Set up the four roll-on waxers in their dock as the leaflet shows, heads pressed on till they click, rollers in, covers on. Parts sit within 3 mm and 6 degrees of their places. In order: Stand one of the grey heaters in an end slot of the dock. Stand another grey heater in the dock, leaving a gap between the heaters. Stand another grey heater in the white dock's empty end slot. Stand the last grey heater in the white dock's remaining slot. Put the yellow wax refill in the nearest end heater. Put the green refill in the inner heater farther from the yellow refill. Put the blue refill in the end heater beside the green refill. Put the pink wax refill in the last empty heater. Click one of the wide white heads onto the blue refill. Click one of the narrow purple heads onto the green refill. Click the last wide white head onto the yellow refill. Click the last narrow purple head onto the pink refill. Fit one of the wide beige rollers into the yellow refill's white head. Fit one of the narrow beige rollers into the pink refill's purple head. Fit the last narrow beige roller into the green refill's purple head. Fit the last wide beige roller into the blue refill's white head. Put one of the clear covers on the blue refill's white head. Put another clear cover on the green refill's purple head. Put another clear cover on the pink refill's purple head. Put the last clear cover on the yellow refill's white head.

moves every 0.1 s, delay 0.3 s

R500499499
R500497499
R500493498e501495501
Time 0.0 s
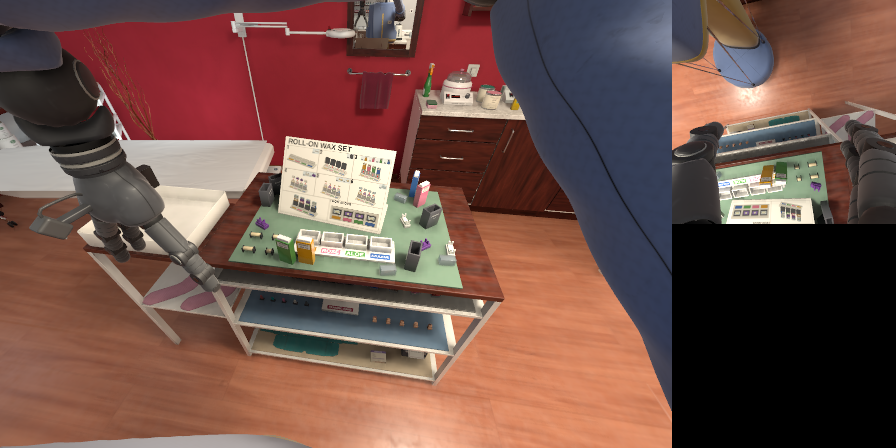C542 R434581320499600500408499540153t500408677i515590678m485590678e542487333 E523542

R500488498e501489501
R500482498e501483501
R500478499e502480500
R500473499e502477499
R500474499e502478499
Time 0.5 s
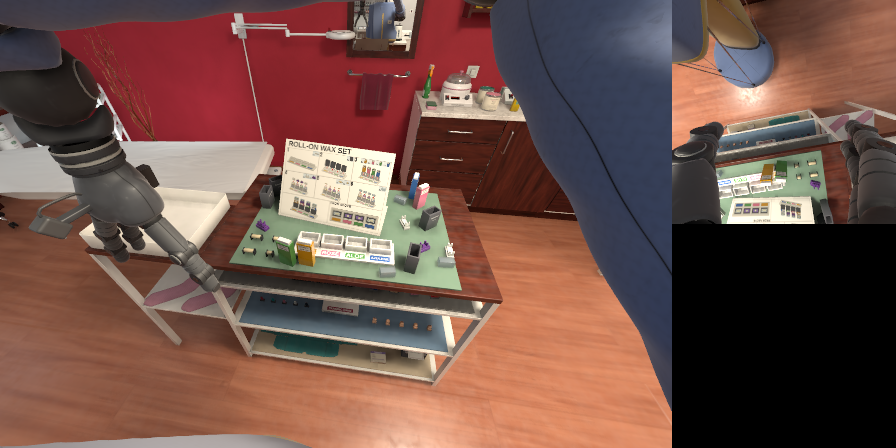C542 R434581320499600500408499540153t500408677i515590678m485590678e542488333 E523542

R500476498e502479500
R500479498e502480501
R500478499e502480501
R500479499e501481501
R500479498e502481501
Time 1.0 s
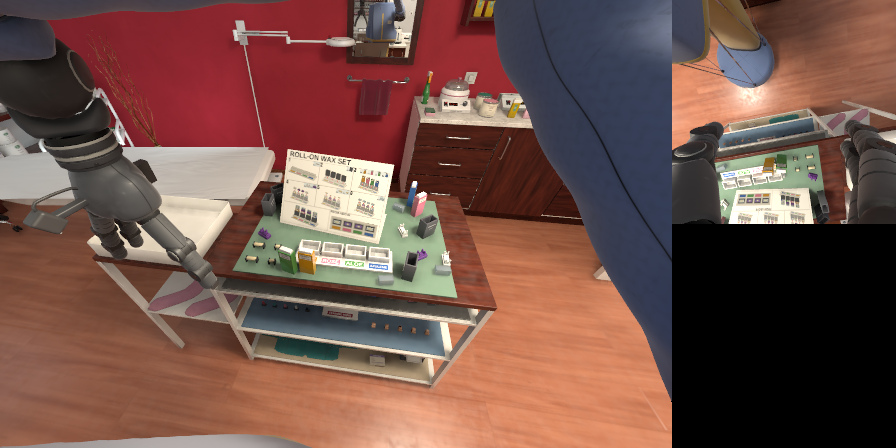C542 R434579320499600500408499540153t500408677i515590678m485590678e542487332 E523542

R500480498e502480501
R500478498e502479501
R501478499e502480501
R501477499e502480501
R500477499e502479500
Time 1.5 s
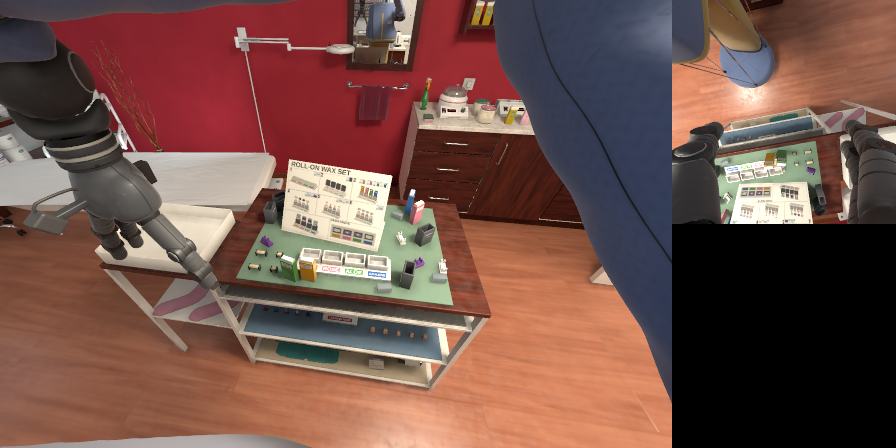C542 R434580320499600500408499540153t500408677i515590678m485590678e542487332 E523542

R500478498e501479500
R500480498e501481501
R500479498e501481501
R500479499e502481501
R500479499e502481501
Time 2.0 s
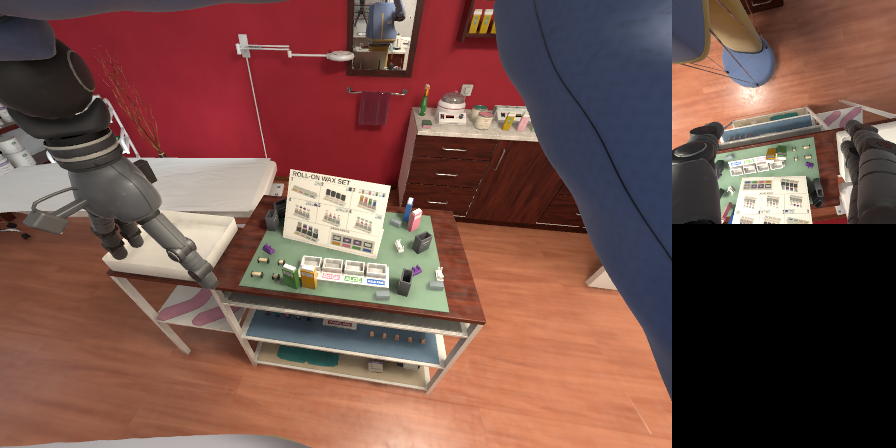C542 R434580320499600500408499540153t500408677i515590678m485590678e542487332 E523542

R500482498e501482502
R500487498e501486503
R500493498
hold
hold
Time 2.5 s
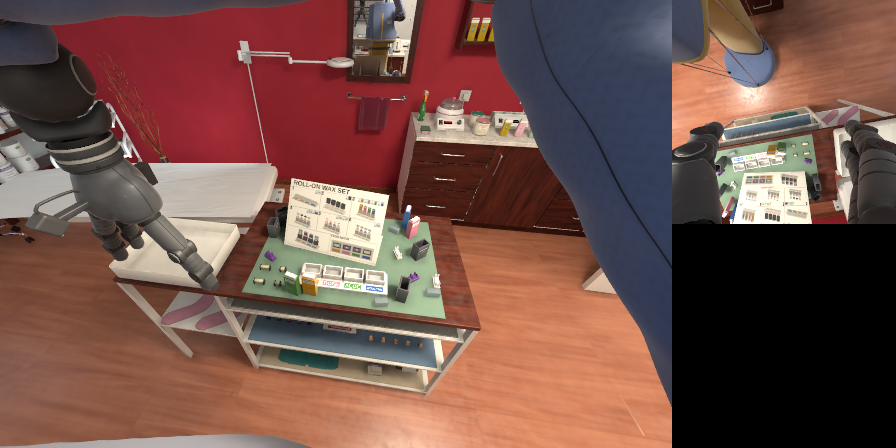C542 R434581320499600500408499540153t500408677i515590678m485590678e542488332 E523542

hold
hold
R500498499
B502503502
B507510506
B513519512
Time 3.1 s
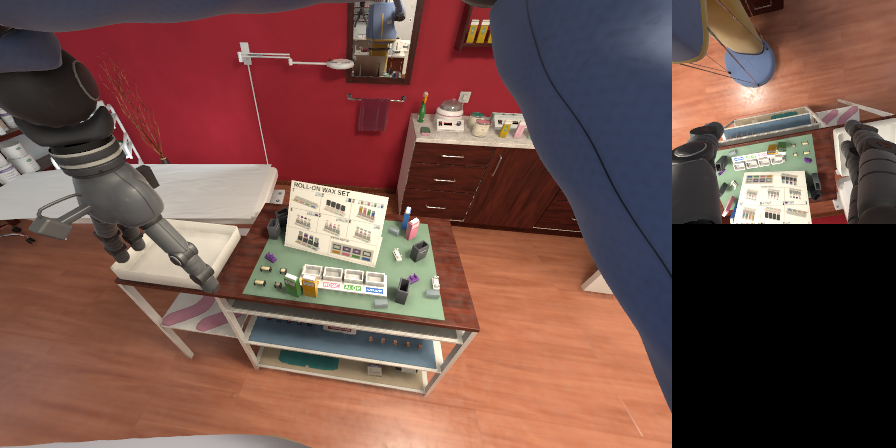C542 R434581320499600500408499540153t500408677i515590678m485590678e542487333 E523542

B520529517
B526538523
B530545527
B533550530
B536554533
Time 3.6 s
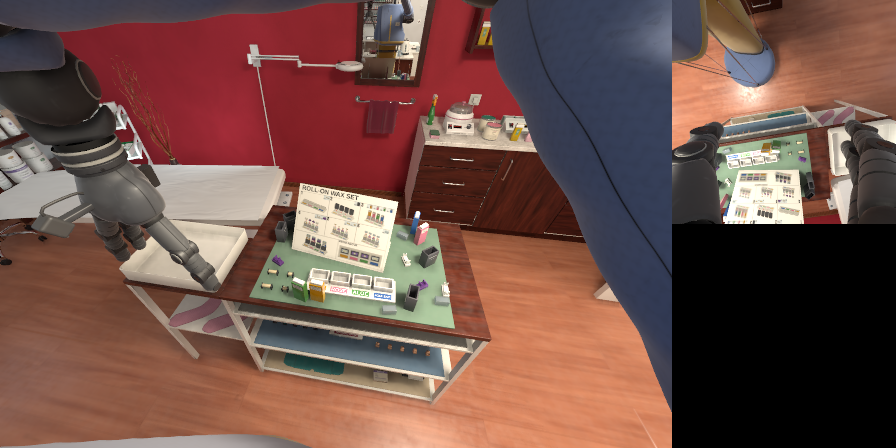C542 R434581321499600500408499540153t500408677i515590678m485590678e540487335 E523542

B537556534
R499499498 B537555533
B536553532
B533549530
B529543526
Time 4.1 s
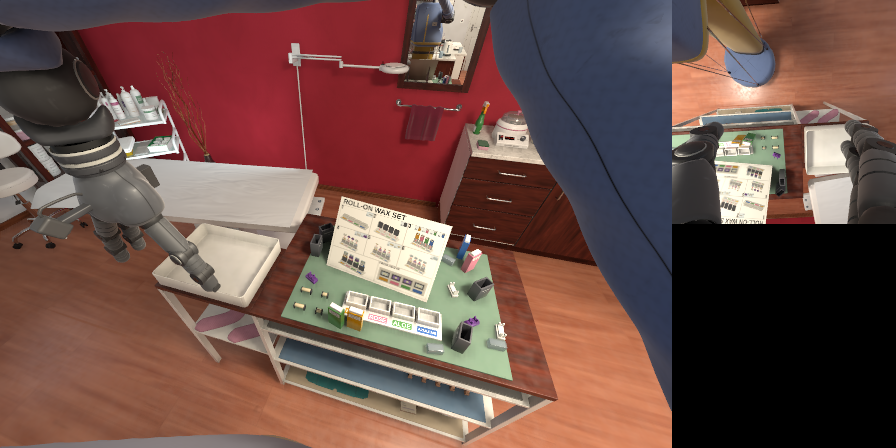C542 R434581320499600500408499540153t500408677i515590678m485590678e542487332 E523542

B524536522
B518526516
B511516510
hold
hold
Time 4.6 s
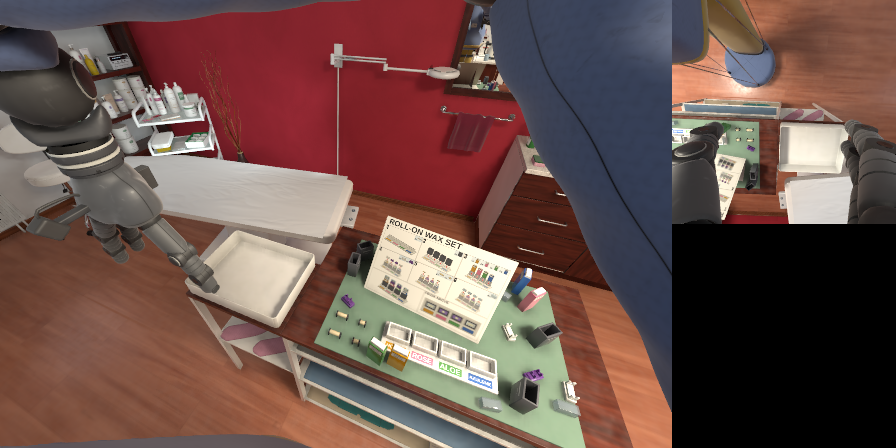C543 R434581319500600500408500540153t500408677i515590678m485590678e543487331 E523542

hold
hold
hold
hold
hold
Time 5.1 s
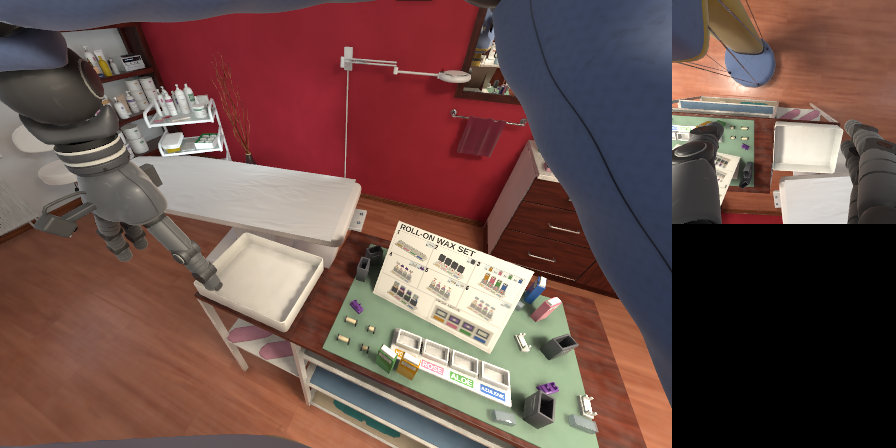C542 R435581321499600500408499540153t500408677i515590678m485590678e543487334 E523542

hold
E497501
E479505
E449512
E415519
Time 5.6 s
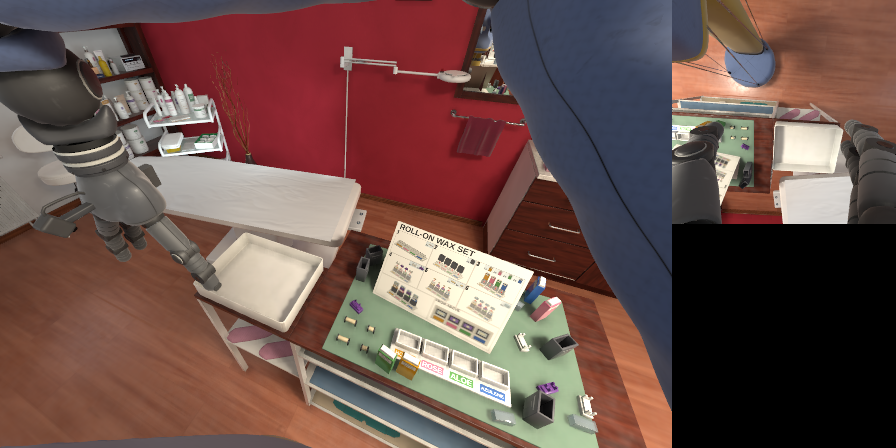C542 R434581321499600500408499540153t500408677i515590678m485590678e543487334 E523542

E390525
E383527
E396524
E426517
hold
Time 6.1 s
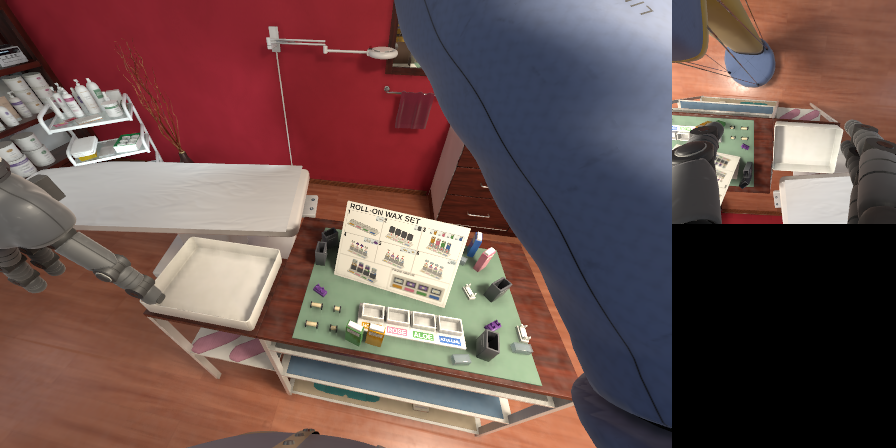C546 R412580298499600500401499512153t500408677i515590678m485590678e512486342 E507545

hold
hold
hold
hold
hold
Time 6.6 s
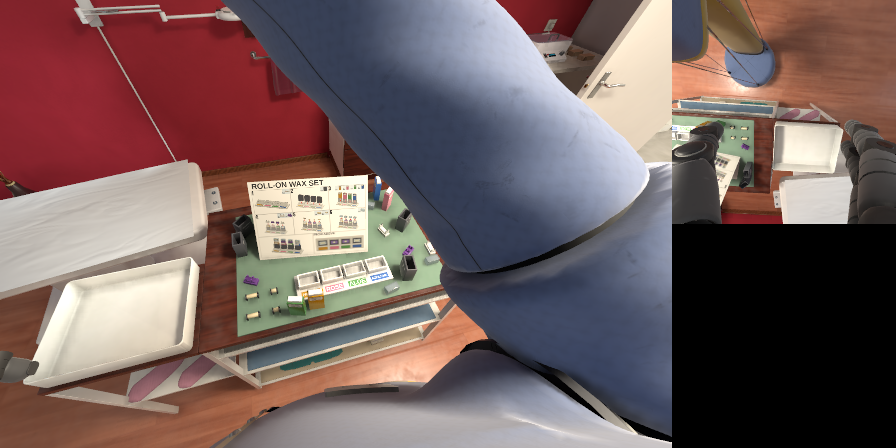C551 R393578260500600500403499474153t500408677i515590678m485590678e470485338 E485550

R501501503t500501500i500499500m500499500
R501505510500501500500t500509500i500491500m500491500e508492502
R502510520500503500500t500512500i500488500m500488500e516484503
R504516534500505500500t500511500i500489500m500489500e525475505
R505521544499506500500t500508499i500490499m500490499e530473506
R506524550499507500500t500507500i500489500m500489500e527487514
R506525552500508500500t500506500i500489500m500489500e522506524
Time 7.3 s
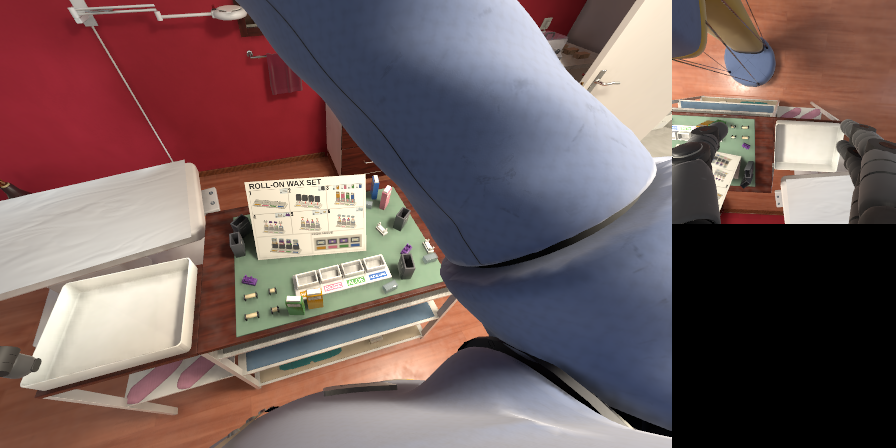C551 R394581263500600500403500476143t500416677i515582679m485582679e473481338 E484550

R505525552500508501500t500506500i500488500m500488500e518516528
R505526552500508501500t500507500i500489500m500489500e518516527
R506526551500507500500t500508500i500489500m500489500
R505525550500507500500t500508500i500488500m500488500
R505526550501508500500t500508500i500488500m500488500
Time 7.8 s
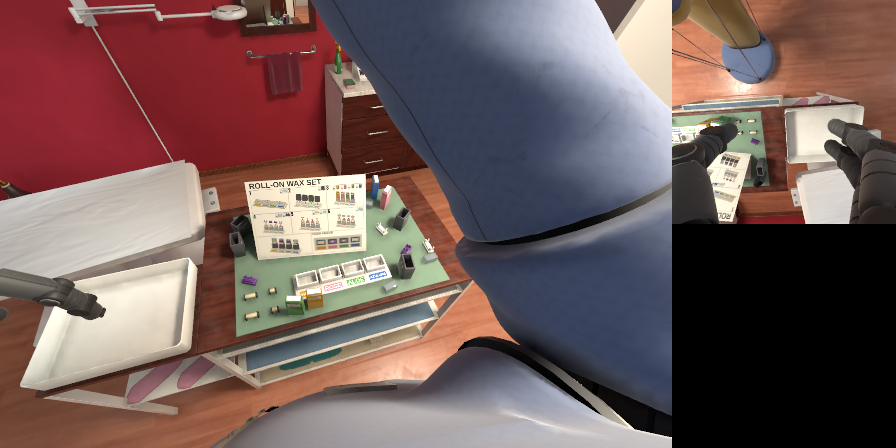C551 R396593288500600500401500488115t500428677i515565678m485565678e485478346 E484550

R505526550501508501500t500509500i500488500m500488500e515516520
R505525550501507501500t500509500i500488500m500488500e515515519
R505525550501507500500t500510500i500488500m500488500e514516518
R505525550501508500500t500509500i500495500m500495500e513517517
R504526550500508500500t500511500i500495500m500495500e513518516
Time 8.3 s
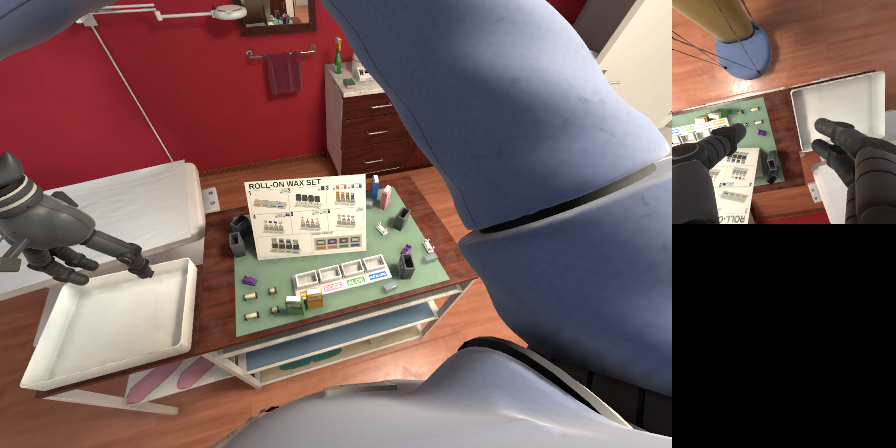C551 R399607314500600499400500502086t500440677i515548678m485548678e494488359 E484550

R505526550501507500500t500512500i500496500m500496500e512518515
R505525549501507500500t500512500e511518514
R504525549501508501500t500507499i500493499m500493499e510517513
R504526550501508501500i500499500m500499500
R505525549501507500500t500502500i500501500
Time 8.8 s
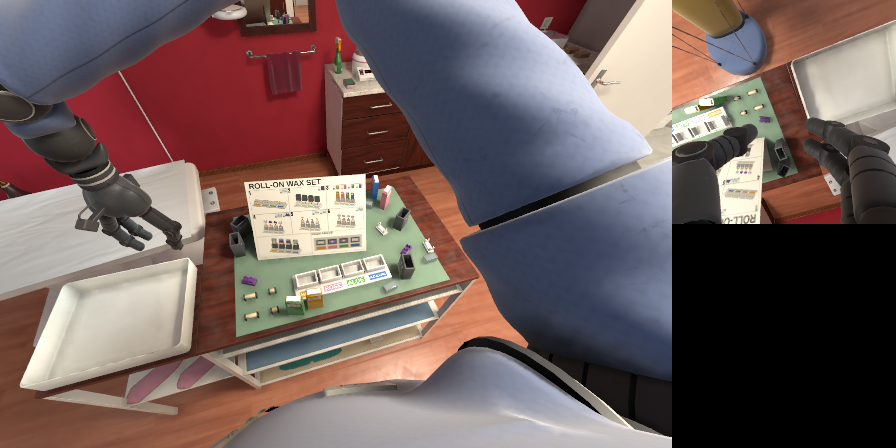C551 R401621341500600499401500516059t500456677i515537678m485537678e501497368 E484550

R505525549501507500500
R504525549501507500500
R504526549501508500500m500501500
R504525549501508501500
R504525548501507501500
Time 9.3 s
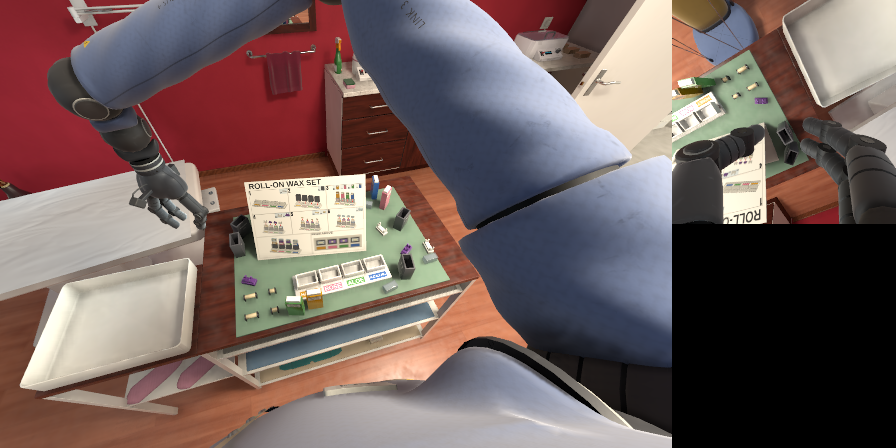C551 R404634368500600499404500529048t500463677i515534678m485534678e505508374 E484550

R504525549501507500500
R504526548501508500500
R504527548501507500500e495524503
R504530544501506500500e492524501
R502537531502505501500e492530502
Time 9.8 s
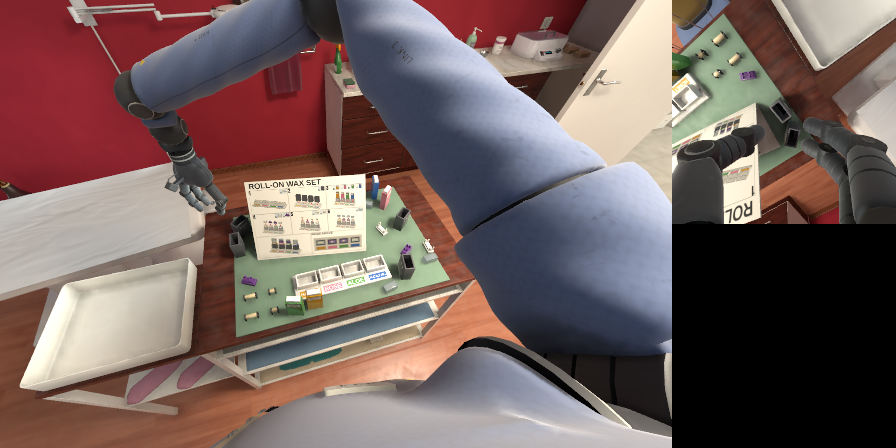C551 R406648395500600499409501542049t500464677i515535678m485535678e506522379 E484550

R500542516502503501500e494531502
R500537505e495526501
R499526499e496518500
R499516498e498510500
R499508498
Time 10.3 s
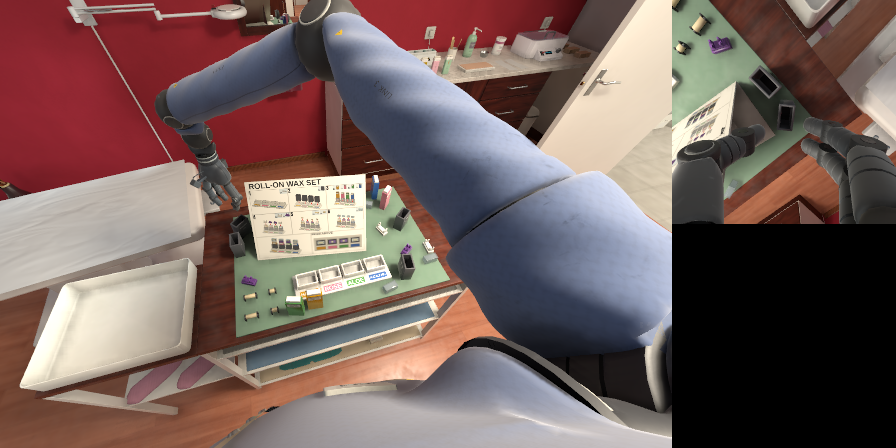C551 R408667414500600499414501552049t500464677i515535678m485535678e502537380 E484550

hold
R500500498
hold
hold
hold
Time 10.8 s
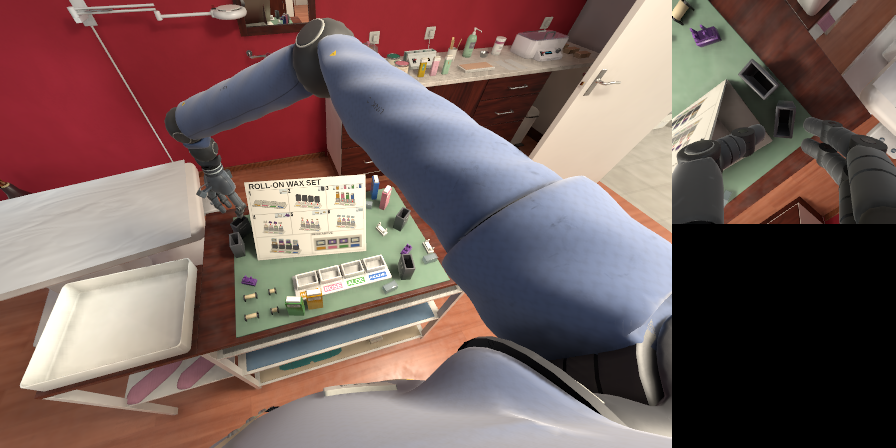C551 R408675415500600500414500552049t500464677i515535678m485535678e501543380 E484550

hold
hold
R499499498
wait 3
R500508499500501500500
R500516499500502500500
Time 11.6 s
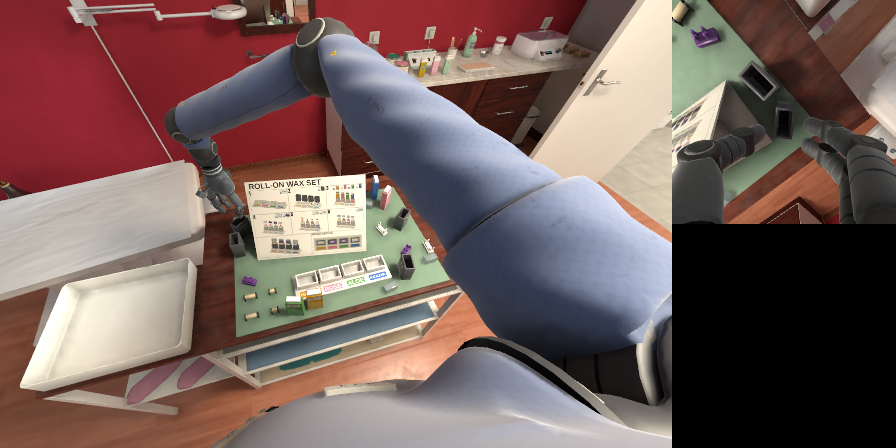C551 R408675414500600500414500552049t500464677i515535678m485535678e501543380 E484550

R499519499500502500500
R499516499500502500500
R499511499
R500507498
hold
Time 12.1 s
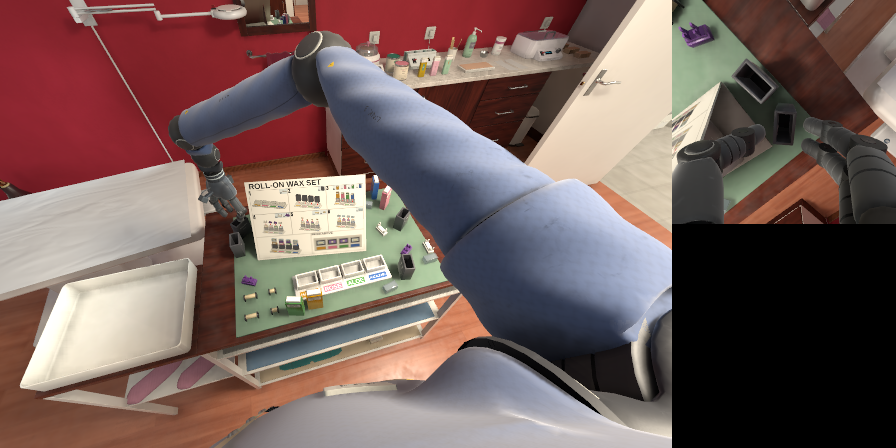C551 R408682414500600500416500554049t500464677i515535678m485535678e500547380 E484550

R500500499
hold
hold
R500506499
R501513499501501500500
R501519499
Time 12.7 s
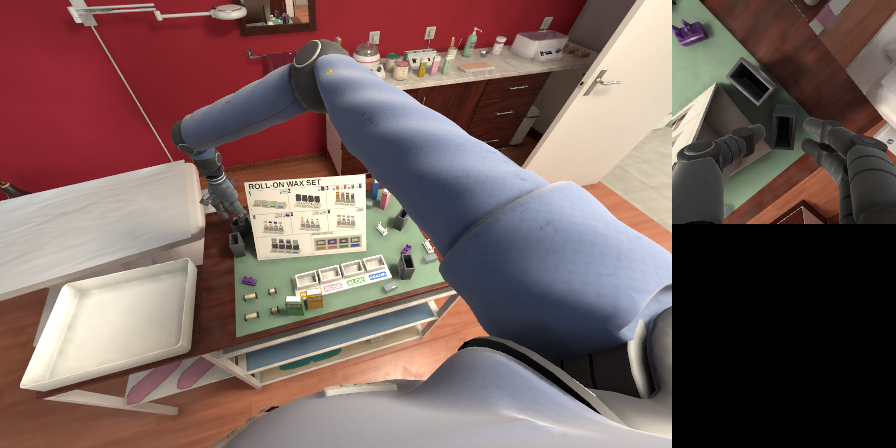C551 R408684414500600500416500554049t500464677i515535678m485535678e500550379 E484550

R500520500t500505500i500496500m500495500e495511497
R500518499t500506500i500495500
R500513499i500495500m500494500
R500507499500500500500t500506500i500495500m500494500
Ri500495500m500495500
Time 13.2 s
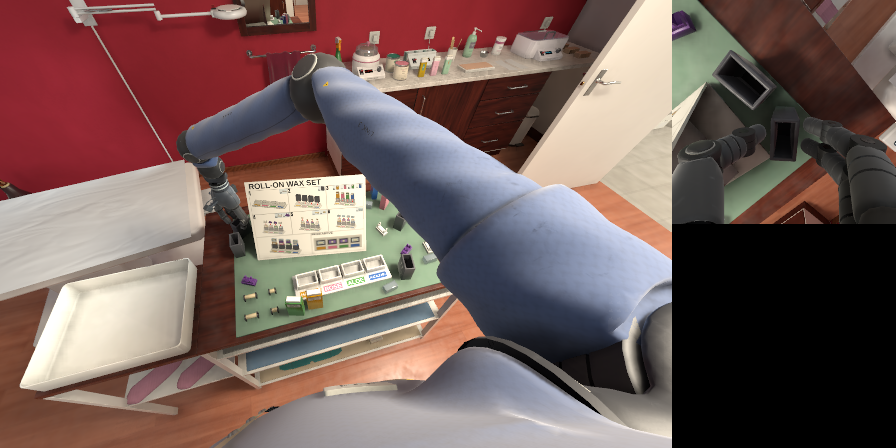C551 R408693414500600500416500555045t500466677i515533678m485533678e498555379 E484550

Rt500502499i500498499m500498499
Rt500510496i500493497m500492497
R500498499t500518493i500487496m500486495
R500489499t500522492i500485496m500483495
R500478499t500522491i500484495m500483494
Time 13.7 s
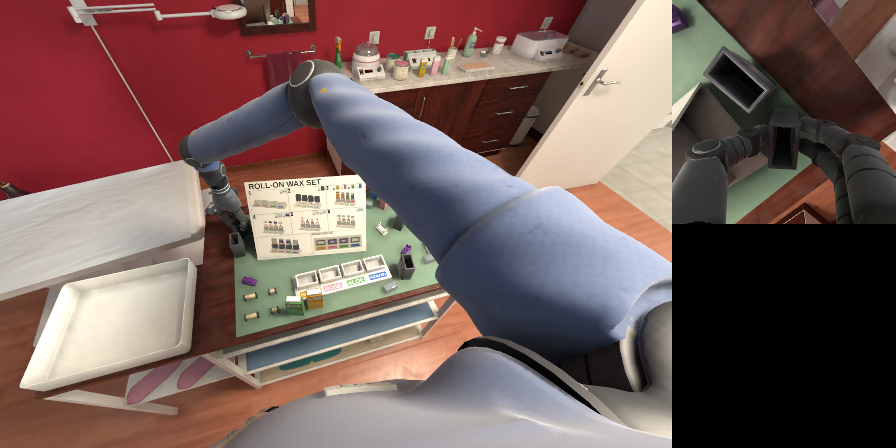C551 R408695414500600500416500555035t500471677i515528678m485528678e497557378 E484550

R500464498500499500500t500523492i500483495m500481494
R500454494500496500500i500482495e508466503
R499449486500491500500e506459501
R498452478500485500500e505457499
R499462469499480500500
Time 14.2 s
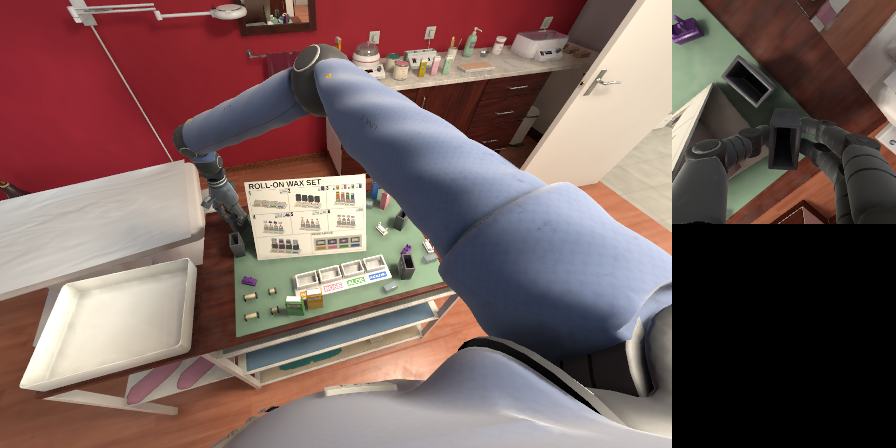C551 R408684414500600500416500554031t500474676i515527677m485527678e499552379 E484550

R502475463499476499500t500521492i500483494m500482494
R508497462499473499500t500520493i500484495m500483495
R513513462499472499500e505489500
R520515464499472500500e509490502
R525506466499472500500e512484502
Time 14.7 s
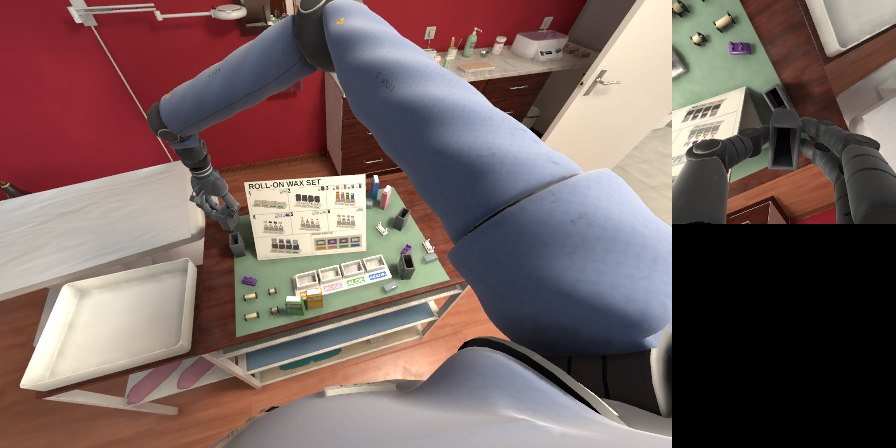C551 R408665400500600501403500523031t500474676i515527678m485527678e503531380 E484550

R529501470499473500500t500519493i500485495m500484495e517481503
R531501472499473500500e516481502
R533501475499472500500t500518493
R536502477499472499500
R536503479499472499500
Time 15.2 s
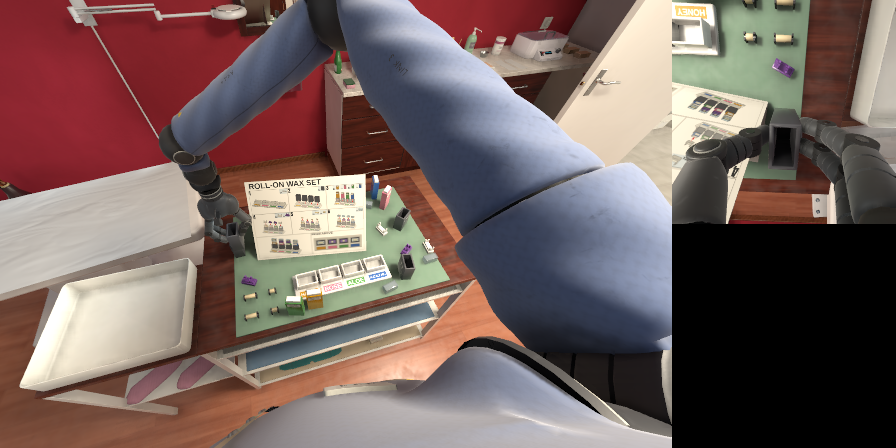C551 R420671382500600501404500472031t500473676i515527678m485527678e509524380 E484550

R537505481499472500500
R538506482499472500500e527499508
R539505484499473500500e531504510
R539505485499473500500e534510511
R538505486500472500500e534510510
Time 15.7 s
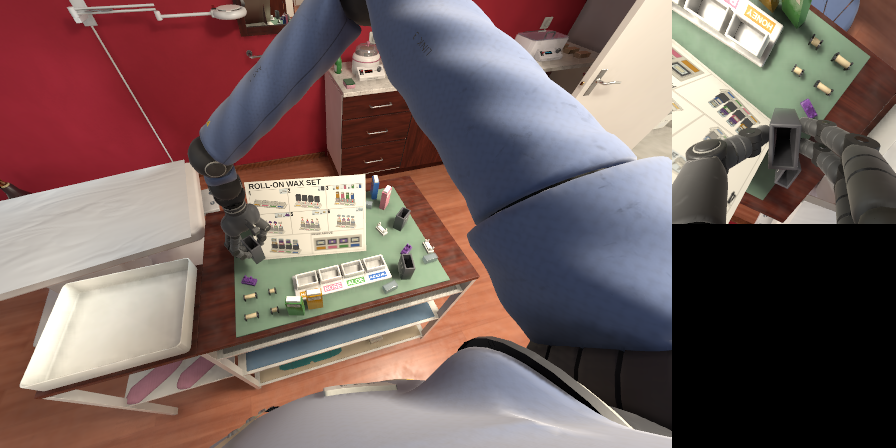C551 R438673371500600500431500427031t500473676i515527678m485527678e519515382 E484550

R539505487500472499500e538515511
R539505487499472499500e543522512
R540505488499472499500e543522510
R538505489500473500500e543520508
R535505490500475500500e541519506
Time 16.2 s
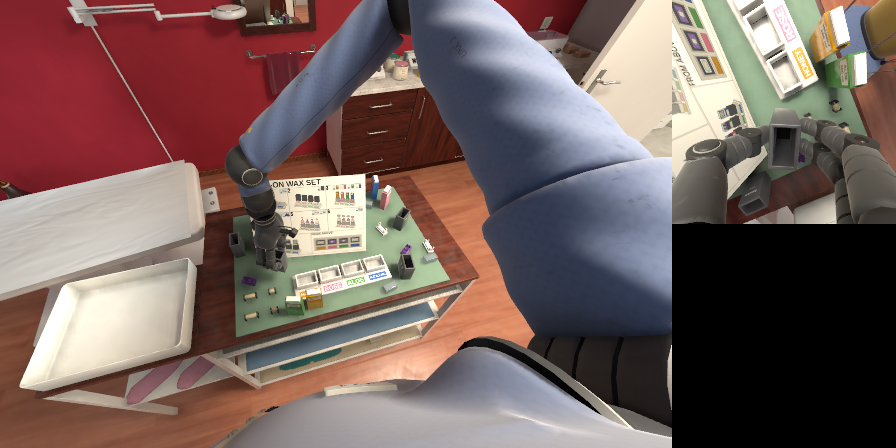C551 R459675363500600500476500403031t500473676i515527678m485527678e537520387 E484550

R531505492500479500500
R521507494500485499500
R511507496500491499500
R504508498
R501505500
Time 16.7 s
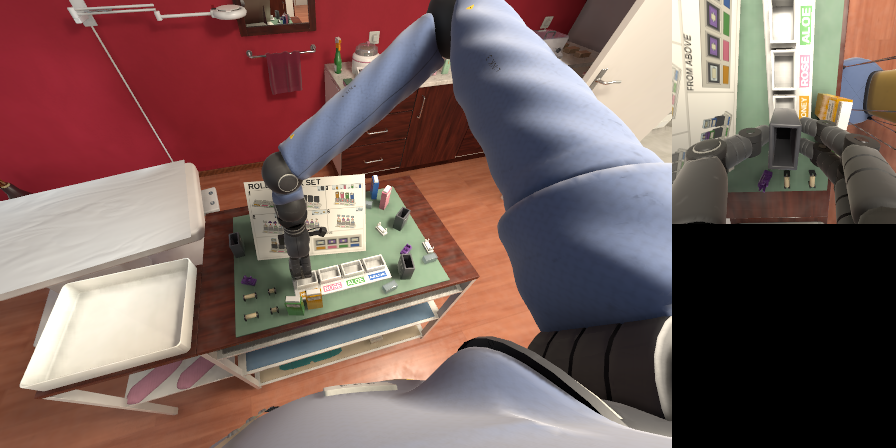C551 R478679358499600500520500402031t500473676i515527678m485527678e559530391 E484550

R499502500
hold
R499500499
R499500499500499500500
hold
hold
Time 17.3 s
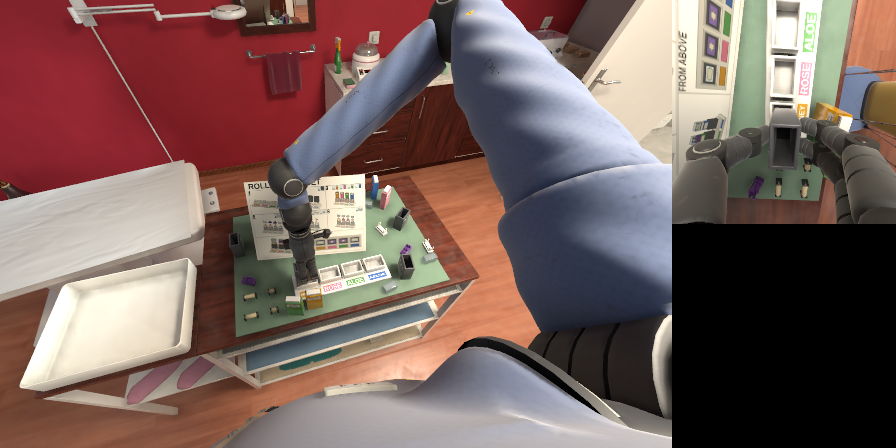C551 R480682358500600500525500403031t500473676i515527678m485527678e560532391 E484550

hold
hold
hold
R499500500
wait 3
R499500500
R499502502499500501500e510507501
R500503504e516512502
R501504503500501501500e515513502
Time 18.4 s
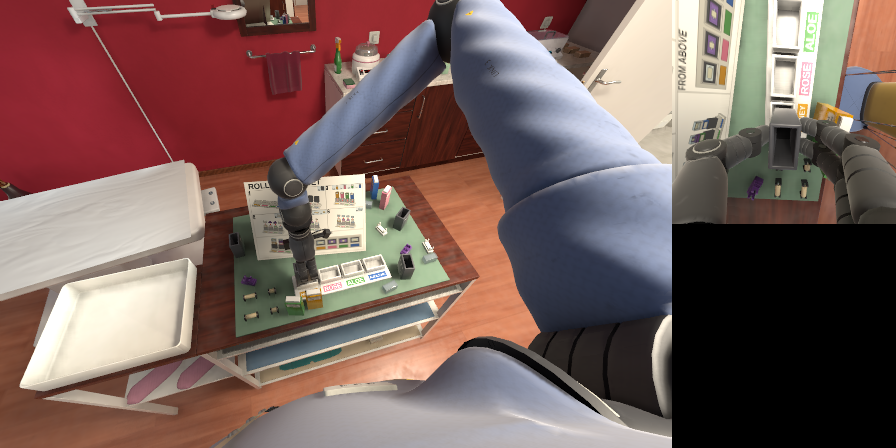C551 R480682358500600500526500403031t500473676i515527678m485527678e560532391 E484550

R499505501500500501500e508511501
R499506499e506511501
R499505499e505510501
R499505500e503507501
R499505500e499506500
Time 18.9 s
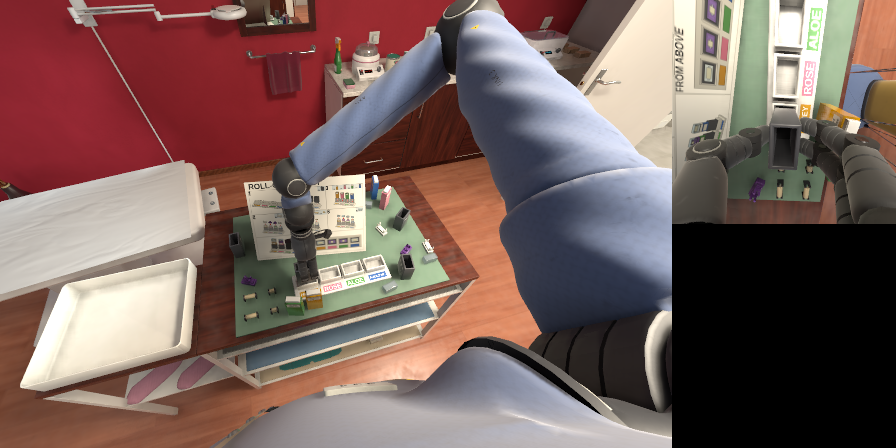C551 R480684359498600499526499403031t500473676i515527678m485527678e565537392 E484550

R499505499
R499505499
R499505499
R499506499
R500506499
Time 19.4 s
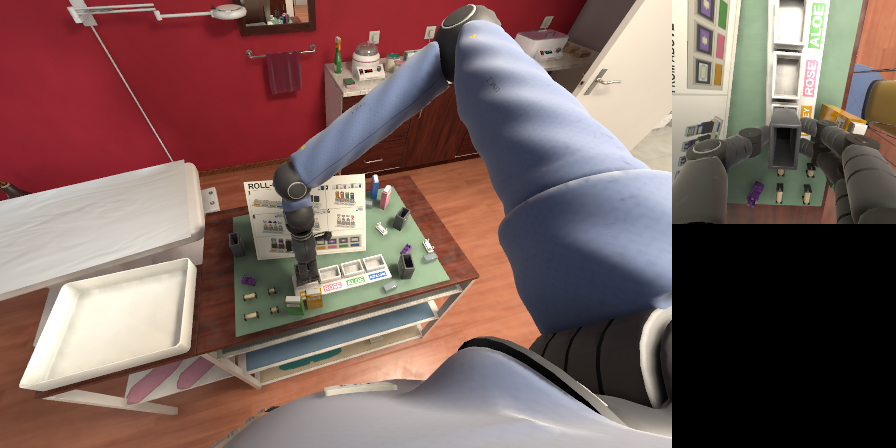C551 R480687359498600499526499403031t500473676i515527678m485527678e565541392 E484550

R500505500
R499505500
R499505499
R499505499
R499505499
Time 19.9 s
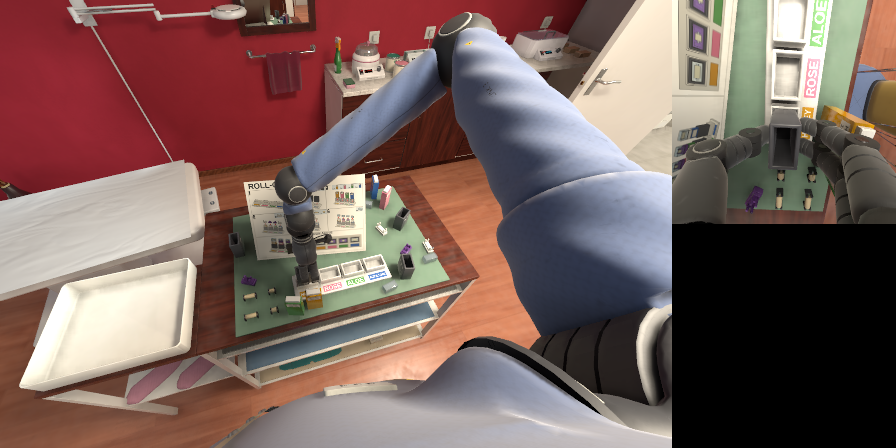C551 R480690360498600499526499403031t500473676i515527678m485527678e565544392 E484550

hold
R499499500t500520493i500484495m500482495
Ri500483495
Rm500482494
hold
hold
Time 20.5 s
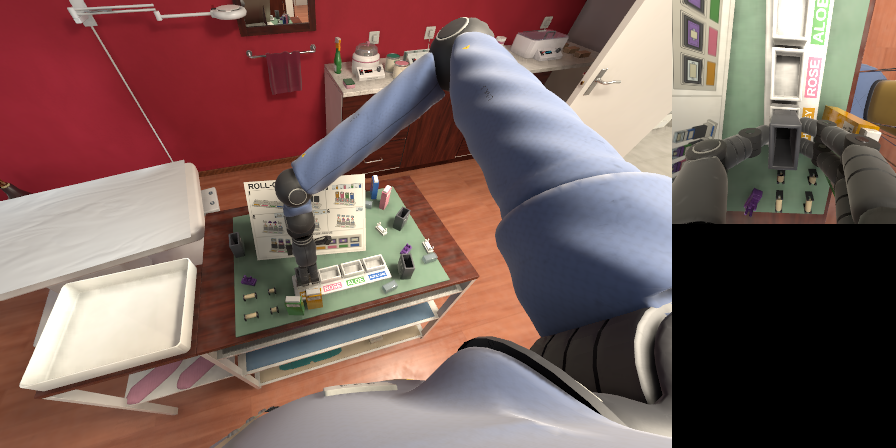C551 R480692359498600499526499403031t500473676i515527677m485527678e565545393 E484550

hold
R499501500t500517494i500486496m500486495
Rt500506498i500495499m500494499
Rt500499500i500501500m500501500
Rt500498500i500502500m500502500
Rt500497500i500503500m500503500
R499500499t500496500i500504500m500504500
R499491499t500494500i500505500m500505500
R498480500i500503500m500503500
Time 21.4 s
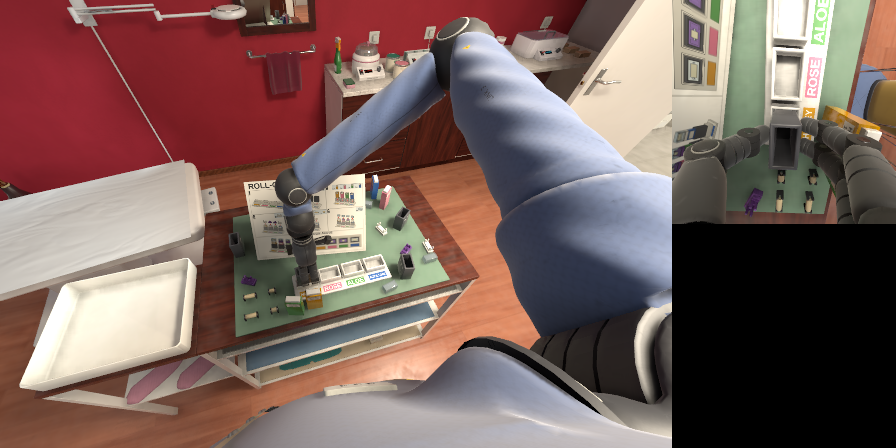C551 R480692360498600499526499403036t500471676i515529678m485529678e565545393 E484550

R488471501
R476470502t500495500i500504500m500504500
R460481505t500488500i500512500m500512500e467485499
R449493507t500487501i500513500m500513500e452494498
R444499510501499499500
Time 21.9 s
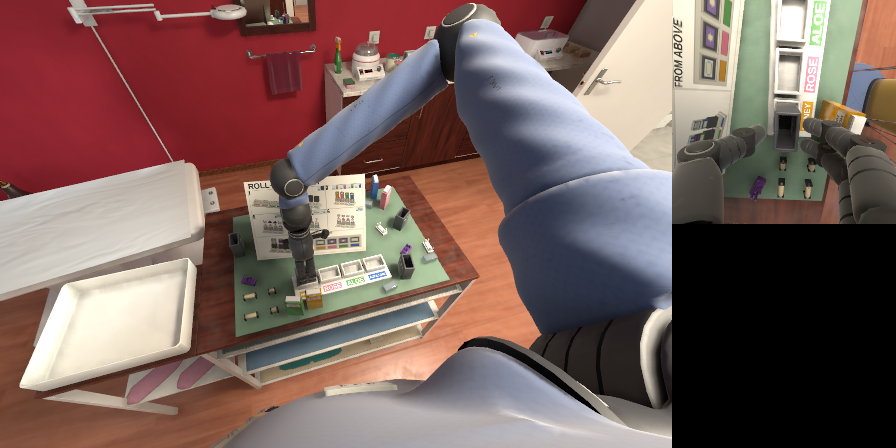C551 R477683360498600499526500403046t500465676i515534678m485534678e565540392 E484550

R444499514t500496500
R446498518
R447497520
R449498523501499501500e459502492
R451500526e460502491
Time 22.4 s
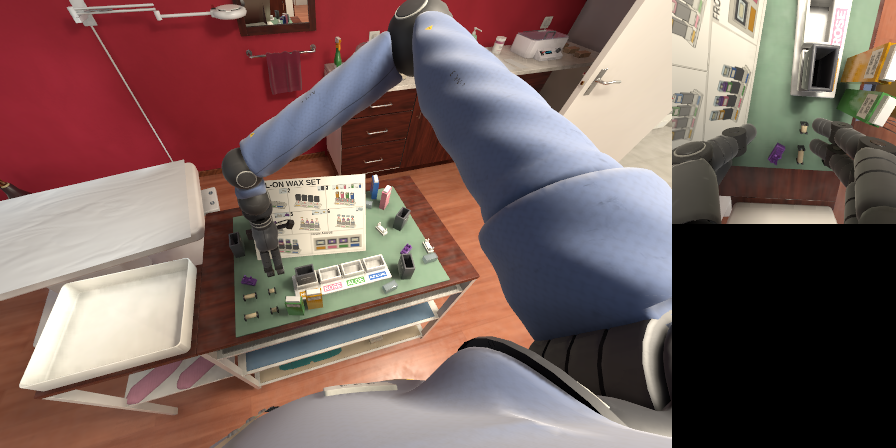C551 R450679366499600499527499404072t500452677i515547678m485546678e543537391 E484550

R453502530e463505491
R455505532501499500500e463508490
R459509534e463511489
R463511533
R473509526502500501500
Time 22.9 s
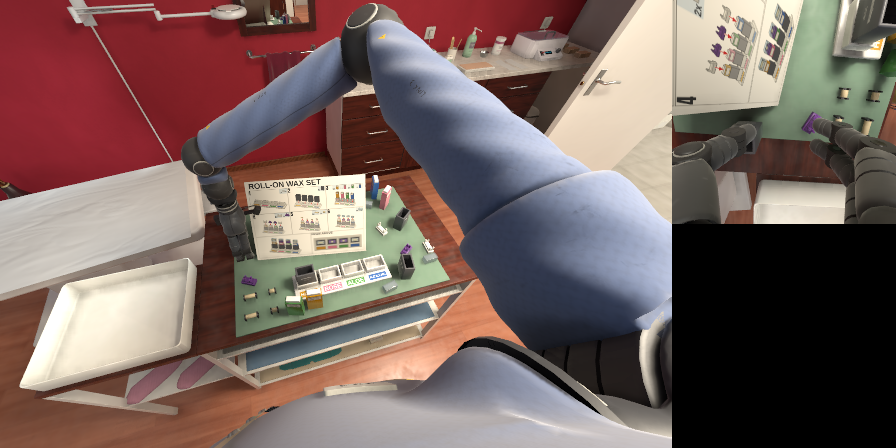C551 R425679380499600499528499404073t500452676i515547678m485547678e522540387 E484550

R482507518
R491505510
R496504504
hold
hold
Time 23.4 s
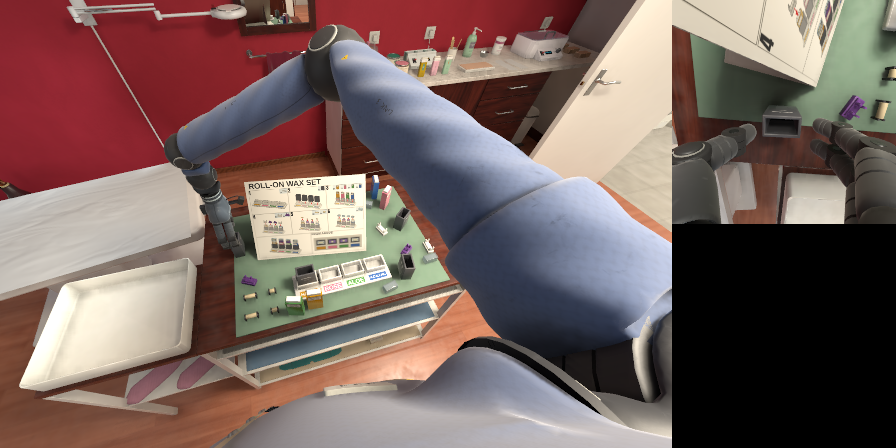C551 R410684394499600500528500404073t500452676i515547678m485547678e506545382 E484550

hold
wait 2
R501500499
R502500499
hold
R500499499
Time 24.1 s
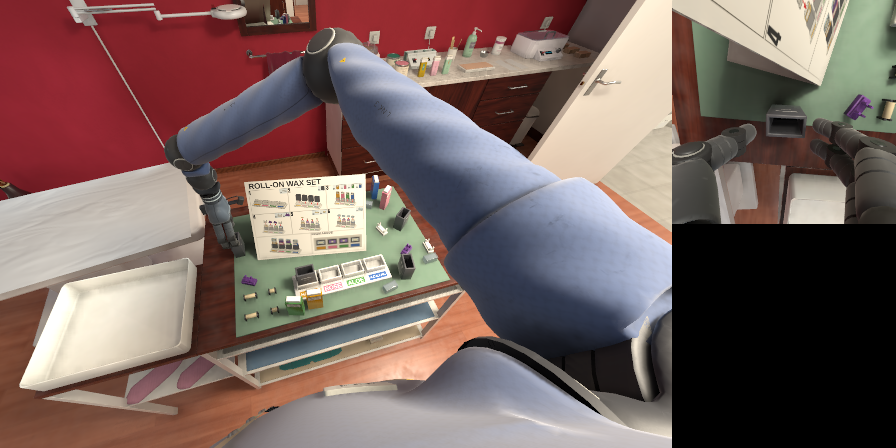C551 R409685394499600501528501404073t500452676i515547678m485547678e505546382 E484550

hold
R500500499
R500506499
R500512498
R500518498
R500520499t500504500i500496500m500496500
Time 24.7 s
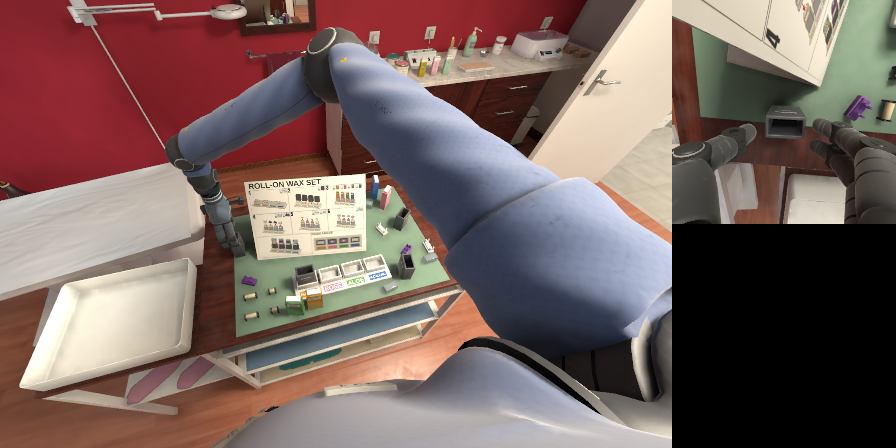C551 R410685394499600501528501404073t500452676i515547678m485547678e505546382 E484550

R500518499t500505500i500495500m500495500
R500513499t500505500m500495500
R500507499t500505500i500495500m500495500
Rt500505500i500495500m500495500
Ri500495500m500495500
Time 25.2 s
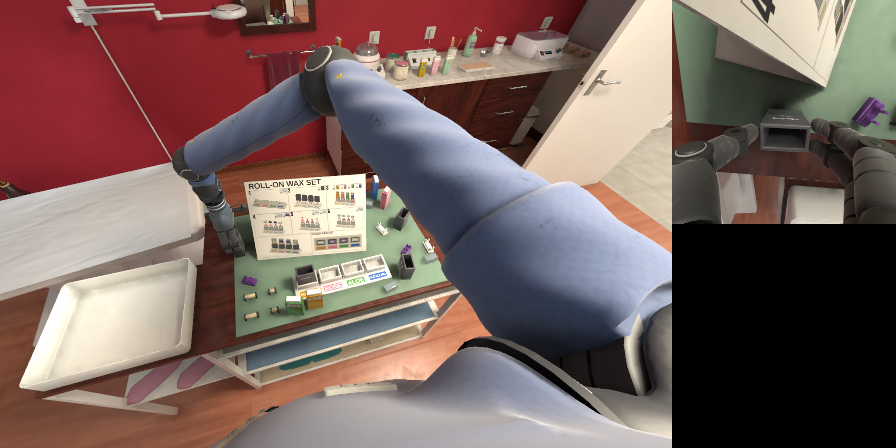C551 R410694394499600500529501404066t500455676i515543678m485543678e504553381 E484550

Rt500506499m500495499
R501498499t500515497i500490498m500489498
R501490498500499500500t500524493i500483496m500482496
R503480494500497500500t500524494i500482496m500482496
R509474482501493500500t500524494i500481496m500480496e509473503
R516473469500487500500t500522494i500482496m500481496
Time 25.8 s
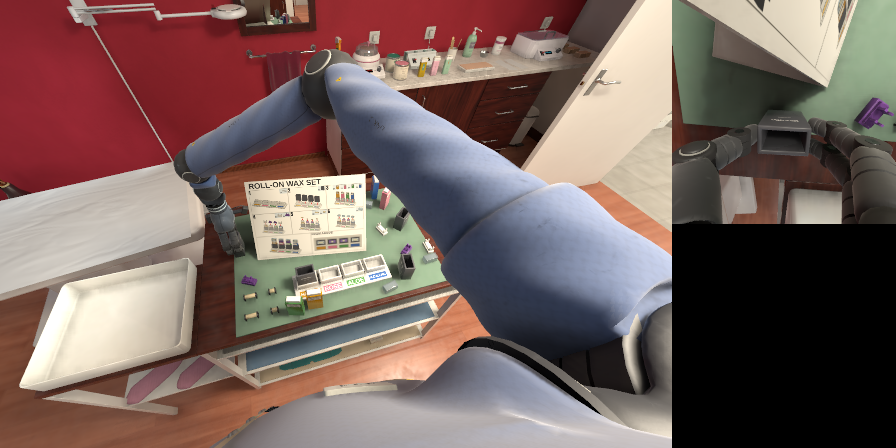C551 R410695394499600501528501404058t500459676i515540678m485540678e504554381 E484550

R525476462500483500500t500521495m500482496
R533479461499481500500t500520495i500484496m500483496
R539482465499481499500t500519496i500484497
R543482471499481499500m500484497e530471506
R547482477499480499500i500485497e534471506
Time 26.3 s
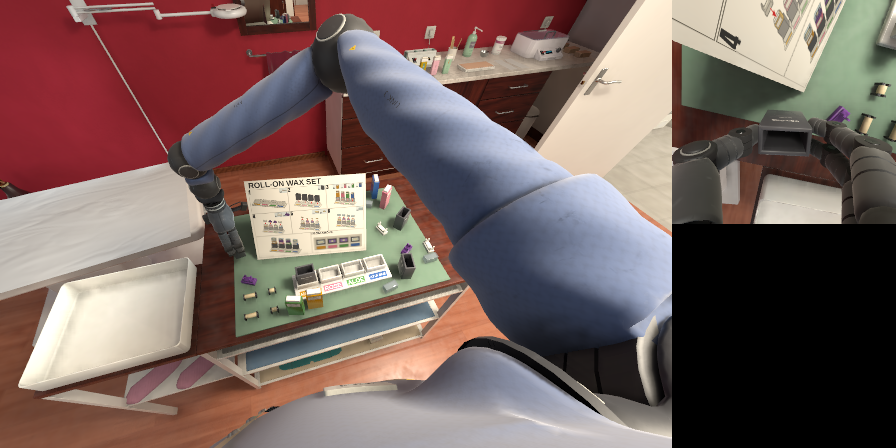C551 R416683383498600502545502410056t500461676i515539678m485539678e511541384 E484550

R550481482499480499500t500519495e537472505
R552482487499481499500e540473504
R551481491499481499500e541472502
R552483494499481499500t500518496i500486497m500485497e543475501
R554487495499480499500e545479500
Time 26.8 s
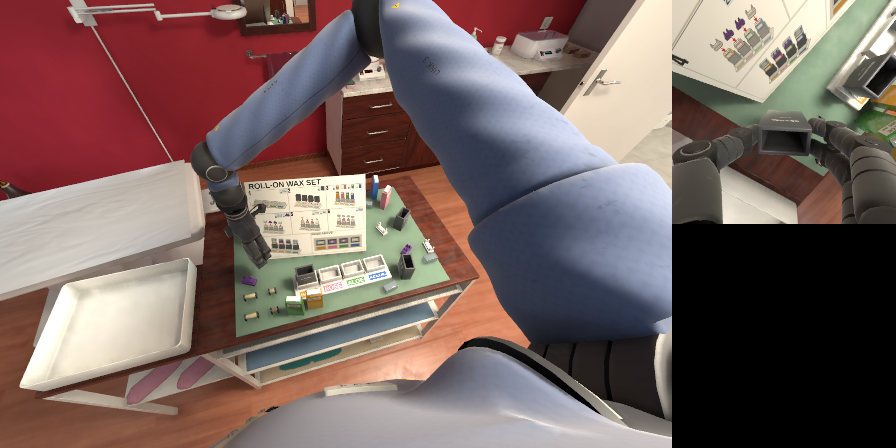C551 R440674369498600502573502432056t500460676i515539678m485539678e528527387 E484550

R554491497499480499500e545482499
R554494499499480499500
R554496501499480499500
R554497502499480499500e546489495
R554502503499480499500e547493495
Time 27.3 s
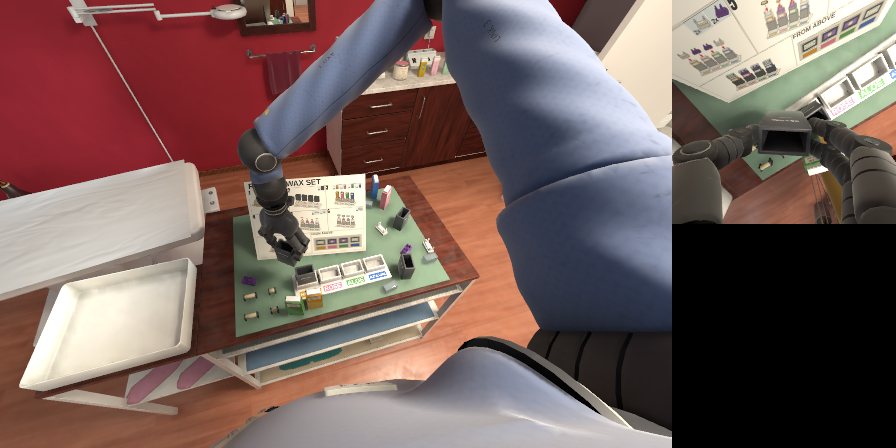C551 R468666366498600501593502462057t500460676i515539678m485539678e552514387 E484550

R553508504500481499500e549503496
R550516505500482499500e558525499
R547521505500482499500e567546499
R541524505500484499500e563554497
R534524504500487499500e554551494
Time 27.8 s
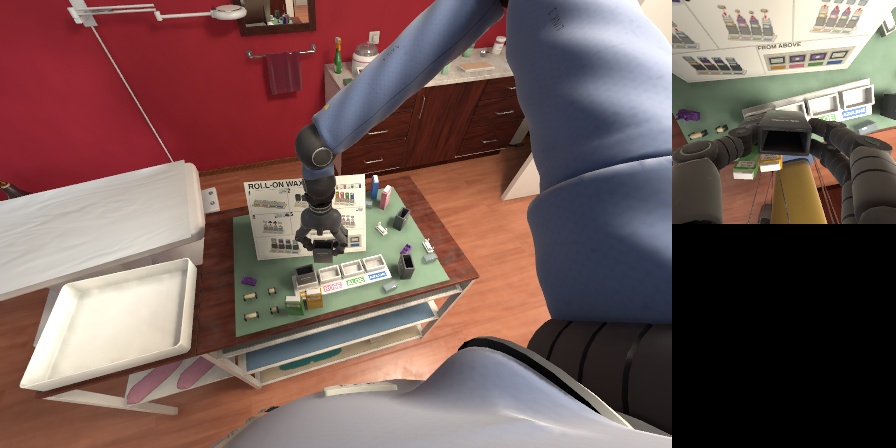C551 R496667367499600500600501498057t500460676i515539678m485539678e578511385 E484550

R522520502500492499500e540545494
R511515501500496500500e525533495
R503510500e513524497
R500506500e508518498
R498503500e504511499
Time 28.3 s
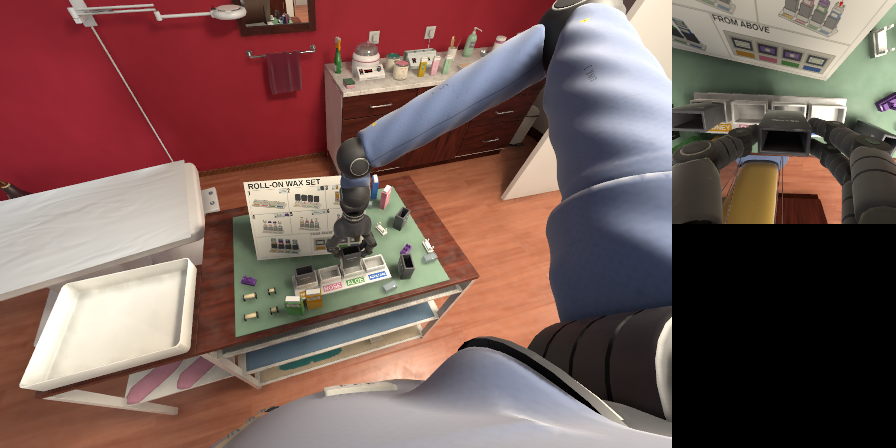C551 R517679369499600500597501524057t500460676i515539678m485539678e607536383 E484550

R499501500501500499500
hold
hold
hold
R499499500
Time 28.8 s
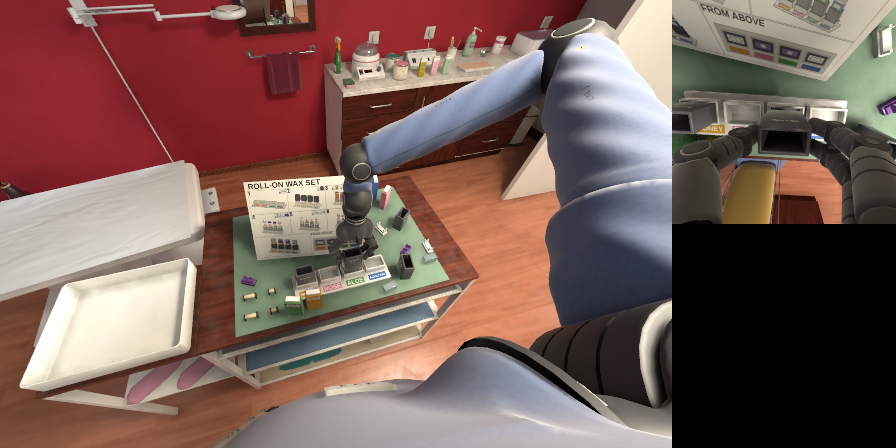C551 R518682370500600500597500525057t500460676i515539678m485539678e611544383 E484550

R498499500
hold
R498499500
hold
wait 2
R500501499500500501500
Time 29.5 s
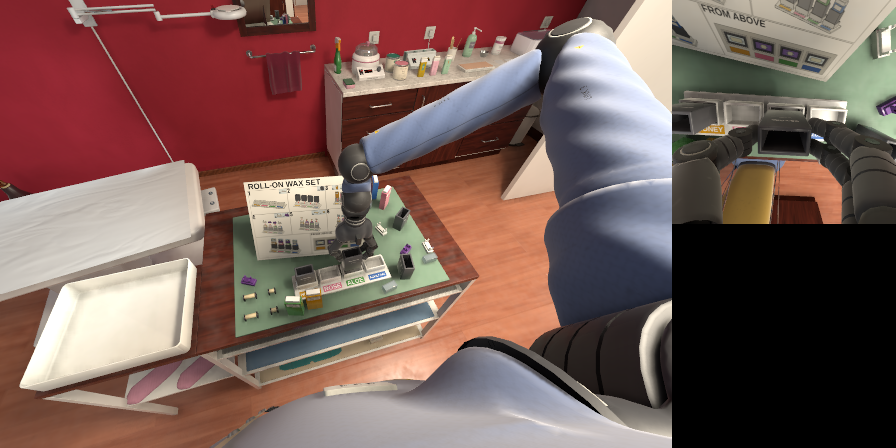C551 R518682370500600500597500525057t500460676i515539678m485539678e610544383 E484550

R500503499
R501505499
R500505500
R500505500
R499505500
R499505500
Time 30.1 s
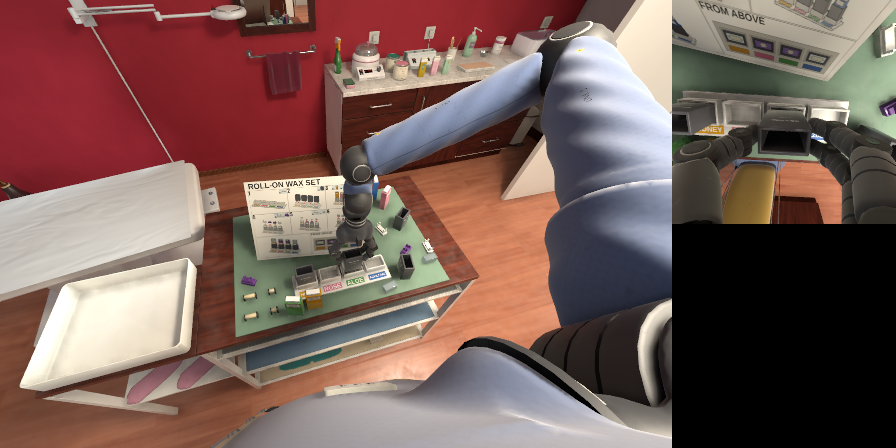C551 R518684369499600500597501525057t500460676i515539678m485539678e611545382 E484550

R499505500
R500506499
R499506499
R499505499
R499505500
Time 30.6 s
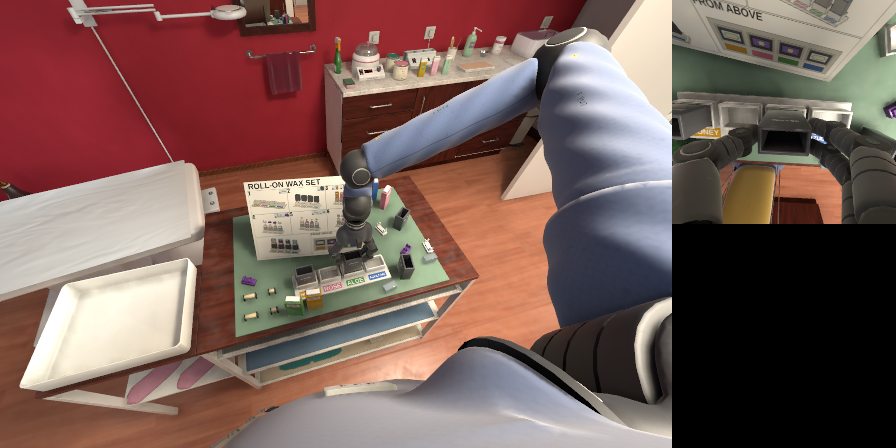C551 R518687370499600500597501525057t500460676i515539678m485539678e611547383 E484550

R499505500
R498506500
R498505499
R499505499
R499506499
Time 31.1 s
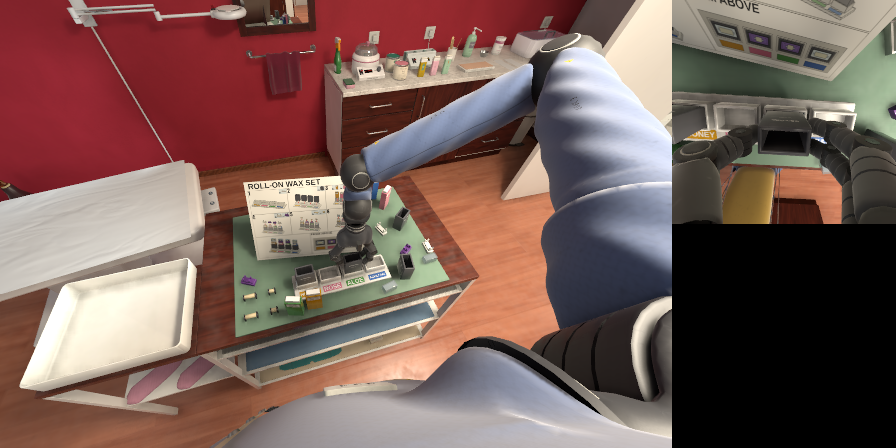C551 R518690370499600500597501525057t500461676i515539678m485539678e610549383 E484550

R499505499
R499499500
hold
R499500499
hold
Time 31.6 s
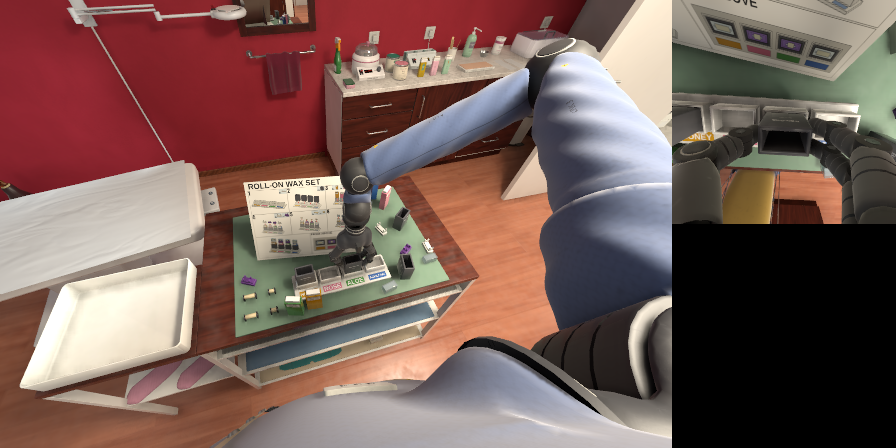C551 R518692370499600500597501525056t500461676i515540678m485540678e610551383 E484550

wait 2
Rt500517496m500485497
R498501499t500508498i500493499m500493499
Rt500499500i500501500m500500501
Rt500498500i500501500m500501500
R499501500t500497500i500502500m500502500
R499501500t500496500i500503500m500503499
R499499500t500494500i500505500m500505499
R499491500m500504500
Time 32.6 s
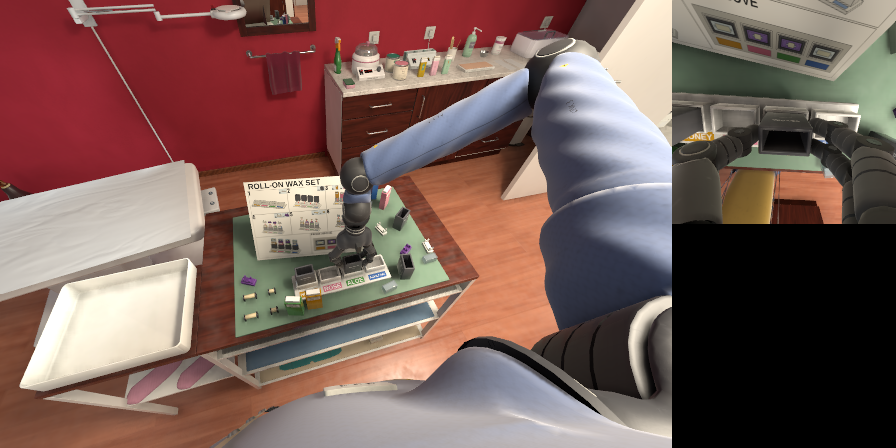C551 R518692370499600500597501525060t500459676i515542678m485541679e610551383 E484550

R500482500i500502500m500502500
R505472499500501500500
R514468500500503500500t500504500i500496500m500496500
R529477500500505500500t500511500i500489500m500489500e537484482
R543491500500507500500t500506500i500496500m500495500e546492476
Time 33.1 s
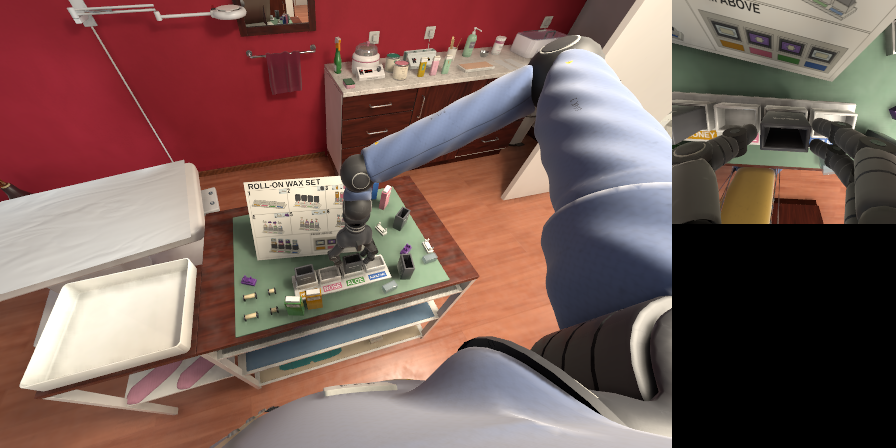C551 R518689370499600500597501526071t500453676i515546678m485546678e611549383 E484550

R549499500499508500500t500502500i500498500
R550501501500509500500t500501500i500499500m500499500
R550504499500508499500t500511498i500491499m500491499
R548505499500508499500t500503500i500497500m500497500
R545507500499508500500t500504500i500497500m500497500e548516461
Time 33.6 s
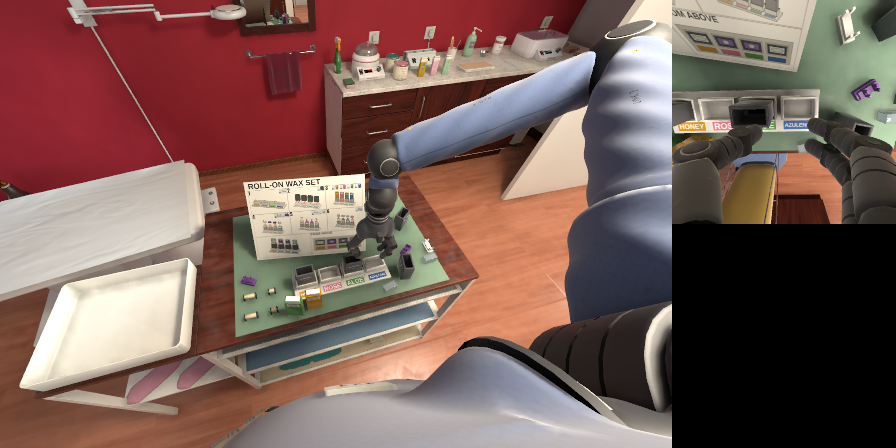C551 R535679370498600501599501516058t500460676i515540678m485540678e631543372 E484550

R540509500499507500500t500497501
R530507500500505499500
R520504501500503499500
R509504501
R503504501500501500500
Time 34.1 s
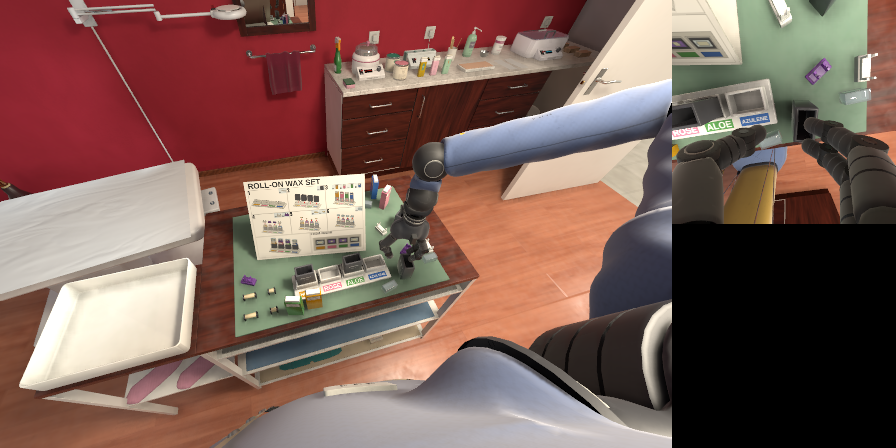C551 R560682370498600500600502501048t500465676i515535678m485535678e656548353 E484550

R500503501
hold
R499500500
hold
hold
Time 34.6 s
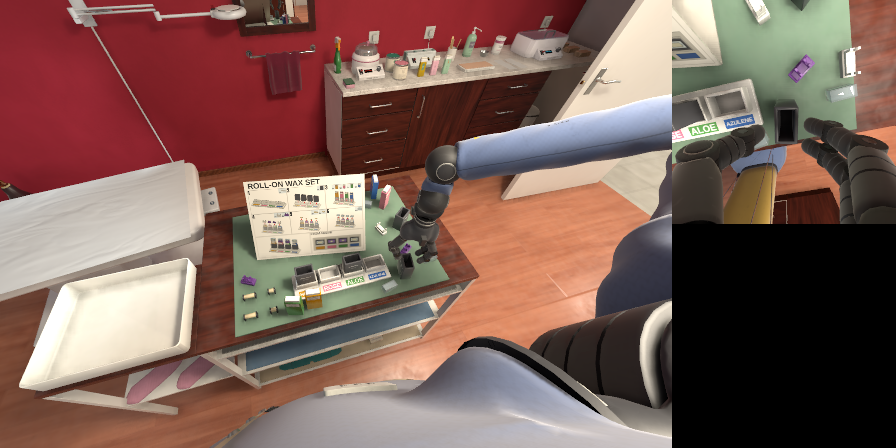C551 R566684370498600500600502498049t500464676i515535678m485535678e661550348 E484550

R499503501500497499500
R500508501500494499500
R500516500500495500500
R499522500500497500500t500504500i500497500m500496500e503522497
R499522500t500507500i500494500m500494500
R500518500t500506499i500496499m500496499
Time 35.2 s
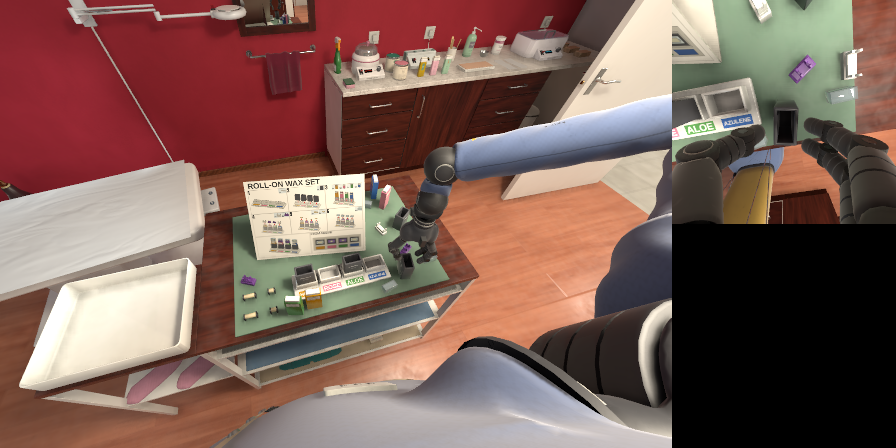C551 R566686370499600500600501502049t500464676i515535678m485535678e660550349 E484550

R499510501t500502500i500498500m500498500
Rt500504500i500496500m500496500
Ri500497501
Ri500496501m500496501
R498498500i500498500m500498500
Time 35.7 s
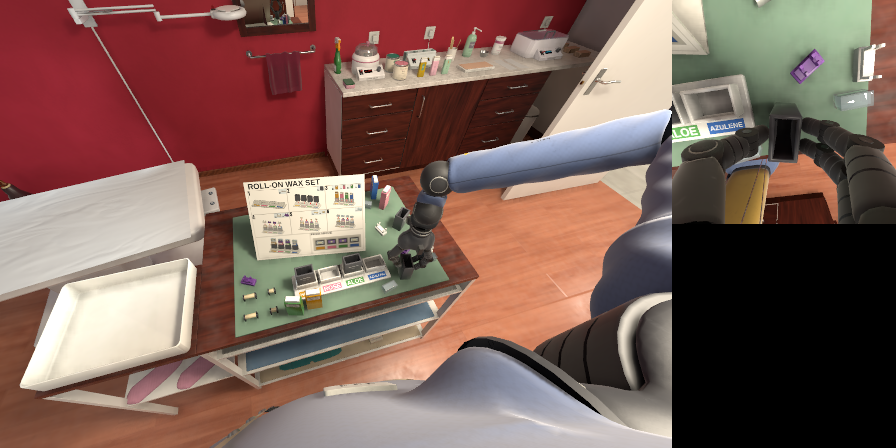C551 R567696370499600500600501505038t500470676i515530677m485530677e659558350 E484550

R498491500500501500500t500512496i500491497m500491497
R497482501500503500500t500521492i500485494m500484494
R492476502500510500500t500523491i500483494m500483494
R486475502500518500500t500523491i500483494m500482494
R481479504500524500500e491492509
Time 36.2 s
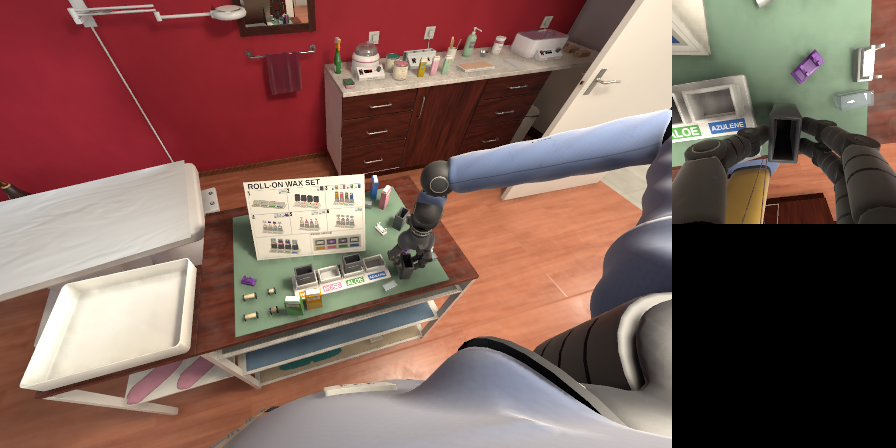C551 R566694370499600500600501504034t500472676i515528678m485528678e660558349 E484550

R480485504500526500500e487492512
R480489504499527500500
R480491504499527500500
R480495504500527499500
R480497504500526499500
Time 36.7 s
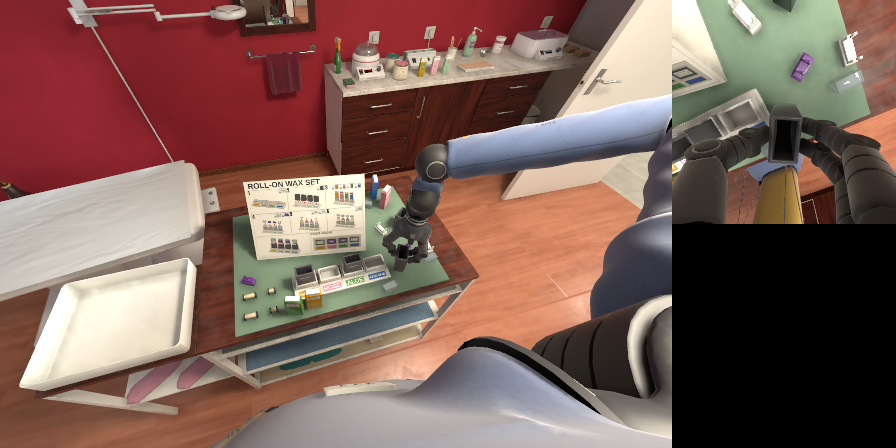C551 R559683371498600501596502471031t500473676i515527677m485527678e657553353 E484550

R479498504500526500500
R480499504500527500500e486500513
R480498504500527500500e485498513
R480498504500526500500
R482498503500523500500
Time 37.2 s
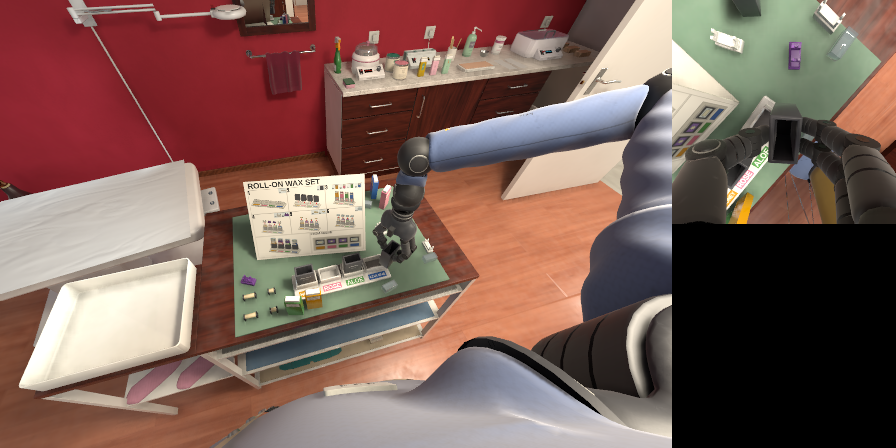C551 R549680373499600501571502429031t500473676i515527677m485527678e648553360 E484550

R485499502500519500500
R490503502500514501500
R493506501500508501500
R497506500500503500500
R498504500
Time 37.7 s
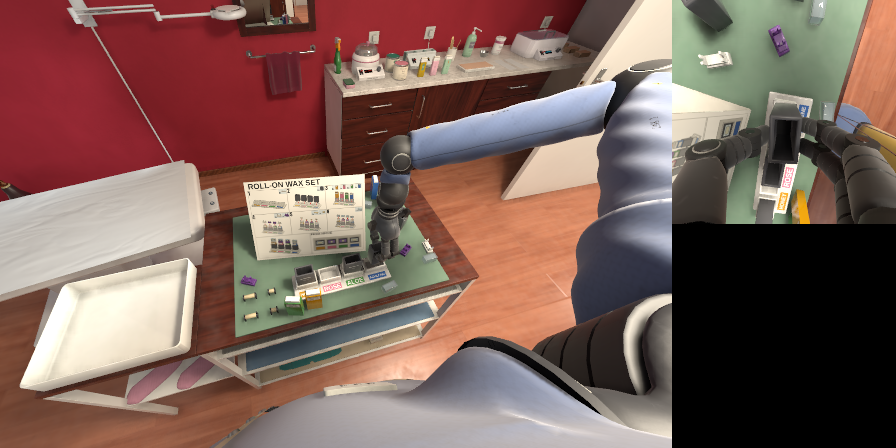C551 R540680375499600501533501406031t500473676i515527677m485527678e640554367 E484550

R499503500500500500500
hold
hold
R499499500
hold
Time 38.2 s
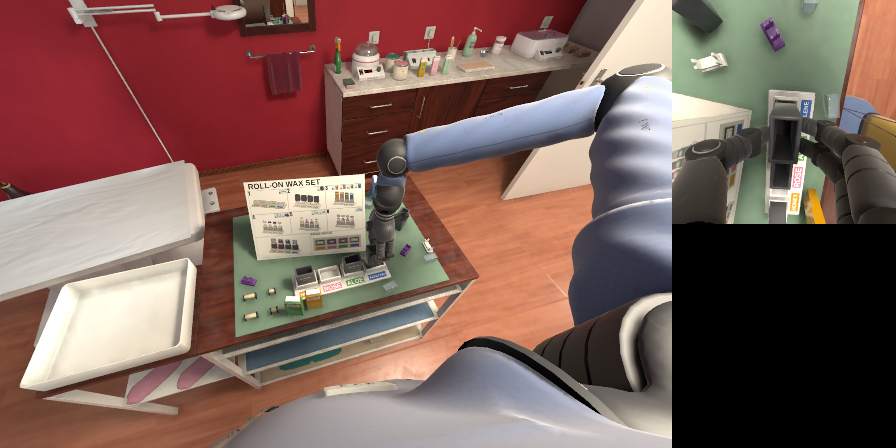C551 R539683375499600501526501403031t500473676i515527677m485527678e638556368 E484550

R499502500499500500500
R499504500
R499505500
R499505500
R499506500
R499506500
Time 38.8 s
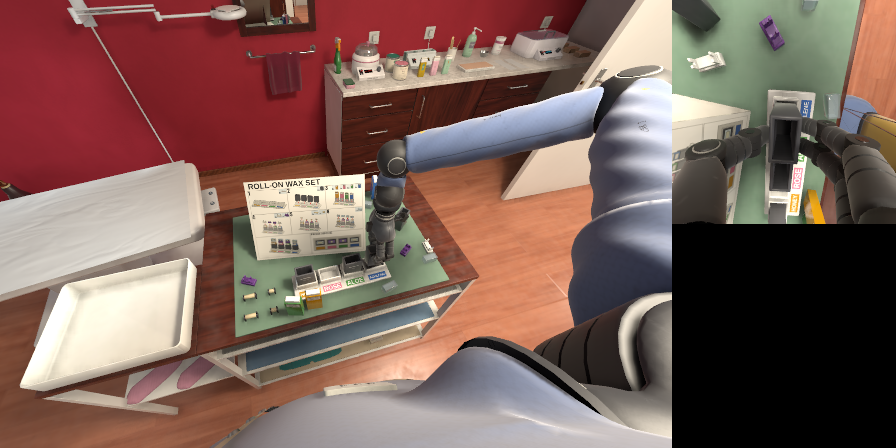C551 R539684375498600500526501403031t500473676i515527677m485527678e638557368 E484550

R499505500
R499505500
R499505500
R499506499
R499505499e503501499
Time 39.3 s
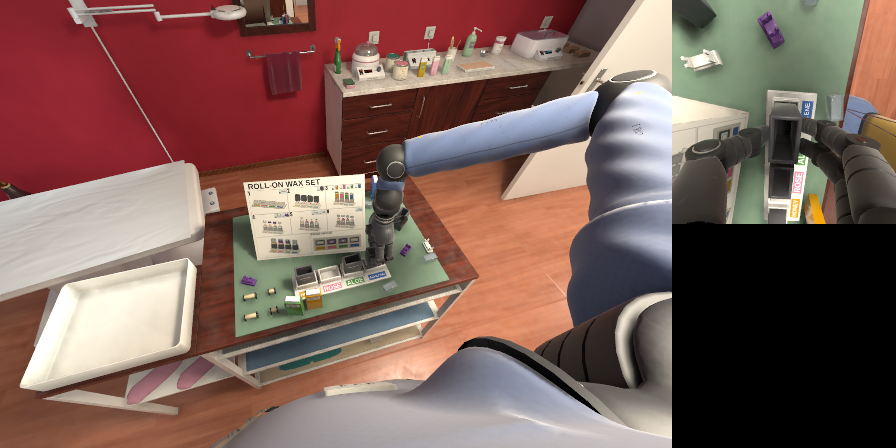C551 R539687375498600500526501403031t500473676i515527677m485527678e638559368 E484550

R500505500e502500499
R499505500e503502499
R499506500e503503499
R499505500e502503499
R499504500e502502499
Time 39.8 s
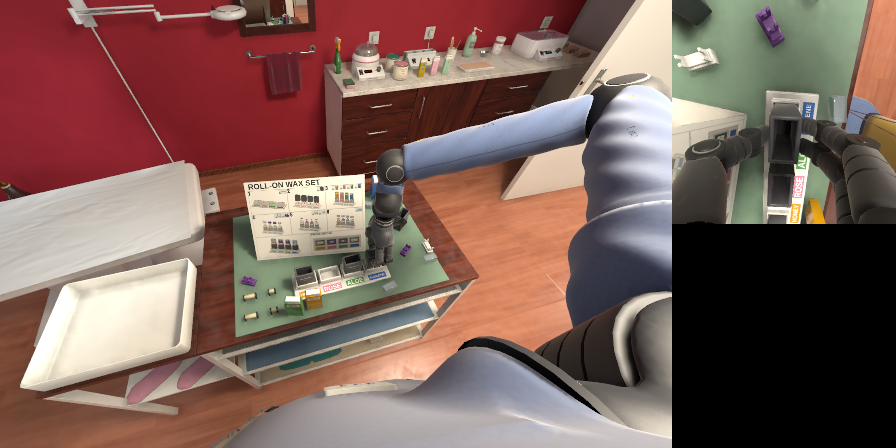C551 R539691375498600500526501403031t500473676i515527677m485527678e637560368 E484550

R499504500e502502499
R499499500
hold
R499500500
hold
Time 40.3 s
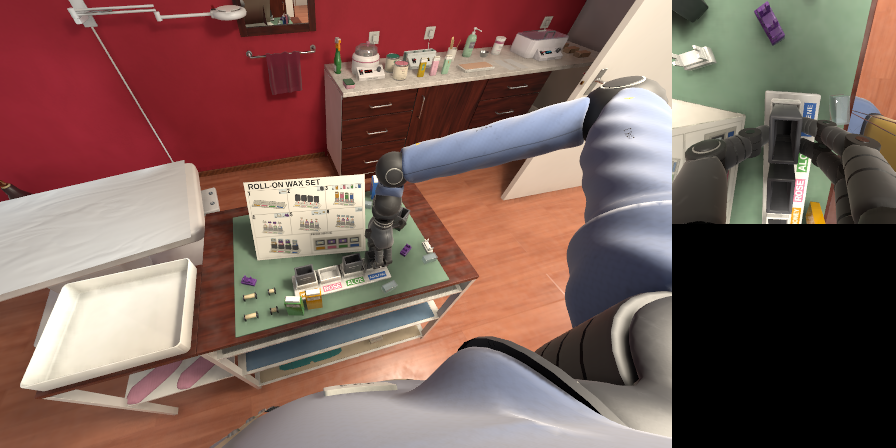C551 R539692375498600500526501403031t500473676i515527677m485527677e637561369 E484550

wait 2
Rt500520493i500484496m500483495
R499501500t500509497i500493498m500492498
Rt500499500i500501500m500501500
Rt500498500i500502500m500502500
Rt500497500i500503500m500503500
R499500500t500497500i500503500m500503500
R499492500t500495500i500504500m500504500
R500482501
R503472506500498500500
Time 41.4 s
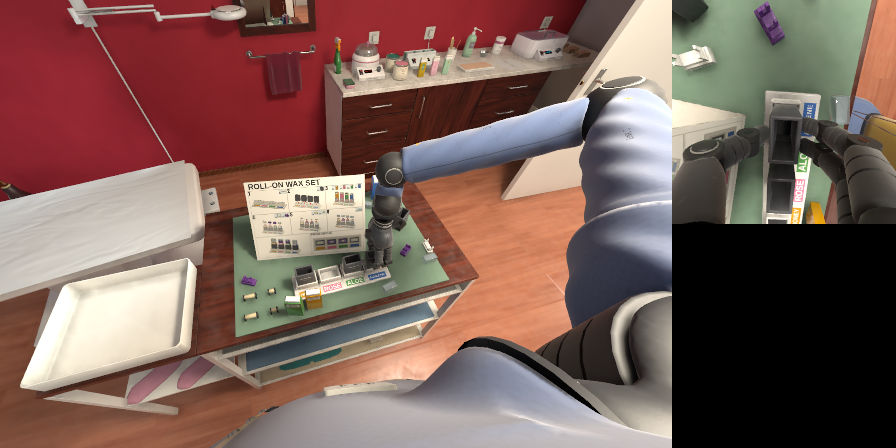C551 R539692375498600500526501403036t500471676i515529678m485529678e637561369 E484550

R508468513500495500500t500497500i500502500m500502500
R515478526500491500500m500502500
R523492537500487500500e515488490
R527501543500485499500e513492491
R527503544500484499500
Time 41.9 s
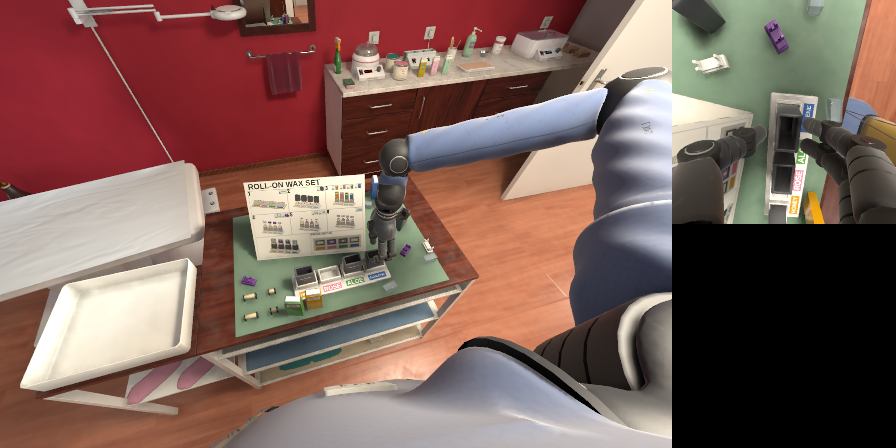C551 R540682378498600501529501404046t500466676i515533678m485533678e641556366 E484550

R526504543500484500500
R526505543501485500500
R527506543502485499500
R526506542501485499500e501497500
R524506539501486500500e501497500
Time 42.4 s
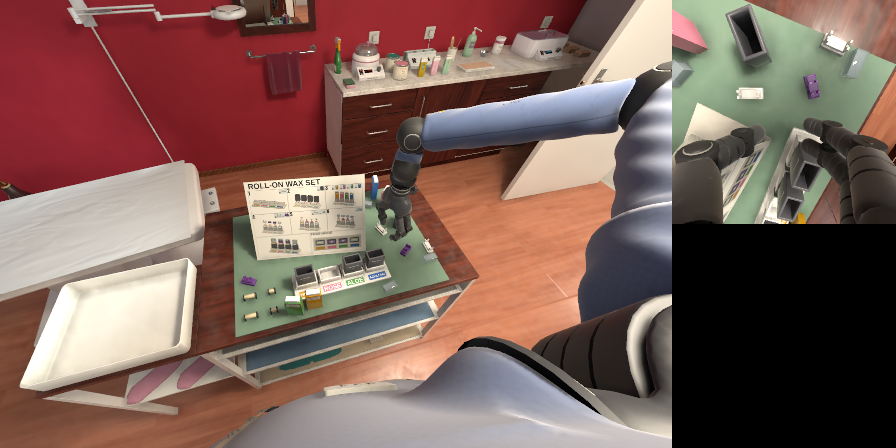C551 R554681399498600499554500416048t500464676i515534678m485535678e646552362 E484550

R521505535501487500500e500498501
R517504527502490499500
R511502518501493499500
R506501510501496500500
R503500506
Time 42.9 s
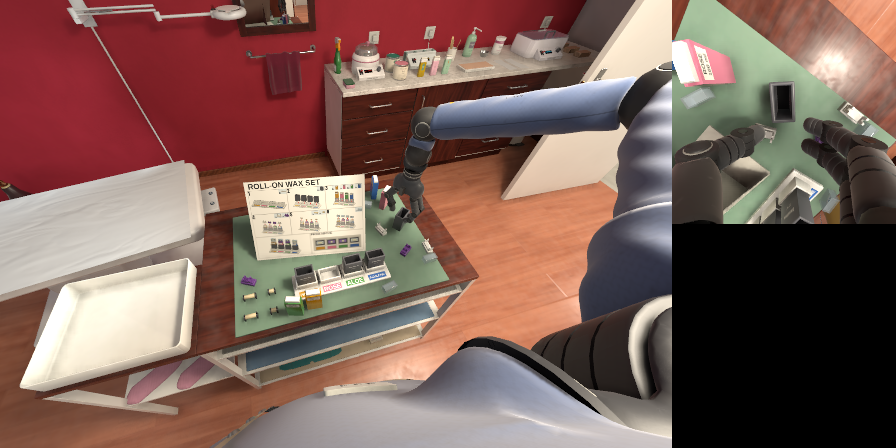C551 R568684420498600500574501433048t500464676i515534678m485535678e646552362 E484550

hold
R499500500
hold
hold
R500506499500499499500
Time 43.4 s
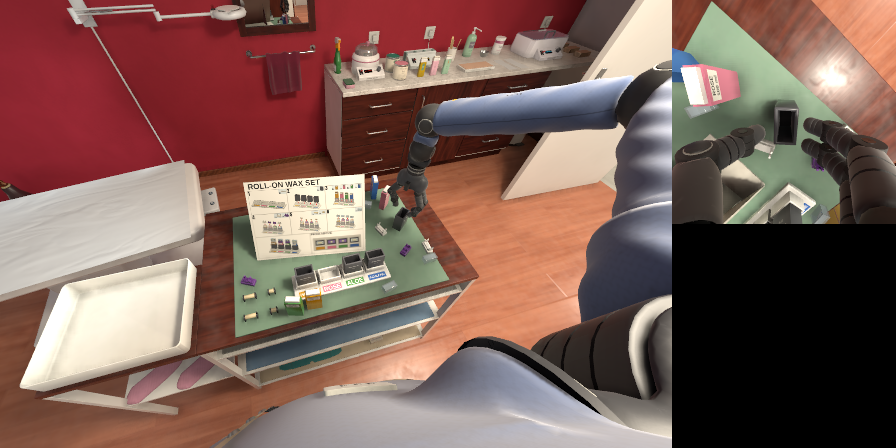C551 R572685426498600501578502438048t500464676i515534678m485535678e646552362 E484550

R500513499
R500519500
R500520500t500503500i500497500m500496500
R500518499t500510500i500490500m500490500
R499514499t500505499i500496499m500496499
Rt500501500i500499500m500498500
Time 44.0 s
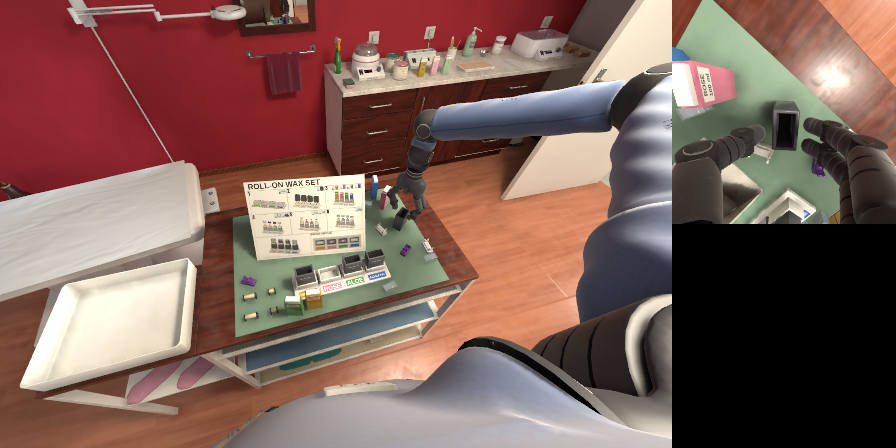C551 R572690426499600501579501439048t500464676i515534678m485535678e645554363 E484550

R499502500t500499500i500501500
Rt500509499i500493499m500492499
Rt500519495i500485497m500485496
Rt500523492i500482495m500481494
Rt500516494i500487496m500487496
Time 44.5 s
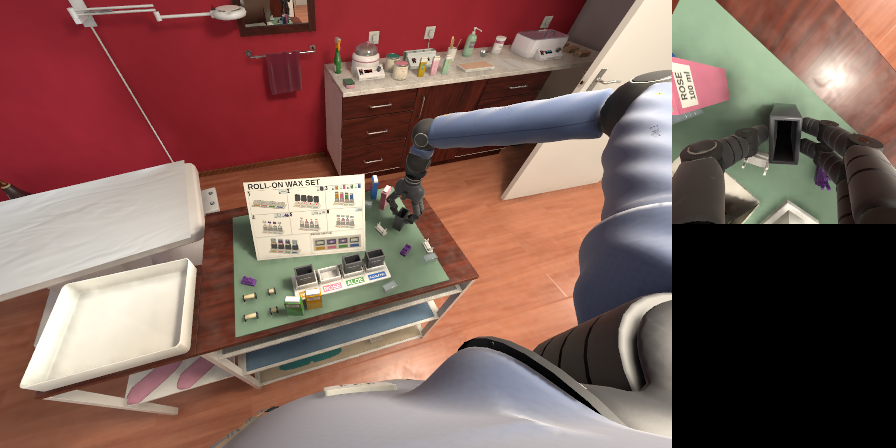C551 R572696426499600501579501439038t500469676i515530677m485530678e644557364 E484550

Rt500502499i500499499m500498499
Rt500491501i500508501m500508501
Rt500488501i500510501m500510501
Rt500488501i500510500m500510500
Rt500494500i500505500m500505500
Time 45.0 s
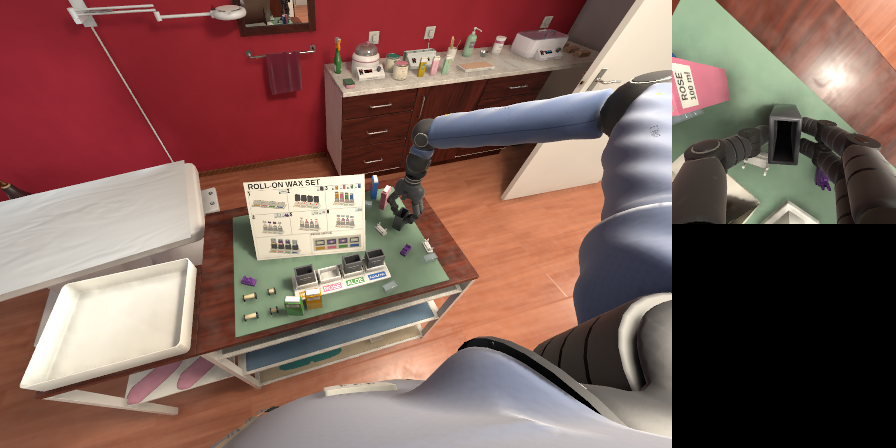C551 R572696426499600501579501439034t500472676i515528677m485528678e644557364 E484550

Rt500499500i500501500m500501500
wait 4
R499498499
R499490499
R499480500
R499476500t500505499i500496499m500495499e505486496
R499478500t500502500i500498500m500498500
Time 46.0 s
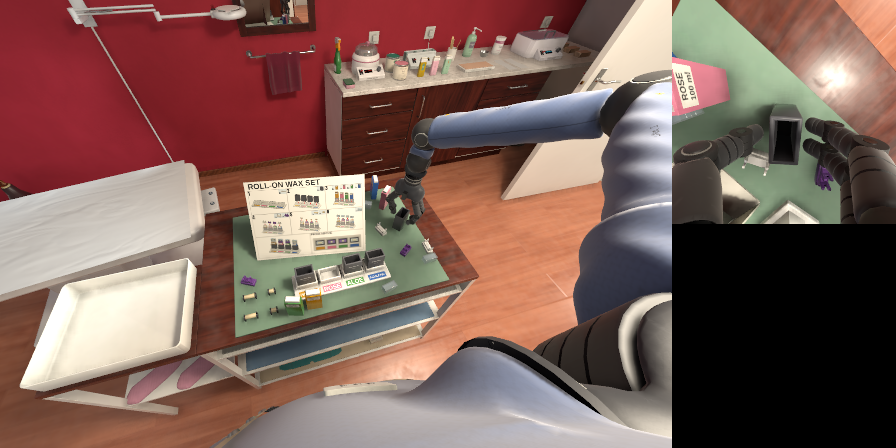C551 R572696426499600501579501439053t500461676i515537678m485537678e644557364 E484550

R499484500500500500500t500507499i500494499m500494499
R499490500t500499500i500500501m500501500
Rm500501500
Rt500497501
Ri500501500
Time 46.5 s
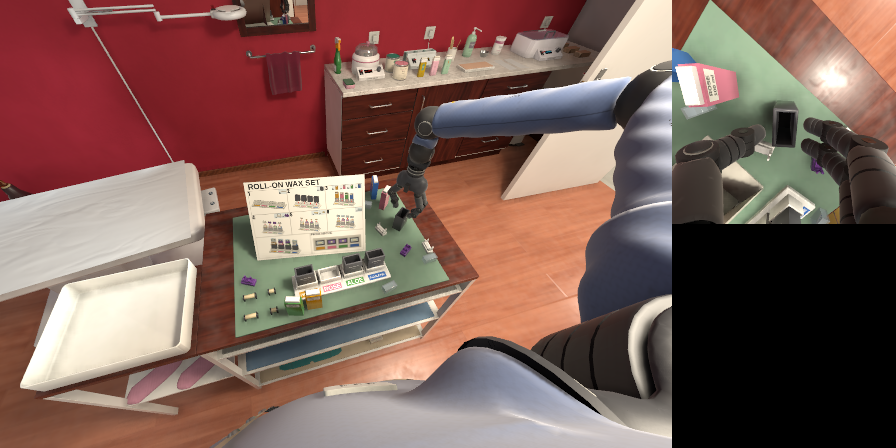C551 R573686426499600501579502439047t500465676i515534678m485534678e646552362 E484550

hold
R499501499
R499506499
R499513499
R499518500
R499520500t500504500i500495500m500496500
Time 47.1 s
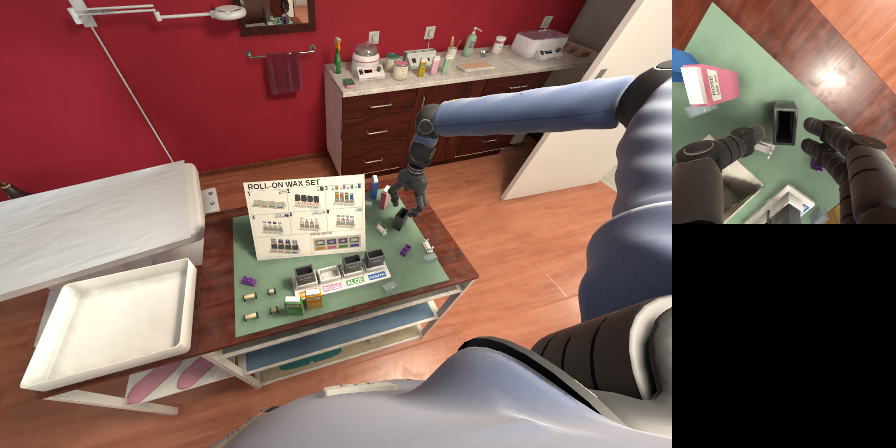C551 R572685426499600501579502439049t500463677i515535678m485534678e646552362 E484550

R500518500t500510500m500490500
R500514499t500505500i500495500m500496500
R499507499t500505500i500495500m500496500
Rt500503500i500495500m500501500
Rt500509497i500494498m500493498
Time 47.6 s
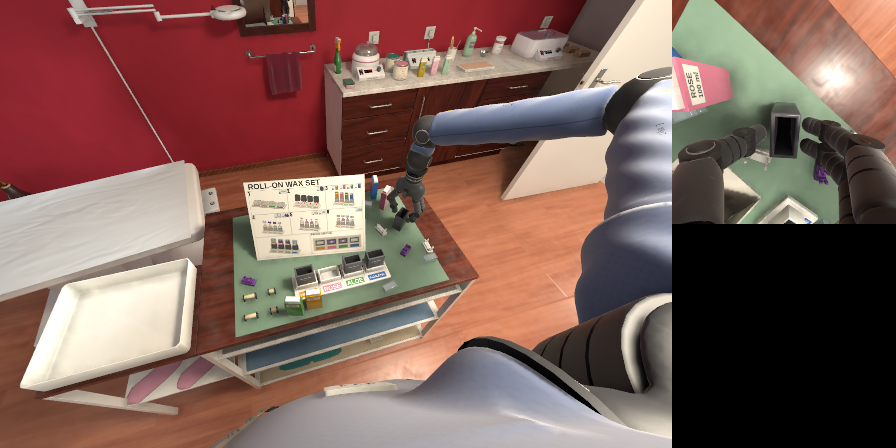C551 R573694426499600501579501439042t500467677i515532678m485531678e644556363 E484550

Rt500517494i500488496m500486496
R499498500t500524491i500483494m500481494
R499489499t500522491i500483494
R497479496t500523491i500482494m500481494
R490471486500503500500e508486495
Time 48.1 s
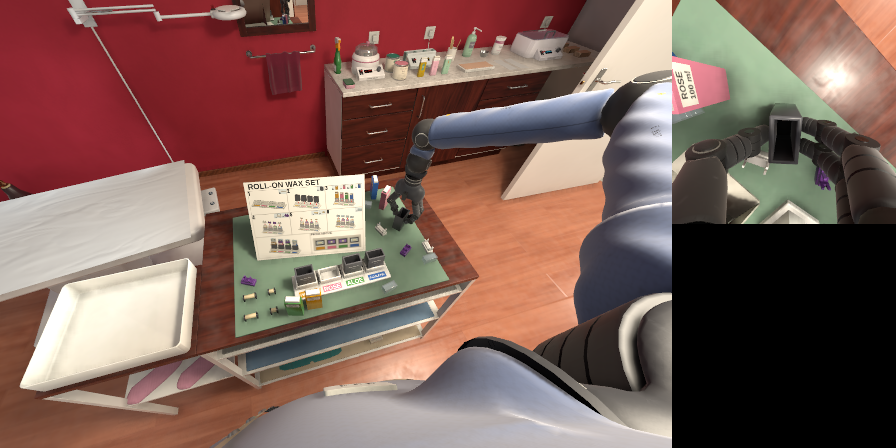C551 R572696426499600501579501439032t500473676i515528678m485528677e644557363 E484550

R483467475500506500500e509484493
R476468466500508500500
R472472461499509500500
R470476460499509500500
R468476462499509500500t500521492
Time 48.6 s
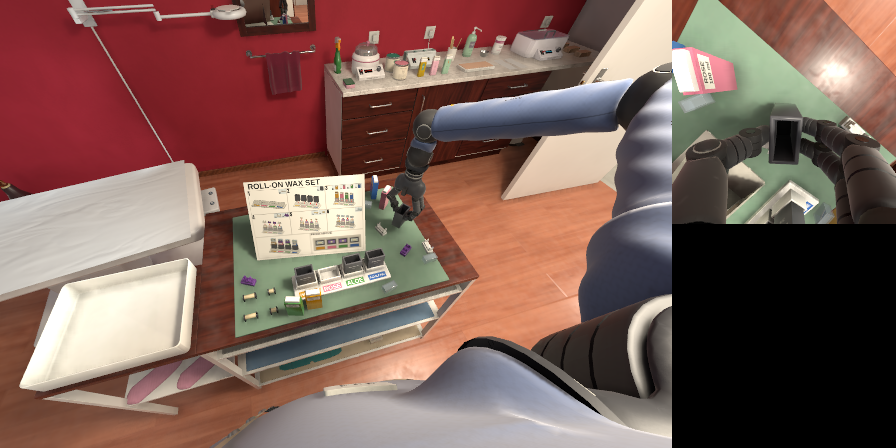C551 R569685420499600502576502435031t500474676i515527678m485527677e647552361 E484550

R466477463499509500500e492492506
R464479463499510500500e486491510
R462485463499510500500e482495513
R459491463499510500500e476499517
R456497465499510500500e470501521
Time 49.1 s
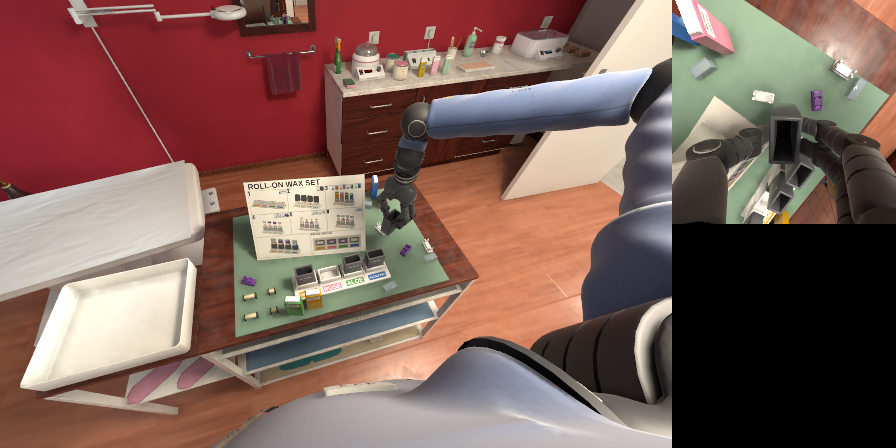C551 R553672401499600502564503424031t500474676i515527678m485527677e647548361 E484550

R454499467499510500500e467500523
R454496469499510500500e463498523
R454493471499511500500e455483524
R454490474499510500500e451479523
R453491476499509500500e453489521
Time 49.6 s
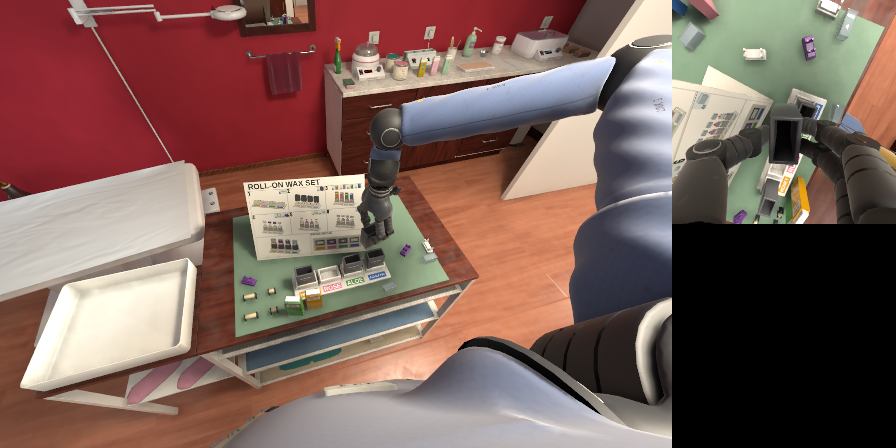C551 R531667382499600502549502413031t500474676i515527678m485527677e633546372 E484550

R456508478499509501500e455509518
R460524482499508501500e457520516
R470534486499506500500e465525513
R480534492500504500500e478526508
R490528496
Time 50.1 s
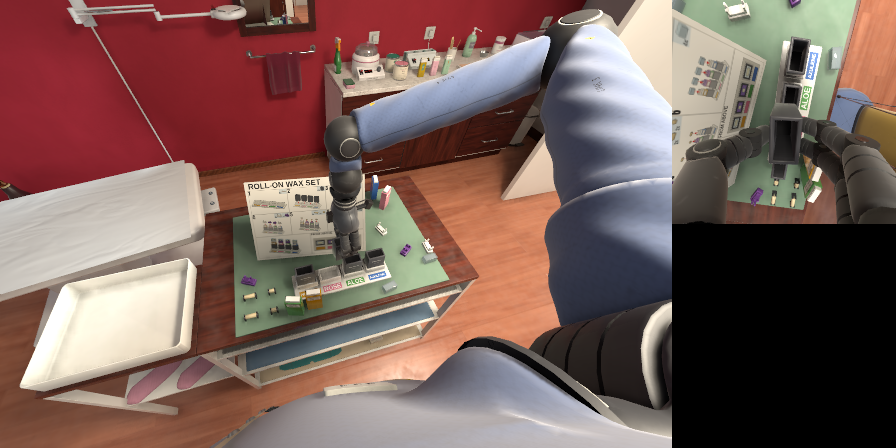C551 R508665368499600502532502405031t500474676i515527678m485527677e607542384 E484550

R496521498
R499510499
R500506499
hold
hold
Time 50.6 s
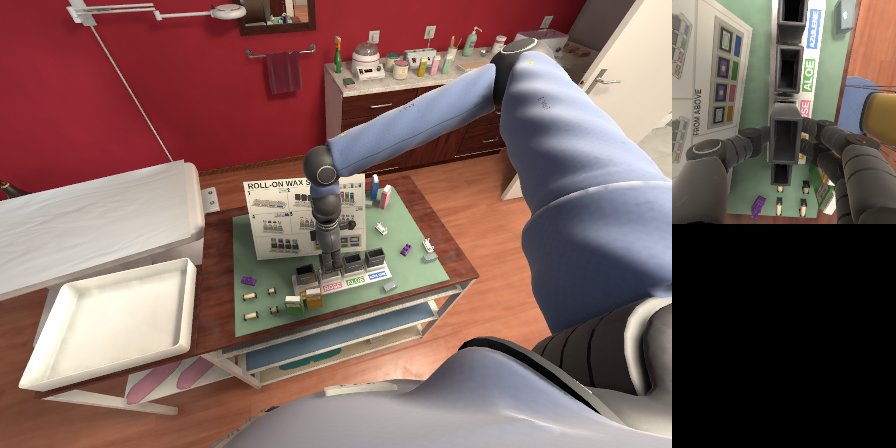C551 R498680364499600501526501403031t500474676i515527678m485527677e594553388 E484550

hold
R499501500499501501500
R499503500498501501500
R499505500
R499505500499500500500
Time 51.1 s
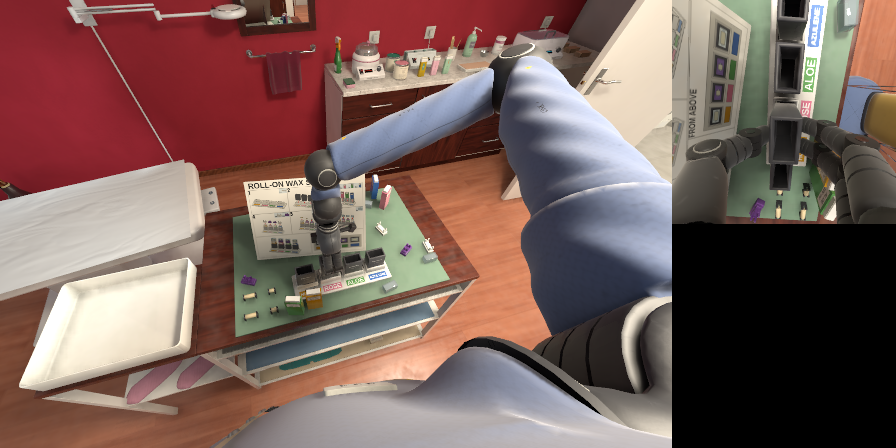C551 R498682364499600501526501403031t500474676i515527678m485527677e594554388 E484550

R499506499
R499506499e500502500
R499505499e501502500
R499505500e502502500
R500506500e502502500
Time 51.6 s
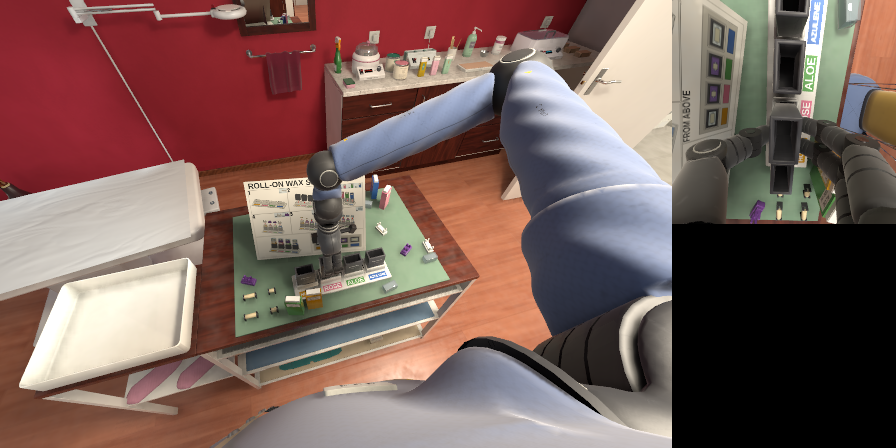C551 R498685364498600499525499403031t500474676i515527678m485527677e596557388 E484550

R499505500
R499505499
R499505499
R500505499
R499506499
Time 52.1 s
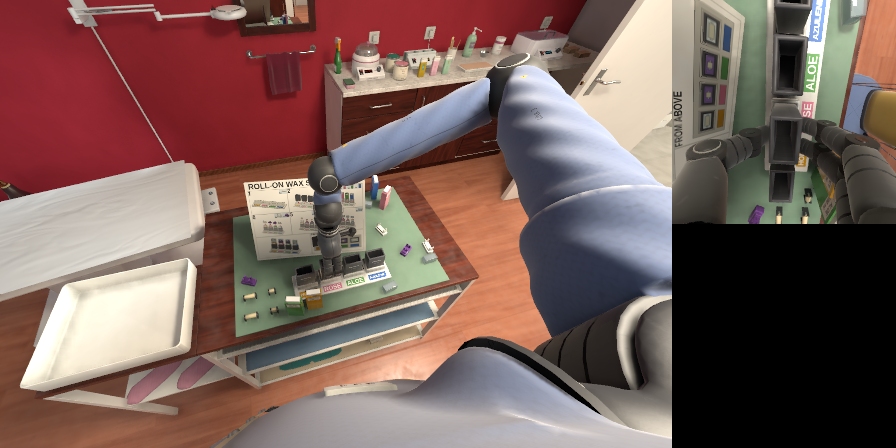C551 R498689364498600499525499403031t500474676i515527678m485527677e595558388 E484550

R499506500
R499505500
R499504500
R499503499
R499500500
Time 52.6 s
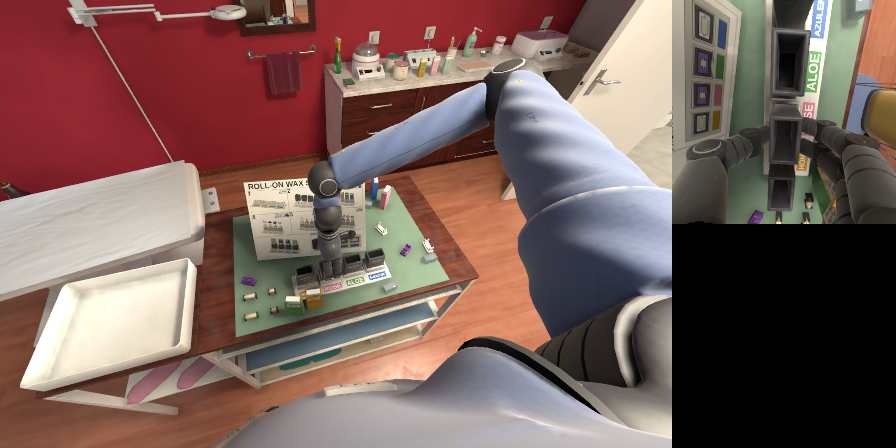C551 R498692364498600499525499403031t500474676i515527678m485527677e594561388 E484550

hold
R499500500
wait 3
Rt500520493i500483495
R500501499t500510497i500492498m500491498
Rt500499500i500500501m500500501
Rt500498500i500502500m500502500
Rt500498500i500503500m500503500
Rt500497500i500504500m500504500
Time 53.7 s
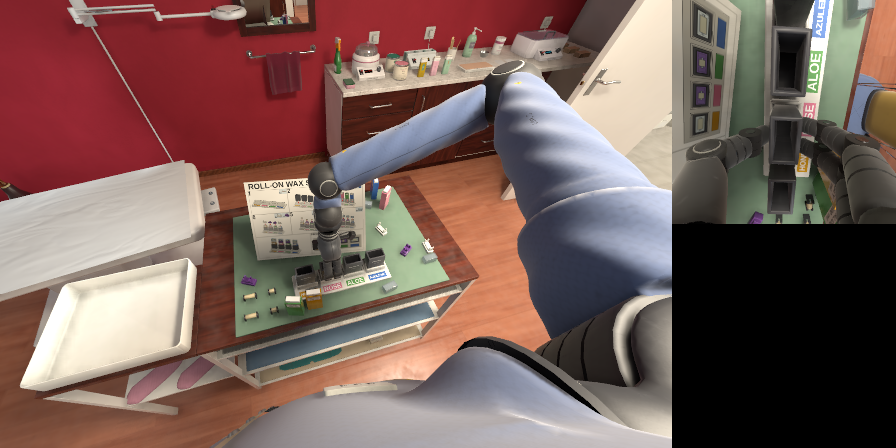C551 R498692364498600499525499403032t500473676i515527678m485527678e594561388 E484550

R499499500t500495500i500505500m500505500
R499491500t500495500i500503500m500503500
R498480499i500502500
R496469495
R494463487500501500500t500503500i500496500m500496500
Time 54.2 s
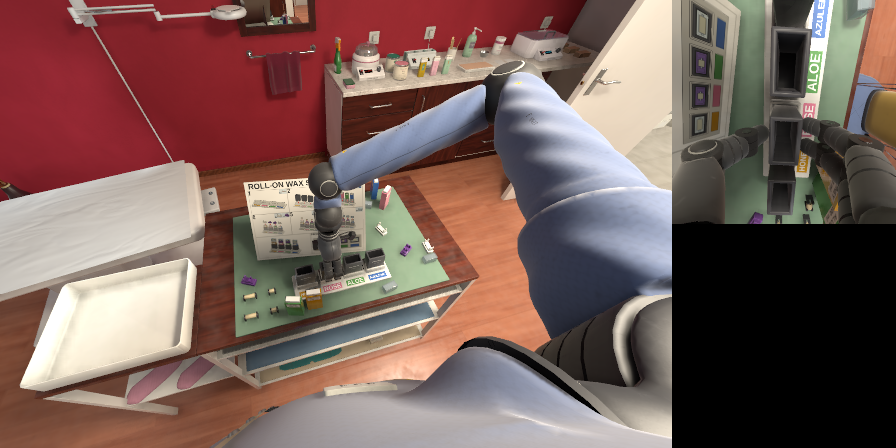C551 R498692364498600499525499403043t500468676i515533678m485533678e595561388 E484550

R487471473501503500500t500504500i500495500m500495500e483482505
R481485460501505499500m500496500
R478494455501505498500t500505499i500496499m500496499
R480498458501504499500t500501500i500499500m500499500
R485500467500503499500t500506499i500495499m500495499e461494506
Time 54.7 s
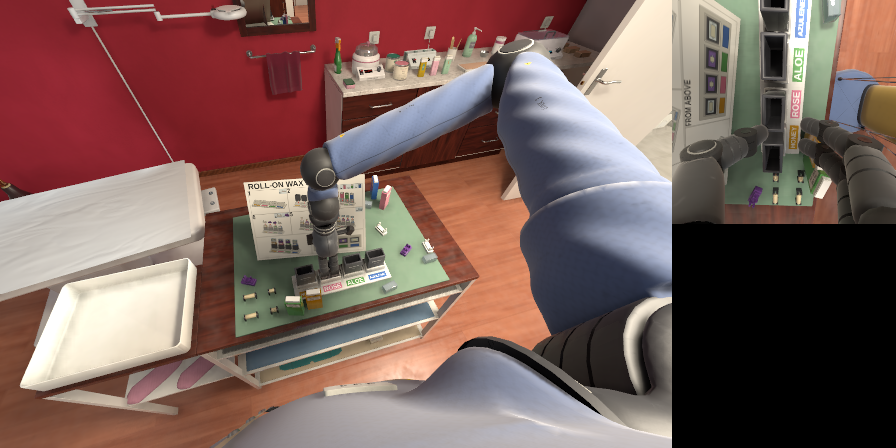C551 R494677357497600500522501402039t500468676i515530678m485530678e592553389 E484550

R489501478500502500500t500499501i500501501m500501501
R493502488500501500500
R498505493
Ri500501500m500501500
hold
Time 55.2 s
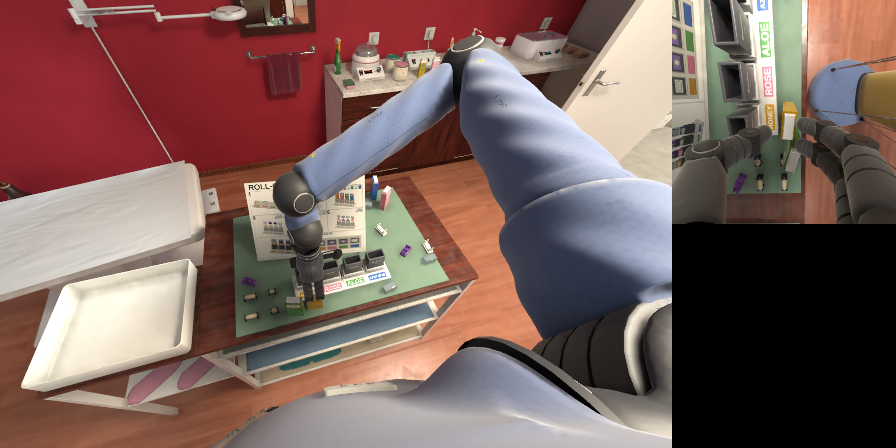C551 R486678339499600502516502401032t500472676i515527678m485527678e572552393 E484550

hold
R499507500e493492501
R499515500500501500500
R499521500
R500523500t500504500i500495500m500496500
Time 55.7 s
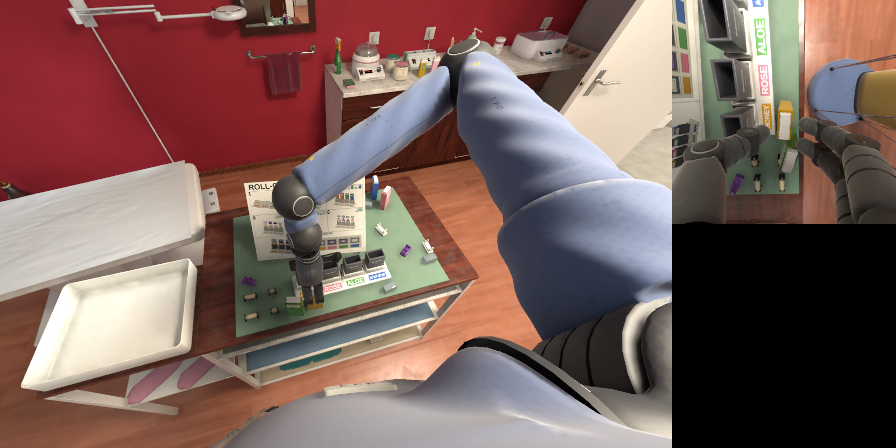C551 R486679338499600501516502401036t500470677i515528678m485528678e570554392 E484550

R500520500t500505500m500495500
R499516500t500505500i500494500m500495500
R499509500t500505500i500494500m500495500
Rt500505500i500495500m500495500
Rt500502499i500498499m500499499
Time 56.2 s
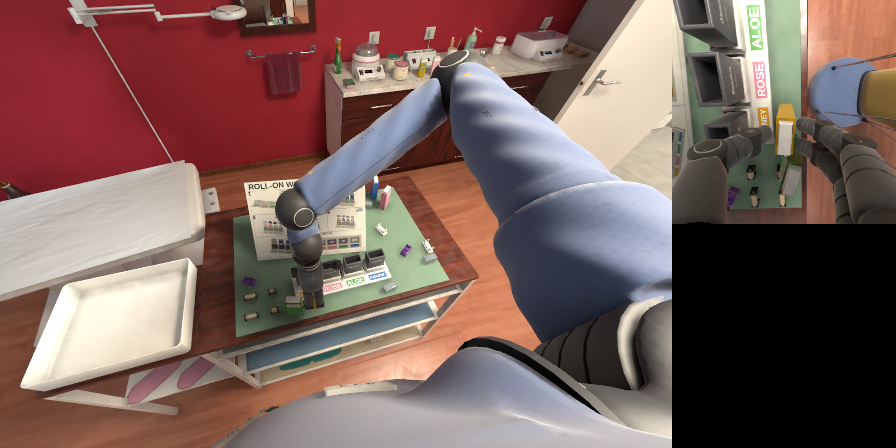C551 R486689338499600501515501401028t500474677i515524678m485525678e568558393 E484550

Rt500508497i500494497m500494498
Rt500515494i500488495m500489496
Rt500518493i500485495m500486495
R499494499i500486495
R499484499t500517493i500485495m500486495
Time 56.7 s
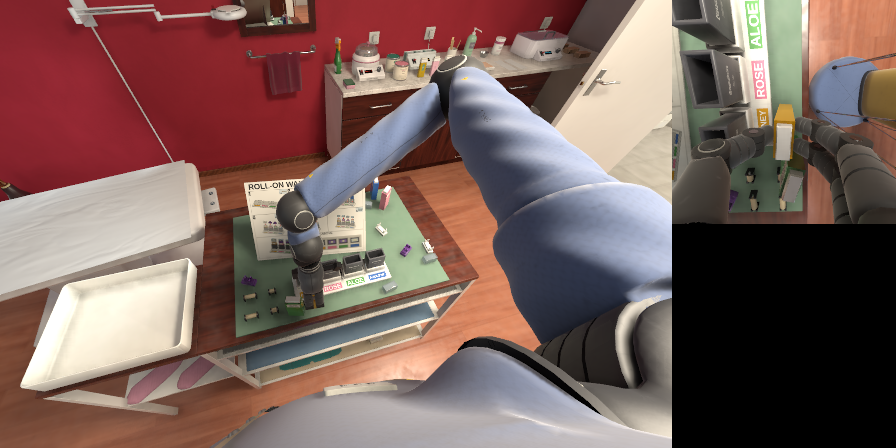C551 R486690339499600501515502401020t500478676i515521678m485521678e569560392 E484550

R499470501e502473501
R498457503e503463500
R495450509500498499500e506459499
R490451520499496499500e508458497
R486456530499495499500e509461496
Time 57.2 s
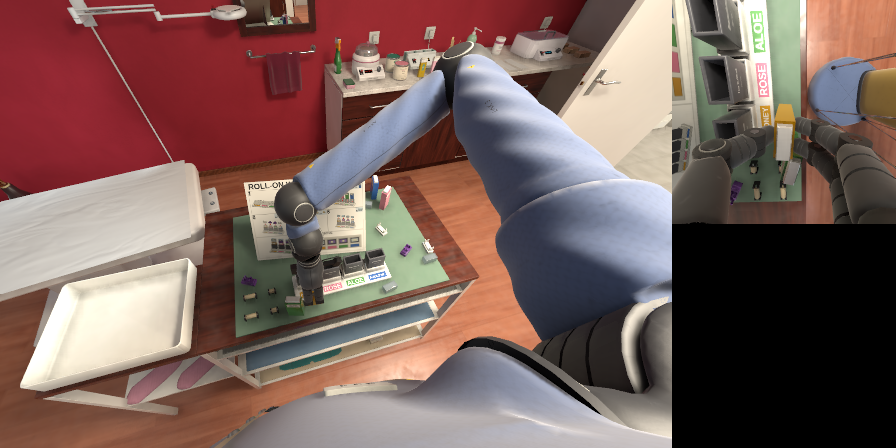C551 R486681339498600502515502401019t500479676i515520678m485520677e569554393 E484550

R483458536500495500500e509463495
R484472534500496500500
R487493528500496500500
R491509519
R495516508
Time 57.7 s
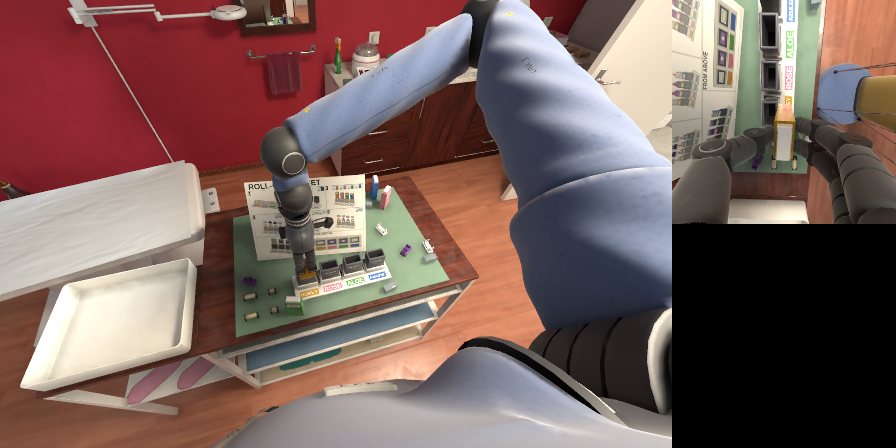C551 R480657352498600501522502403019t500479676i515520678m485520677e573534391 E484550

R498514501
R499510499
R499505499
hold
hold
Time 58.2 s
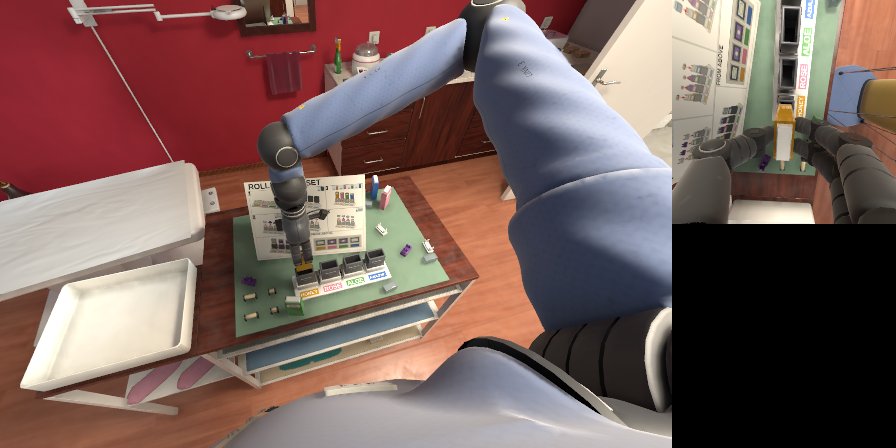C551 R478662359499600501525501403019t500479676i515520678m485520677e573536391 E484550

hold
R500500499
R500503499500500501500
R500505499
R500505499
R499505499
R499506499
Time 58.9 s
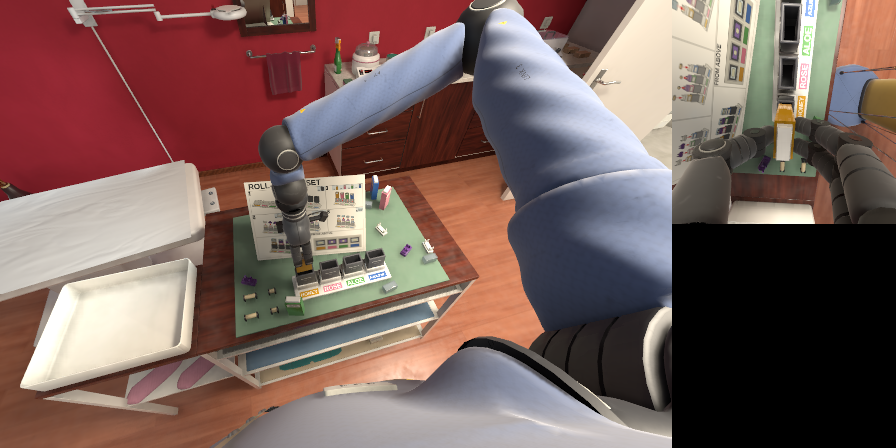C551 R478664359498600501525502403019t500479676i515520678m485520677e573537391 E484550

R499506499
R499505499
R499505500e500502500
R499503500e501501500
Re501500500
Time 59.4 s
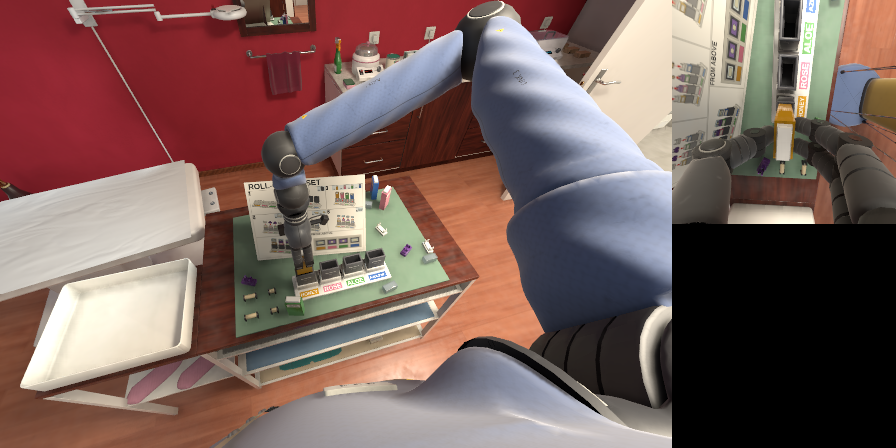C551 R478667359498600501525502403019t500479676i515520678m485520677e573540392 E484550

hold
hold
hold
hold
R499509500
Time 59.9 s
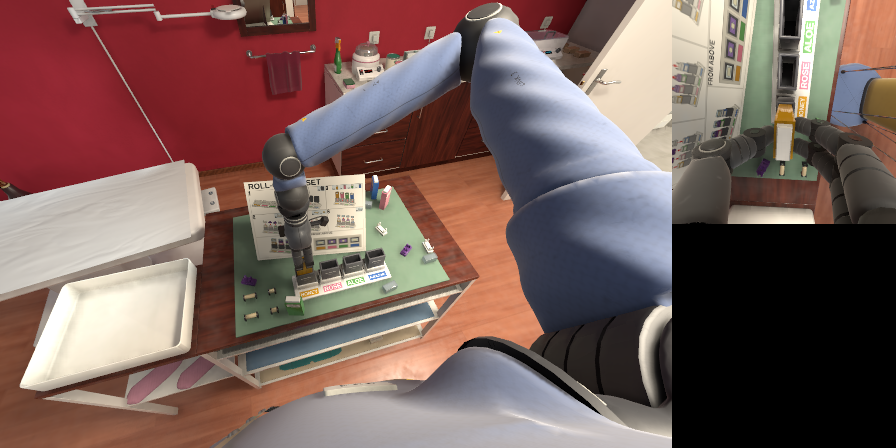C551 R478668359498600501525502403019t500479676i515520678m485520677e573540392 E484550

R499518499
R499526499e500518502
R499527499500500501500e499517501
R500525499
R500518499500500500500
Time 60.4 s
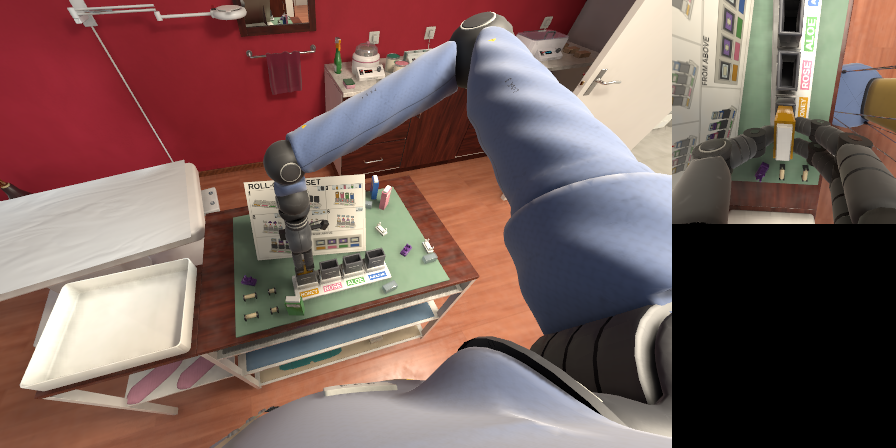C551 R478673359498600501525501403019t500479676i515520678m485520677e572543392 E484550

R499511499
R499506500
R499503500
hold
hold
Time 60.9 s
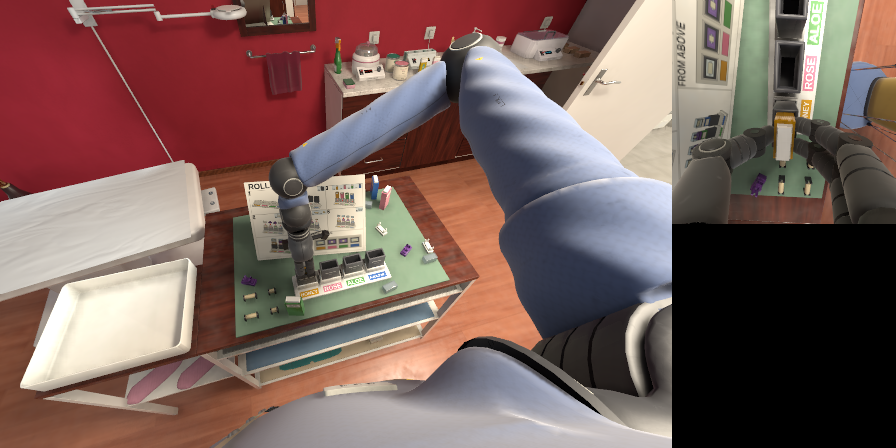C551 R478684359497600500525501403019t500479676i515520678m485520677e571551392 E484550

Rt500509497i500493498m500493498
R499500499t500500501i500499500m500499500
Rt500498500i500501500m500501500
Rt500497500i500503500m500503500
Rt500497499i500504500m500504500
R499499500t500496500i500506500m500505500
R499490500t500496500i500504500
R499479499
R498469493500502500500i500501500
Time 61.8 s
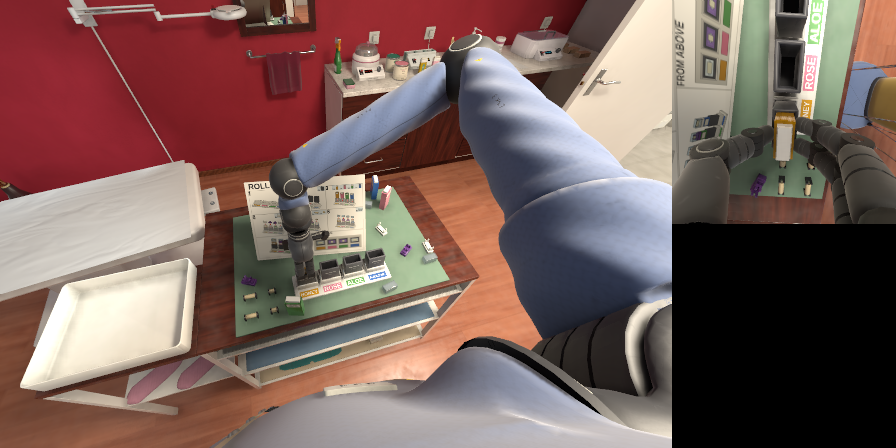C551 R478684359497600501525501403025t500476676i515523678m485523678e571552392 E484550

R496464485500505500500t500498500i500502500m500502500e496474499
R492475469500509499500
R488491456500513498500
R487508452500514498500
R488515458500513499500
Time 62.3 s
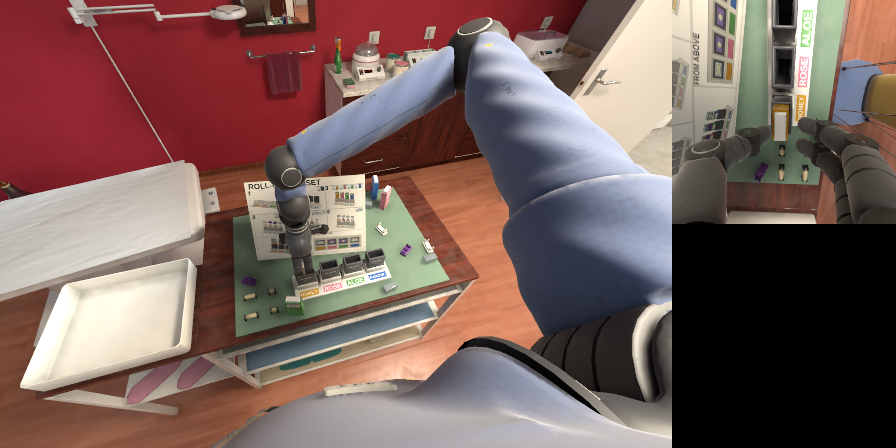C551 R477672356497600501521502402033t500472676i515527678m485527678e571544392 E484550

R491516469500510499500
R494514480499506499500e479513499
R497510491
R499507497
hold
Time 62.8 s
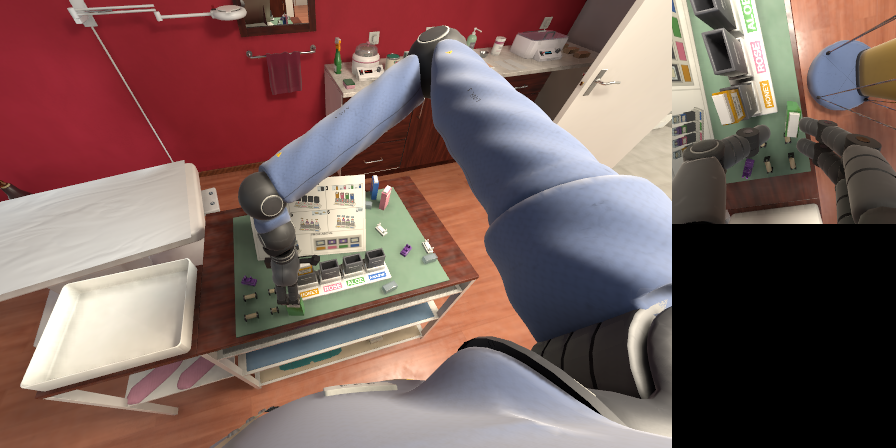C551 R472675335499600502499502400036t500471676i515529678m485529678e553549393 E484550

R499502500500500500500
hold
hold
hold
hold
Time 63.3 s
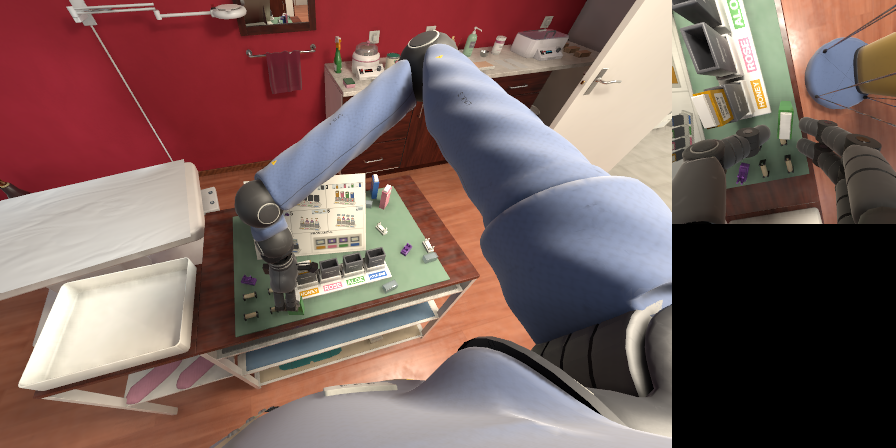C551 R471676333499600501497501400036t500471676i515529678m485529678e550550393 E484550

R499500499
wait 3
R500508499
R500516499
R500522499
R499522499t500503500i500496500m500496500
R499520499t500506500i500494500m500494500
R499516500t500504499i500496499m500497499
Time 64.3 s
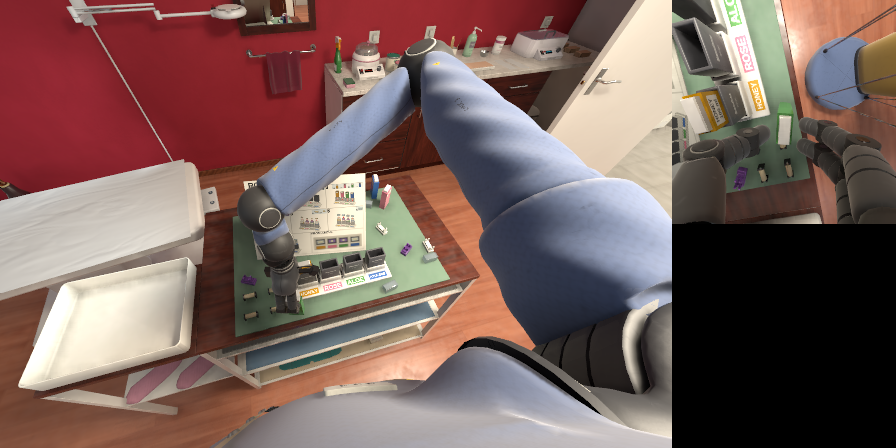C551 R472681333499600501497501400036t500471676i515529678m485529678e550553393 E484550

R499509500t500501500i500497500m500498500
Rt500503500i500495500m500496500
Rt500503501i500496501m500497501
Ri500496500m500496500
R499498500t500501500i500499500m500499500
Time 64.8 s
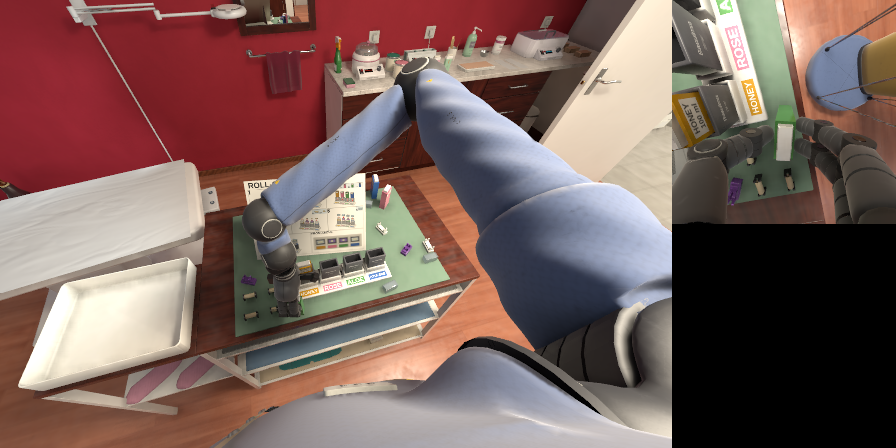C551 R471689333500600501497501400027t500475676i515523678m485524677e550561392 E484550

R500490500t500507497i500493497m500494498
R503480502500499500500t500515494i500488495m500489496e505480501
R511470508500498500500t500518492i500485494m500486495
R519464516500497500500t500517493
R526463521500495500500t500517493m500486495
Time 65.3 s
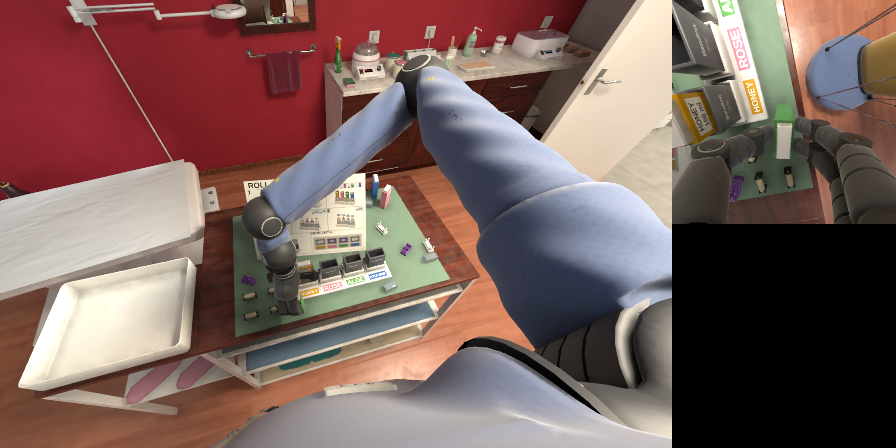C551 R472686333499600501497501400020t500478676i515520678m485521678e550560392 E484550

R530464525500494500500
R533467527500494499500e555468495
R535471528500494499500e554471491
R537477530500493499500e557477488
R539486531500493499500e558487486
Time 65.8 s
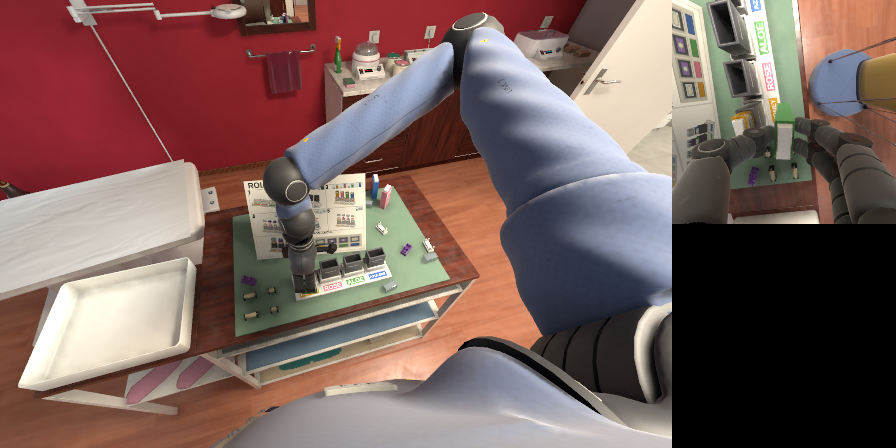C551 R484668343498600502505502400019t500479675i515519677m485520677e569544392 E484550

R540492532500493499500e558493484
R540497533500493500500e558496482
R537499530500494500500e551498482
R532499526500494499500e542498484
R522503517500496499500e526502489
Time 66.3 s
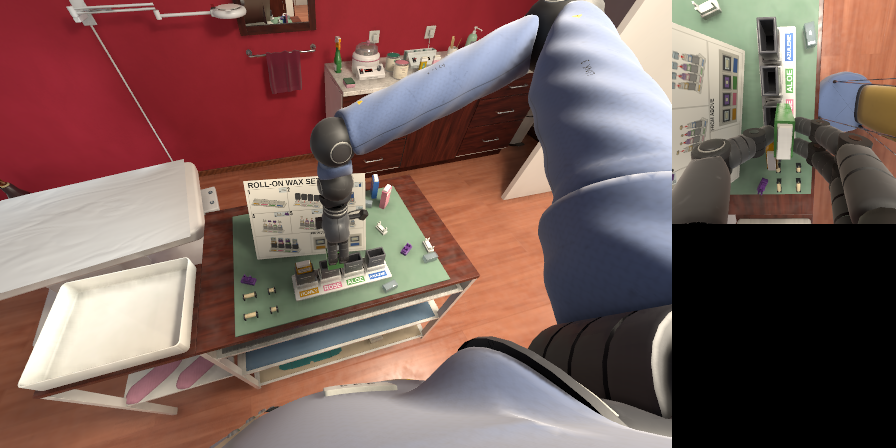C551 R505659359499600501518502402019t500479675i515519677m485520677e599533386 E484550

R512505510501498499500
R504505505
R500505501
hold
R499501499
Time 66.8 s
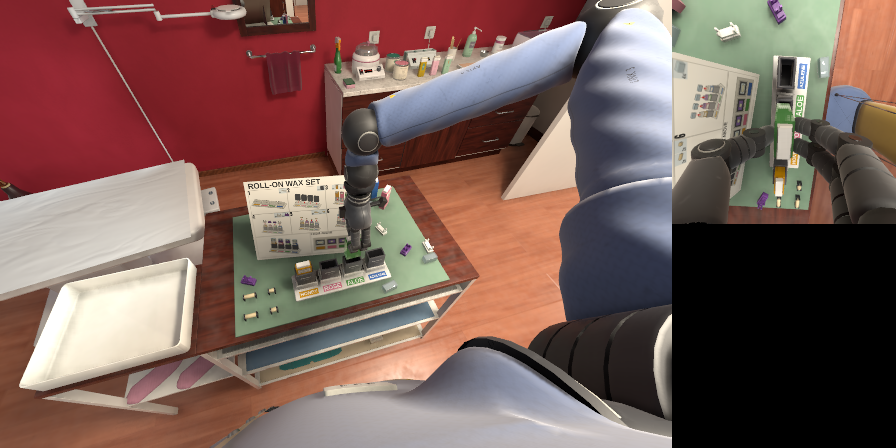C551 R518661370499600501526501403019t500479675i515519677m485520677e617535379 E484550

hold
hold
hold
R499502500497500501500
R500504501495501502500
R500505501496501502500
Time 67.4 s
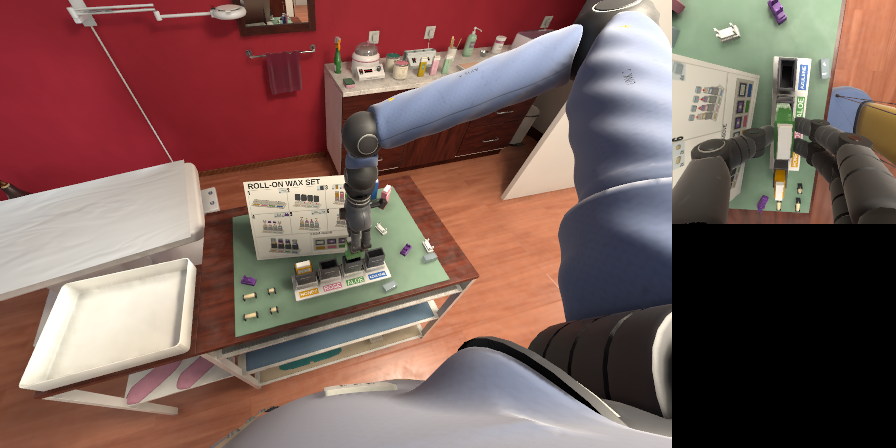C551 R518662370499600502526502403019t500479675i515519677m485520677e617536379 E484550

R500505500
R499505499
R499505499
R498505500
R499504500
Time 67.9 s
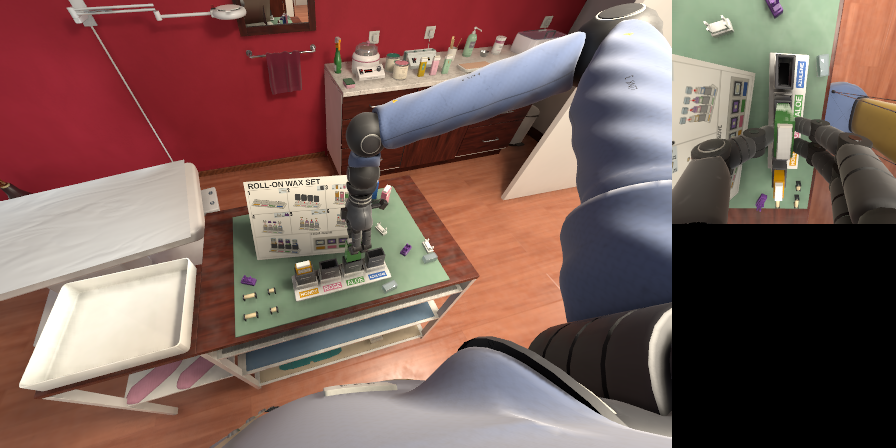C551 R519665370497600497525497403019t500479675i515519677m485520677e620538378 E484550

hold
hold
hold
R499509500
R499519499
R499526499e495513503
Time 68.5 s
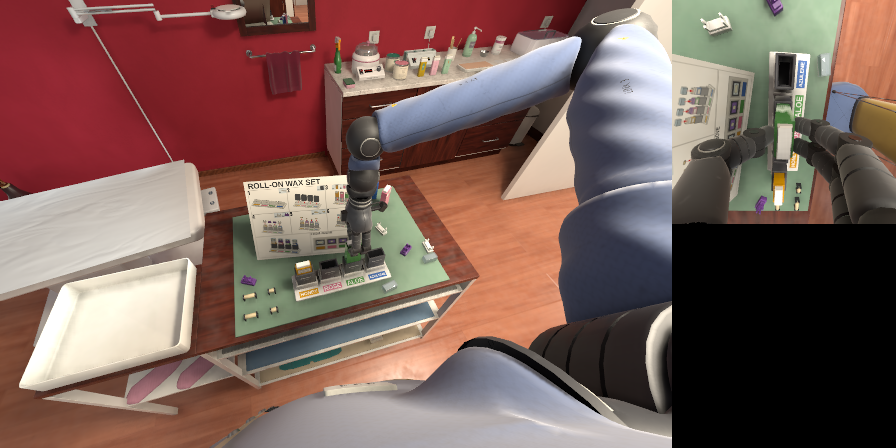C551 R519667370497600497525498403019t500479675i515519677m485520677e620540378 E484550

R499527500
R499524500
R500518500
R499511499
R499506499
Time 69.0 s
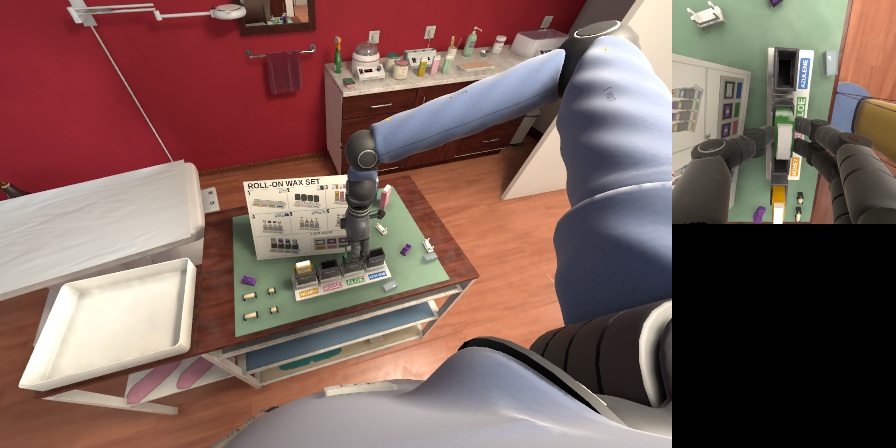C551 R519676370497600496525497403019t500479675i515519677m485520677e618545380 E484550

R499503499
R499501500
hold
hold
Rt500513496i500489497m500490497
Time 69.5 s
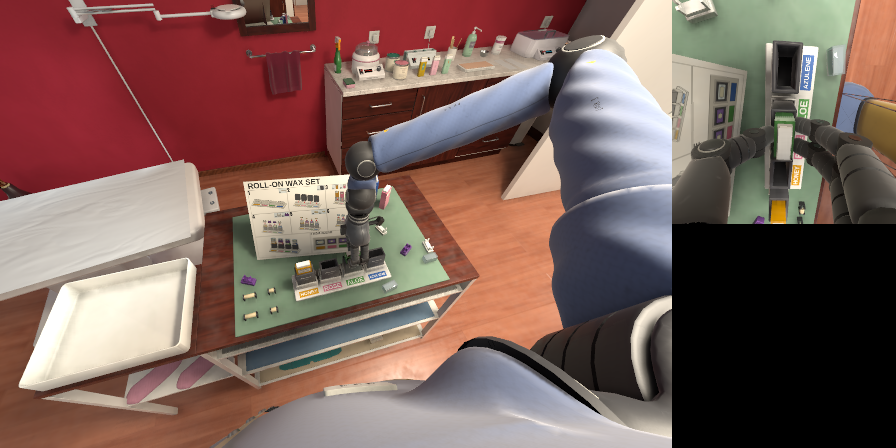C551 R519682370497600497525498403018t500479675i515519677m485520677e617549380 E484550

R499500500t500504499i500496499m500496499
Rt500499500i500501500m500501500
Rt500498500i500502500m500502500
Rt500497500i500503500m500503500
R499498499t500496500i500504500m500504500
R499490499
R500480501i500503500m500503500
R506472506t500498500i500503500m500502500
R514470513t500497500i500503500m500503500e522479488
R525480524i500503500e528483484
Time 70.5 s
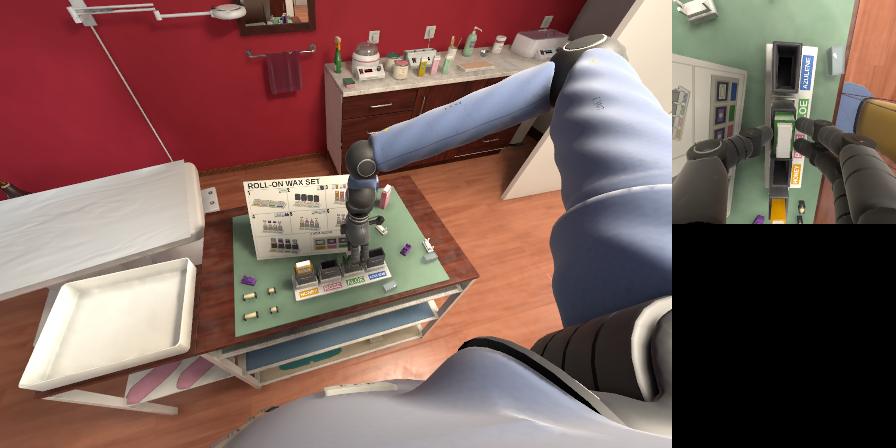C551 R519681370497600497525498403028t500474676i515524678m485525678e618548380 E484550

R533493533
R536501539500499500500
R535504541500497499500
R532504543500493499500e516499489
R528504545501488499500e512496492
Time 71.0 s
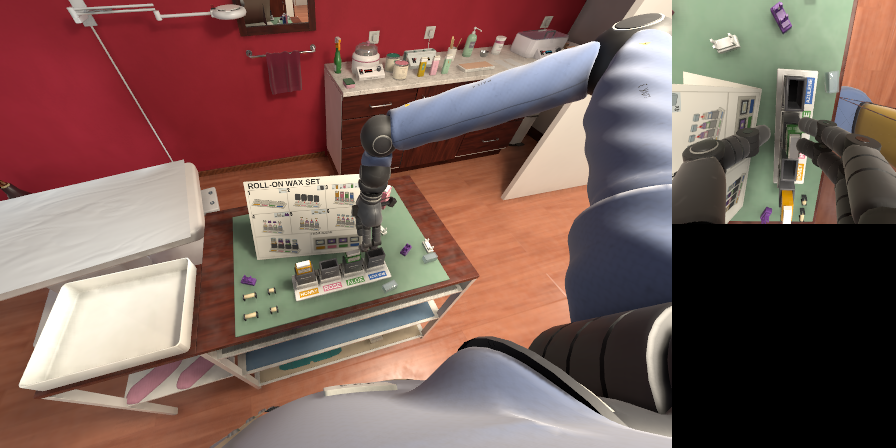C551 R529670379497600497525498403035t500470676i515528678m485528678e629541373 E484550

R524503548502482500500e505496496
R522503550502477499500e500496500
R518503551502475499500e491494505
R514504551502473499500
R509503552502473500500
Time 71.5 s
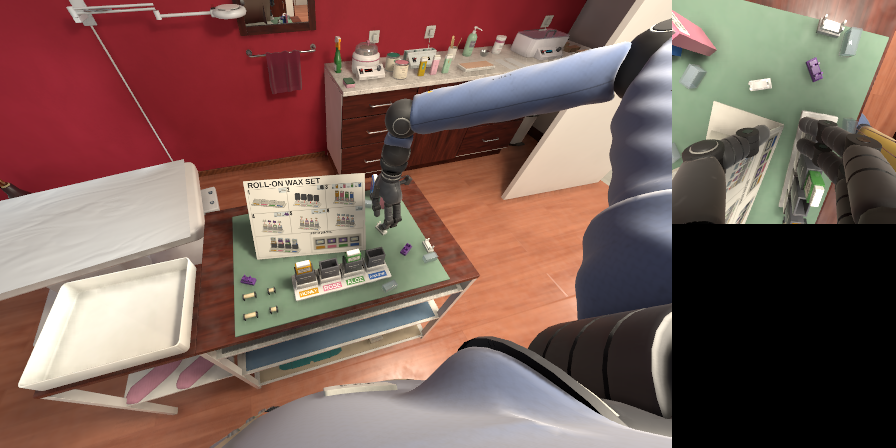C551 R546671403497600496542498409036t500470676i515529678m485528678e637540368 E484550

R506503553502472500500
R501503553502472500500
R498503555502472500500
R494503554502473500500e471509516
R491503553503472500500
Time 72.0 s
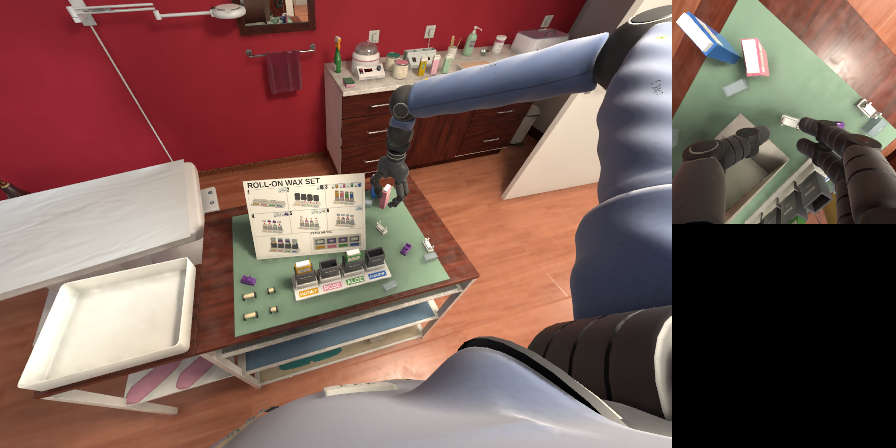C551 R553673430499600497580499439036t500470676i515529678m485528678e629537372 E484550

R488504549502473500500
R486503546502476500500e463514516
R488503535502482500500e474516511
R492503523502487500500e482510507
R494501513502492500500e488501504
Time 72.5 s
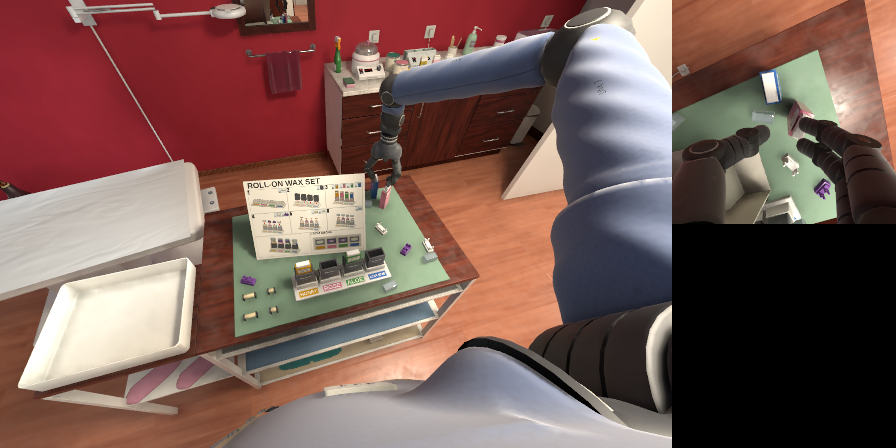C551 R551675458499600499599501486036t500470676i515529678m485528678e611540382 E484550

R496500506501496500500e494500502
hold
hold
hold
hold
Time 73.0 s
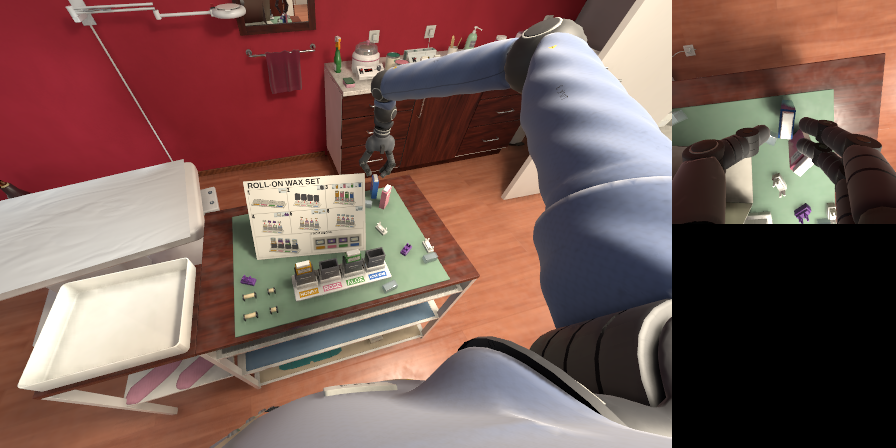C551 R548676470499600500600501508036t500470676i515529678m485528678e600544386 E484550

hold
hold
hold
R500498498
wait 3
R501504500500502500500
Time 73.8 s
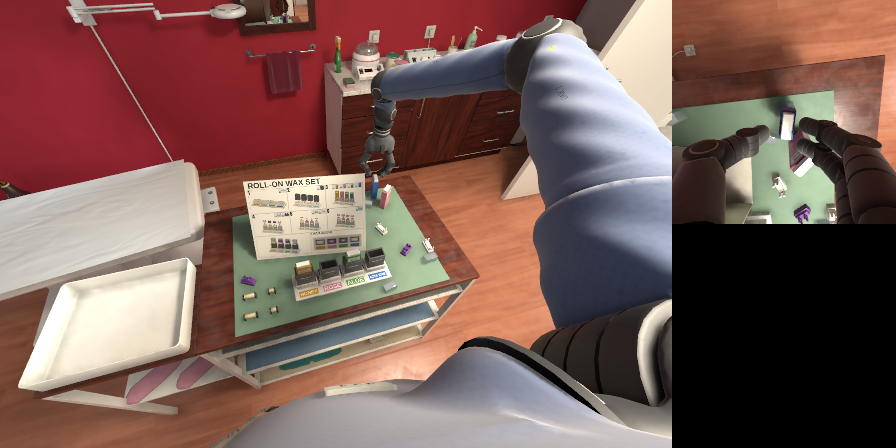C551 R548676470499600500600501508036t500470676i515529678m485528678e601544386 E484550

R502511500500504500500
R502519499
R500523498501502500500t500503500i500496500m500496500
R499521498t500510500i500490500m500490500
R499516499t500503499i500497499m500497499
R499508499t500501500i500498500m500498500
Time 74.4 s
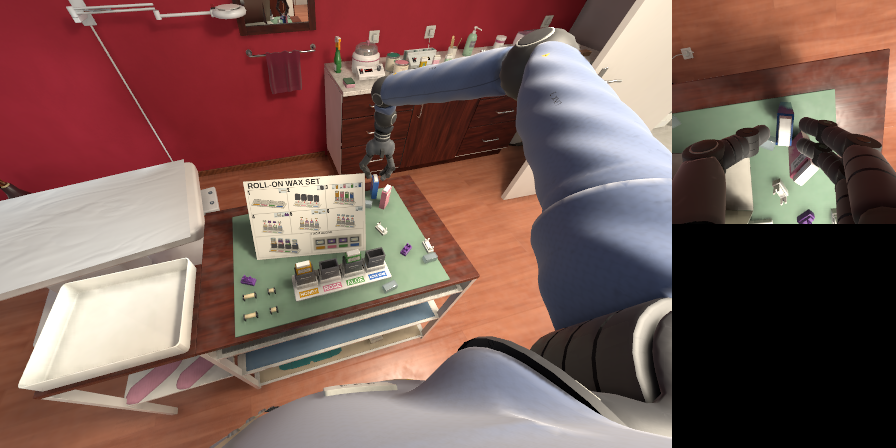C551 R549683471499600500600501504036t500470676i515529678m485528678e600548386 E484550

R500502499t500501500i500499500m500499500
Rt500508499i500494499m500494499
Rt500515496i500488497m500488497
R499497499t500499500i500501500m500500501
R499488499t500504499i500496499m500495499
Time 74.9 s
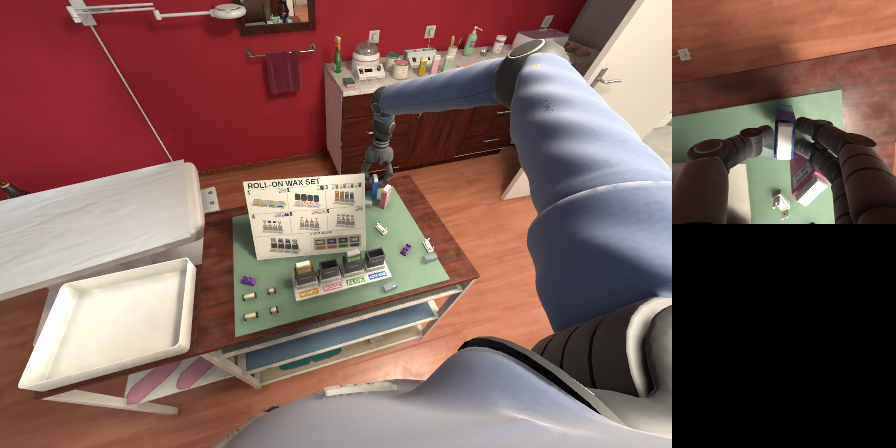C551 R549689471499600501600501503024t500476676i515523678m485522678e599552386 E484550

R500476499t500512495i500490496m500490496
R500461497500501500500t500518493i500486495m500486494
R500452492499502500500
R502447484499506500500i500486495m500486495
R504448476500509500500
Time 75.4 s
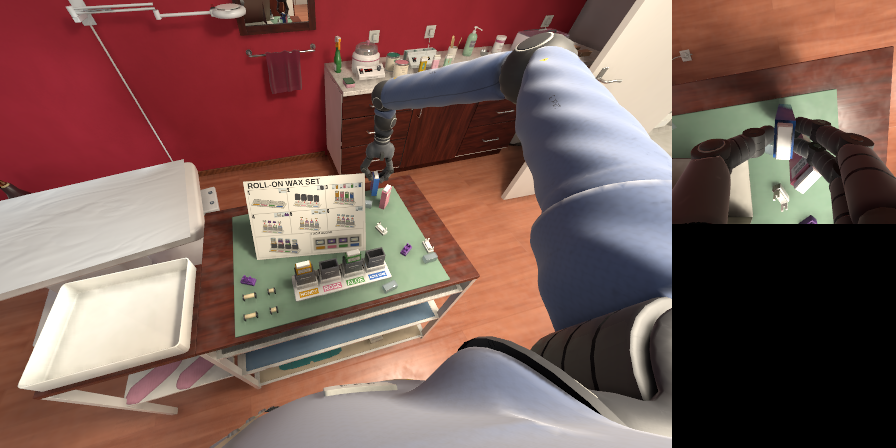C551 R549682470499600501600501503019t500479676i515520677m485520678e601549386 E484550

R506451470500511500500
R506457465499513500500e532477483
R506479457498517500500e533490483
R505501450498520500500e534503483
R504511444499522500500e535508482
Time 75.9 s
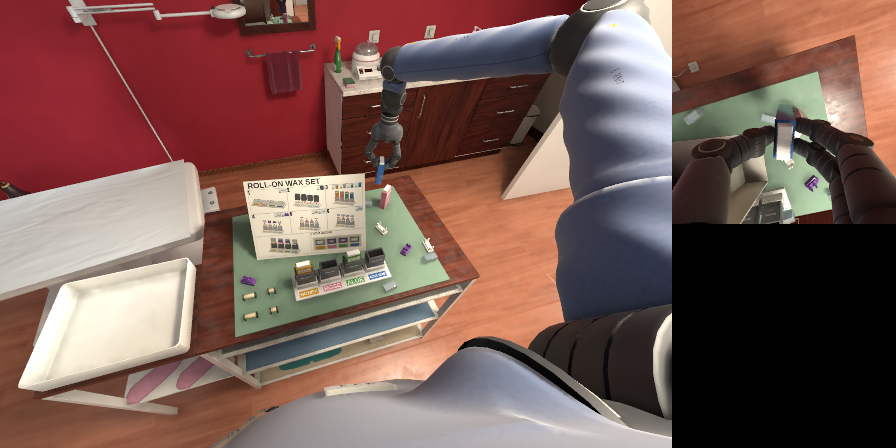C551 R551656460499600502599502489019t500479675i515520677m485520677e614535380 E484550

R502508443499522500500
R499504442499522500500
R497502442499523500500
R494502442499523500500
R492502442499523501500e518504487
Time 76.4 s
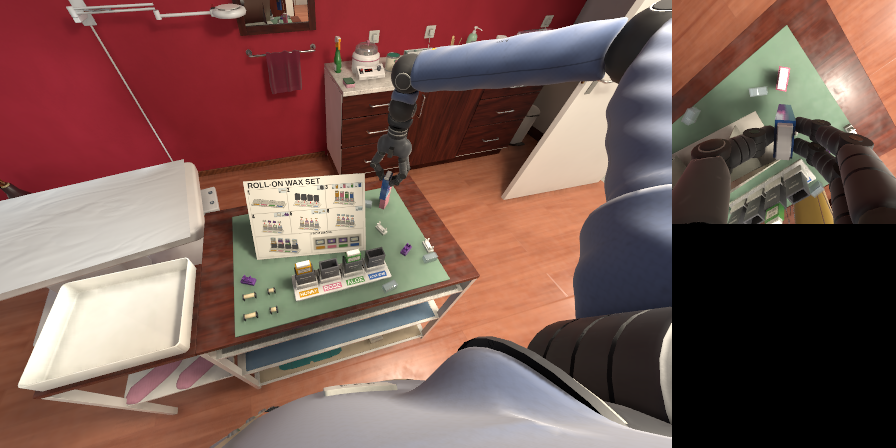C551 R553656433499600502588502453019t500479675i515520677m485520677e632534370 E484550

R489502443499522501500
R487501443498522500500
R483501444498522500500
R482502447499522500500
R482502451499521500500e497503503
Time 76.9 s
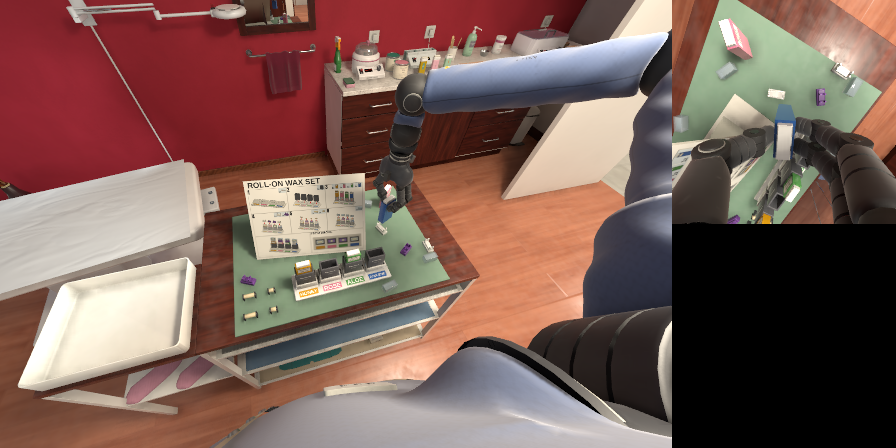C551 R549657403499600503562503422019t500479675i515520677m485520677e643537363 E484550

R483501458498518500500e495501505
R486504470498512500500e495502505
R491507483499507500500
R496508492
R498505498
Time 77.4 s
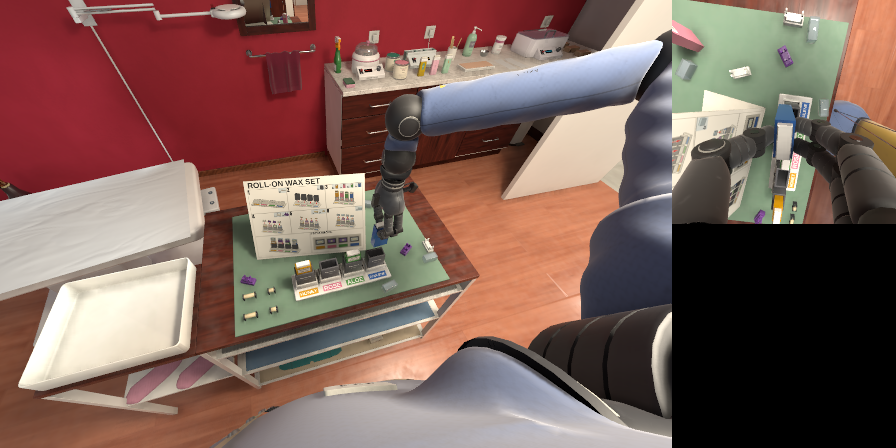C551 R540658378499600502530502405019t500479675i515520677m485520677e642540364 E484550

hold
hold
hold
hold
R499500500
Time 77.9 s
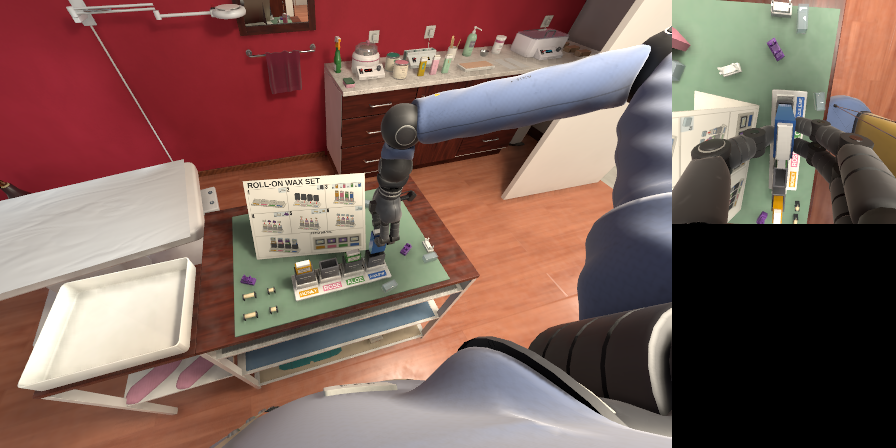C551 R539661375499600501526502403019t500479675i515520677m485520677e640541366 E484550

R498501501
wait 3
R499500500
R499503499
R499505499
R499506500499500500500
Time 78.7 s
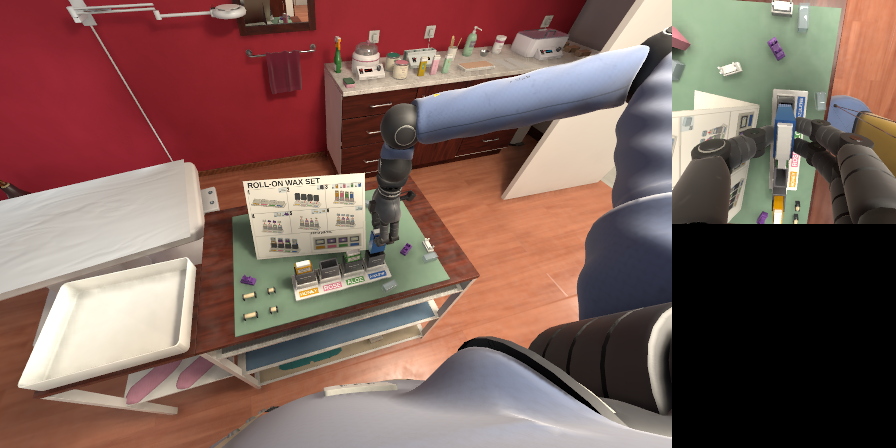C551 R539661375499600501526502403019t500479675i515520677m485520677e640541366 E484550

R499505500
R499505500500500500500
R499505499
R499506499
R499505500t500517493i500487496
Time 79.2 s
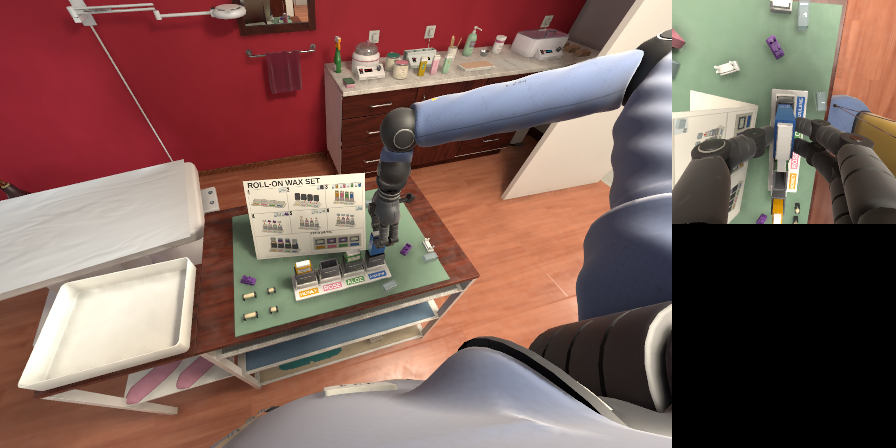C551 R539664375499600501526501403019t500479675i515520677m485520677e640543366 E484550

R499503500
hold
hold
hold
R498509500
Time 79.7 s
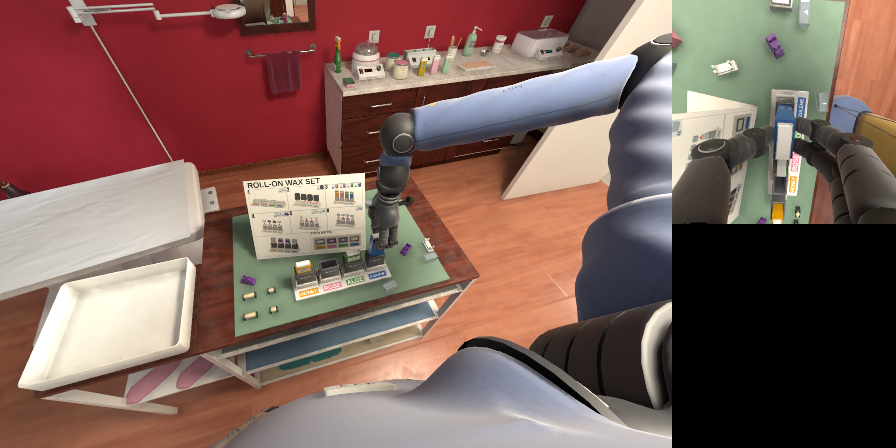C551 R539666375499600501526501403019t500479675i515520677m485520677e640544367 E484550

R498518500
R499526500e496512503
R499527500e498512502
R499524500e498513502
R500519499e501511500
R500511500
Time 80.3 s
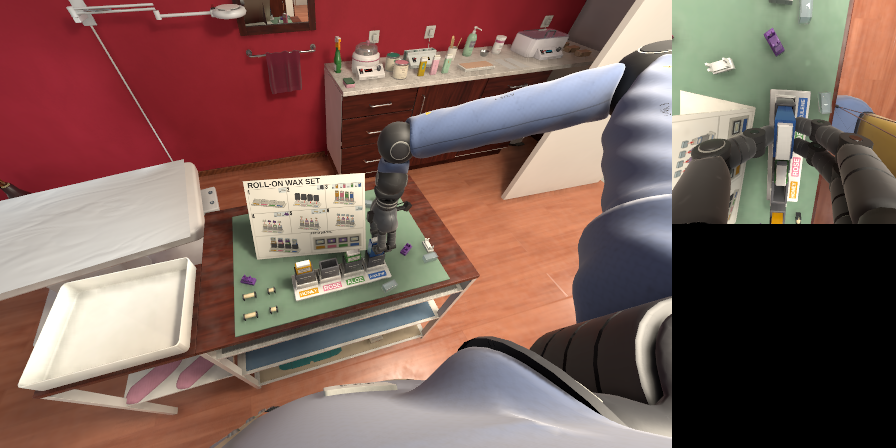C551 R539674375499600501526501403019t500479675i515520677m485520677e638548368 E484550

R499507500
hold
hold
hold
Rt500509497i500493498m500493498
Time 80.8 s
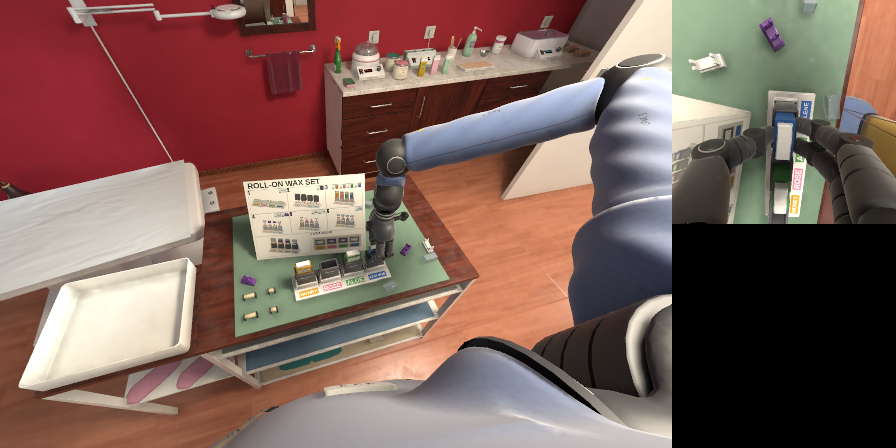C551 R539683375499600501526501403019t500479675i515520677m485520677e637553369 E484550

Rt500500501i500499500m500499500
Rt500498500i500501500m500501500
Rt500497500i500503500m500503500
Rt500497499i500504500m500504500
R499498500t500497500i500504500m500504500
R499490500m500504500
R500481500t500498500i500503500
R504471505500498500500t500498500
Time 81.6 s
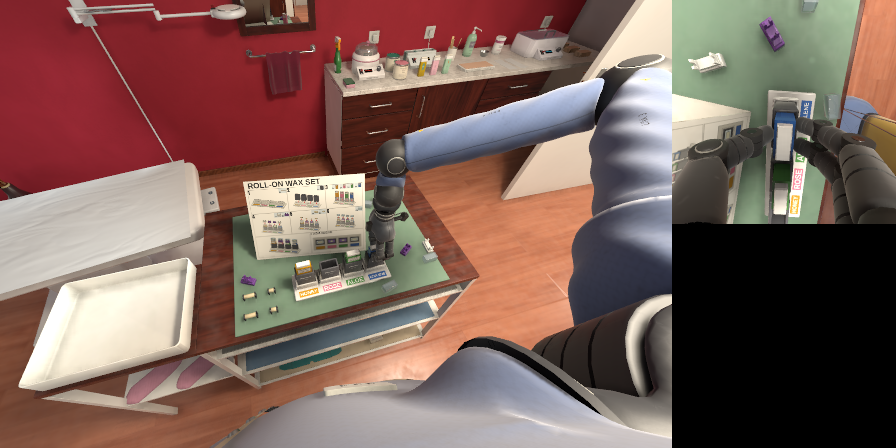C551 R539683375499600501526501403026t500475676i515524678m485524678e637553369 E484550

R510466512500496500500t500497500i500503500m500502500
R520472523500492500500t500497501e521484483
R527485534500488499500e522489483
R526497543500487499500e516494488
R521505547500487499500e507497495
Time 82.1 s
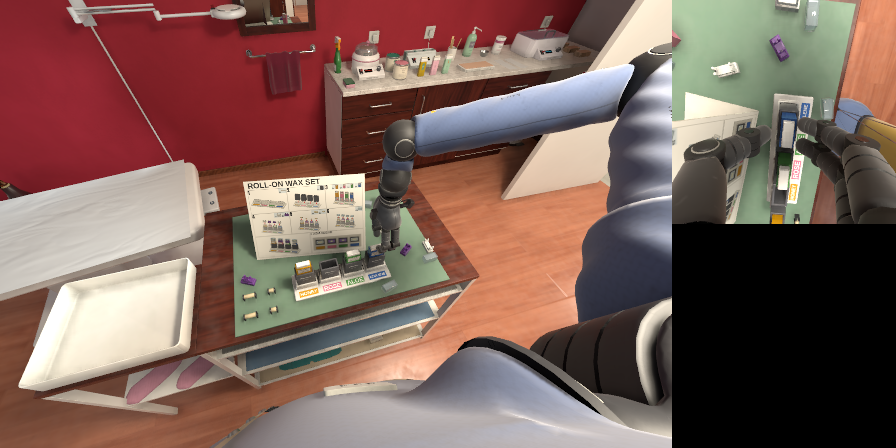C551 R542670379499600501530502405033t500472676i515528678m485527678e641547366 E484550

R515509549500487499500
R511509551501486500500
R508507552501486500500
R507506551501487500500e487498510
R505505552501487500500
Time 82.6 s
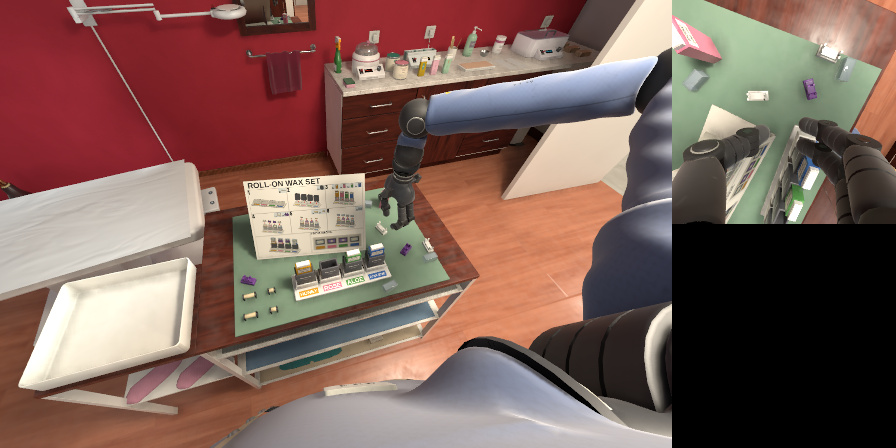C551 R554670402499600500552501415036t500470677i515529678m485528678e646544362 E484550

R504504553501487500500
R502505552501487499500
R501505552502487499500
R500505547502487500500e475500515
R500504543501489500500e475497514
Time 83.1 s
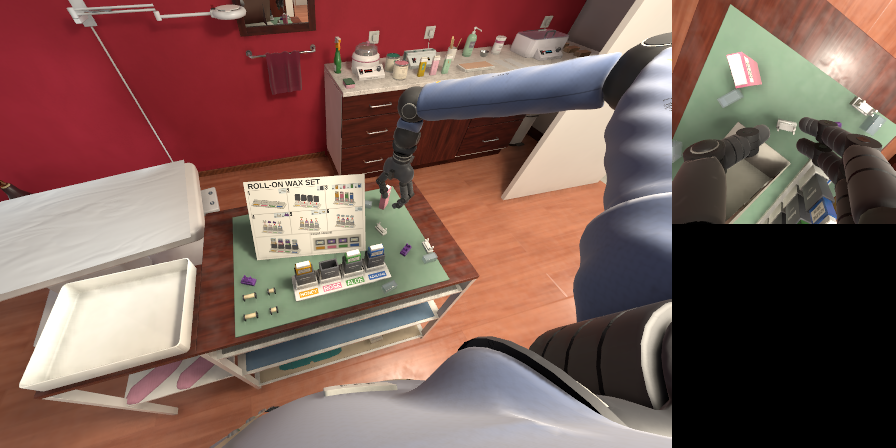C551 R558673430498600500572501430036t500470677i515529678m485528678e638545368 E484550

R499502534501491500500e480499511
R499502522501494500500
R500502511
R500503504501499499500
hold
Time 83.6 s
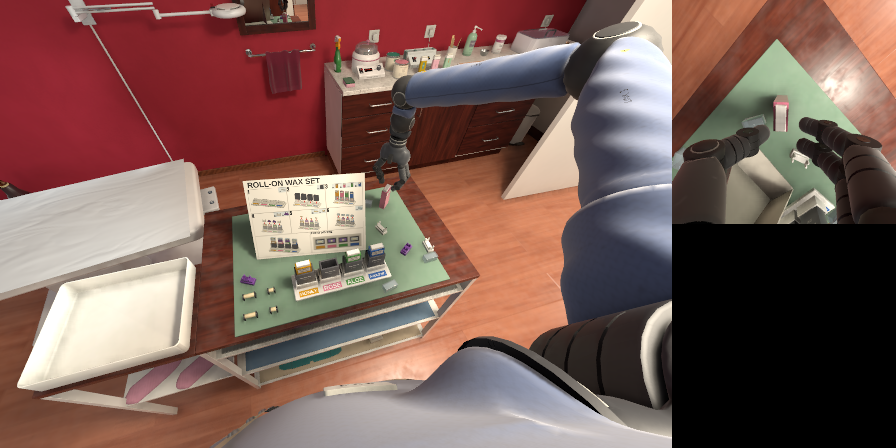C551 R559675452498600500584501446036t500470677i515529678m485528678e624544376 E484550

R499500499501500500500
hold
hold
hold
hold
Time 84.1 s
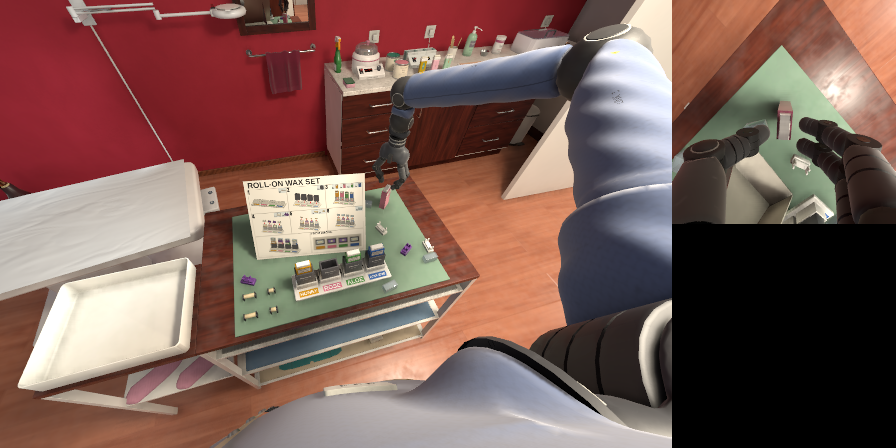C551 R559676454499600501585501447036t500470677i515529678m485528678e622545377 E484550

hold
R499499498
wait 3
R499506499
R499514499
R500520499
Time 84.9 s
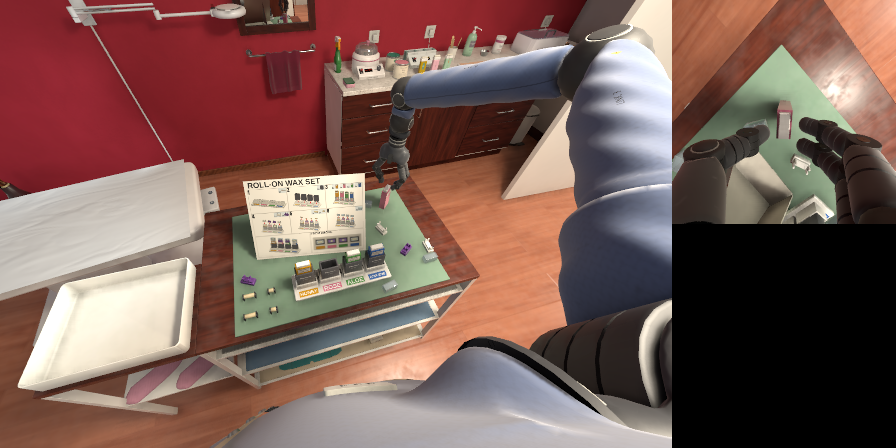C551 R559676454499600501585502447036t500470677i515529678m485528678e622545377 E484550

R500522500t500504500i500497500m500496500
R499521499t500505500i500490500m500490500
R499515500t500505500m500496500
R499508499t500505500i500496500m500495500
Rt500505500i500497500m500497500
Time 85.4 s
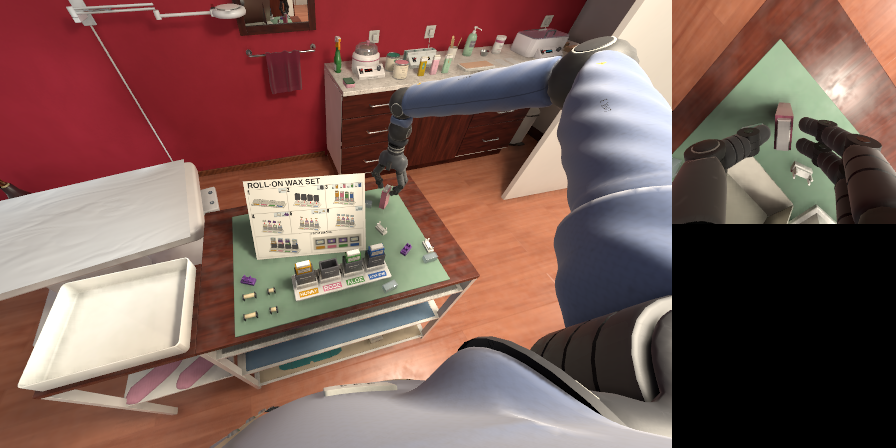C551 R559685454499600500585501447033t500472677i515527678m485526678e621549378 E484550

Rt500503499m500498499
Rt500509496i500491497m500493497
R499497499t500516493i500486495m500487495
R500489498t500517492i500485494m500486495
R501479494500501500500t500517493i500485494
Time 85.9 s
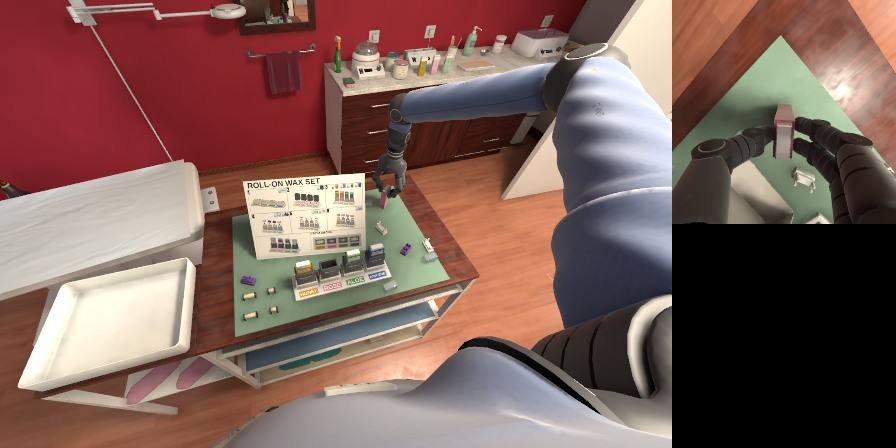C551 R559688454499600501585502447022t500477677i515521678m485521678e620552378 E484550

R505474481500503500500
R509473467500506500500
R508475456500509500500e537486478
R503479449500510500500e534487478
R495481447499510500500
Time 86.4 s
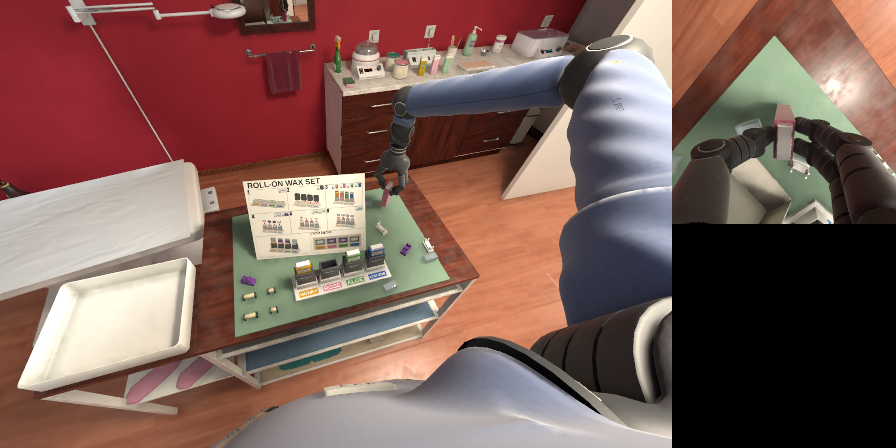C551 R561680448499600501583502445019t500479675i515519677m485520677e625548376 E484550

R488482449499510500500
R481482451499510500500
R476483453499509500500
R471482456498509500500
R468482458498510500500e493492504
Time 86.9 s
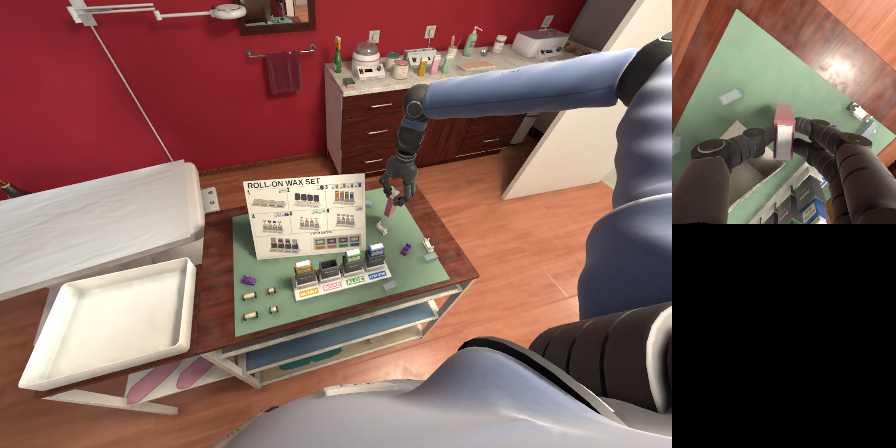C551 R559670423499600503572503431019t500479675i515519677m485520677e641543365 E484550

R464482460499510500500e487491508
R463483461499510500500e484492510
R462482462499509500500
R461482464498509500500e477489514
R460481466499509500500e468477516
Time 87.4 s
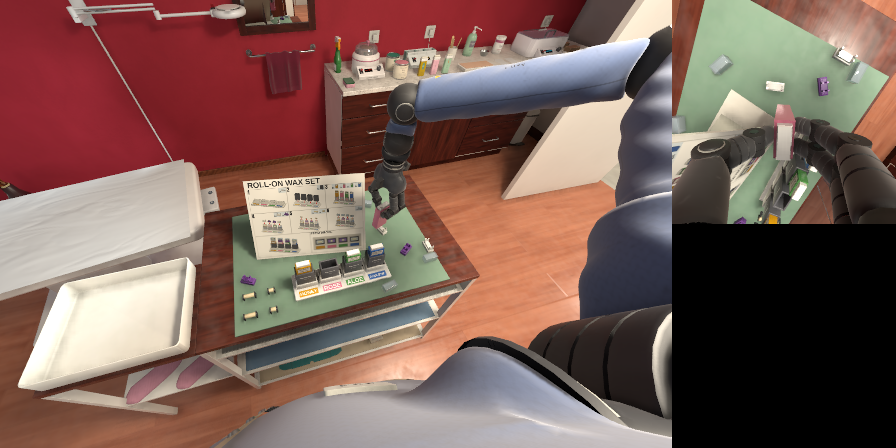C551 R543660401499600503559503419019t500479675i515519677m485520677e640539366 E484550

R459483467499510500500e466473516
R458485466499510500500e463483517
R457490466499510500500e462493518
R457499468499509500500e458499519
R458509470499509500500e456505519
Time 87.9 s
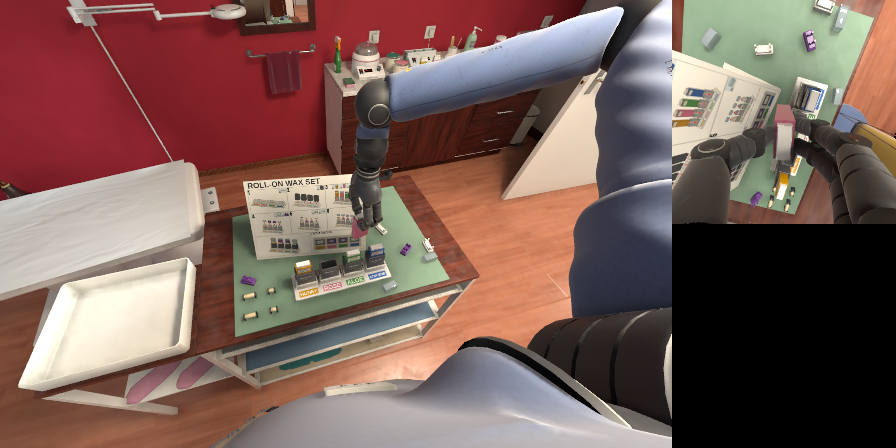C551 R522651382499600502543503410019t500479675i515519677m485520677e626530374 E484550

R463517473499508501500e458511516
R470521479499507501500
R482520487
R491516494
R497511498500500500500
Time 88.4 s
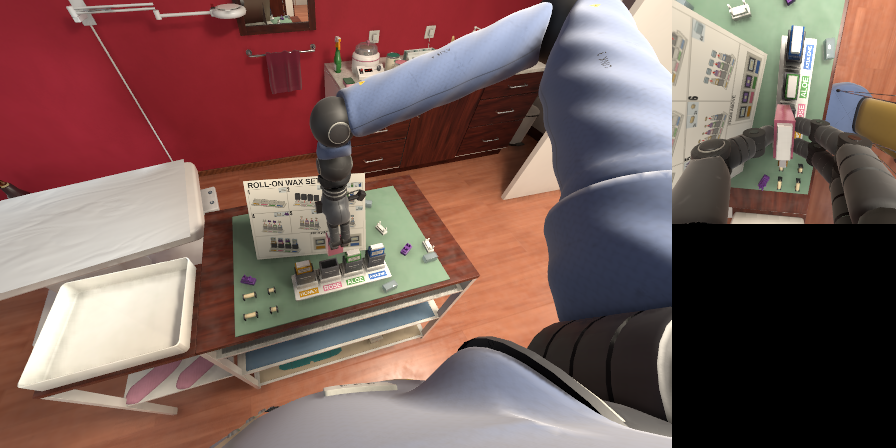C551 R502654366499600502528502404019t500479675i515519677m485520677e602530384 E484550

R499506499
hold
hold
hold
R499501500499501500500
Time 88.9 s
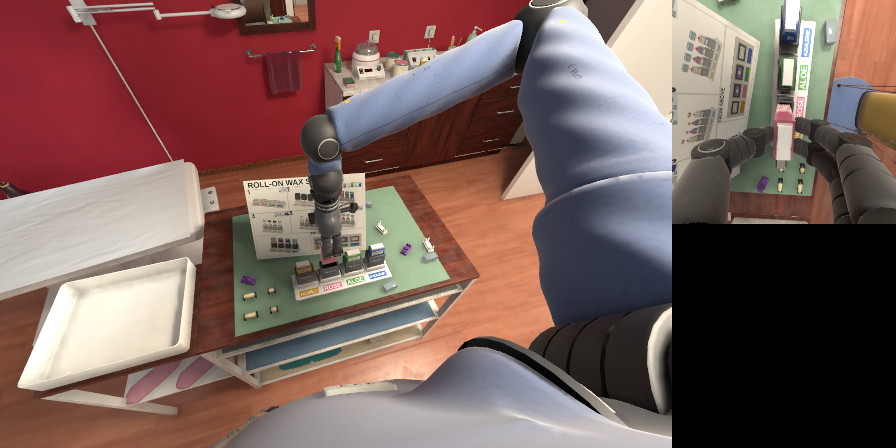C551 R498661364499600501526501403019t500479675i515519677m485520677e596536387 E484550

R498503500498501500500
R498505499498501499500
R498505499
R499505499499500500500
R500505500
R500506500
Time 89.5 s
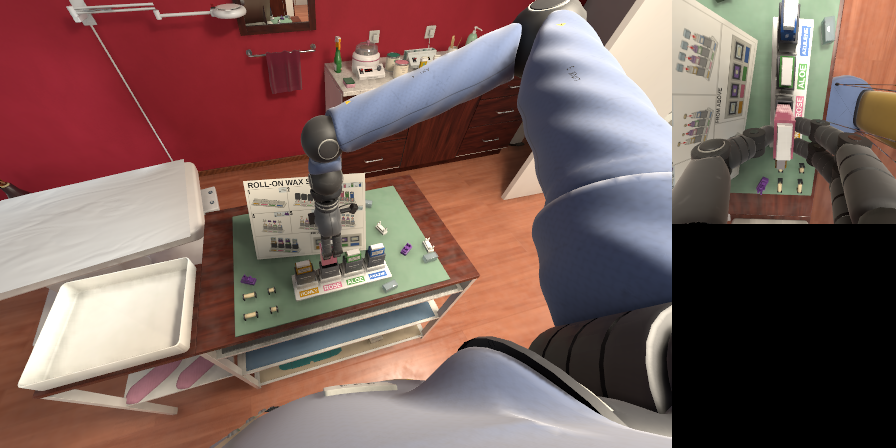C551 R498662364500600499525499403019t500479675i515519677m485520677e595537387 E484550

R499505500
R498505499
R499503499
hold
Rt500516494i500484494m500486495
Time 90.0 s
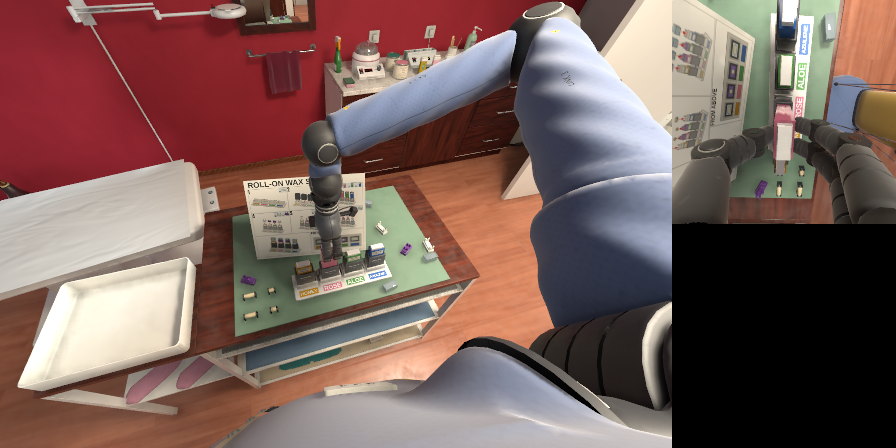C551 R498665364500600498525498403019t500479675i515519677m485520677e595539387 E484550

hold
R499500499
R499507499e496502500
R499516500
R499524500
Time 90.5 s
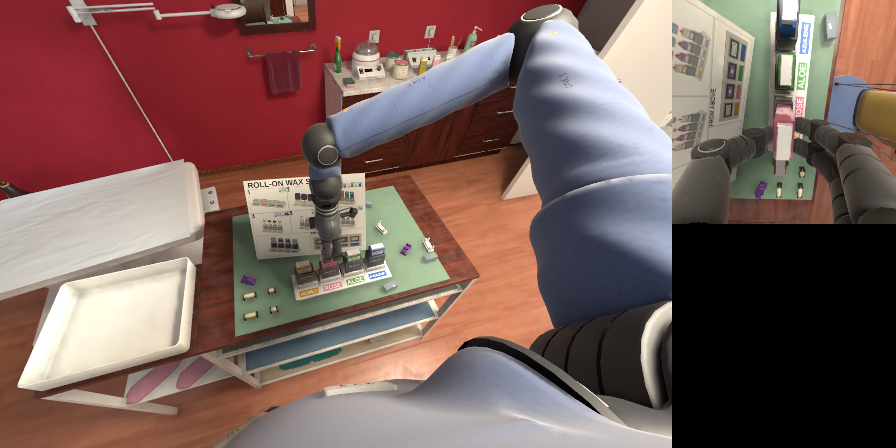C551 R498666364499600498525499403019t500478676i515519677m485520677e595540387 E484550

R499528500
R499525500
R499519499
R499512499
R499508499
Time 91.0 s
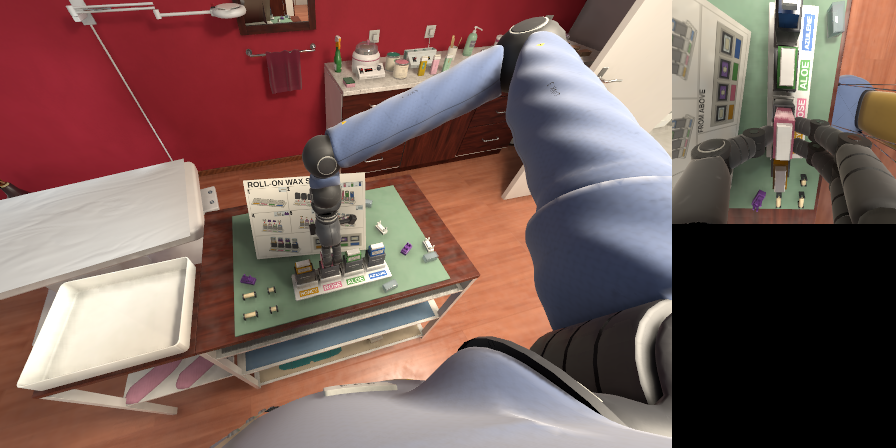C551 R498675364500600498525498403019t500478676i515519677m485519677e593546388 E484550

hold
hold
hold
R500501500t500510497i500490497m500492498
R499502500t500502500i500498500m500499500
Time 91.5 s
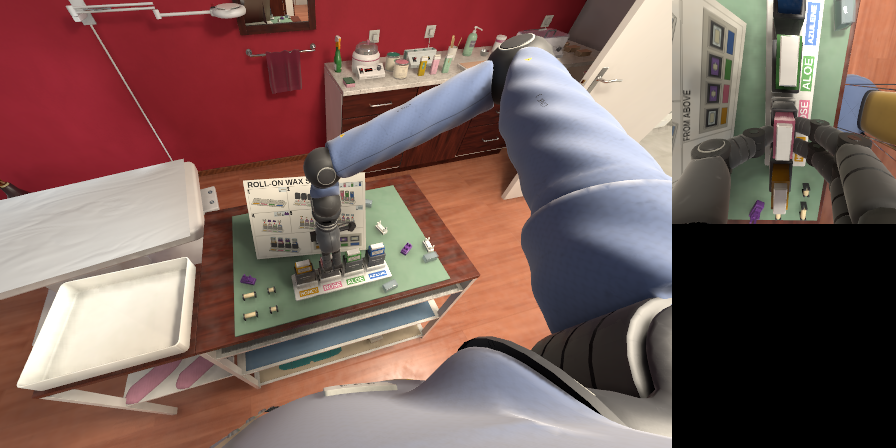C551 R498682364500600498525498403018t500478676i515519677m485519677e593551389 E484550

Rt500499500i500501500m500501500
Rt500497500i500502500m500502500
Rt500496500i500503500m500503500
R500499499t500496500i500504500m500504500
R500491499t500498500
R500481500i500504500m500503500
R506471503500496500500t500499500m500502500
R516467505500492499500t500497500i500503500m500503500
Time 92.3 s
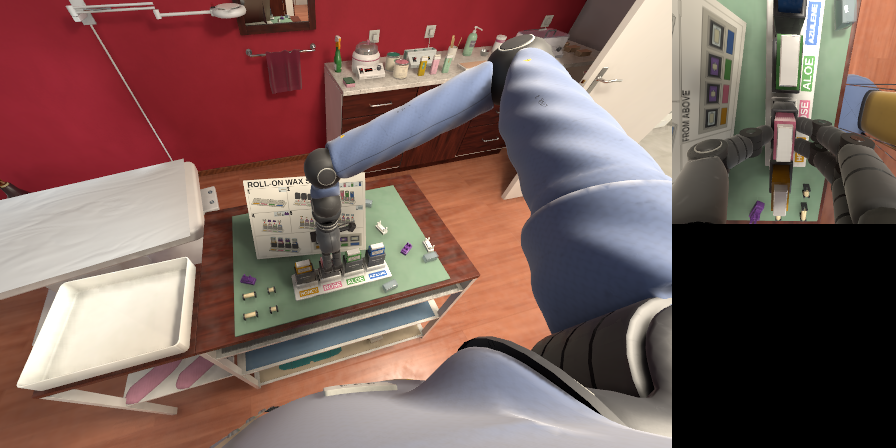C551 R498682364500600498525498403027t500474676i515523678m485523678e593551389 E484550

R530474510500486499500e536477488
R542485514500481500500i500502500e548483482
R549495516500478500500e552490479
R549499516501477500500
R548500516501477500500
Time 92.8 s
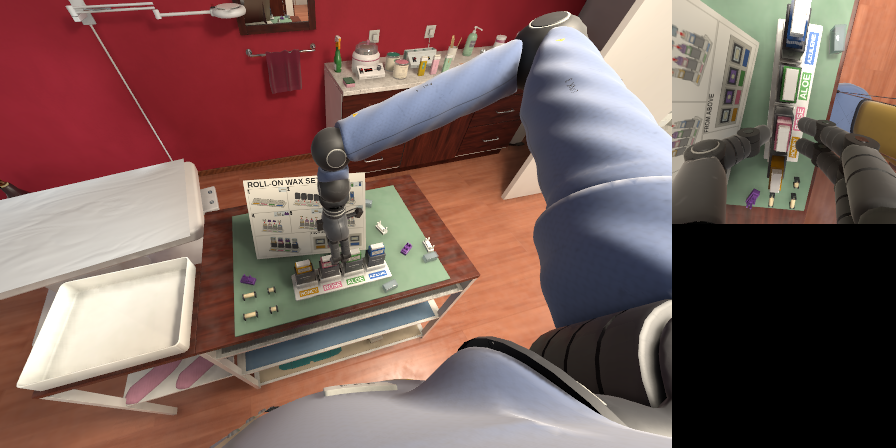C551 R506669367500600499536499407034t500471676i515527678m485527678e603541385 E484550

R548499516501477500500
R549499517500477499500e549498471
R549501517500477499500e543497471
R548504517501477499500e542501470
R547509516501478500500e541506469
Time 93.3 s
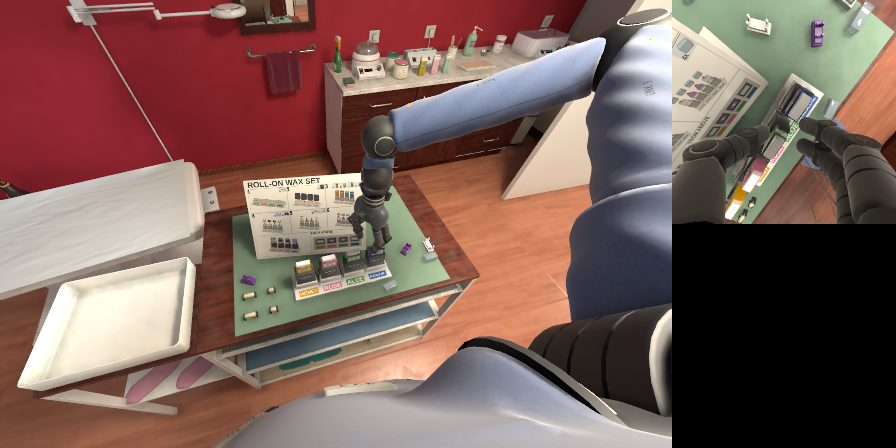C551 R532667375499600500571501429036t500470676i515528678m485528678e631539372 E484550

R546518515500479500500e536510471
R544523515500479500500e532513473
R542526515501479500500e530524473
R541525514501480500500e529523473
R543526514501480500500e523516476
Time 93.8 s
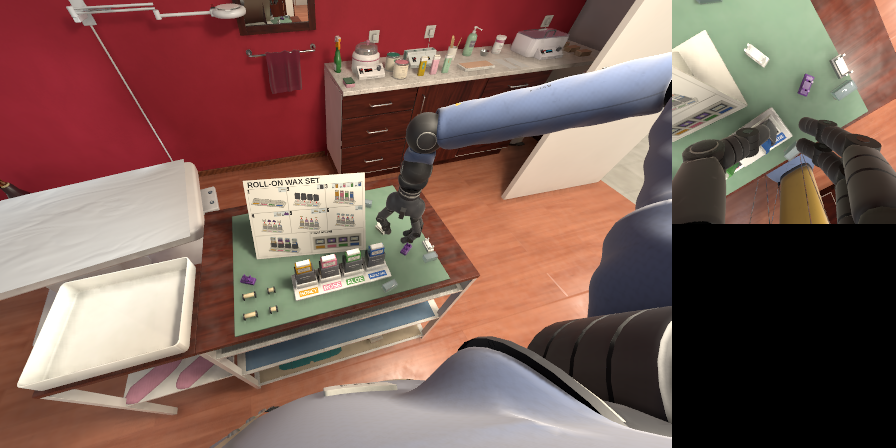C551 R558671384499600500593501464036t500470676i515528678m485528678e651540357 E484550

R542525515501480500500e521516477
R540524514501481500500e521519477
R536520512501483500500
R528515510501487500500
R518511507500491500500
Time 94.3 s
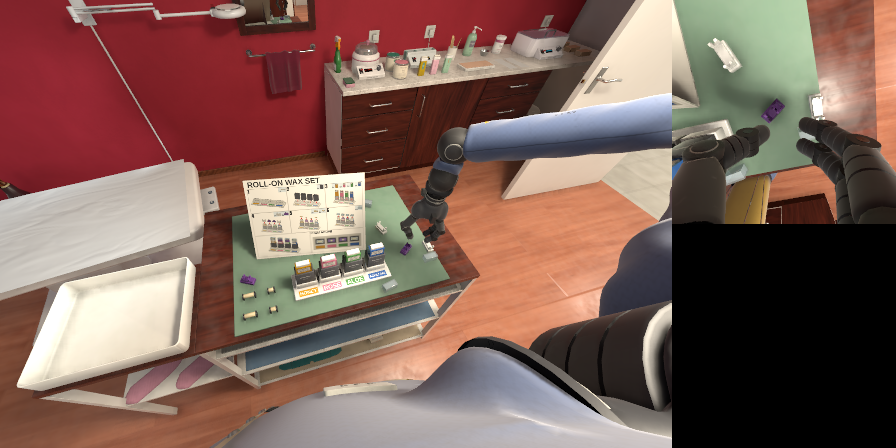C551 R581685392499600500600501501036t500470676i515528678m485528678e665550344 E484550

R509508504500495499500
R503505502
R500502500
R499501500
hold
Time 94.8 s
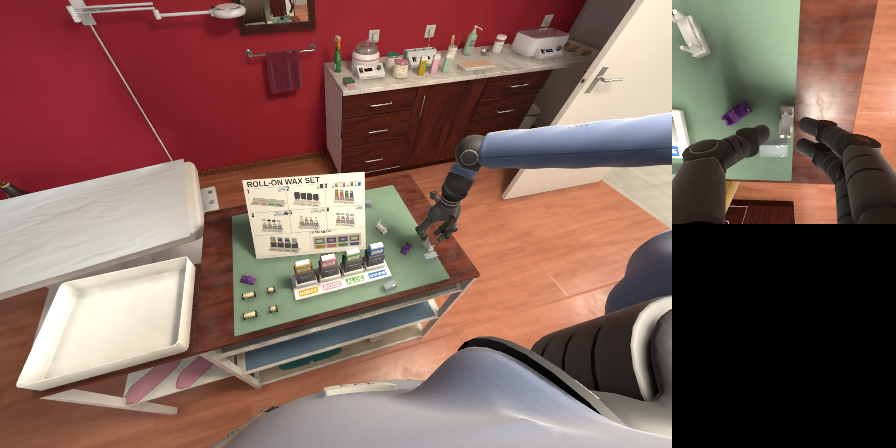C551 R595693396499600500597501522036t500470676i515528678m485528678e669554338 E484550

R499500500
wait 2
R499500501
hold
R498501501
hold
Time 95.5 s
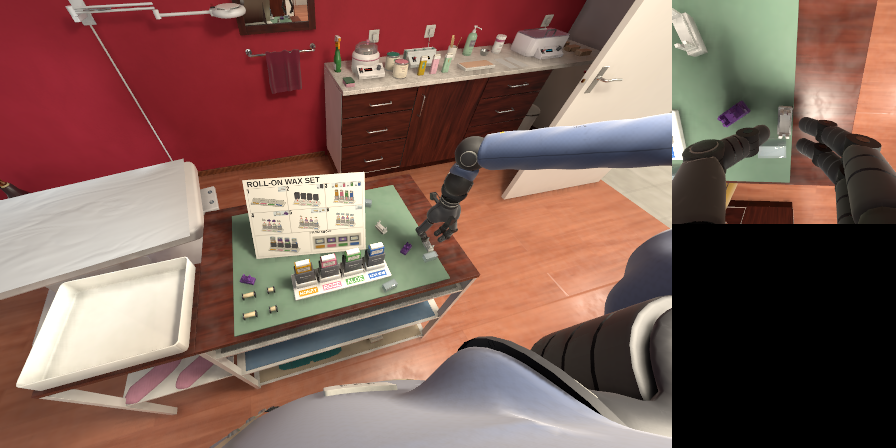C551 R595693396499600500597501522036t500470676i515528678m485528678e669554338 E484550

R499500500
hold
R499504500
R499513501
R499521501
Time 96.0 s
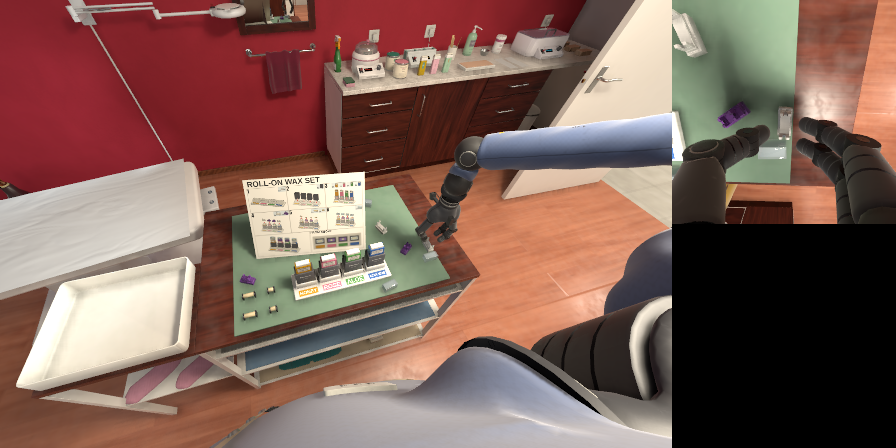C551 R595693396499600500597501522036t500470676i515528678m485528678e669554339 E484550

R499524501
R499522500t500507500i500492500m500493500
R499515500t500501500i500499500m500499500
R499507500t500506499i500495499m500496499
R499502500t500504500i500495500m500496500
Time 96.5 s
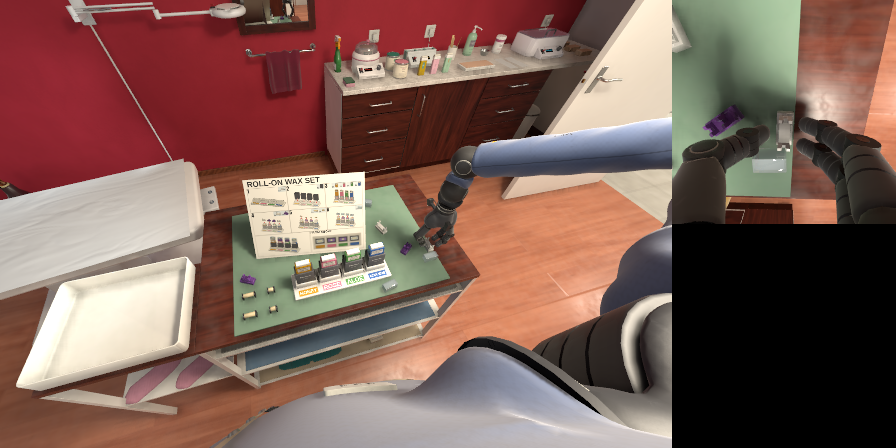C551 R595702396500600500597500522036t500470676i515528678m485528678e667557341 E484550

Ri500495500
Rt500503501m500497501
Rt500499500i500499500m500500501
Rt500505499i500496499m500497499
Rt500510496i500492497m500492497
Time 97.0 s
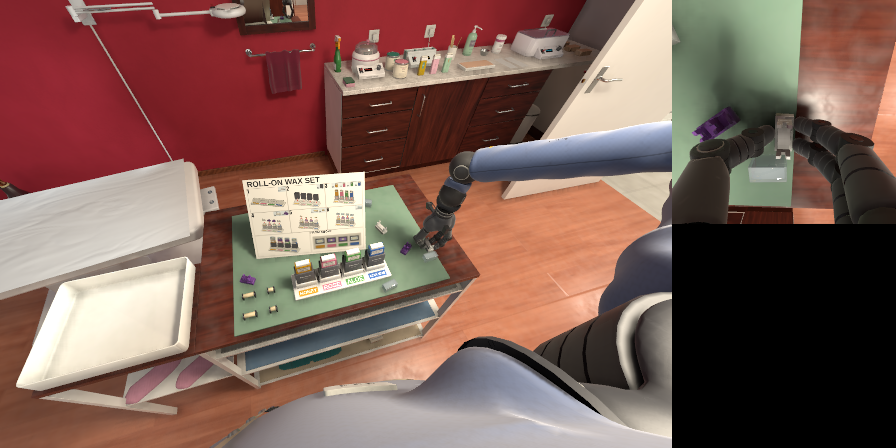C551 R595705396499600500597500522022t500477676i515521678m485522678e666558342 E484550

Rt500514495i500489496m500489496
hold
R498494500t500513495i500489496m500489496
R497484500500501501500
R491475497501507502500
R481469491501516504500i500489497m500490497e510490488
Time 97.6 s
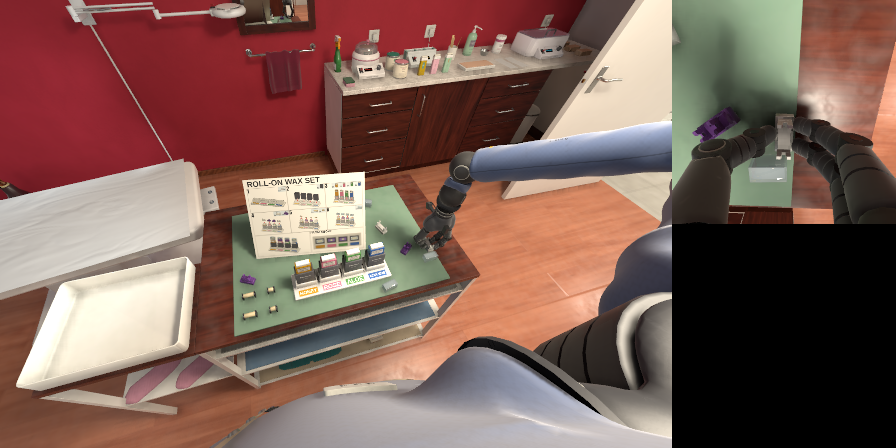C551 R595705396499600500597500522019t500479676i515520678m485521678e666558342 E484550

R471468488501522505500
R466470487501526506500
R464474485502528507500
R464474485503528507500
R464474485504528506500
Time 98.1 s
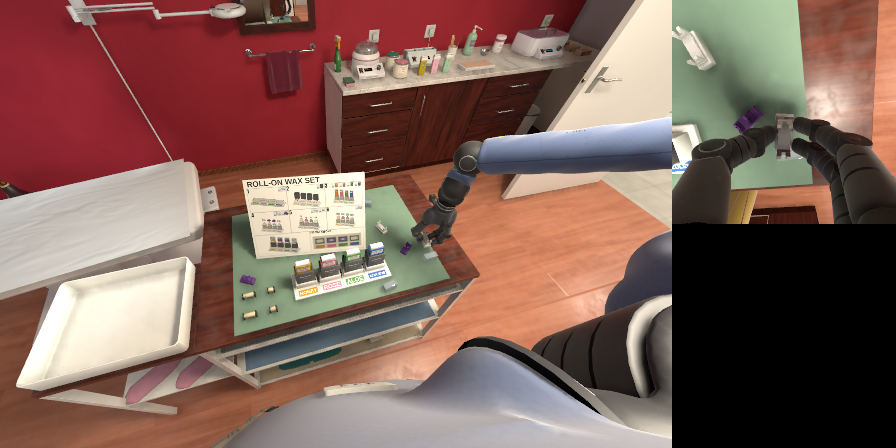C551 R588692393494600503600506503019t500479676i515520678m485521677e670555337 E484550

R464473485504528505500e499495501
R464473484504527505500e496495505
R463471485505528505500e492494512
R464475484506528504500e484494521
R465480486506526503500
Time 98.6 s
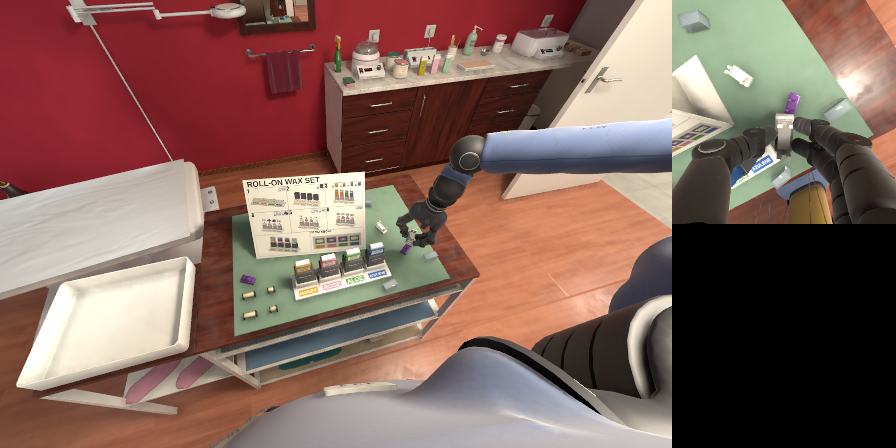C551 R569678386488598515587518454019t500479676i515520678m485521678e672554335 E484550

R467486487505524502500
R470493488505522501500
R472497489505521500500
R473502490504520500500e441495549
R475507491504518500500e436496549
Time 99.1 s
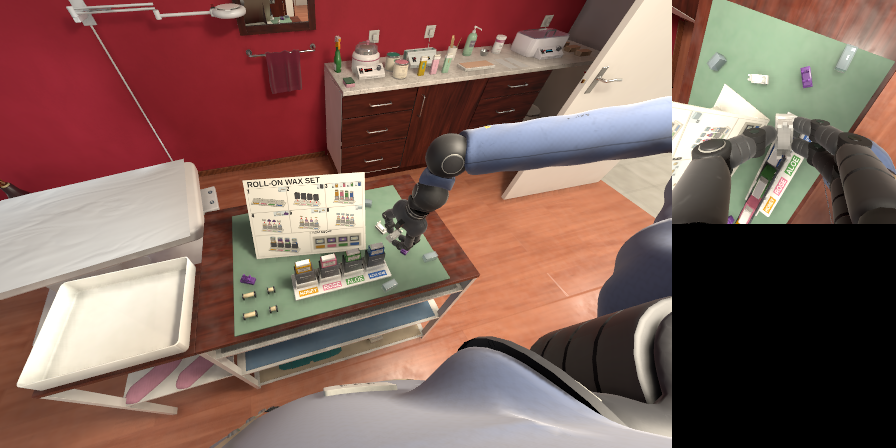C551 R551666378491595530554530422019t500479676i515520678m485521678e660550349 E484550

R480510493503514499500e443499538
R490510496502508499500e465498521
R497506499e486497509
R500503499e497497502
hold
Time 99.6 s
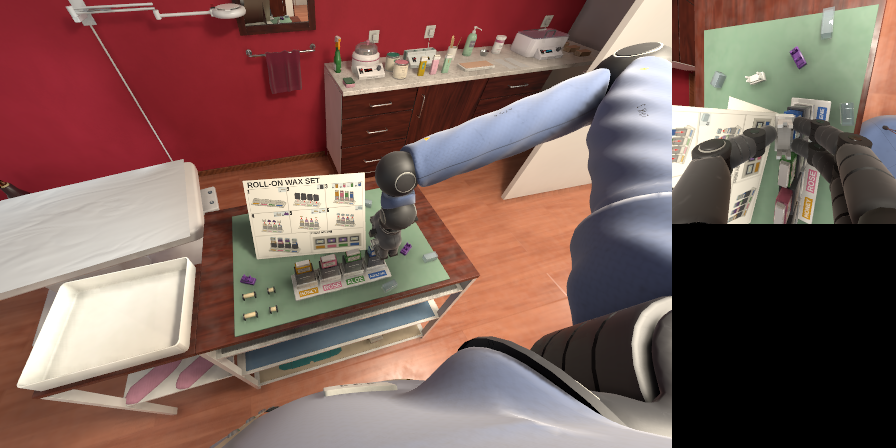C551 R539668373502592539526537411019t500479676i515520678m485521678e631549372 E484550

hold
hold
R499500500
hold
R499501500499500500500t500518492i500484494m500485494
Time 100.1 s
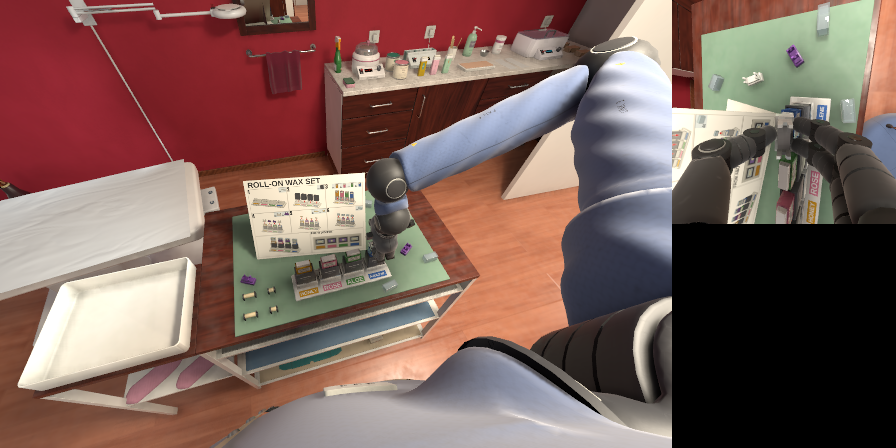C551 R538670372503592539524538410019t500479676i515520678m485521678e627548375 E484550

R499503500498500499500t500522490i500482492m500482493e500498500
R499505500498500499500i500481492e498495501
R498505500497500499500t500522490m500482493e500497500
R500503502e503498499
R501502504
R502500505498500500500
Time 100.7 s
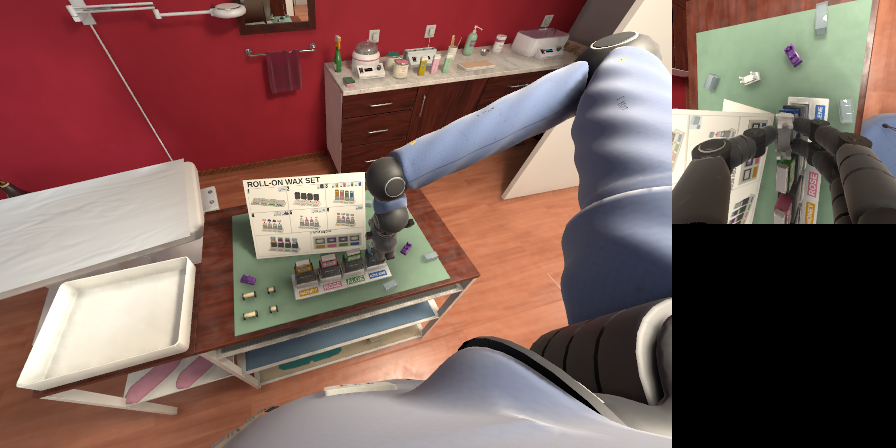C551 R538671372504593537524535410018t500479675i515519678m485520677e626547376 E484550

R502500505491500500500
R501501505485500501500
R499501506483500502500
R499501506482500502500
R499501506482500502500
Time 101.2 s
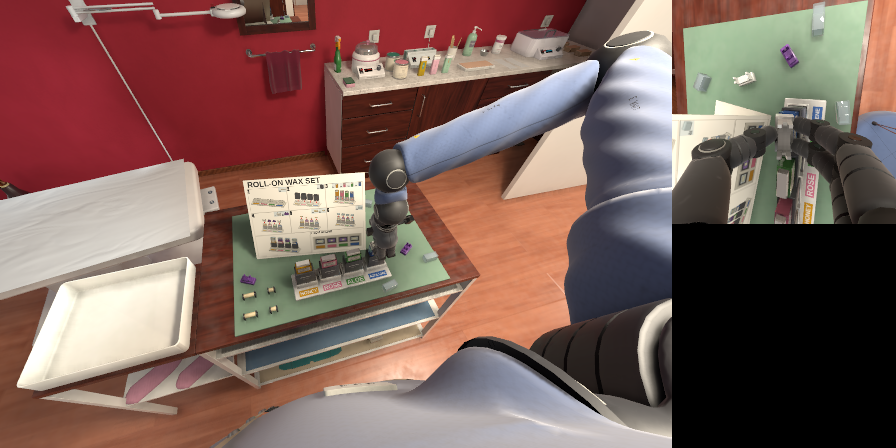C551 R539672374504596528524526407018t500479675i515519678m485520677e630546374 E484550

R499502504484500502500
R498504502490500502500
R498506500
R498507499
R499509499e497503501
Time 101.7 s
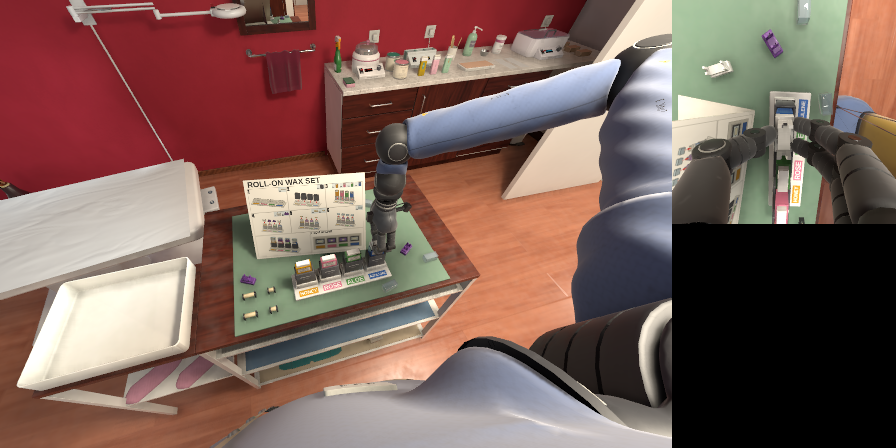C551 R539673376500600499523499403018t500480675i515519678m485520677e637546369 E484550

R499510500
R499509500
R499498500
hold
hold
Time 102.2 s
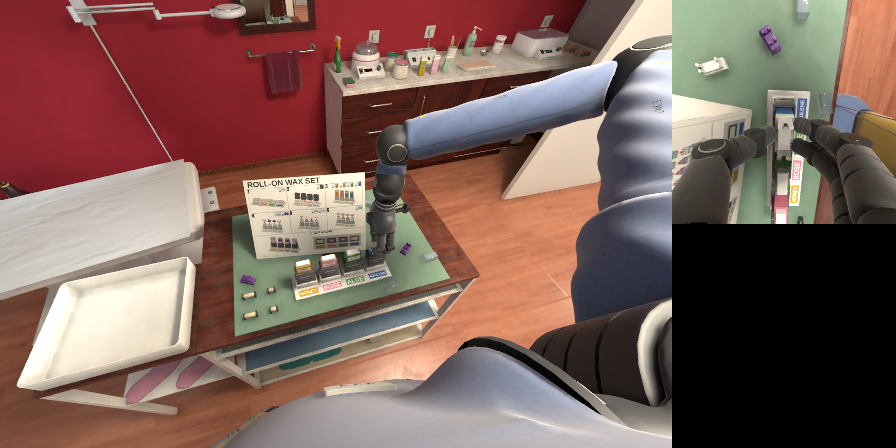C551 R539675376500600498524498403018t500480675i515520677m485520677e636546369 E484550

hold
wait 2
Rt500513496i500489497m500490497
R499500500t500501500i500499500m500499500
Rt500499500i500501500m500501500
Rt500498500i500502500m500502500
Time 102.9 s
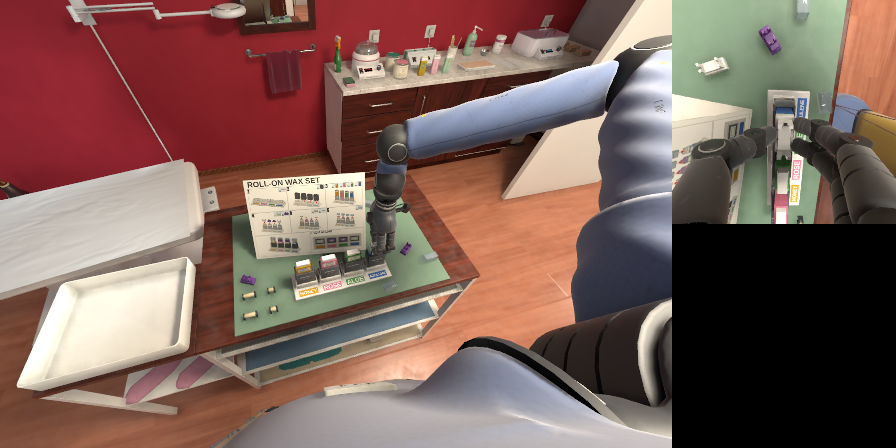C551 R539674375500600498524498403018t500480675i515520677m485520677e637546369 E484550

Rt500497499i500503499m500503499
R499499500t500497499i500503499m500503499
R499491500i500503500m500503500
R500481500500499499500t500498501i500503501
R507471503500496499500t500498501i500503501m500502501
R515469508501491500500t500496501i500503500m500503500
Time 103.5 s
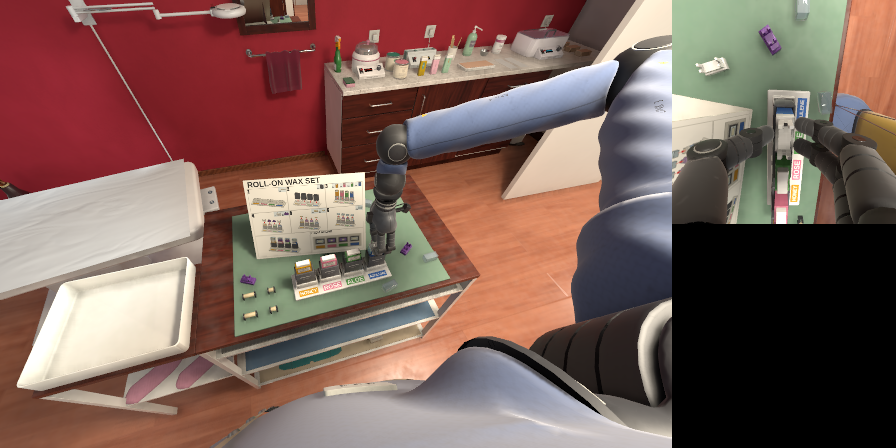C551 R539674375500600498524498403027t500475675i515524677m485524677e637546369 E484550

R529481515501485501500i500503500m500503500e530488476
R538501520501480500500m500502500
R539521520501479500500
R533534518501481500500
R529540516501483500500
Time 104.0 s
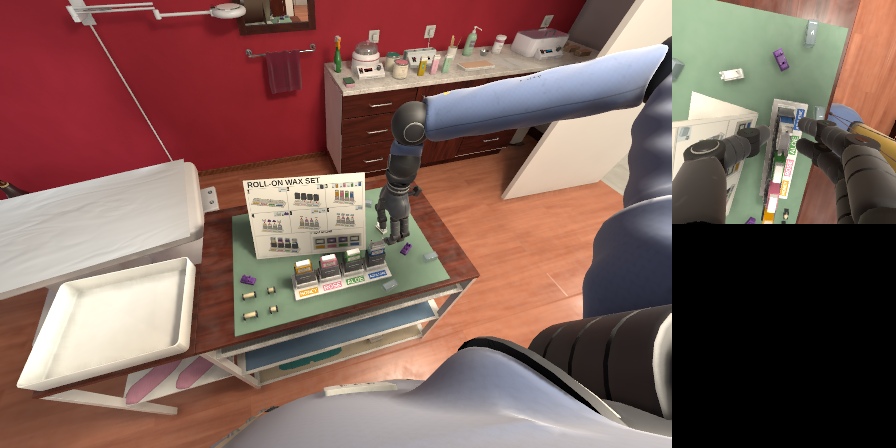C551 R548663380500600499539499408035t500471676i515528678m485528678e645540363 E484550

R528542515501485500500e513517489
R526541514501486500500e512514490
R524538512502487501500e511515490
R518529509502490501500e509512492
R512520506501494500500
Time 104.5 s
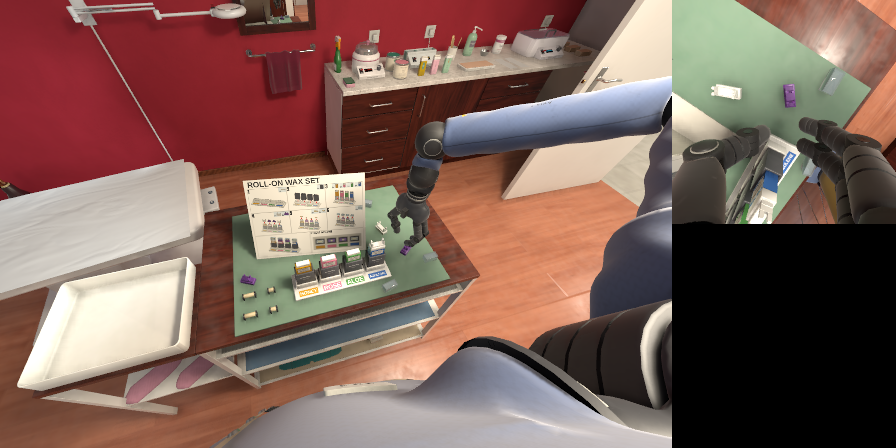C551 R566681389500600500567500426036t500471676i515528678m485528678e655548354 E484550

R505512504501497500500
R501507502
R499503500
hold
hold
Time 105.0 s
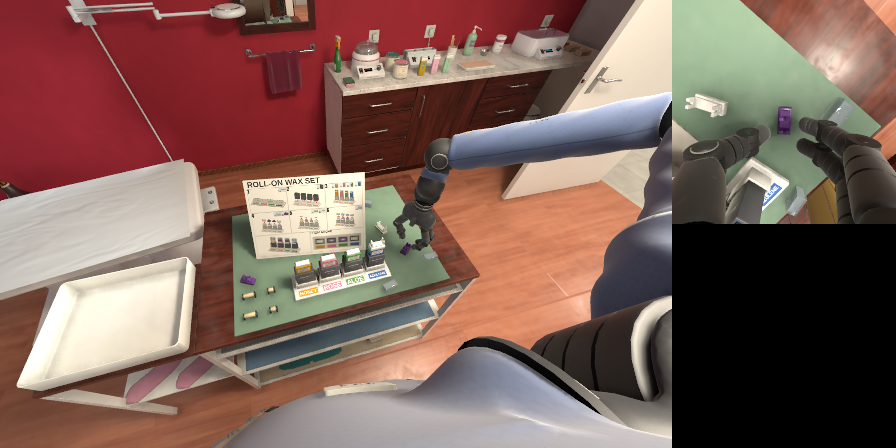C551 R573693393499600501576501435036t500471676i515528678m485528678e657552352 E484550

hold
R499509500
R499518500
R499525500
R499525500t500503500i500496500m500497500
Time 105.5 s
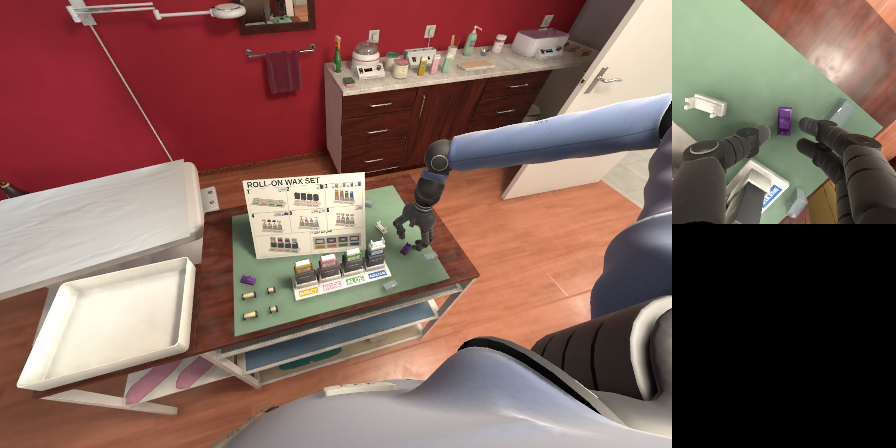C551 R573694393499600501576502435036t500471676i515528678m485528678e657553352 E484550

R499519500t500506500i500494500m500494500
R499510500t500503500i500497500m500498500
R499504500i500498500m500498500
Rt500504500i500495500m500496500
hold
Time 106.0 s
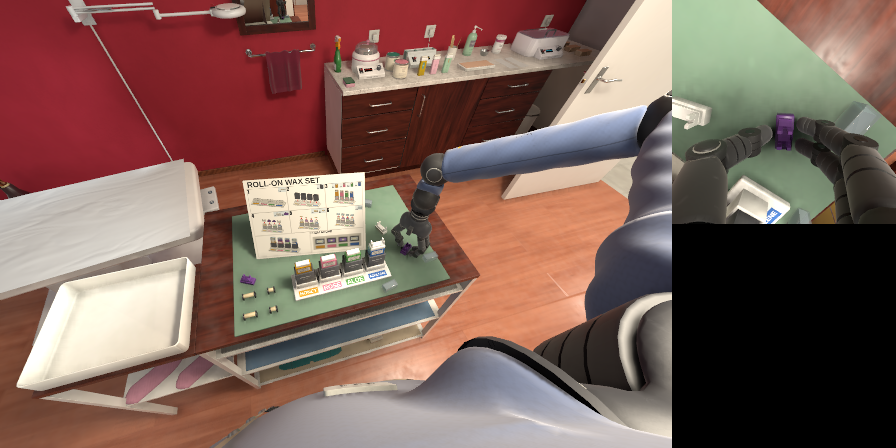C551 R573705393499600501576501435028t500474676i515525678m485525678e655558354 E484550

hold
Rt500501500i500499500m500499500
Rt500506498i500495498m500496499
Rt500512496i500491497m500491497
Rt500513494i500490496m500490496
R499499500t500514495i500489496m500489496
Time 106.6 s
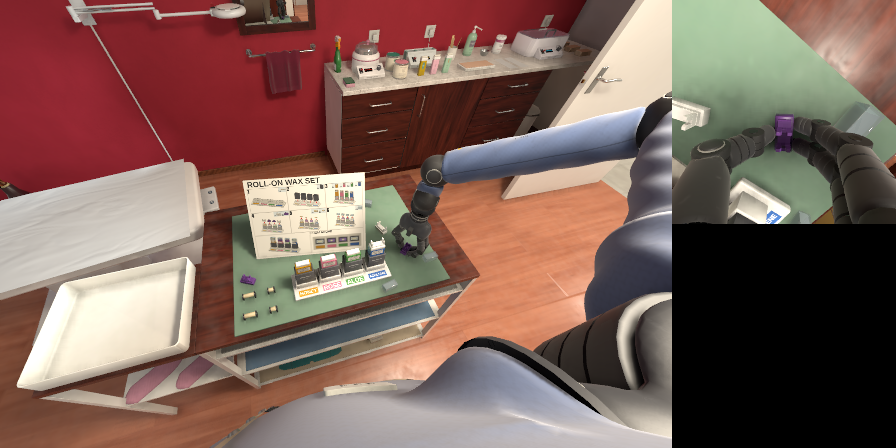C551 R573706393499600501576502435022t500477676i515521678m485522678e655559354 E484550

R499490500t500513495e503492498
R497478499500501500500
R492465496501503501500
R486456493502504501500
R481451491503505501500
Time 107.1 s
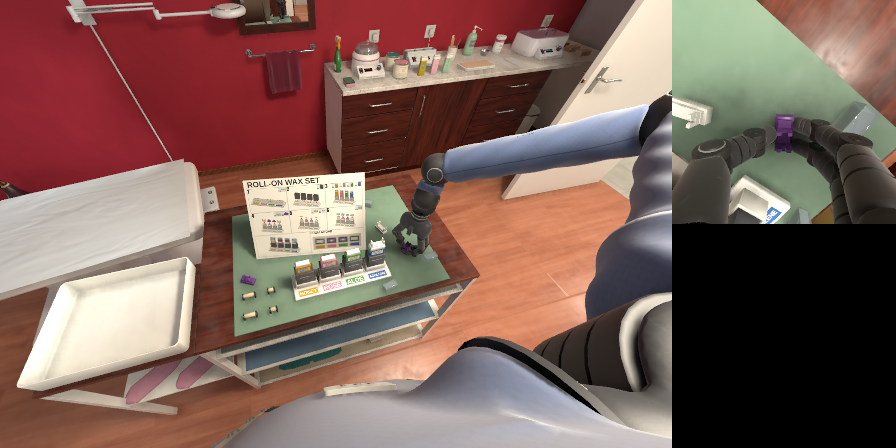C551 R573703393499600502576502435019t500479676i515520678m485521677e655558354 E484550

R477450490503507502500
R476451489503508502500e503482496
R475451488504508502500e499480499
R470454486505509502500e494480504
R465460483506511502500
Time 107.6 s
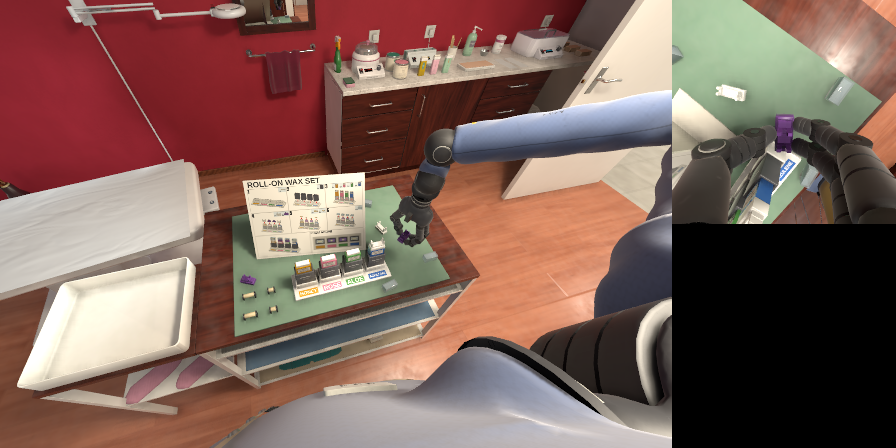C551 R565679389496600507569508428019t500479676i515520678m485521677e660550350 E484550

R458468480507512502500
R456478479507513502500
R457491480507513501500
R460504481507513501500
R462511482507512501500
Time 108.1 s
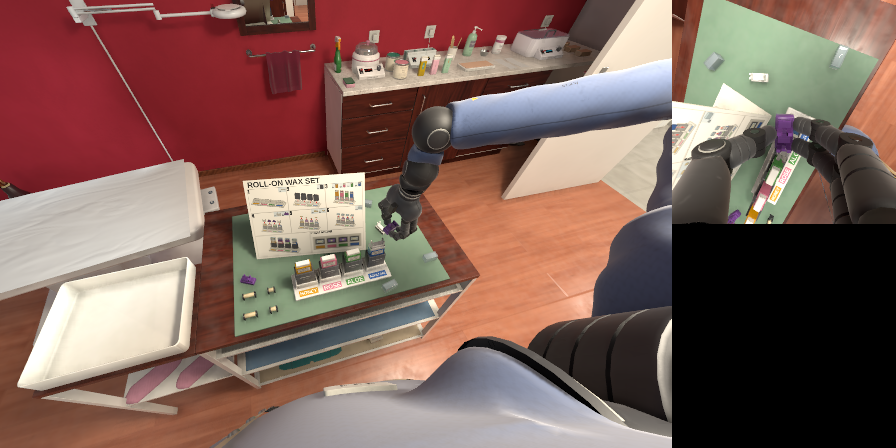C551 R547658380494598520554520418019t500479676i515520678m485521677e654541354 E484550

R465512483507510500500
R467513485506509500500
R470515486506509500500
R475519487505508500500e430505527
R480519490504506499500e442502520
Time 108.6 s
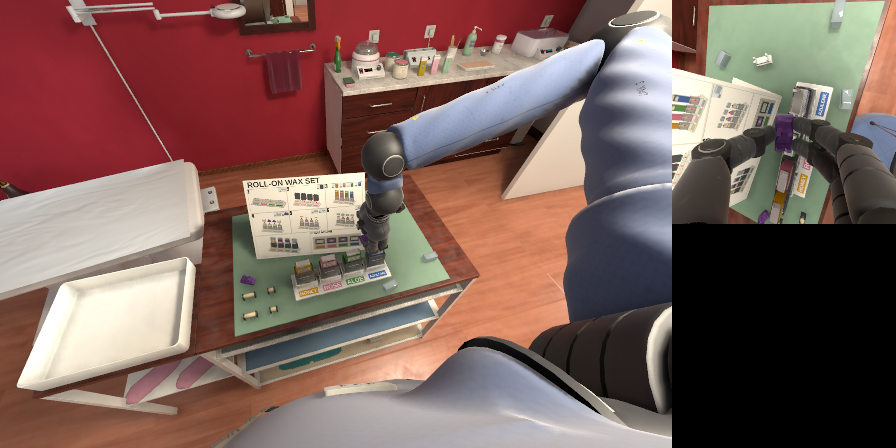C551 R527660371498594533535532412019t500479676i515520678m485521677e625540375 E484550

R489515495e463499511
R497510498e485496504
hold
hold
hold
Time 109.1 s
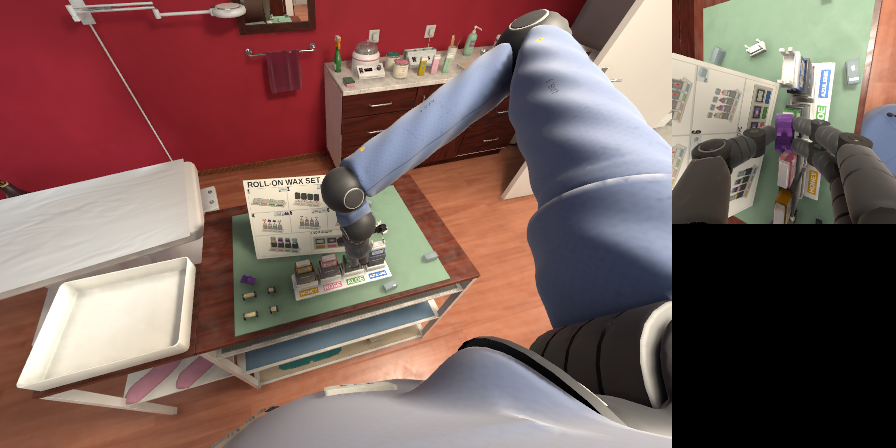C551 R518669366503592540525538411019t500479676i515520678m485521677e594543388 E484550

hold
R499500500i500488496
R499502500t500521491i500482493m500483494
R499504500499501500500t500523490i500481493m500482493e502498499
R499505500m500482493e499495500
R499504501499500500500e502496499
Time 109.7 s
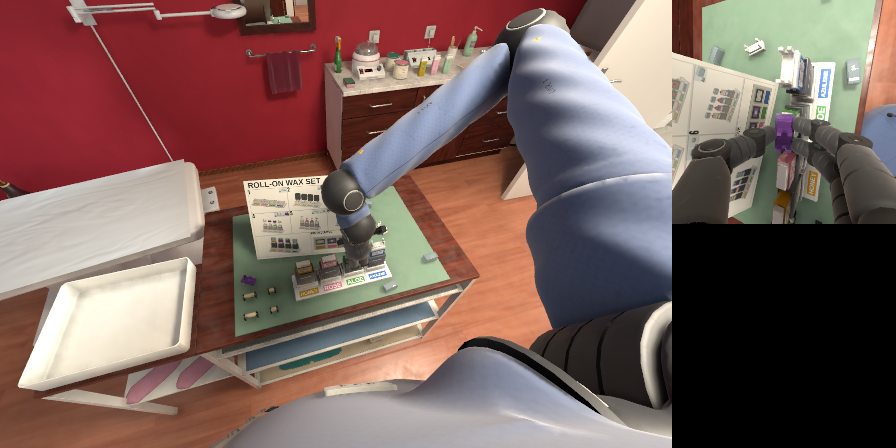C551 R518670367503592539526537411019t500479676i515520678m485521677e593542388 E484550

R500502503499500500500e507497498
R502502504e511501497
R502499505495500500500e522499494
R501501504488500501500
R500501505484500502500
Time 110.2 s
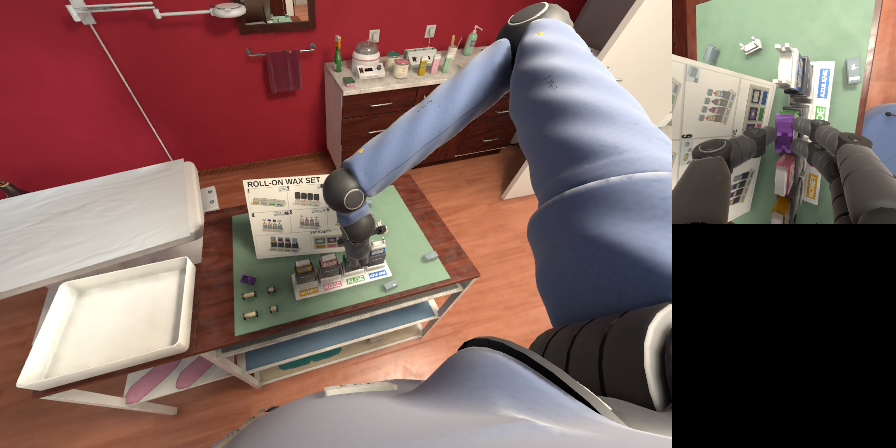C551 R518671367503593538525536410018t500479676i515520677m485520677e593540388 E484550

R500501506482500502500
R499501505482500502500
R499501505482500502500
R499503503486500502500
R499504501
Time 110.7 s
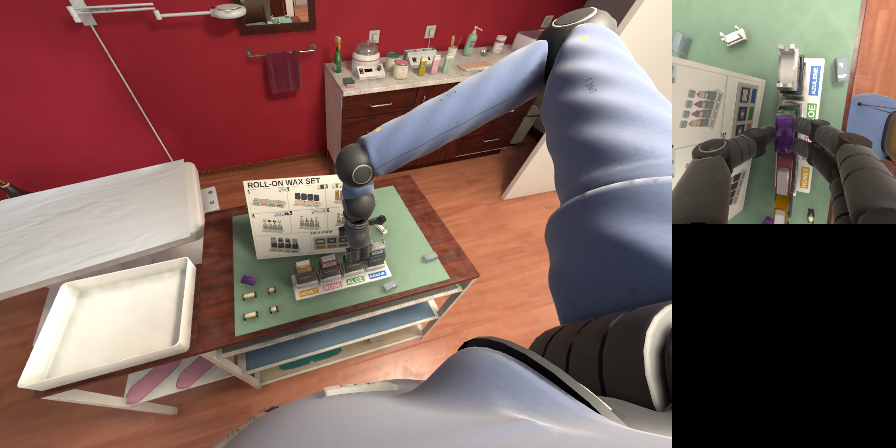C551 R519673370501599515524514404018t500480676i515520678m485520677e609540383 E484550

R498506499
R498508499
R499509499
R499510499
hold
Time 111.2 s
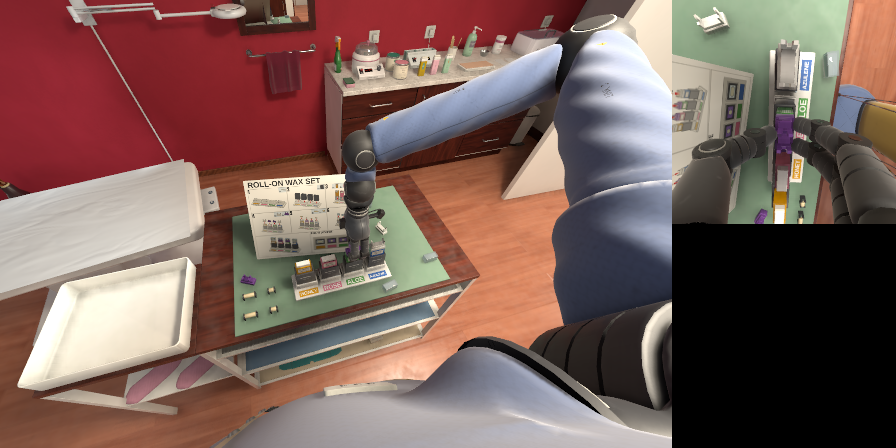C551 R518674370499600500524500403018t500480675i515520677m485520677e616542380 E484550

hold
R499501500
hold
hold
hold
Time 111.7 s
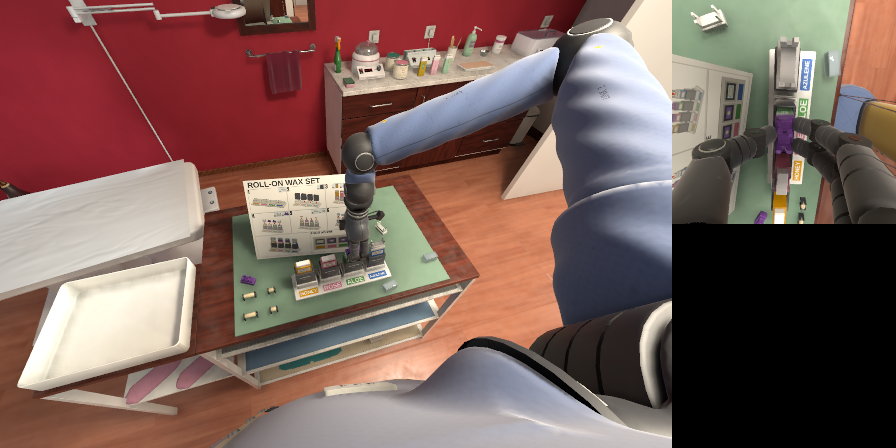C551 R518675370499600500524500403018t500480675i515520677m485520677e615543381 E484550

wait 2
R499501499t500515494i500488496m500488496
R499500499t500504499i500497499m500497499
Rt500499500i500501500m500501500
Rt500498500i500502500m500502500
Rt500497500i500503500m500503500
R499499500t500496500i500504500m500504500
R499490500
R500480501i500503500
R503472505500504499500t500498500i500502500m500502500
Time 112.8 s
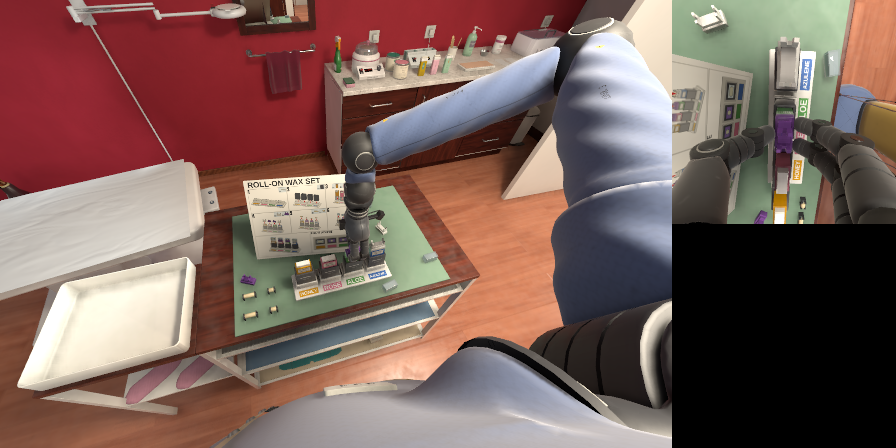C551 R518675370499600500524500403024t500477676i515522678m485523677e616543380 E484550

R508469513500510499500t500497500i500503500m500502500
R515479523500517500500m500502500e523487487
R522492532500524500500e526495486
R524500536500527500500e526501486
R524500537500527500500
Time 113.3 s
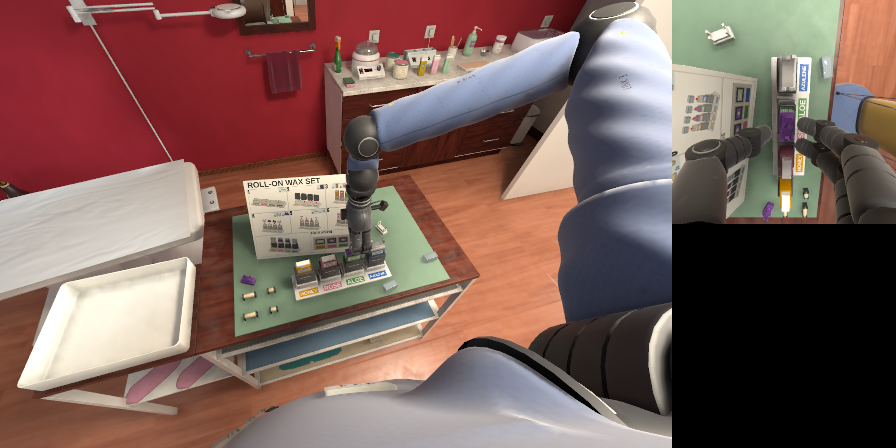C551 R520664372499600500518500402032t500472676i515527678m485527677e619537378 E484550

R524503537500527499500
R524505537501527499500
R524510537501527499500
R524512537501527500500e512508493
R524516536501527500500e511509494
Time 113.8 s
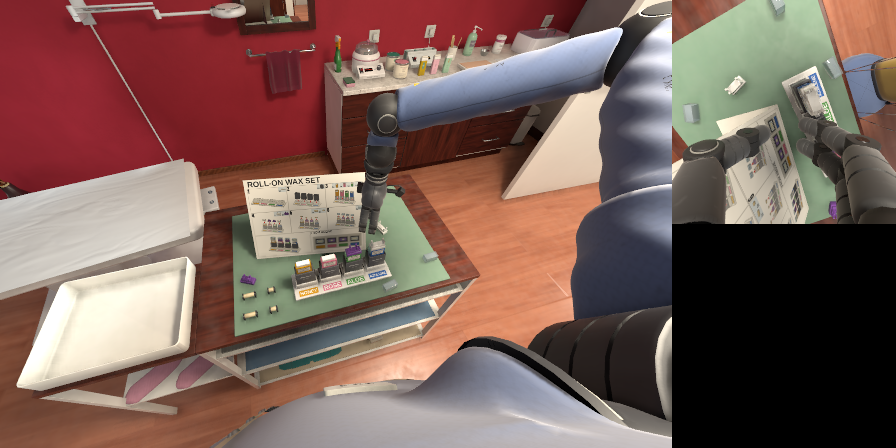C551 R533662391499600500471500404035t500471676i515528678m485528678e631537371 E484550

R524521535501526499500e507512497
R521529532501524499500e502516500
R516537527501520499500
R509543516501512500500
R503542505
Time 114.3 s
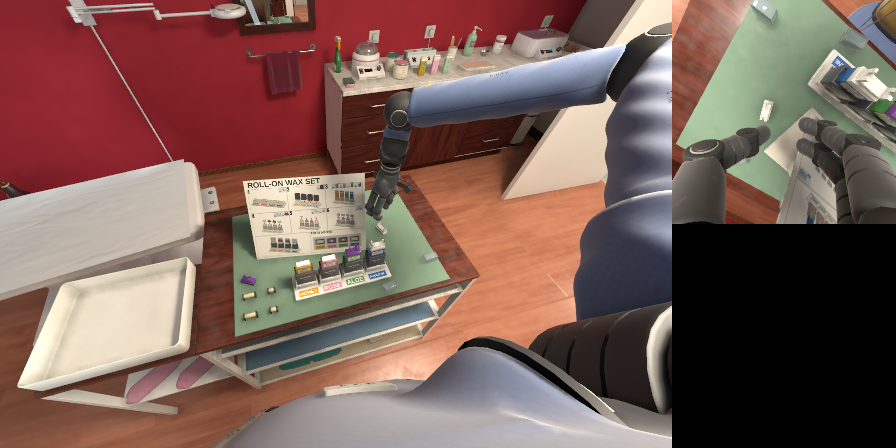C551 R547670410499600500429500430035t500471676i515528678m485528678e637543369 E484550

R500535499
R498524499e496511503
R498513499
R499507499
hold
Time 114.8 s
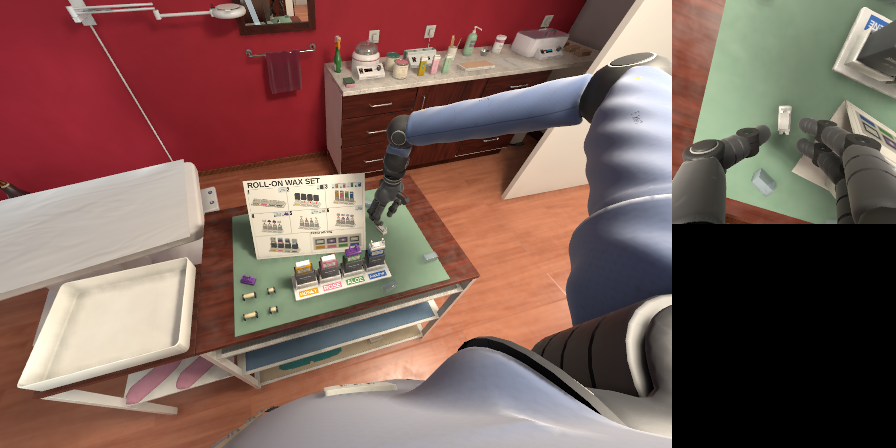C551 R552691418500600500416500445035t500471676i515528678m485528678e634553370 E484550

R499501499
hold
hold
R499508499
R499518499
R499524499
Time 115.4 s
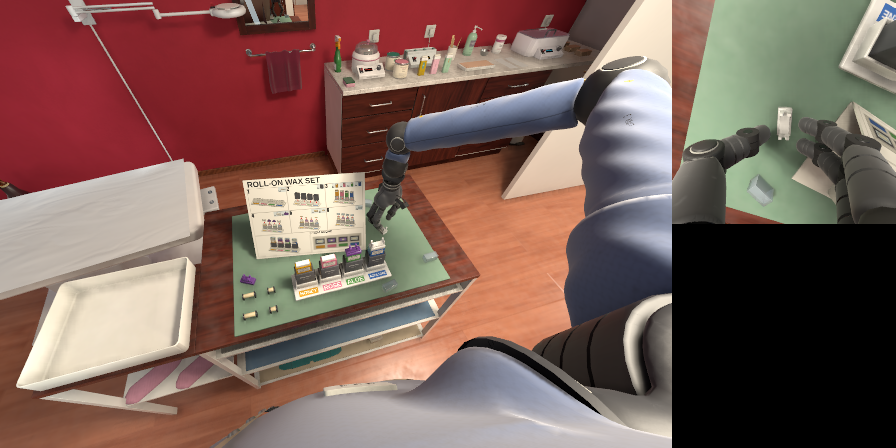C551 R552694418500600501417500445035t500471676i515528678m485528678e633554371 E484550

R499523500t500503500i500496500m500497500
R499517499t500506500i500494500m500494500
R499510499t500503500i500497500m500498500
Ri500498500m500499500
R500501500t500504500i500495500m500496500
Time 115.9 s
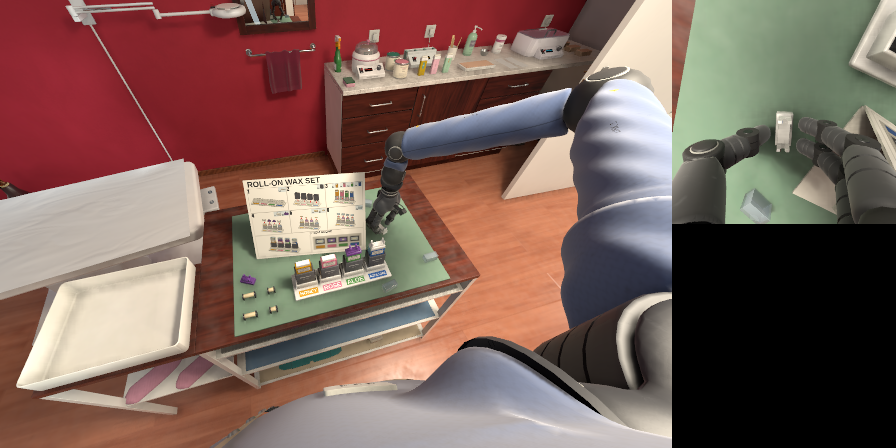C551 R552703418500600501417500445034t500471676i515528678m485527678e631559372 E484550

Ri500496500m500496500
Ri500496500
Rt500500501i500499499m500500501
Rt500505498i500494498m500496499
Rt500511496i500490497m500492497
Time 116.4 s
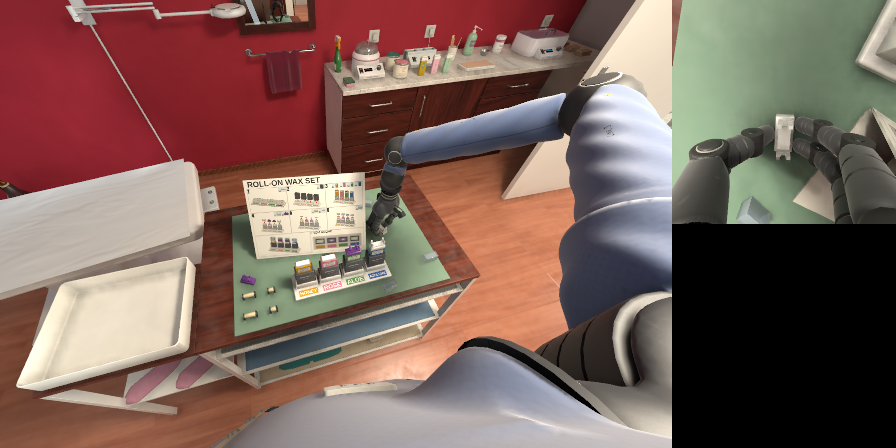C551 R552706418499600501417500445023t500477676i515523678m485522678e631561372 E484550

Rt500513495i500489497m500489496
R499498499
R499490499m500489497e502493499
R499478500i500490497e503486499
R498464499e508478496
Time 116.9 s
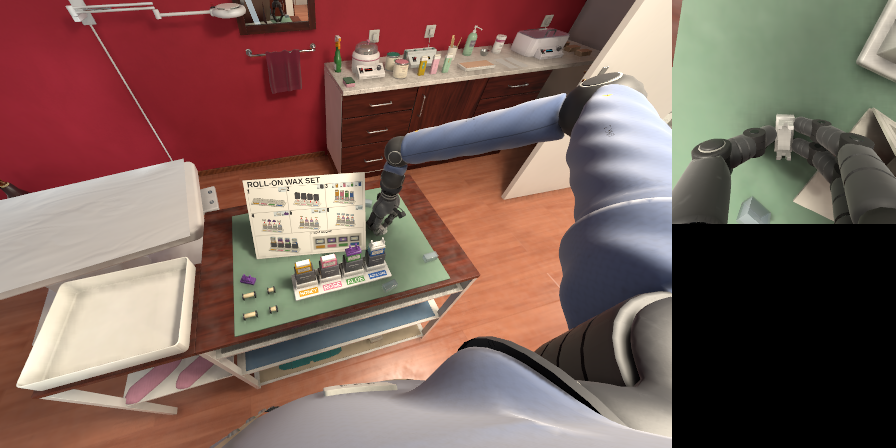C551 R552706418499600501417500445020t500479676i515521677m485521677e631561372 E484550

R497455495500498499500
R495448488501495498500
R492450480500493497500
R489452475500491496500e502473498
R485455472500488496500e498473500
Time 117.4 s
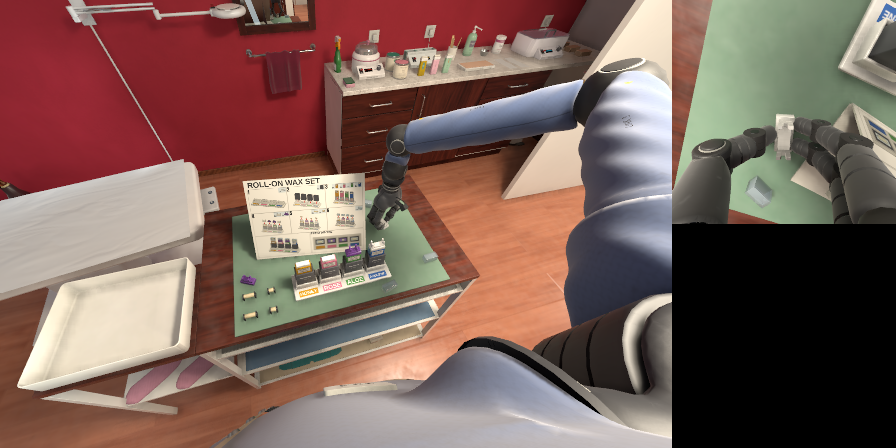C551 R551693417500600502417501444019t500479676i515521678m485520678e634554371 E484550

R477465466501485495500e488478506
R470477462501483494500e477484513
R463483461502481494500e464486519
R460486463503480494500e458483521
R459487465503480494500e448471522
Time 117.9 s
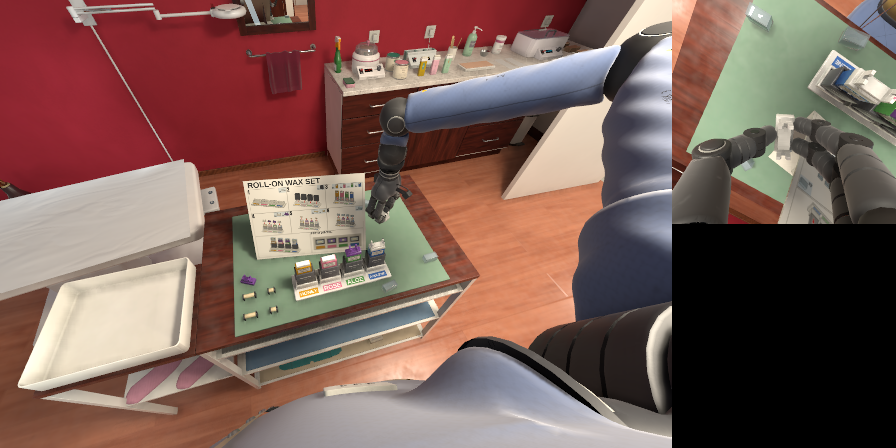C551 R545669404505600505430507429019t500479676i515521678m485520678e634541370 E484550

R459487467503481495500e443470520
R456491468503481495500e439479520
R455499468503481495500e436494520
R452504469504480496500e430499518
R453506469505480497500e430502515
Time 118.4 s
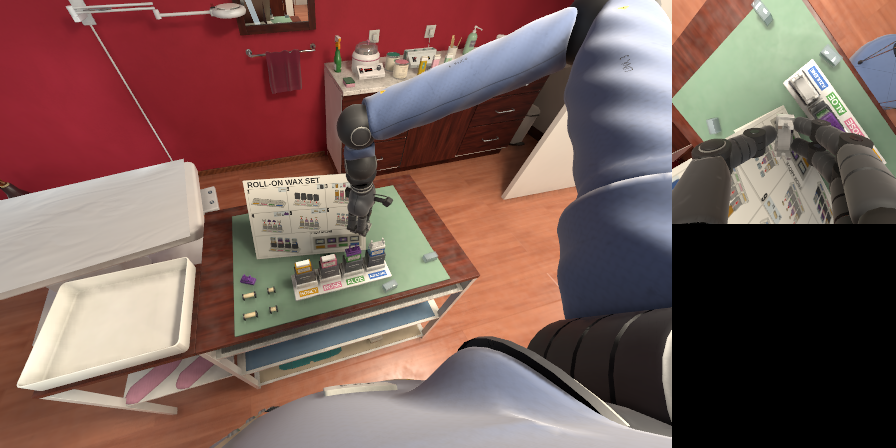C551 R524660385511598514460518410019t500479676i515521678m485520678e610528381 E484550

R453507470505480497500e427504511
R453507471505479498500e427505506
R453509472505480498500
R454509473505480498500
R460510477505483499500e431495493
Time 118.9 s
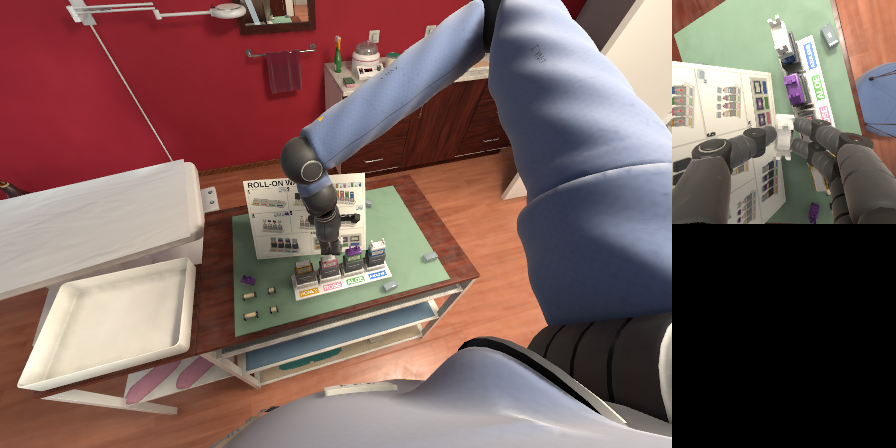C551 R500662369511596527496527404019t500479676i515521678m485520678e572527390 E484550

R470511483504487500500e436480487
R483511490502493500500e457480489
R494509496500497500500e479489493
R499505500e494495497
Re500498499
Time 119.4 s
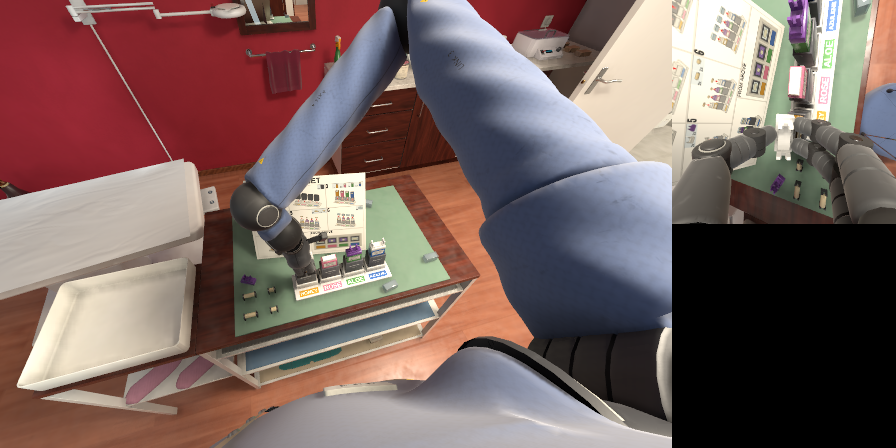C551 R479668357504592538527536411019t500479676i515521678m485520678e534526388 E484550

hold
hold
hold
R500501499t500518492i500486495m500485494
R500503499499501500500t500522490i500483494m500482493
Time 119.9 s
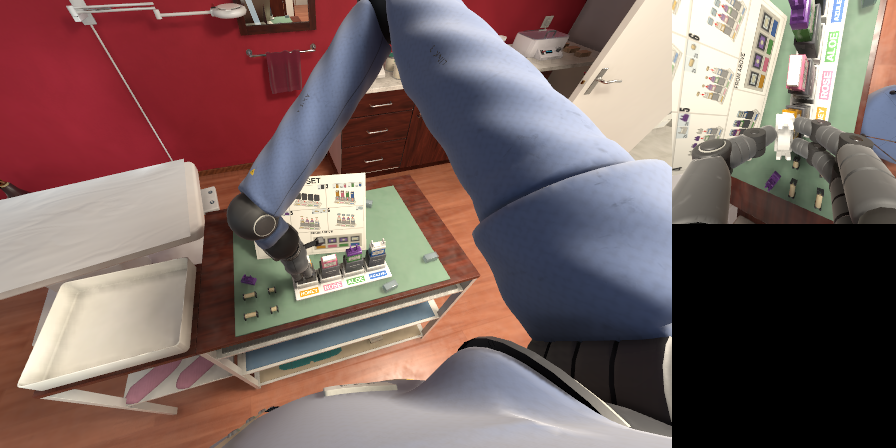C551 R477670356503592538529536411019t500479676i515521678m485520678e529523386 E484550

R500505500498502500500t500523490i500482494m500481492
R500505501
R501503502
R502500503
R502500504495500501500
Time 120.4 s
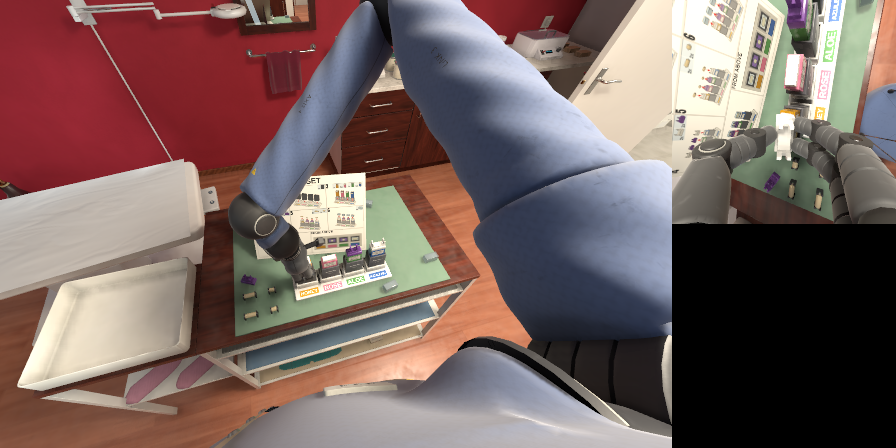C551 R477671356503593537528534410018t500480675i515520678m485520677e530524387 E484550

R501501505488500501500
R501501506484500501500
R500501506482500502500
R500501505482500502500
R500502505482500502500
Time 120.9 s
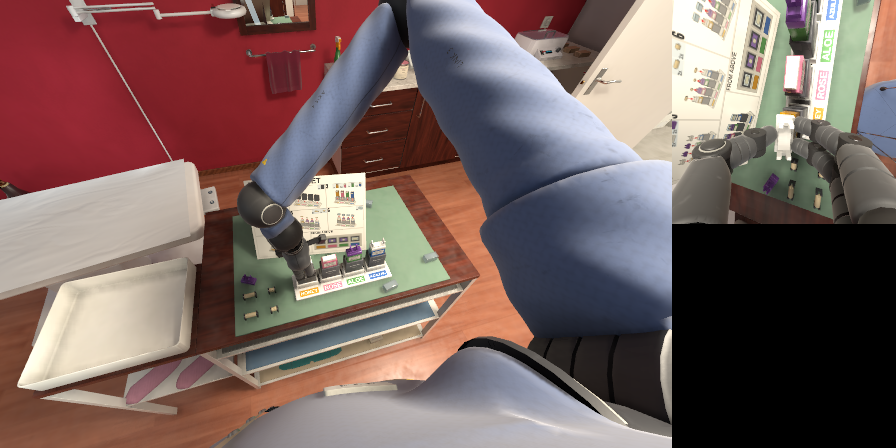C551 R478672357503596529528527408018t500480675i515520678m485520677e541525389 E484550

R499503503486500501500
R498505500493500501500
R498506498e500503500
R498507498
R499509499
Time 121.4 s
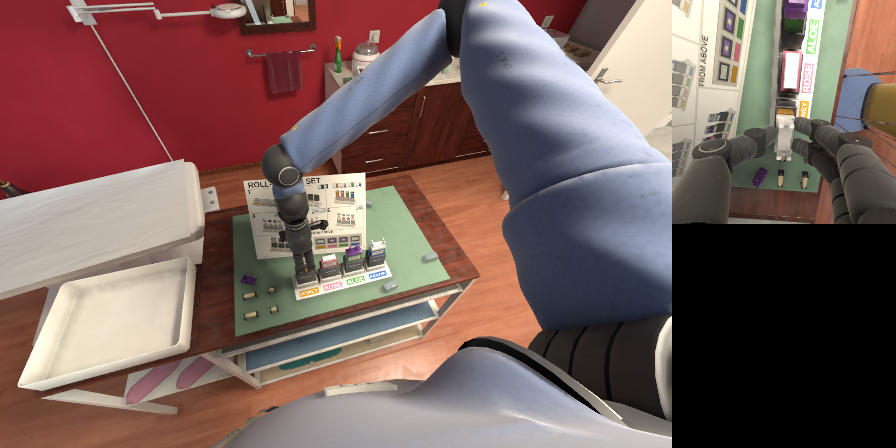C551 R478673359500600500527500404018t500480675i515520678m485520677e564530391 E484550

R499510500
hold
Ri500481493m500482494
R499501500
hold
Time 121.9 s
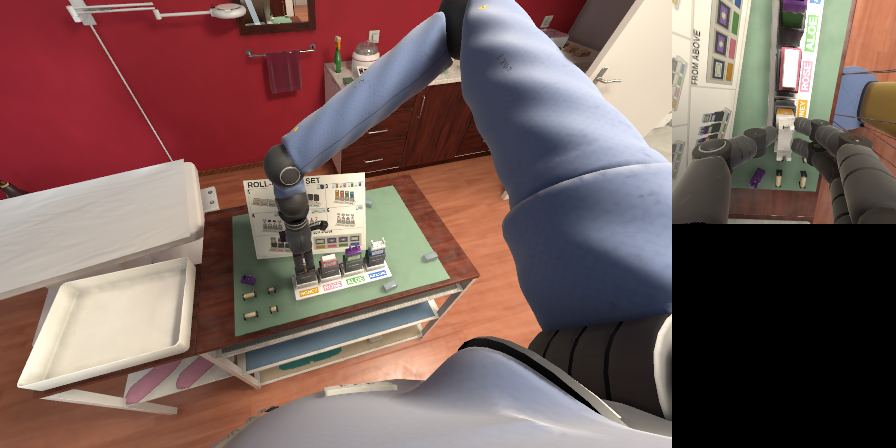C551 R478675359499600498527499404018t500480675i515520678m485520677e563531391 E484550

hold
R499501499
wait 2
Rt500514495i500489496m500489496
R499500499t500502499i500498499m500498499
Rt500499500i500501500m500501500
Rt500498500i500502500m500502500
Rt500497500i500503500m500503500
R499499500t500495500i500505500m500505500
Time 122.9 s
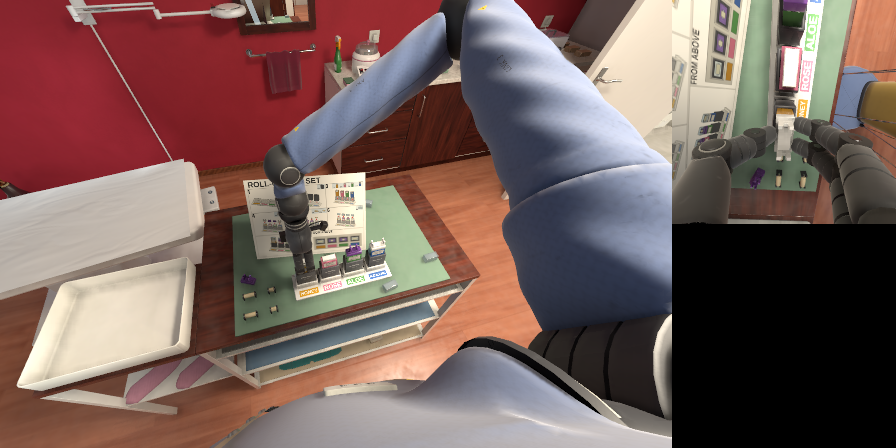C551 R478675359499600498527498404019t500479676i515521678m485521678e564530391 E484550

R499491500t500494500i500505500
R498480500t500496500
R494468500500501500500m500502500
R487465499500503500500t500499501i500502500m500502500e497474495
R471479499500508500500t500499501i500501500e477485497
R455500499500512499500
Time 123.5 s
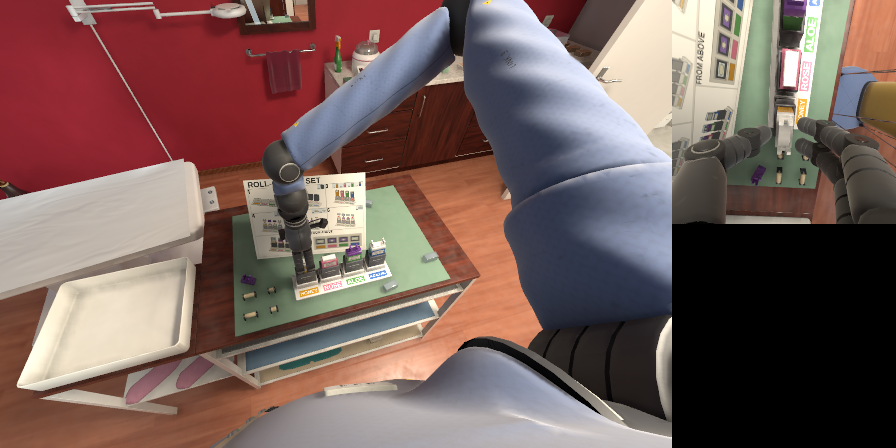C551 R478671359499600498527499404033t500472676i515527678m485526678e565528391 E484550

R449517500501513499500
R451526501501512500500
R457533500501511501500e459531501
R460537500501511501500e460532499
R461538500502511501500e460532497
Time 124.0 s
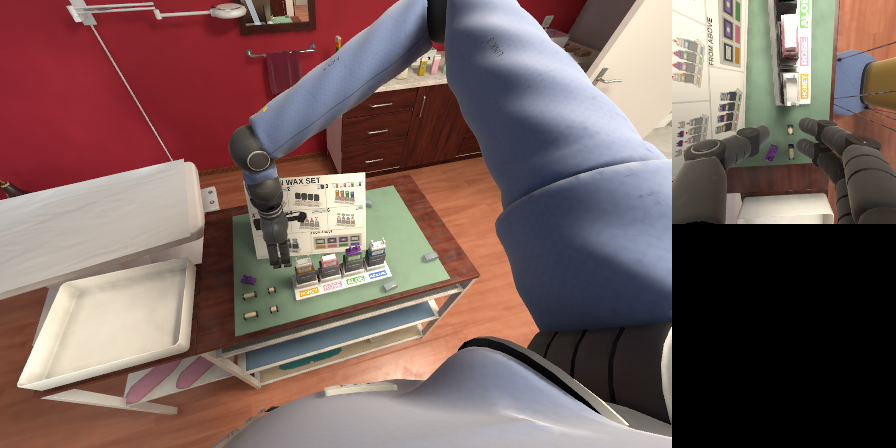C551 R461664359500600499512499401036t500470677i515528678m485528678e550525390 E484550

R460536500502510501500
R461533500501510501500
R464531500501510501500
R472524499501507500500
R481516499501505500500
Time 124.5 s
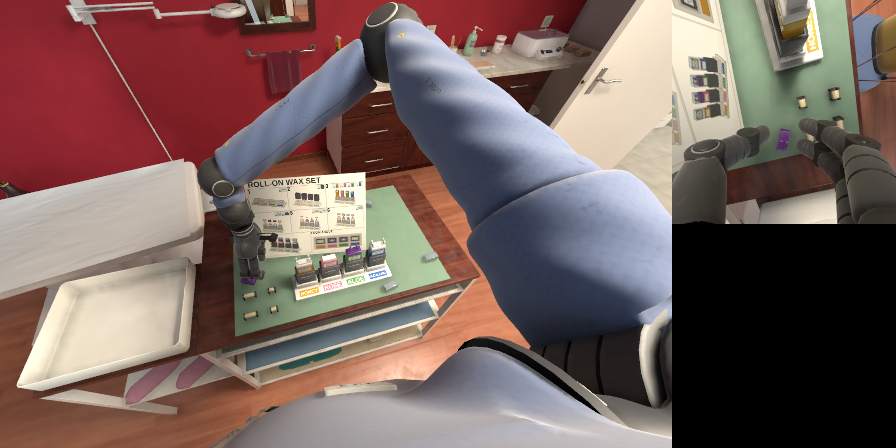C551 R440683360499600500492500400036t500470677i515528678m485528678e528541389 E484550

R489509500501503501500
R494506500501502501500
hold
hold
hold
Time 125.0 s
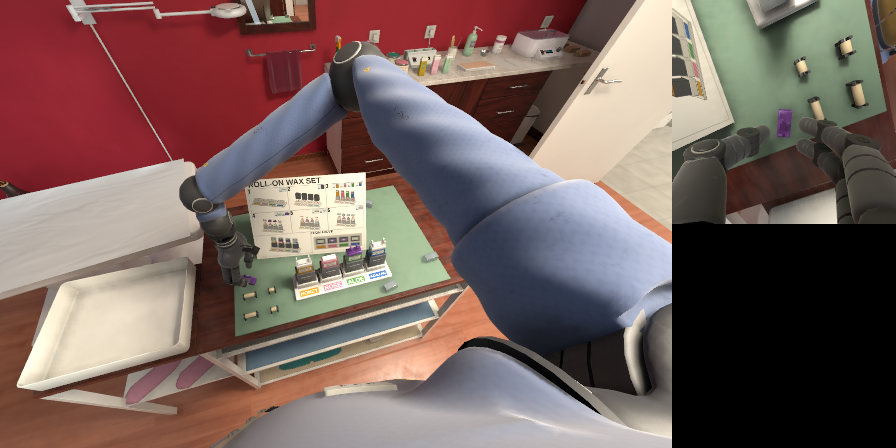C551 R427694360500600500480500402036t500470677i515528678m485528678e516553386 E484550

hold
hold
R501500499
hold
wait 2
R499508500
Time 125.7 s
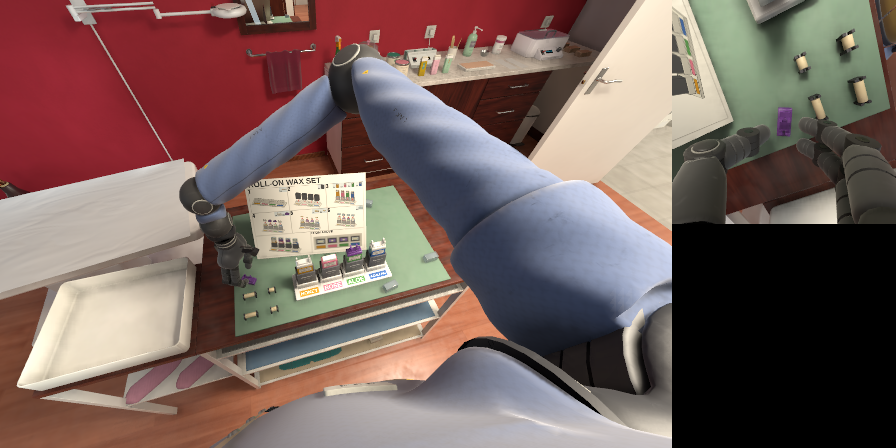C551 R426694360499600501479501402036t500470677i515528678m485528678e516553386 E484550

R499517500500499500500e494508498
R500523499
R500523499t500505500i500496500m500496500
R500518499i500495500m500490500
R499510499t500505500i500495500m500495500
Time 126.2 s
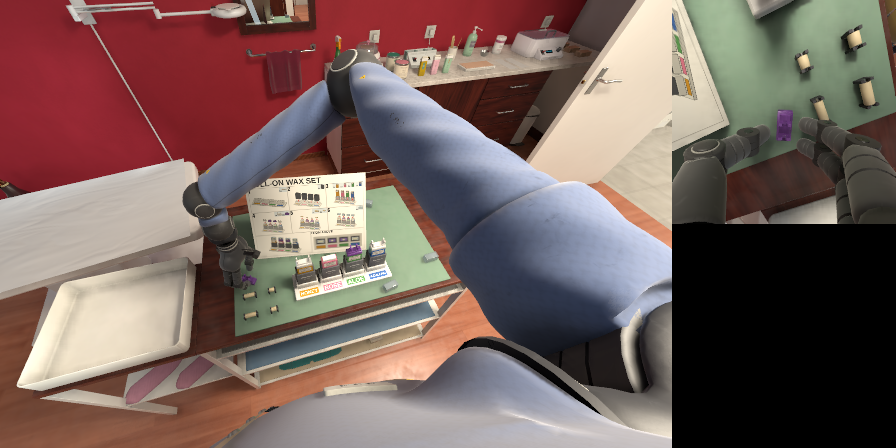C551 R426699360499600501480501402036t500470677i515528678m485528678e515555386 E484550

R499504500t500505500i500495500m500495500
Rt500505500i500495500m500497500
Rt500501500i500499500m500499500
R500501499t500506498i500496499m500496499
Rt500512495i500492497m500492497
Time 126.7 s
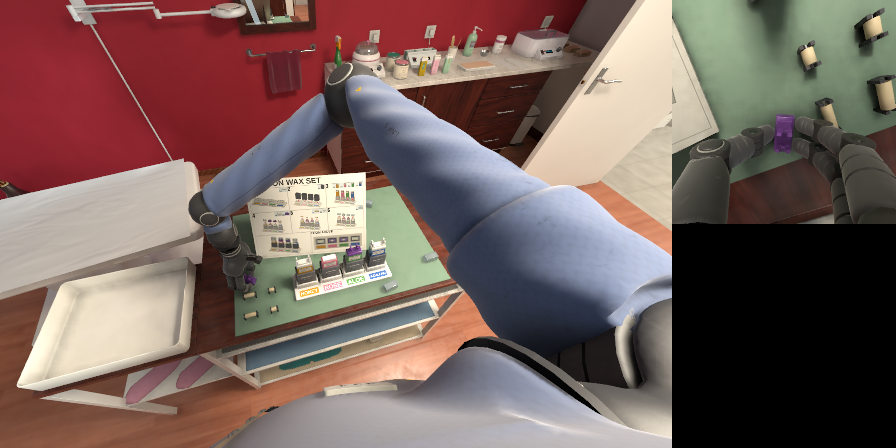C551 R426706360499600501480501402023t500477677i515523678m485521678e514561385 E484550

Rt500515494i500489496m500489496
hold
Ri500489496m500488496
R500499500
R501491500
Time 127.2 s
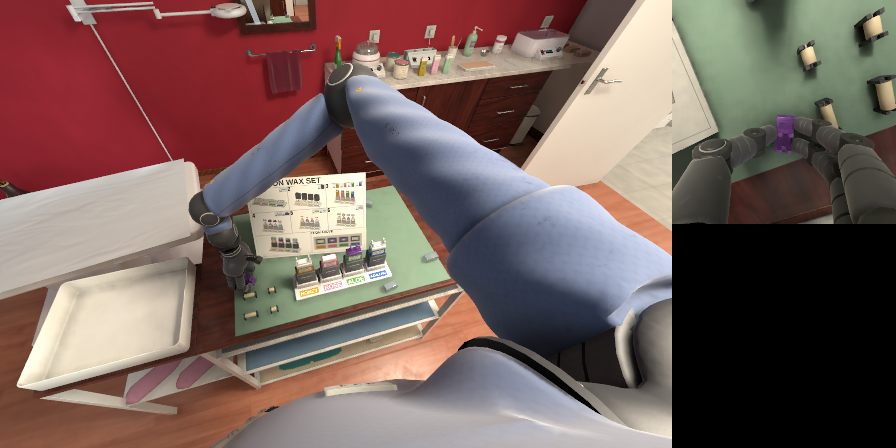C551 R426706360499600501480501402019t500479676i515521678m485520678e514561385 E484550

R503480499501499500500
R511469499502498499500
R520463500503496498500
R529461500504495497500e515462504
R533461500504494497500e517458503
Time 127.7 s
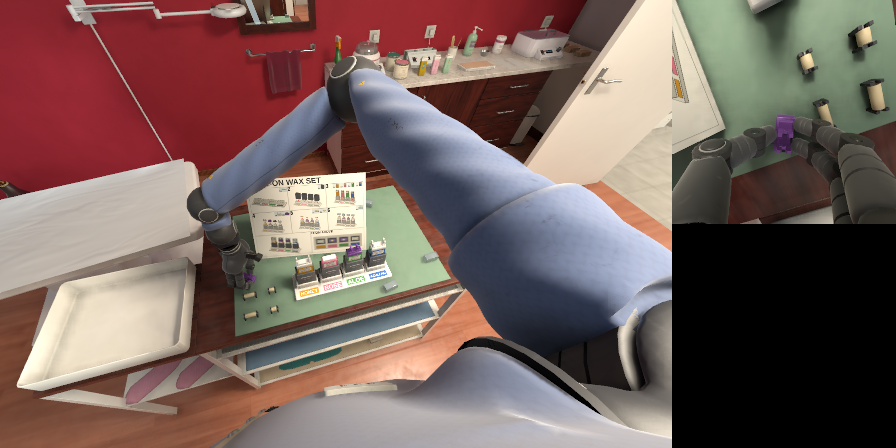C551 R427700360499600502481502402019t500479676i515521677m485520678e515558386 E484550

R534460500505493497500
R535459500505493497500
R534459499504493496500
R535460500504493496500
R537463500505493497500e520460496
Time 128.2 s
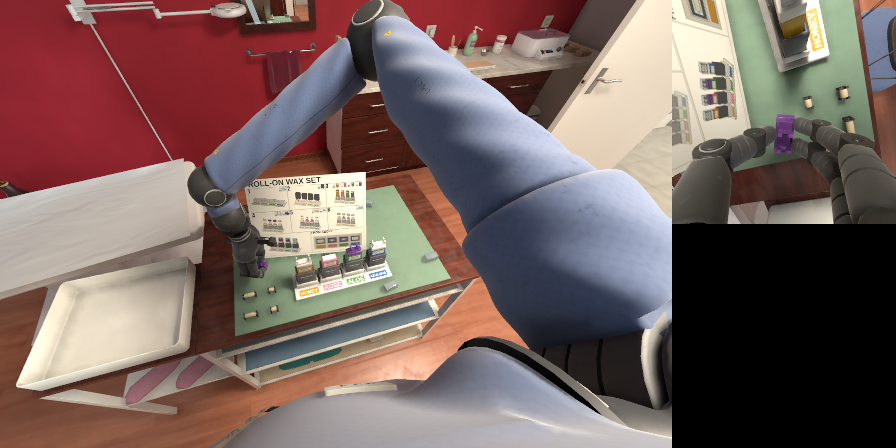C551 R443679360502599511492511401019t500479676i515521677m485520678e524538388 E484550

R541469500506492497500e521463496
R545475499507491496500
R549482499507490496500
R551492500507490497500
R552501500508490497500e524494501
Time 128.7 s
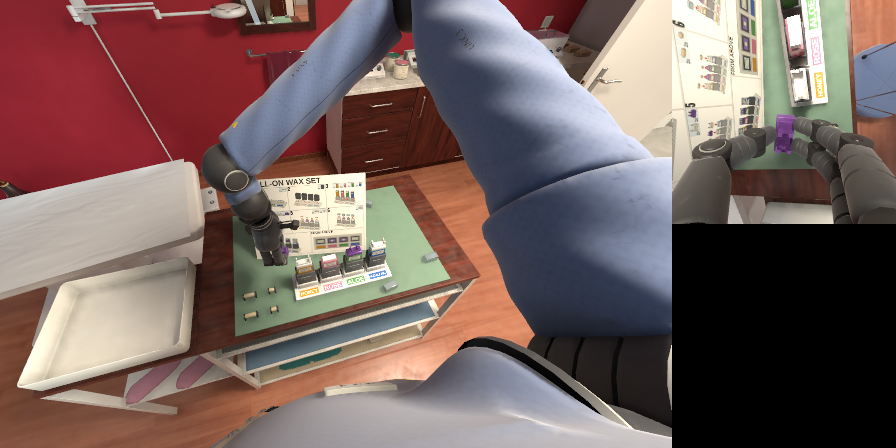C551 R464661360504598521506521402019t500479676i515521677m485520678e537519387 E484550

R550512500508490497500e519503503
R544518500507491498500e516512504
R532524500505493498500
R518525499503496499500
R507519499
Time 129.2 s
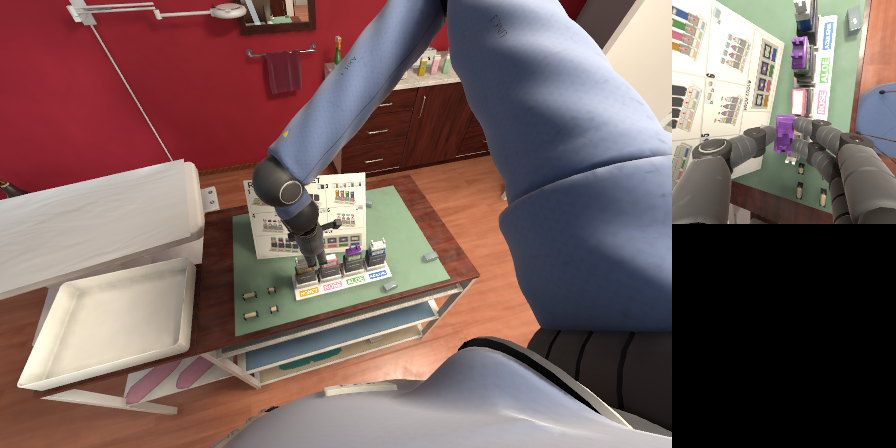C551 R491660361503594535525533409019t500479676i515521677m485520678e550513387 E484550

R502511499
R498504500
hold
hold
hold
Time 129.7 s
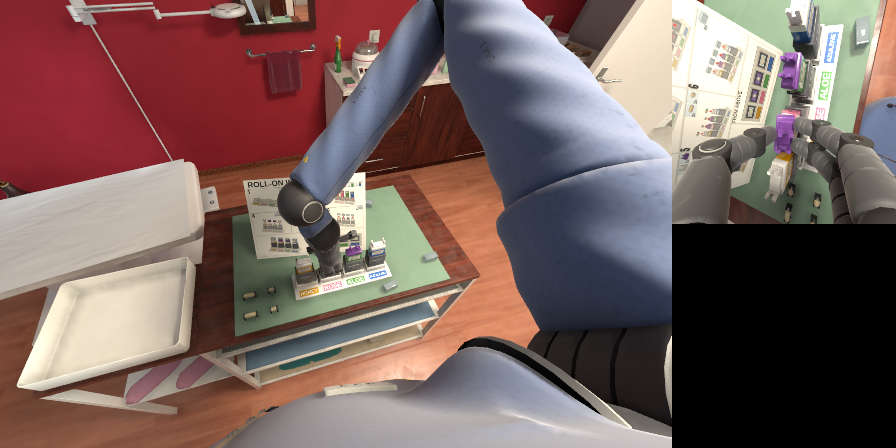C551 R498670361502592539530537412019t500479676i515521677m485520678e553523390 E484550

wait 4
R499501499500500499500t500519492i500485495m500483493
R498503500499500499500t500522490i500482494m500481492
R498505500497500499500t500523490m500480492
R499506500
R501504502498500500500
R502501504
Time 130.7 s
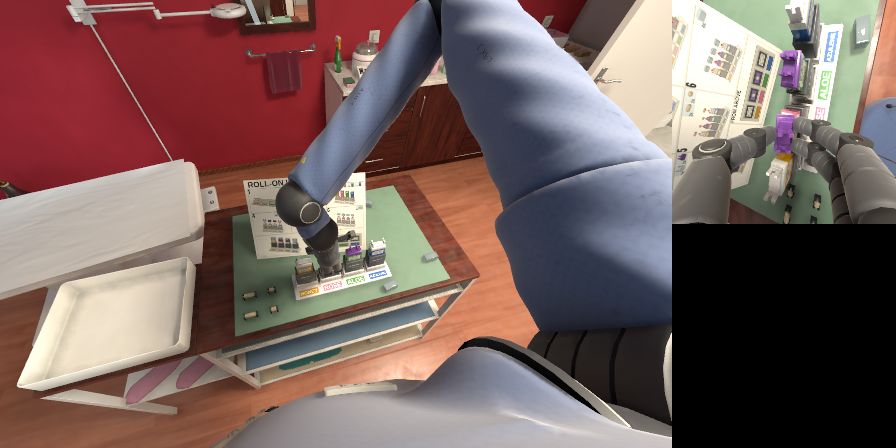C551 R498671361503593538530535411018t500479676i515520677m485519677e553523390 E484550

R502500505497500500500
R500501504491500501500t500521491i500483494m500482493
R500501504485500501500e559513499
R500501505483500502500e566521498
R500501505482500502500e557519496
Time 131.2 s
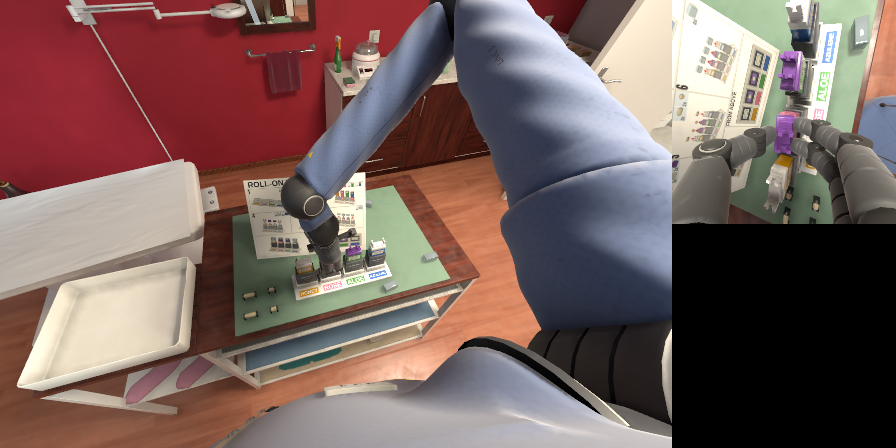C551 R498672362503595533530530409018t500480676i515520678m485519677e559525390 E484550

R499501505482500502500e545512495
R499503504484500502500e531509495
R498504501
R498506498497500501500
R498507498
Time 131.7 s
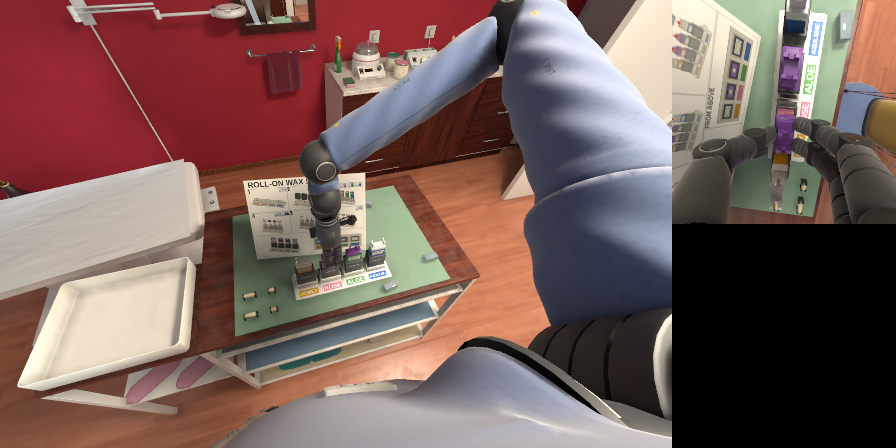C551 R498673364500600503529503404018t500479676i515520678m485519677e585532389 E484550

R499508499
R499510499
hold
R499498500t500523490i500482493
R499497499
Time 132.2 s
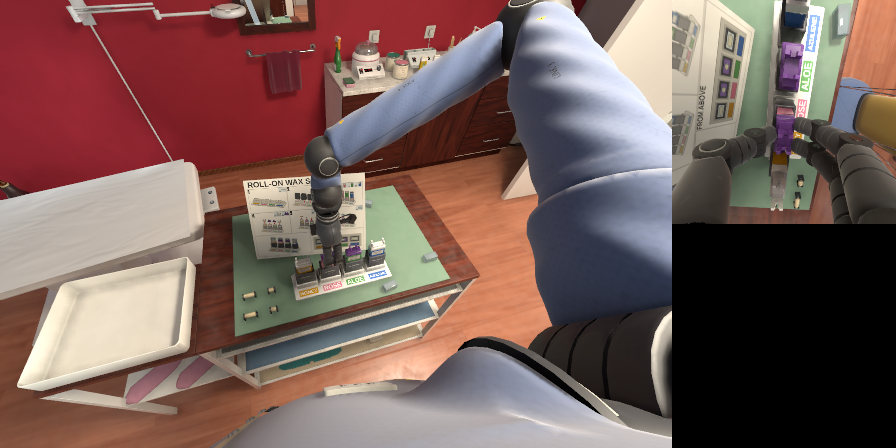C551 R498674365499600498529498404018t500480676i515520677m485519677e589534389 E484550

hold
R499500499
hold
hold
R499500499t500520492i500485495m500484495
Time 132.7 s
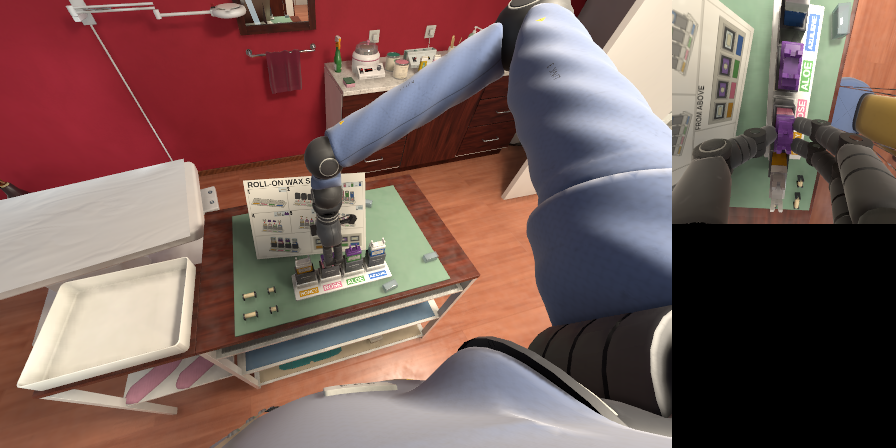C551 R498675364499600498529498404018t500480676i515520677m485519677e589534388 E484550

R499501499t500508497i500494498m500493498
Rt500499500i500501500m500501500
R499500499t500498500i500502500m500502500
Rt500497500i500503500m500503500
R499498499t500497500i500504500m500504500
R499490500t500495500i500504500m500505500
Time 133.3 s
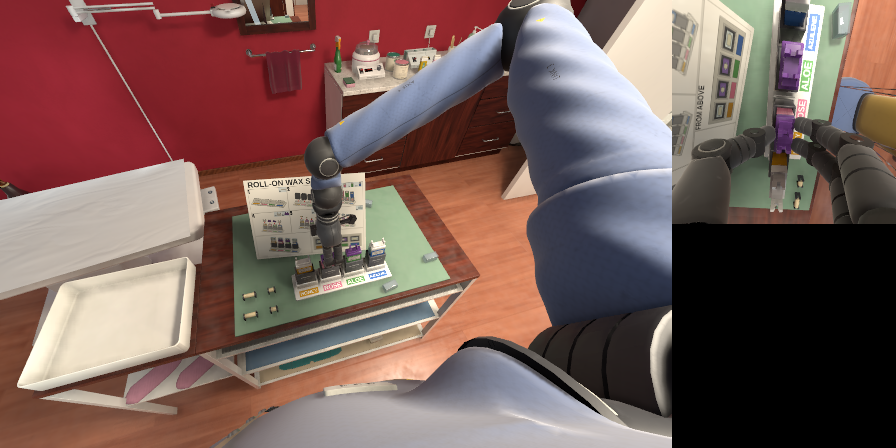C551 R498675364499600498529498404021t500478676i515522678m485521678e589535388 E484550

R498480499
R493470498500501499500i500502500
R484466496500503499500t500504500i500496500m500496500e488475498
R468476491500506500500t500504500e470481502
R454491487501508500500
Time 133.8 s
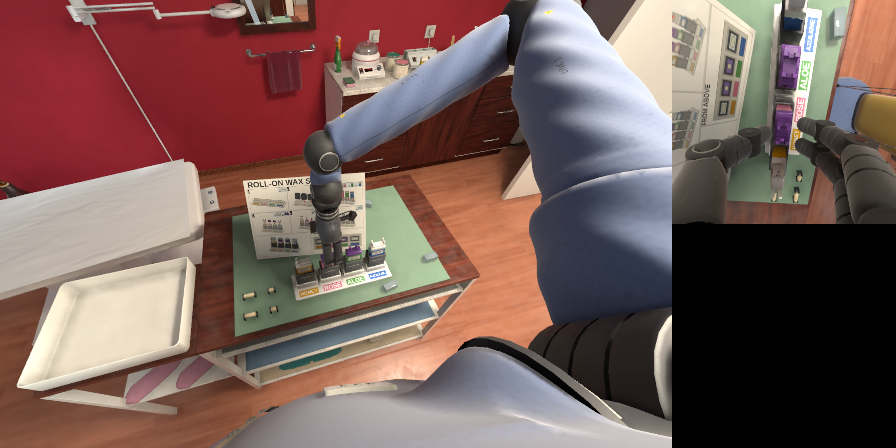C551 R498669364499600498529498404032t500472676i515526678m485526678e590532388 E484550

R447498485501509499500t500504500i500496500m500496500
R447499486500510500500t500505499i500496499m500496499
R449506487501510500500t500502500i500498500m500498500e447508504
R452516486501509500500t500505499i500495499m500495499e447514503
R453525486501508500500t500513496i500490497m500489497e448522502
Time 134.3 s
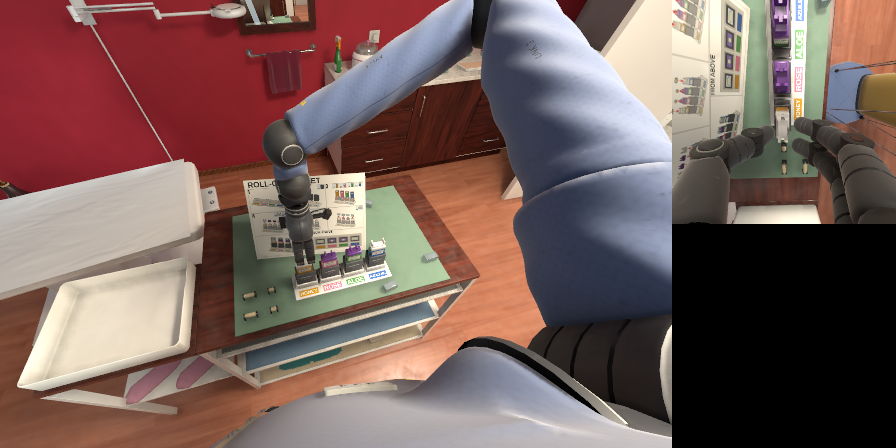C551 R478661358499600499517499401022t500477676i515521678m485521678e572526390 E484550

R456530488501508501500t500502500i500499500m500498500e453528500
R459534489501507501500t500495502i500503501m500504501e458530499
R462536489501507501500t500492503e457532496
R461536489501507501500m500504501
R461536488501507501500
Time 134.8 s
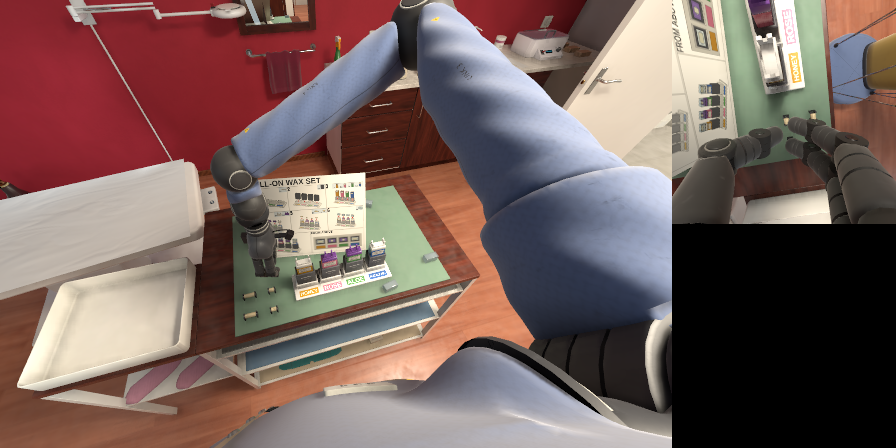C551 R453672352499600500500500400007t500486674i515515676m485514676e543535391 E484550

R463534489501507500500
R466531490501507500500
R473524492501505501500
R482516495501503501500e483511494
R491509498
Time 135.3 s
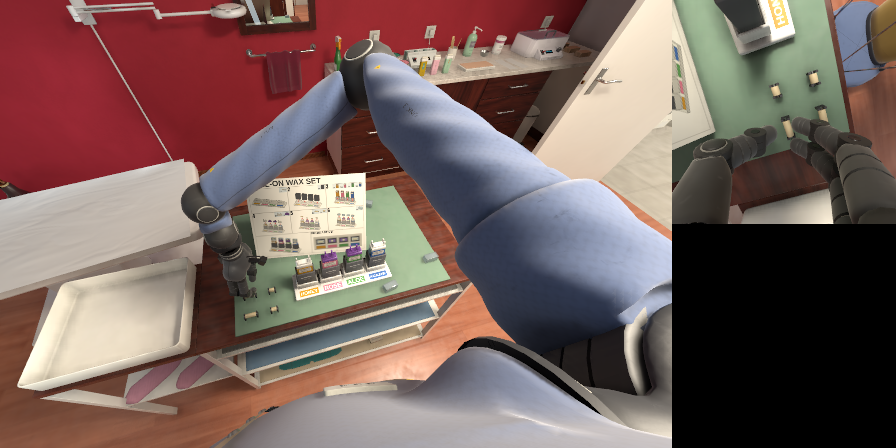C551 R433691346500600500487500401017t500479677i515519678m485519678e521552388 E484550

R496506498
R499503500
hold
hold
hold
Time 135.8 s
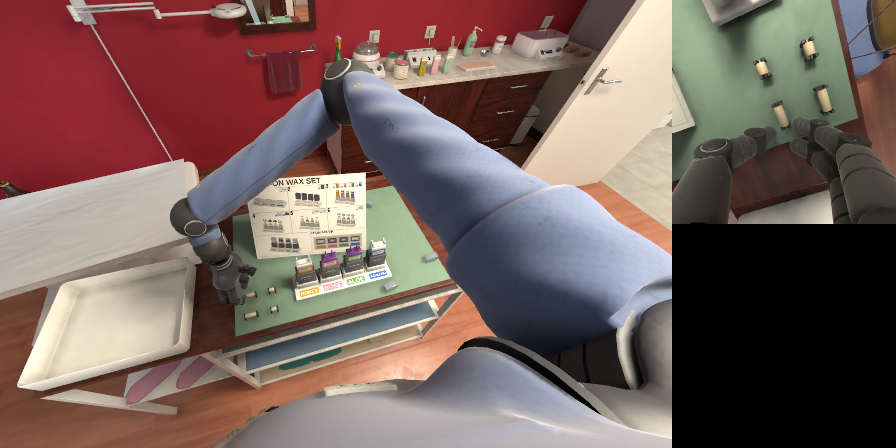C551 R426697344500600501483501401017t500479677i515519678m485519678e512559385 E484550

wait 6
R501500500
hold
hold
hold
R500506499
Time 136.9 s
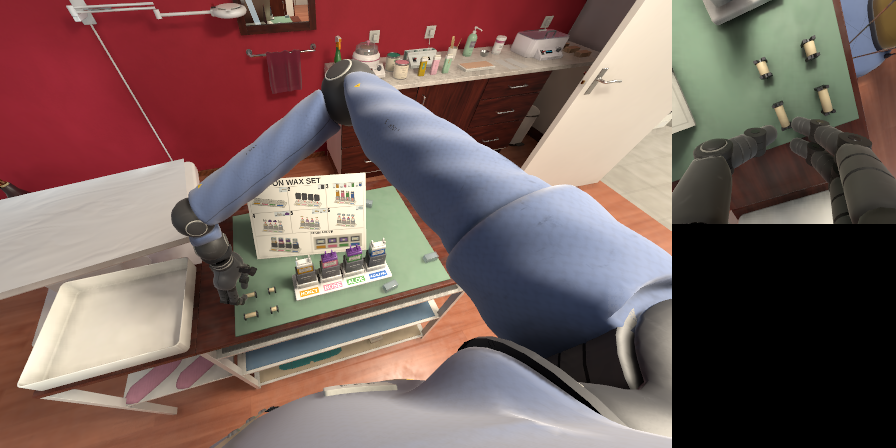C551 R427697345499600501483501401017t500479677i515519678m485519678e512559385 E484550

R500513500
R500516500
R500515499t500504500i500497500m500497500
R500511499t500505500i500496500m500496500
R500507500t500505500m500496500
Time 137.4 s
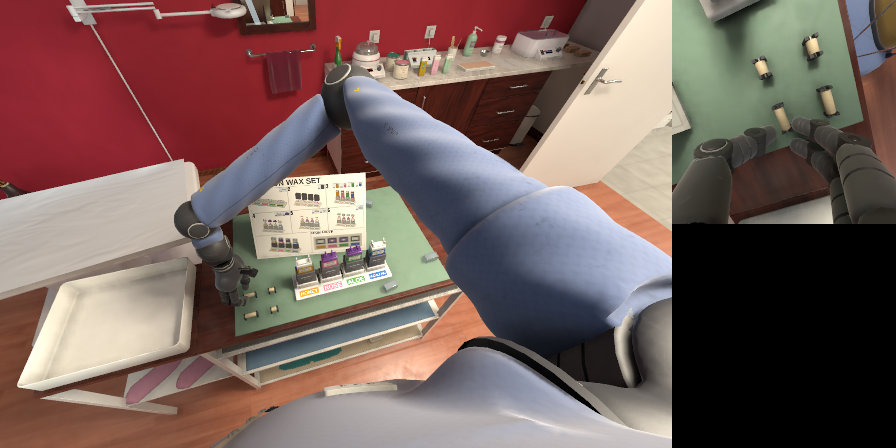C551 R427701345499600501483501401017t500479677i515519678m485519678e512561385 E484550

Rt500504500i500496500m500496500
Rt500501500i500499500m500499500
Rt500505498i500497499m500497499
Rt500508496i500495498m500495498
Rt500509496i500494498m500495498
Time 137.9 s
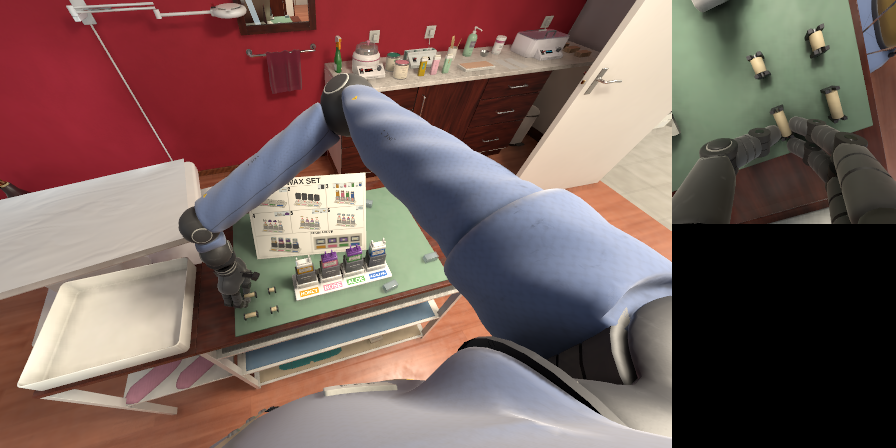C551 R427705345499600501483501401008t500485677i515515678m485515678e512565384 E484550

Ri500493498m500495499
Rm500497499
Ri500492497
R500499499
R500490499
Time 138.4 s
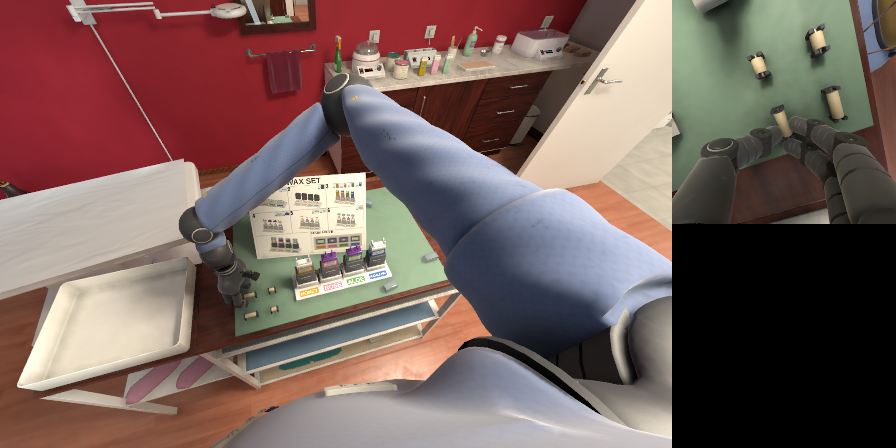C551 R427705345499600501483501401003t500487675i515515678m485509676e512565384 E484550

R503478500
R513466503500500501500e518473508
R523459506500500502500t500507498
R532457509499500503500
R538459510498500503500i500491497
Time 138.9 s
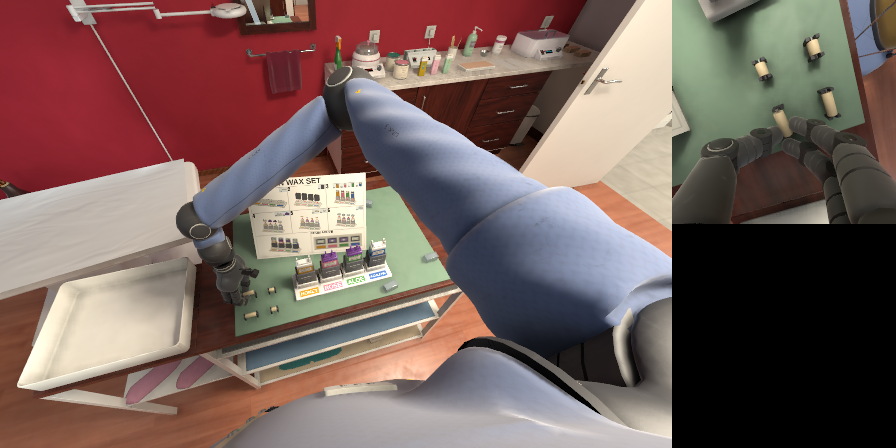C551 R428699345499600501483501401002t500487675i515515678m485508675e513562385 E484550

R539459511498500503500e557467511
R538458511499500503500
R538458511499499503500
R540461511498499503500t500505498
R544467513498500503500e569478499
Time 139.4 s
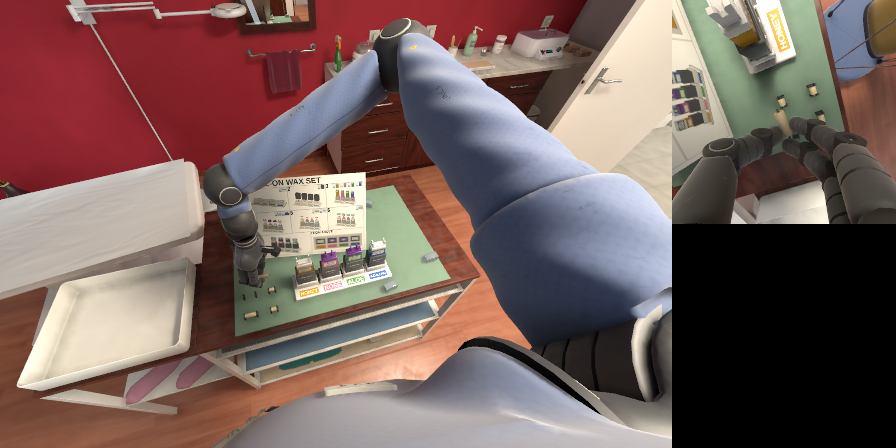C551 R445677350492600500483499401001t500488676i515515678m485508675e537546391 E484550

R547478513498500503500e571485496
R541494511498500503500i500491497e561497495
R531505509499500503500t500504498
R516511505t500503499i500492497m500501501
R504509502t500501500i500494498m500503502
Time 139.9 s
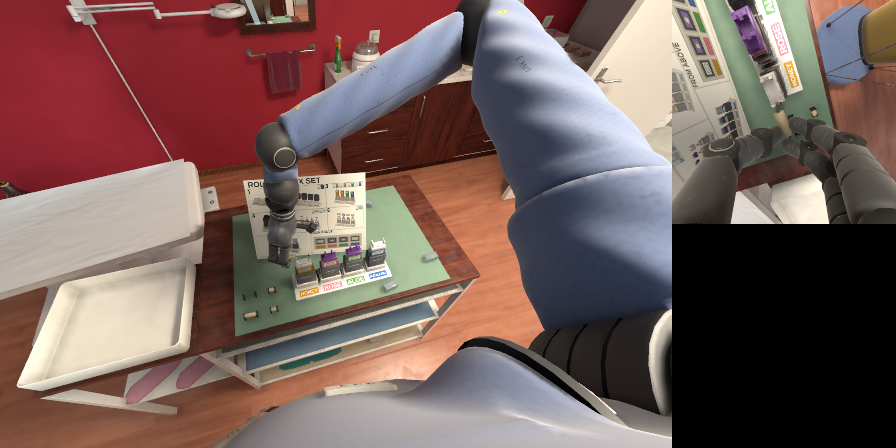C551 R468660357486599498484496401001t500488676i515515678m485508675e570533391 E484550

R498506500t500501500i500495498
hold
Ri500496499m500502500
hold
hold
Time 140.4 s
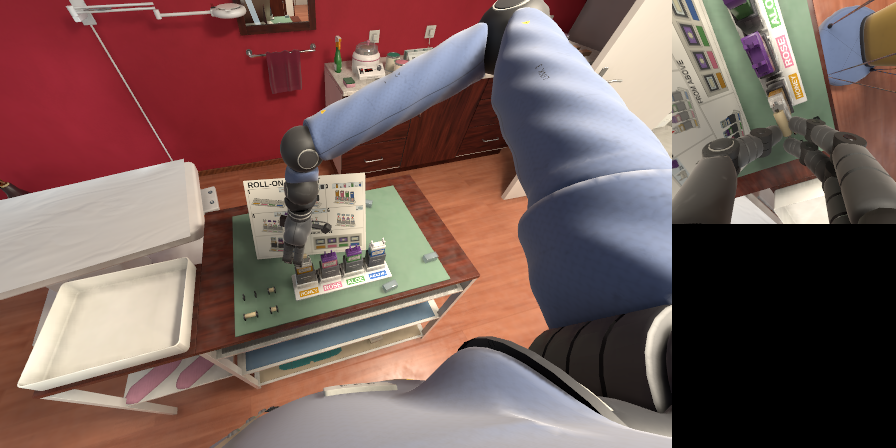C551 R474664358484599497484495401004t500486677i515515678m485511677e582536390 E484550

hold
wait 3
R499502500499503499500
R499504501499506499500
R499505501
R499504500
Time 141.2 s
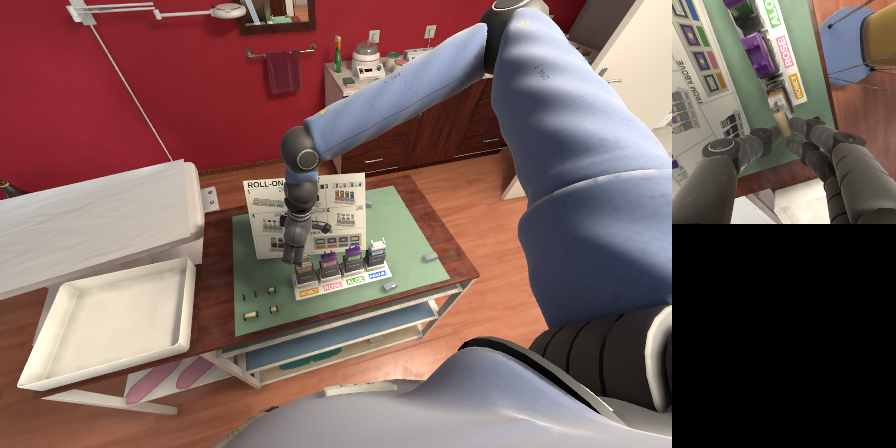C551 R474664359484599498484495401005t500486677i515515678m485512677e582536390 E484550

R500502500
R501501500
hold
R500500500500500498500
R499501500501500495500
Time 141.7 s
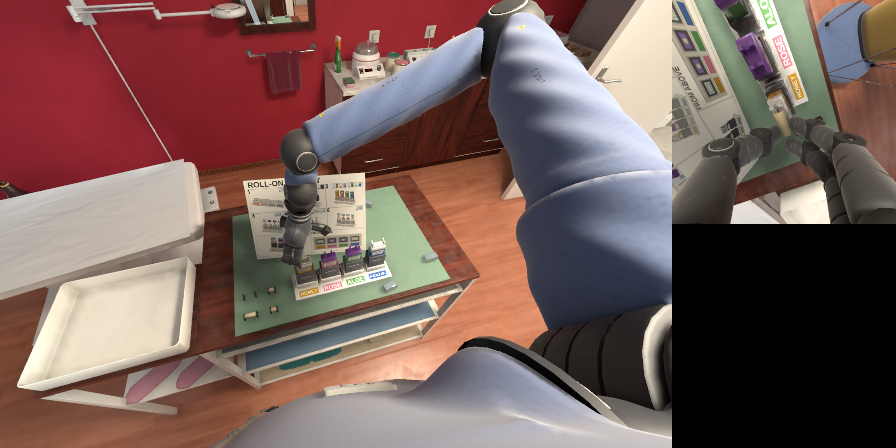C551 R474666359484599497479494402005t500486677i515515678m485512677e582538390 E484550

R497502499503500492500
R497504499503500490500
R497504499503501490500
R497505499e474495501
R497506499501500498500
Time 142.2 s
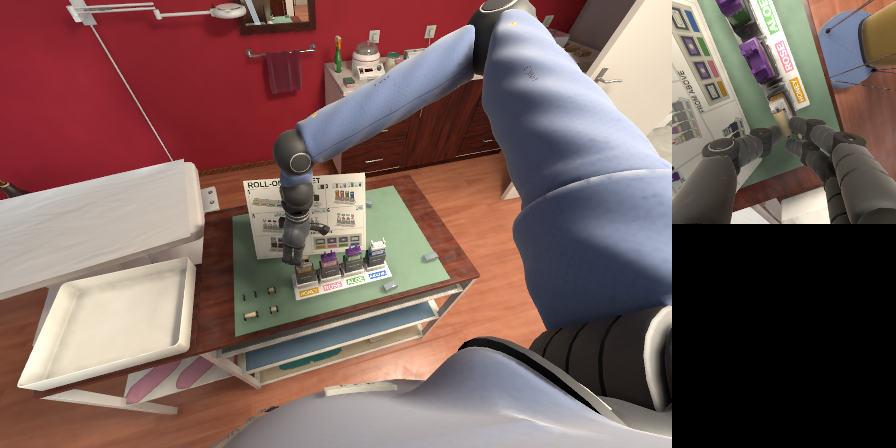C551 R475667359490600499479497402005t500486677i515515678m485512677e575537391 E484550

R499505499
R499504499
R499502499
hold
hold
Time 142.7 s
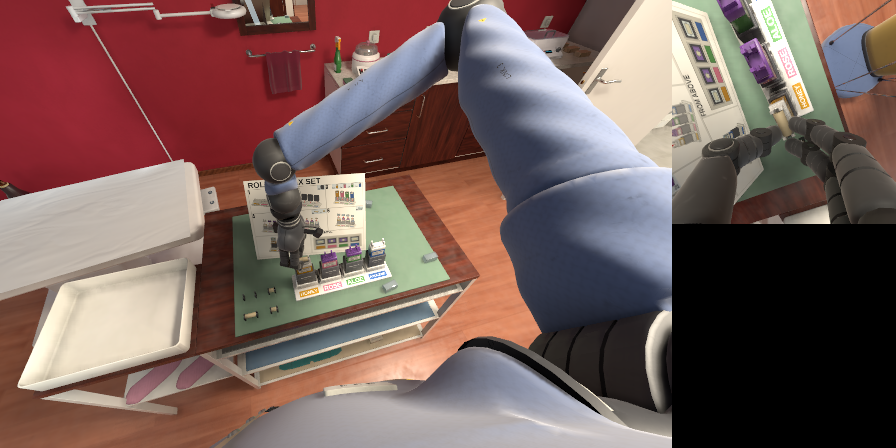C551 R474670359499600502478501402005t500486677i515515678m485512677e564536392 E484550

Rm500499500
hold
R499502500t500501500i500499500m500499500
Rt500499500i500501500m500501500
Rt500497500i500502500m500503500
Rt500496500i500503500m500505500
Rt500496500i500504500
R499499499
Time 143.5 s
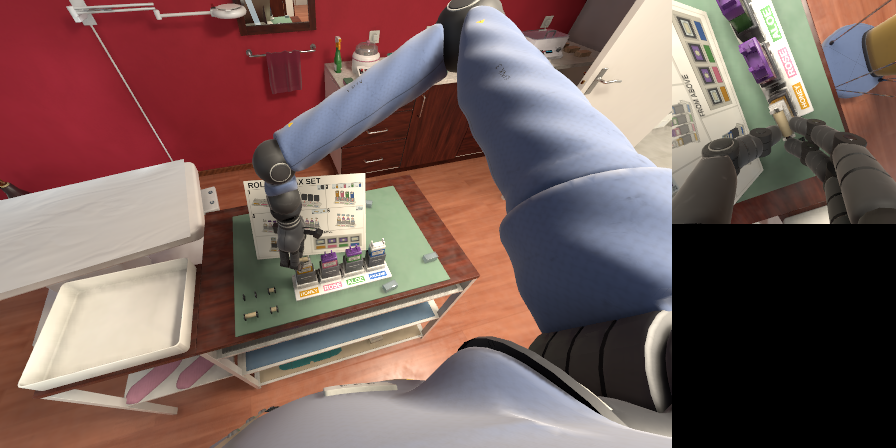C551 R474671359499600502478501402006t500486677i515516678m485512677e564536392 E484550

R499490499t500497500i500501500
R498480499500498499500m500502501
R491475497499491498500t500499500
R483477495498483496500t500499500m500503501
R476488493497477495500e461483496
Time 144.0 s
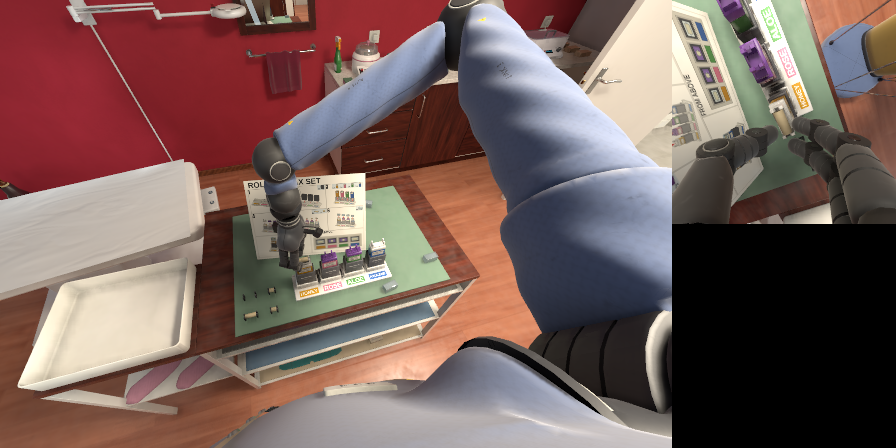C551 R474668359499600502478501402015t500480677i515520678m485516677e564535392 E484550

R473503492497474494500
R473520492498474494500
R474534492499474494500
R476545492500476494500
R479550493500479495500e447528493
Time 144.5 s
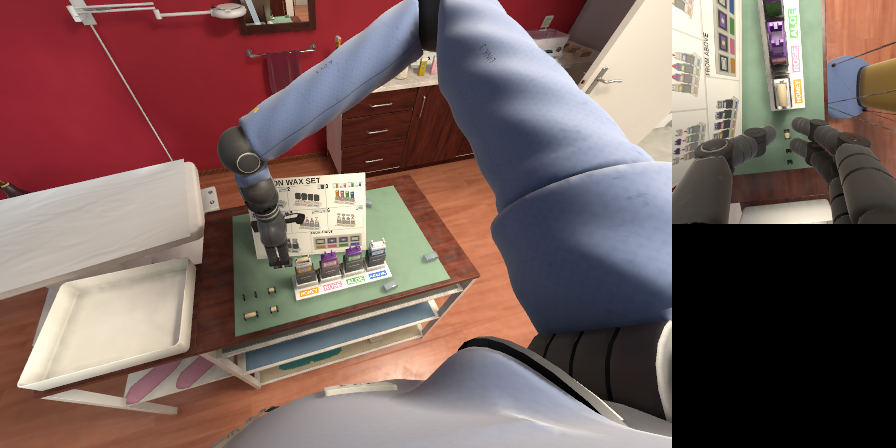C551 R464662356507600499514498401018t500479677i515519678m485519678e550527390 E484550

R480550493501481496500e451529491
R481546493501481497500e456527490
R485536494501485497500
R490524496501489498500
R494515497501494500500
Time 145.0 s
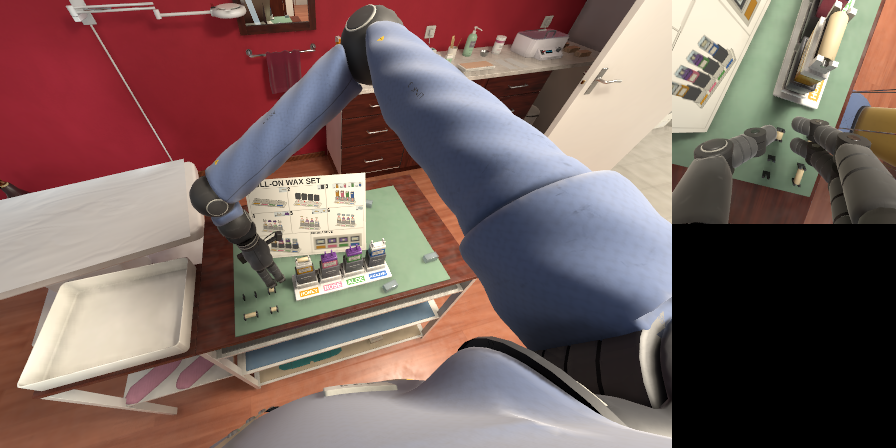C551 R453687352517599503552493415018t500479677i515519678m485519678e522540387 E484550

R497508499
R499503499
hold
hold
hold
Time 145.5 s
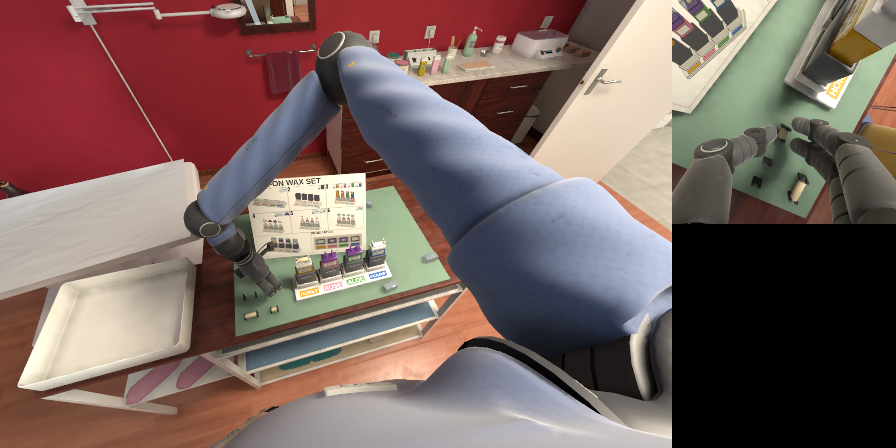C551 R449697351519598506563493423018t500479677i515519678m485519678e510548384 E484550

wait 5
R501500499
hold
hold
hold
R500506500
R500513500500499499500
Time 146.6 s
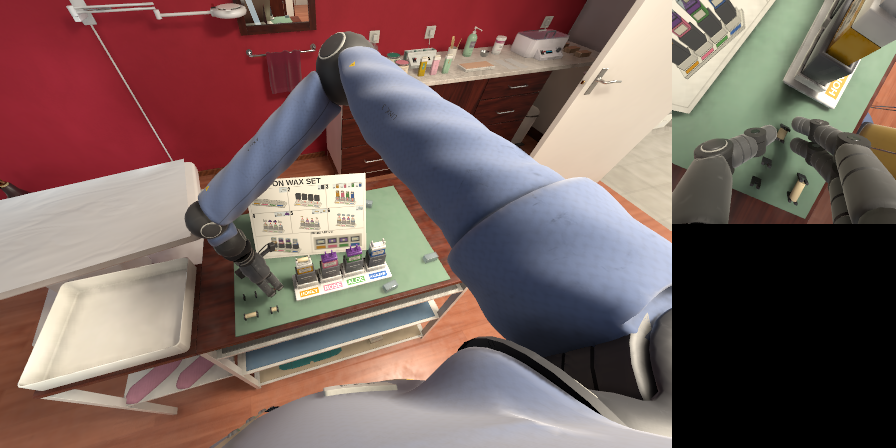C551 R449697351518598506563493423018t500479677i515519678m485519678e510548384 E484550

R500516499
R499515500t500505500i500495500m500496500
R500511500t500506500m500495500
R500507500t500506500i500494500m500495500
Rt500502499i500498499m500498499
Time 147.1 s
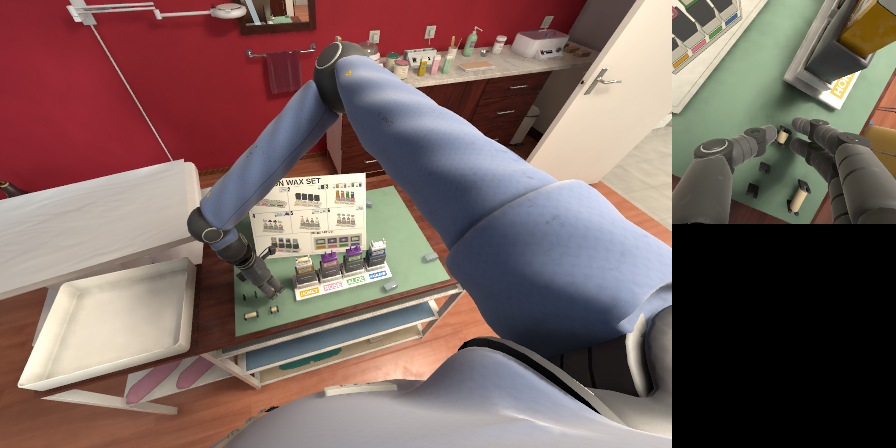C551 R449702351519598506564492424018t500479677i515519678m485519678e509552384 E484550

Rt500505498i500496499m500496499
Rt500508497i500494498m500493498
Rt500509496i500493497m500492497
Rt500508497m500491497
R500500499i500497499
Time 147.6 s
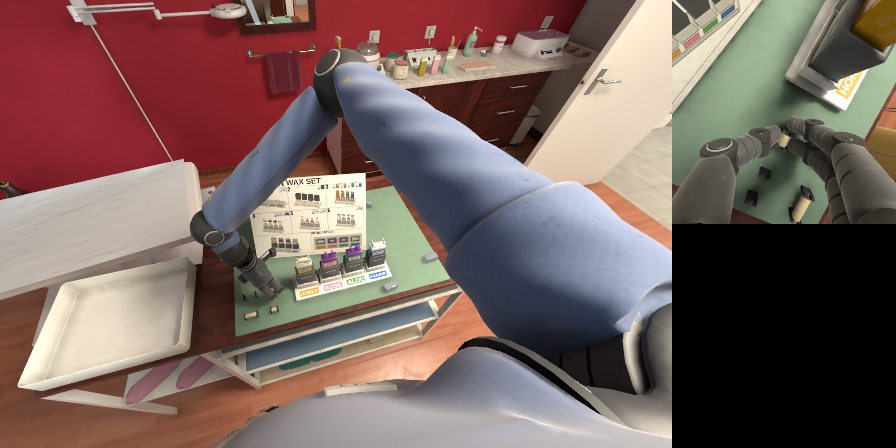C551 R449705351519598506564492424006t500486676i515512678m485515678e509554384 E484550

Rt500506498i500499500
hold
R500498499t500505498i500501501m500492497
R500491499t500504499i500502501m500494498
R500480499
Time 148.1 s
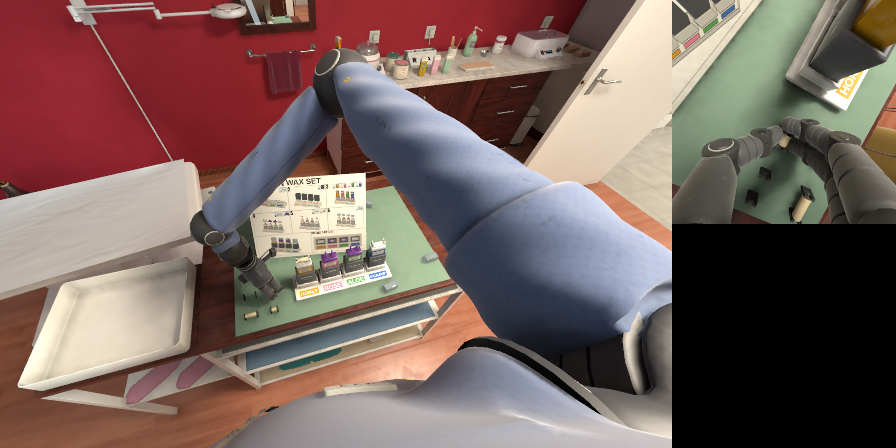C551 R449705351519598506564492424001t500487676i515506675m485515678e509554384 E484550

R501467500t500503499i500502501m500495498e506472502
R503457501t500502499i500502501m500495498e506464500
R508452502500500498500t500501500i500503501m500496499
R514452504501500497500t500500499
R519451506501500496500t500500499m500497499
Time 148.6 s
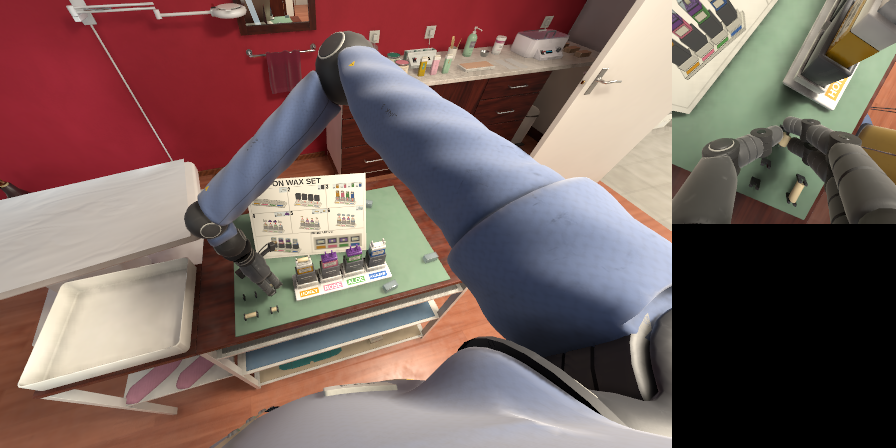C551 R450695351519598507564493424002t500487676i515508676m485515678e510548384 E484550

R521453506500500496500t500501500i500502501
R521453506500500496500t500502499i500499500m500496498e518460498
R524455507501500495500t500506498i500497499m500494497e515456495
R531467509501500493500t500507497i500496498m500493497e506453489
R539482512501500492500t500506498e507463491
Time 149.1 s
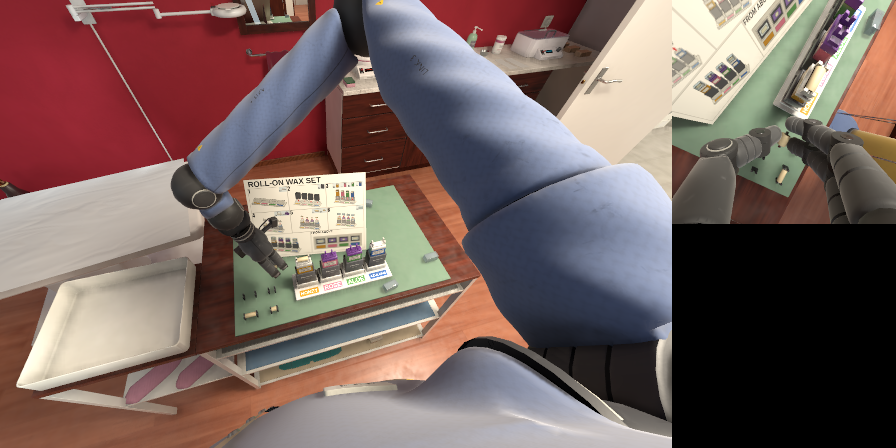C551 R459668354523597508564491424005t500485677i515511678m485515678e519527385 E484550

R545498514502500492500e509483497
R547509514502500491500e510500503
R548510514502500491500e511503504
R546506514502500492500e512501503
R538507511502500493500
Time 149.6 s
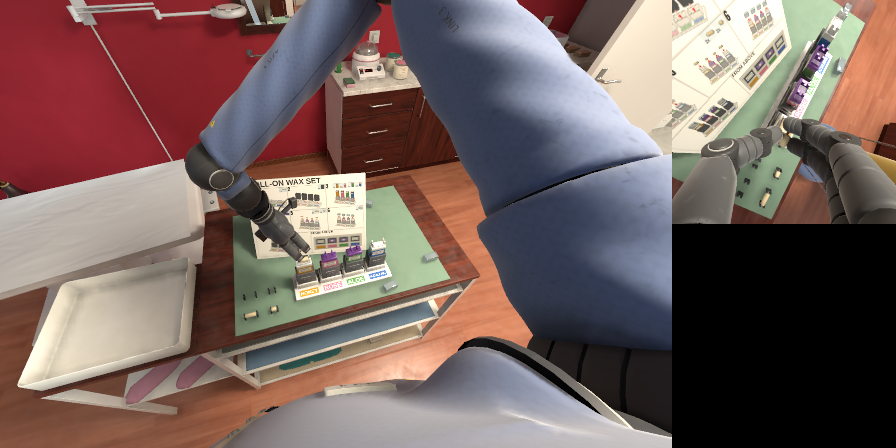C551 R478658360534594511563486423002t500487676i515508676m485514678e525509382 E484550

R526509507502499495500
R513509504501499497500
R504508501t500504499i500501501
hold
hold
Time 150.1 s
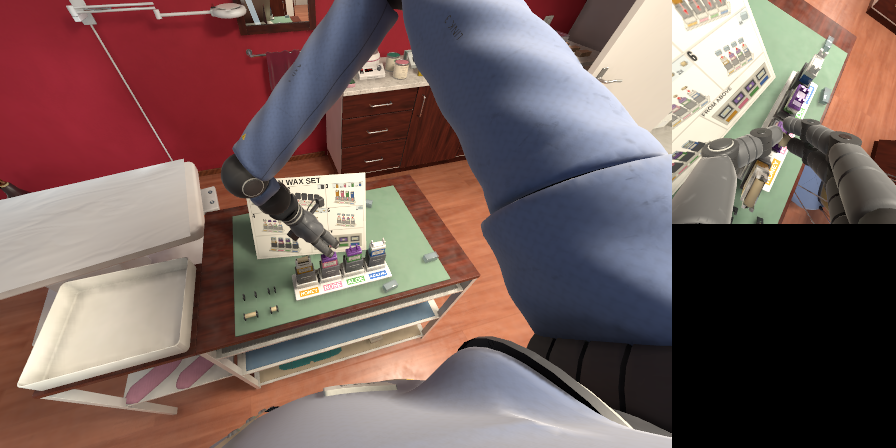C551 R498663365544589514562481423002t500487676i515508676m485514678e531511384 E484550

Rt500503498m500495498
Rt500502499i500501500
Rt500501500i500502501m500496499
Rt500502499i500501500
Rt500504499m500495499
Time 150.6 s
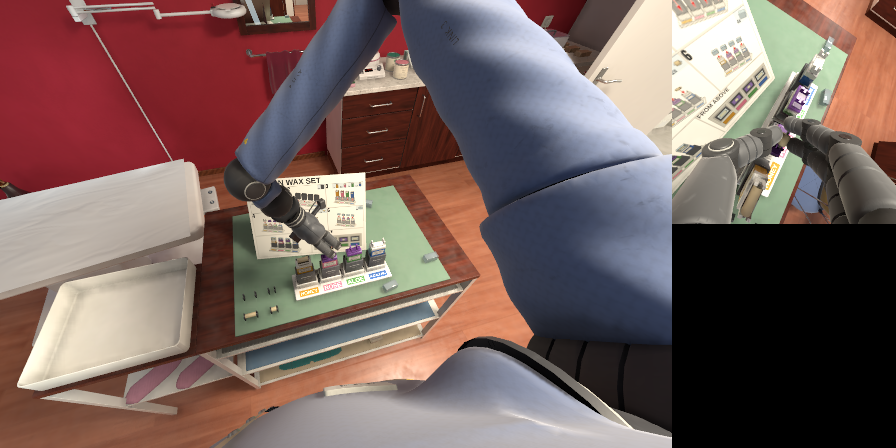C551 R499664365544589514562481424003t500486676i515509677m485514678e530512384 E484550

hold
Rt500503499
R498500499t500502499m500496498
Ri500501500
Ri500501501m500497499
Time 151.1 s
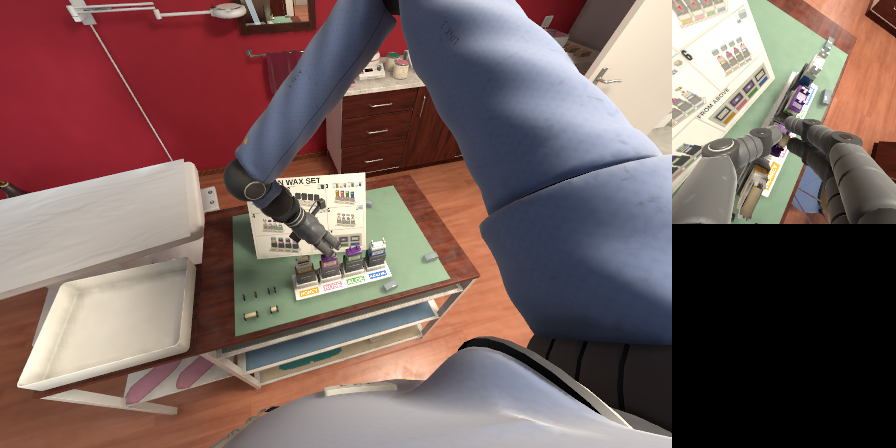C551 R499664365544589514562481424004t500486677i515510677m485514678e530512384 E484550

Rt500502499
Rt500503499m500496499
R499500500499499498500i500499500
R499501500498497496500t500502499
R498502500499496497500i500500499m500497499
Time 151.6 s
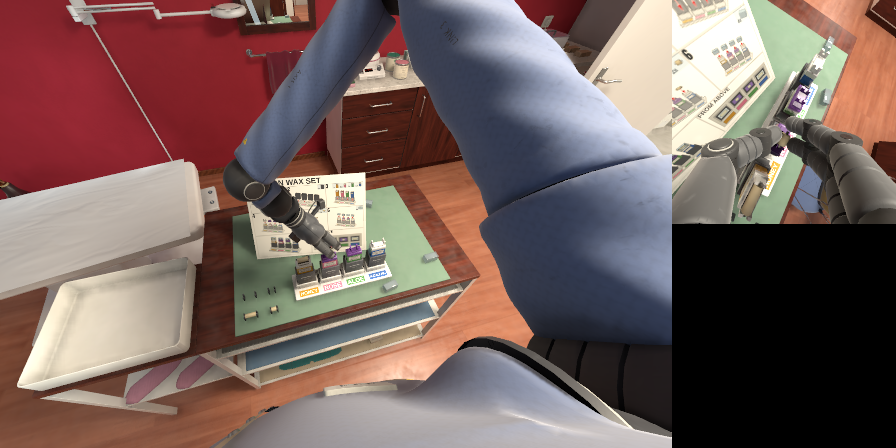C551 R498664365544589514562481424005t500486677i515511678m485515678e530512384 E484550

R499503499500497498500i500501500
R500504499500499499500t500501500
R499504499t500503499
R498503499t500504499i500499500m500496499
R497502499
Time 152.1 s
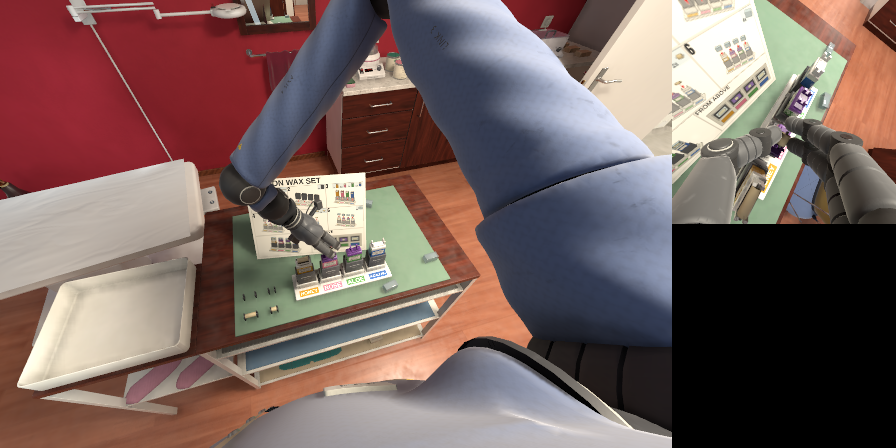C551 R498666366547587514564477427005t500486677i515510677m485514678e526513384 E484550

R497501499t500503499
R498500499500500501500t500501499i500501500m500496498
R499500499498500506500m500497498
R502501500496500512500t500501500m500497499
R504502500495500516500m500497499e564495510
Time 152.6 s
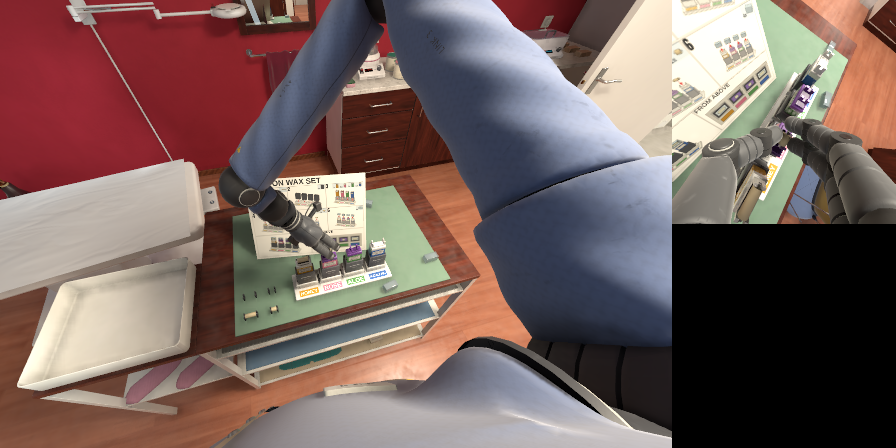C551 R498667365547587514564477427004t500487677i515510677m485515679e525515384 E484550

R504503500495500518500t500504498i500498499m500495498e570498508
R503503500496500514500t500505498m500494498e558504506
R502504500t500504499i500499500m500495499e535512505
R499505499500501502500t500503499i500499500m500495498e517516505
R498505500e512516505
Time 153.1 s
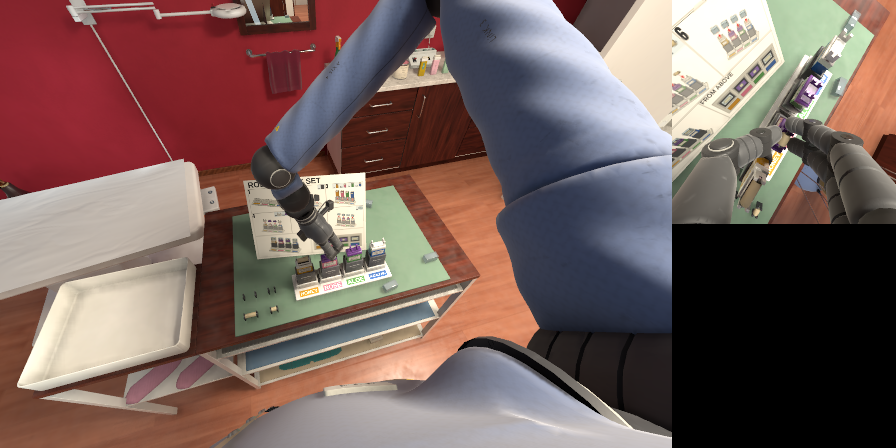C551 R499668366526596508568488428004t500486676i515510677m485515678e548514387 E484550

R499503500500500501500t500502499i500501500e507511502
R500502499m500496499e505507501
Rt500501500
Rt500502499m500495499
Rt500503499i500499500m500494498
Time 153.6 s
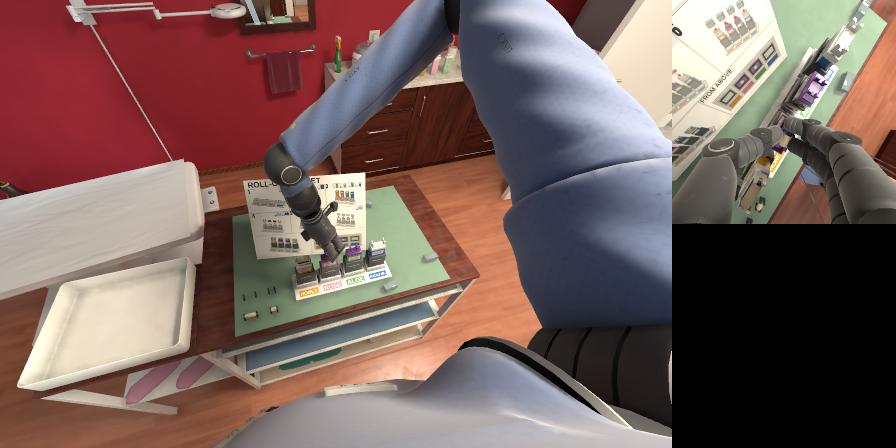C551 R498670366522597507568490428003t500487676i515510677m485515678e559520389 E484550

R500502500500500499500t500502499m500497499
Rt500500501i500499500m500501500
Rt500498500i500502500m500502500
R500502499t500497500i500504500m500503500
Rt500496500i500506500m500503500
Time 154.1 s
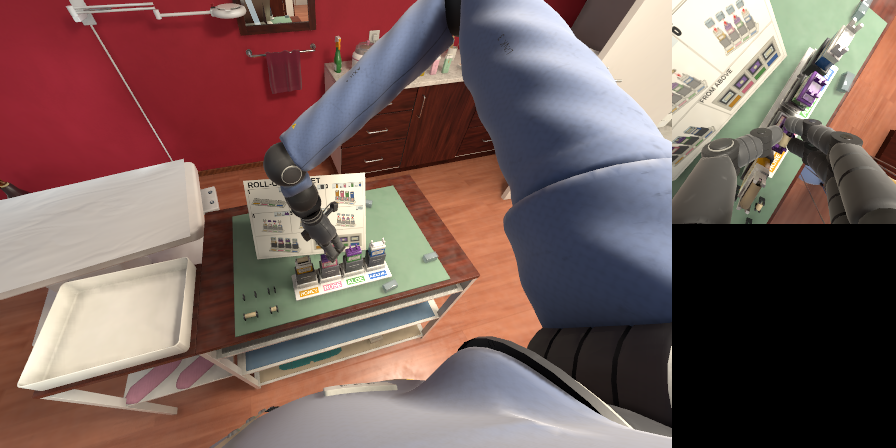C551 R499670366522597507568490428003t500487676i515510677m485515678e559521389 E484550

Rt500496500m500503500
R499495500i500504501m500501500
R499486500t500498500i500503501
R493479495499503501500i500503501
R482477488498510503500t500499500
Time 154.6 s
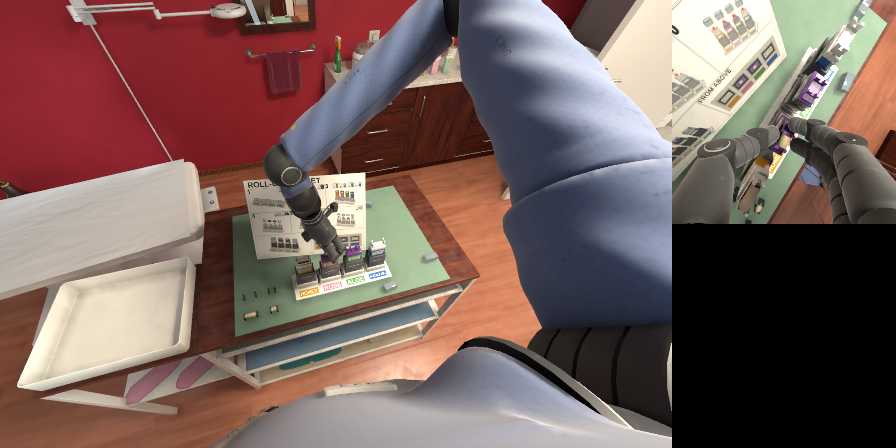C551 R499670366522597507568490428013t500482677i515515677m485519678e559521389 E484550

R471480481496517506500t500498500i500502500e503494498
R463487475495522508500i500502500
R459491472495524509500
R457493471495525510500
R459501472496524510500e503520505
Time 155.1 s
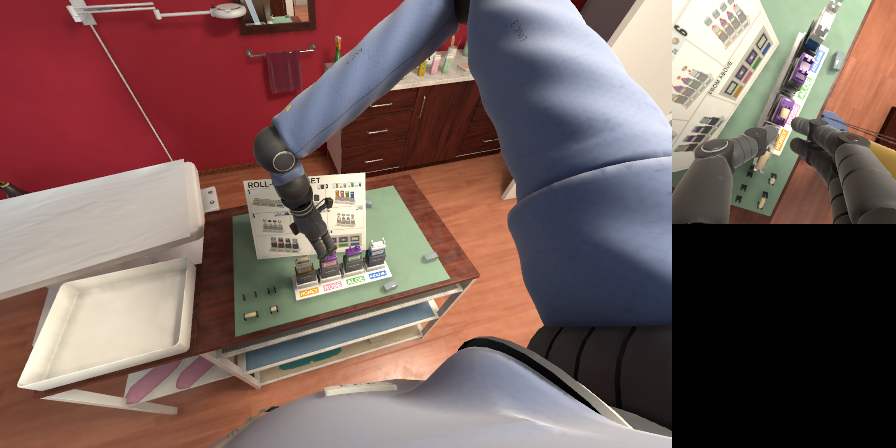C551 R490660360517599500556491417017t500480677i515518678m485519678e561516388 E484550

R461516472497524510500e497530506
R465529475499521510500
R470538478499519509500
R474544480500516508500
R477548483500514507500e487549503
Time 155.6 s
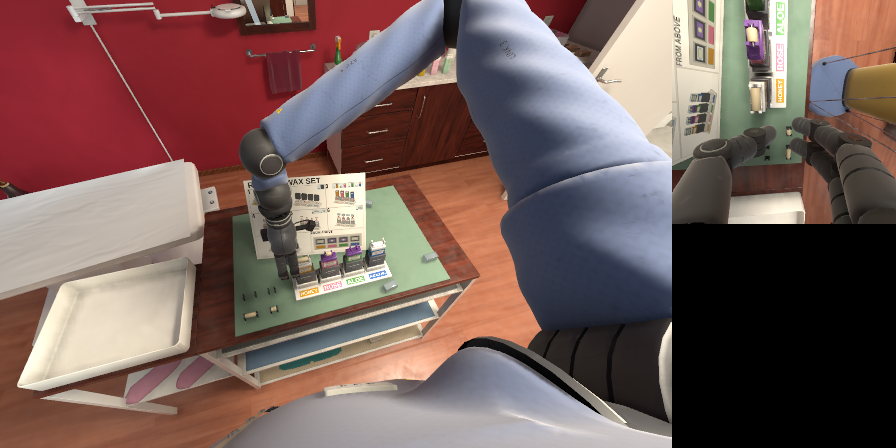C551 R469662345498600491517491402018t500479677i515520678m485519678e559525390 E484550

R480547485501512506500
R482545487501511506500
R485537488501509505500
R490529491501506503500
R493519495501504502500
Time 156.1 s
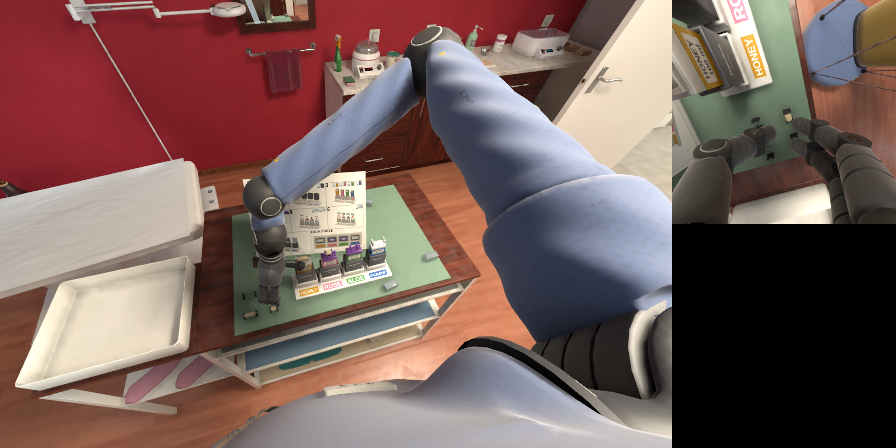C551 R456684337484599493491492401018t500479677i515520678m485519678e552549393 E484550

R496511497
hold
R499502500
hold
hold
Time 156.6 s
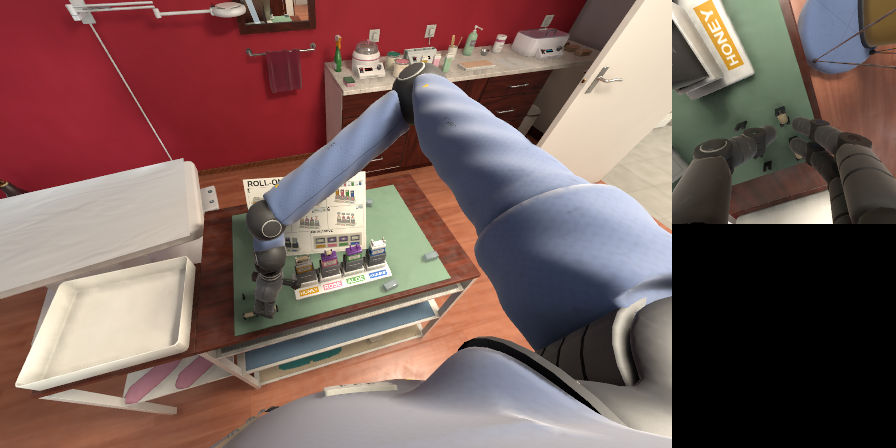C551 R452696333480598496483492402018t500479677i515520678m485519678e549563392 E484550

hold
hold
R499500499
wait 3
R499506500500501500500
R499513500
R499517500
R499516499t500504500i500496500m500495500
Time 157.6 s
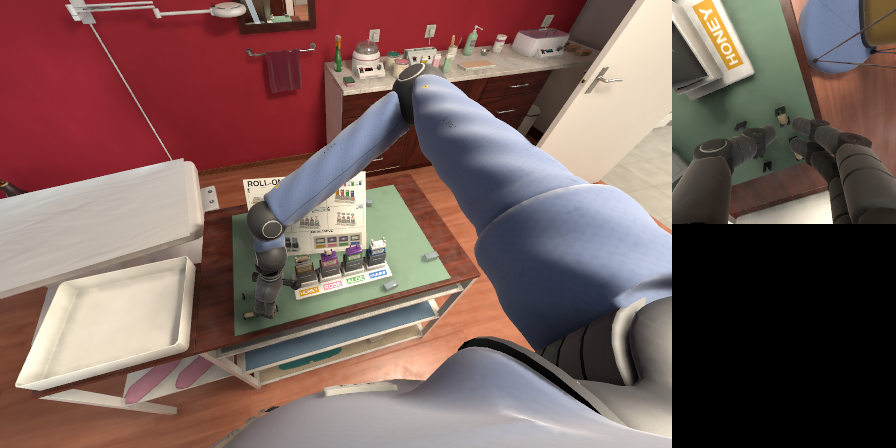C551 R452696334480598496483492402018t500479677i515520678m485519678e549564392 E484550

R499511499t500505500i500495500m500494500
R499506499t500505500m500494500
Rt500501500i500499500m500499500
Rt500504499i500497499m500497499
Rt500507498i500495499m500495498
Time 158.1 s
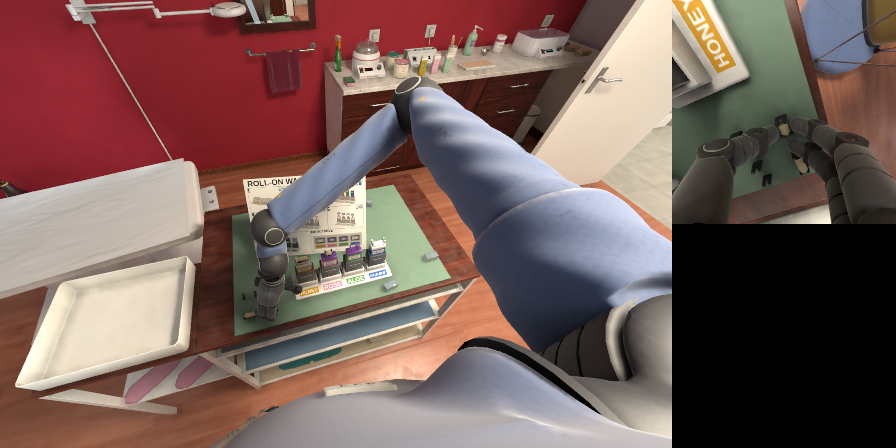C551 R452703334480598496482492402011t500483677i515516678m485515678e549570392 E484550

Rt500505498i500497499m500496498
Ri500497499
Ri500496499m500499500
hold
hold
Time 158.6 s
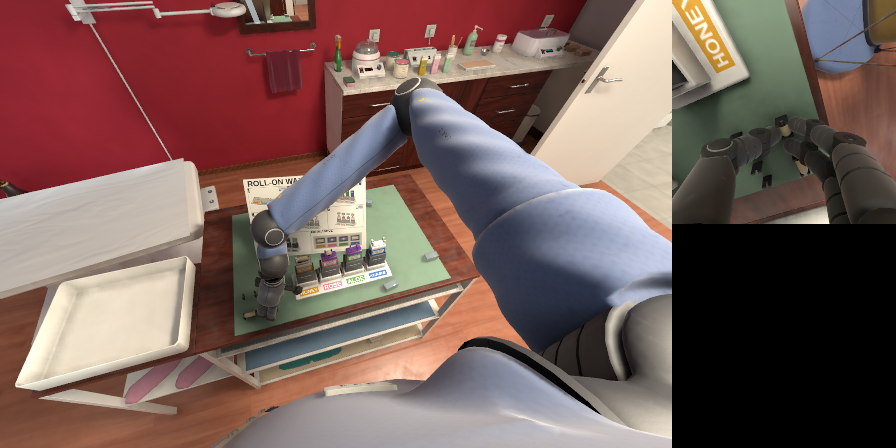C551 R452703334480598496482492402004t500486676i515514678m485510677e549570392 E484550

R500491500
R501479500e503481503
R504465502500500501500e510472503
R508456505t500503499e518465504
R515453508499500502500t500504499i500496498m500499500e531462503
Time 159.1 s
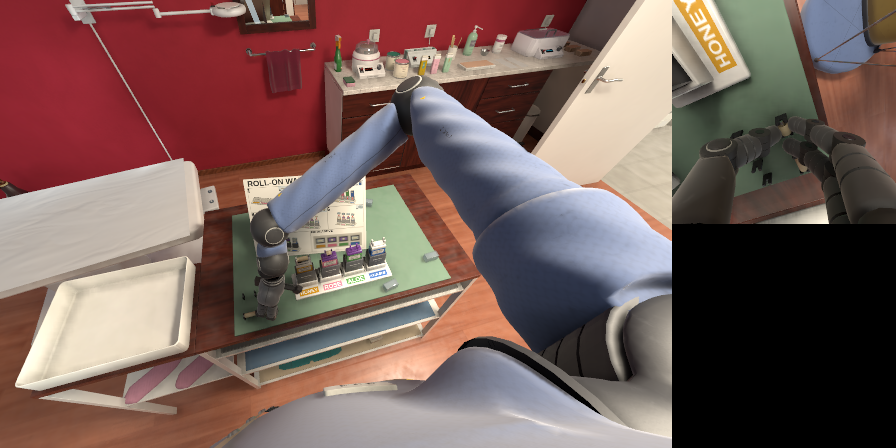C551 R452701334480598496482492402004t500485676i515514678m485509677e550569392 E484550

R519451511499500502500i500495498
R522452512499500502500t500505498i500494497m500498499
R524454513499500502500t500506498m500498499
R529459517499500503500i500493498m500498499e558472492
R535467520498500504500t500507497i500492497m500498499e567474487
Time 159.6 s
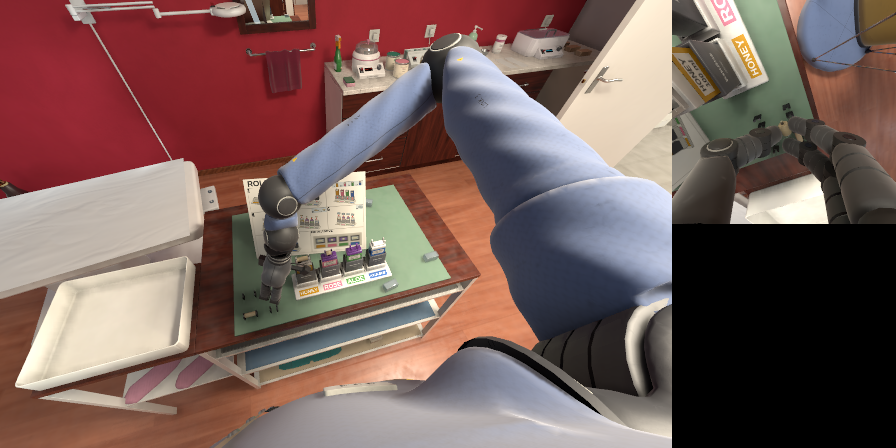C551 R459677338476597496482491402003t500486676i515514678m485509677e562551393 E484550

R540477522498500505500t500506498e573478482
R543486524498500505500t500504498i500493497m500499500e577488478
R544495525498499505500t500503499i500493498m500501501e578502474
R544501525498499505500t500500501i500496499m500503502e575509471
R545504526498500505500e576513466
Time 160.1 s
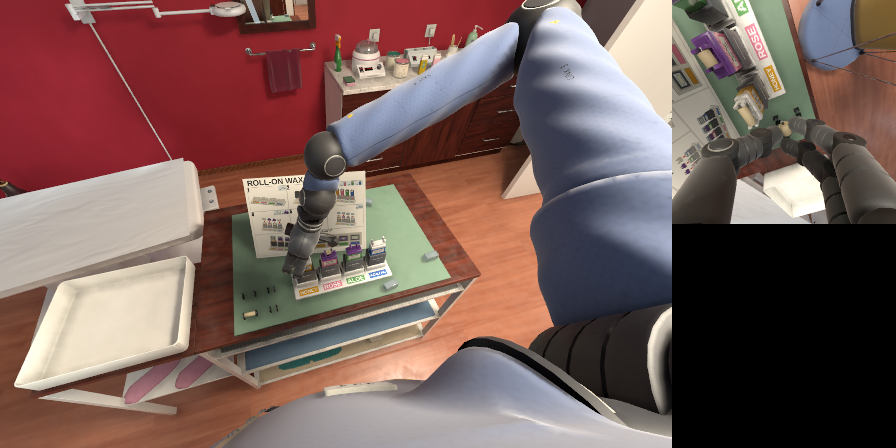C551 R477659348469595494483488402001t500487676i515515678m485506676e594536388 E484550

R545502526498500505500t500501500e572511462
R547502526499500505500t500502499e566509459
R545500526499500505500t500504499i500496499e559506459
R539503523499500504500t500503499e548508464
R530507518499500503500t500502499e535510472
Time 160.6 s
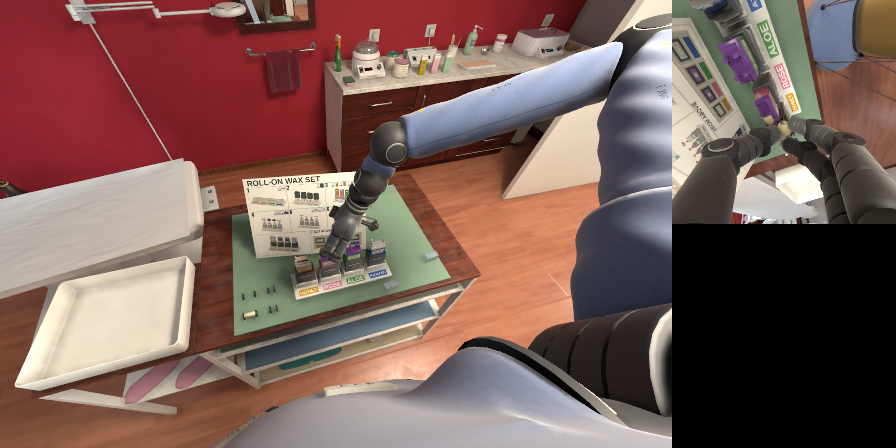C551 R501659361460591491485484402004t500485677i515514678m485509677e633540371 E484550

R517508510499500502500i500497499e518506484
R506508505m500501500
R499506501
hold
R499500500i500498499
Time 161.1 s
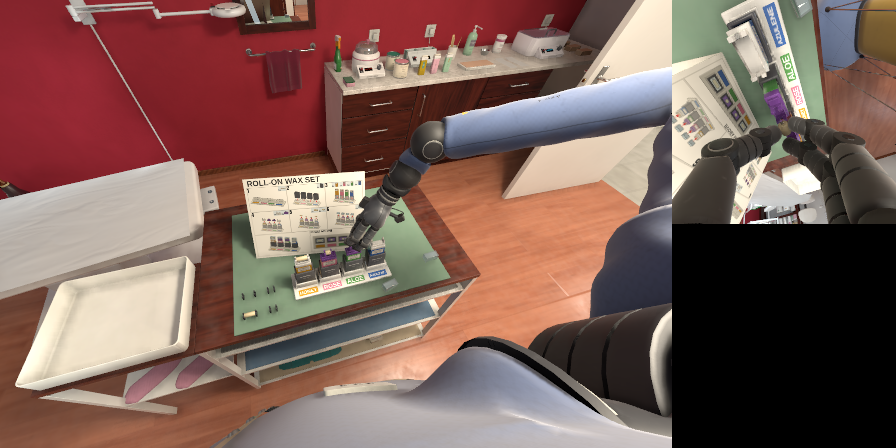C551 R518662370454588489487481403004t500485677i515514678m485509677e653544355 E484550

hold
hold
Rt500501500
hold
hold
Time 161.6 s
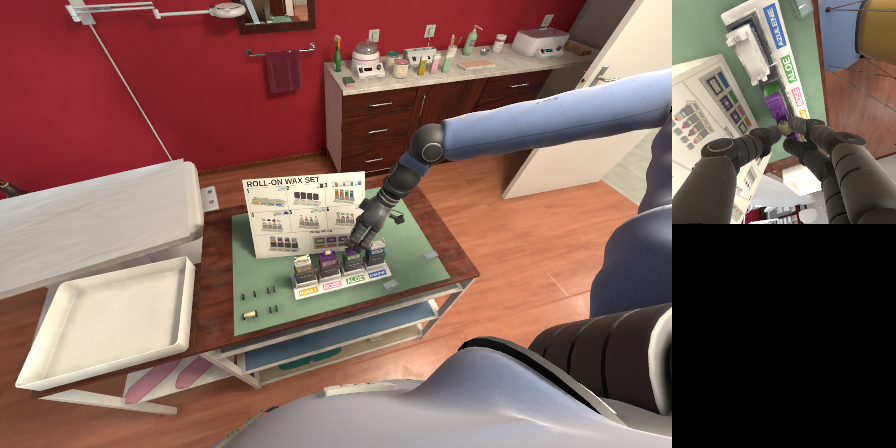C551 R518663370454588489487481403004t500485677i515514678m485510677e654544355 E484550

R498500501
hold
hold
hold
R499503501499502499500
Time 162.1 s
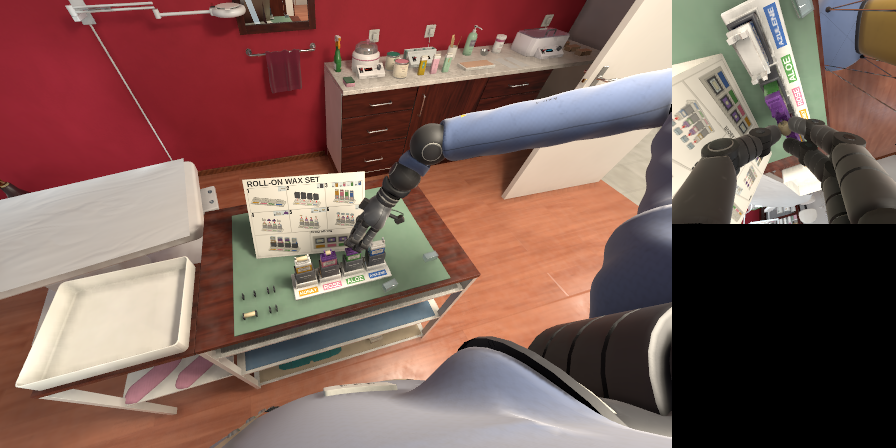C551 R518663371454588489487481403005t500485677i515514678m485510677e653544355 E484550

R499505502499505499500t500502499
R500506501499504499500
R500504500
R500503501
R501501501
hold
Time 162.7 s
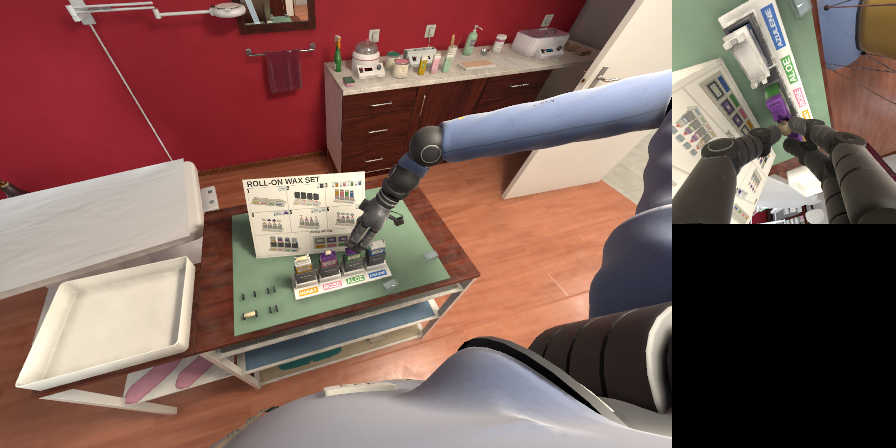C551 R518665371455589490482480404004t500485677i515514678m485510677e653545356 E484550

R500500500501500498500
R498501500502500491500
R495502499504500485500
R493502500505500482500
R495503500504500483500e450479533
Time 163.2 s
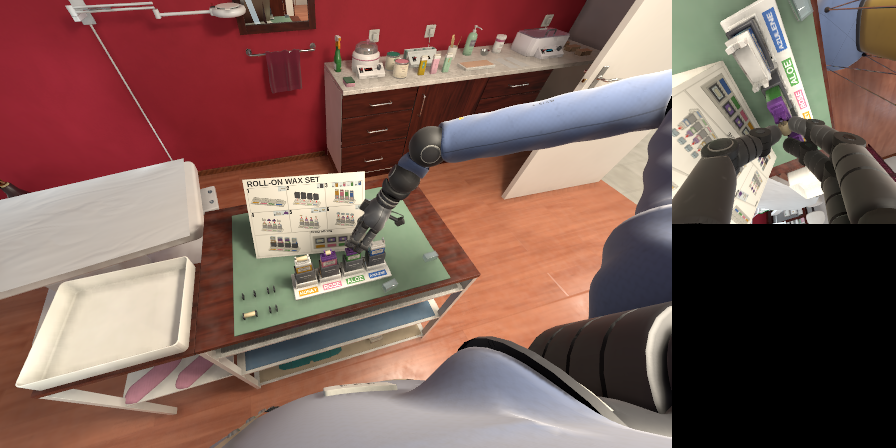C551 R519665371457590491481481404004t500485677i515514678m485510677e653545356 E484550

R497504500503500489500
R498505500
R499505499500500498500
R499504499
hold
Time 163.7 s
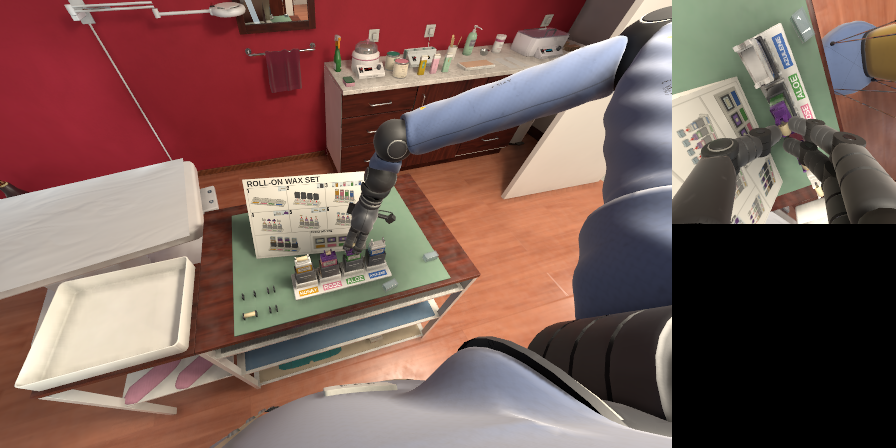C551 R518667371479598497478492403004t500485677i515514678m485510677e634537370 E484550

hold
hold
R499502500t500501500i500499500
Rt500501500i500499500
Rt500498500i500502500m500502500
Rt500497500i500503500m500503500
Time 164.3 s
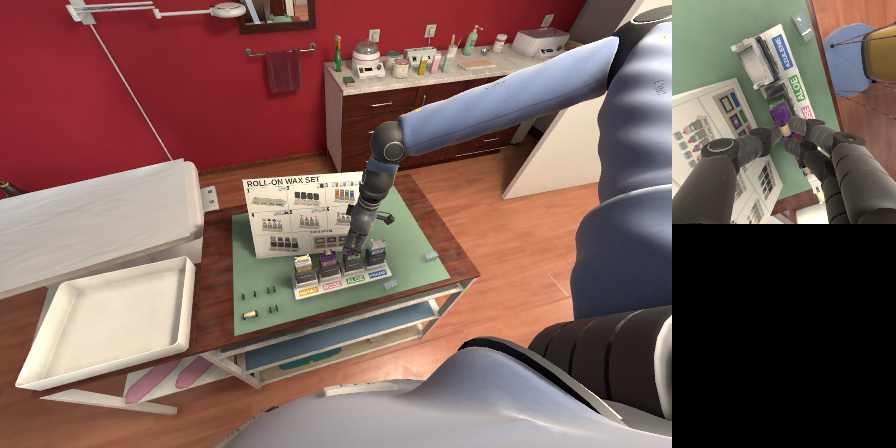C551 R517668371480598496478492403004t500486677i515514678m485510677e631538372 E484550

Rt500495500i500504500m500505500
R499499500i500504500
R499490500i500501500m500505501
R496481498m500504501
R483478492501500499500
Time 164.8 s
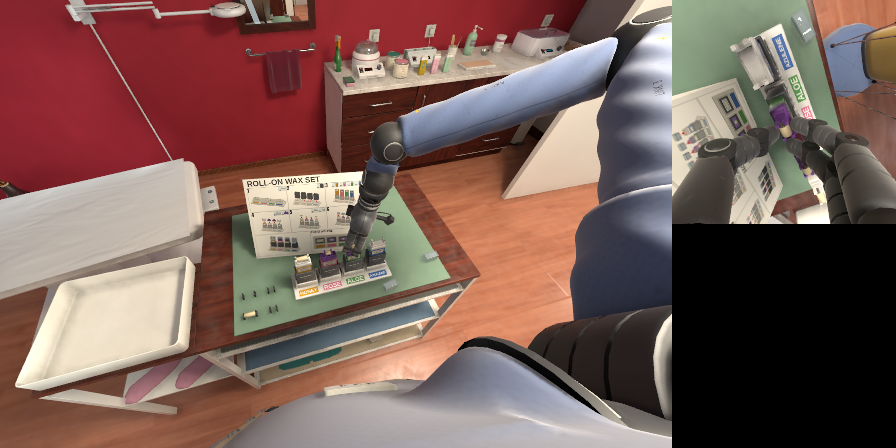C551 R517669371480598496478492403012t500482677i515518678m485513677e631538372 E484550

R468482485501499498500t500499500i500501500m500503500e466484517
R456489479501499497500i500501500e448486525
R450496476500499496500m500502500e436491528
R448500475500499496500e430494527
R448499475501499497500e428494523
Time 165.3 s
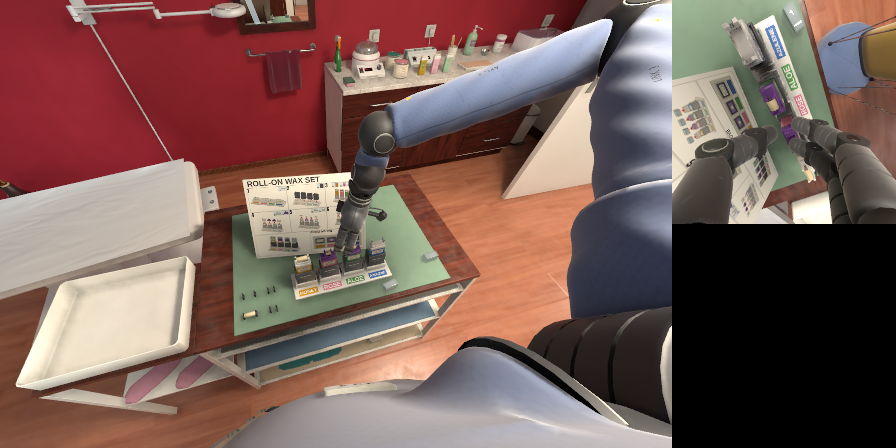C551 R508660367482598497479493403016t500480677i515519678m485518678e625533375 E484550

R450497475501500497500e428493517
R449496475501500497500e427494513
R450502475501499497500e428500510
R451511475501499497500e427507507
R453522476501499497500e431516505
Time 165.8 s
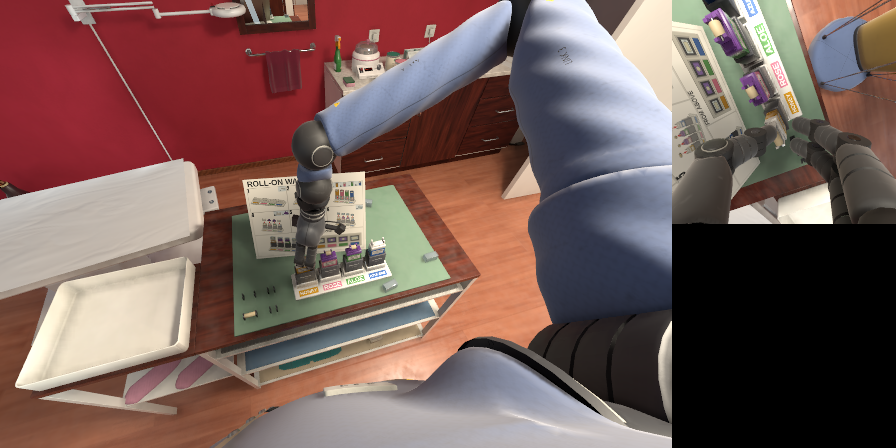C551 R482659353488599498479496402018t500479677i515520678m485519678e587528388 E484550

R456528478501499498500e434522501
R460534480501499498500e440526499
R462538481501499498500e443531496
R463539482501499498500e446533493
R463538482501500498500e449531491
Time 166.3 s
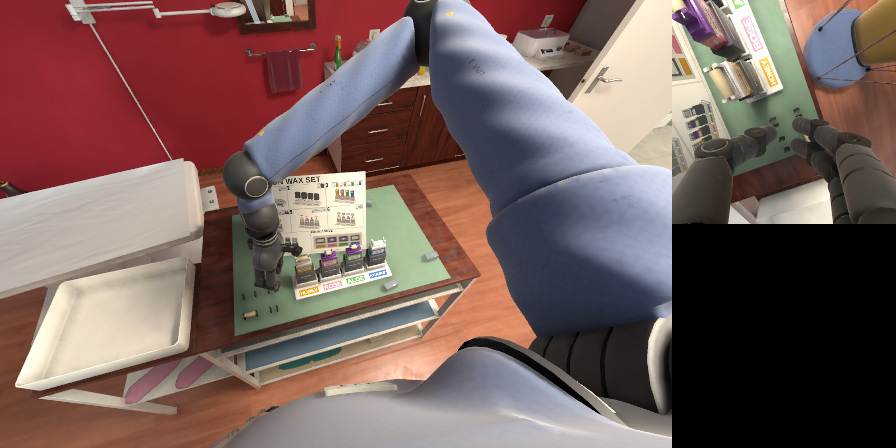C551 R457669341494600500480498402018t500479677i515520678m485519678e549533391 E484550

R463536482501500498500
R465533482501499498500
R472526486
R480518490
R490511495501500500500
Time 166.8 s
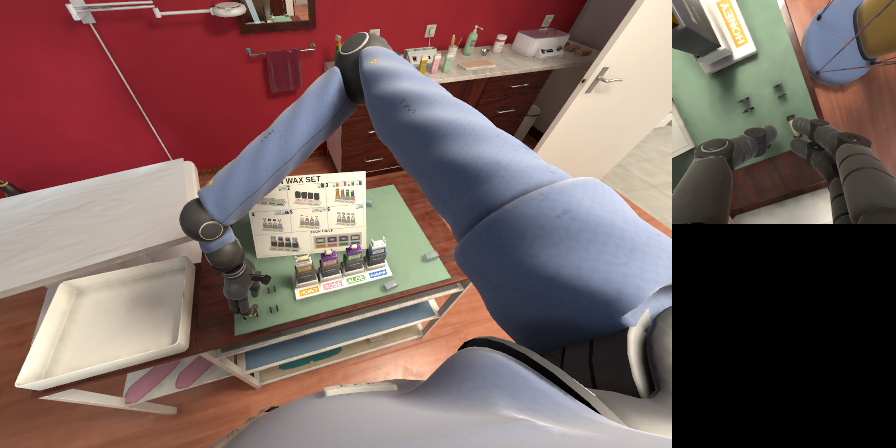C551 R438689332499600500481500402018t500479677i515520678m485519678e519549387 E484550

R496507497
Re497498499
hold
hold
hold
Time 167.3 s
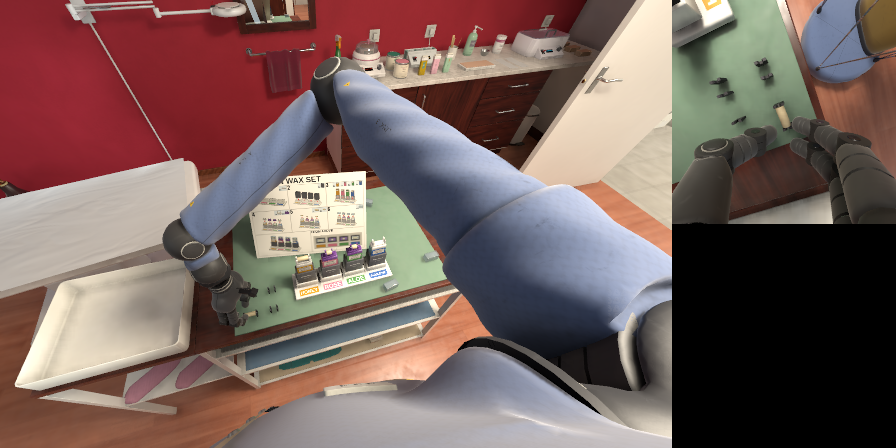C551 R431696328500600501482501402018t500479677i515520678m485519678e507558383 E484550

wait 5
R501500499
hold
hold
hold
R500506500
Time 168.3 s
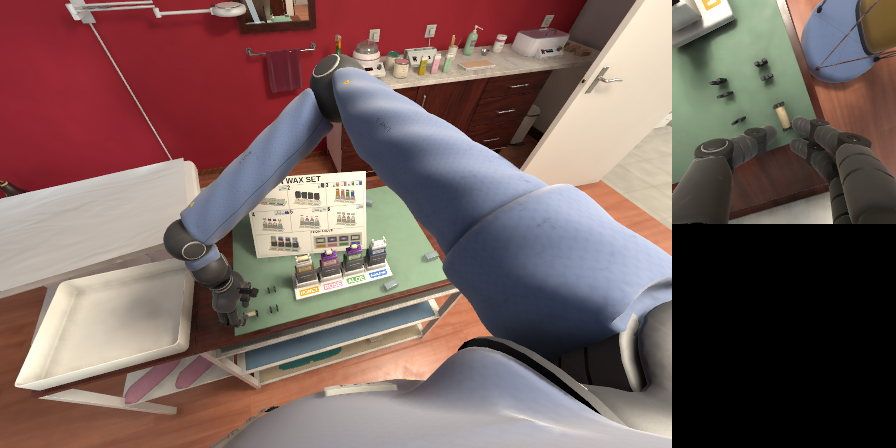C551 R431696328500600501482501402018t500479677i515520678m485519678e507557383 E484550

R499513500
R499516499
R499514499t500505500i500495500m500496500
R500511499t500506500i500494500m500495500
R500507500m500495500
Rt500502499i500498499m500498499
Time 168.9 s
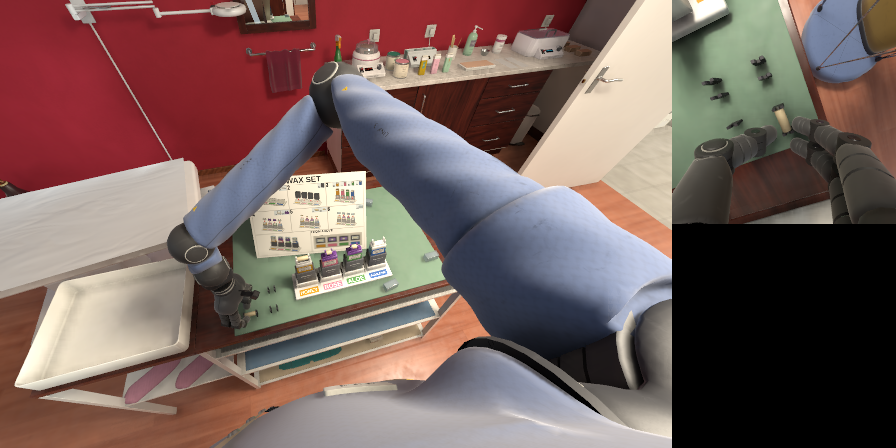C551 R431700328500600501482501402018t500479677i515520678m485519678e506560383 E484550

Rt500505498i500496499m500497499
Rt500508496i500493497m500495498
Rt500510496i500492497m500494498
Ri500492497m500495498
Rt500508497
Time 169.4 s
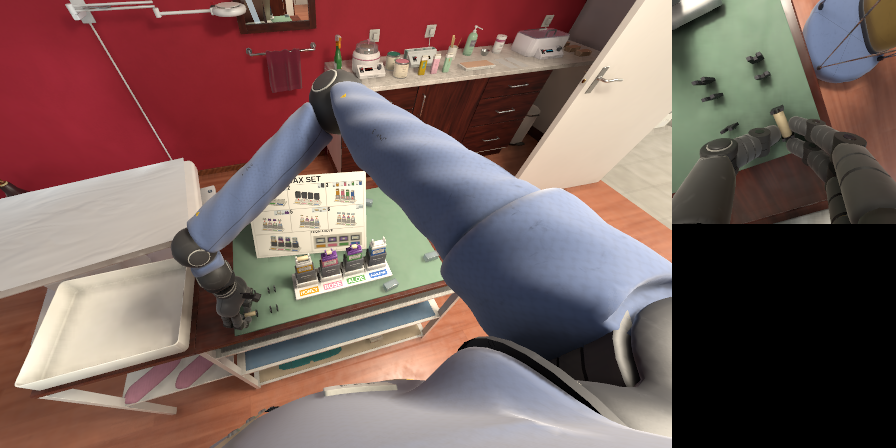C551 R431704328500600501482501402007t500485677i515515678m485514678e506563382 E484550

Ri500491496
R500500499
R500499499
R501491499
R503481501
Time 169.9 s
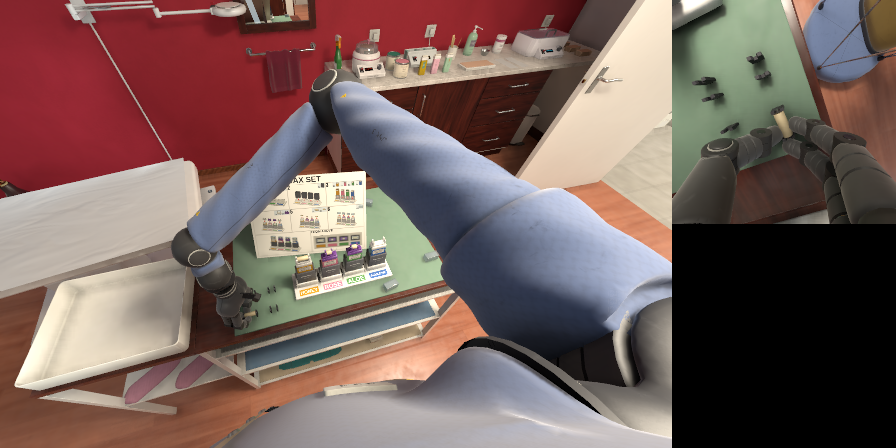C551 R431704328500600501482501402003t500487676i515515678m485509676e506563382 E484550

R511470504500500501500
R520463509e526469511
R529462514500500501500
R535465516499500501500
R538467517499501501500e551472513
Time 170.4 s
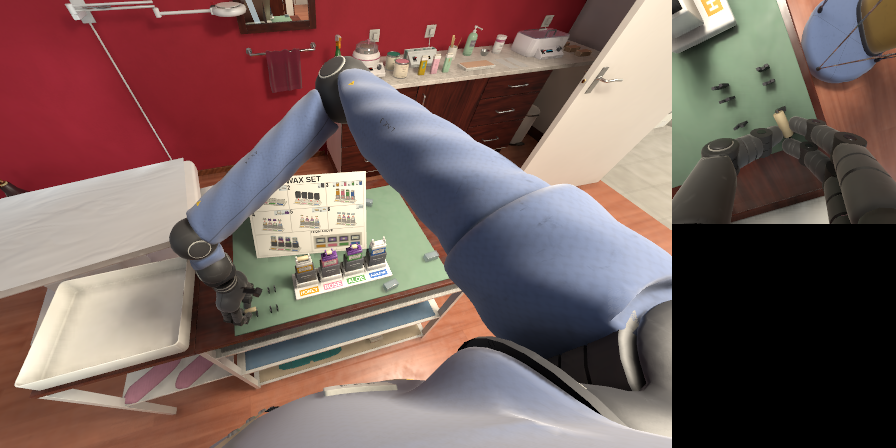C551 R435694329499600502482501402002t500487676i515515678m485509676e510558384 E484550

R538467518499501501500e551470510
R537467517499500501500e551469507
R537467516499500501500
R538467517499500501500
R538469518499500501500
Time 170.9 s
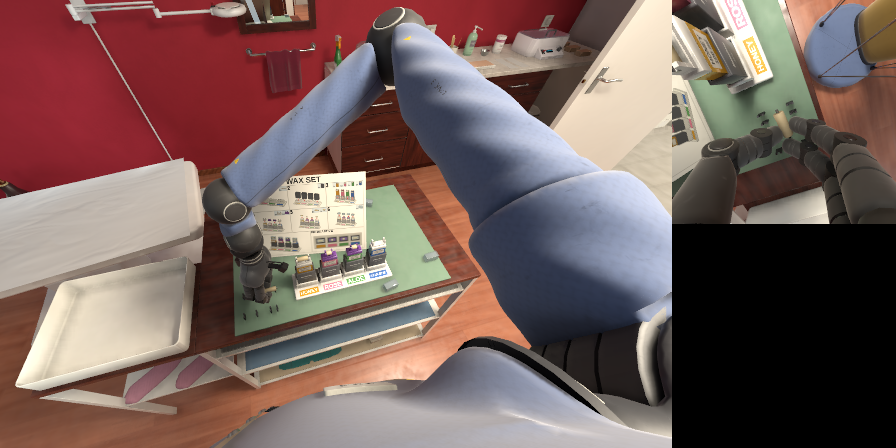C551 R453676338496600501481500402002t500487676i515515678m485509676e533542390 E484550

R541477519499500501500e560480497
R545485521e563486495
R547493522499500501500e568494493
R546499521499500502500e568500490
R547501521e566501487
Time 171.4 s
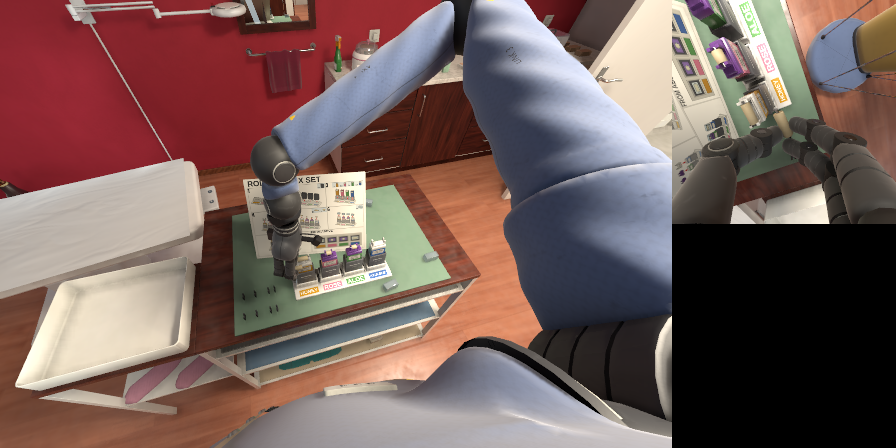C551 R475661348492600500481498402002t500487676i515515678m485509676e564528391 E484550

R547501522500501501500e567503483
R547500522500501501500e567503480
R548500522499500501500e568504476
R547500521499500501500e563504474
R547500522500500502500e563504469
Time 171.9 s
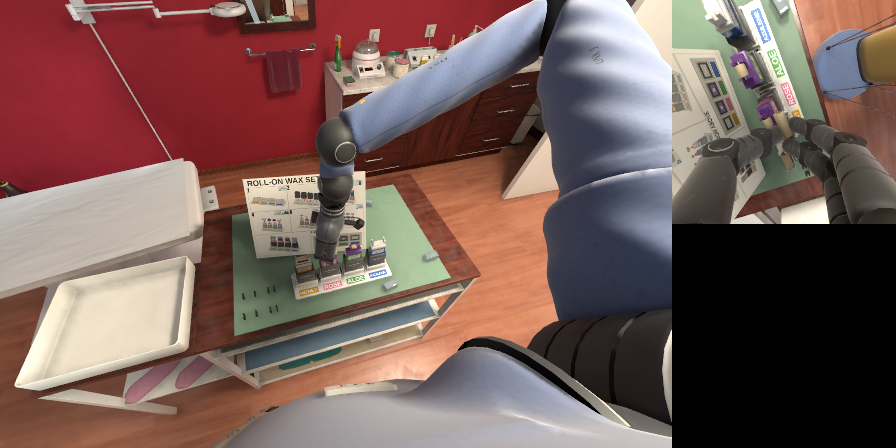C551 R500660359489599499481497402002t500487676i515515678m485509676e600527384 E484550

R546499522500500502500e560504467
R544501520
R536503517500501501500e544515472
R526507513e535522478
R514508507e517517489
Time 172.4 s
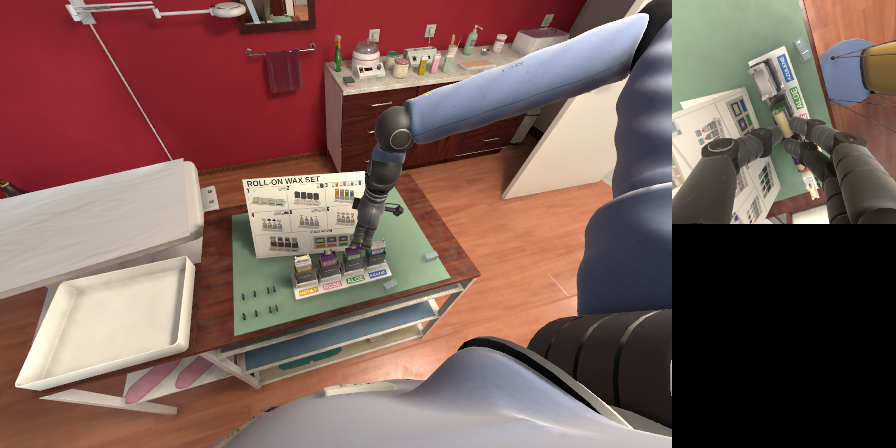C551 R525660371485599498481495402002t500487676i515515678m485509676e633530369 E484550

R505507504500500499500
R499504501t500506498i500490497
R498502500
hold
hold
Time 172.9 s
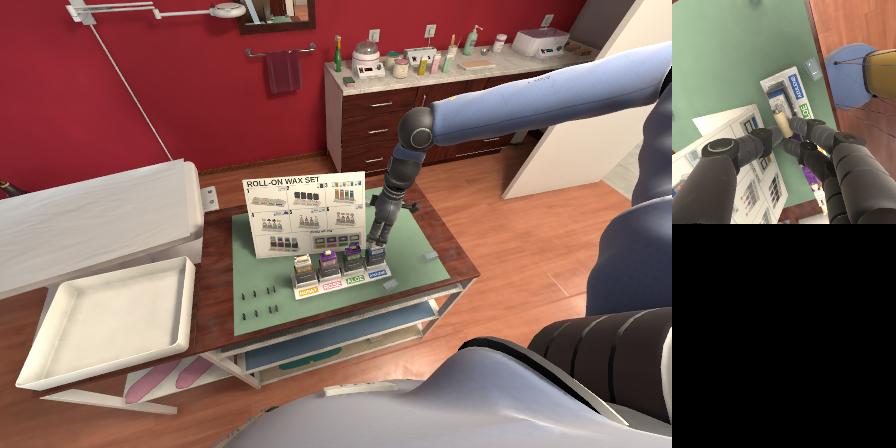C551 R536663376484599498481495402002t500487676i515515678m485509676e647537361 E484550

hold
Rt500506498
hold
R498499500t500505498i500491496
Ri500492497
R498500500t500504498i500493497m500501500
Rt500504499m500501501
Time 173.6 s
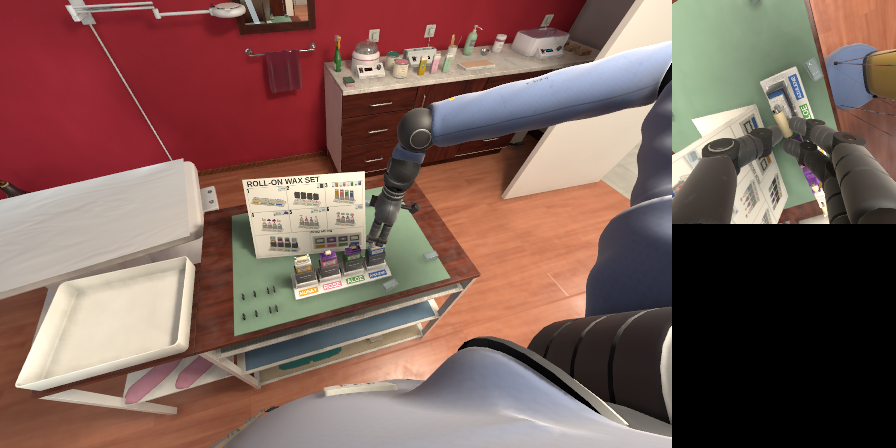C551 R535664376485599498481495402002t500487676i515515678m485509676e646537361 E484550

Ri500492497
Rt500505498i500491497m500499500
R499502501500502499500i500492497m500499500
R499504501500505497500t500504498i500493497m500501500
R499505500t500503499i500494498
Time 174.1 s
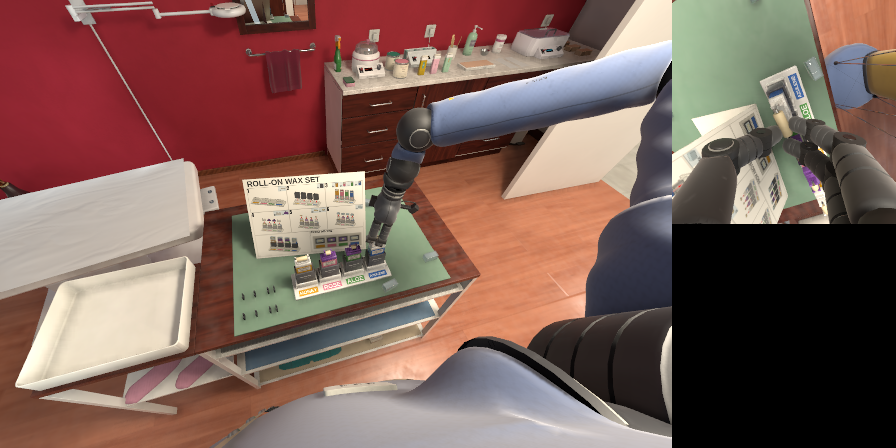C551 R535663376485599498481495402003t500486677i515515678m485509676e646537361 E484550

R499504500m500502501
R501503500
R501501500
R501500500
R500500501501500498500
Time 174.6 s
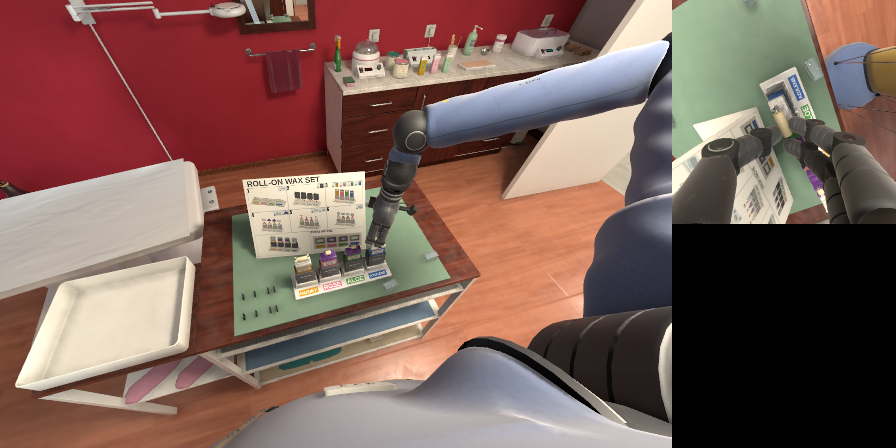C551 R535665376487599498476495403004t500486677i515514678m485510676e644538363 E484550

R499502500502500495500t500503499i500495498
R497503500502500492500
R496504500502500490500m500501500
R497504500503500490500t500502499
R498505499502500494500
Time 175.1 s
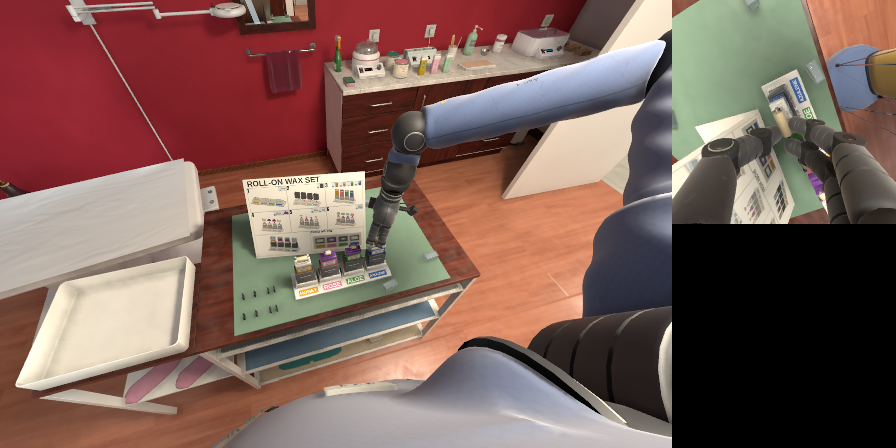C551 R536666376490599500476497403004t500486677i515514678m485511677e642537364 E484550

R498506499t500503499
R499506499500500499500t500504498i500494498m500499500
R499504500t500506498i500493498m500498500
Rm500498499
R499501500i500492497m500498499
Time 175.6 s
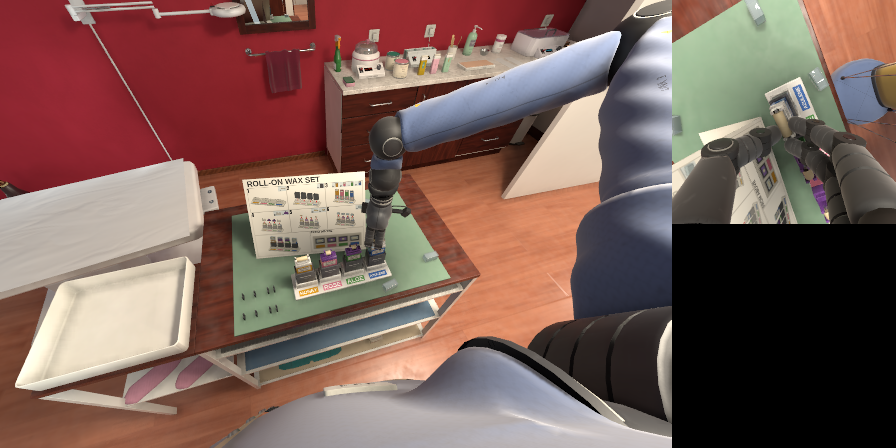C551 R535668376502600503476503403005t500486677i515514678m485512677e630536372 E484550

Ri500493497
Rt500504499i500494498m500499500
Rt500503499i500495499
Rt500501500i500498500m500499500
R499502500t500499500i500501500m500501500
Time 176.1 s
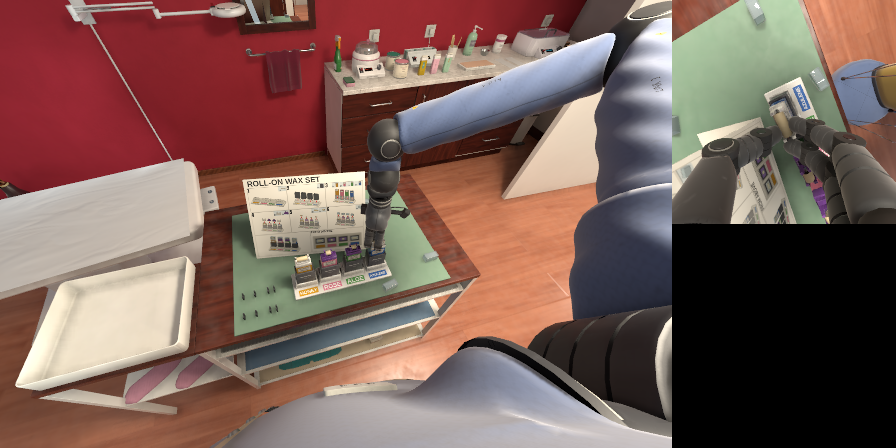C551 R535669376502600503476503403004t500487676i515514678m485511677e629537373 E484550

Rt500498500i500502500m500502500
Rt500497500i500503500m500504500
Rt500496500i500504500m500505500
R499498500
R499491500i500503500m500502500e504492497
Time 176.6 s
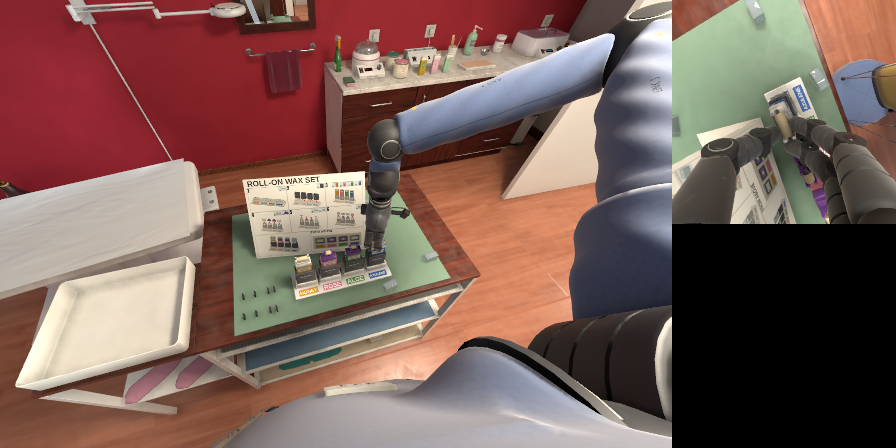C551 R535670376502600503476503403006t500485677i515516678m485511677e629537373 E484550

R499482499500501500500t500498500i500500499e506487495
R504476491500507500500i500499500m500502501e512487491
R511475482500514500500t500496500i500502500m500505501e521489486
R518486474499520501500t500488500i500511501m500514501e526497482
R522501470499524501500t500480499i500519500m500521500e530507481
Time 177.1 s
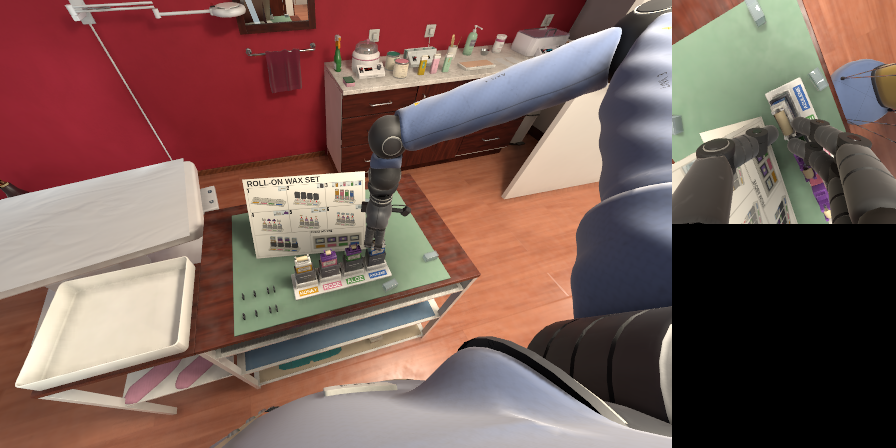C551 R535666376502600503475503403015t500481677i515520678m485516677e630534372 E484550

R520521471499523501500t500482500i500519500m500519500e524518486
R516537475500519500500m500513500e516528493
R513546480500516500500t500495500e511531496
R512547483500515501500e510531495
R511545484500513501500e509529495
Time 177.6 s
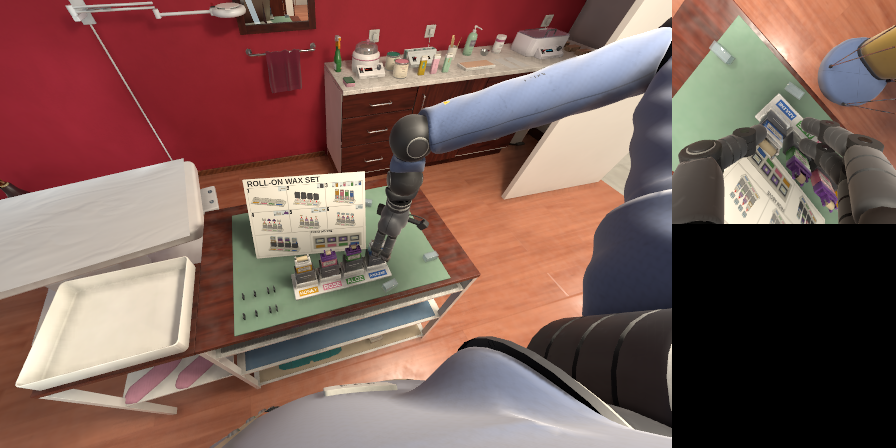C551 R544663363501600502443502418050t500463677i515535678m485535678e642535364 E484550

R510541485500511501500
R506531490500508501500e512528491
R504521495500505500500e512528490
R501513498
R499508499
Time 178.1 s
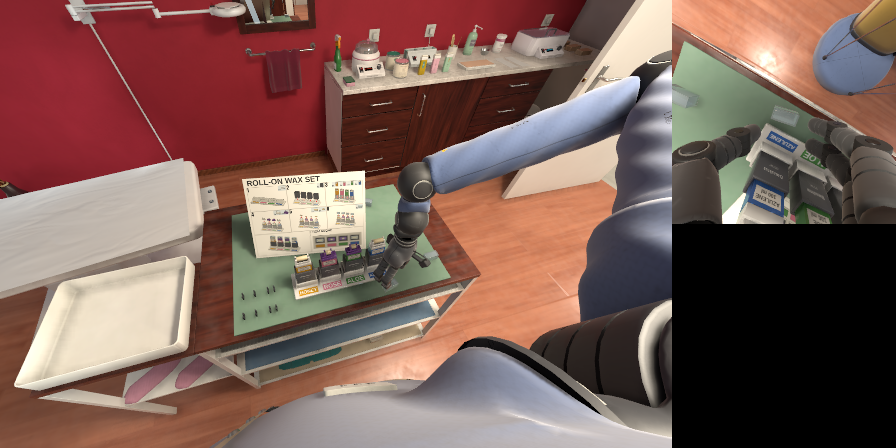C551 R551686354500600501424501435060t500458677i515541678m485540678e645550363 E484550

hold
hold
hold
R499507500
R499514501
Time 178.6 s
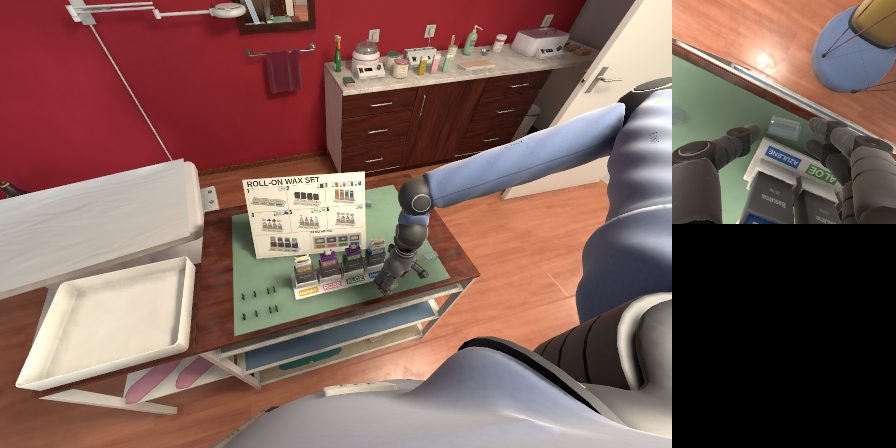C551 R552694352501600501421501438060t500458677i515541678m485540678e647559361 E484550

R499519501500501500500
R499519500
R499514500
R499507500
R499503500
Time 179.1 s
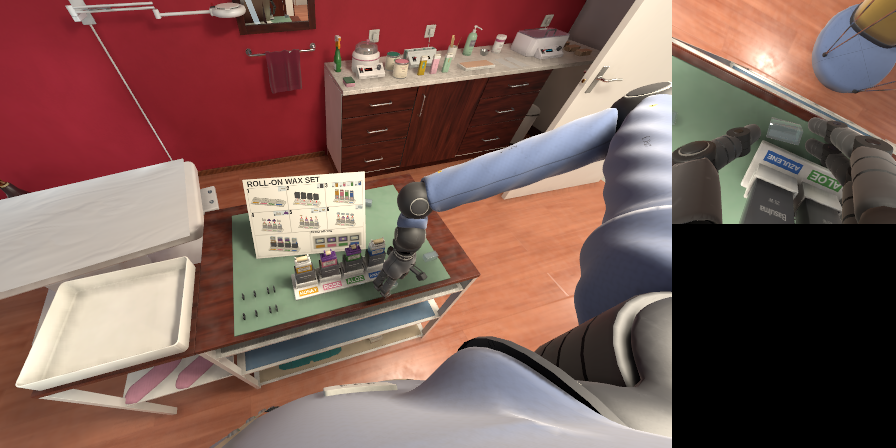C551 R552699352501600501421501439060t500458677i515541678m485540678e646562362 E484550

hold
hold
Rt500504500i500495500m500496500
Rt500512500i500488500m500489500
Rt500504499i500497499m500497499
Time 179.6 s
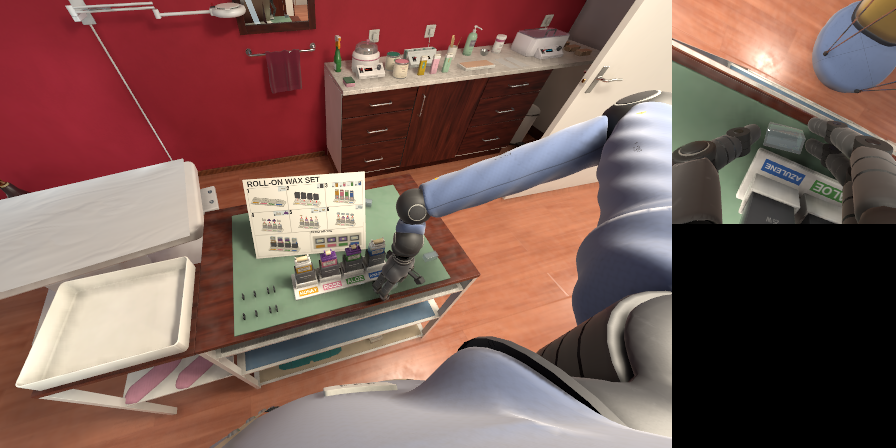C551 R552704352500600501421501439060t500458677i515541678m485540678e645564362 E484550

Rt500502500i500498500m500498500
Rt500502500i500498500m500499500
Rt500509498i500493499m500493499
Rt500514497i500489498m500489498
Rt500515496i500489497m500487497
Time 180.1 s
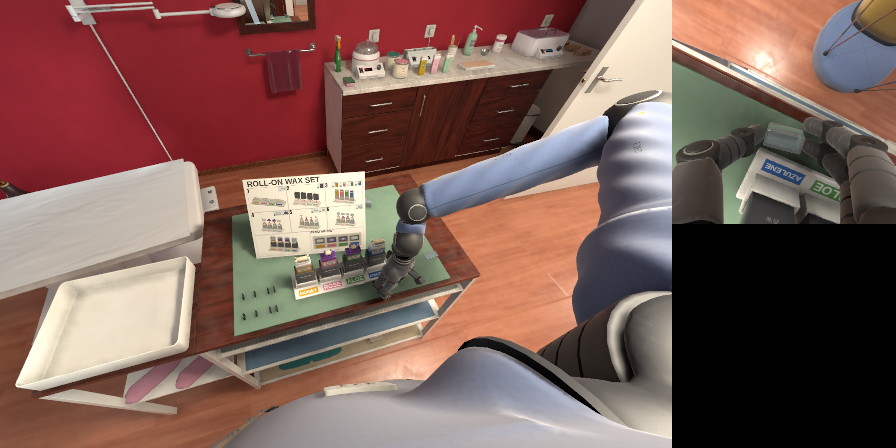C551 R552703352500600501421501439049t500464676i515535678m485535678e646564362 E484550

Rt500512497
Rt500513497i500494499m500484497
hold
Rm500483496
R499500500
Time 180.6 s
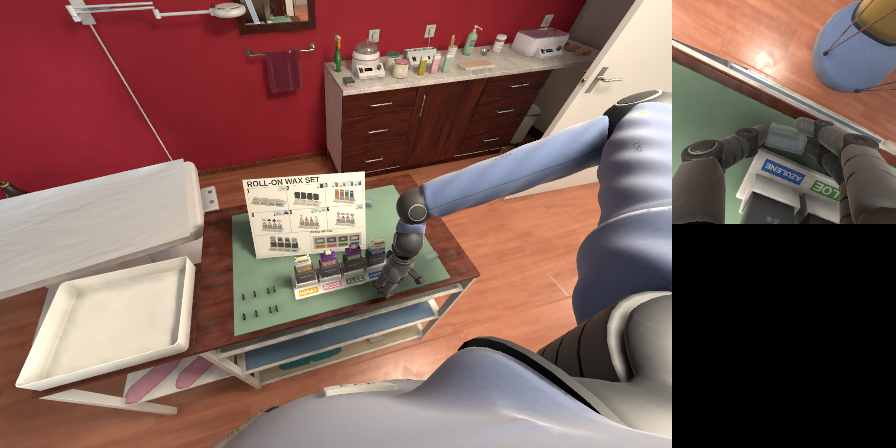C551 R552703352500600501421501439037t500470676i515522675m485535678e646564362 E484550

R499498500t500509497i500502500m500486497
R499491500t500507498i500503501m500487498
R498481501t500506498i500504501m500488497e504486499
R496469505499501499500m500486497
R493460510497502497500t500507498i500501500
R491454514495502495500t500510498i500499500m500485497
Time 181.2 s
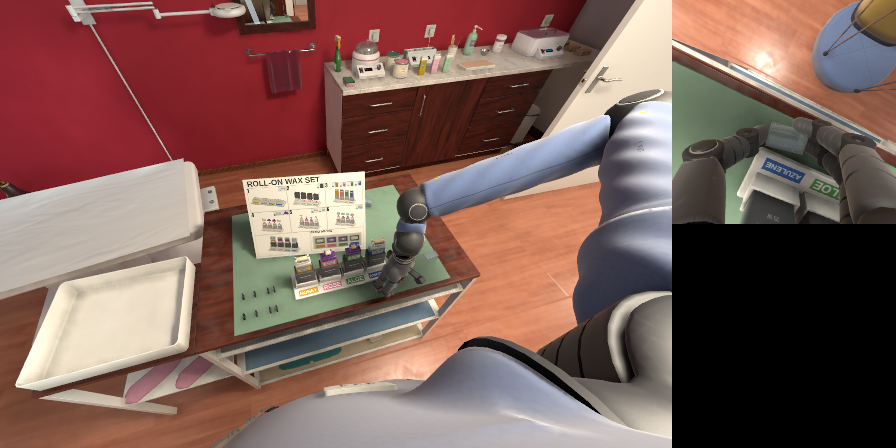C551 R552702352500600502421501439036t500470676i515521675m485536679e646564362 E484550

R489452517494503494500t500512497i500497499m500484496
R489452518494504494500e481465513
R488451519494504494500m500485497e477464513
R486452521493504493500t500510497m500486497e476466514
R484457524491504492500t500509498i500501501e468468517
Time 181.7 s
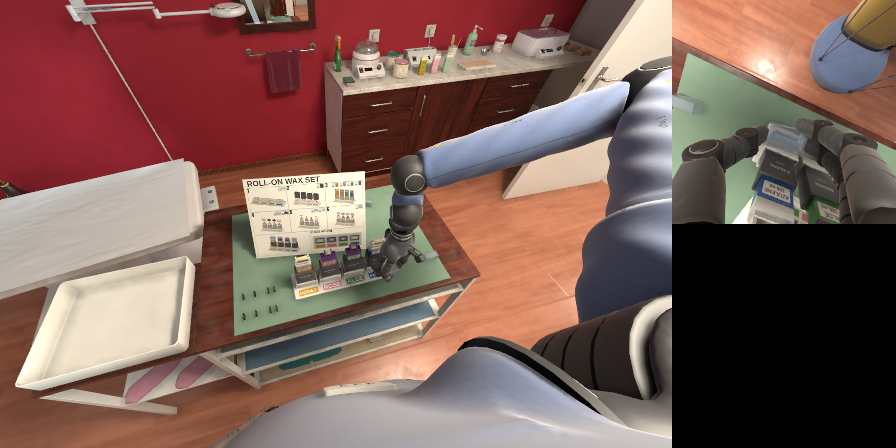C551 R549681357505600496419502442036t500470676i515522676m485535678e642550365 E484550

R481465530489506491500t500507498i500502501m500487497e454461521
R479474535488507490500m500488497e447464523
R482492529490505492500t500506499i500502501e451478520
R488510519493503494500m500489498e461488516
R495516509e476497510
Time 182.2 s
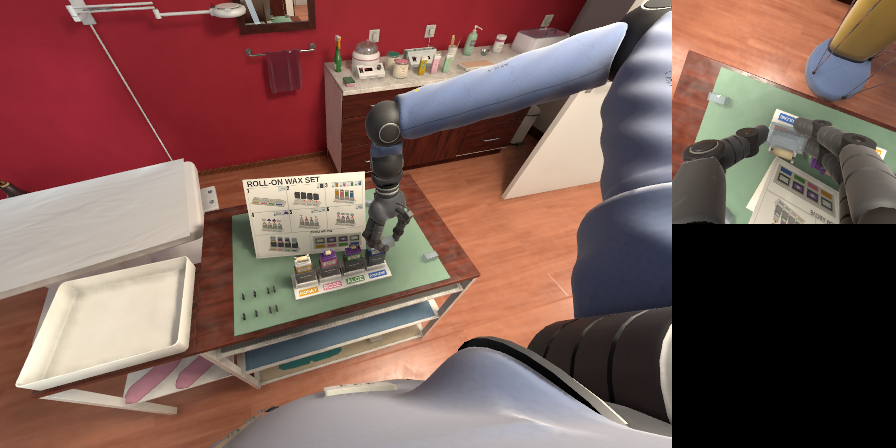C551 R543657368515597482415503448036t500470676i515521676m485535679e627531373 E484550

R497511503499501499500t500506498i500502500e492500504
Rt500505499m500490498e501501500
Rt500504499i500502500
Rt500505498i500501500m500488497
Rt500507498i500499500
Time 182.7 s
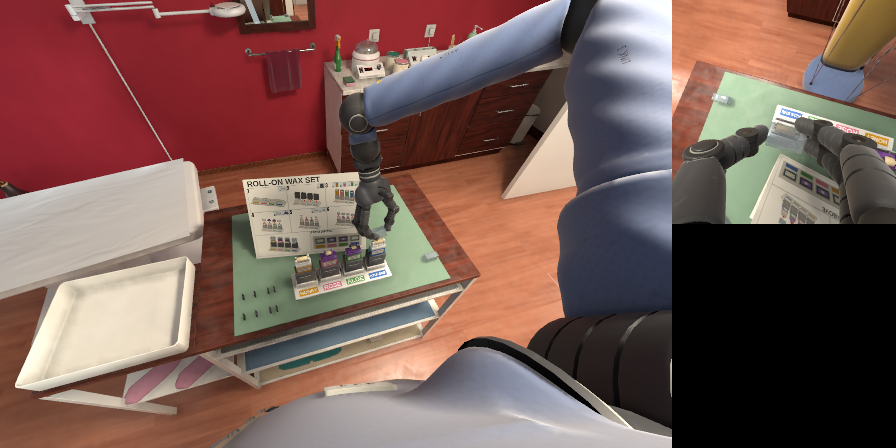C551 R538659377522593470412505453038t500469677i515523677m485535679e610525380 E484550

Rt500509498m500487498
Rt500512497i500496499m500485497
R499500499t500512497i500496499
Rt500510497i500498499m500486496
R500500499t500508498i500501500m500488497
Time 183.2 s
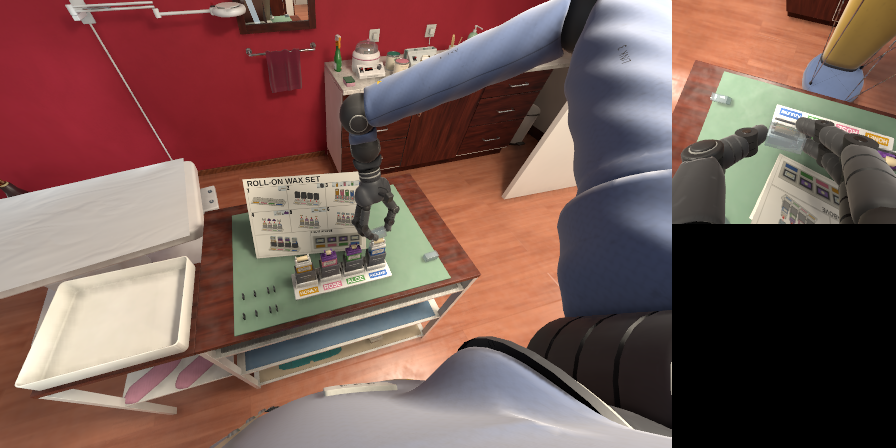C551 R538659377521593470412505453038t500468677i515524677m485534678e610525380 E484550

R500500499t500506499i500503501m500489498
Rt500505499i500503501m500490498
hold
Rt500505499
Ri500501500
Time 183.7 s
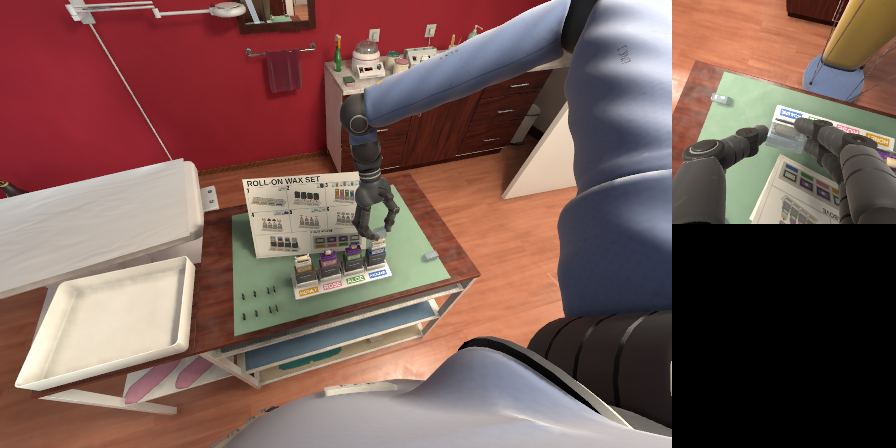C551 R538659377521593470412505453038t500469677i515523676m485535679e610525380 E484550

R499501499
R499503499499500499500
R499505500
R498505501498500499500m500489497
R501504501
R503501501
R505501500499501505500t500507498m500489498
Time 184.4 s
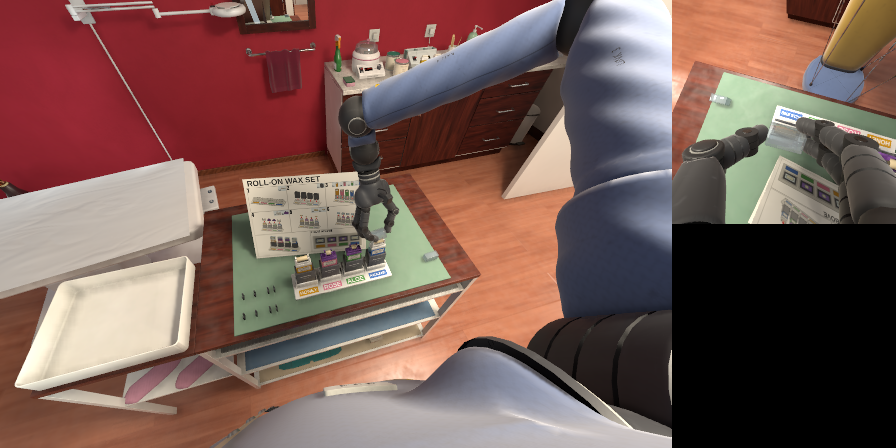C551 R538661377522592469412505453039t500469677i515524677m485535679e609526381 E484550

R505502500497502512500
R504502498497502511500i500499500
R501500495
R498499494503500502500
R499500495509500502500
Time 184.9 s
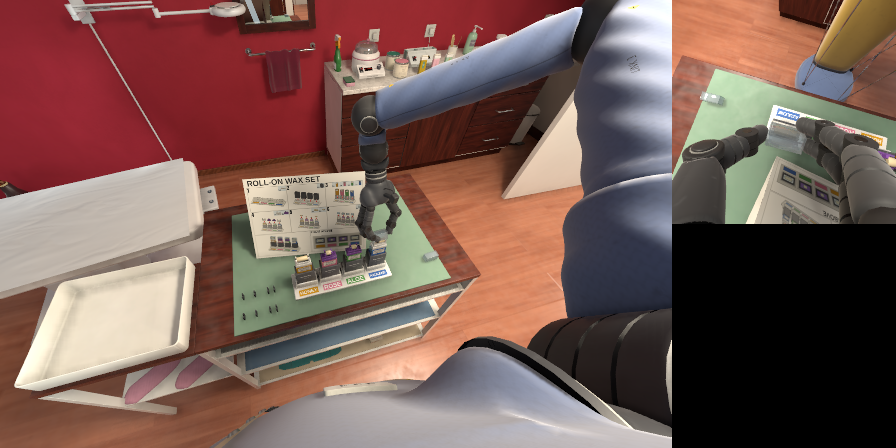C551 R540662377513593465411495454039t500469677i515524677m485535678e617529378 E484550

R500500494512500503500
R500500494513500504500e524498487
R500500495513500504500t500506498i500501500m500490498e523498487
R500500495512500504500e520500488
R500502495511500503500t500505499
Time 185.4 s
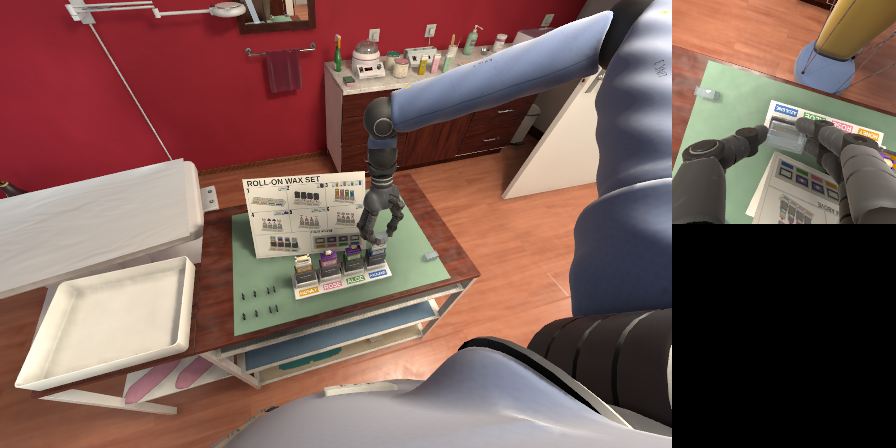C551 R540663375508597476411496454038t500469677i515524677m485535679e625530374 E484550

R500503497511500503500t500507498i500499500m500488497
R499505498508500502500t500509498i500498500m500486497
R499505500504500501500
R499506500
R499506501m500488498
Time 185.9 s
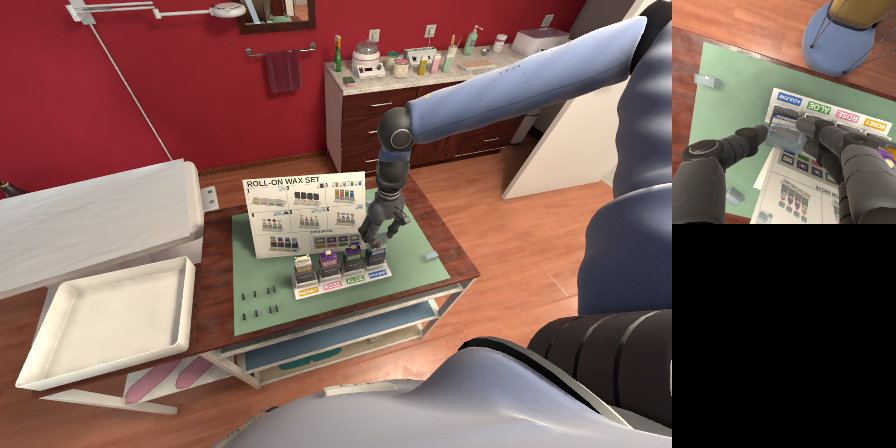C551 R540664374502600497412500453038t500469677i515524677m485535678e634530369 E484550

R499506501t500507498i500501500m500489498
R499506500t500506499i500502500m500490498
R499505500t500504499
R499503500i500502500m500490498
Rt500505499
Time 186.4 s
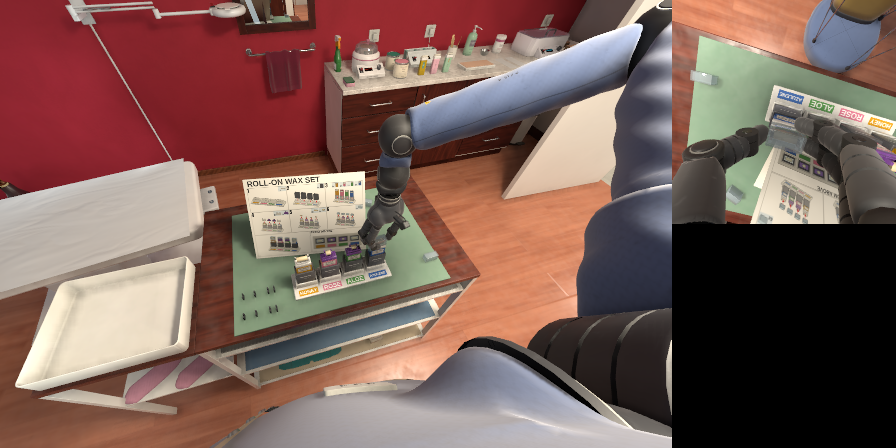C551 R540667374501600499412501453038t500469677i515523677m485535679e634533369 E484550

Rt500507498i500499500m500488497
Rt500510497i500497499m500487497
Rt500508498m500489498
Rt500503499i500501500m500496499
R499500500t500499500m500501500
Rt500497500i500505501m500502500
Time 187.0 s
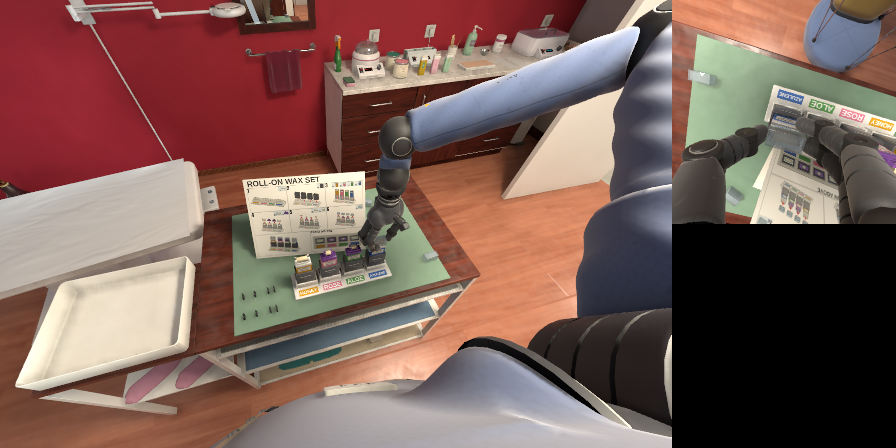C551 R540668374501600499412501453038t500469677i515523676m485534678e634533369 E484550

Rt500496500i500505500m500503500
Rt500496500i500506500m500504500
Rt500495500i500509501m500505500
Ri500509501m500502500
R499498500m500498500
R499491500
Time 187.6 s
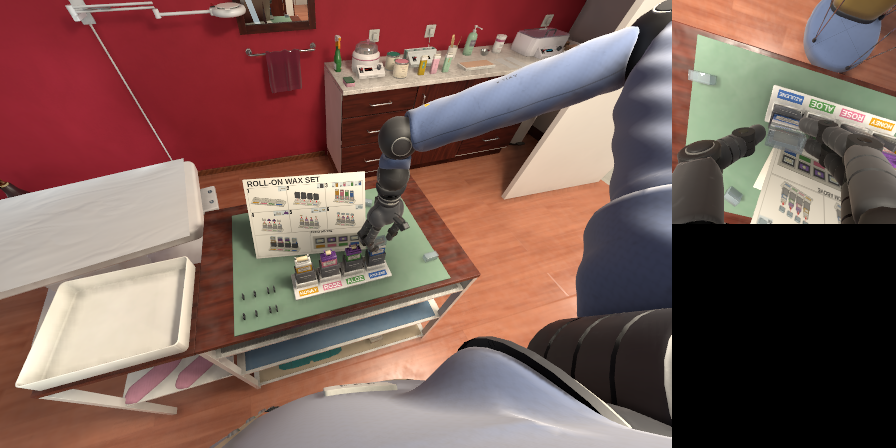C551 R540668374501600499412501453048t500464677i515529677m485539678e634533369 E484550

R500482500e507488494
R508477501500494500500e514485488
R518477503500486500500t500504500i500498501m500497500e524488481
R527485504500479500500t500505500i500496501m500495500e531495476
R532495505500475500500t500505500m500495500e534501474
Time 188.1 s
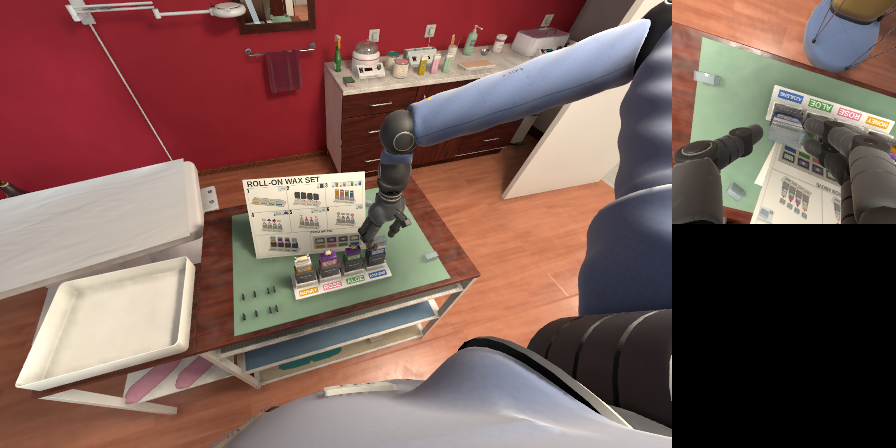C551 R541663374501600499412501452054t500461677i515537677m485538678e635531368 E484550

R535503506500473500500t500505500i500495500m500495500e532506474
R534508506501473500500t500505500i500495500m500495500e532509474
R534519505501473500500t500504499i500497499m500497499e529513476
R535529506501473500500t500502500i500497500m500498500e525518478
R535535507500473499500m500499500
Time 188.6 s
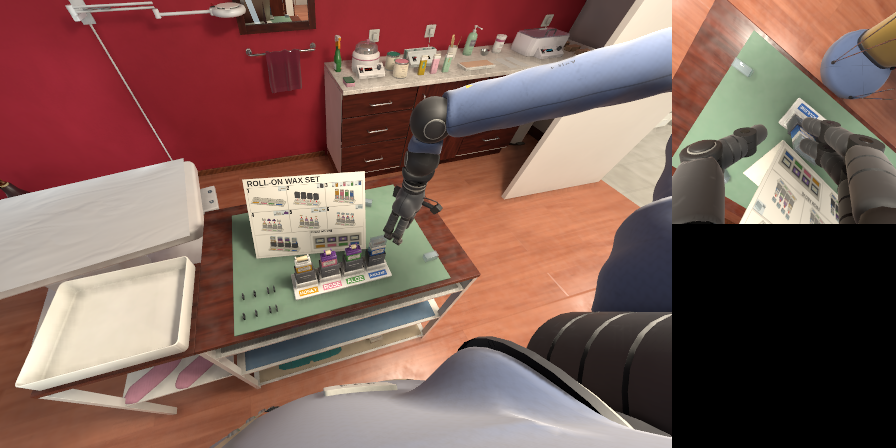C551 R557659377501600500439501421042t500467677i515532678m485532678e650529356 E484550

R535538506501473500500
R535538506501473500500m500499500
R535537506501473500500
R532535506501474500500e515514483
R530532506501476501500
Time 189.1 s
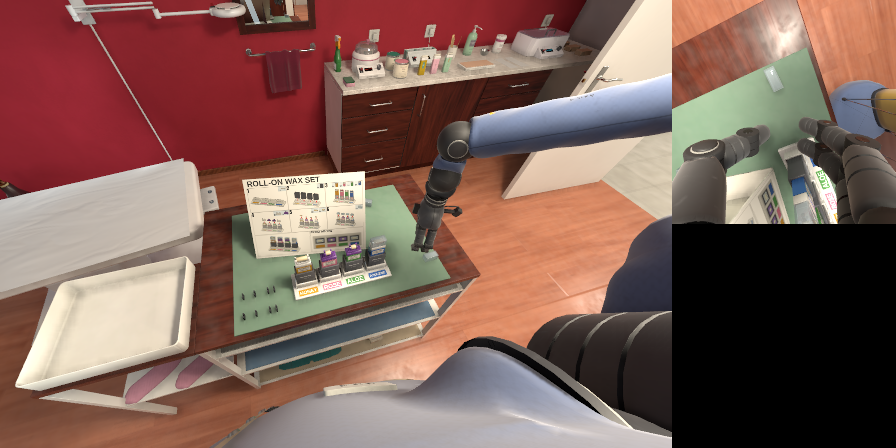C551 R576676380500600501485501401036t500470677i515528678m485529678e663538345 E484550

R523525504500482501500e513514485
R516517502500487500500e512516486
R508511501501493500500e508513490
R503508501501497500500e506513493
hold
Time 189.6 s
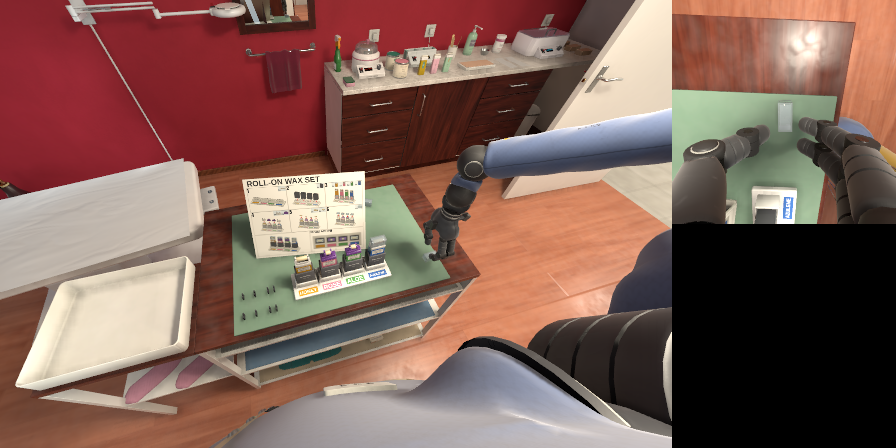C551 R592693382499600501526501403036t500470677i515528678m485529678e670547337 E484550

hold
hold
hold
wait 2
R499500501
hold
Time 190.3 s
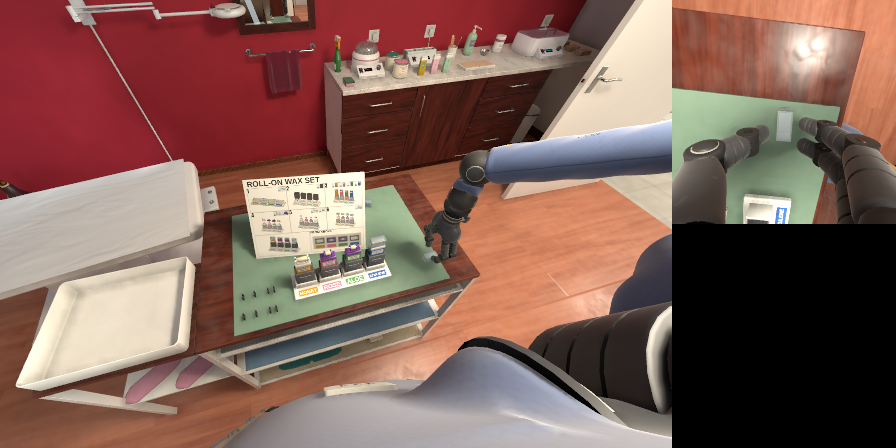C551 R593695383499600502530502405036t500470677i515528678m485529678e672551335 E484550

hold
R498507500e501507500
R498514500
R499519500
R498518501t500504500i500495500m500496500
R498514501t500505500m500490500
R499508500t500505500i500495500m500495500
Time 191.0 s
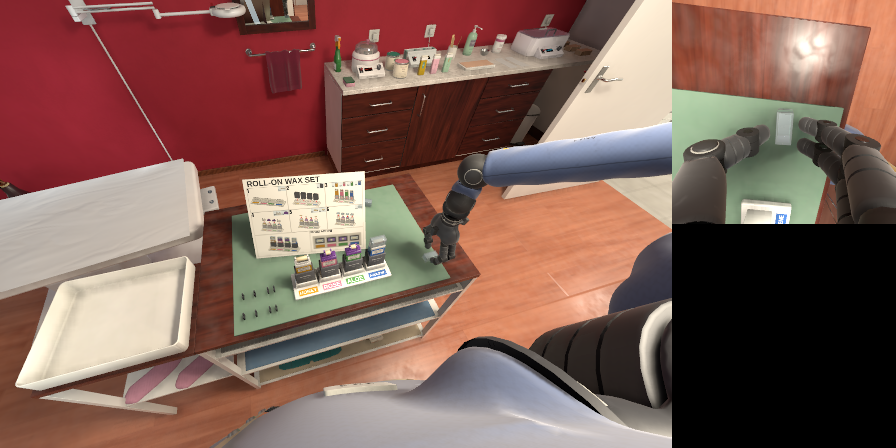C551 R593698383499600502530502405036t500470677i515528678m485529678e671552335 E484550

Rt500505500i500494500m500495500e506516491
Rt500501500i500499500m500499500e506515491
R499500501t500504499i500497499m500496499
Rt500509497i500493498m500492498e505515492
Rt500515494i500489496m500488496e505515492
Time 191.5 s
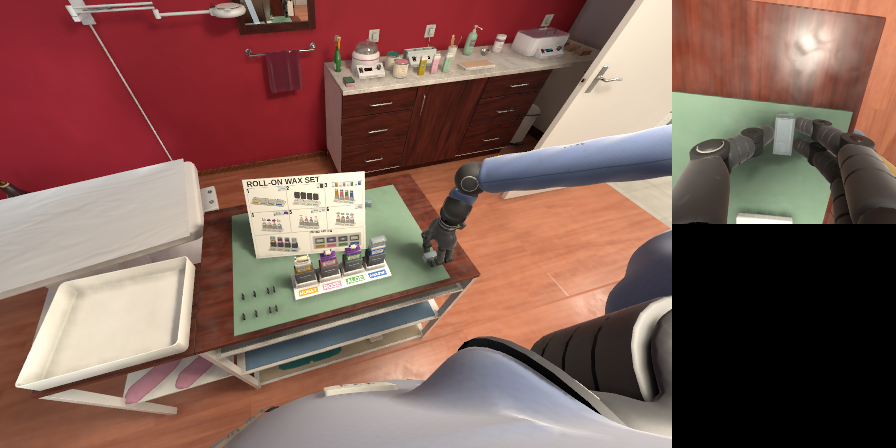C551 R593704383499600502530502405023t500476677i515522678m485522678e670555338 E484550

Re506515492
Ri500489496e506515492
Rm500489496e505514492
Re505515492
Re505515492
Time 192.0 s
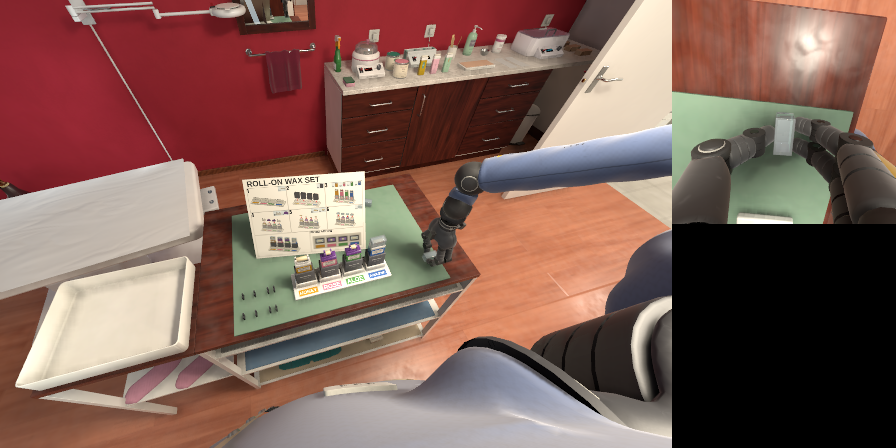C551 R593704383499600502530502405019t500479676i515520678m485520678e670555337 E484550

R499498500
R498490500
R495481500e509505488
R486470498501501500500e511509485
R478464495503501500500
R470460494504500501500
R464461493504500501500
R463461492504500501500
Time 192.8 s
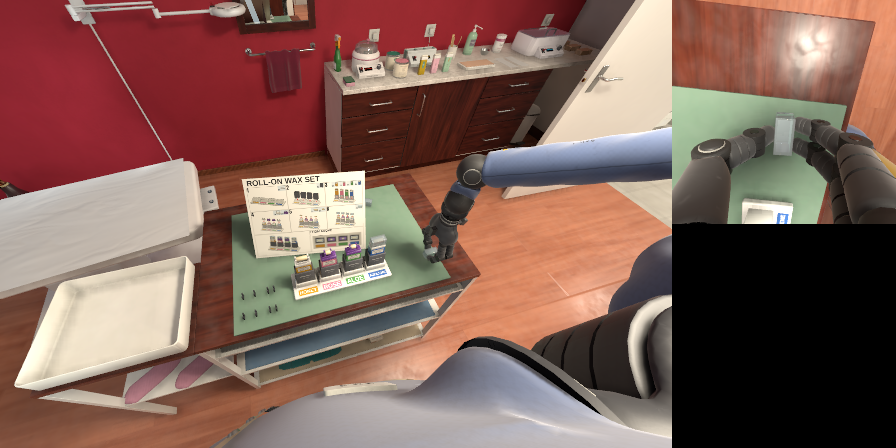C551 R591696382499600503530503405019t500479676i515520678m485520678e673556333 E484550

R464460492504500501500
R465459493504501501500
R465461493504501501500
R462464492504500502500e485484518
R458469491505500502500e479478524
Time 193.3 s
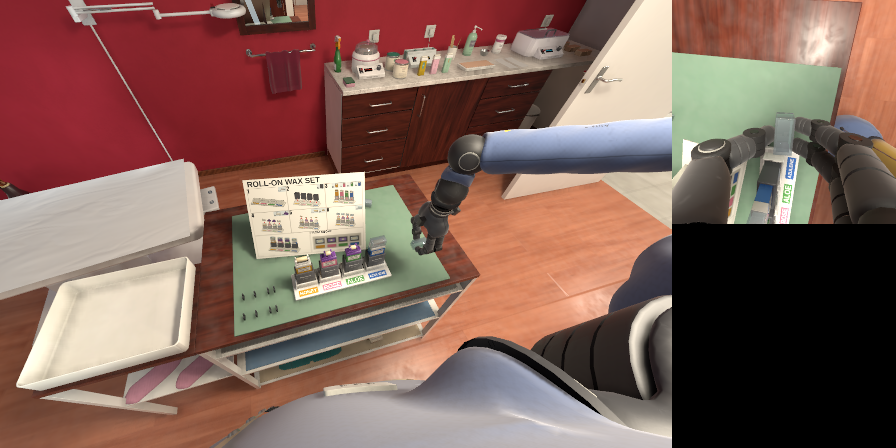C551 R574675379497599511529512405019t500479676i515520678m485520678e671553336 E484550

R453475490506500502500e470478532
R451483490506501502500e464484536
R449494489506501502500e454491542
R448504489506500502500e448498544
R449507489506500502500e444500543
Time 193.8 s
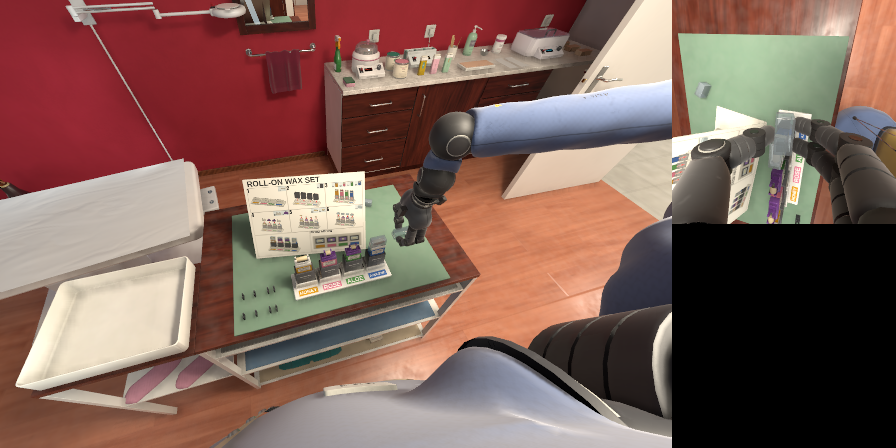C551 R553657374493598521527522406019t500479676i515520678m485520678e661543348 E484550

R451508489506500502500
R459509491505500502500
R470511493504500502500e457500523
R483511495503501501500e472495514
R494508498e486492506
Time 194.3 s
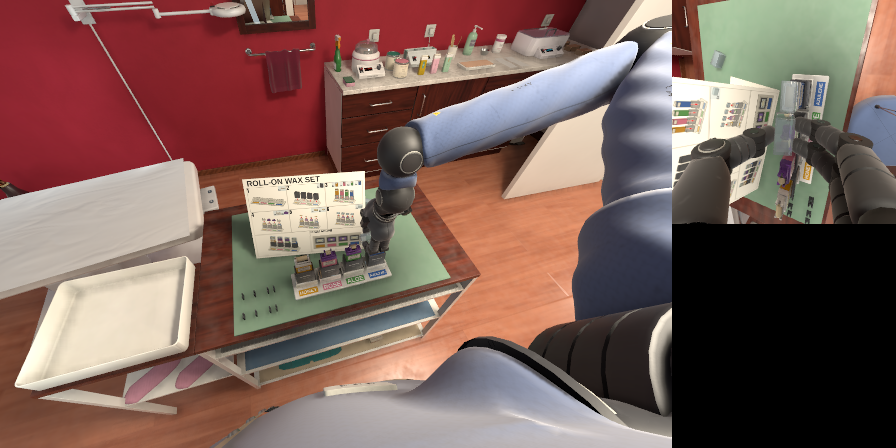C551 R527657369491594532525534409019t500479676i515520678m485520678e631540372 E484550

R499505500500500500500
hold
hold
hold
R499501499
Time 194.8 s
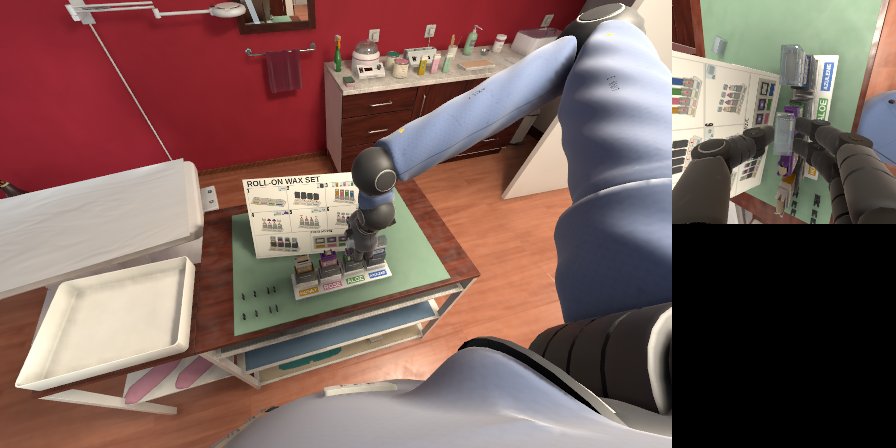C551 R519662367490593537524538411019t500479676i515520678m485520678e616539380 E484550

R499503499499500500500
R499505500498499499500
R499505500
R498504501
R497502503
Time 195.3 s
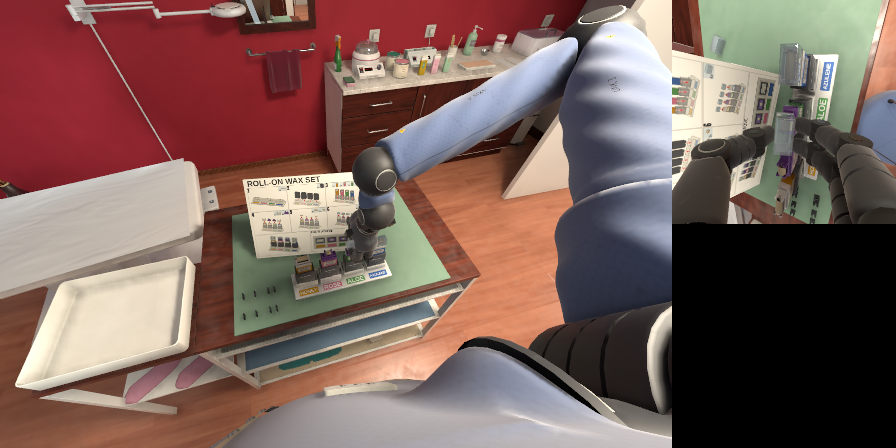C551 R519663367490593535524537410019t500479676i515520678m485520678e616539380 E484550

R497500505496500499500
R498500505491500497500
R498499505488500496500
R498500504487500496500
R498500504487500497500e502494498
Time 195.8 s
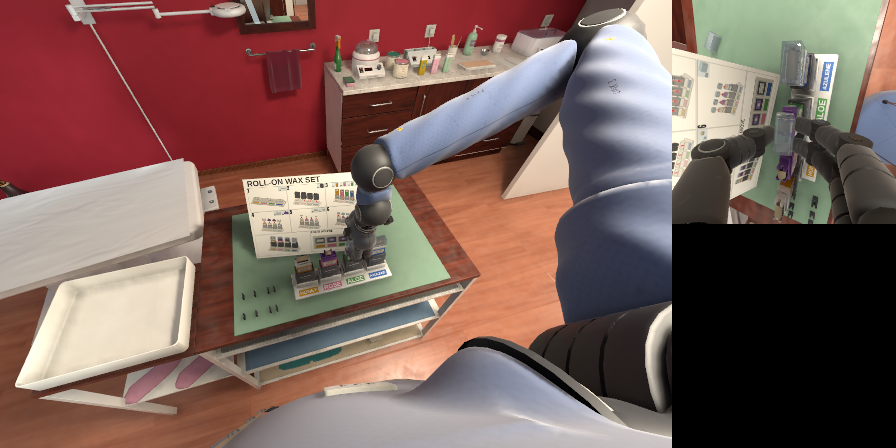C551 R518664368491595531526532409019t500479676i515520678m485520678e617540380 E484550

R498500504488500497500
R497500503489500496500
R497502502490500494500
R497503501493500493500
R498505500498500494500
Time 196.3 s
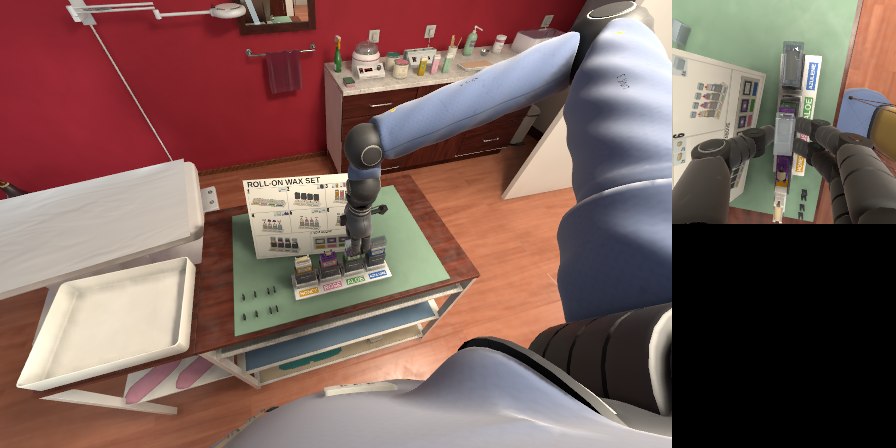C551 R518665370497600509527509404019t500479676i515520678m485520678e618538379 E484550

R498506499501500494500
R498505499502500494500
R498504499502500495500
R501503500
R503501500500500500500
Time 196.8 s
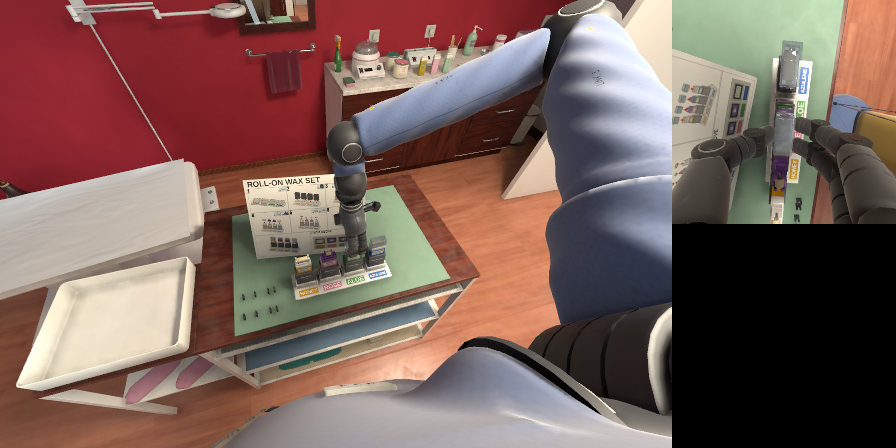C551 R517667369508600502528499404019t500479676i515520678m485520678e608537383 E484550

R504501500498500505500
R502502500498500508500
R501504500498500508500
R499504499498500506500
hold
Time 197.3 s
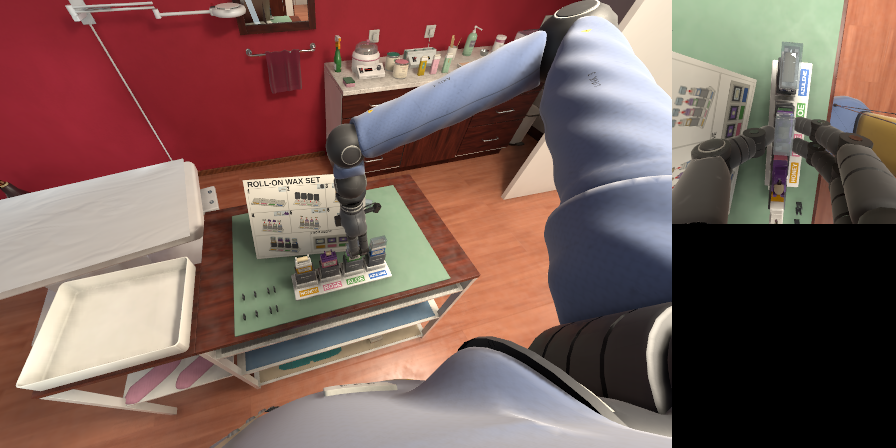C551 R519669370507600501528499404019t500479676i515520678m485519677e607538383 E484550

R499501500
hold
hold
R499500500t500510497i500491497m500490497
Rt500504499i500496499m500496499
Rt500499500i500501500m500501500
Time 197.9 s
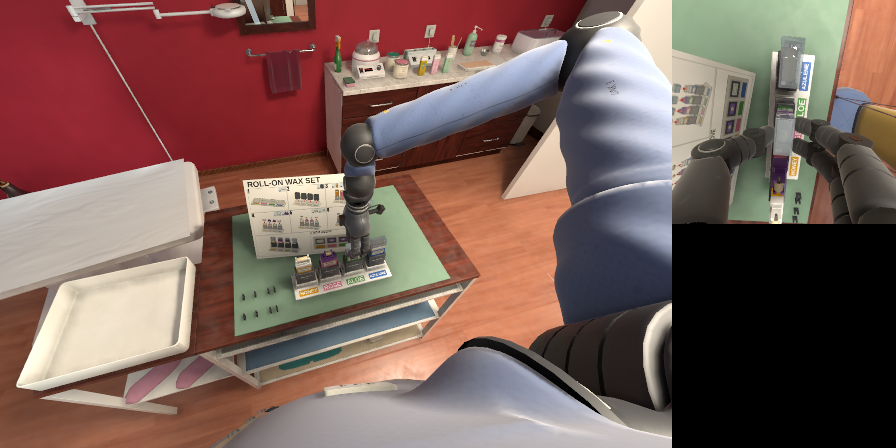C551 R518670370500600499528500404019t500479676i515520678m485519677e616541380 E484550

Rt500498500i500502500m500502500
Rt500497500i500503500m500503500
R499498500t500497500i500504500m500504500
R499490500t500497500e503491498
R501481501500501500500i500504500m500504500e508485495
R508476510500503500500t500498500m500503500e518484490
R517477522500505500500t500497500i500503500m500504500e527487485
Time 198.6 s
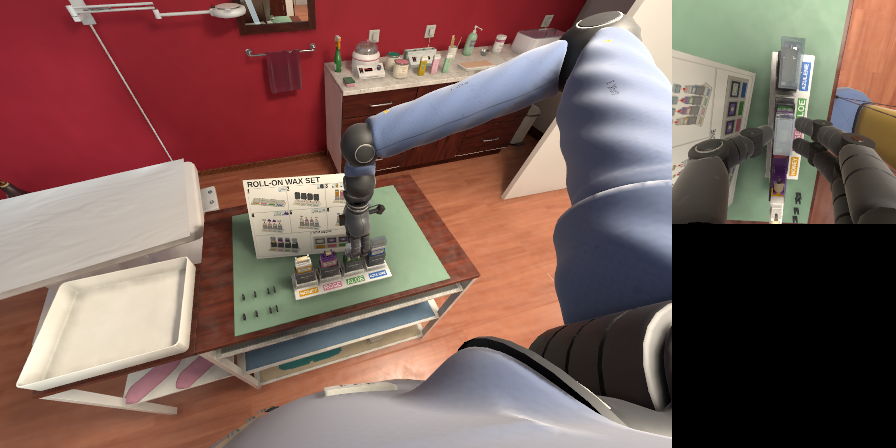C551 R518669370500600499528500404026t500475676i515523678m485523678e616541380 E484550

R526486534500507500500e531493483
R530496540500508500500e530499483
R531503543500508500500e528503484
R530509544501508500500e522507487
R527514544501508499500e515509492
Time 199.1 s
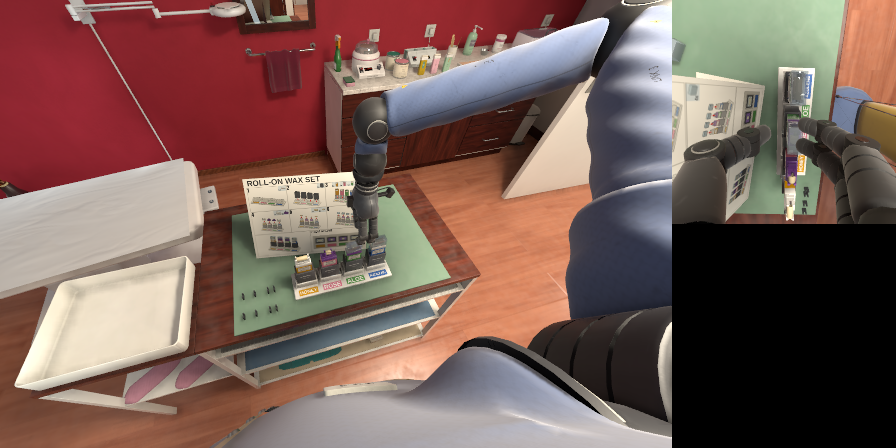C551 R526658378499600500521500402035t500471676i515528678m485528678e626534374 E484550

R525520543501509499500e511511495
R523525543501509500500e507513497
R520524543501508500500
R517525546502508499500
R513525547502508499500
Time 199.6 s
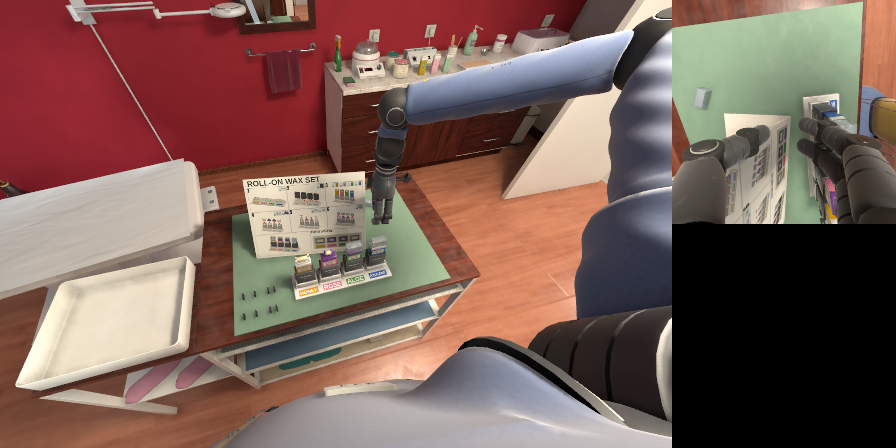C551 R541664402499600499506499400036t500470676i515528678m485529678e635537369 E484550

R508524548502508500500
R502524548502508500500e480513513
R494525548501508500500e469513518
R486525546501508500500
R479524540502508499500
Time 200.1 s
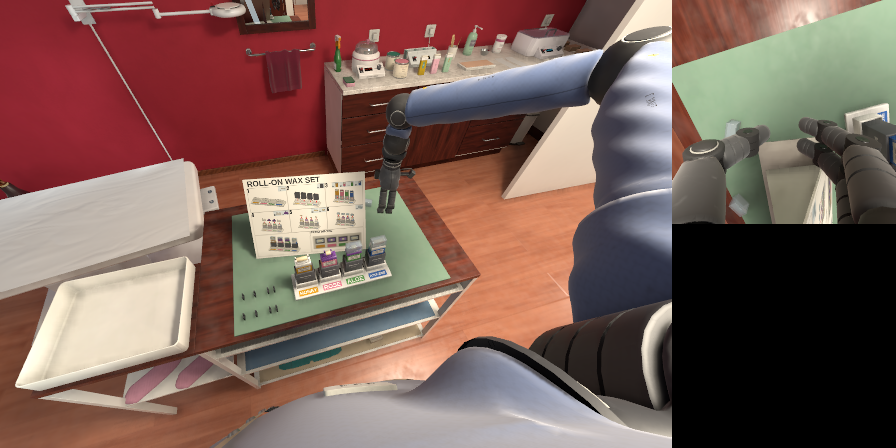C551 R551678426499600500491500400036t500470676i515528678m485529678e632545372 E484550

R474522534502507499500
R476516525502505500500
R482512516502504500500
R489507508
R493505502
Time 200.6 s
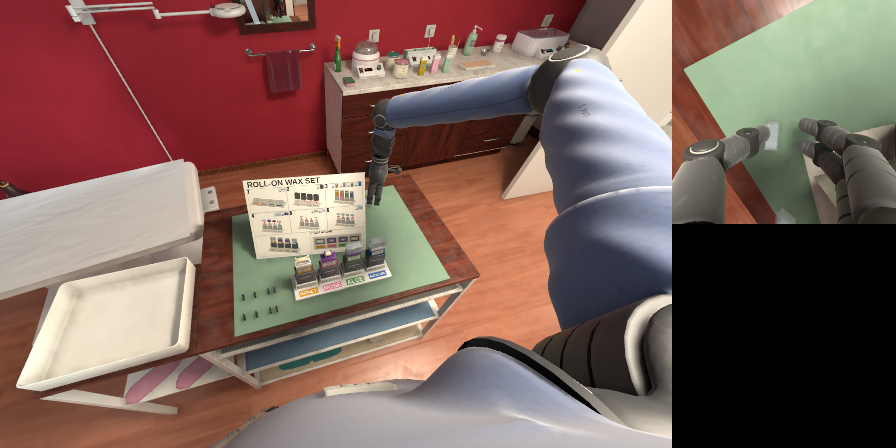C551 R544691449499600500477500403036t500470676i515528678m485529678e613554382 E484550

hold
hold
hold
hold
hold
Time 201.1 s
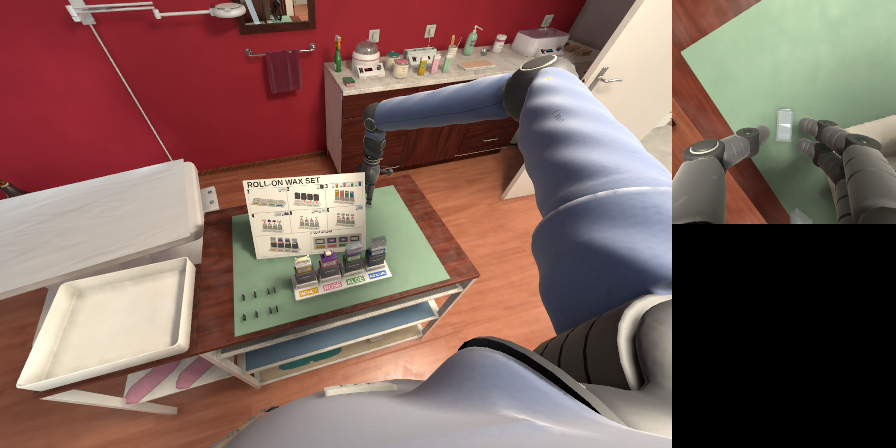C551 R539696453500600501473501404036t500470676i515528678m485529678e606558384 E484550

R499498498
hold
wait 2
R500507499
R500514500500499500500
R500518500
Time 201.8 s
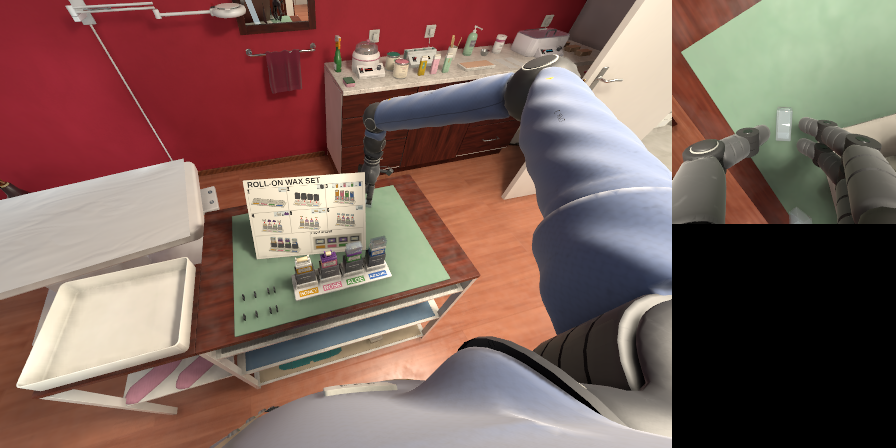C551 R539695453499600502473501404036t500470676i515528678m485529678e606558384 E484550

R499517499t500503500i500496500m500497500e496508501
R499513498t500509500i500495500m500490500
R499507499t500504500
Rt500504500i500495500m500496500
Rt500503500i500495500m500497500
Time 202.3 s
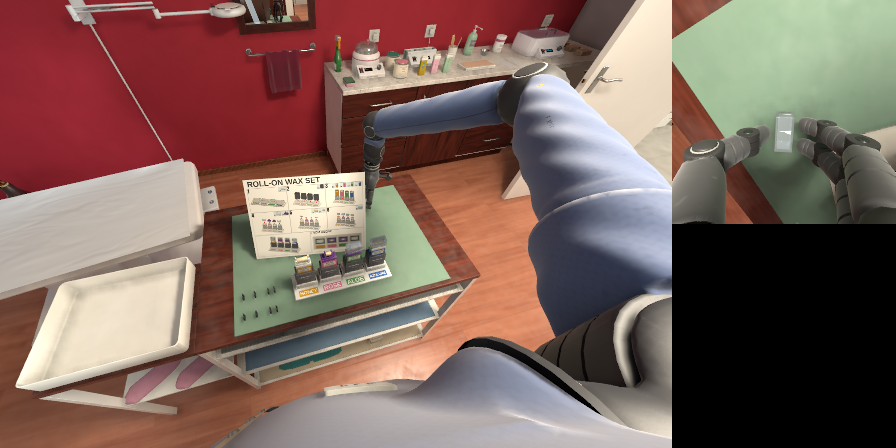C551 R539702453499600501474501403033t500472676i515527678m485527678e604561385 E484550

Rt500499500i500501500m500499500
R500499499t500504499i500498499m500495499
Rt500510496i500493497m500492497
Rt500514494i500490496m500489496
Rt500513495i500491497
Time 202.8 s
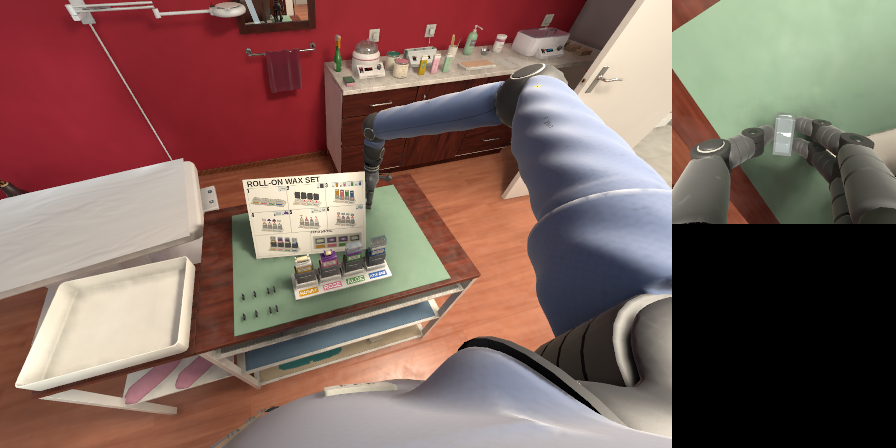C551 R539704453499600502474501403023t500476676i515522678m485521678e604562385 E484550

Ri500490497m500489496
R499497499
R500489498
R501479497
R505468489501498500500
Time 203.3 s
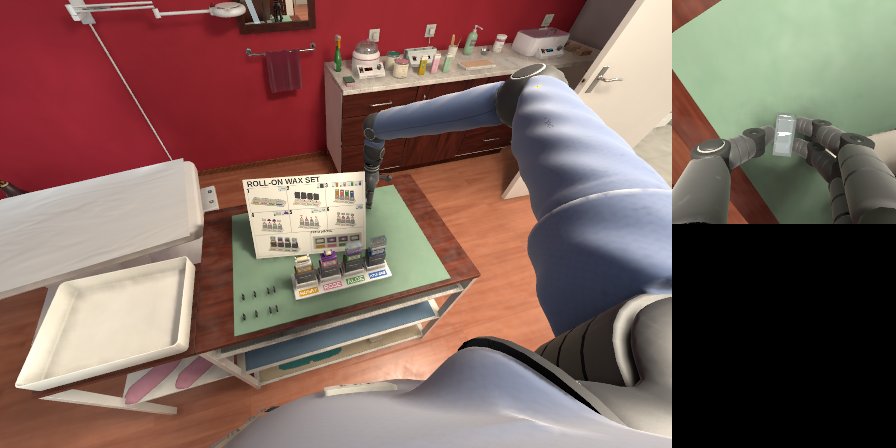C551 R540704453499600502474501403019t500479675i515521677m485519678e604562385 E484550

R510460480502496499500
R514455473503496499500
R514455469503495499500e536469483
R511457467502495499500
R506457466502494499500
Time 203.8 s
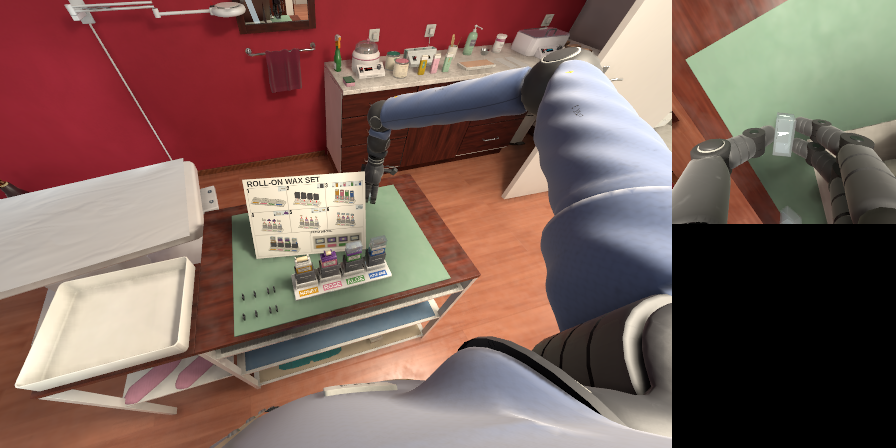C551 R542689448500600504478504403019t500479675i515521677m485519678e612554382 E484550

R502457465502494499500
R498457464502495499500
R494460462502495498500e517478487
R489462460503494498500e513479489
R484467458503493499500e509482491
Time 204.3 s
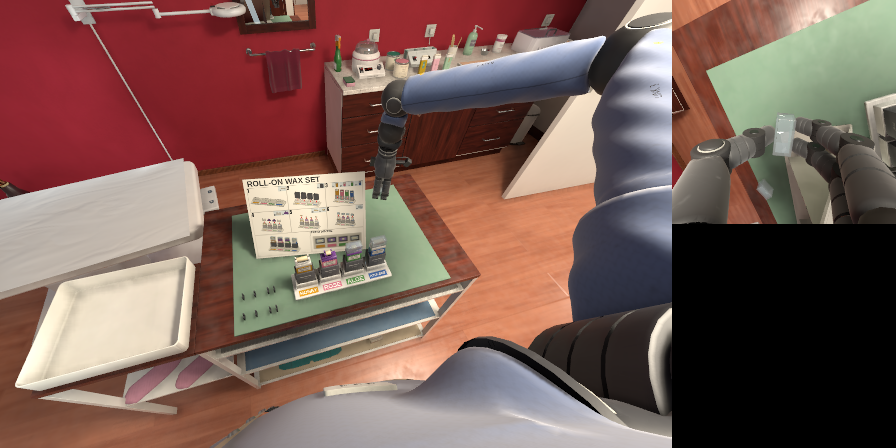C551 R546666431500599511487511401019t500479675i515521677m485519678e630540372 E484550

R480474456503492499500e504487495
R476489454504492499500e496492501
R472503454504492499500e490498507
R469511454504492500500e481504512
R467511456504492500500e477504515
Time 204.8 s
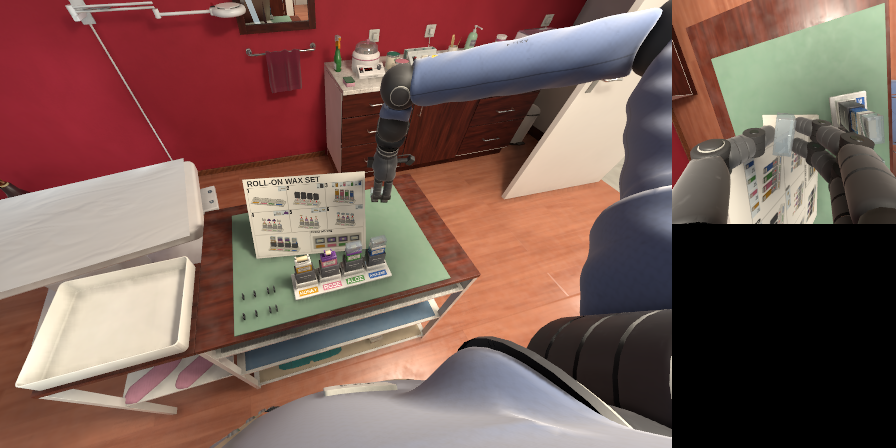C551 R539649409500598518499518402019t500479675i515521677m485519678e636530367 E484550

R466510457504492500500e470503518
R464508457504491500500e464502520
R463507458504491501500e459502520
R463508459504492501500e452503521
R462507460505492501500e446504522
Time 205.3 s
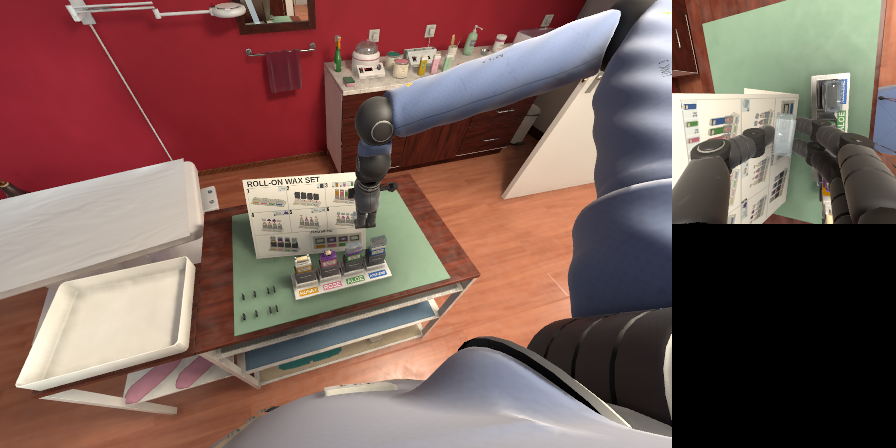C551 R522654386498596527514527405019t500479675i515521677m485519678e625531374 E484550

R463507462504492501500e441503519
R468509468503493501500e440491515
R476510477502495501500e448489509
R487509487501497501500e471497504
R496509495e492507501
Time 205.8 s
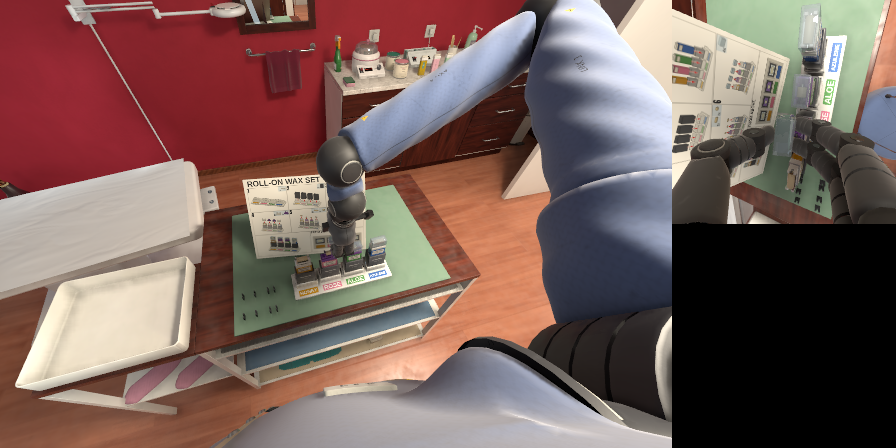C551 R503657365491594534527535410019t500479675i515521677m485519678e596531386 E484550

R500504500
hold
hold
hold
hold
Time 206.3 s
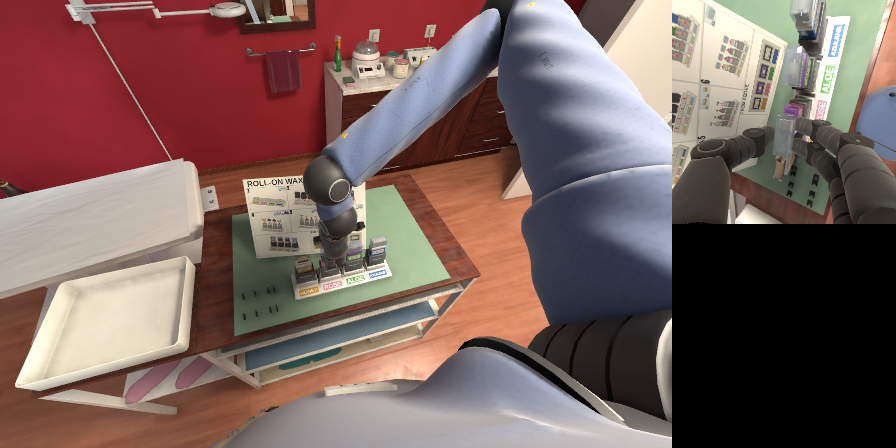C551 R499662361489593535530537412019t500479675i515521677m485519678e582530389 E484550

hold
R499501500501500500500
hold
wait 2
R499501500499500499500
R499503500498500499500
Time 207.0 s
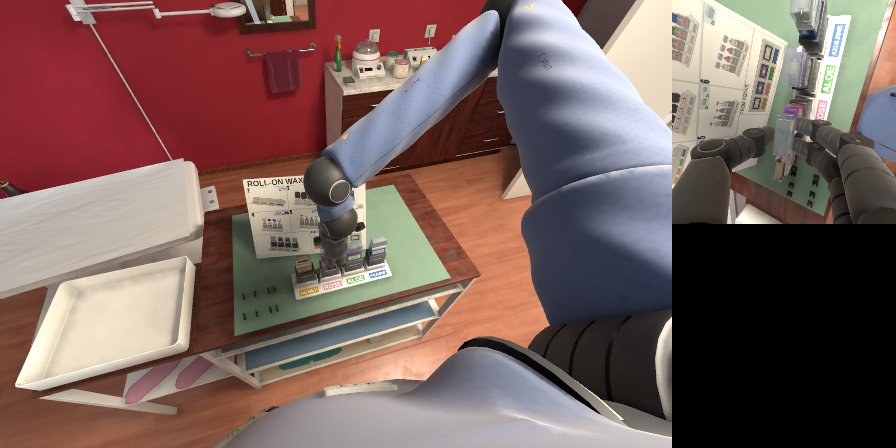C551 R499662361489593536530537412019t500479675i515521677m485519678e582530389 E484550

R498505500497500499500
R499505501497501500500
R498503503
R498501504499500500500
R498500504495500498500
R498500504490500497500
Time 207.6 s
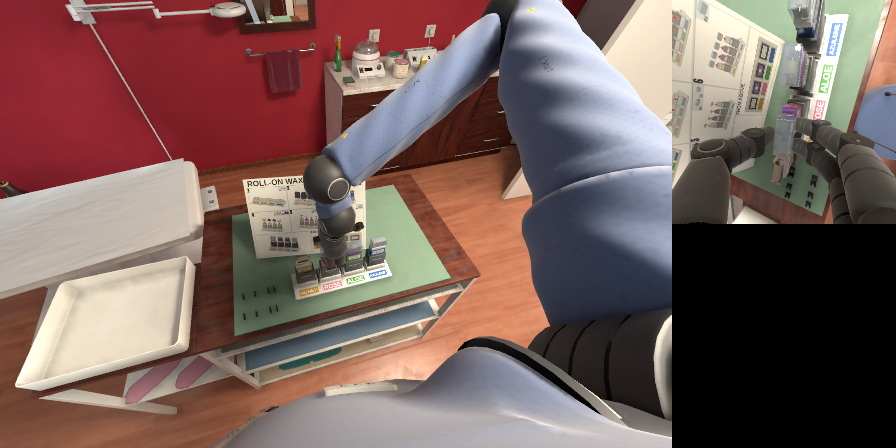C551 R498664361490594533530534411019t500479675i515521677m485519678e584532389 E484550

R497500504488500497500
R498500505487500497500
R498500504487500497500
R498500504488500497500
R497501502490500495500
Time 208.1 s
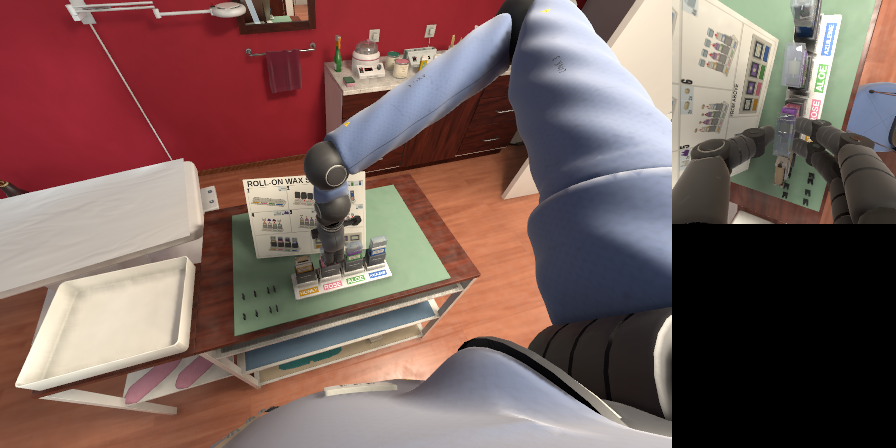C551 R498664363493598521531522407019t500479675i515521677m485519678e589532388 E484550

R497502501491500493500e485496503
R497504500494500493500
R498505500498500494500
R498505499501500494500
R497505499502500494500
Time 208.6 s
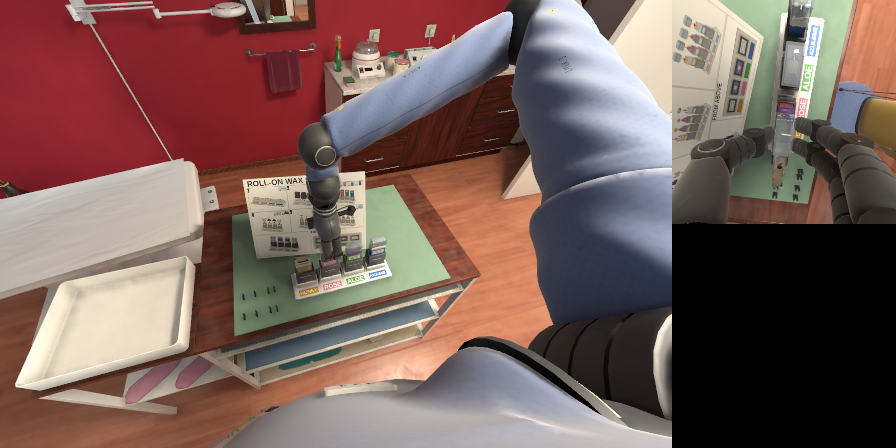C551 R497665364501600501531500405019t500479675i515521677m485519678e589531388 E484550

R499504499502500495500
R502502500
R503501500500500502500
R503501500498500506500
R502503499498500508500
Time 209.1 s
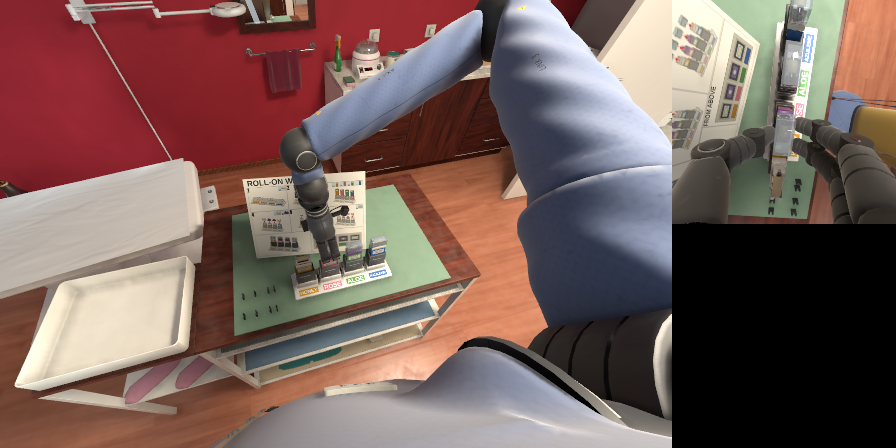C551 R497667364511599500531497405019t500479675i515521677m485519678e578531390 E484550

R501504499498500508500
R500504499498500506500
R499502500
hold
hold
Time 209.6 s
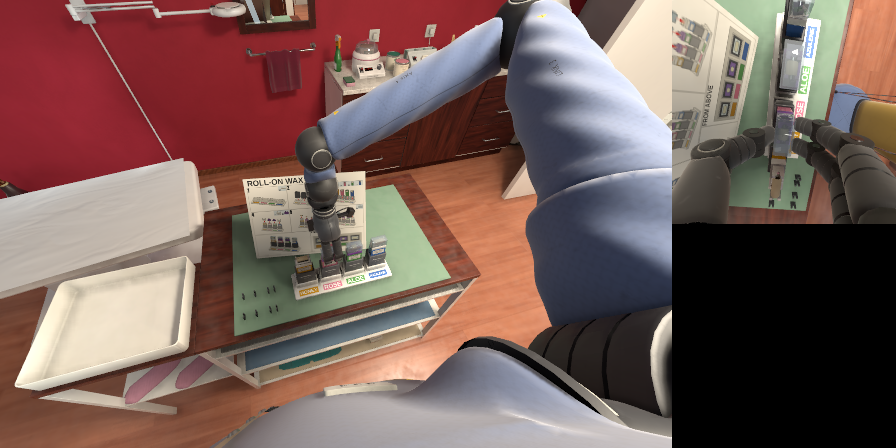C551 R498668364502600498532498405019t500479675i515521677m485519678e590534388 E484550

Rt500511497i500491497
R499500500t500505499i500496499m500494498
Rt500499500i500501500m500501500
Rt500499500i500502500m500502500
R499500499t500497500i500503500m500503500
Rt500496500i500504500m500503500
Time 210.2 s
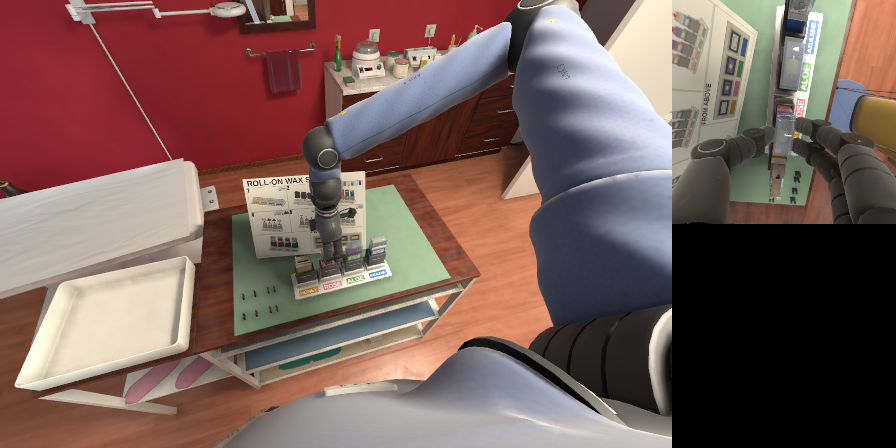C551 R498669364500600497532497405019t500478676i515521677m485519677e592535388 E484550

R499498500i500503500m500503500
R499489500m500504500e501490498
R499479502t500498500i500501500m500504500e505482497
R497470511500499500500i500501500e506478495
R494466524501498500500t500497500i500502500m500503500e506475494
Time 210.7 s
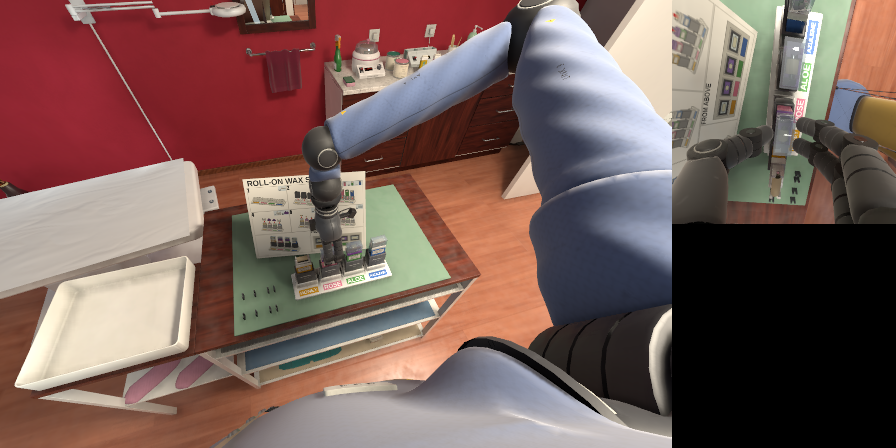C551 R498668364500600497532497405028t500474676i515525678m485523678e592535388 E484550

R491468537500497500500e504477494
R490471545500497500500
R490473549501496500500
R489473550501496500500
R489473549501496500500e491483498
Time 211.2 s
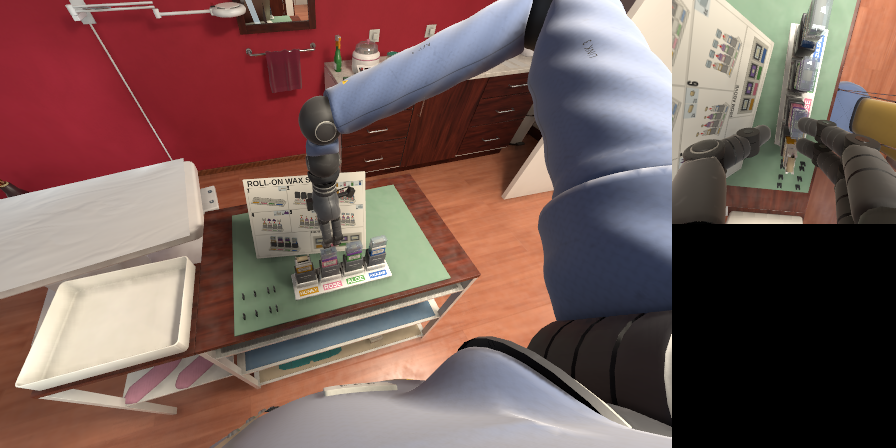C551 R496654374499600498534498406035t500471676i515527678m485528678e594524385 E484550

R489474548501496500500e489482498
R489477549502496500500e486485499
R489480550502497500500e484490500
R489485552501496500500e481493502
R488489553501496500500e478496503
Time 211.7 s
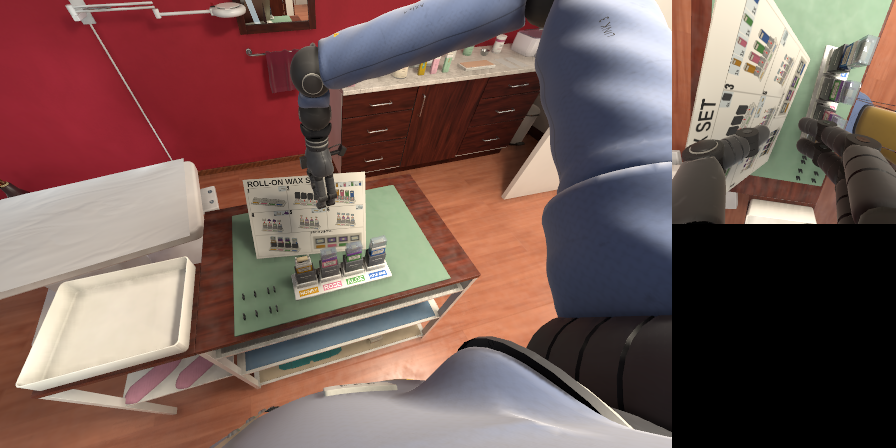C551 R492640400499600498541499409036t500470676i515528678m485528678e591516384 E484550

R489485552502496500500e477493502
R489480548502496500500
R490491542502497500500
R492511537502498500500
R494533527502498500500
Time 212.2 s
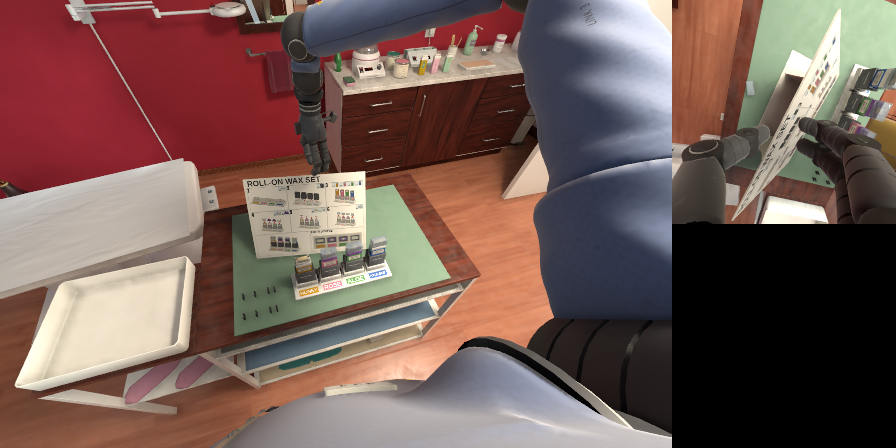C551 R487631428499600499547499412036t500470676i515528678m485528678e580511385 E484550

R496548518
R496556513502499500500e488533509
R497556512501499500500e487533508
R497556512501498500500e487534507
R497556512e488536506
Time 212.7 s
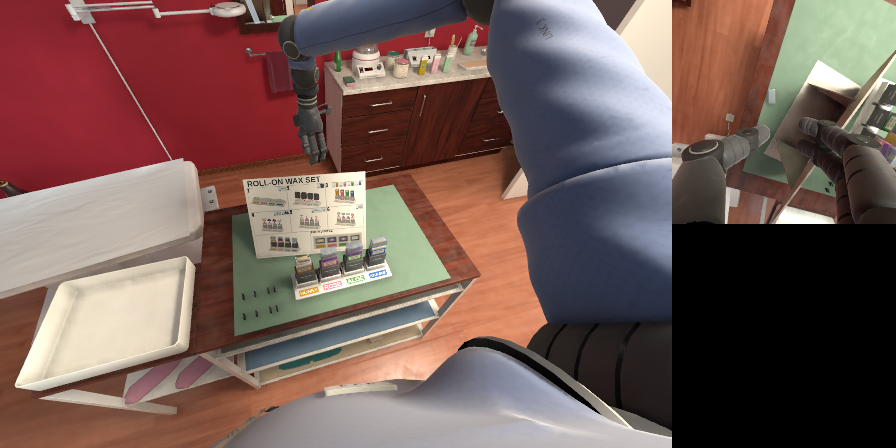C551 R483640446499600500551500414036t500470676i515528678m485528678e569518388 E484550

R497556511502499501500e487535505
R497555510
R498553508
R499551505
R498540501
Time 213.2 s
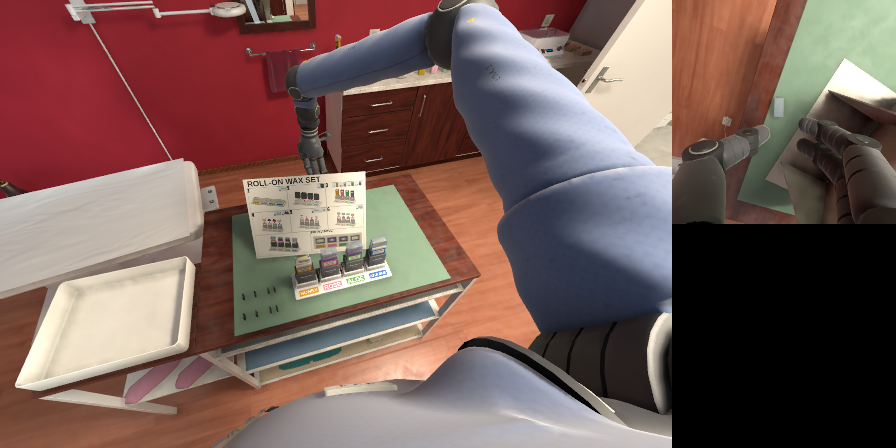C551 R482669453499600500553500415036t500470676i515528678m485528678e560537392 E484550

R499529498
R500517498501500500500
R500509498
R499503498
hold
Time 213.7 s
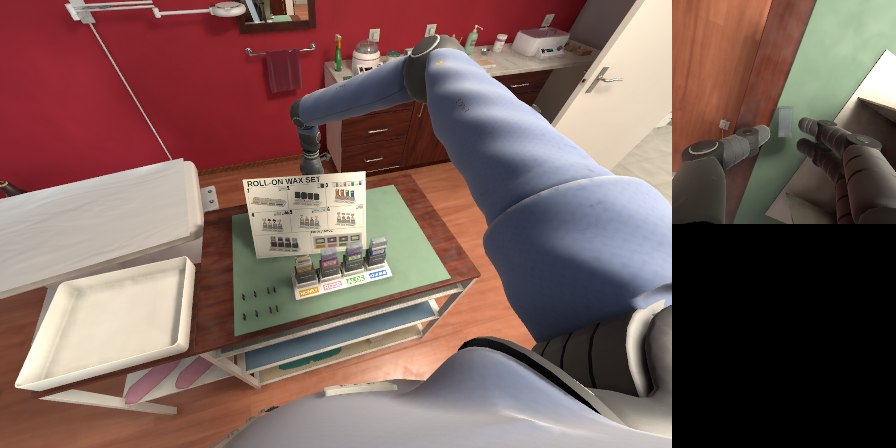C551 R482692456499600500553501416036t500470676i515528678m485528678e554552392 E484550

hold
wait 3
R499499498
hold
hold
hold
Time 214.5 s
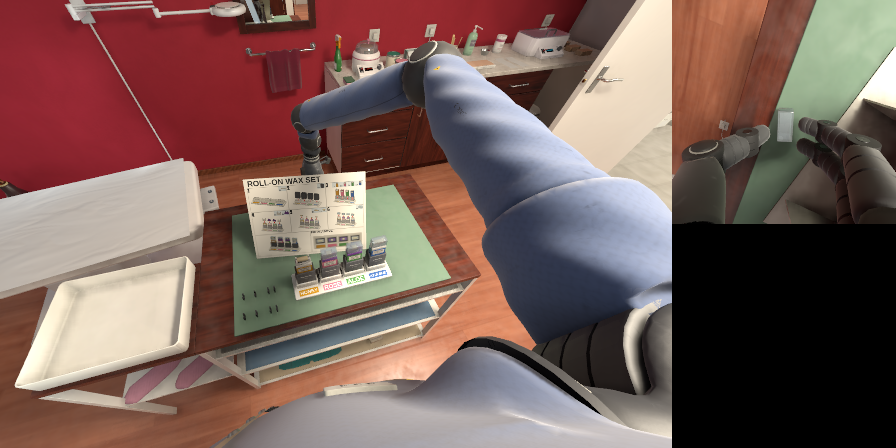C551 R482694456499600501554501416036t500470676i515528678m485528678e554554392 E484550

R500506499500499500500
R500513499500498500500
R500518498
R500516499t500503500i500497500m500497500
R500513499t500506501i500495501m500495501
R499507499t500503500i500498500m500498500
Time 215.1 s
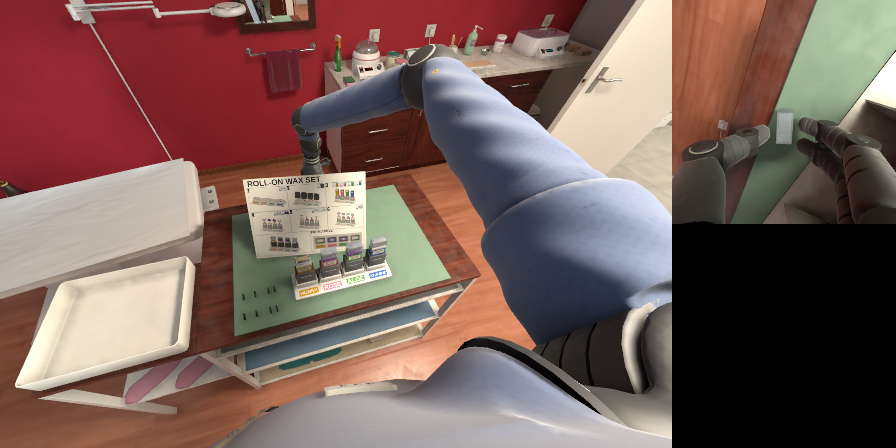C551 R482697456499600501555501416036t500470676i515528678m485528678e553556392 E484550

R499502499t500501500i500498500m500498500
Rt500505500i500495500m500494500
Rt500504500m500495500
Rt500504500i500495500m500495500
Rt500502499i500498499m500498499
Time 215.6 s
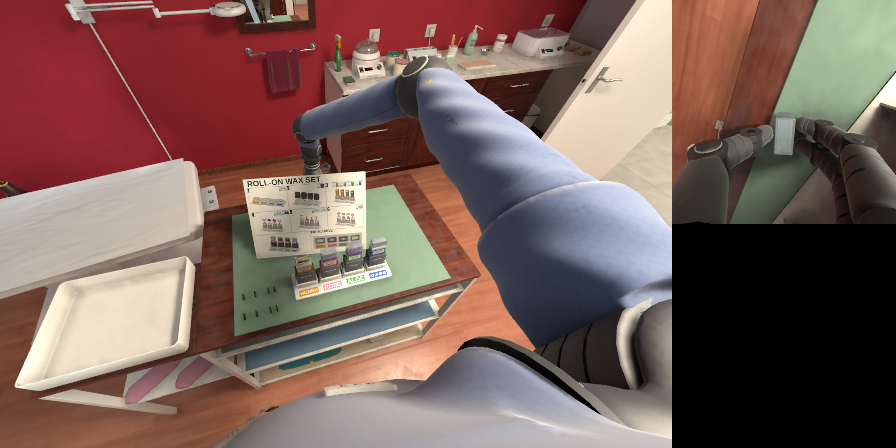C551 R482703456499600501555501417029t500474676i515525678m485525678e552560392 E484550

Rt500508497i500494498m500494498
Rt500514495i500491496m500490496
Ri500490496
R500497499t500513495i500489496m500489496
R500489499
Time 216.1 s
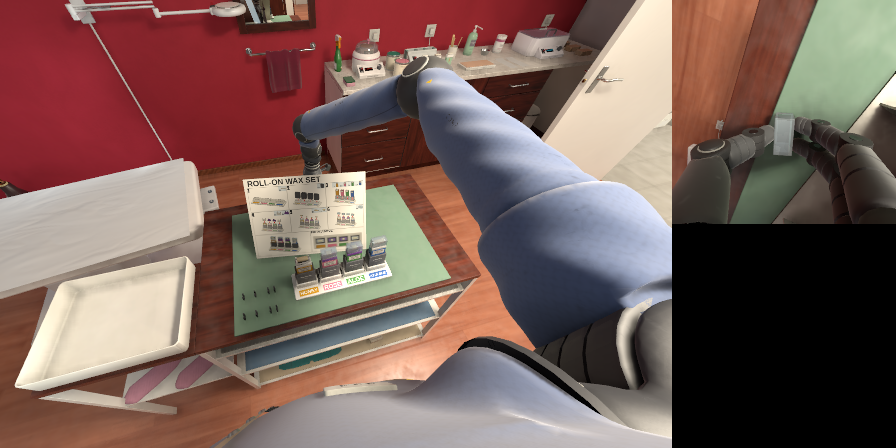C551 R482703456499600501555501416020t500478676i515521678m485520678e552560392 E484550

R499477499
R499462498
R499452497e510464501
R499446494501501500500
R499444490
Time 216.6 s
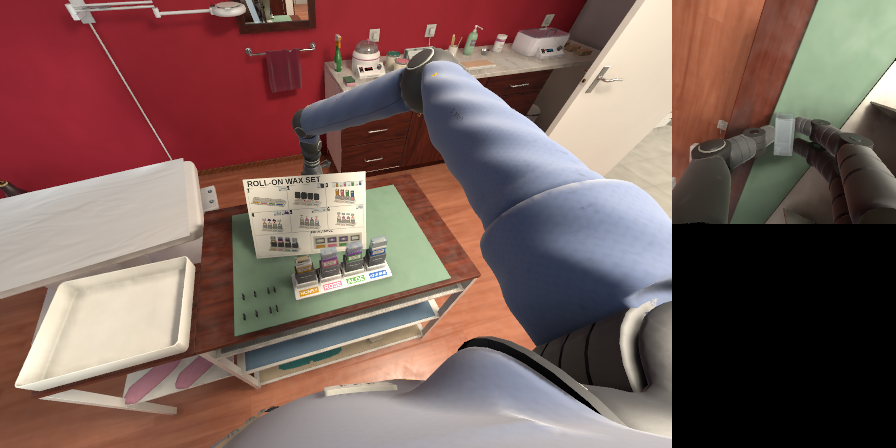C551 R482697456499600501555502416019t500479676i515520677m485520678e554557392 E484550

R499445487500501500500
R499445486500501500500
R499445485501501500500
R498444485501501500500
R498445485500502500500e511463492
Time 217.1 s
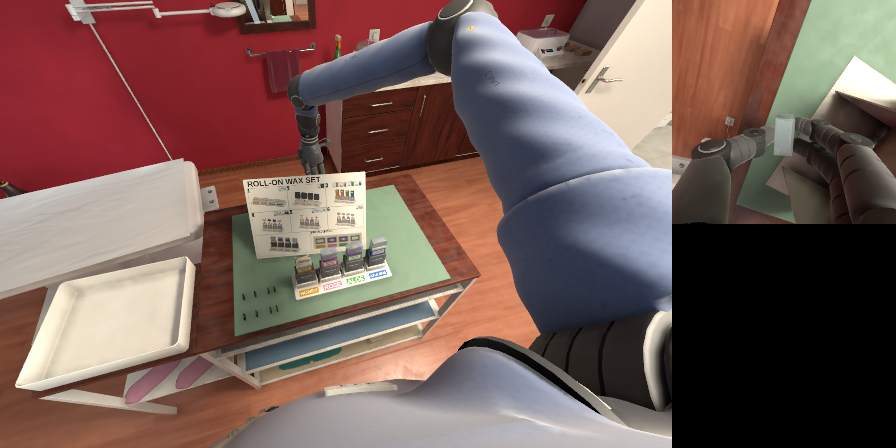C551 R482669452498600503554504416019t500479676i515520677m485520678e562538392 E484550

R498445485500502500500e510464491
R499445482501502500500
R499450477502502500500
R498470463503503500500
R498491450504504500500
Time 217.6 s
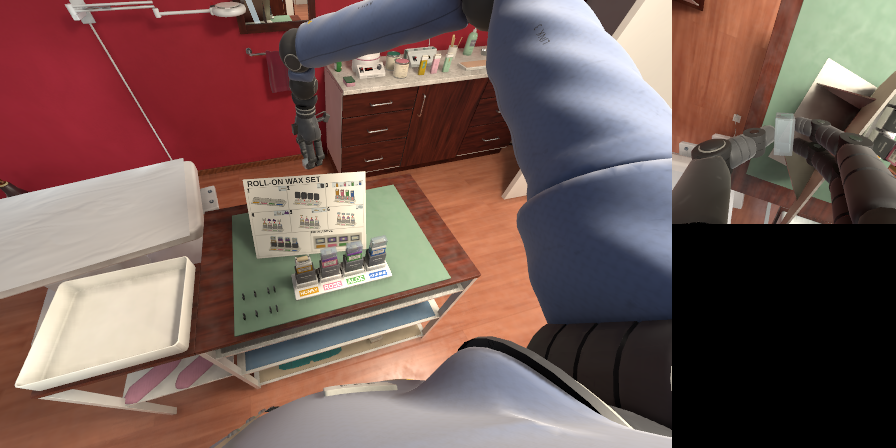C551 R481639444497600506551507414019t500479676i515520677m485520678e571518388 E484550

R497505443505505500500e516496497
R497510443505505501500e511498498
R497516444505505501500e505502500
R498520445505505500500e499505502
R497521447505504500500e492506503
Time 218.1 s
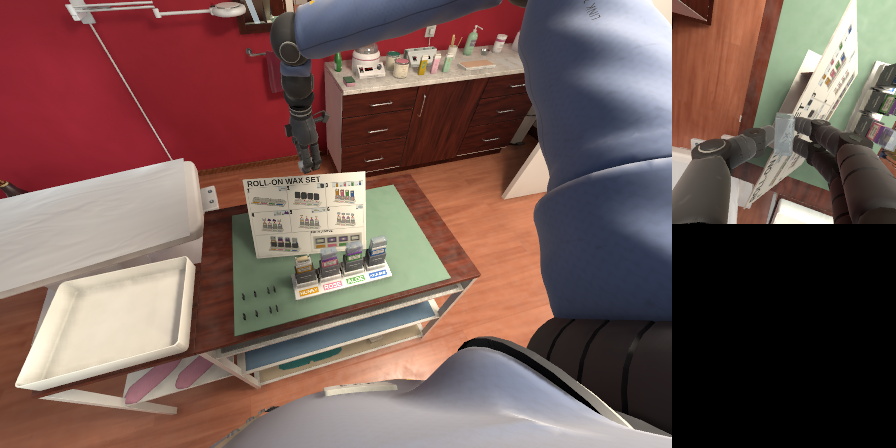C551 R480630422497599515545515412019t500479676i515520677m485520678e580510384 E484550

R497522447505504500500e485506504
R497522446505505500500e480509506
R498522446505505500500e473508506
R498523447504504500500e464508505
R497522447505504500500e454508504
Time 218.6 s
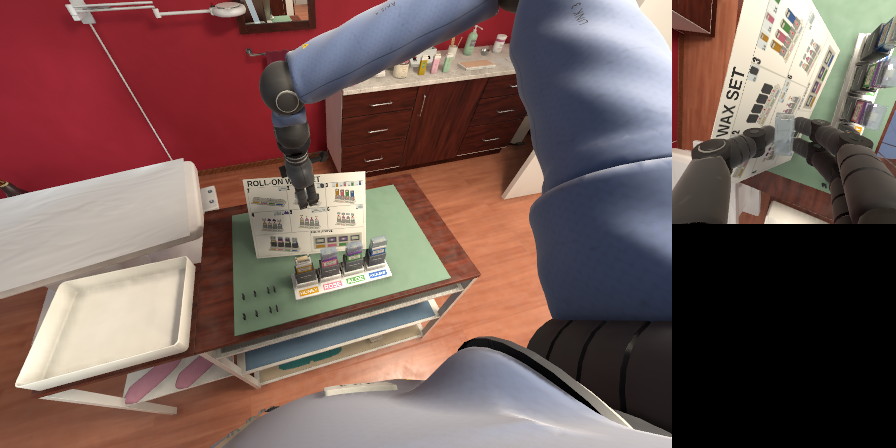C551 R479641394498597526537525411019t500479676i515520677m485520678e578512385 E484550

R497521447505504499500e445510503
R498521449505504499500e438509500
R498520458504504499500e434495493
R498519468503503499500e439493490
R498514482e464499494
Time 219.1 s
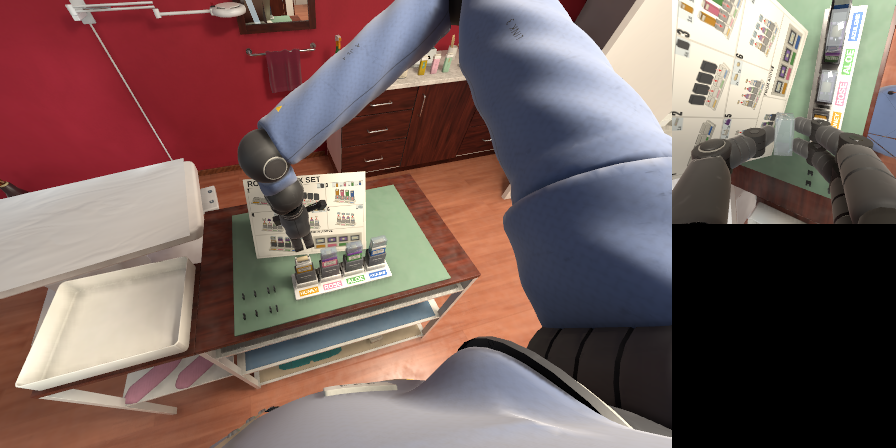C551 R478653366500594535530533411019t500479676i515520677m485520678e556516388 E484550

R500510493
hold
hold
R499500499500500500500
R499500499
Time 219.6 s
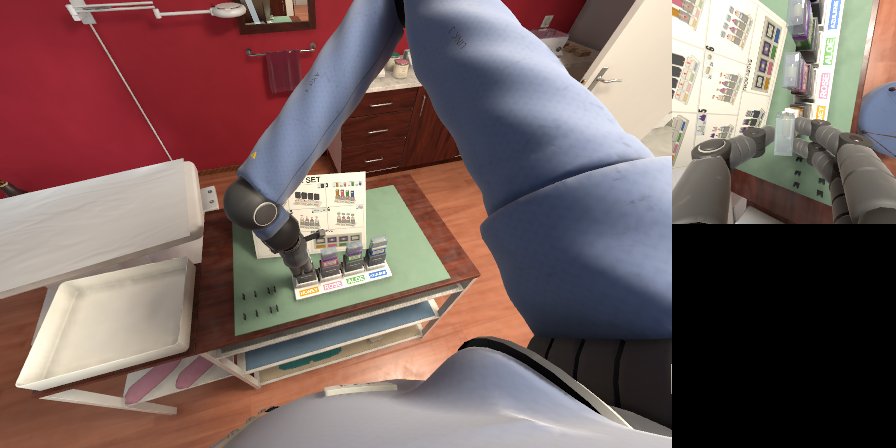C551 R478661355502592539527537411019t500479676i515520677m485520678e533517386 E484550

hold
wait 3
R499501500
hold
hold
R499500500
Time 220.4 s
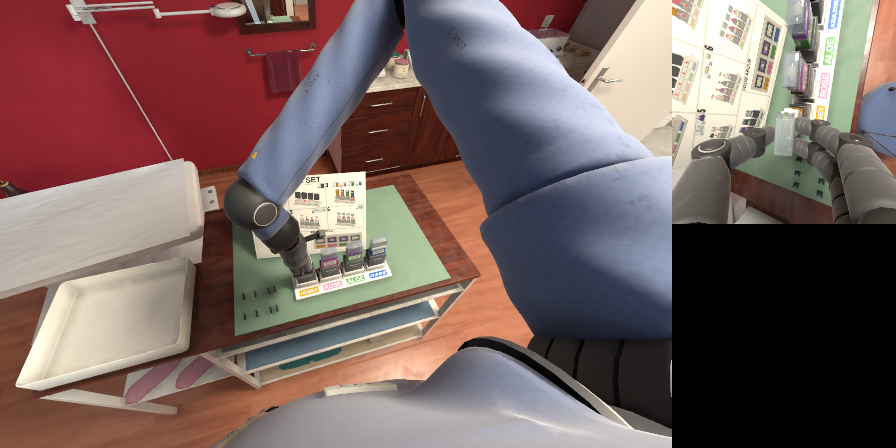C551 R478661355502592539527537411019t500479676i515520677m485520678e533517386 E484550

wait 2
R499502500
R499504500499501500500
R499506500498501499500
R500505500
R502503501
R504501501499500503500
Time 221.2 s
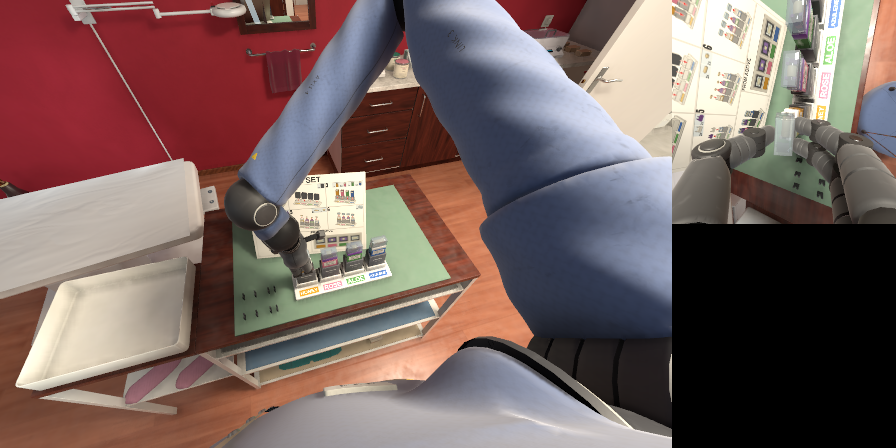C551 R477662355502592538526536411019t500479676i515520677m485520678e534518387 E484550

R504502501497499509500
R504502502497498512500
R501501503498498508500
R497500504498499503500
R495500504494500499500
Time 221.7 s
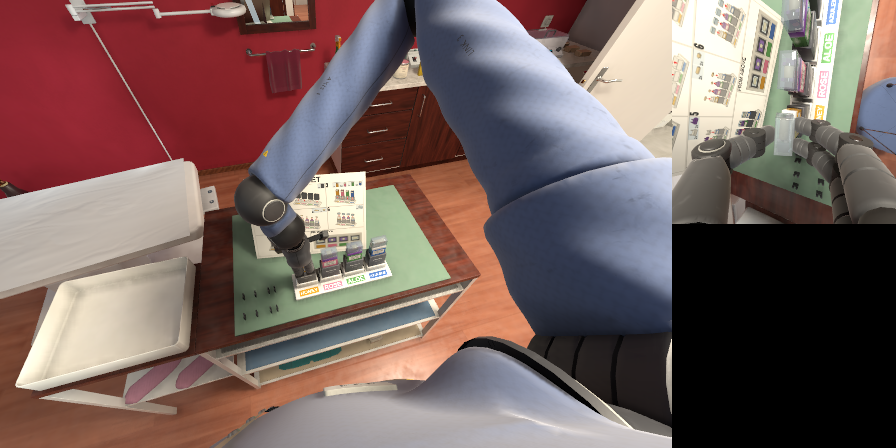C551 R479664356497594535525535410019t500479676i515520677m485520678e543521389 E484550

R496500504489500497500e524498500
R497499504487500496500
R498499504487500497500
R498500503488500497500
R498501503488500497500
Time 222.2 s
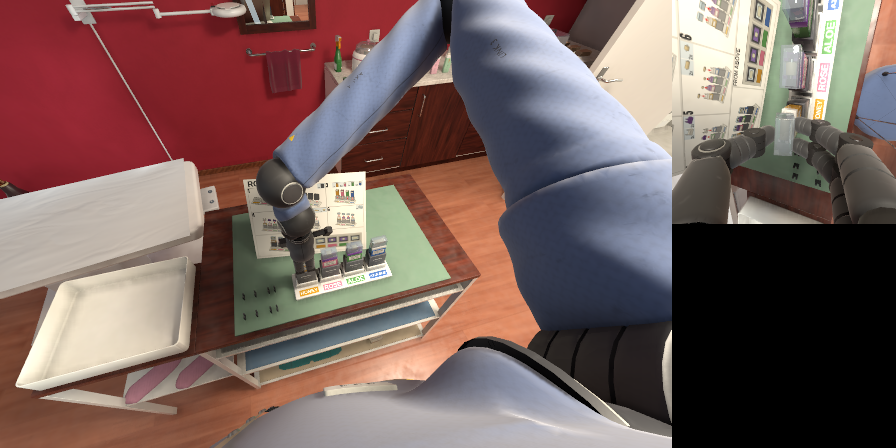C551 R478664358493596526525527407019t500479676i515520677m485520678e557523390 E484550

R498502502489500497500
R499504502490500497500
R499505500494500498500
R499505499
R499506499
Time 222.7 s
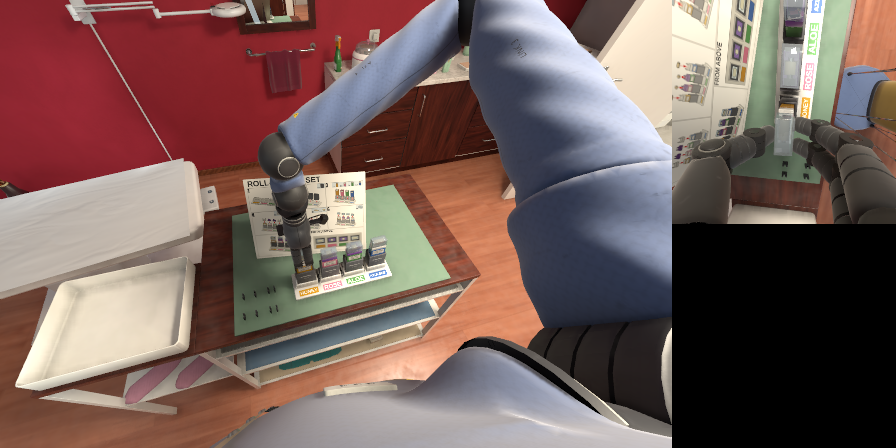C551 R478664359498600504526505403019t500479676i515520677m485520678e566525390 E484550

R499506499
R499506499
R500505499
R500504499
hold
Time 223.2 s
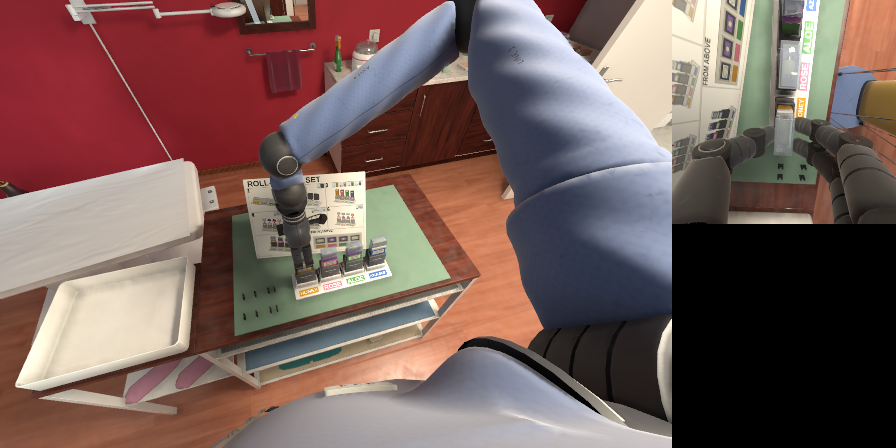C551 R478667359500600499526499403019t500479676i515520677m485520677e566528391 E484550

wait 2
Rt500507497i500494498m500494498
Rt500501500i500499500m500499500
R499500500t500499500i500501500m500501500
Rt500498500i500503500m500503500
Rt500497500i500504500m500504500
R499498499t500496500i500504500m500504500
R499490499t500497500
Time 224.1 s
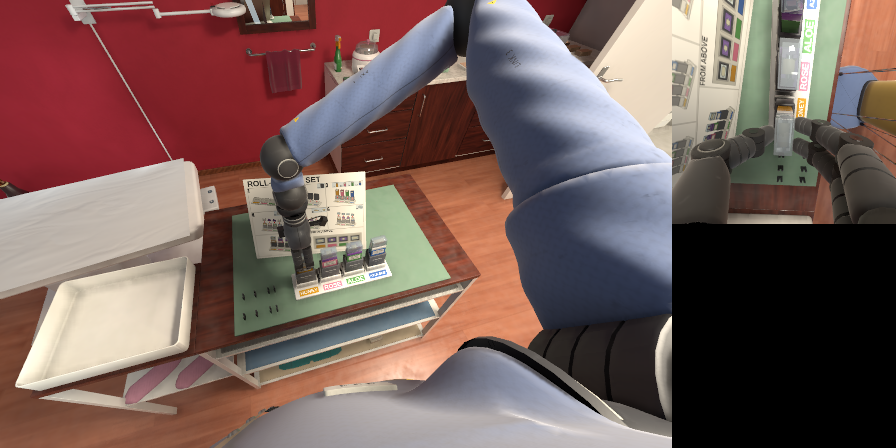C551 R478669359500600499526499403021t500478676i515521678m485521678e566529391 E484550

R500481499500499500500t500497500i500502500m500503500e505483497
R507472497500494500500i500502500e511475494
R516467493500488500500t500495500i500505500m500505500e520471492
R526470489500480500500m500504500
R532476488500475500500
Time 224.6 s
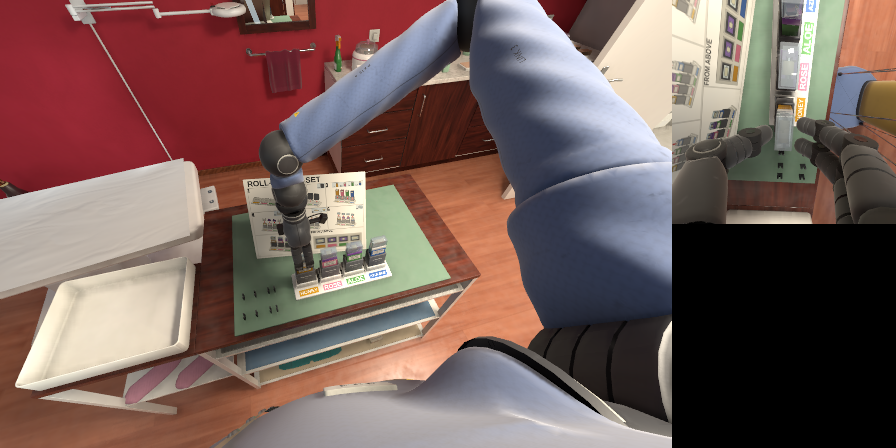C551 R478665359500600499526499404030t500473676i515526678m485526678e567526390 E484550

R536480487500473500500
R536480486500473500500e536481487
R534481487501474500500
R530483488500477500500
R524487491500482499500
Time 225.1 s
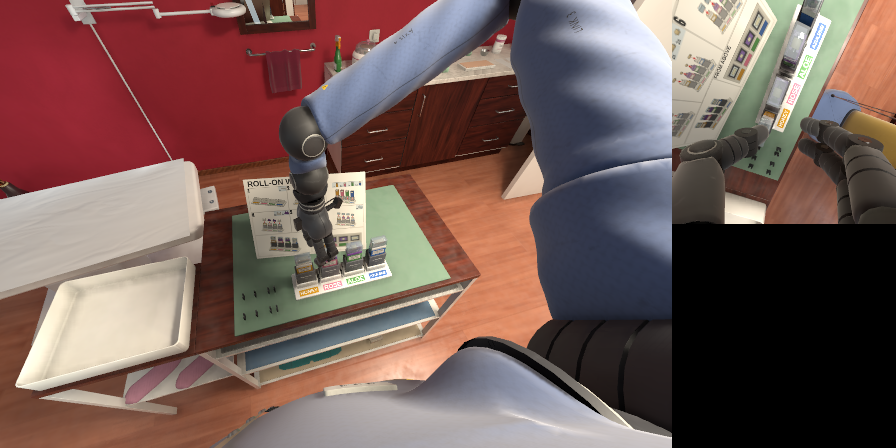C551 R492651354499600500559501419040t500468676i515530678m485530678e582513385 E484550

R515491494500488499500
R508495497500493499500
R504497499499496500500
hold
hold
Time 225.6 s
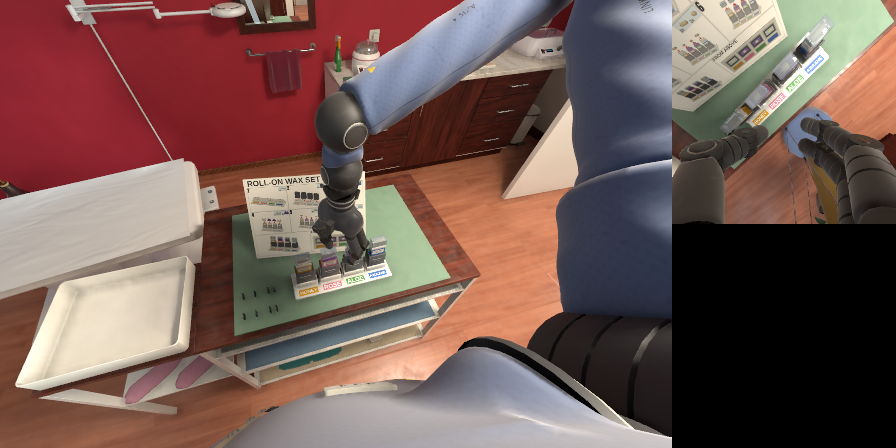C551 R506642348498600501585502447040t500468676i515531678m485531678e597507380 E484550

hold
hold
hold
hold
hold
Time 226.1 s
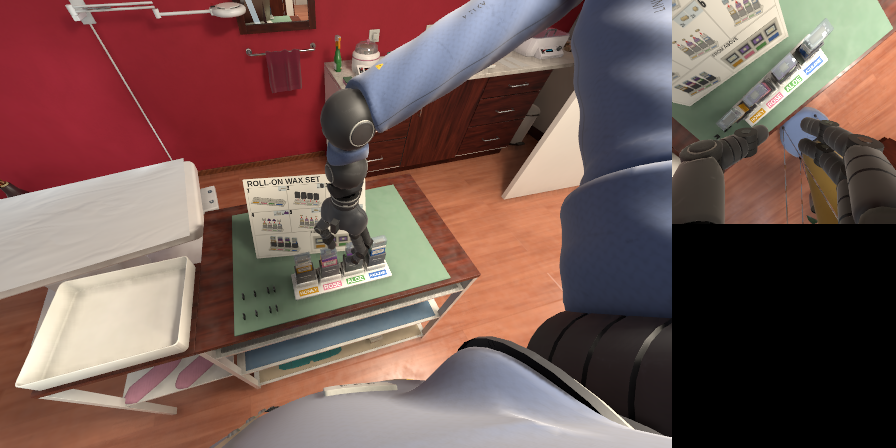C551 R508642348498600500586502450040t500468676i515531678m485531678e600506379 E484550

hold
hold
hold
hold
hold
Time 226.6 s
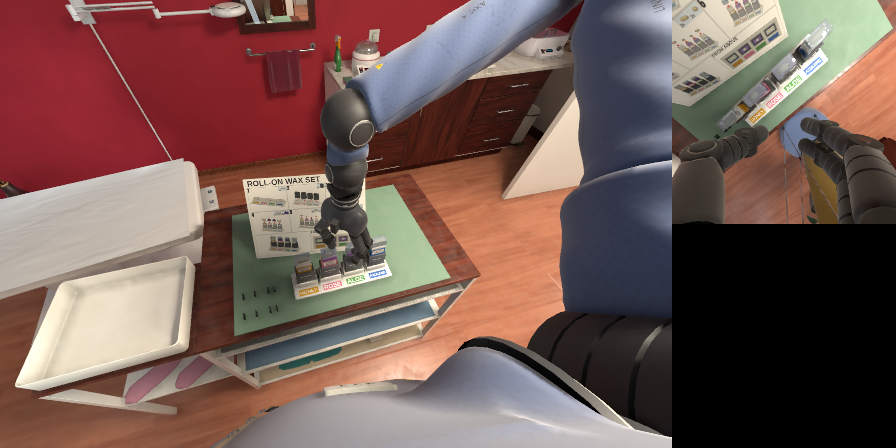C551 R508642348498600500586502450040t500468676i515531678m485531678e600506379 E484550

hold
hold
hold
hold
hold
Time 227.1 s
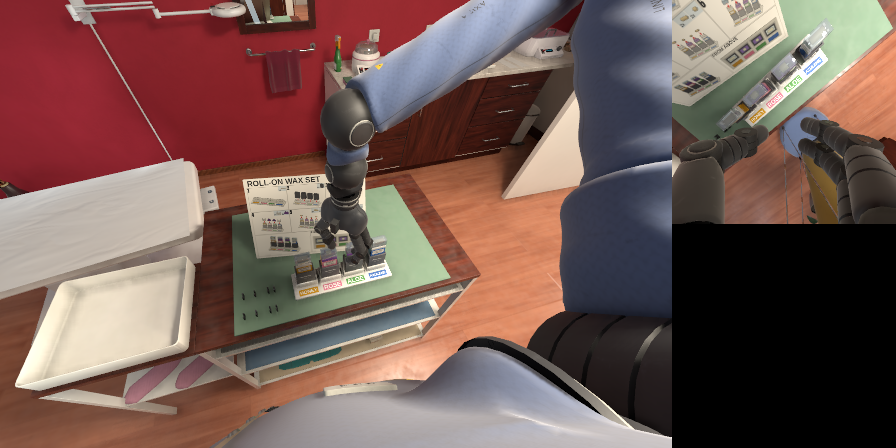C551 R508642348498600500586502450040t500468676i515531678m485531678e600506379 E484550

done
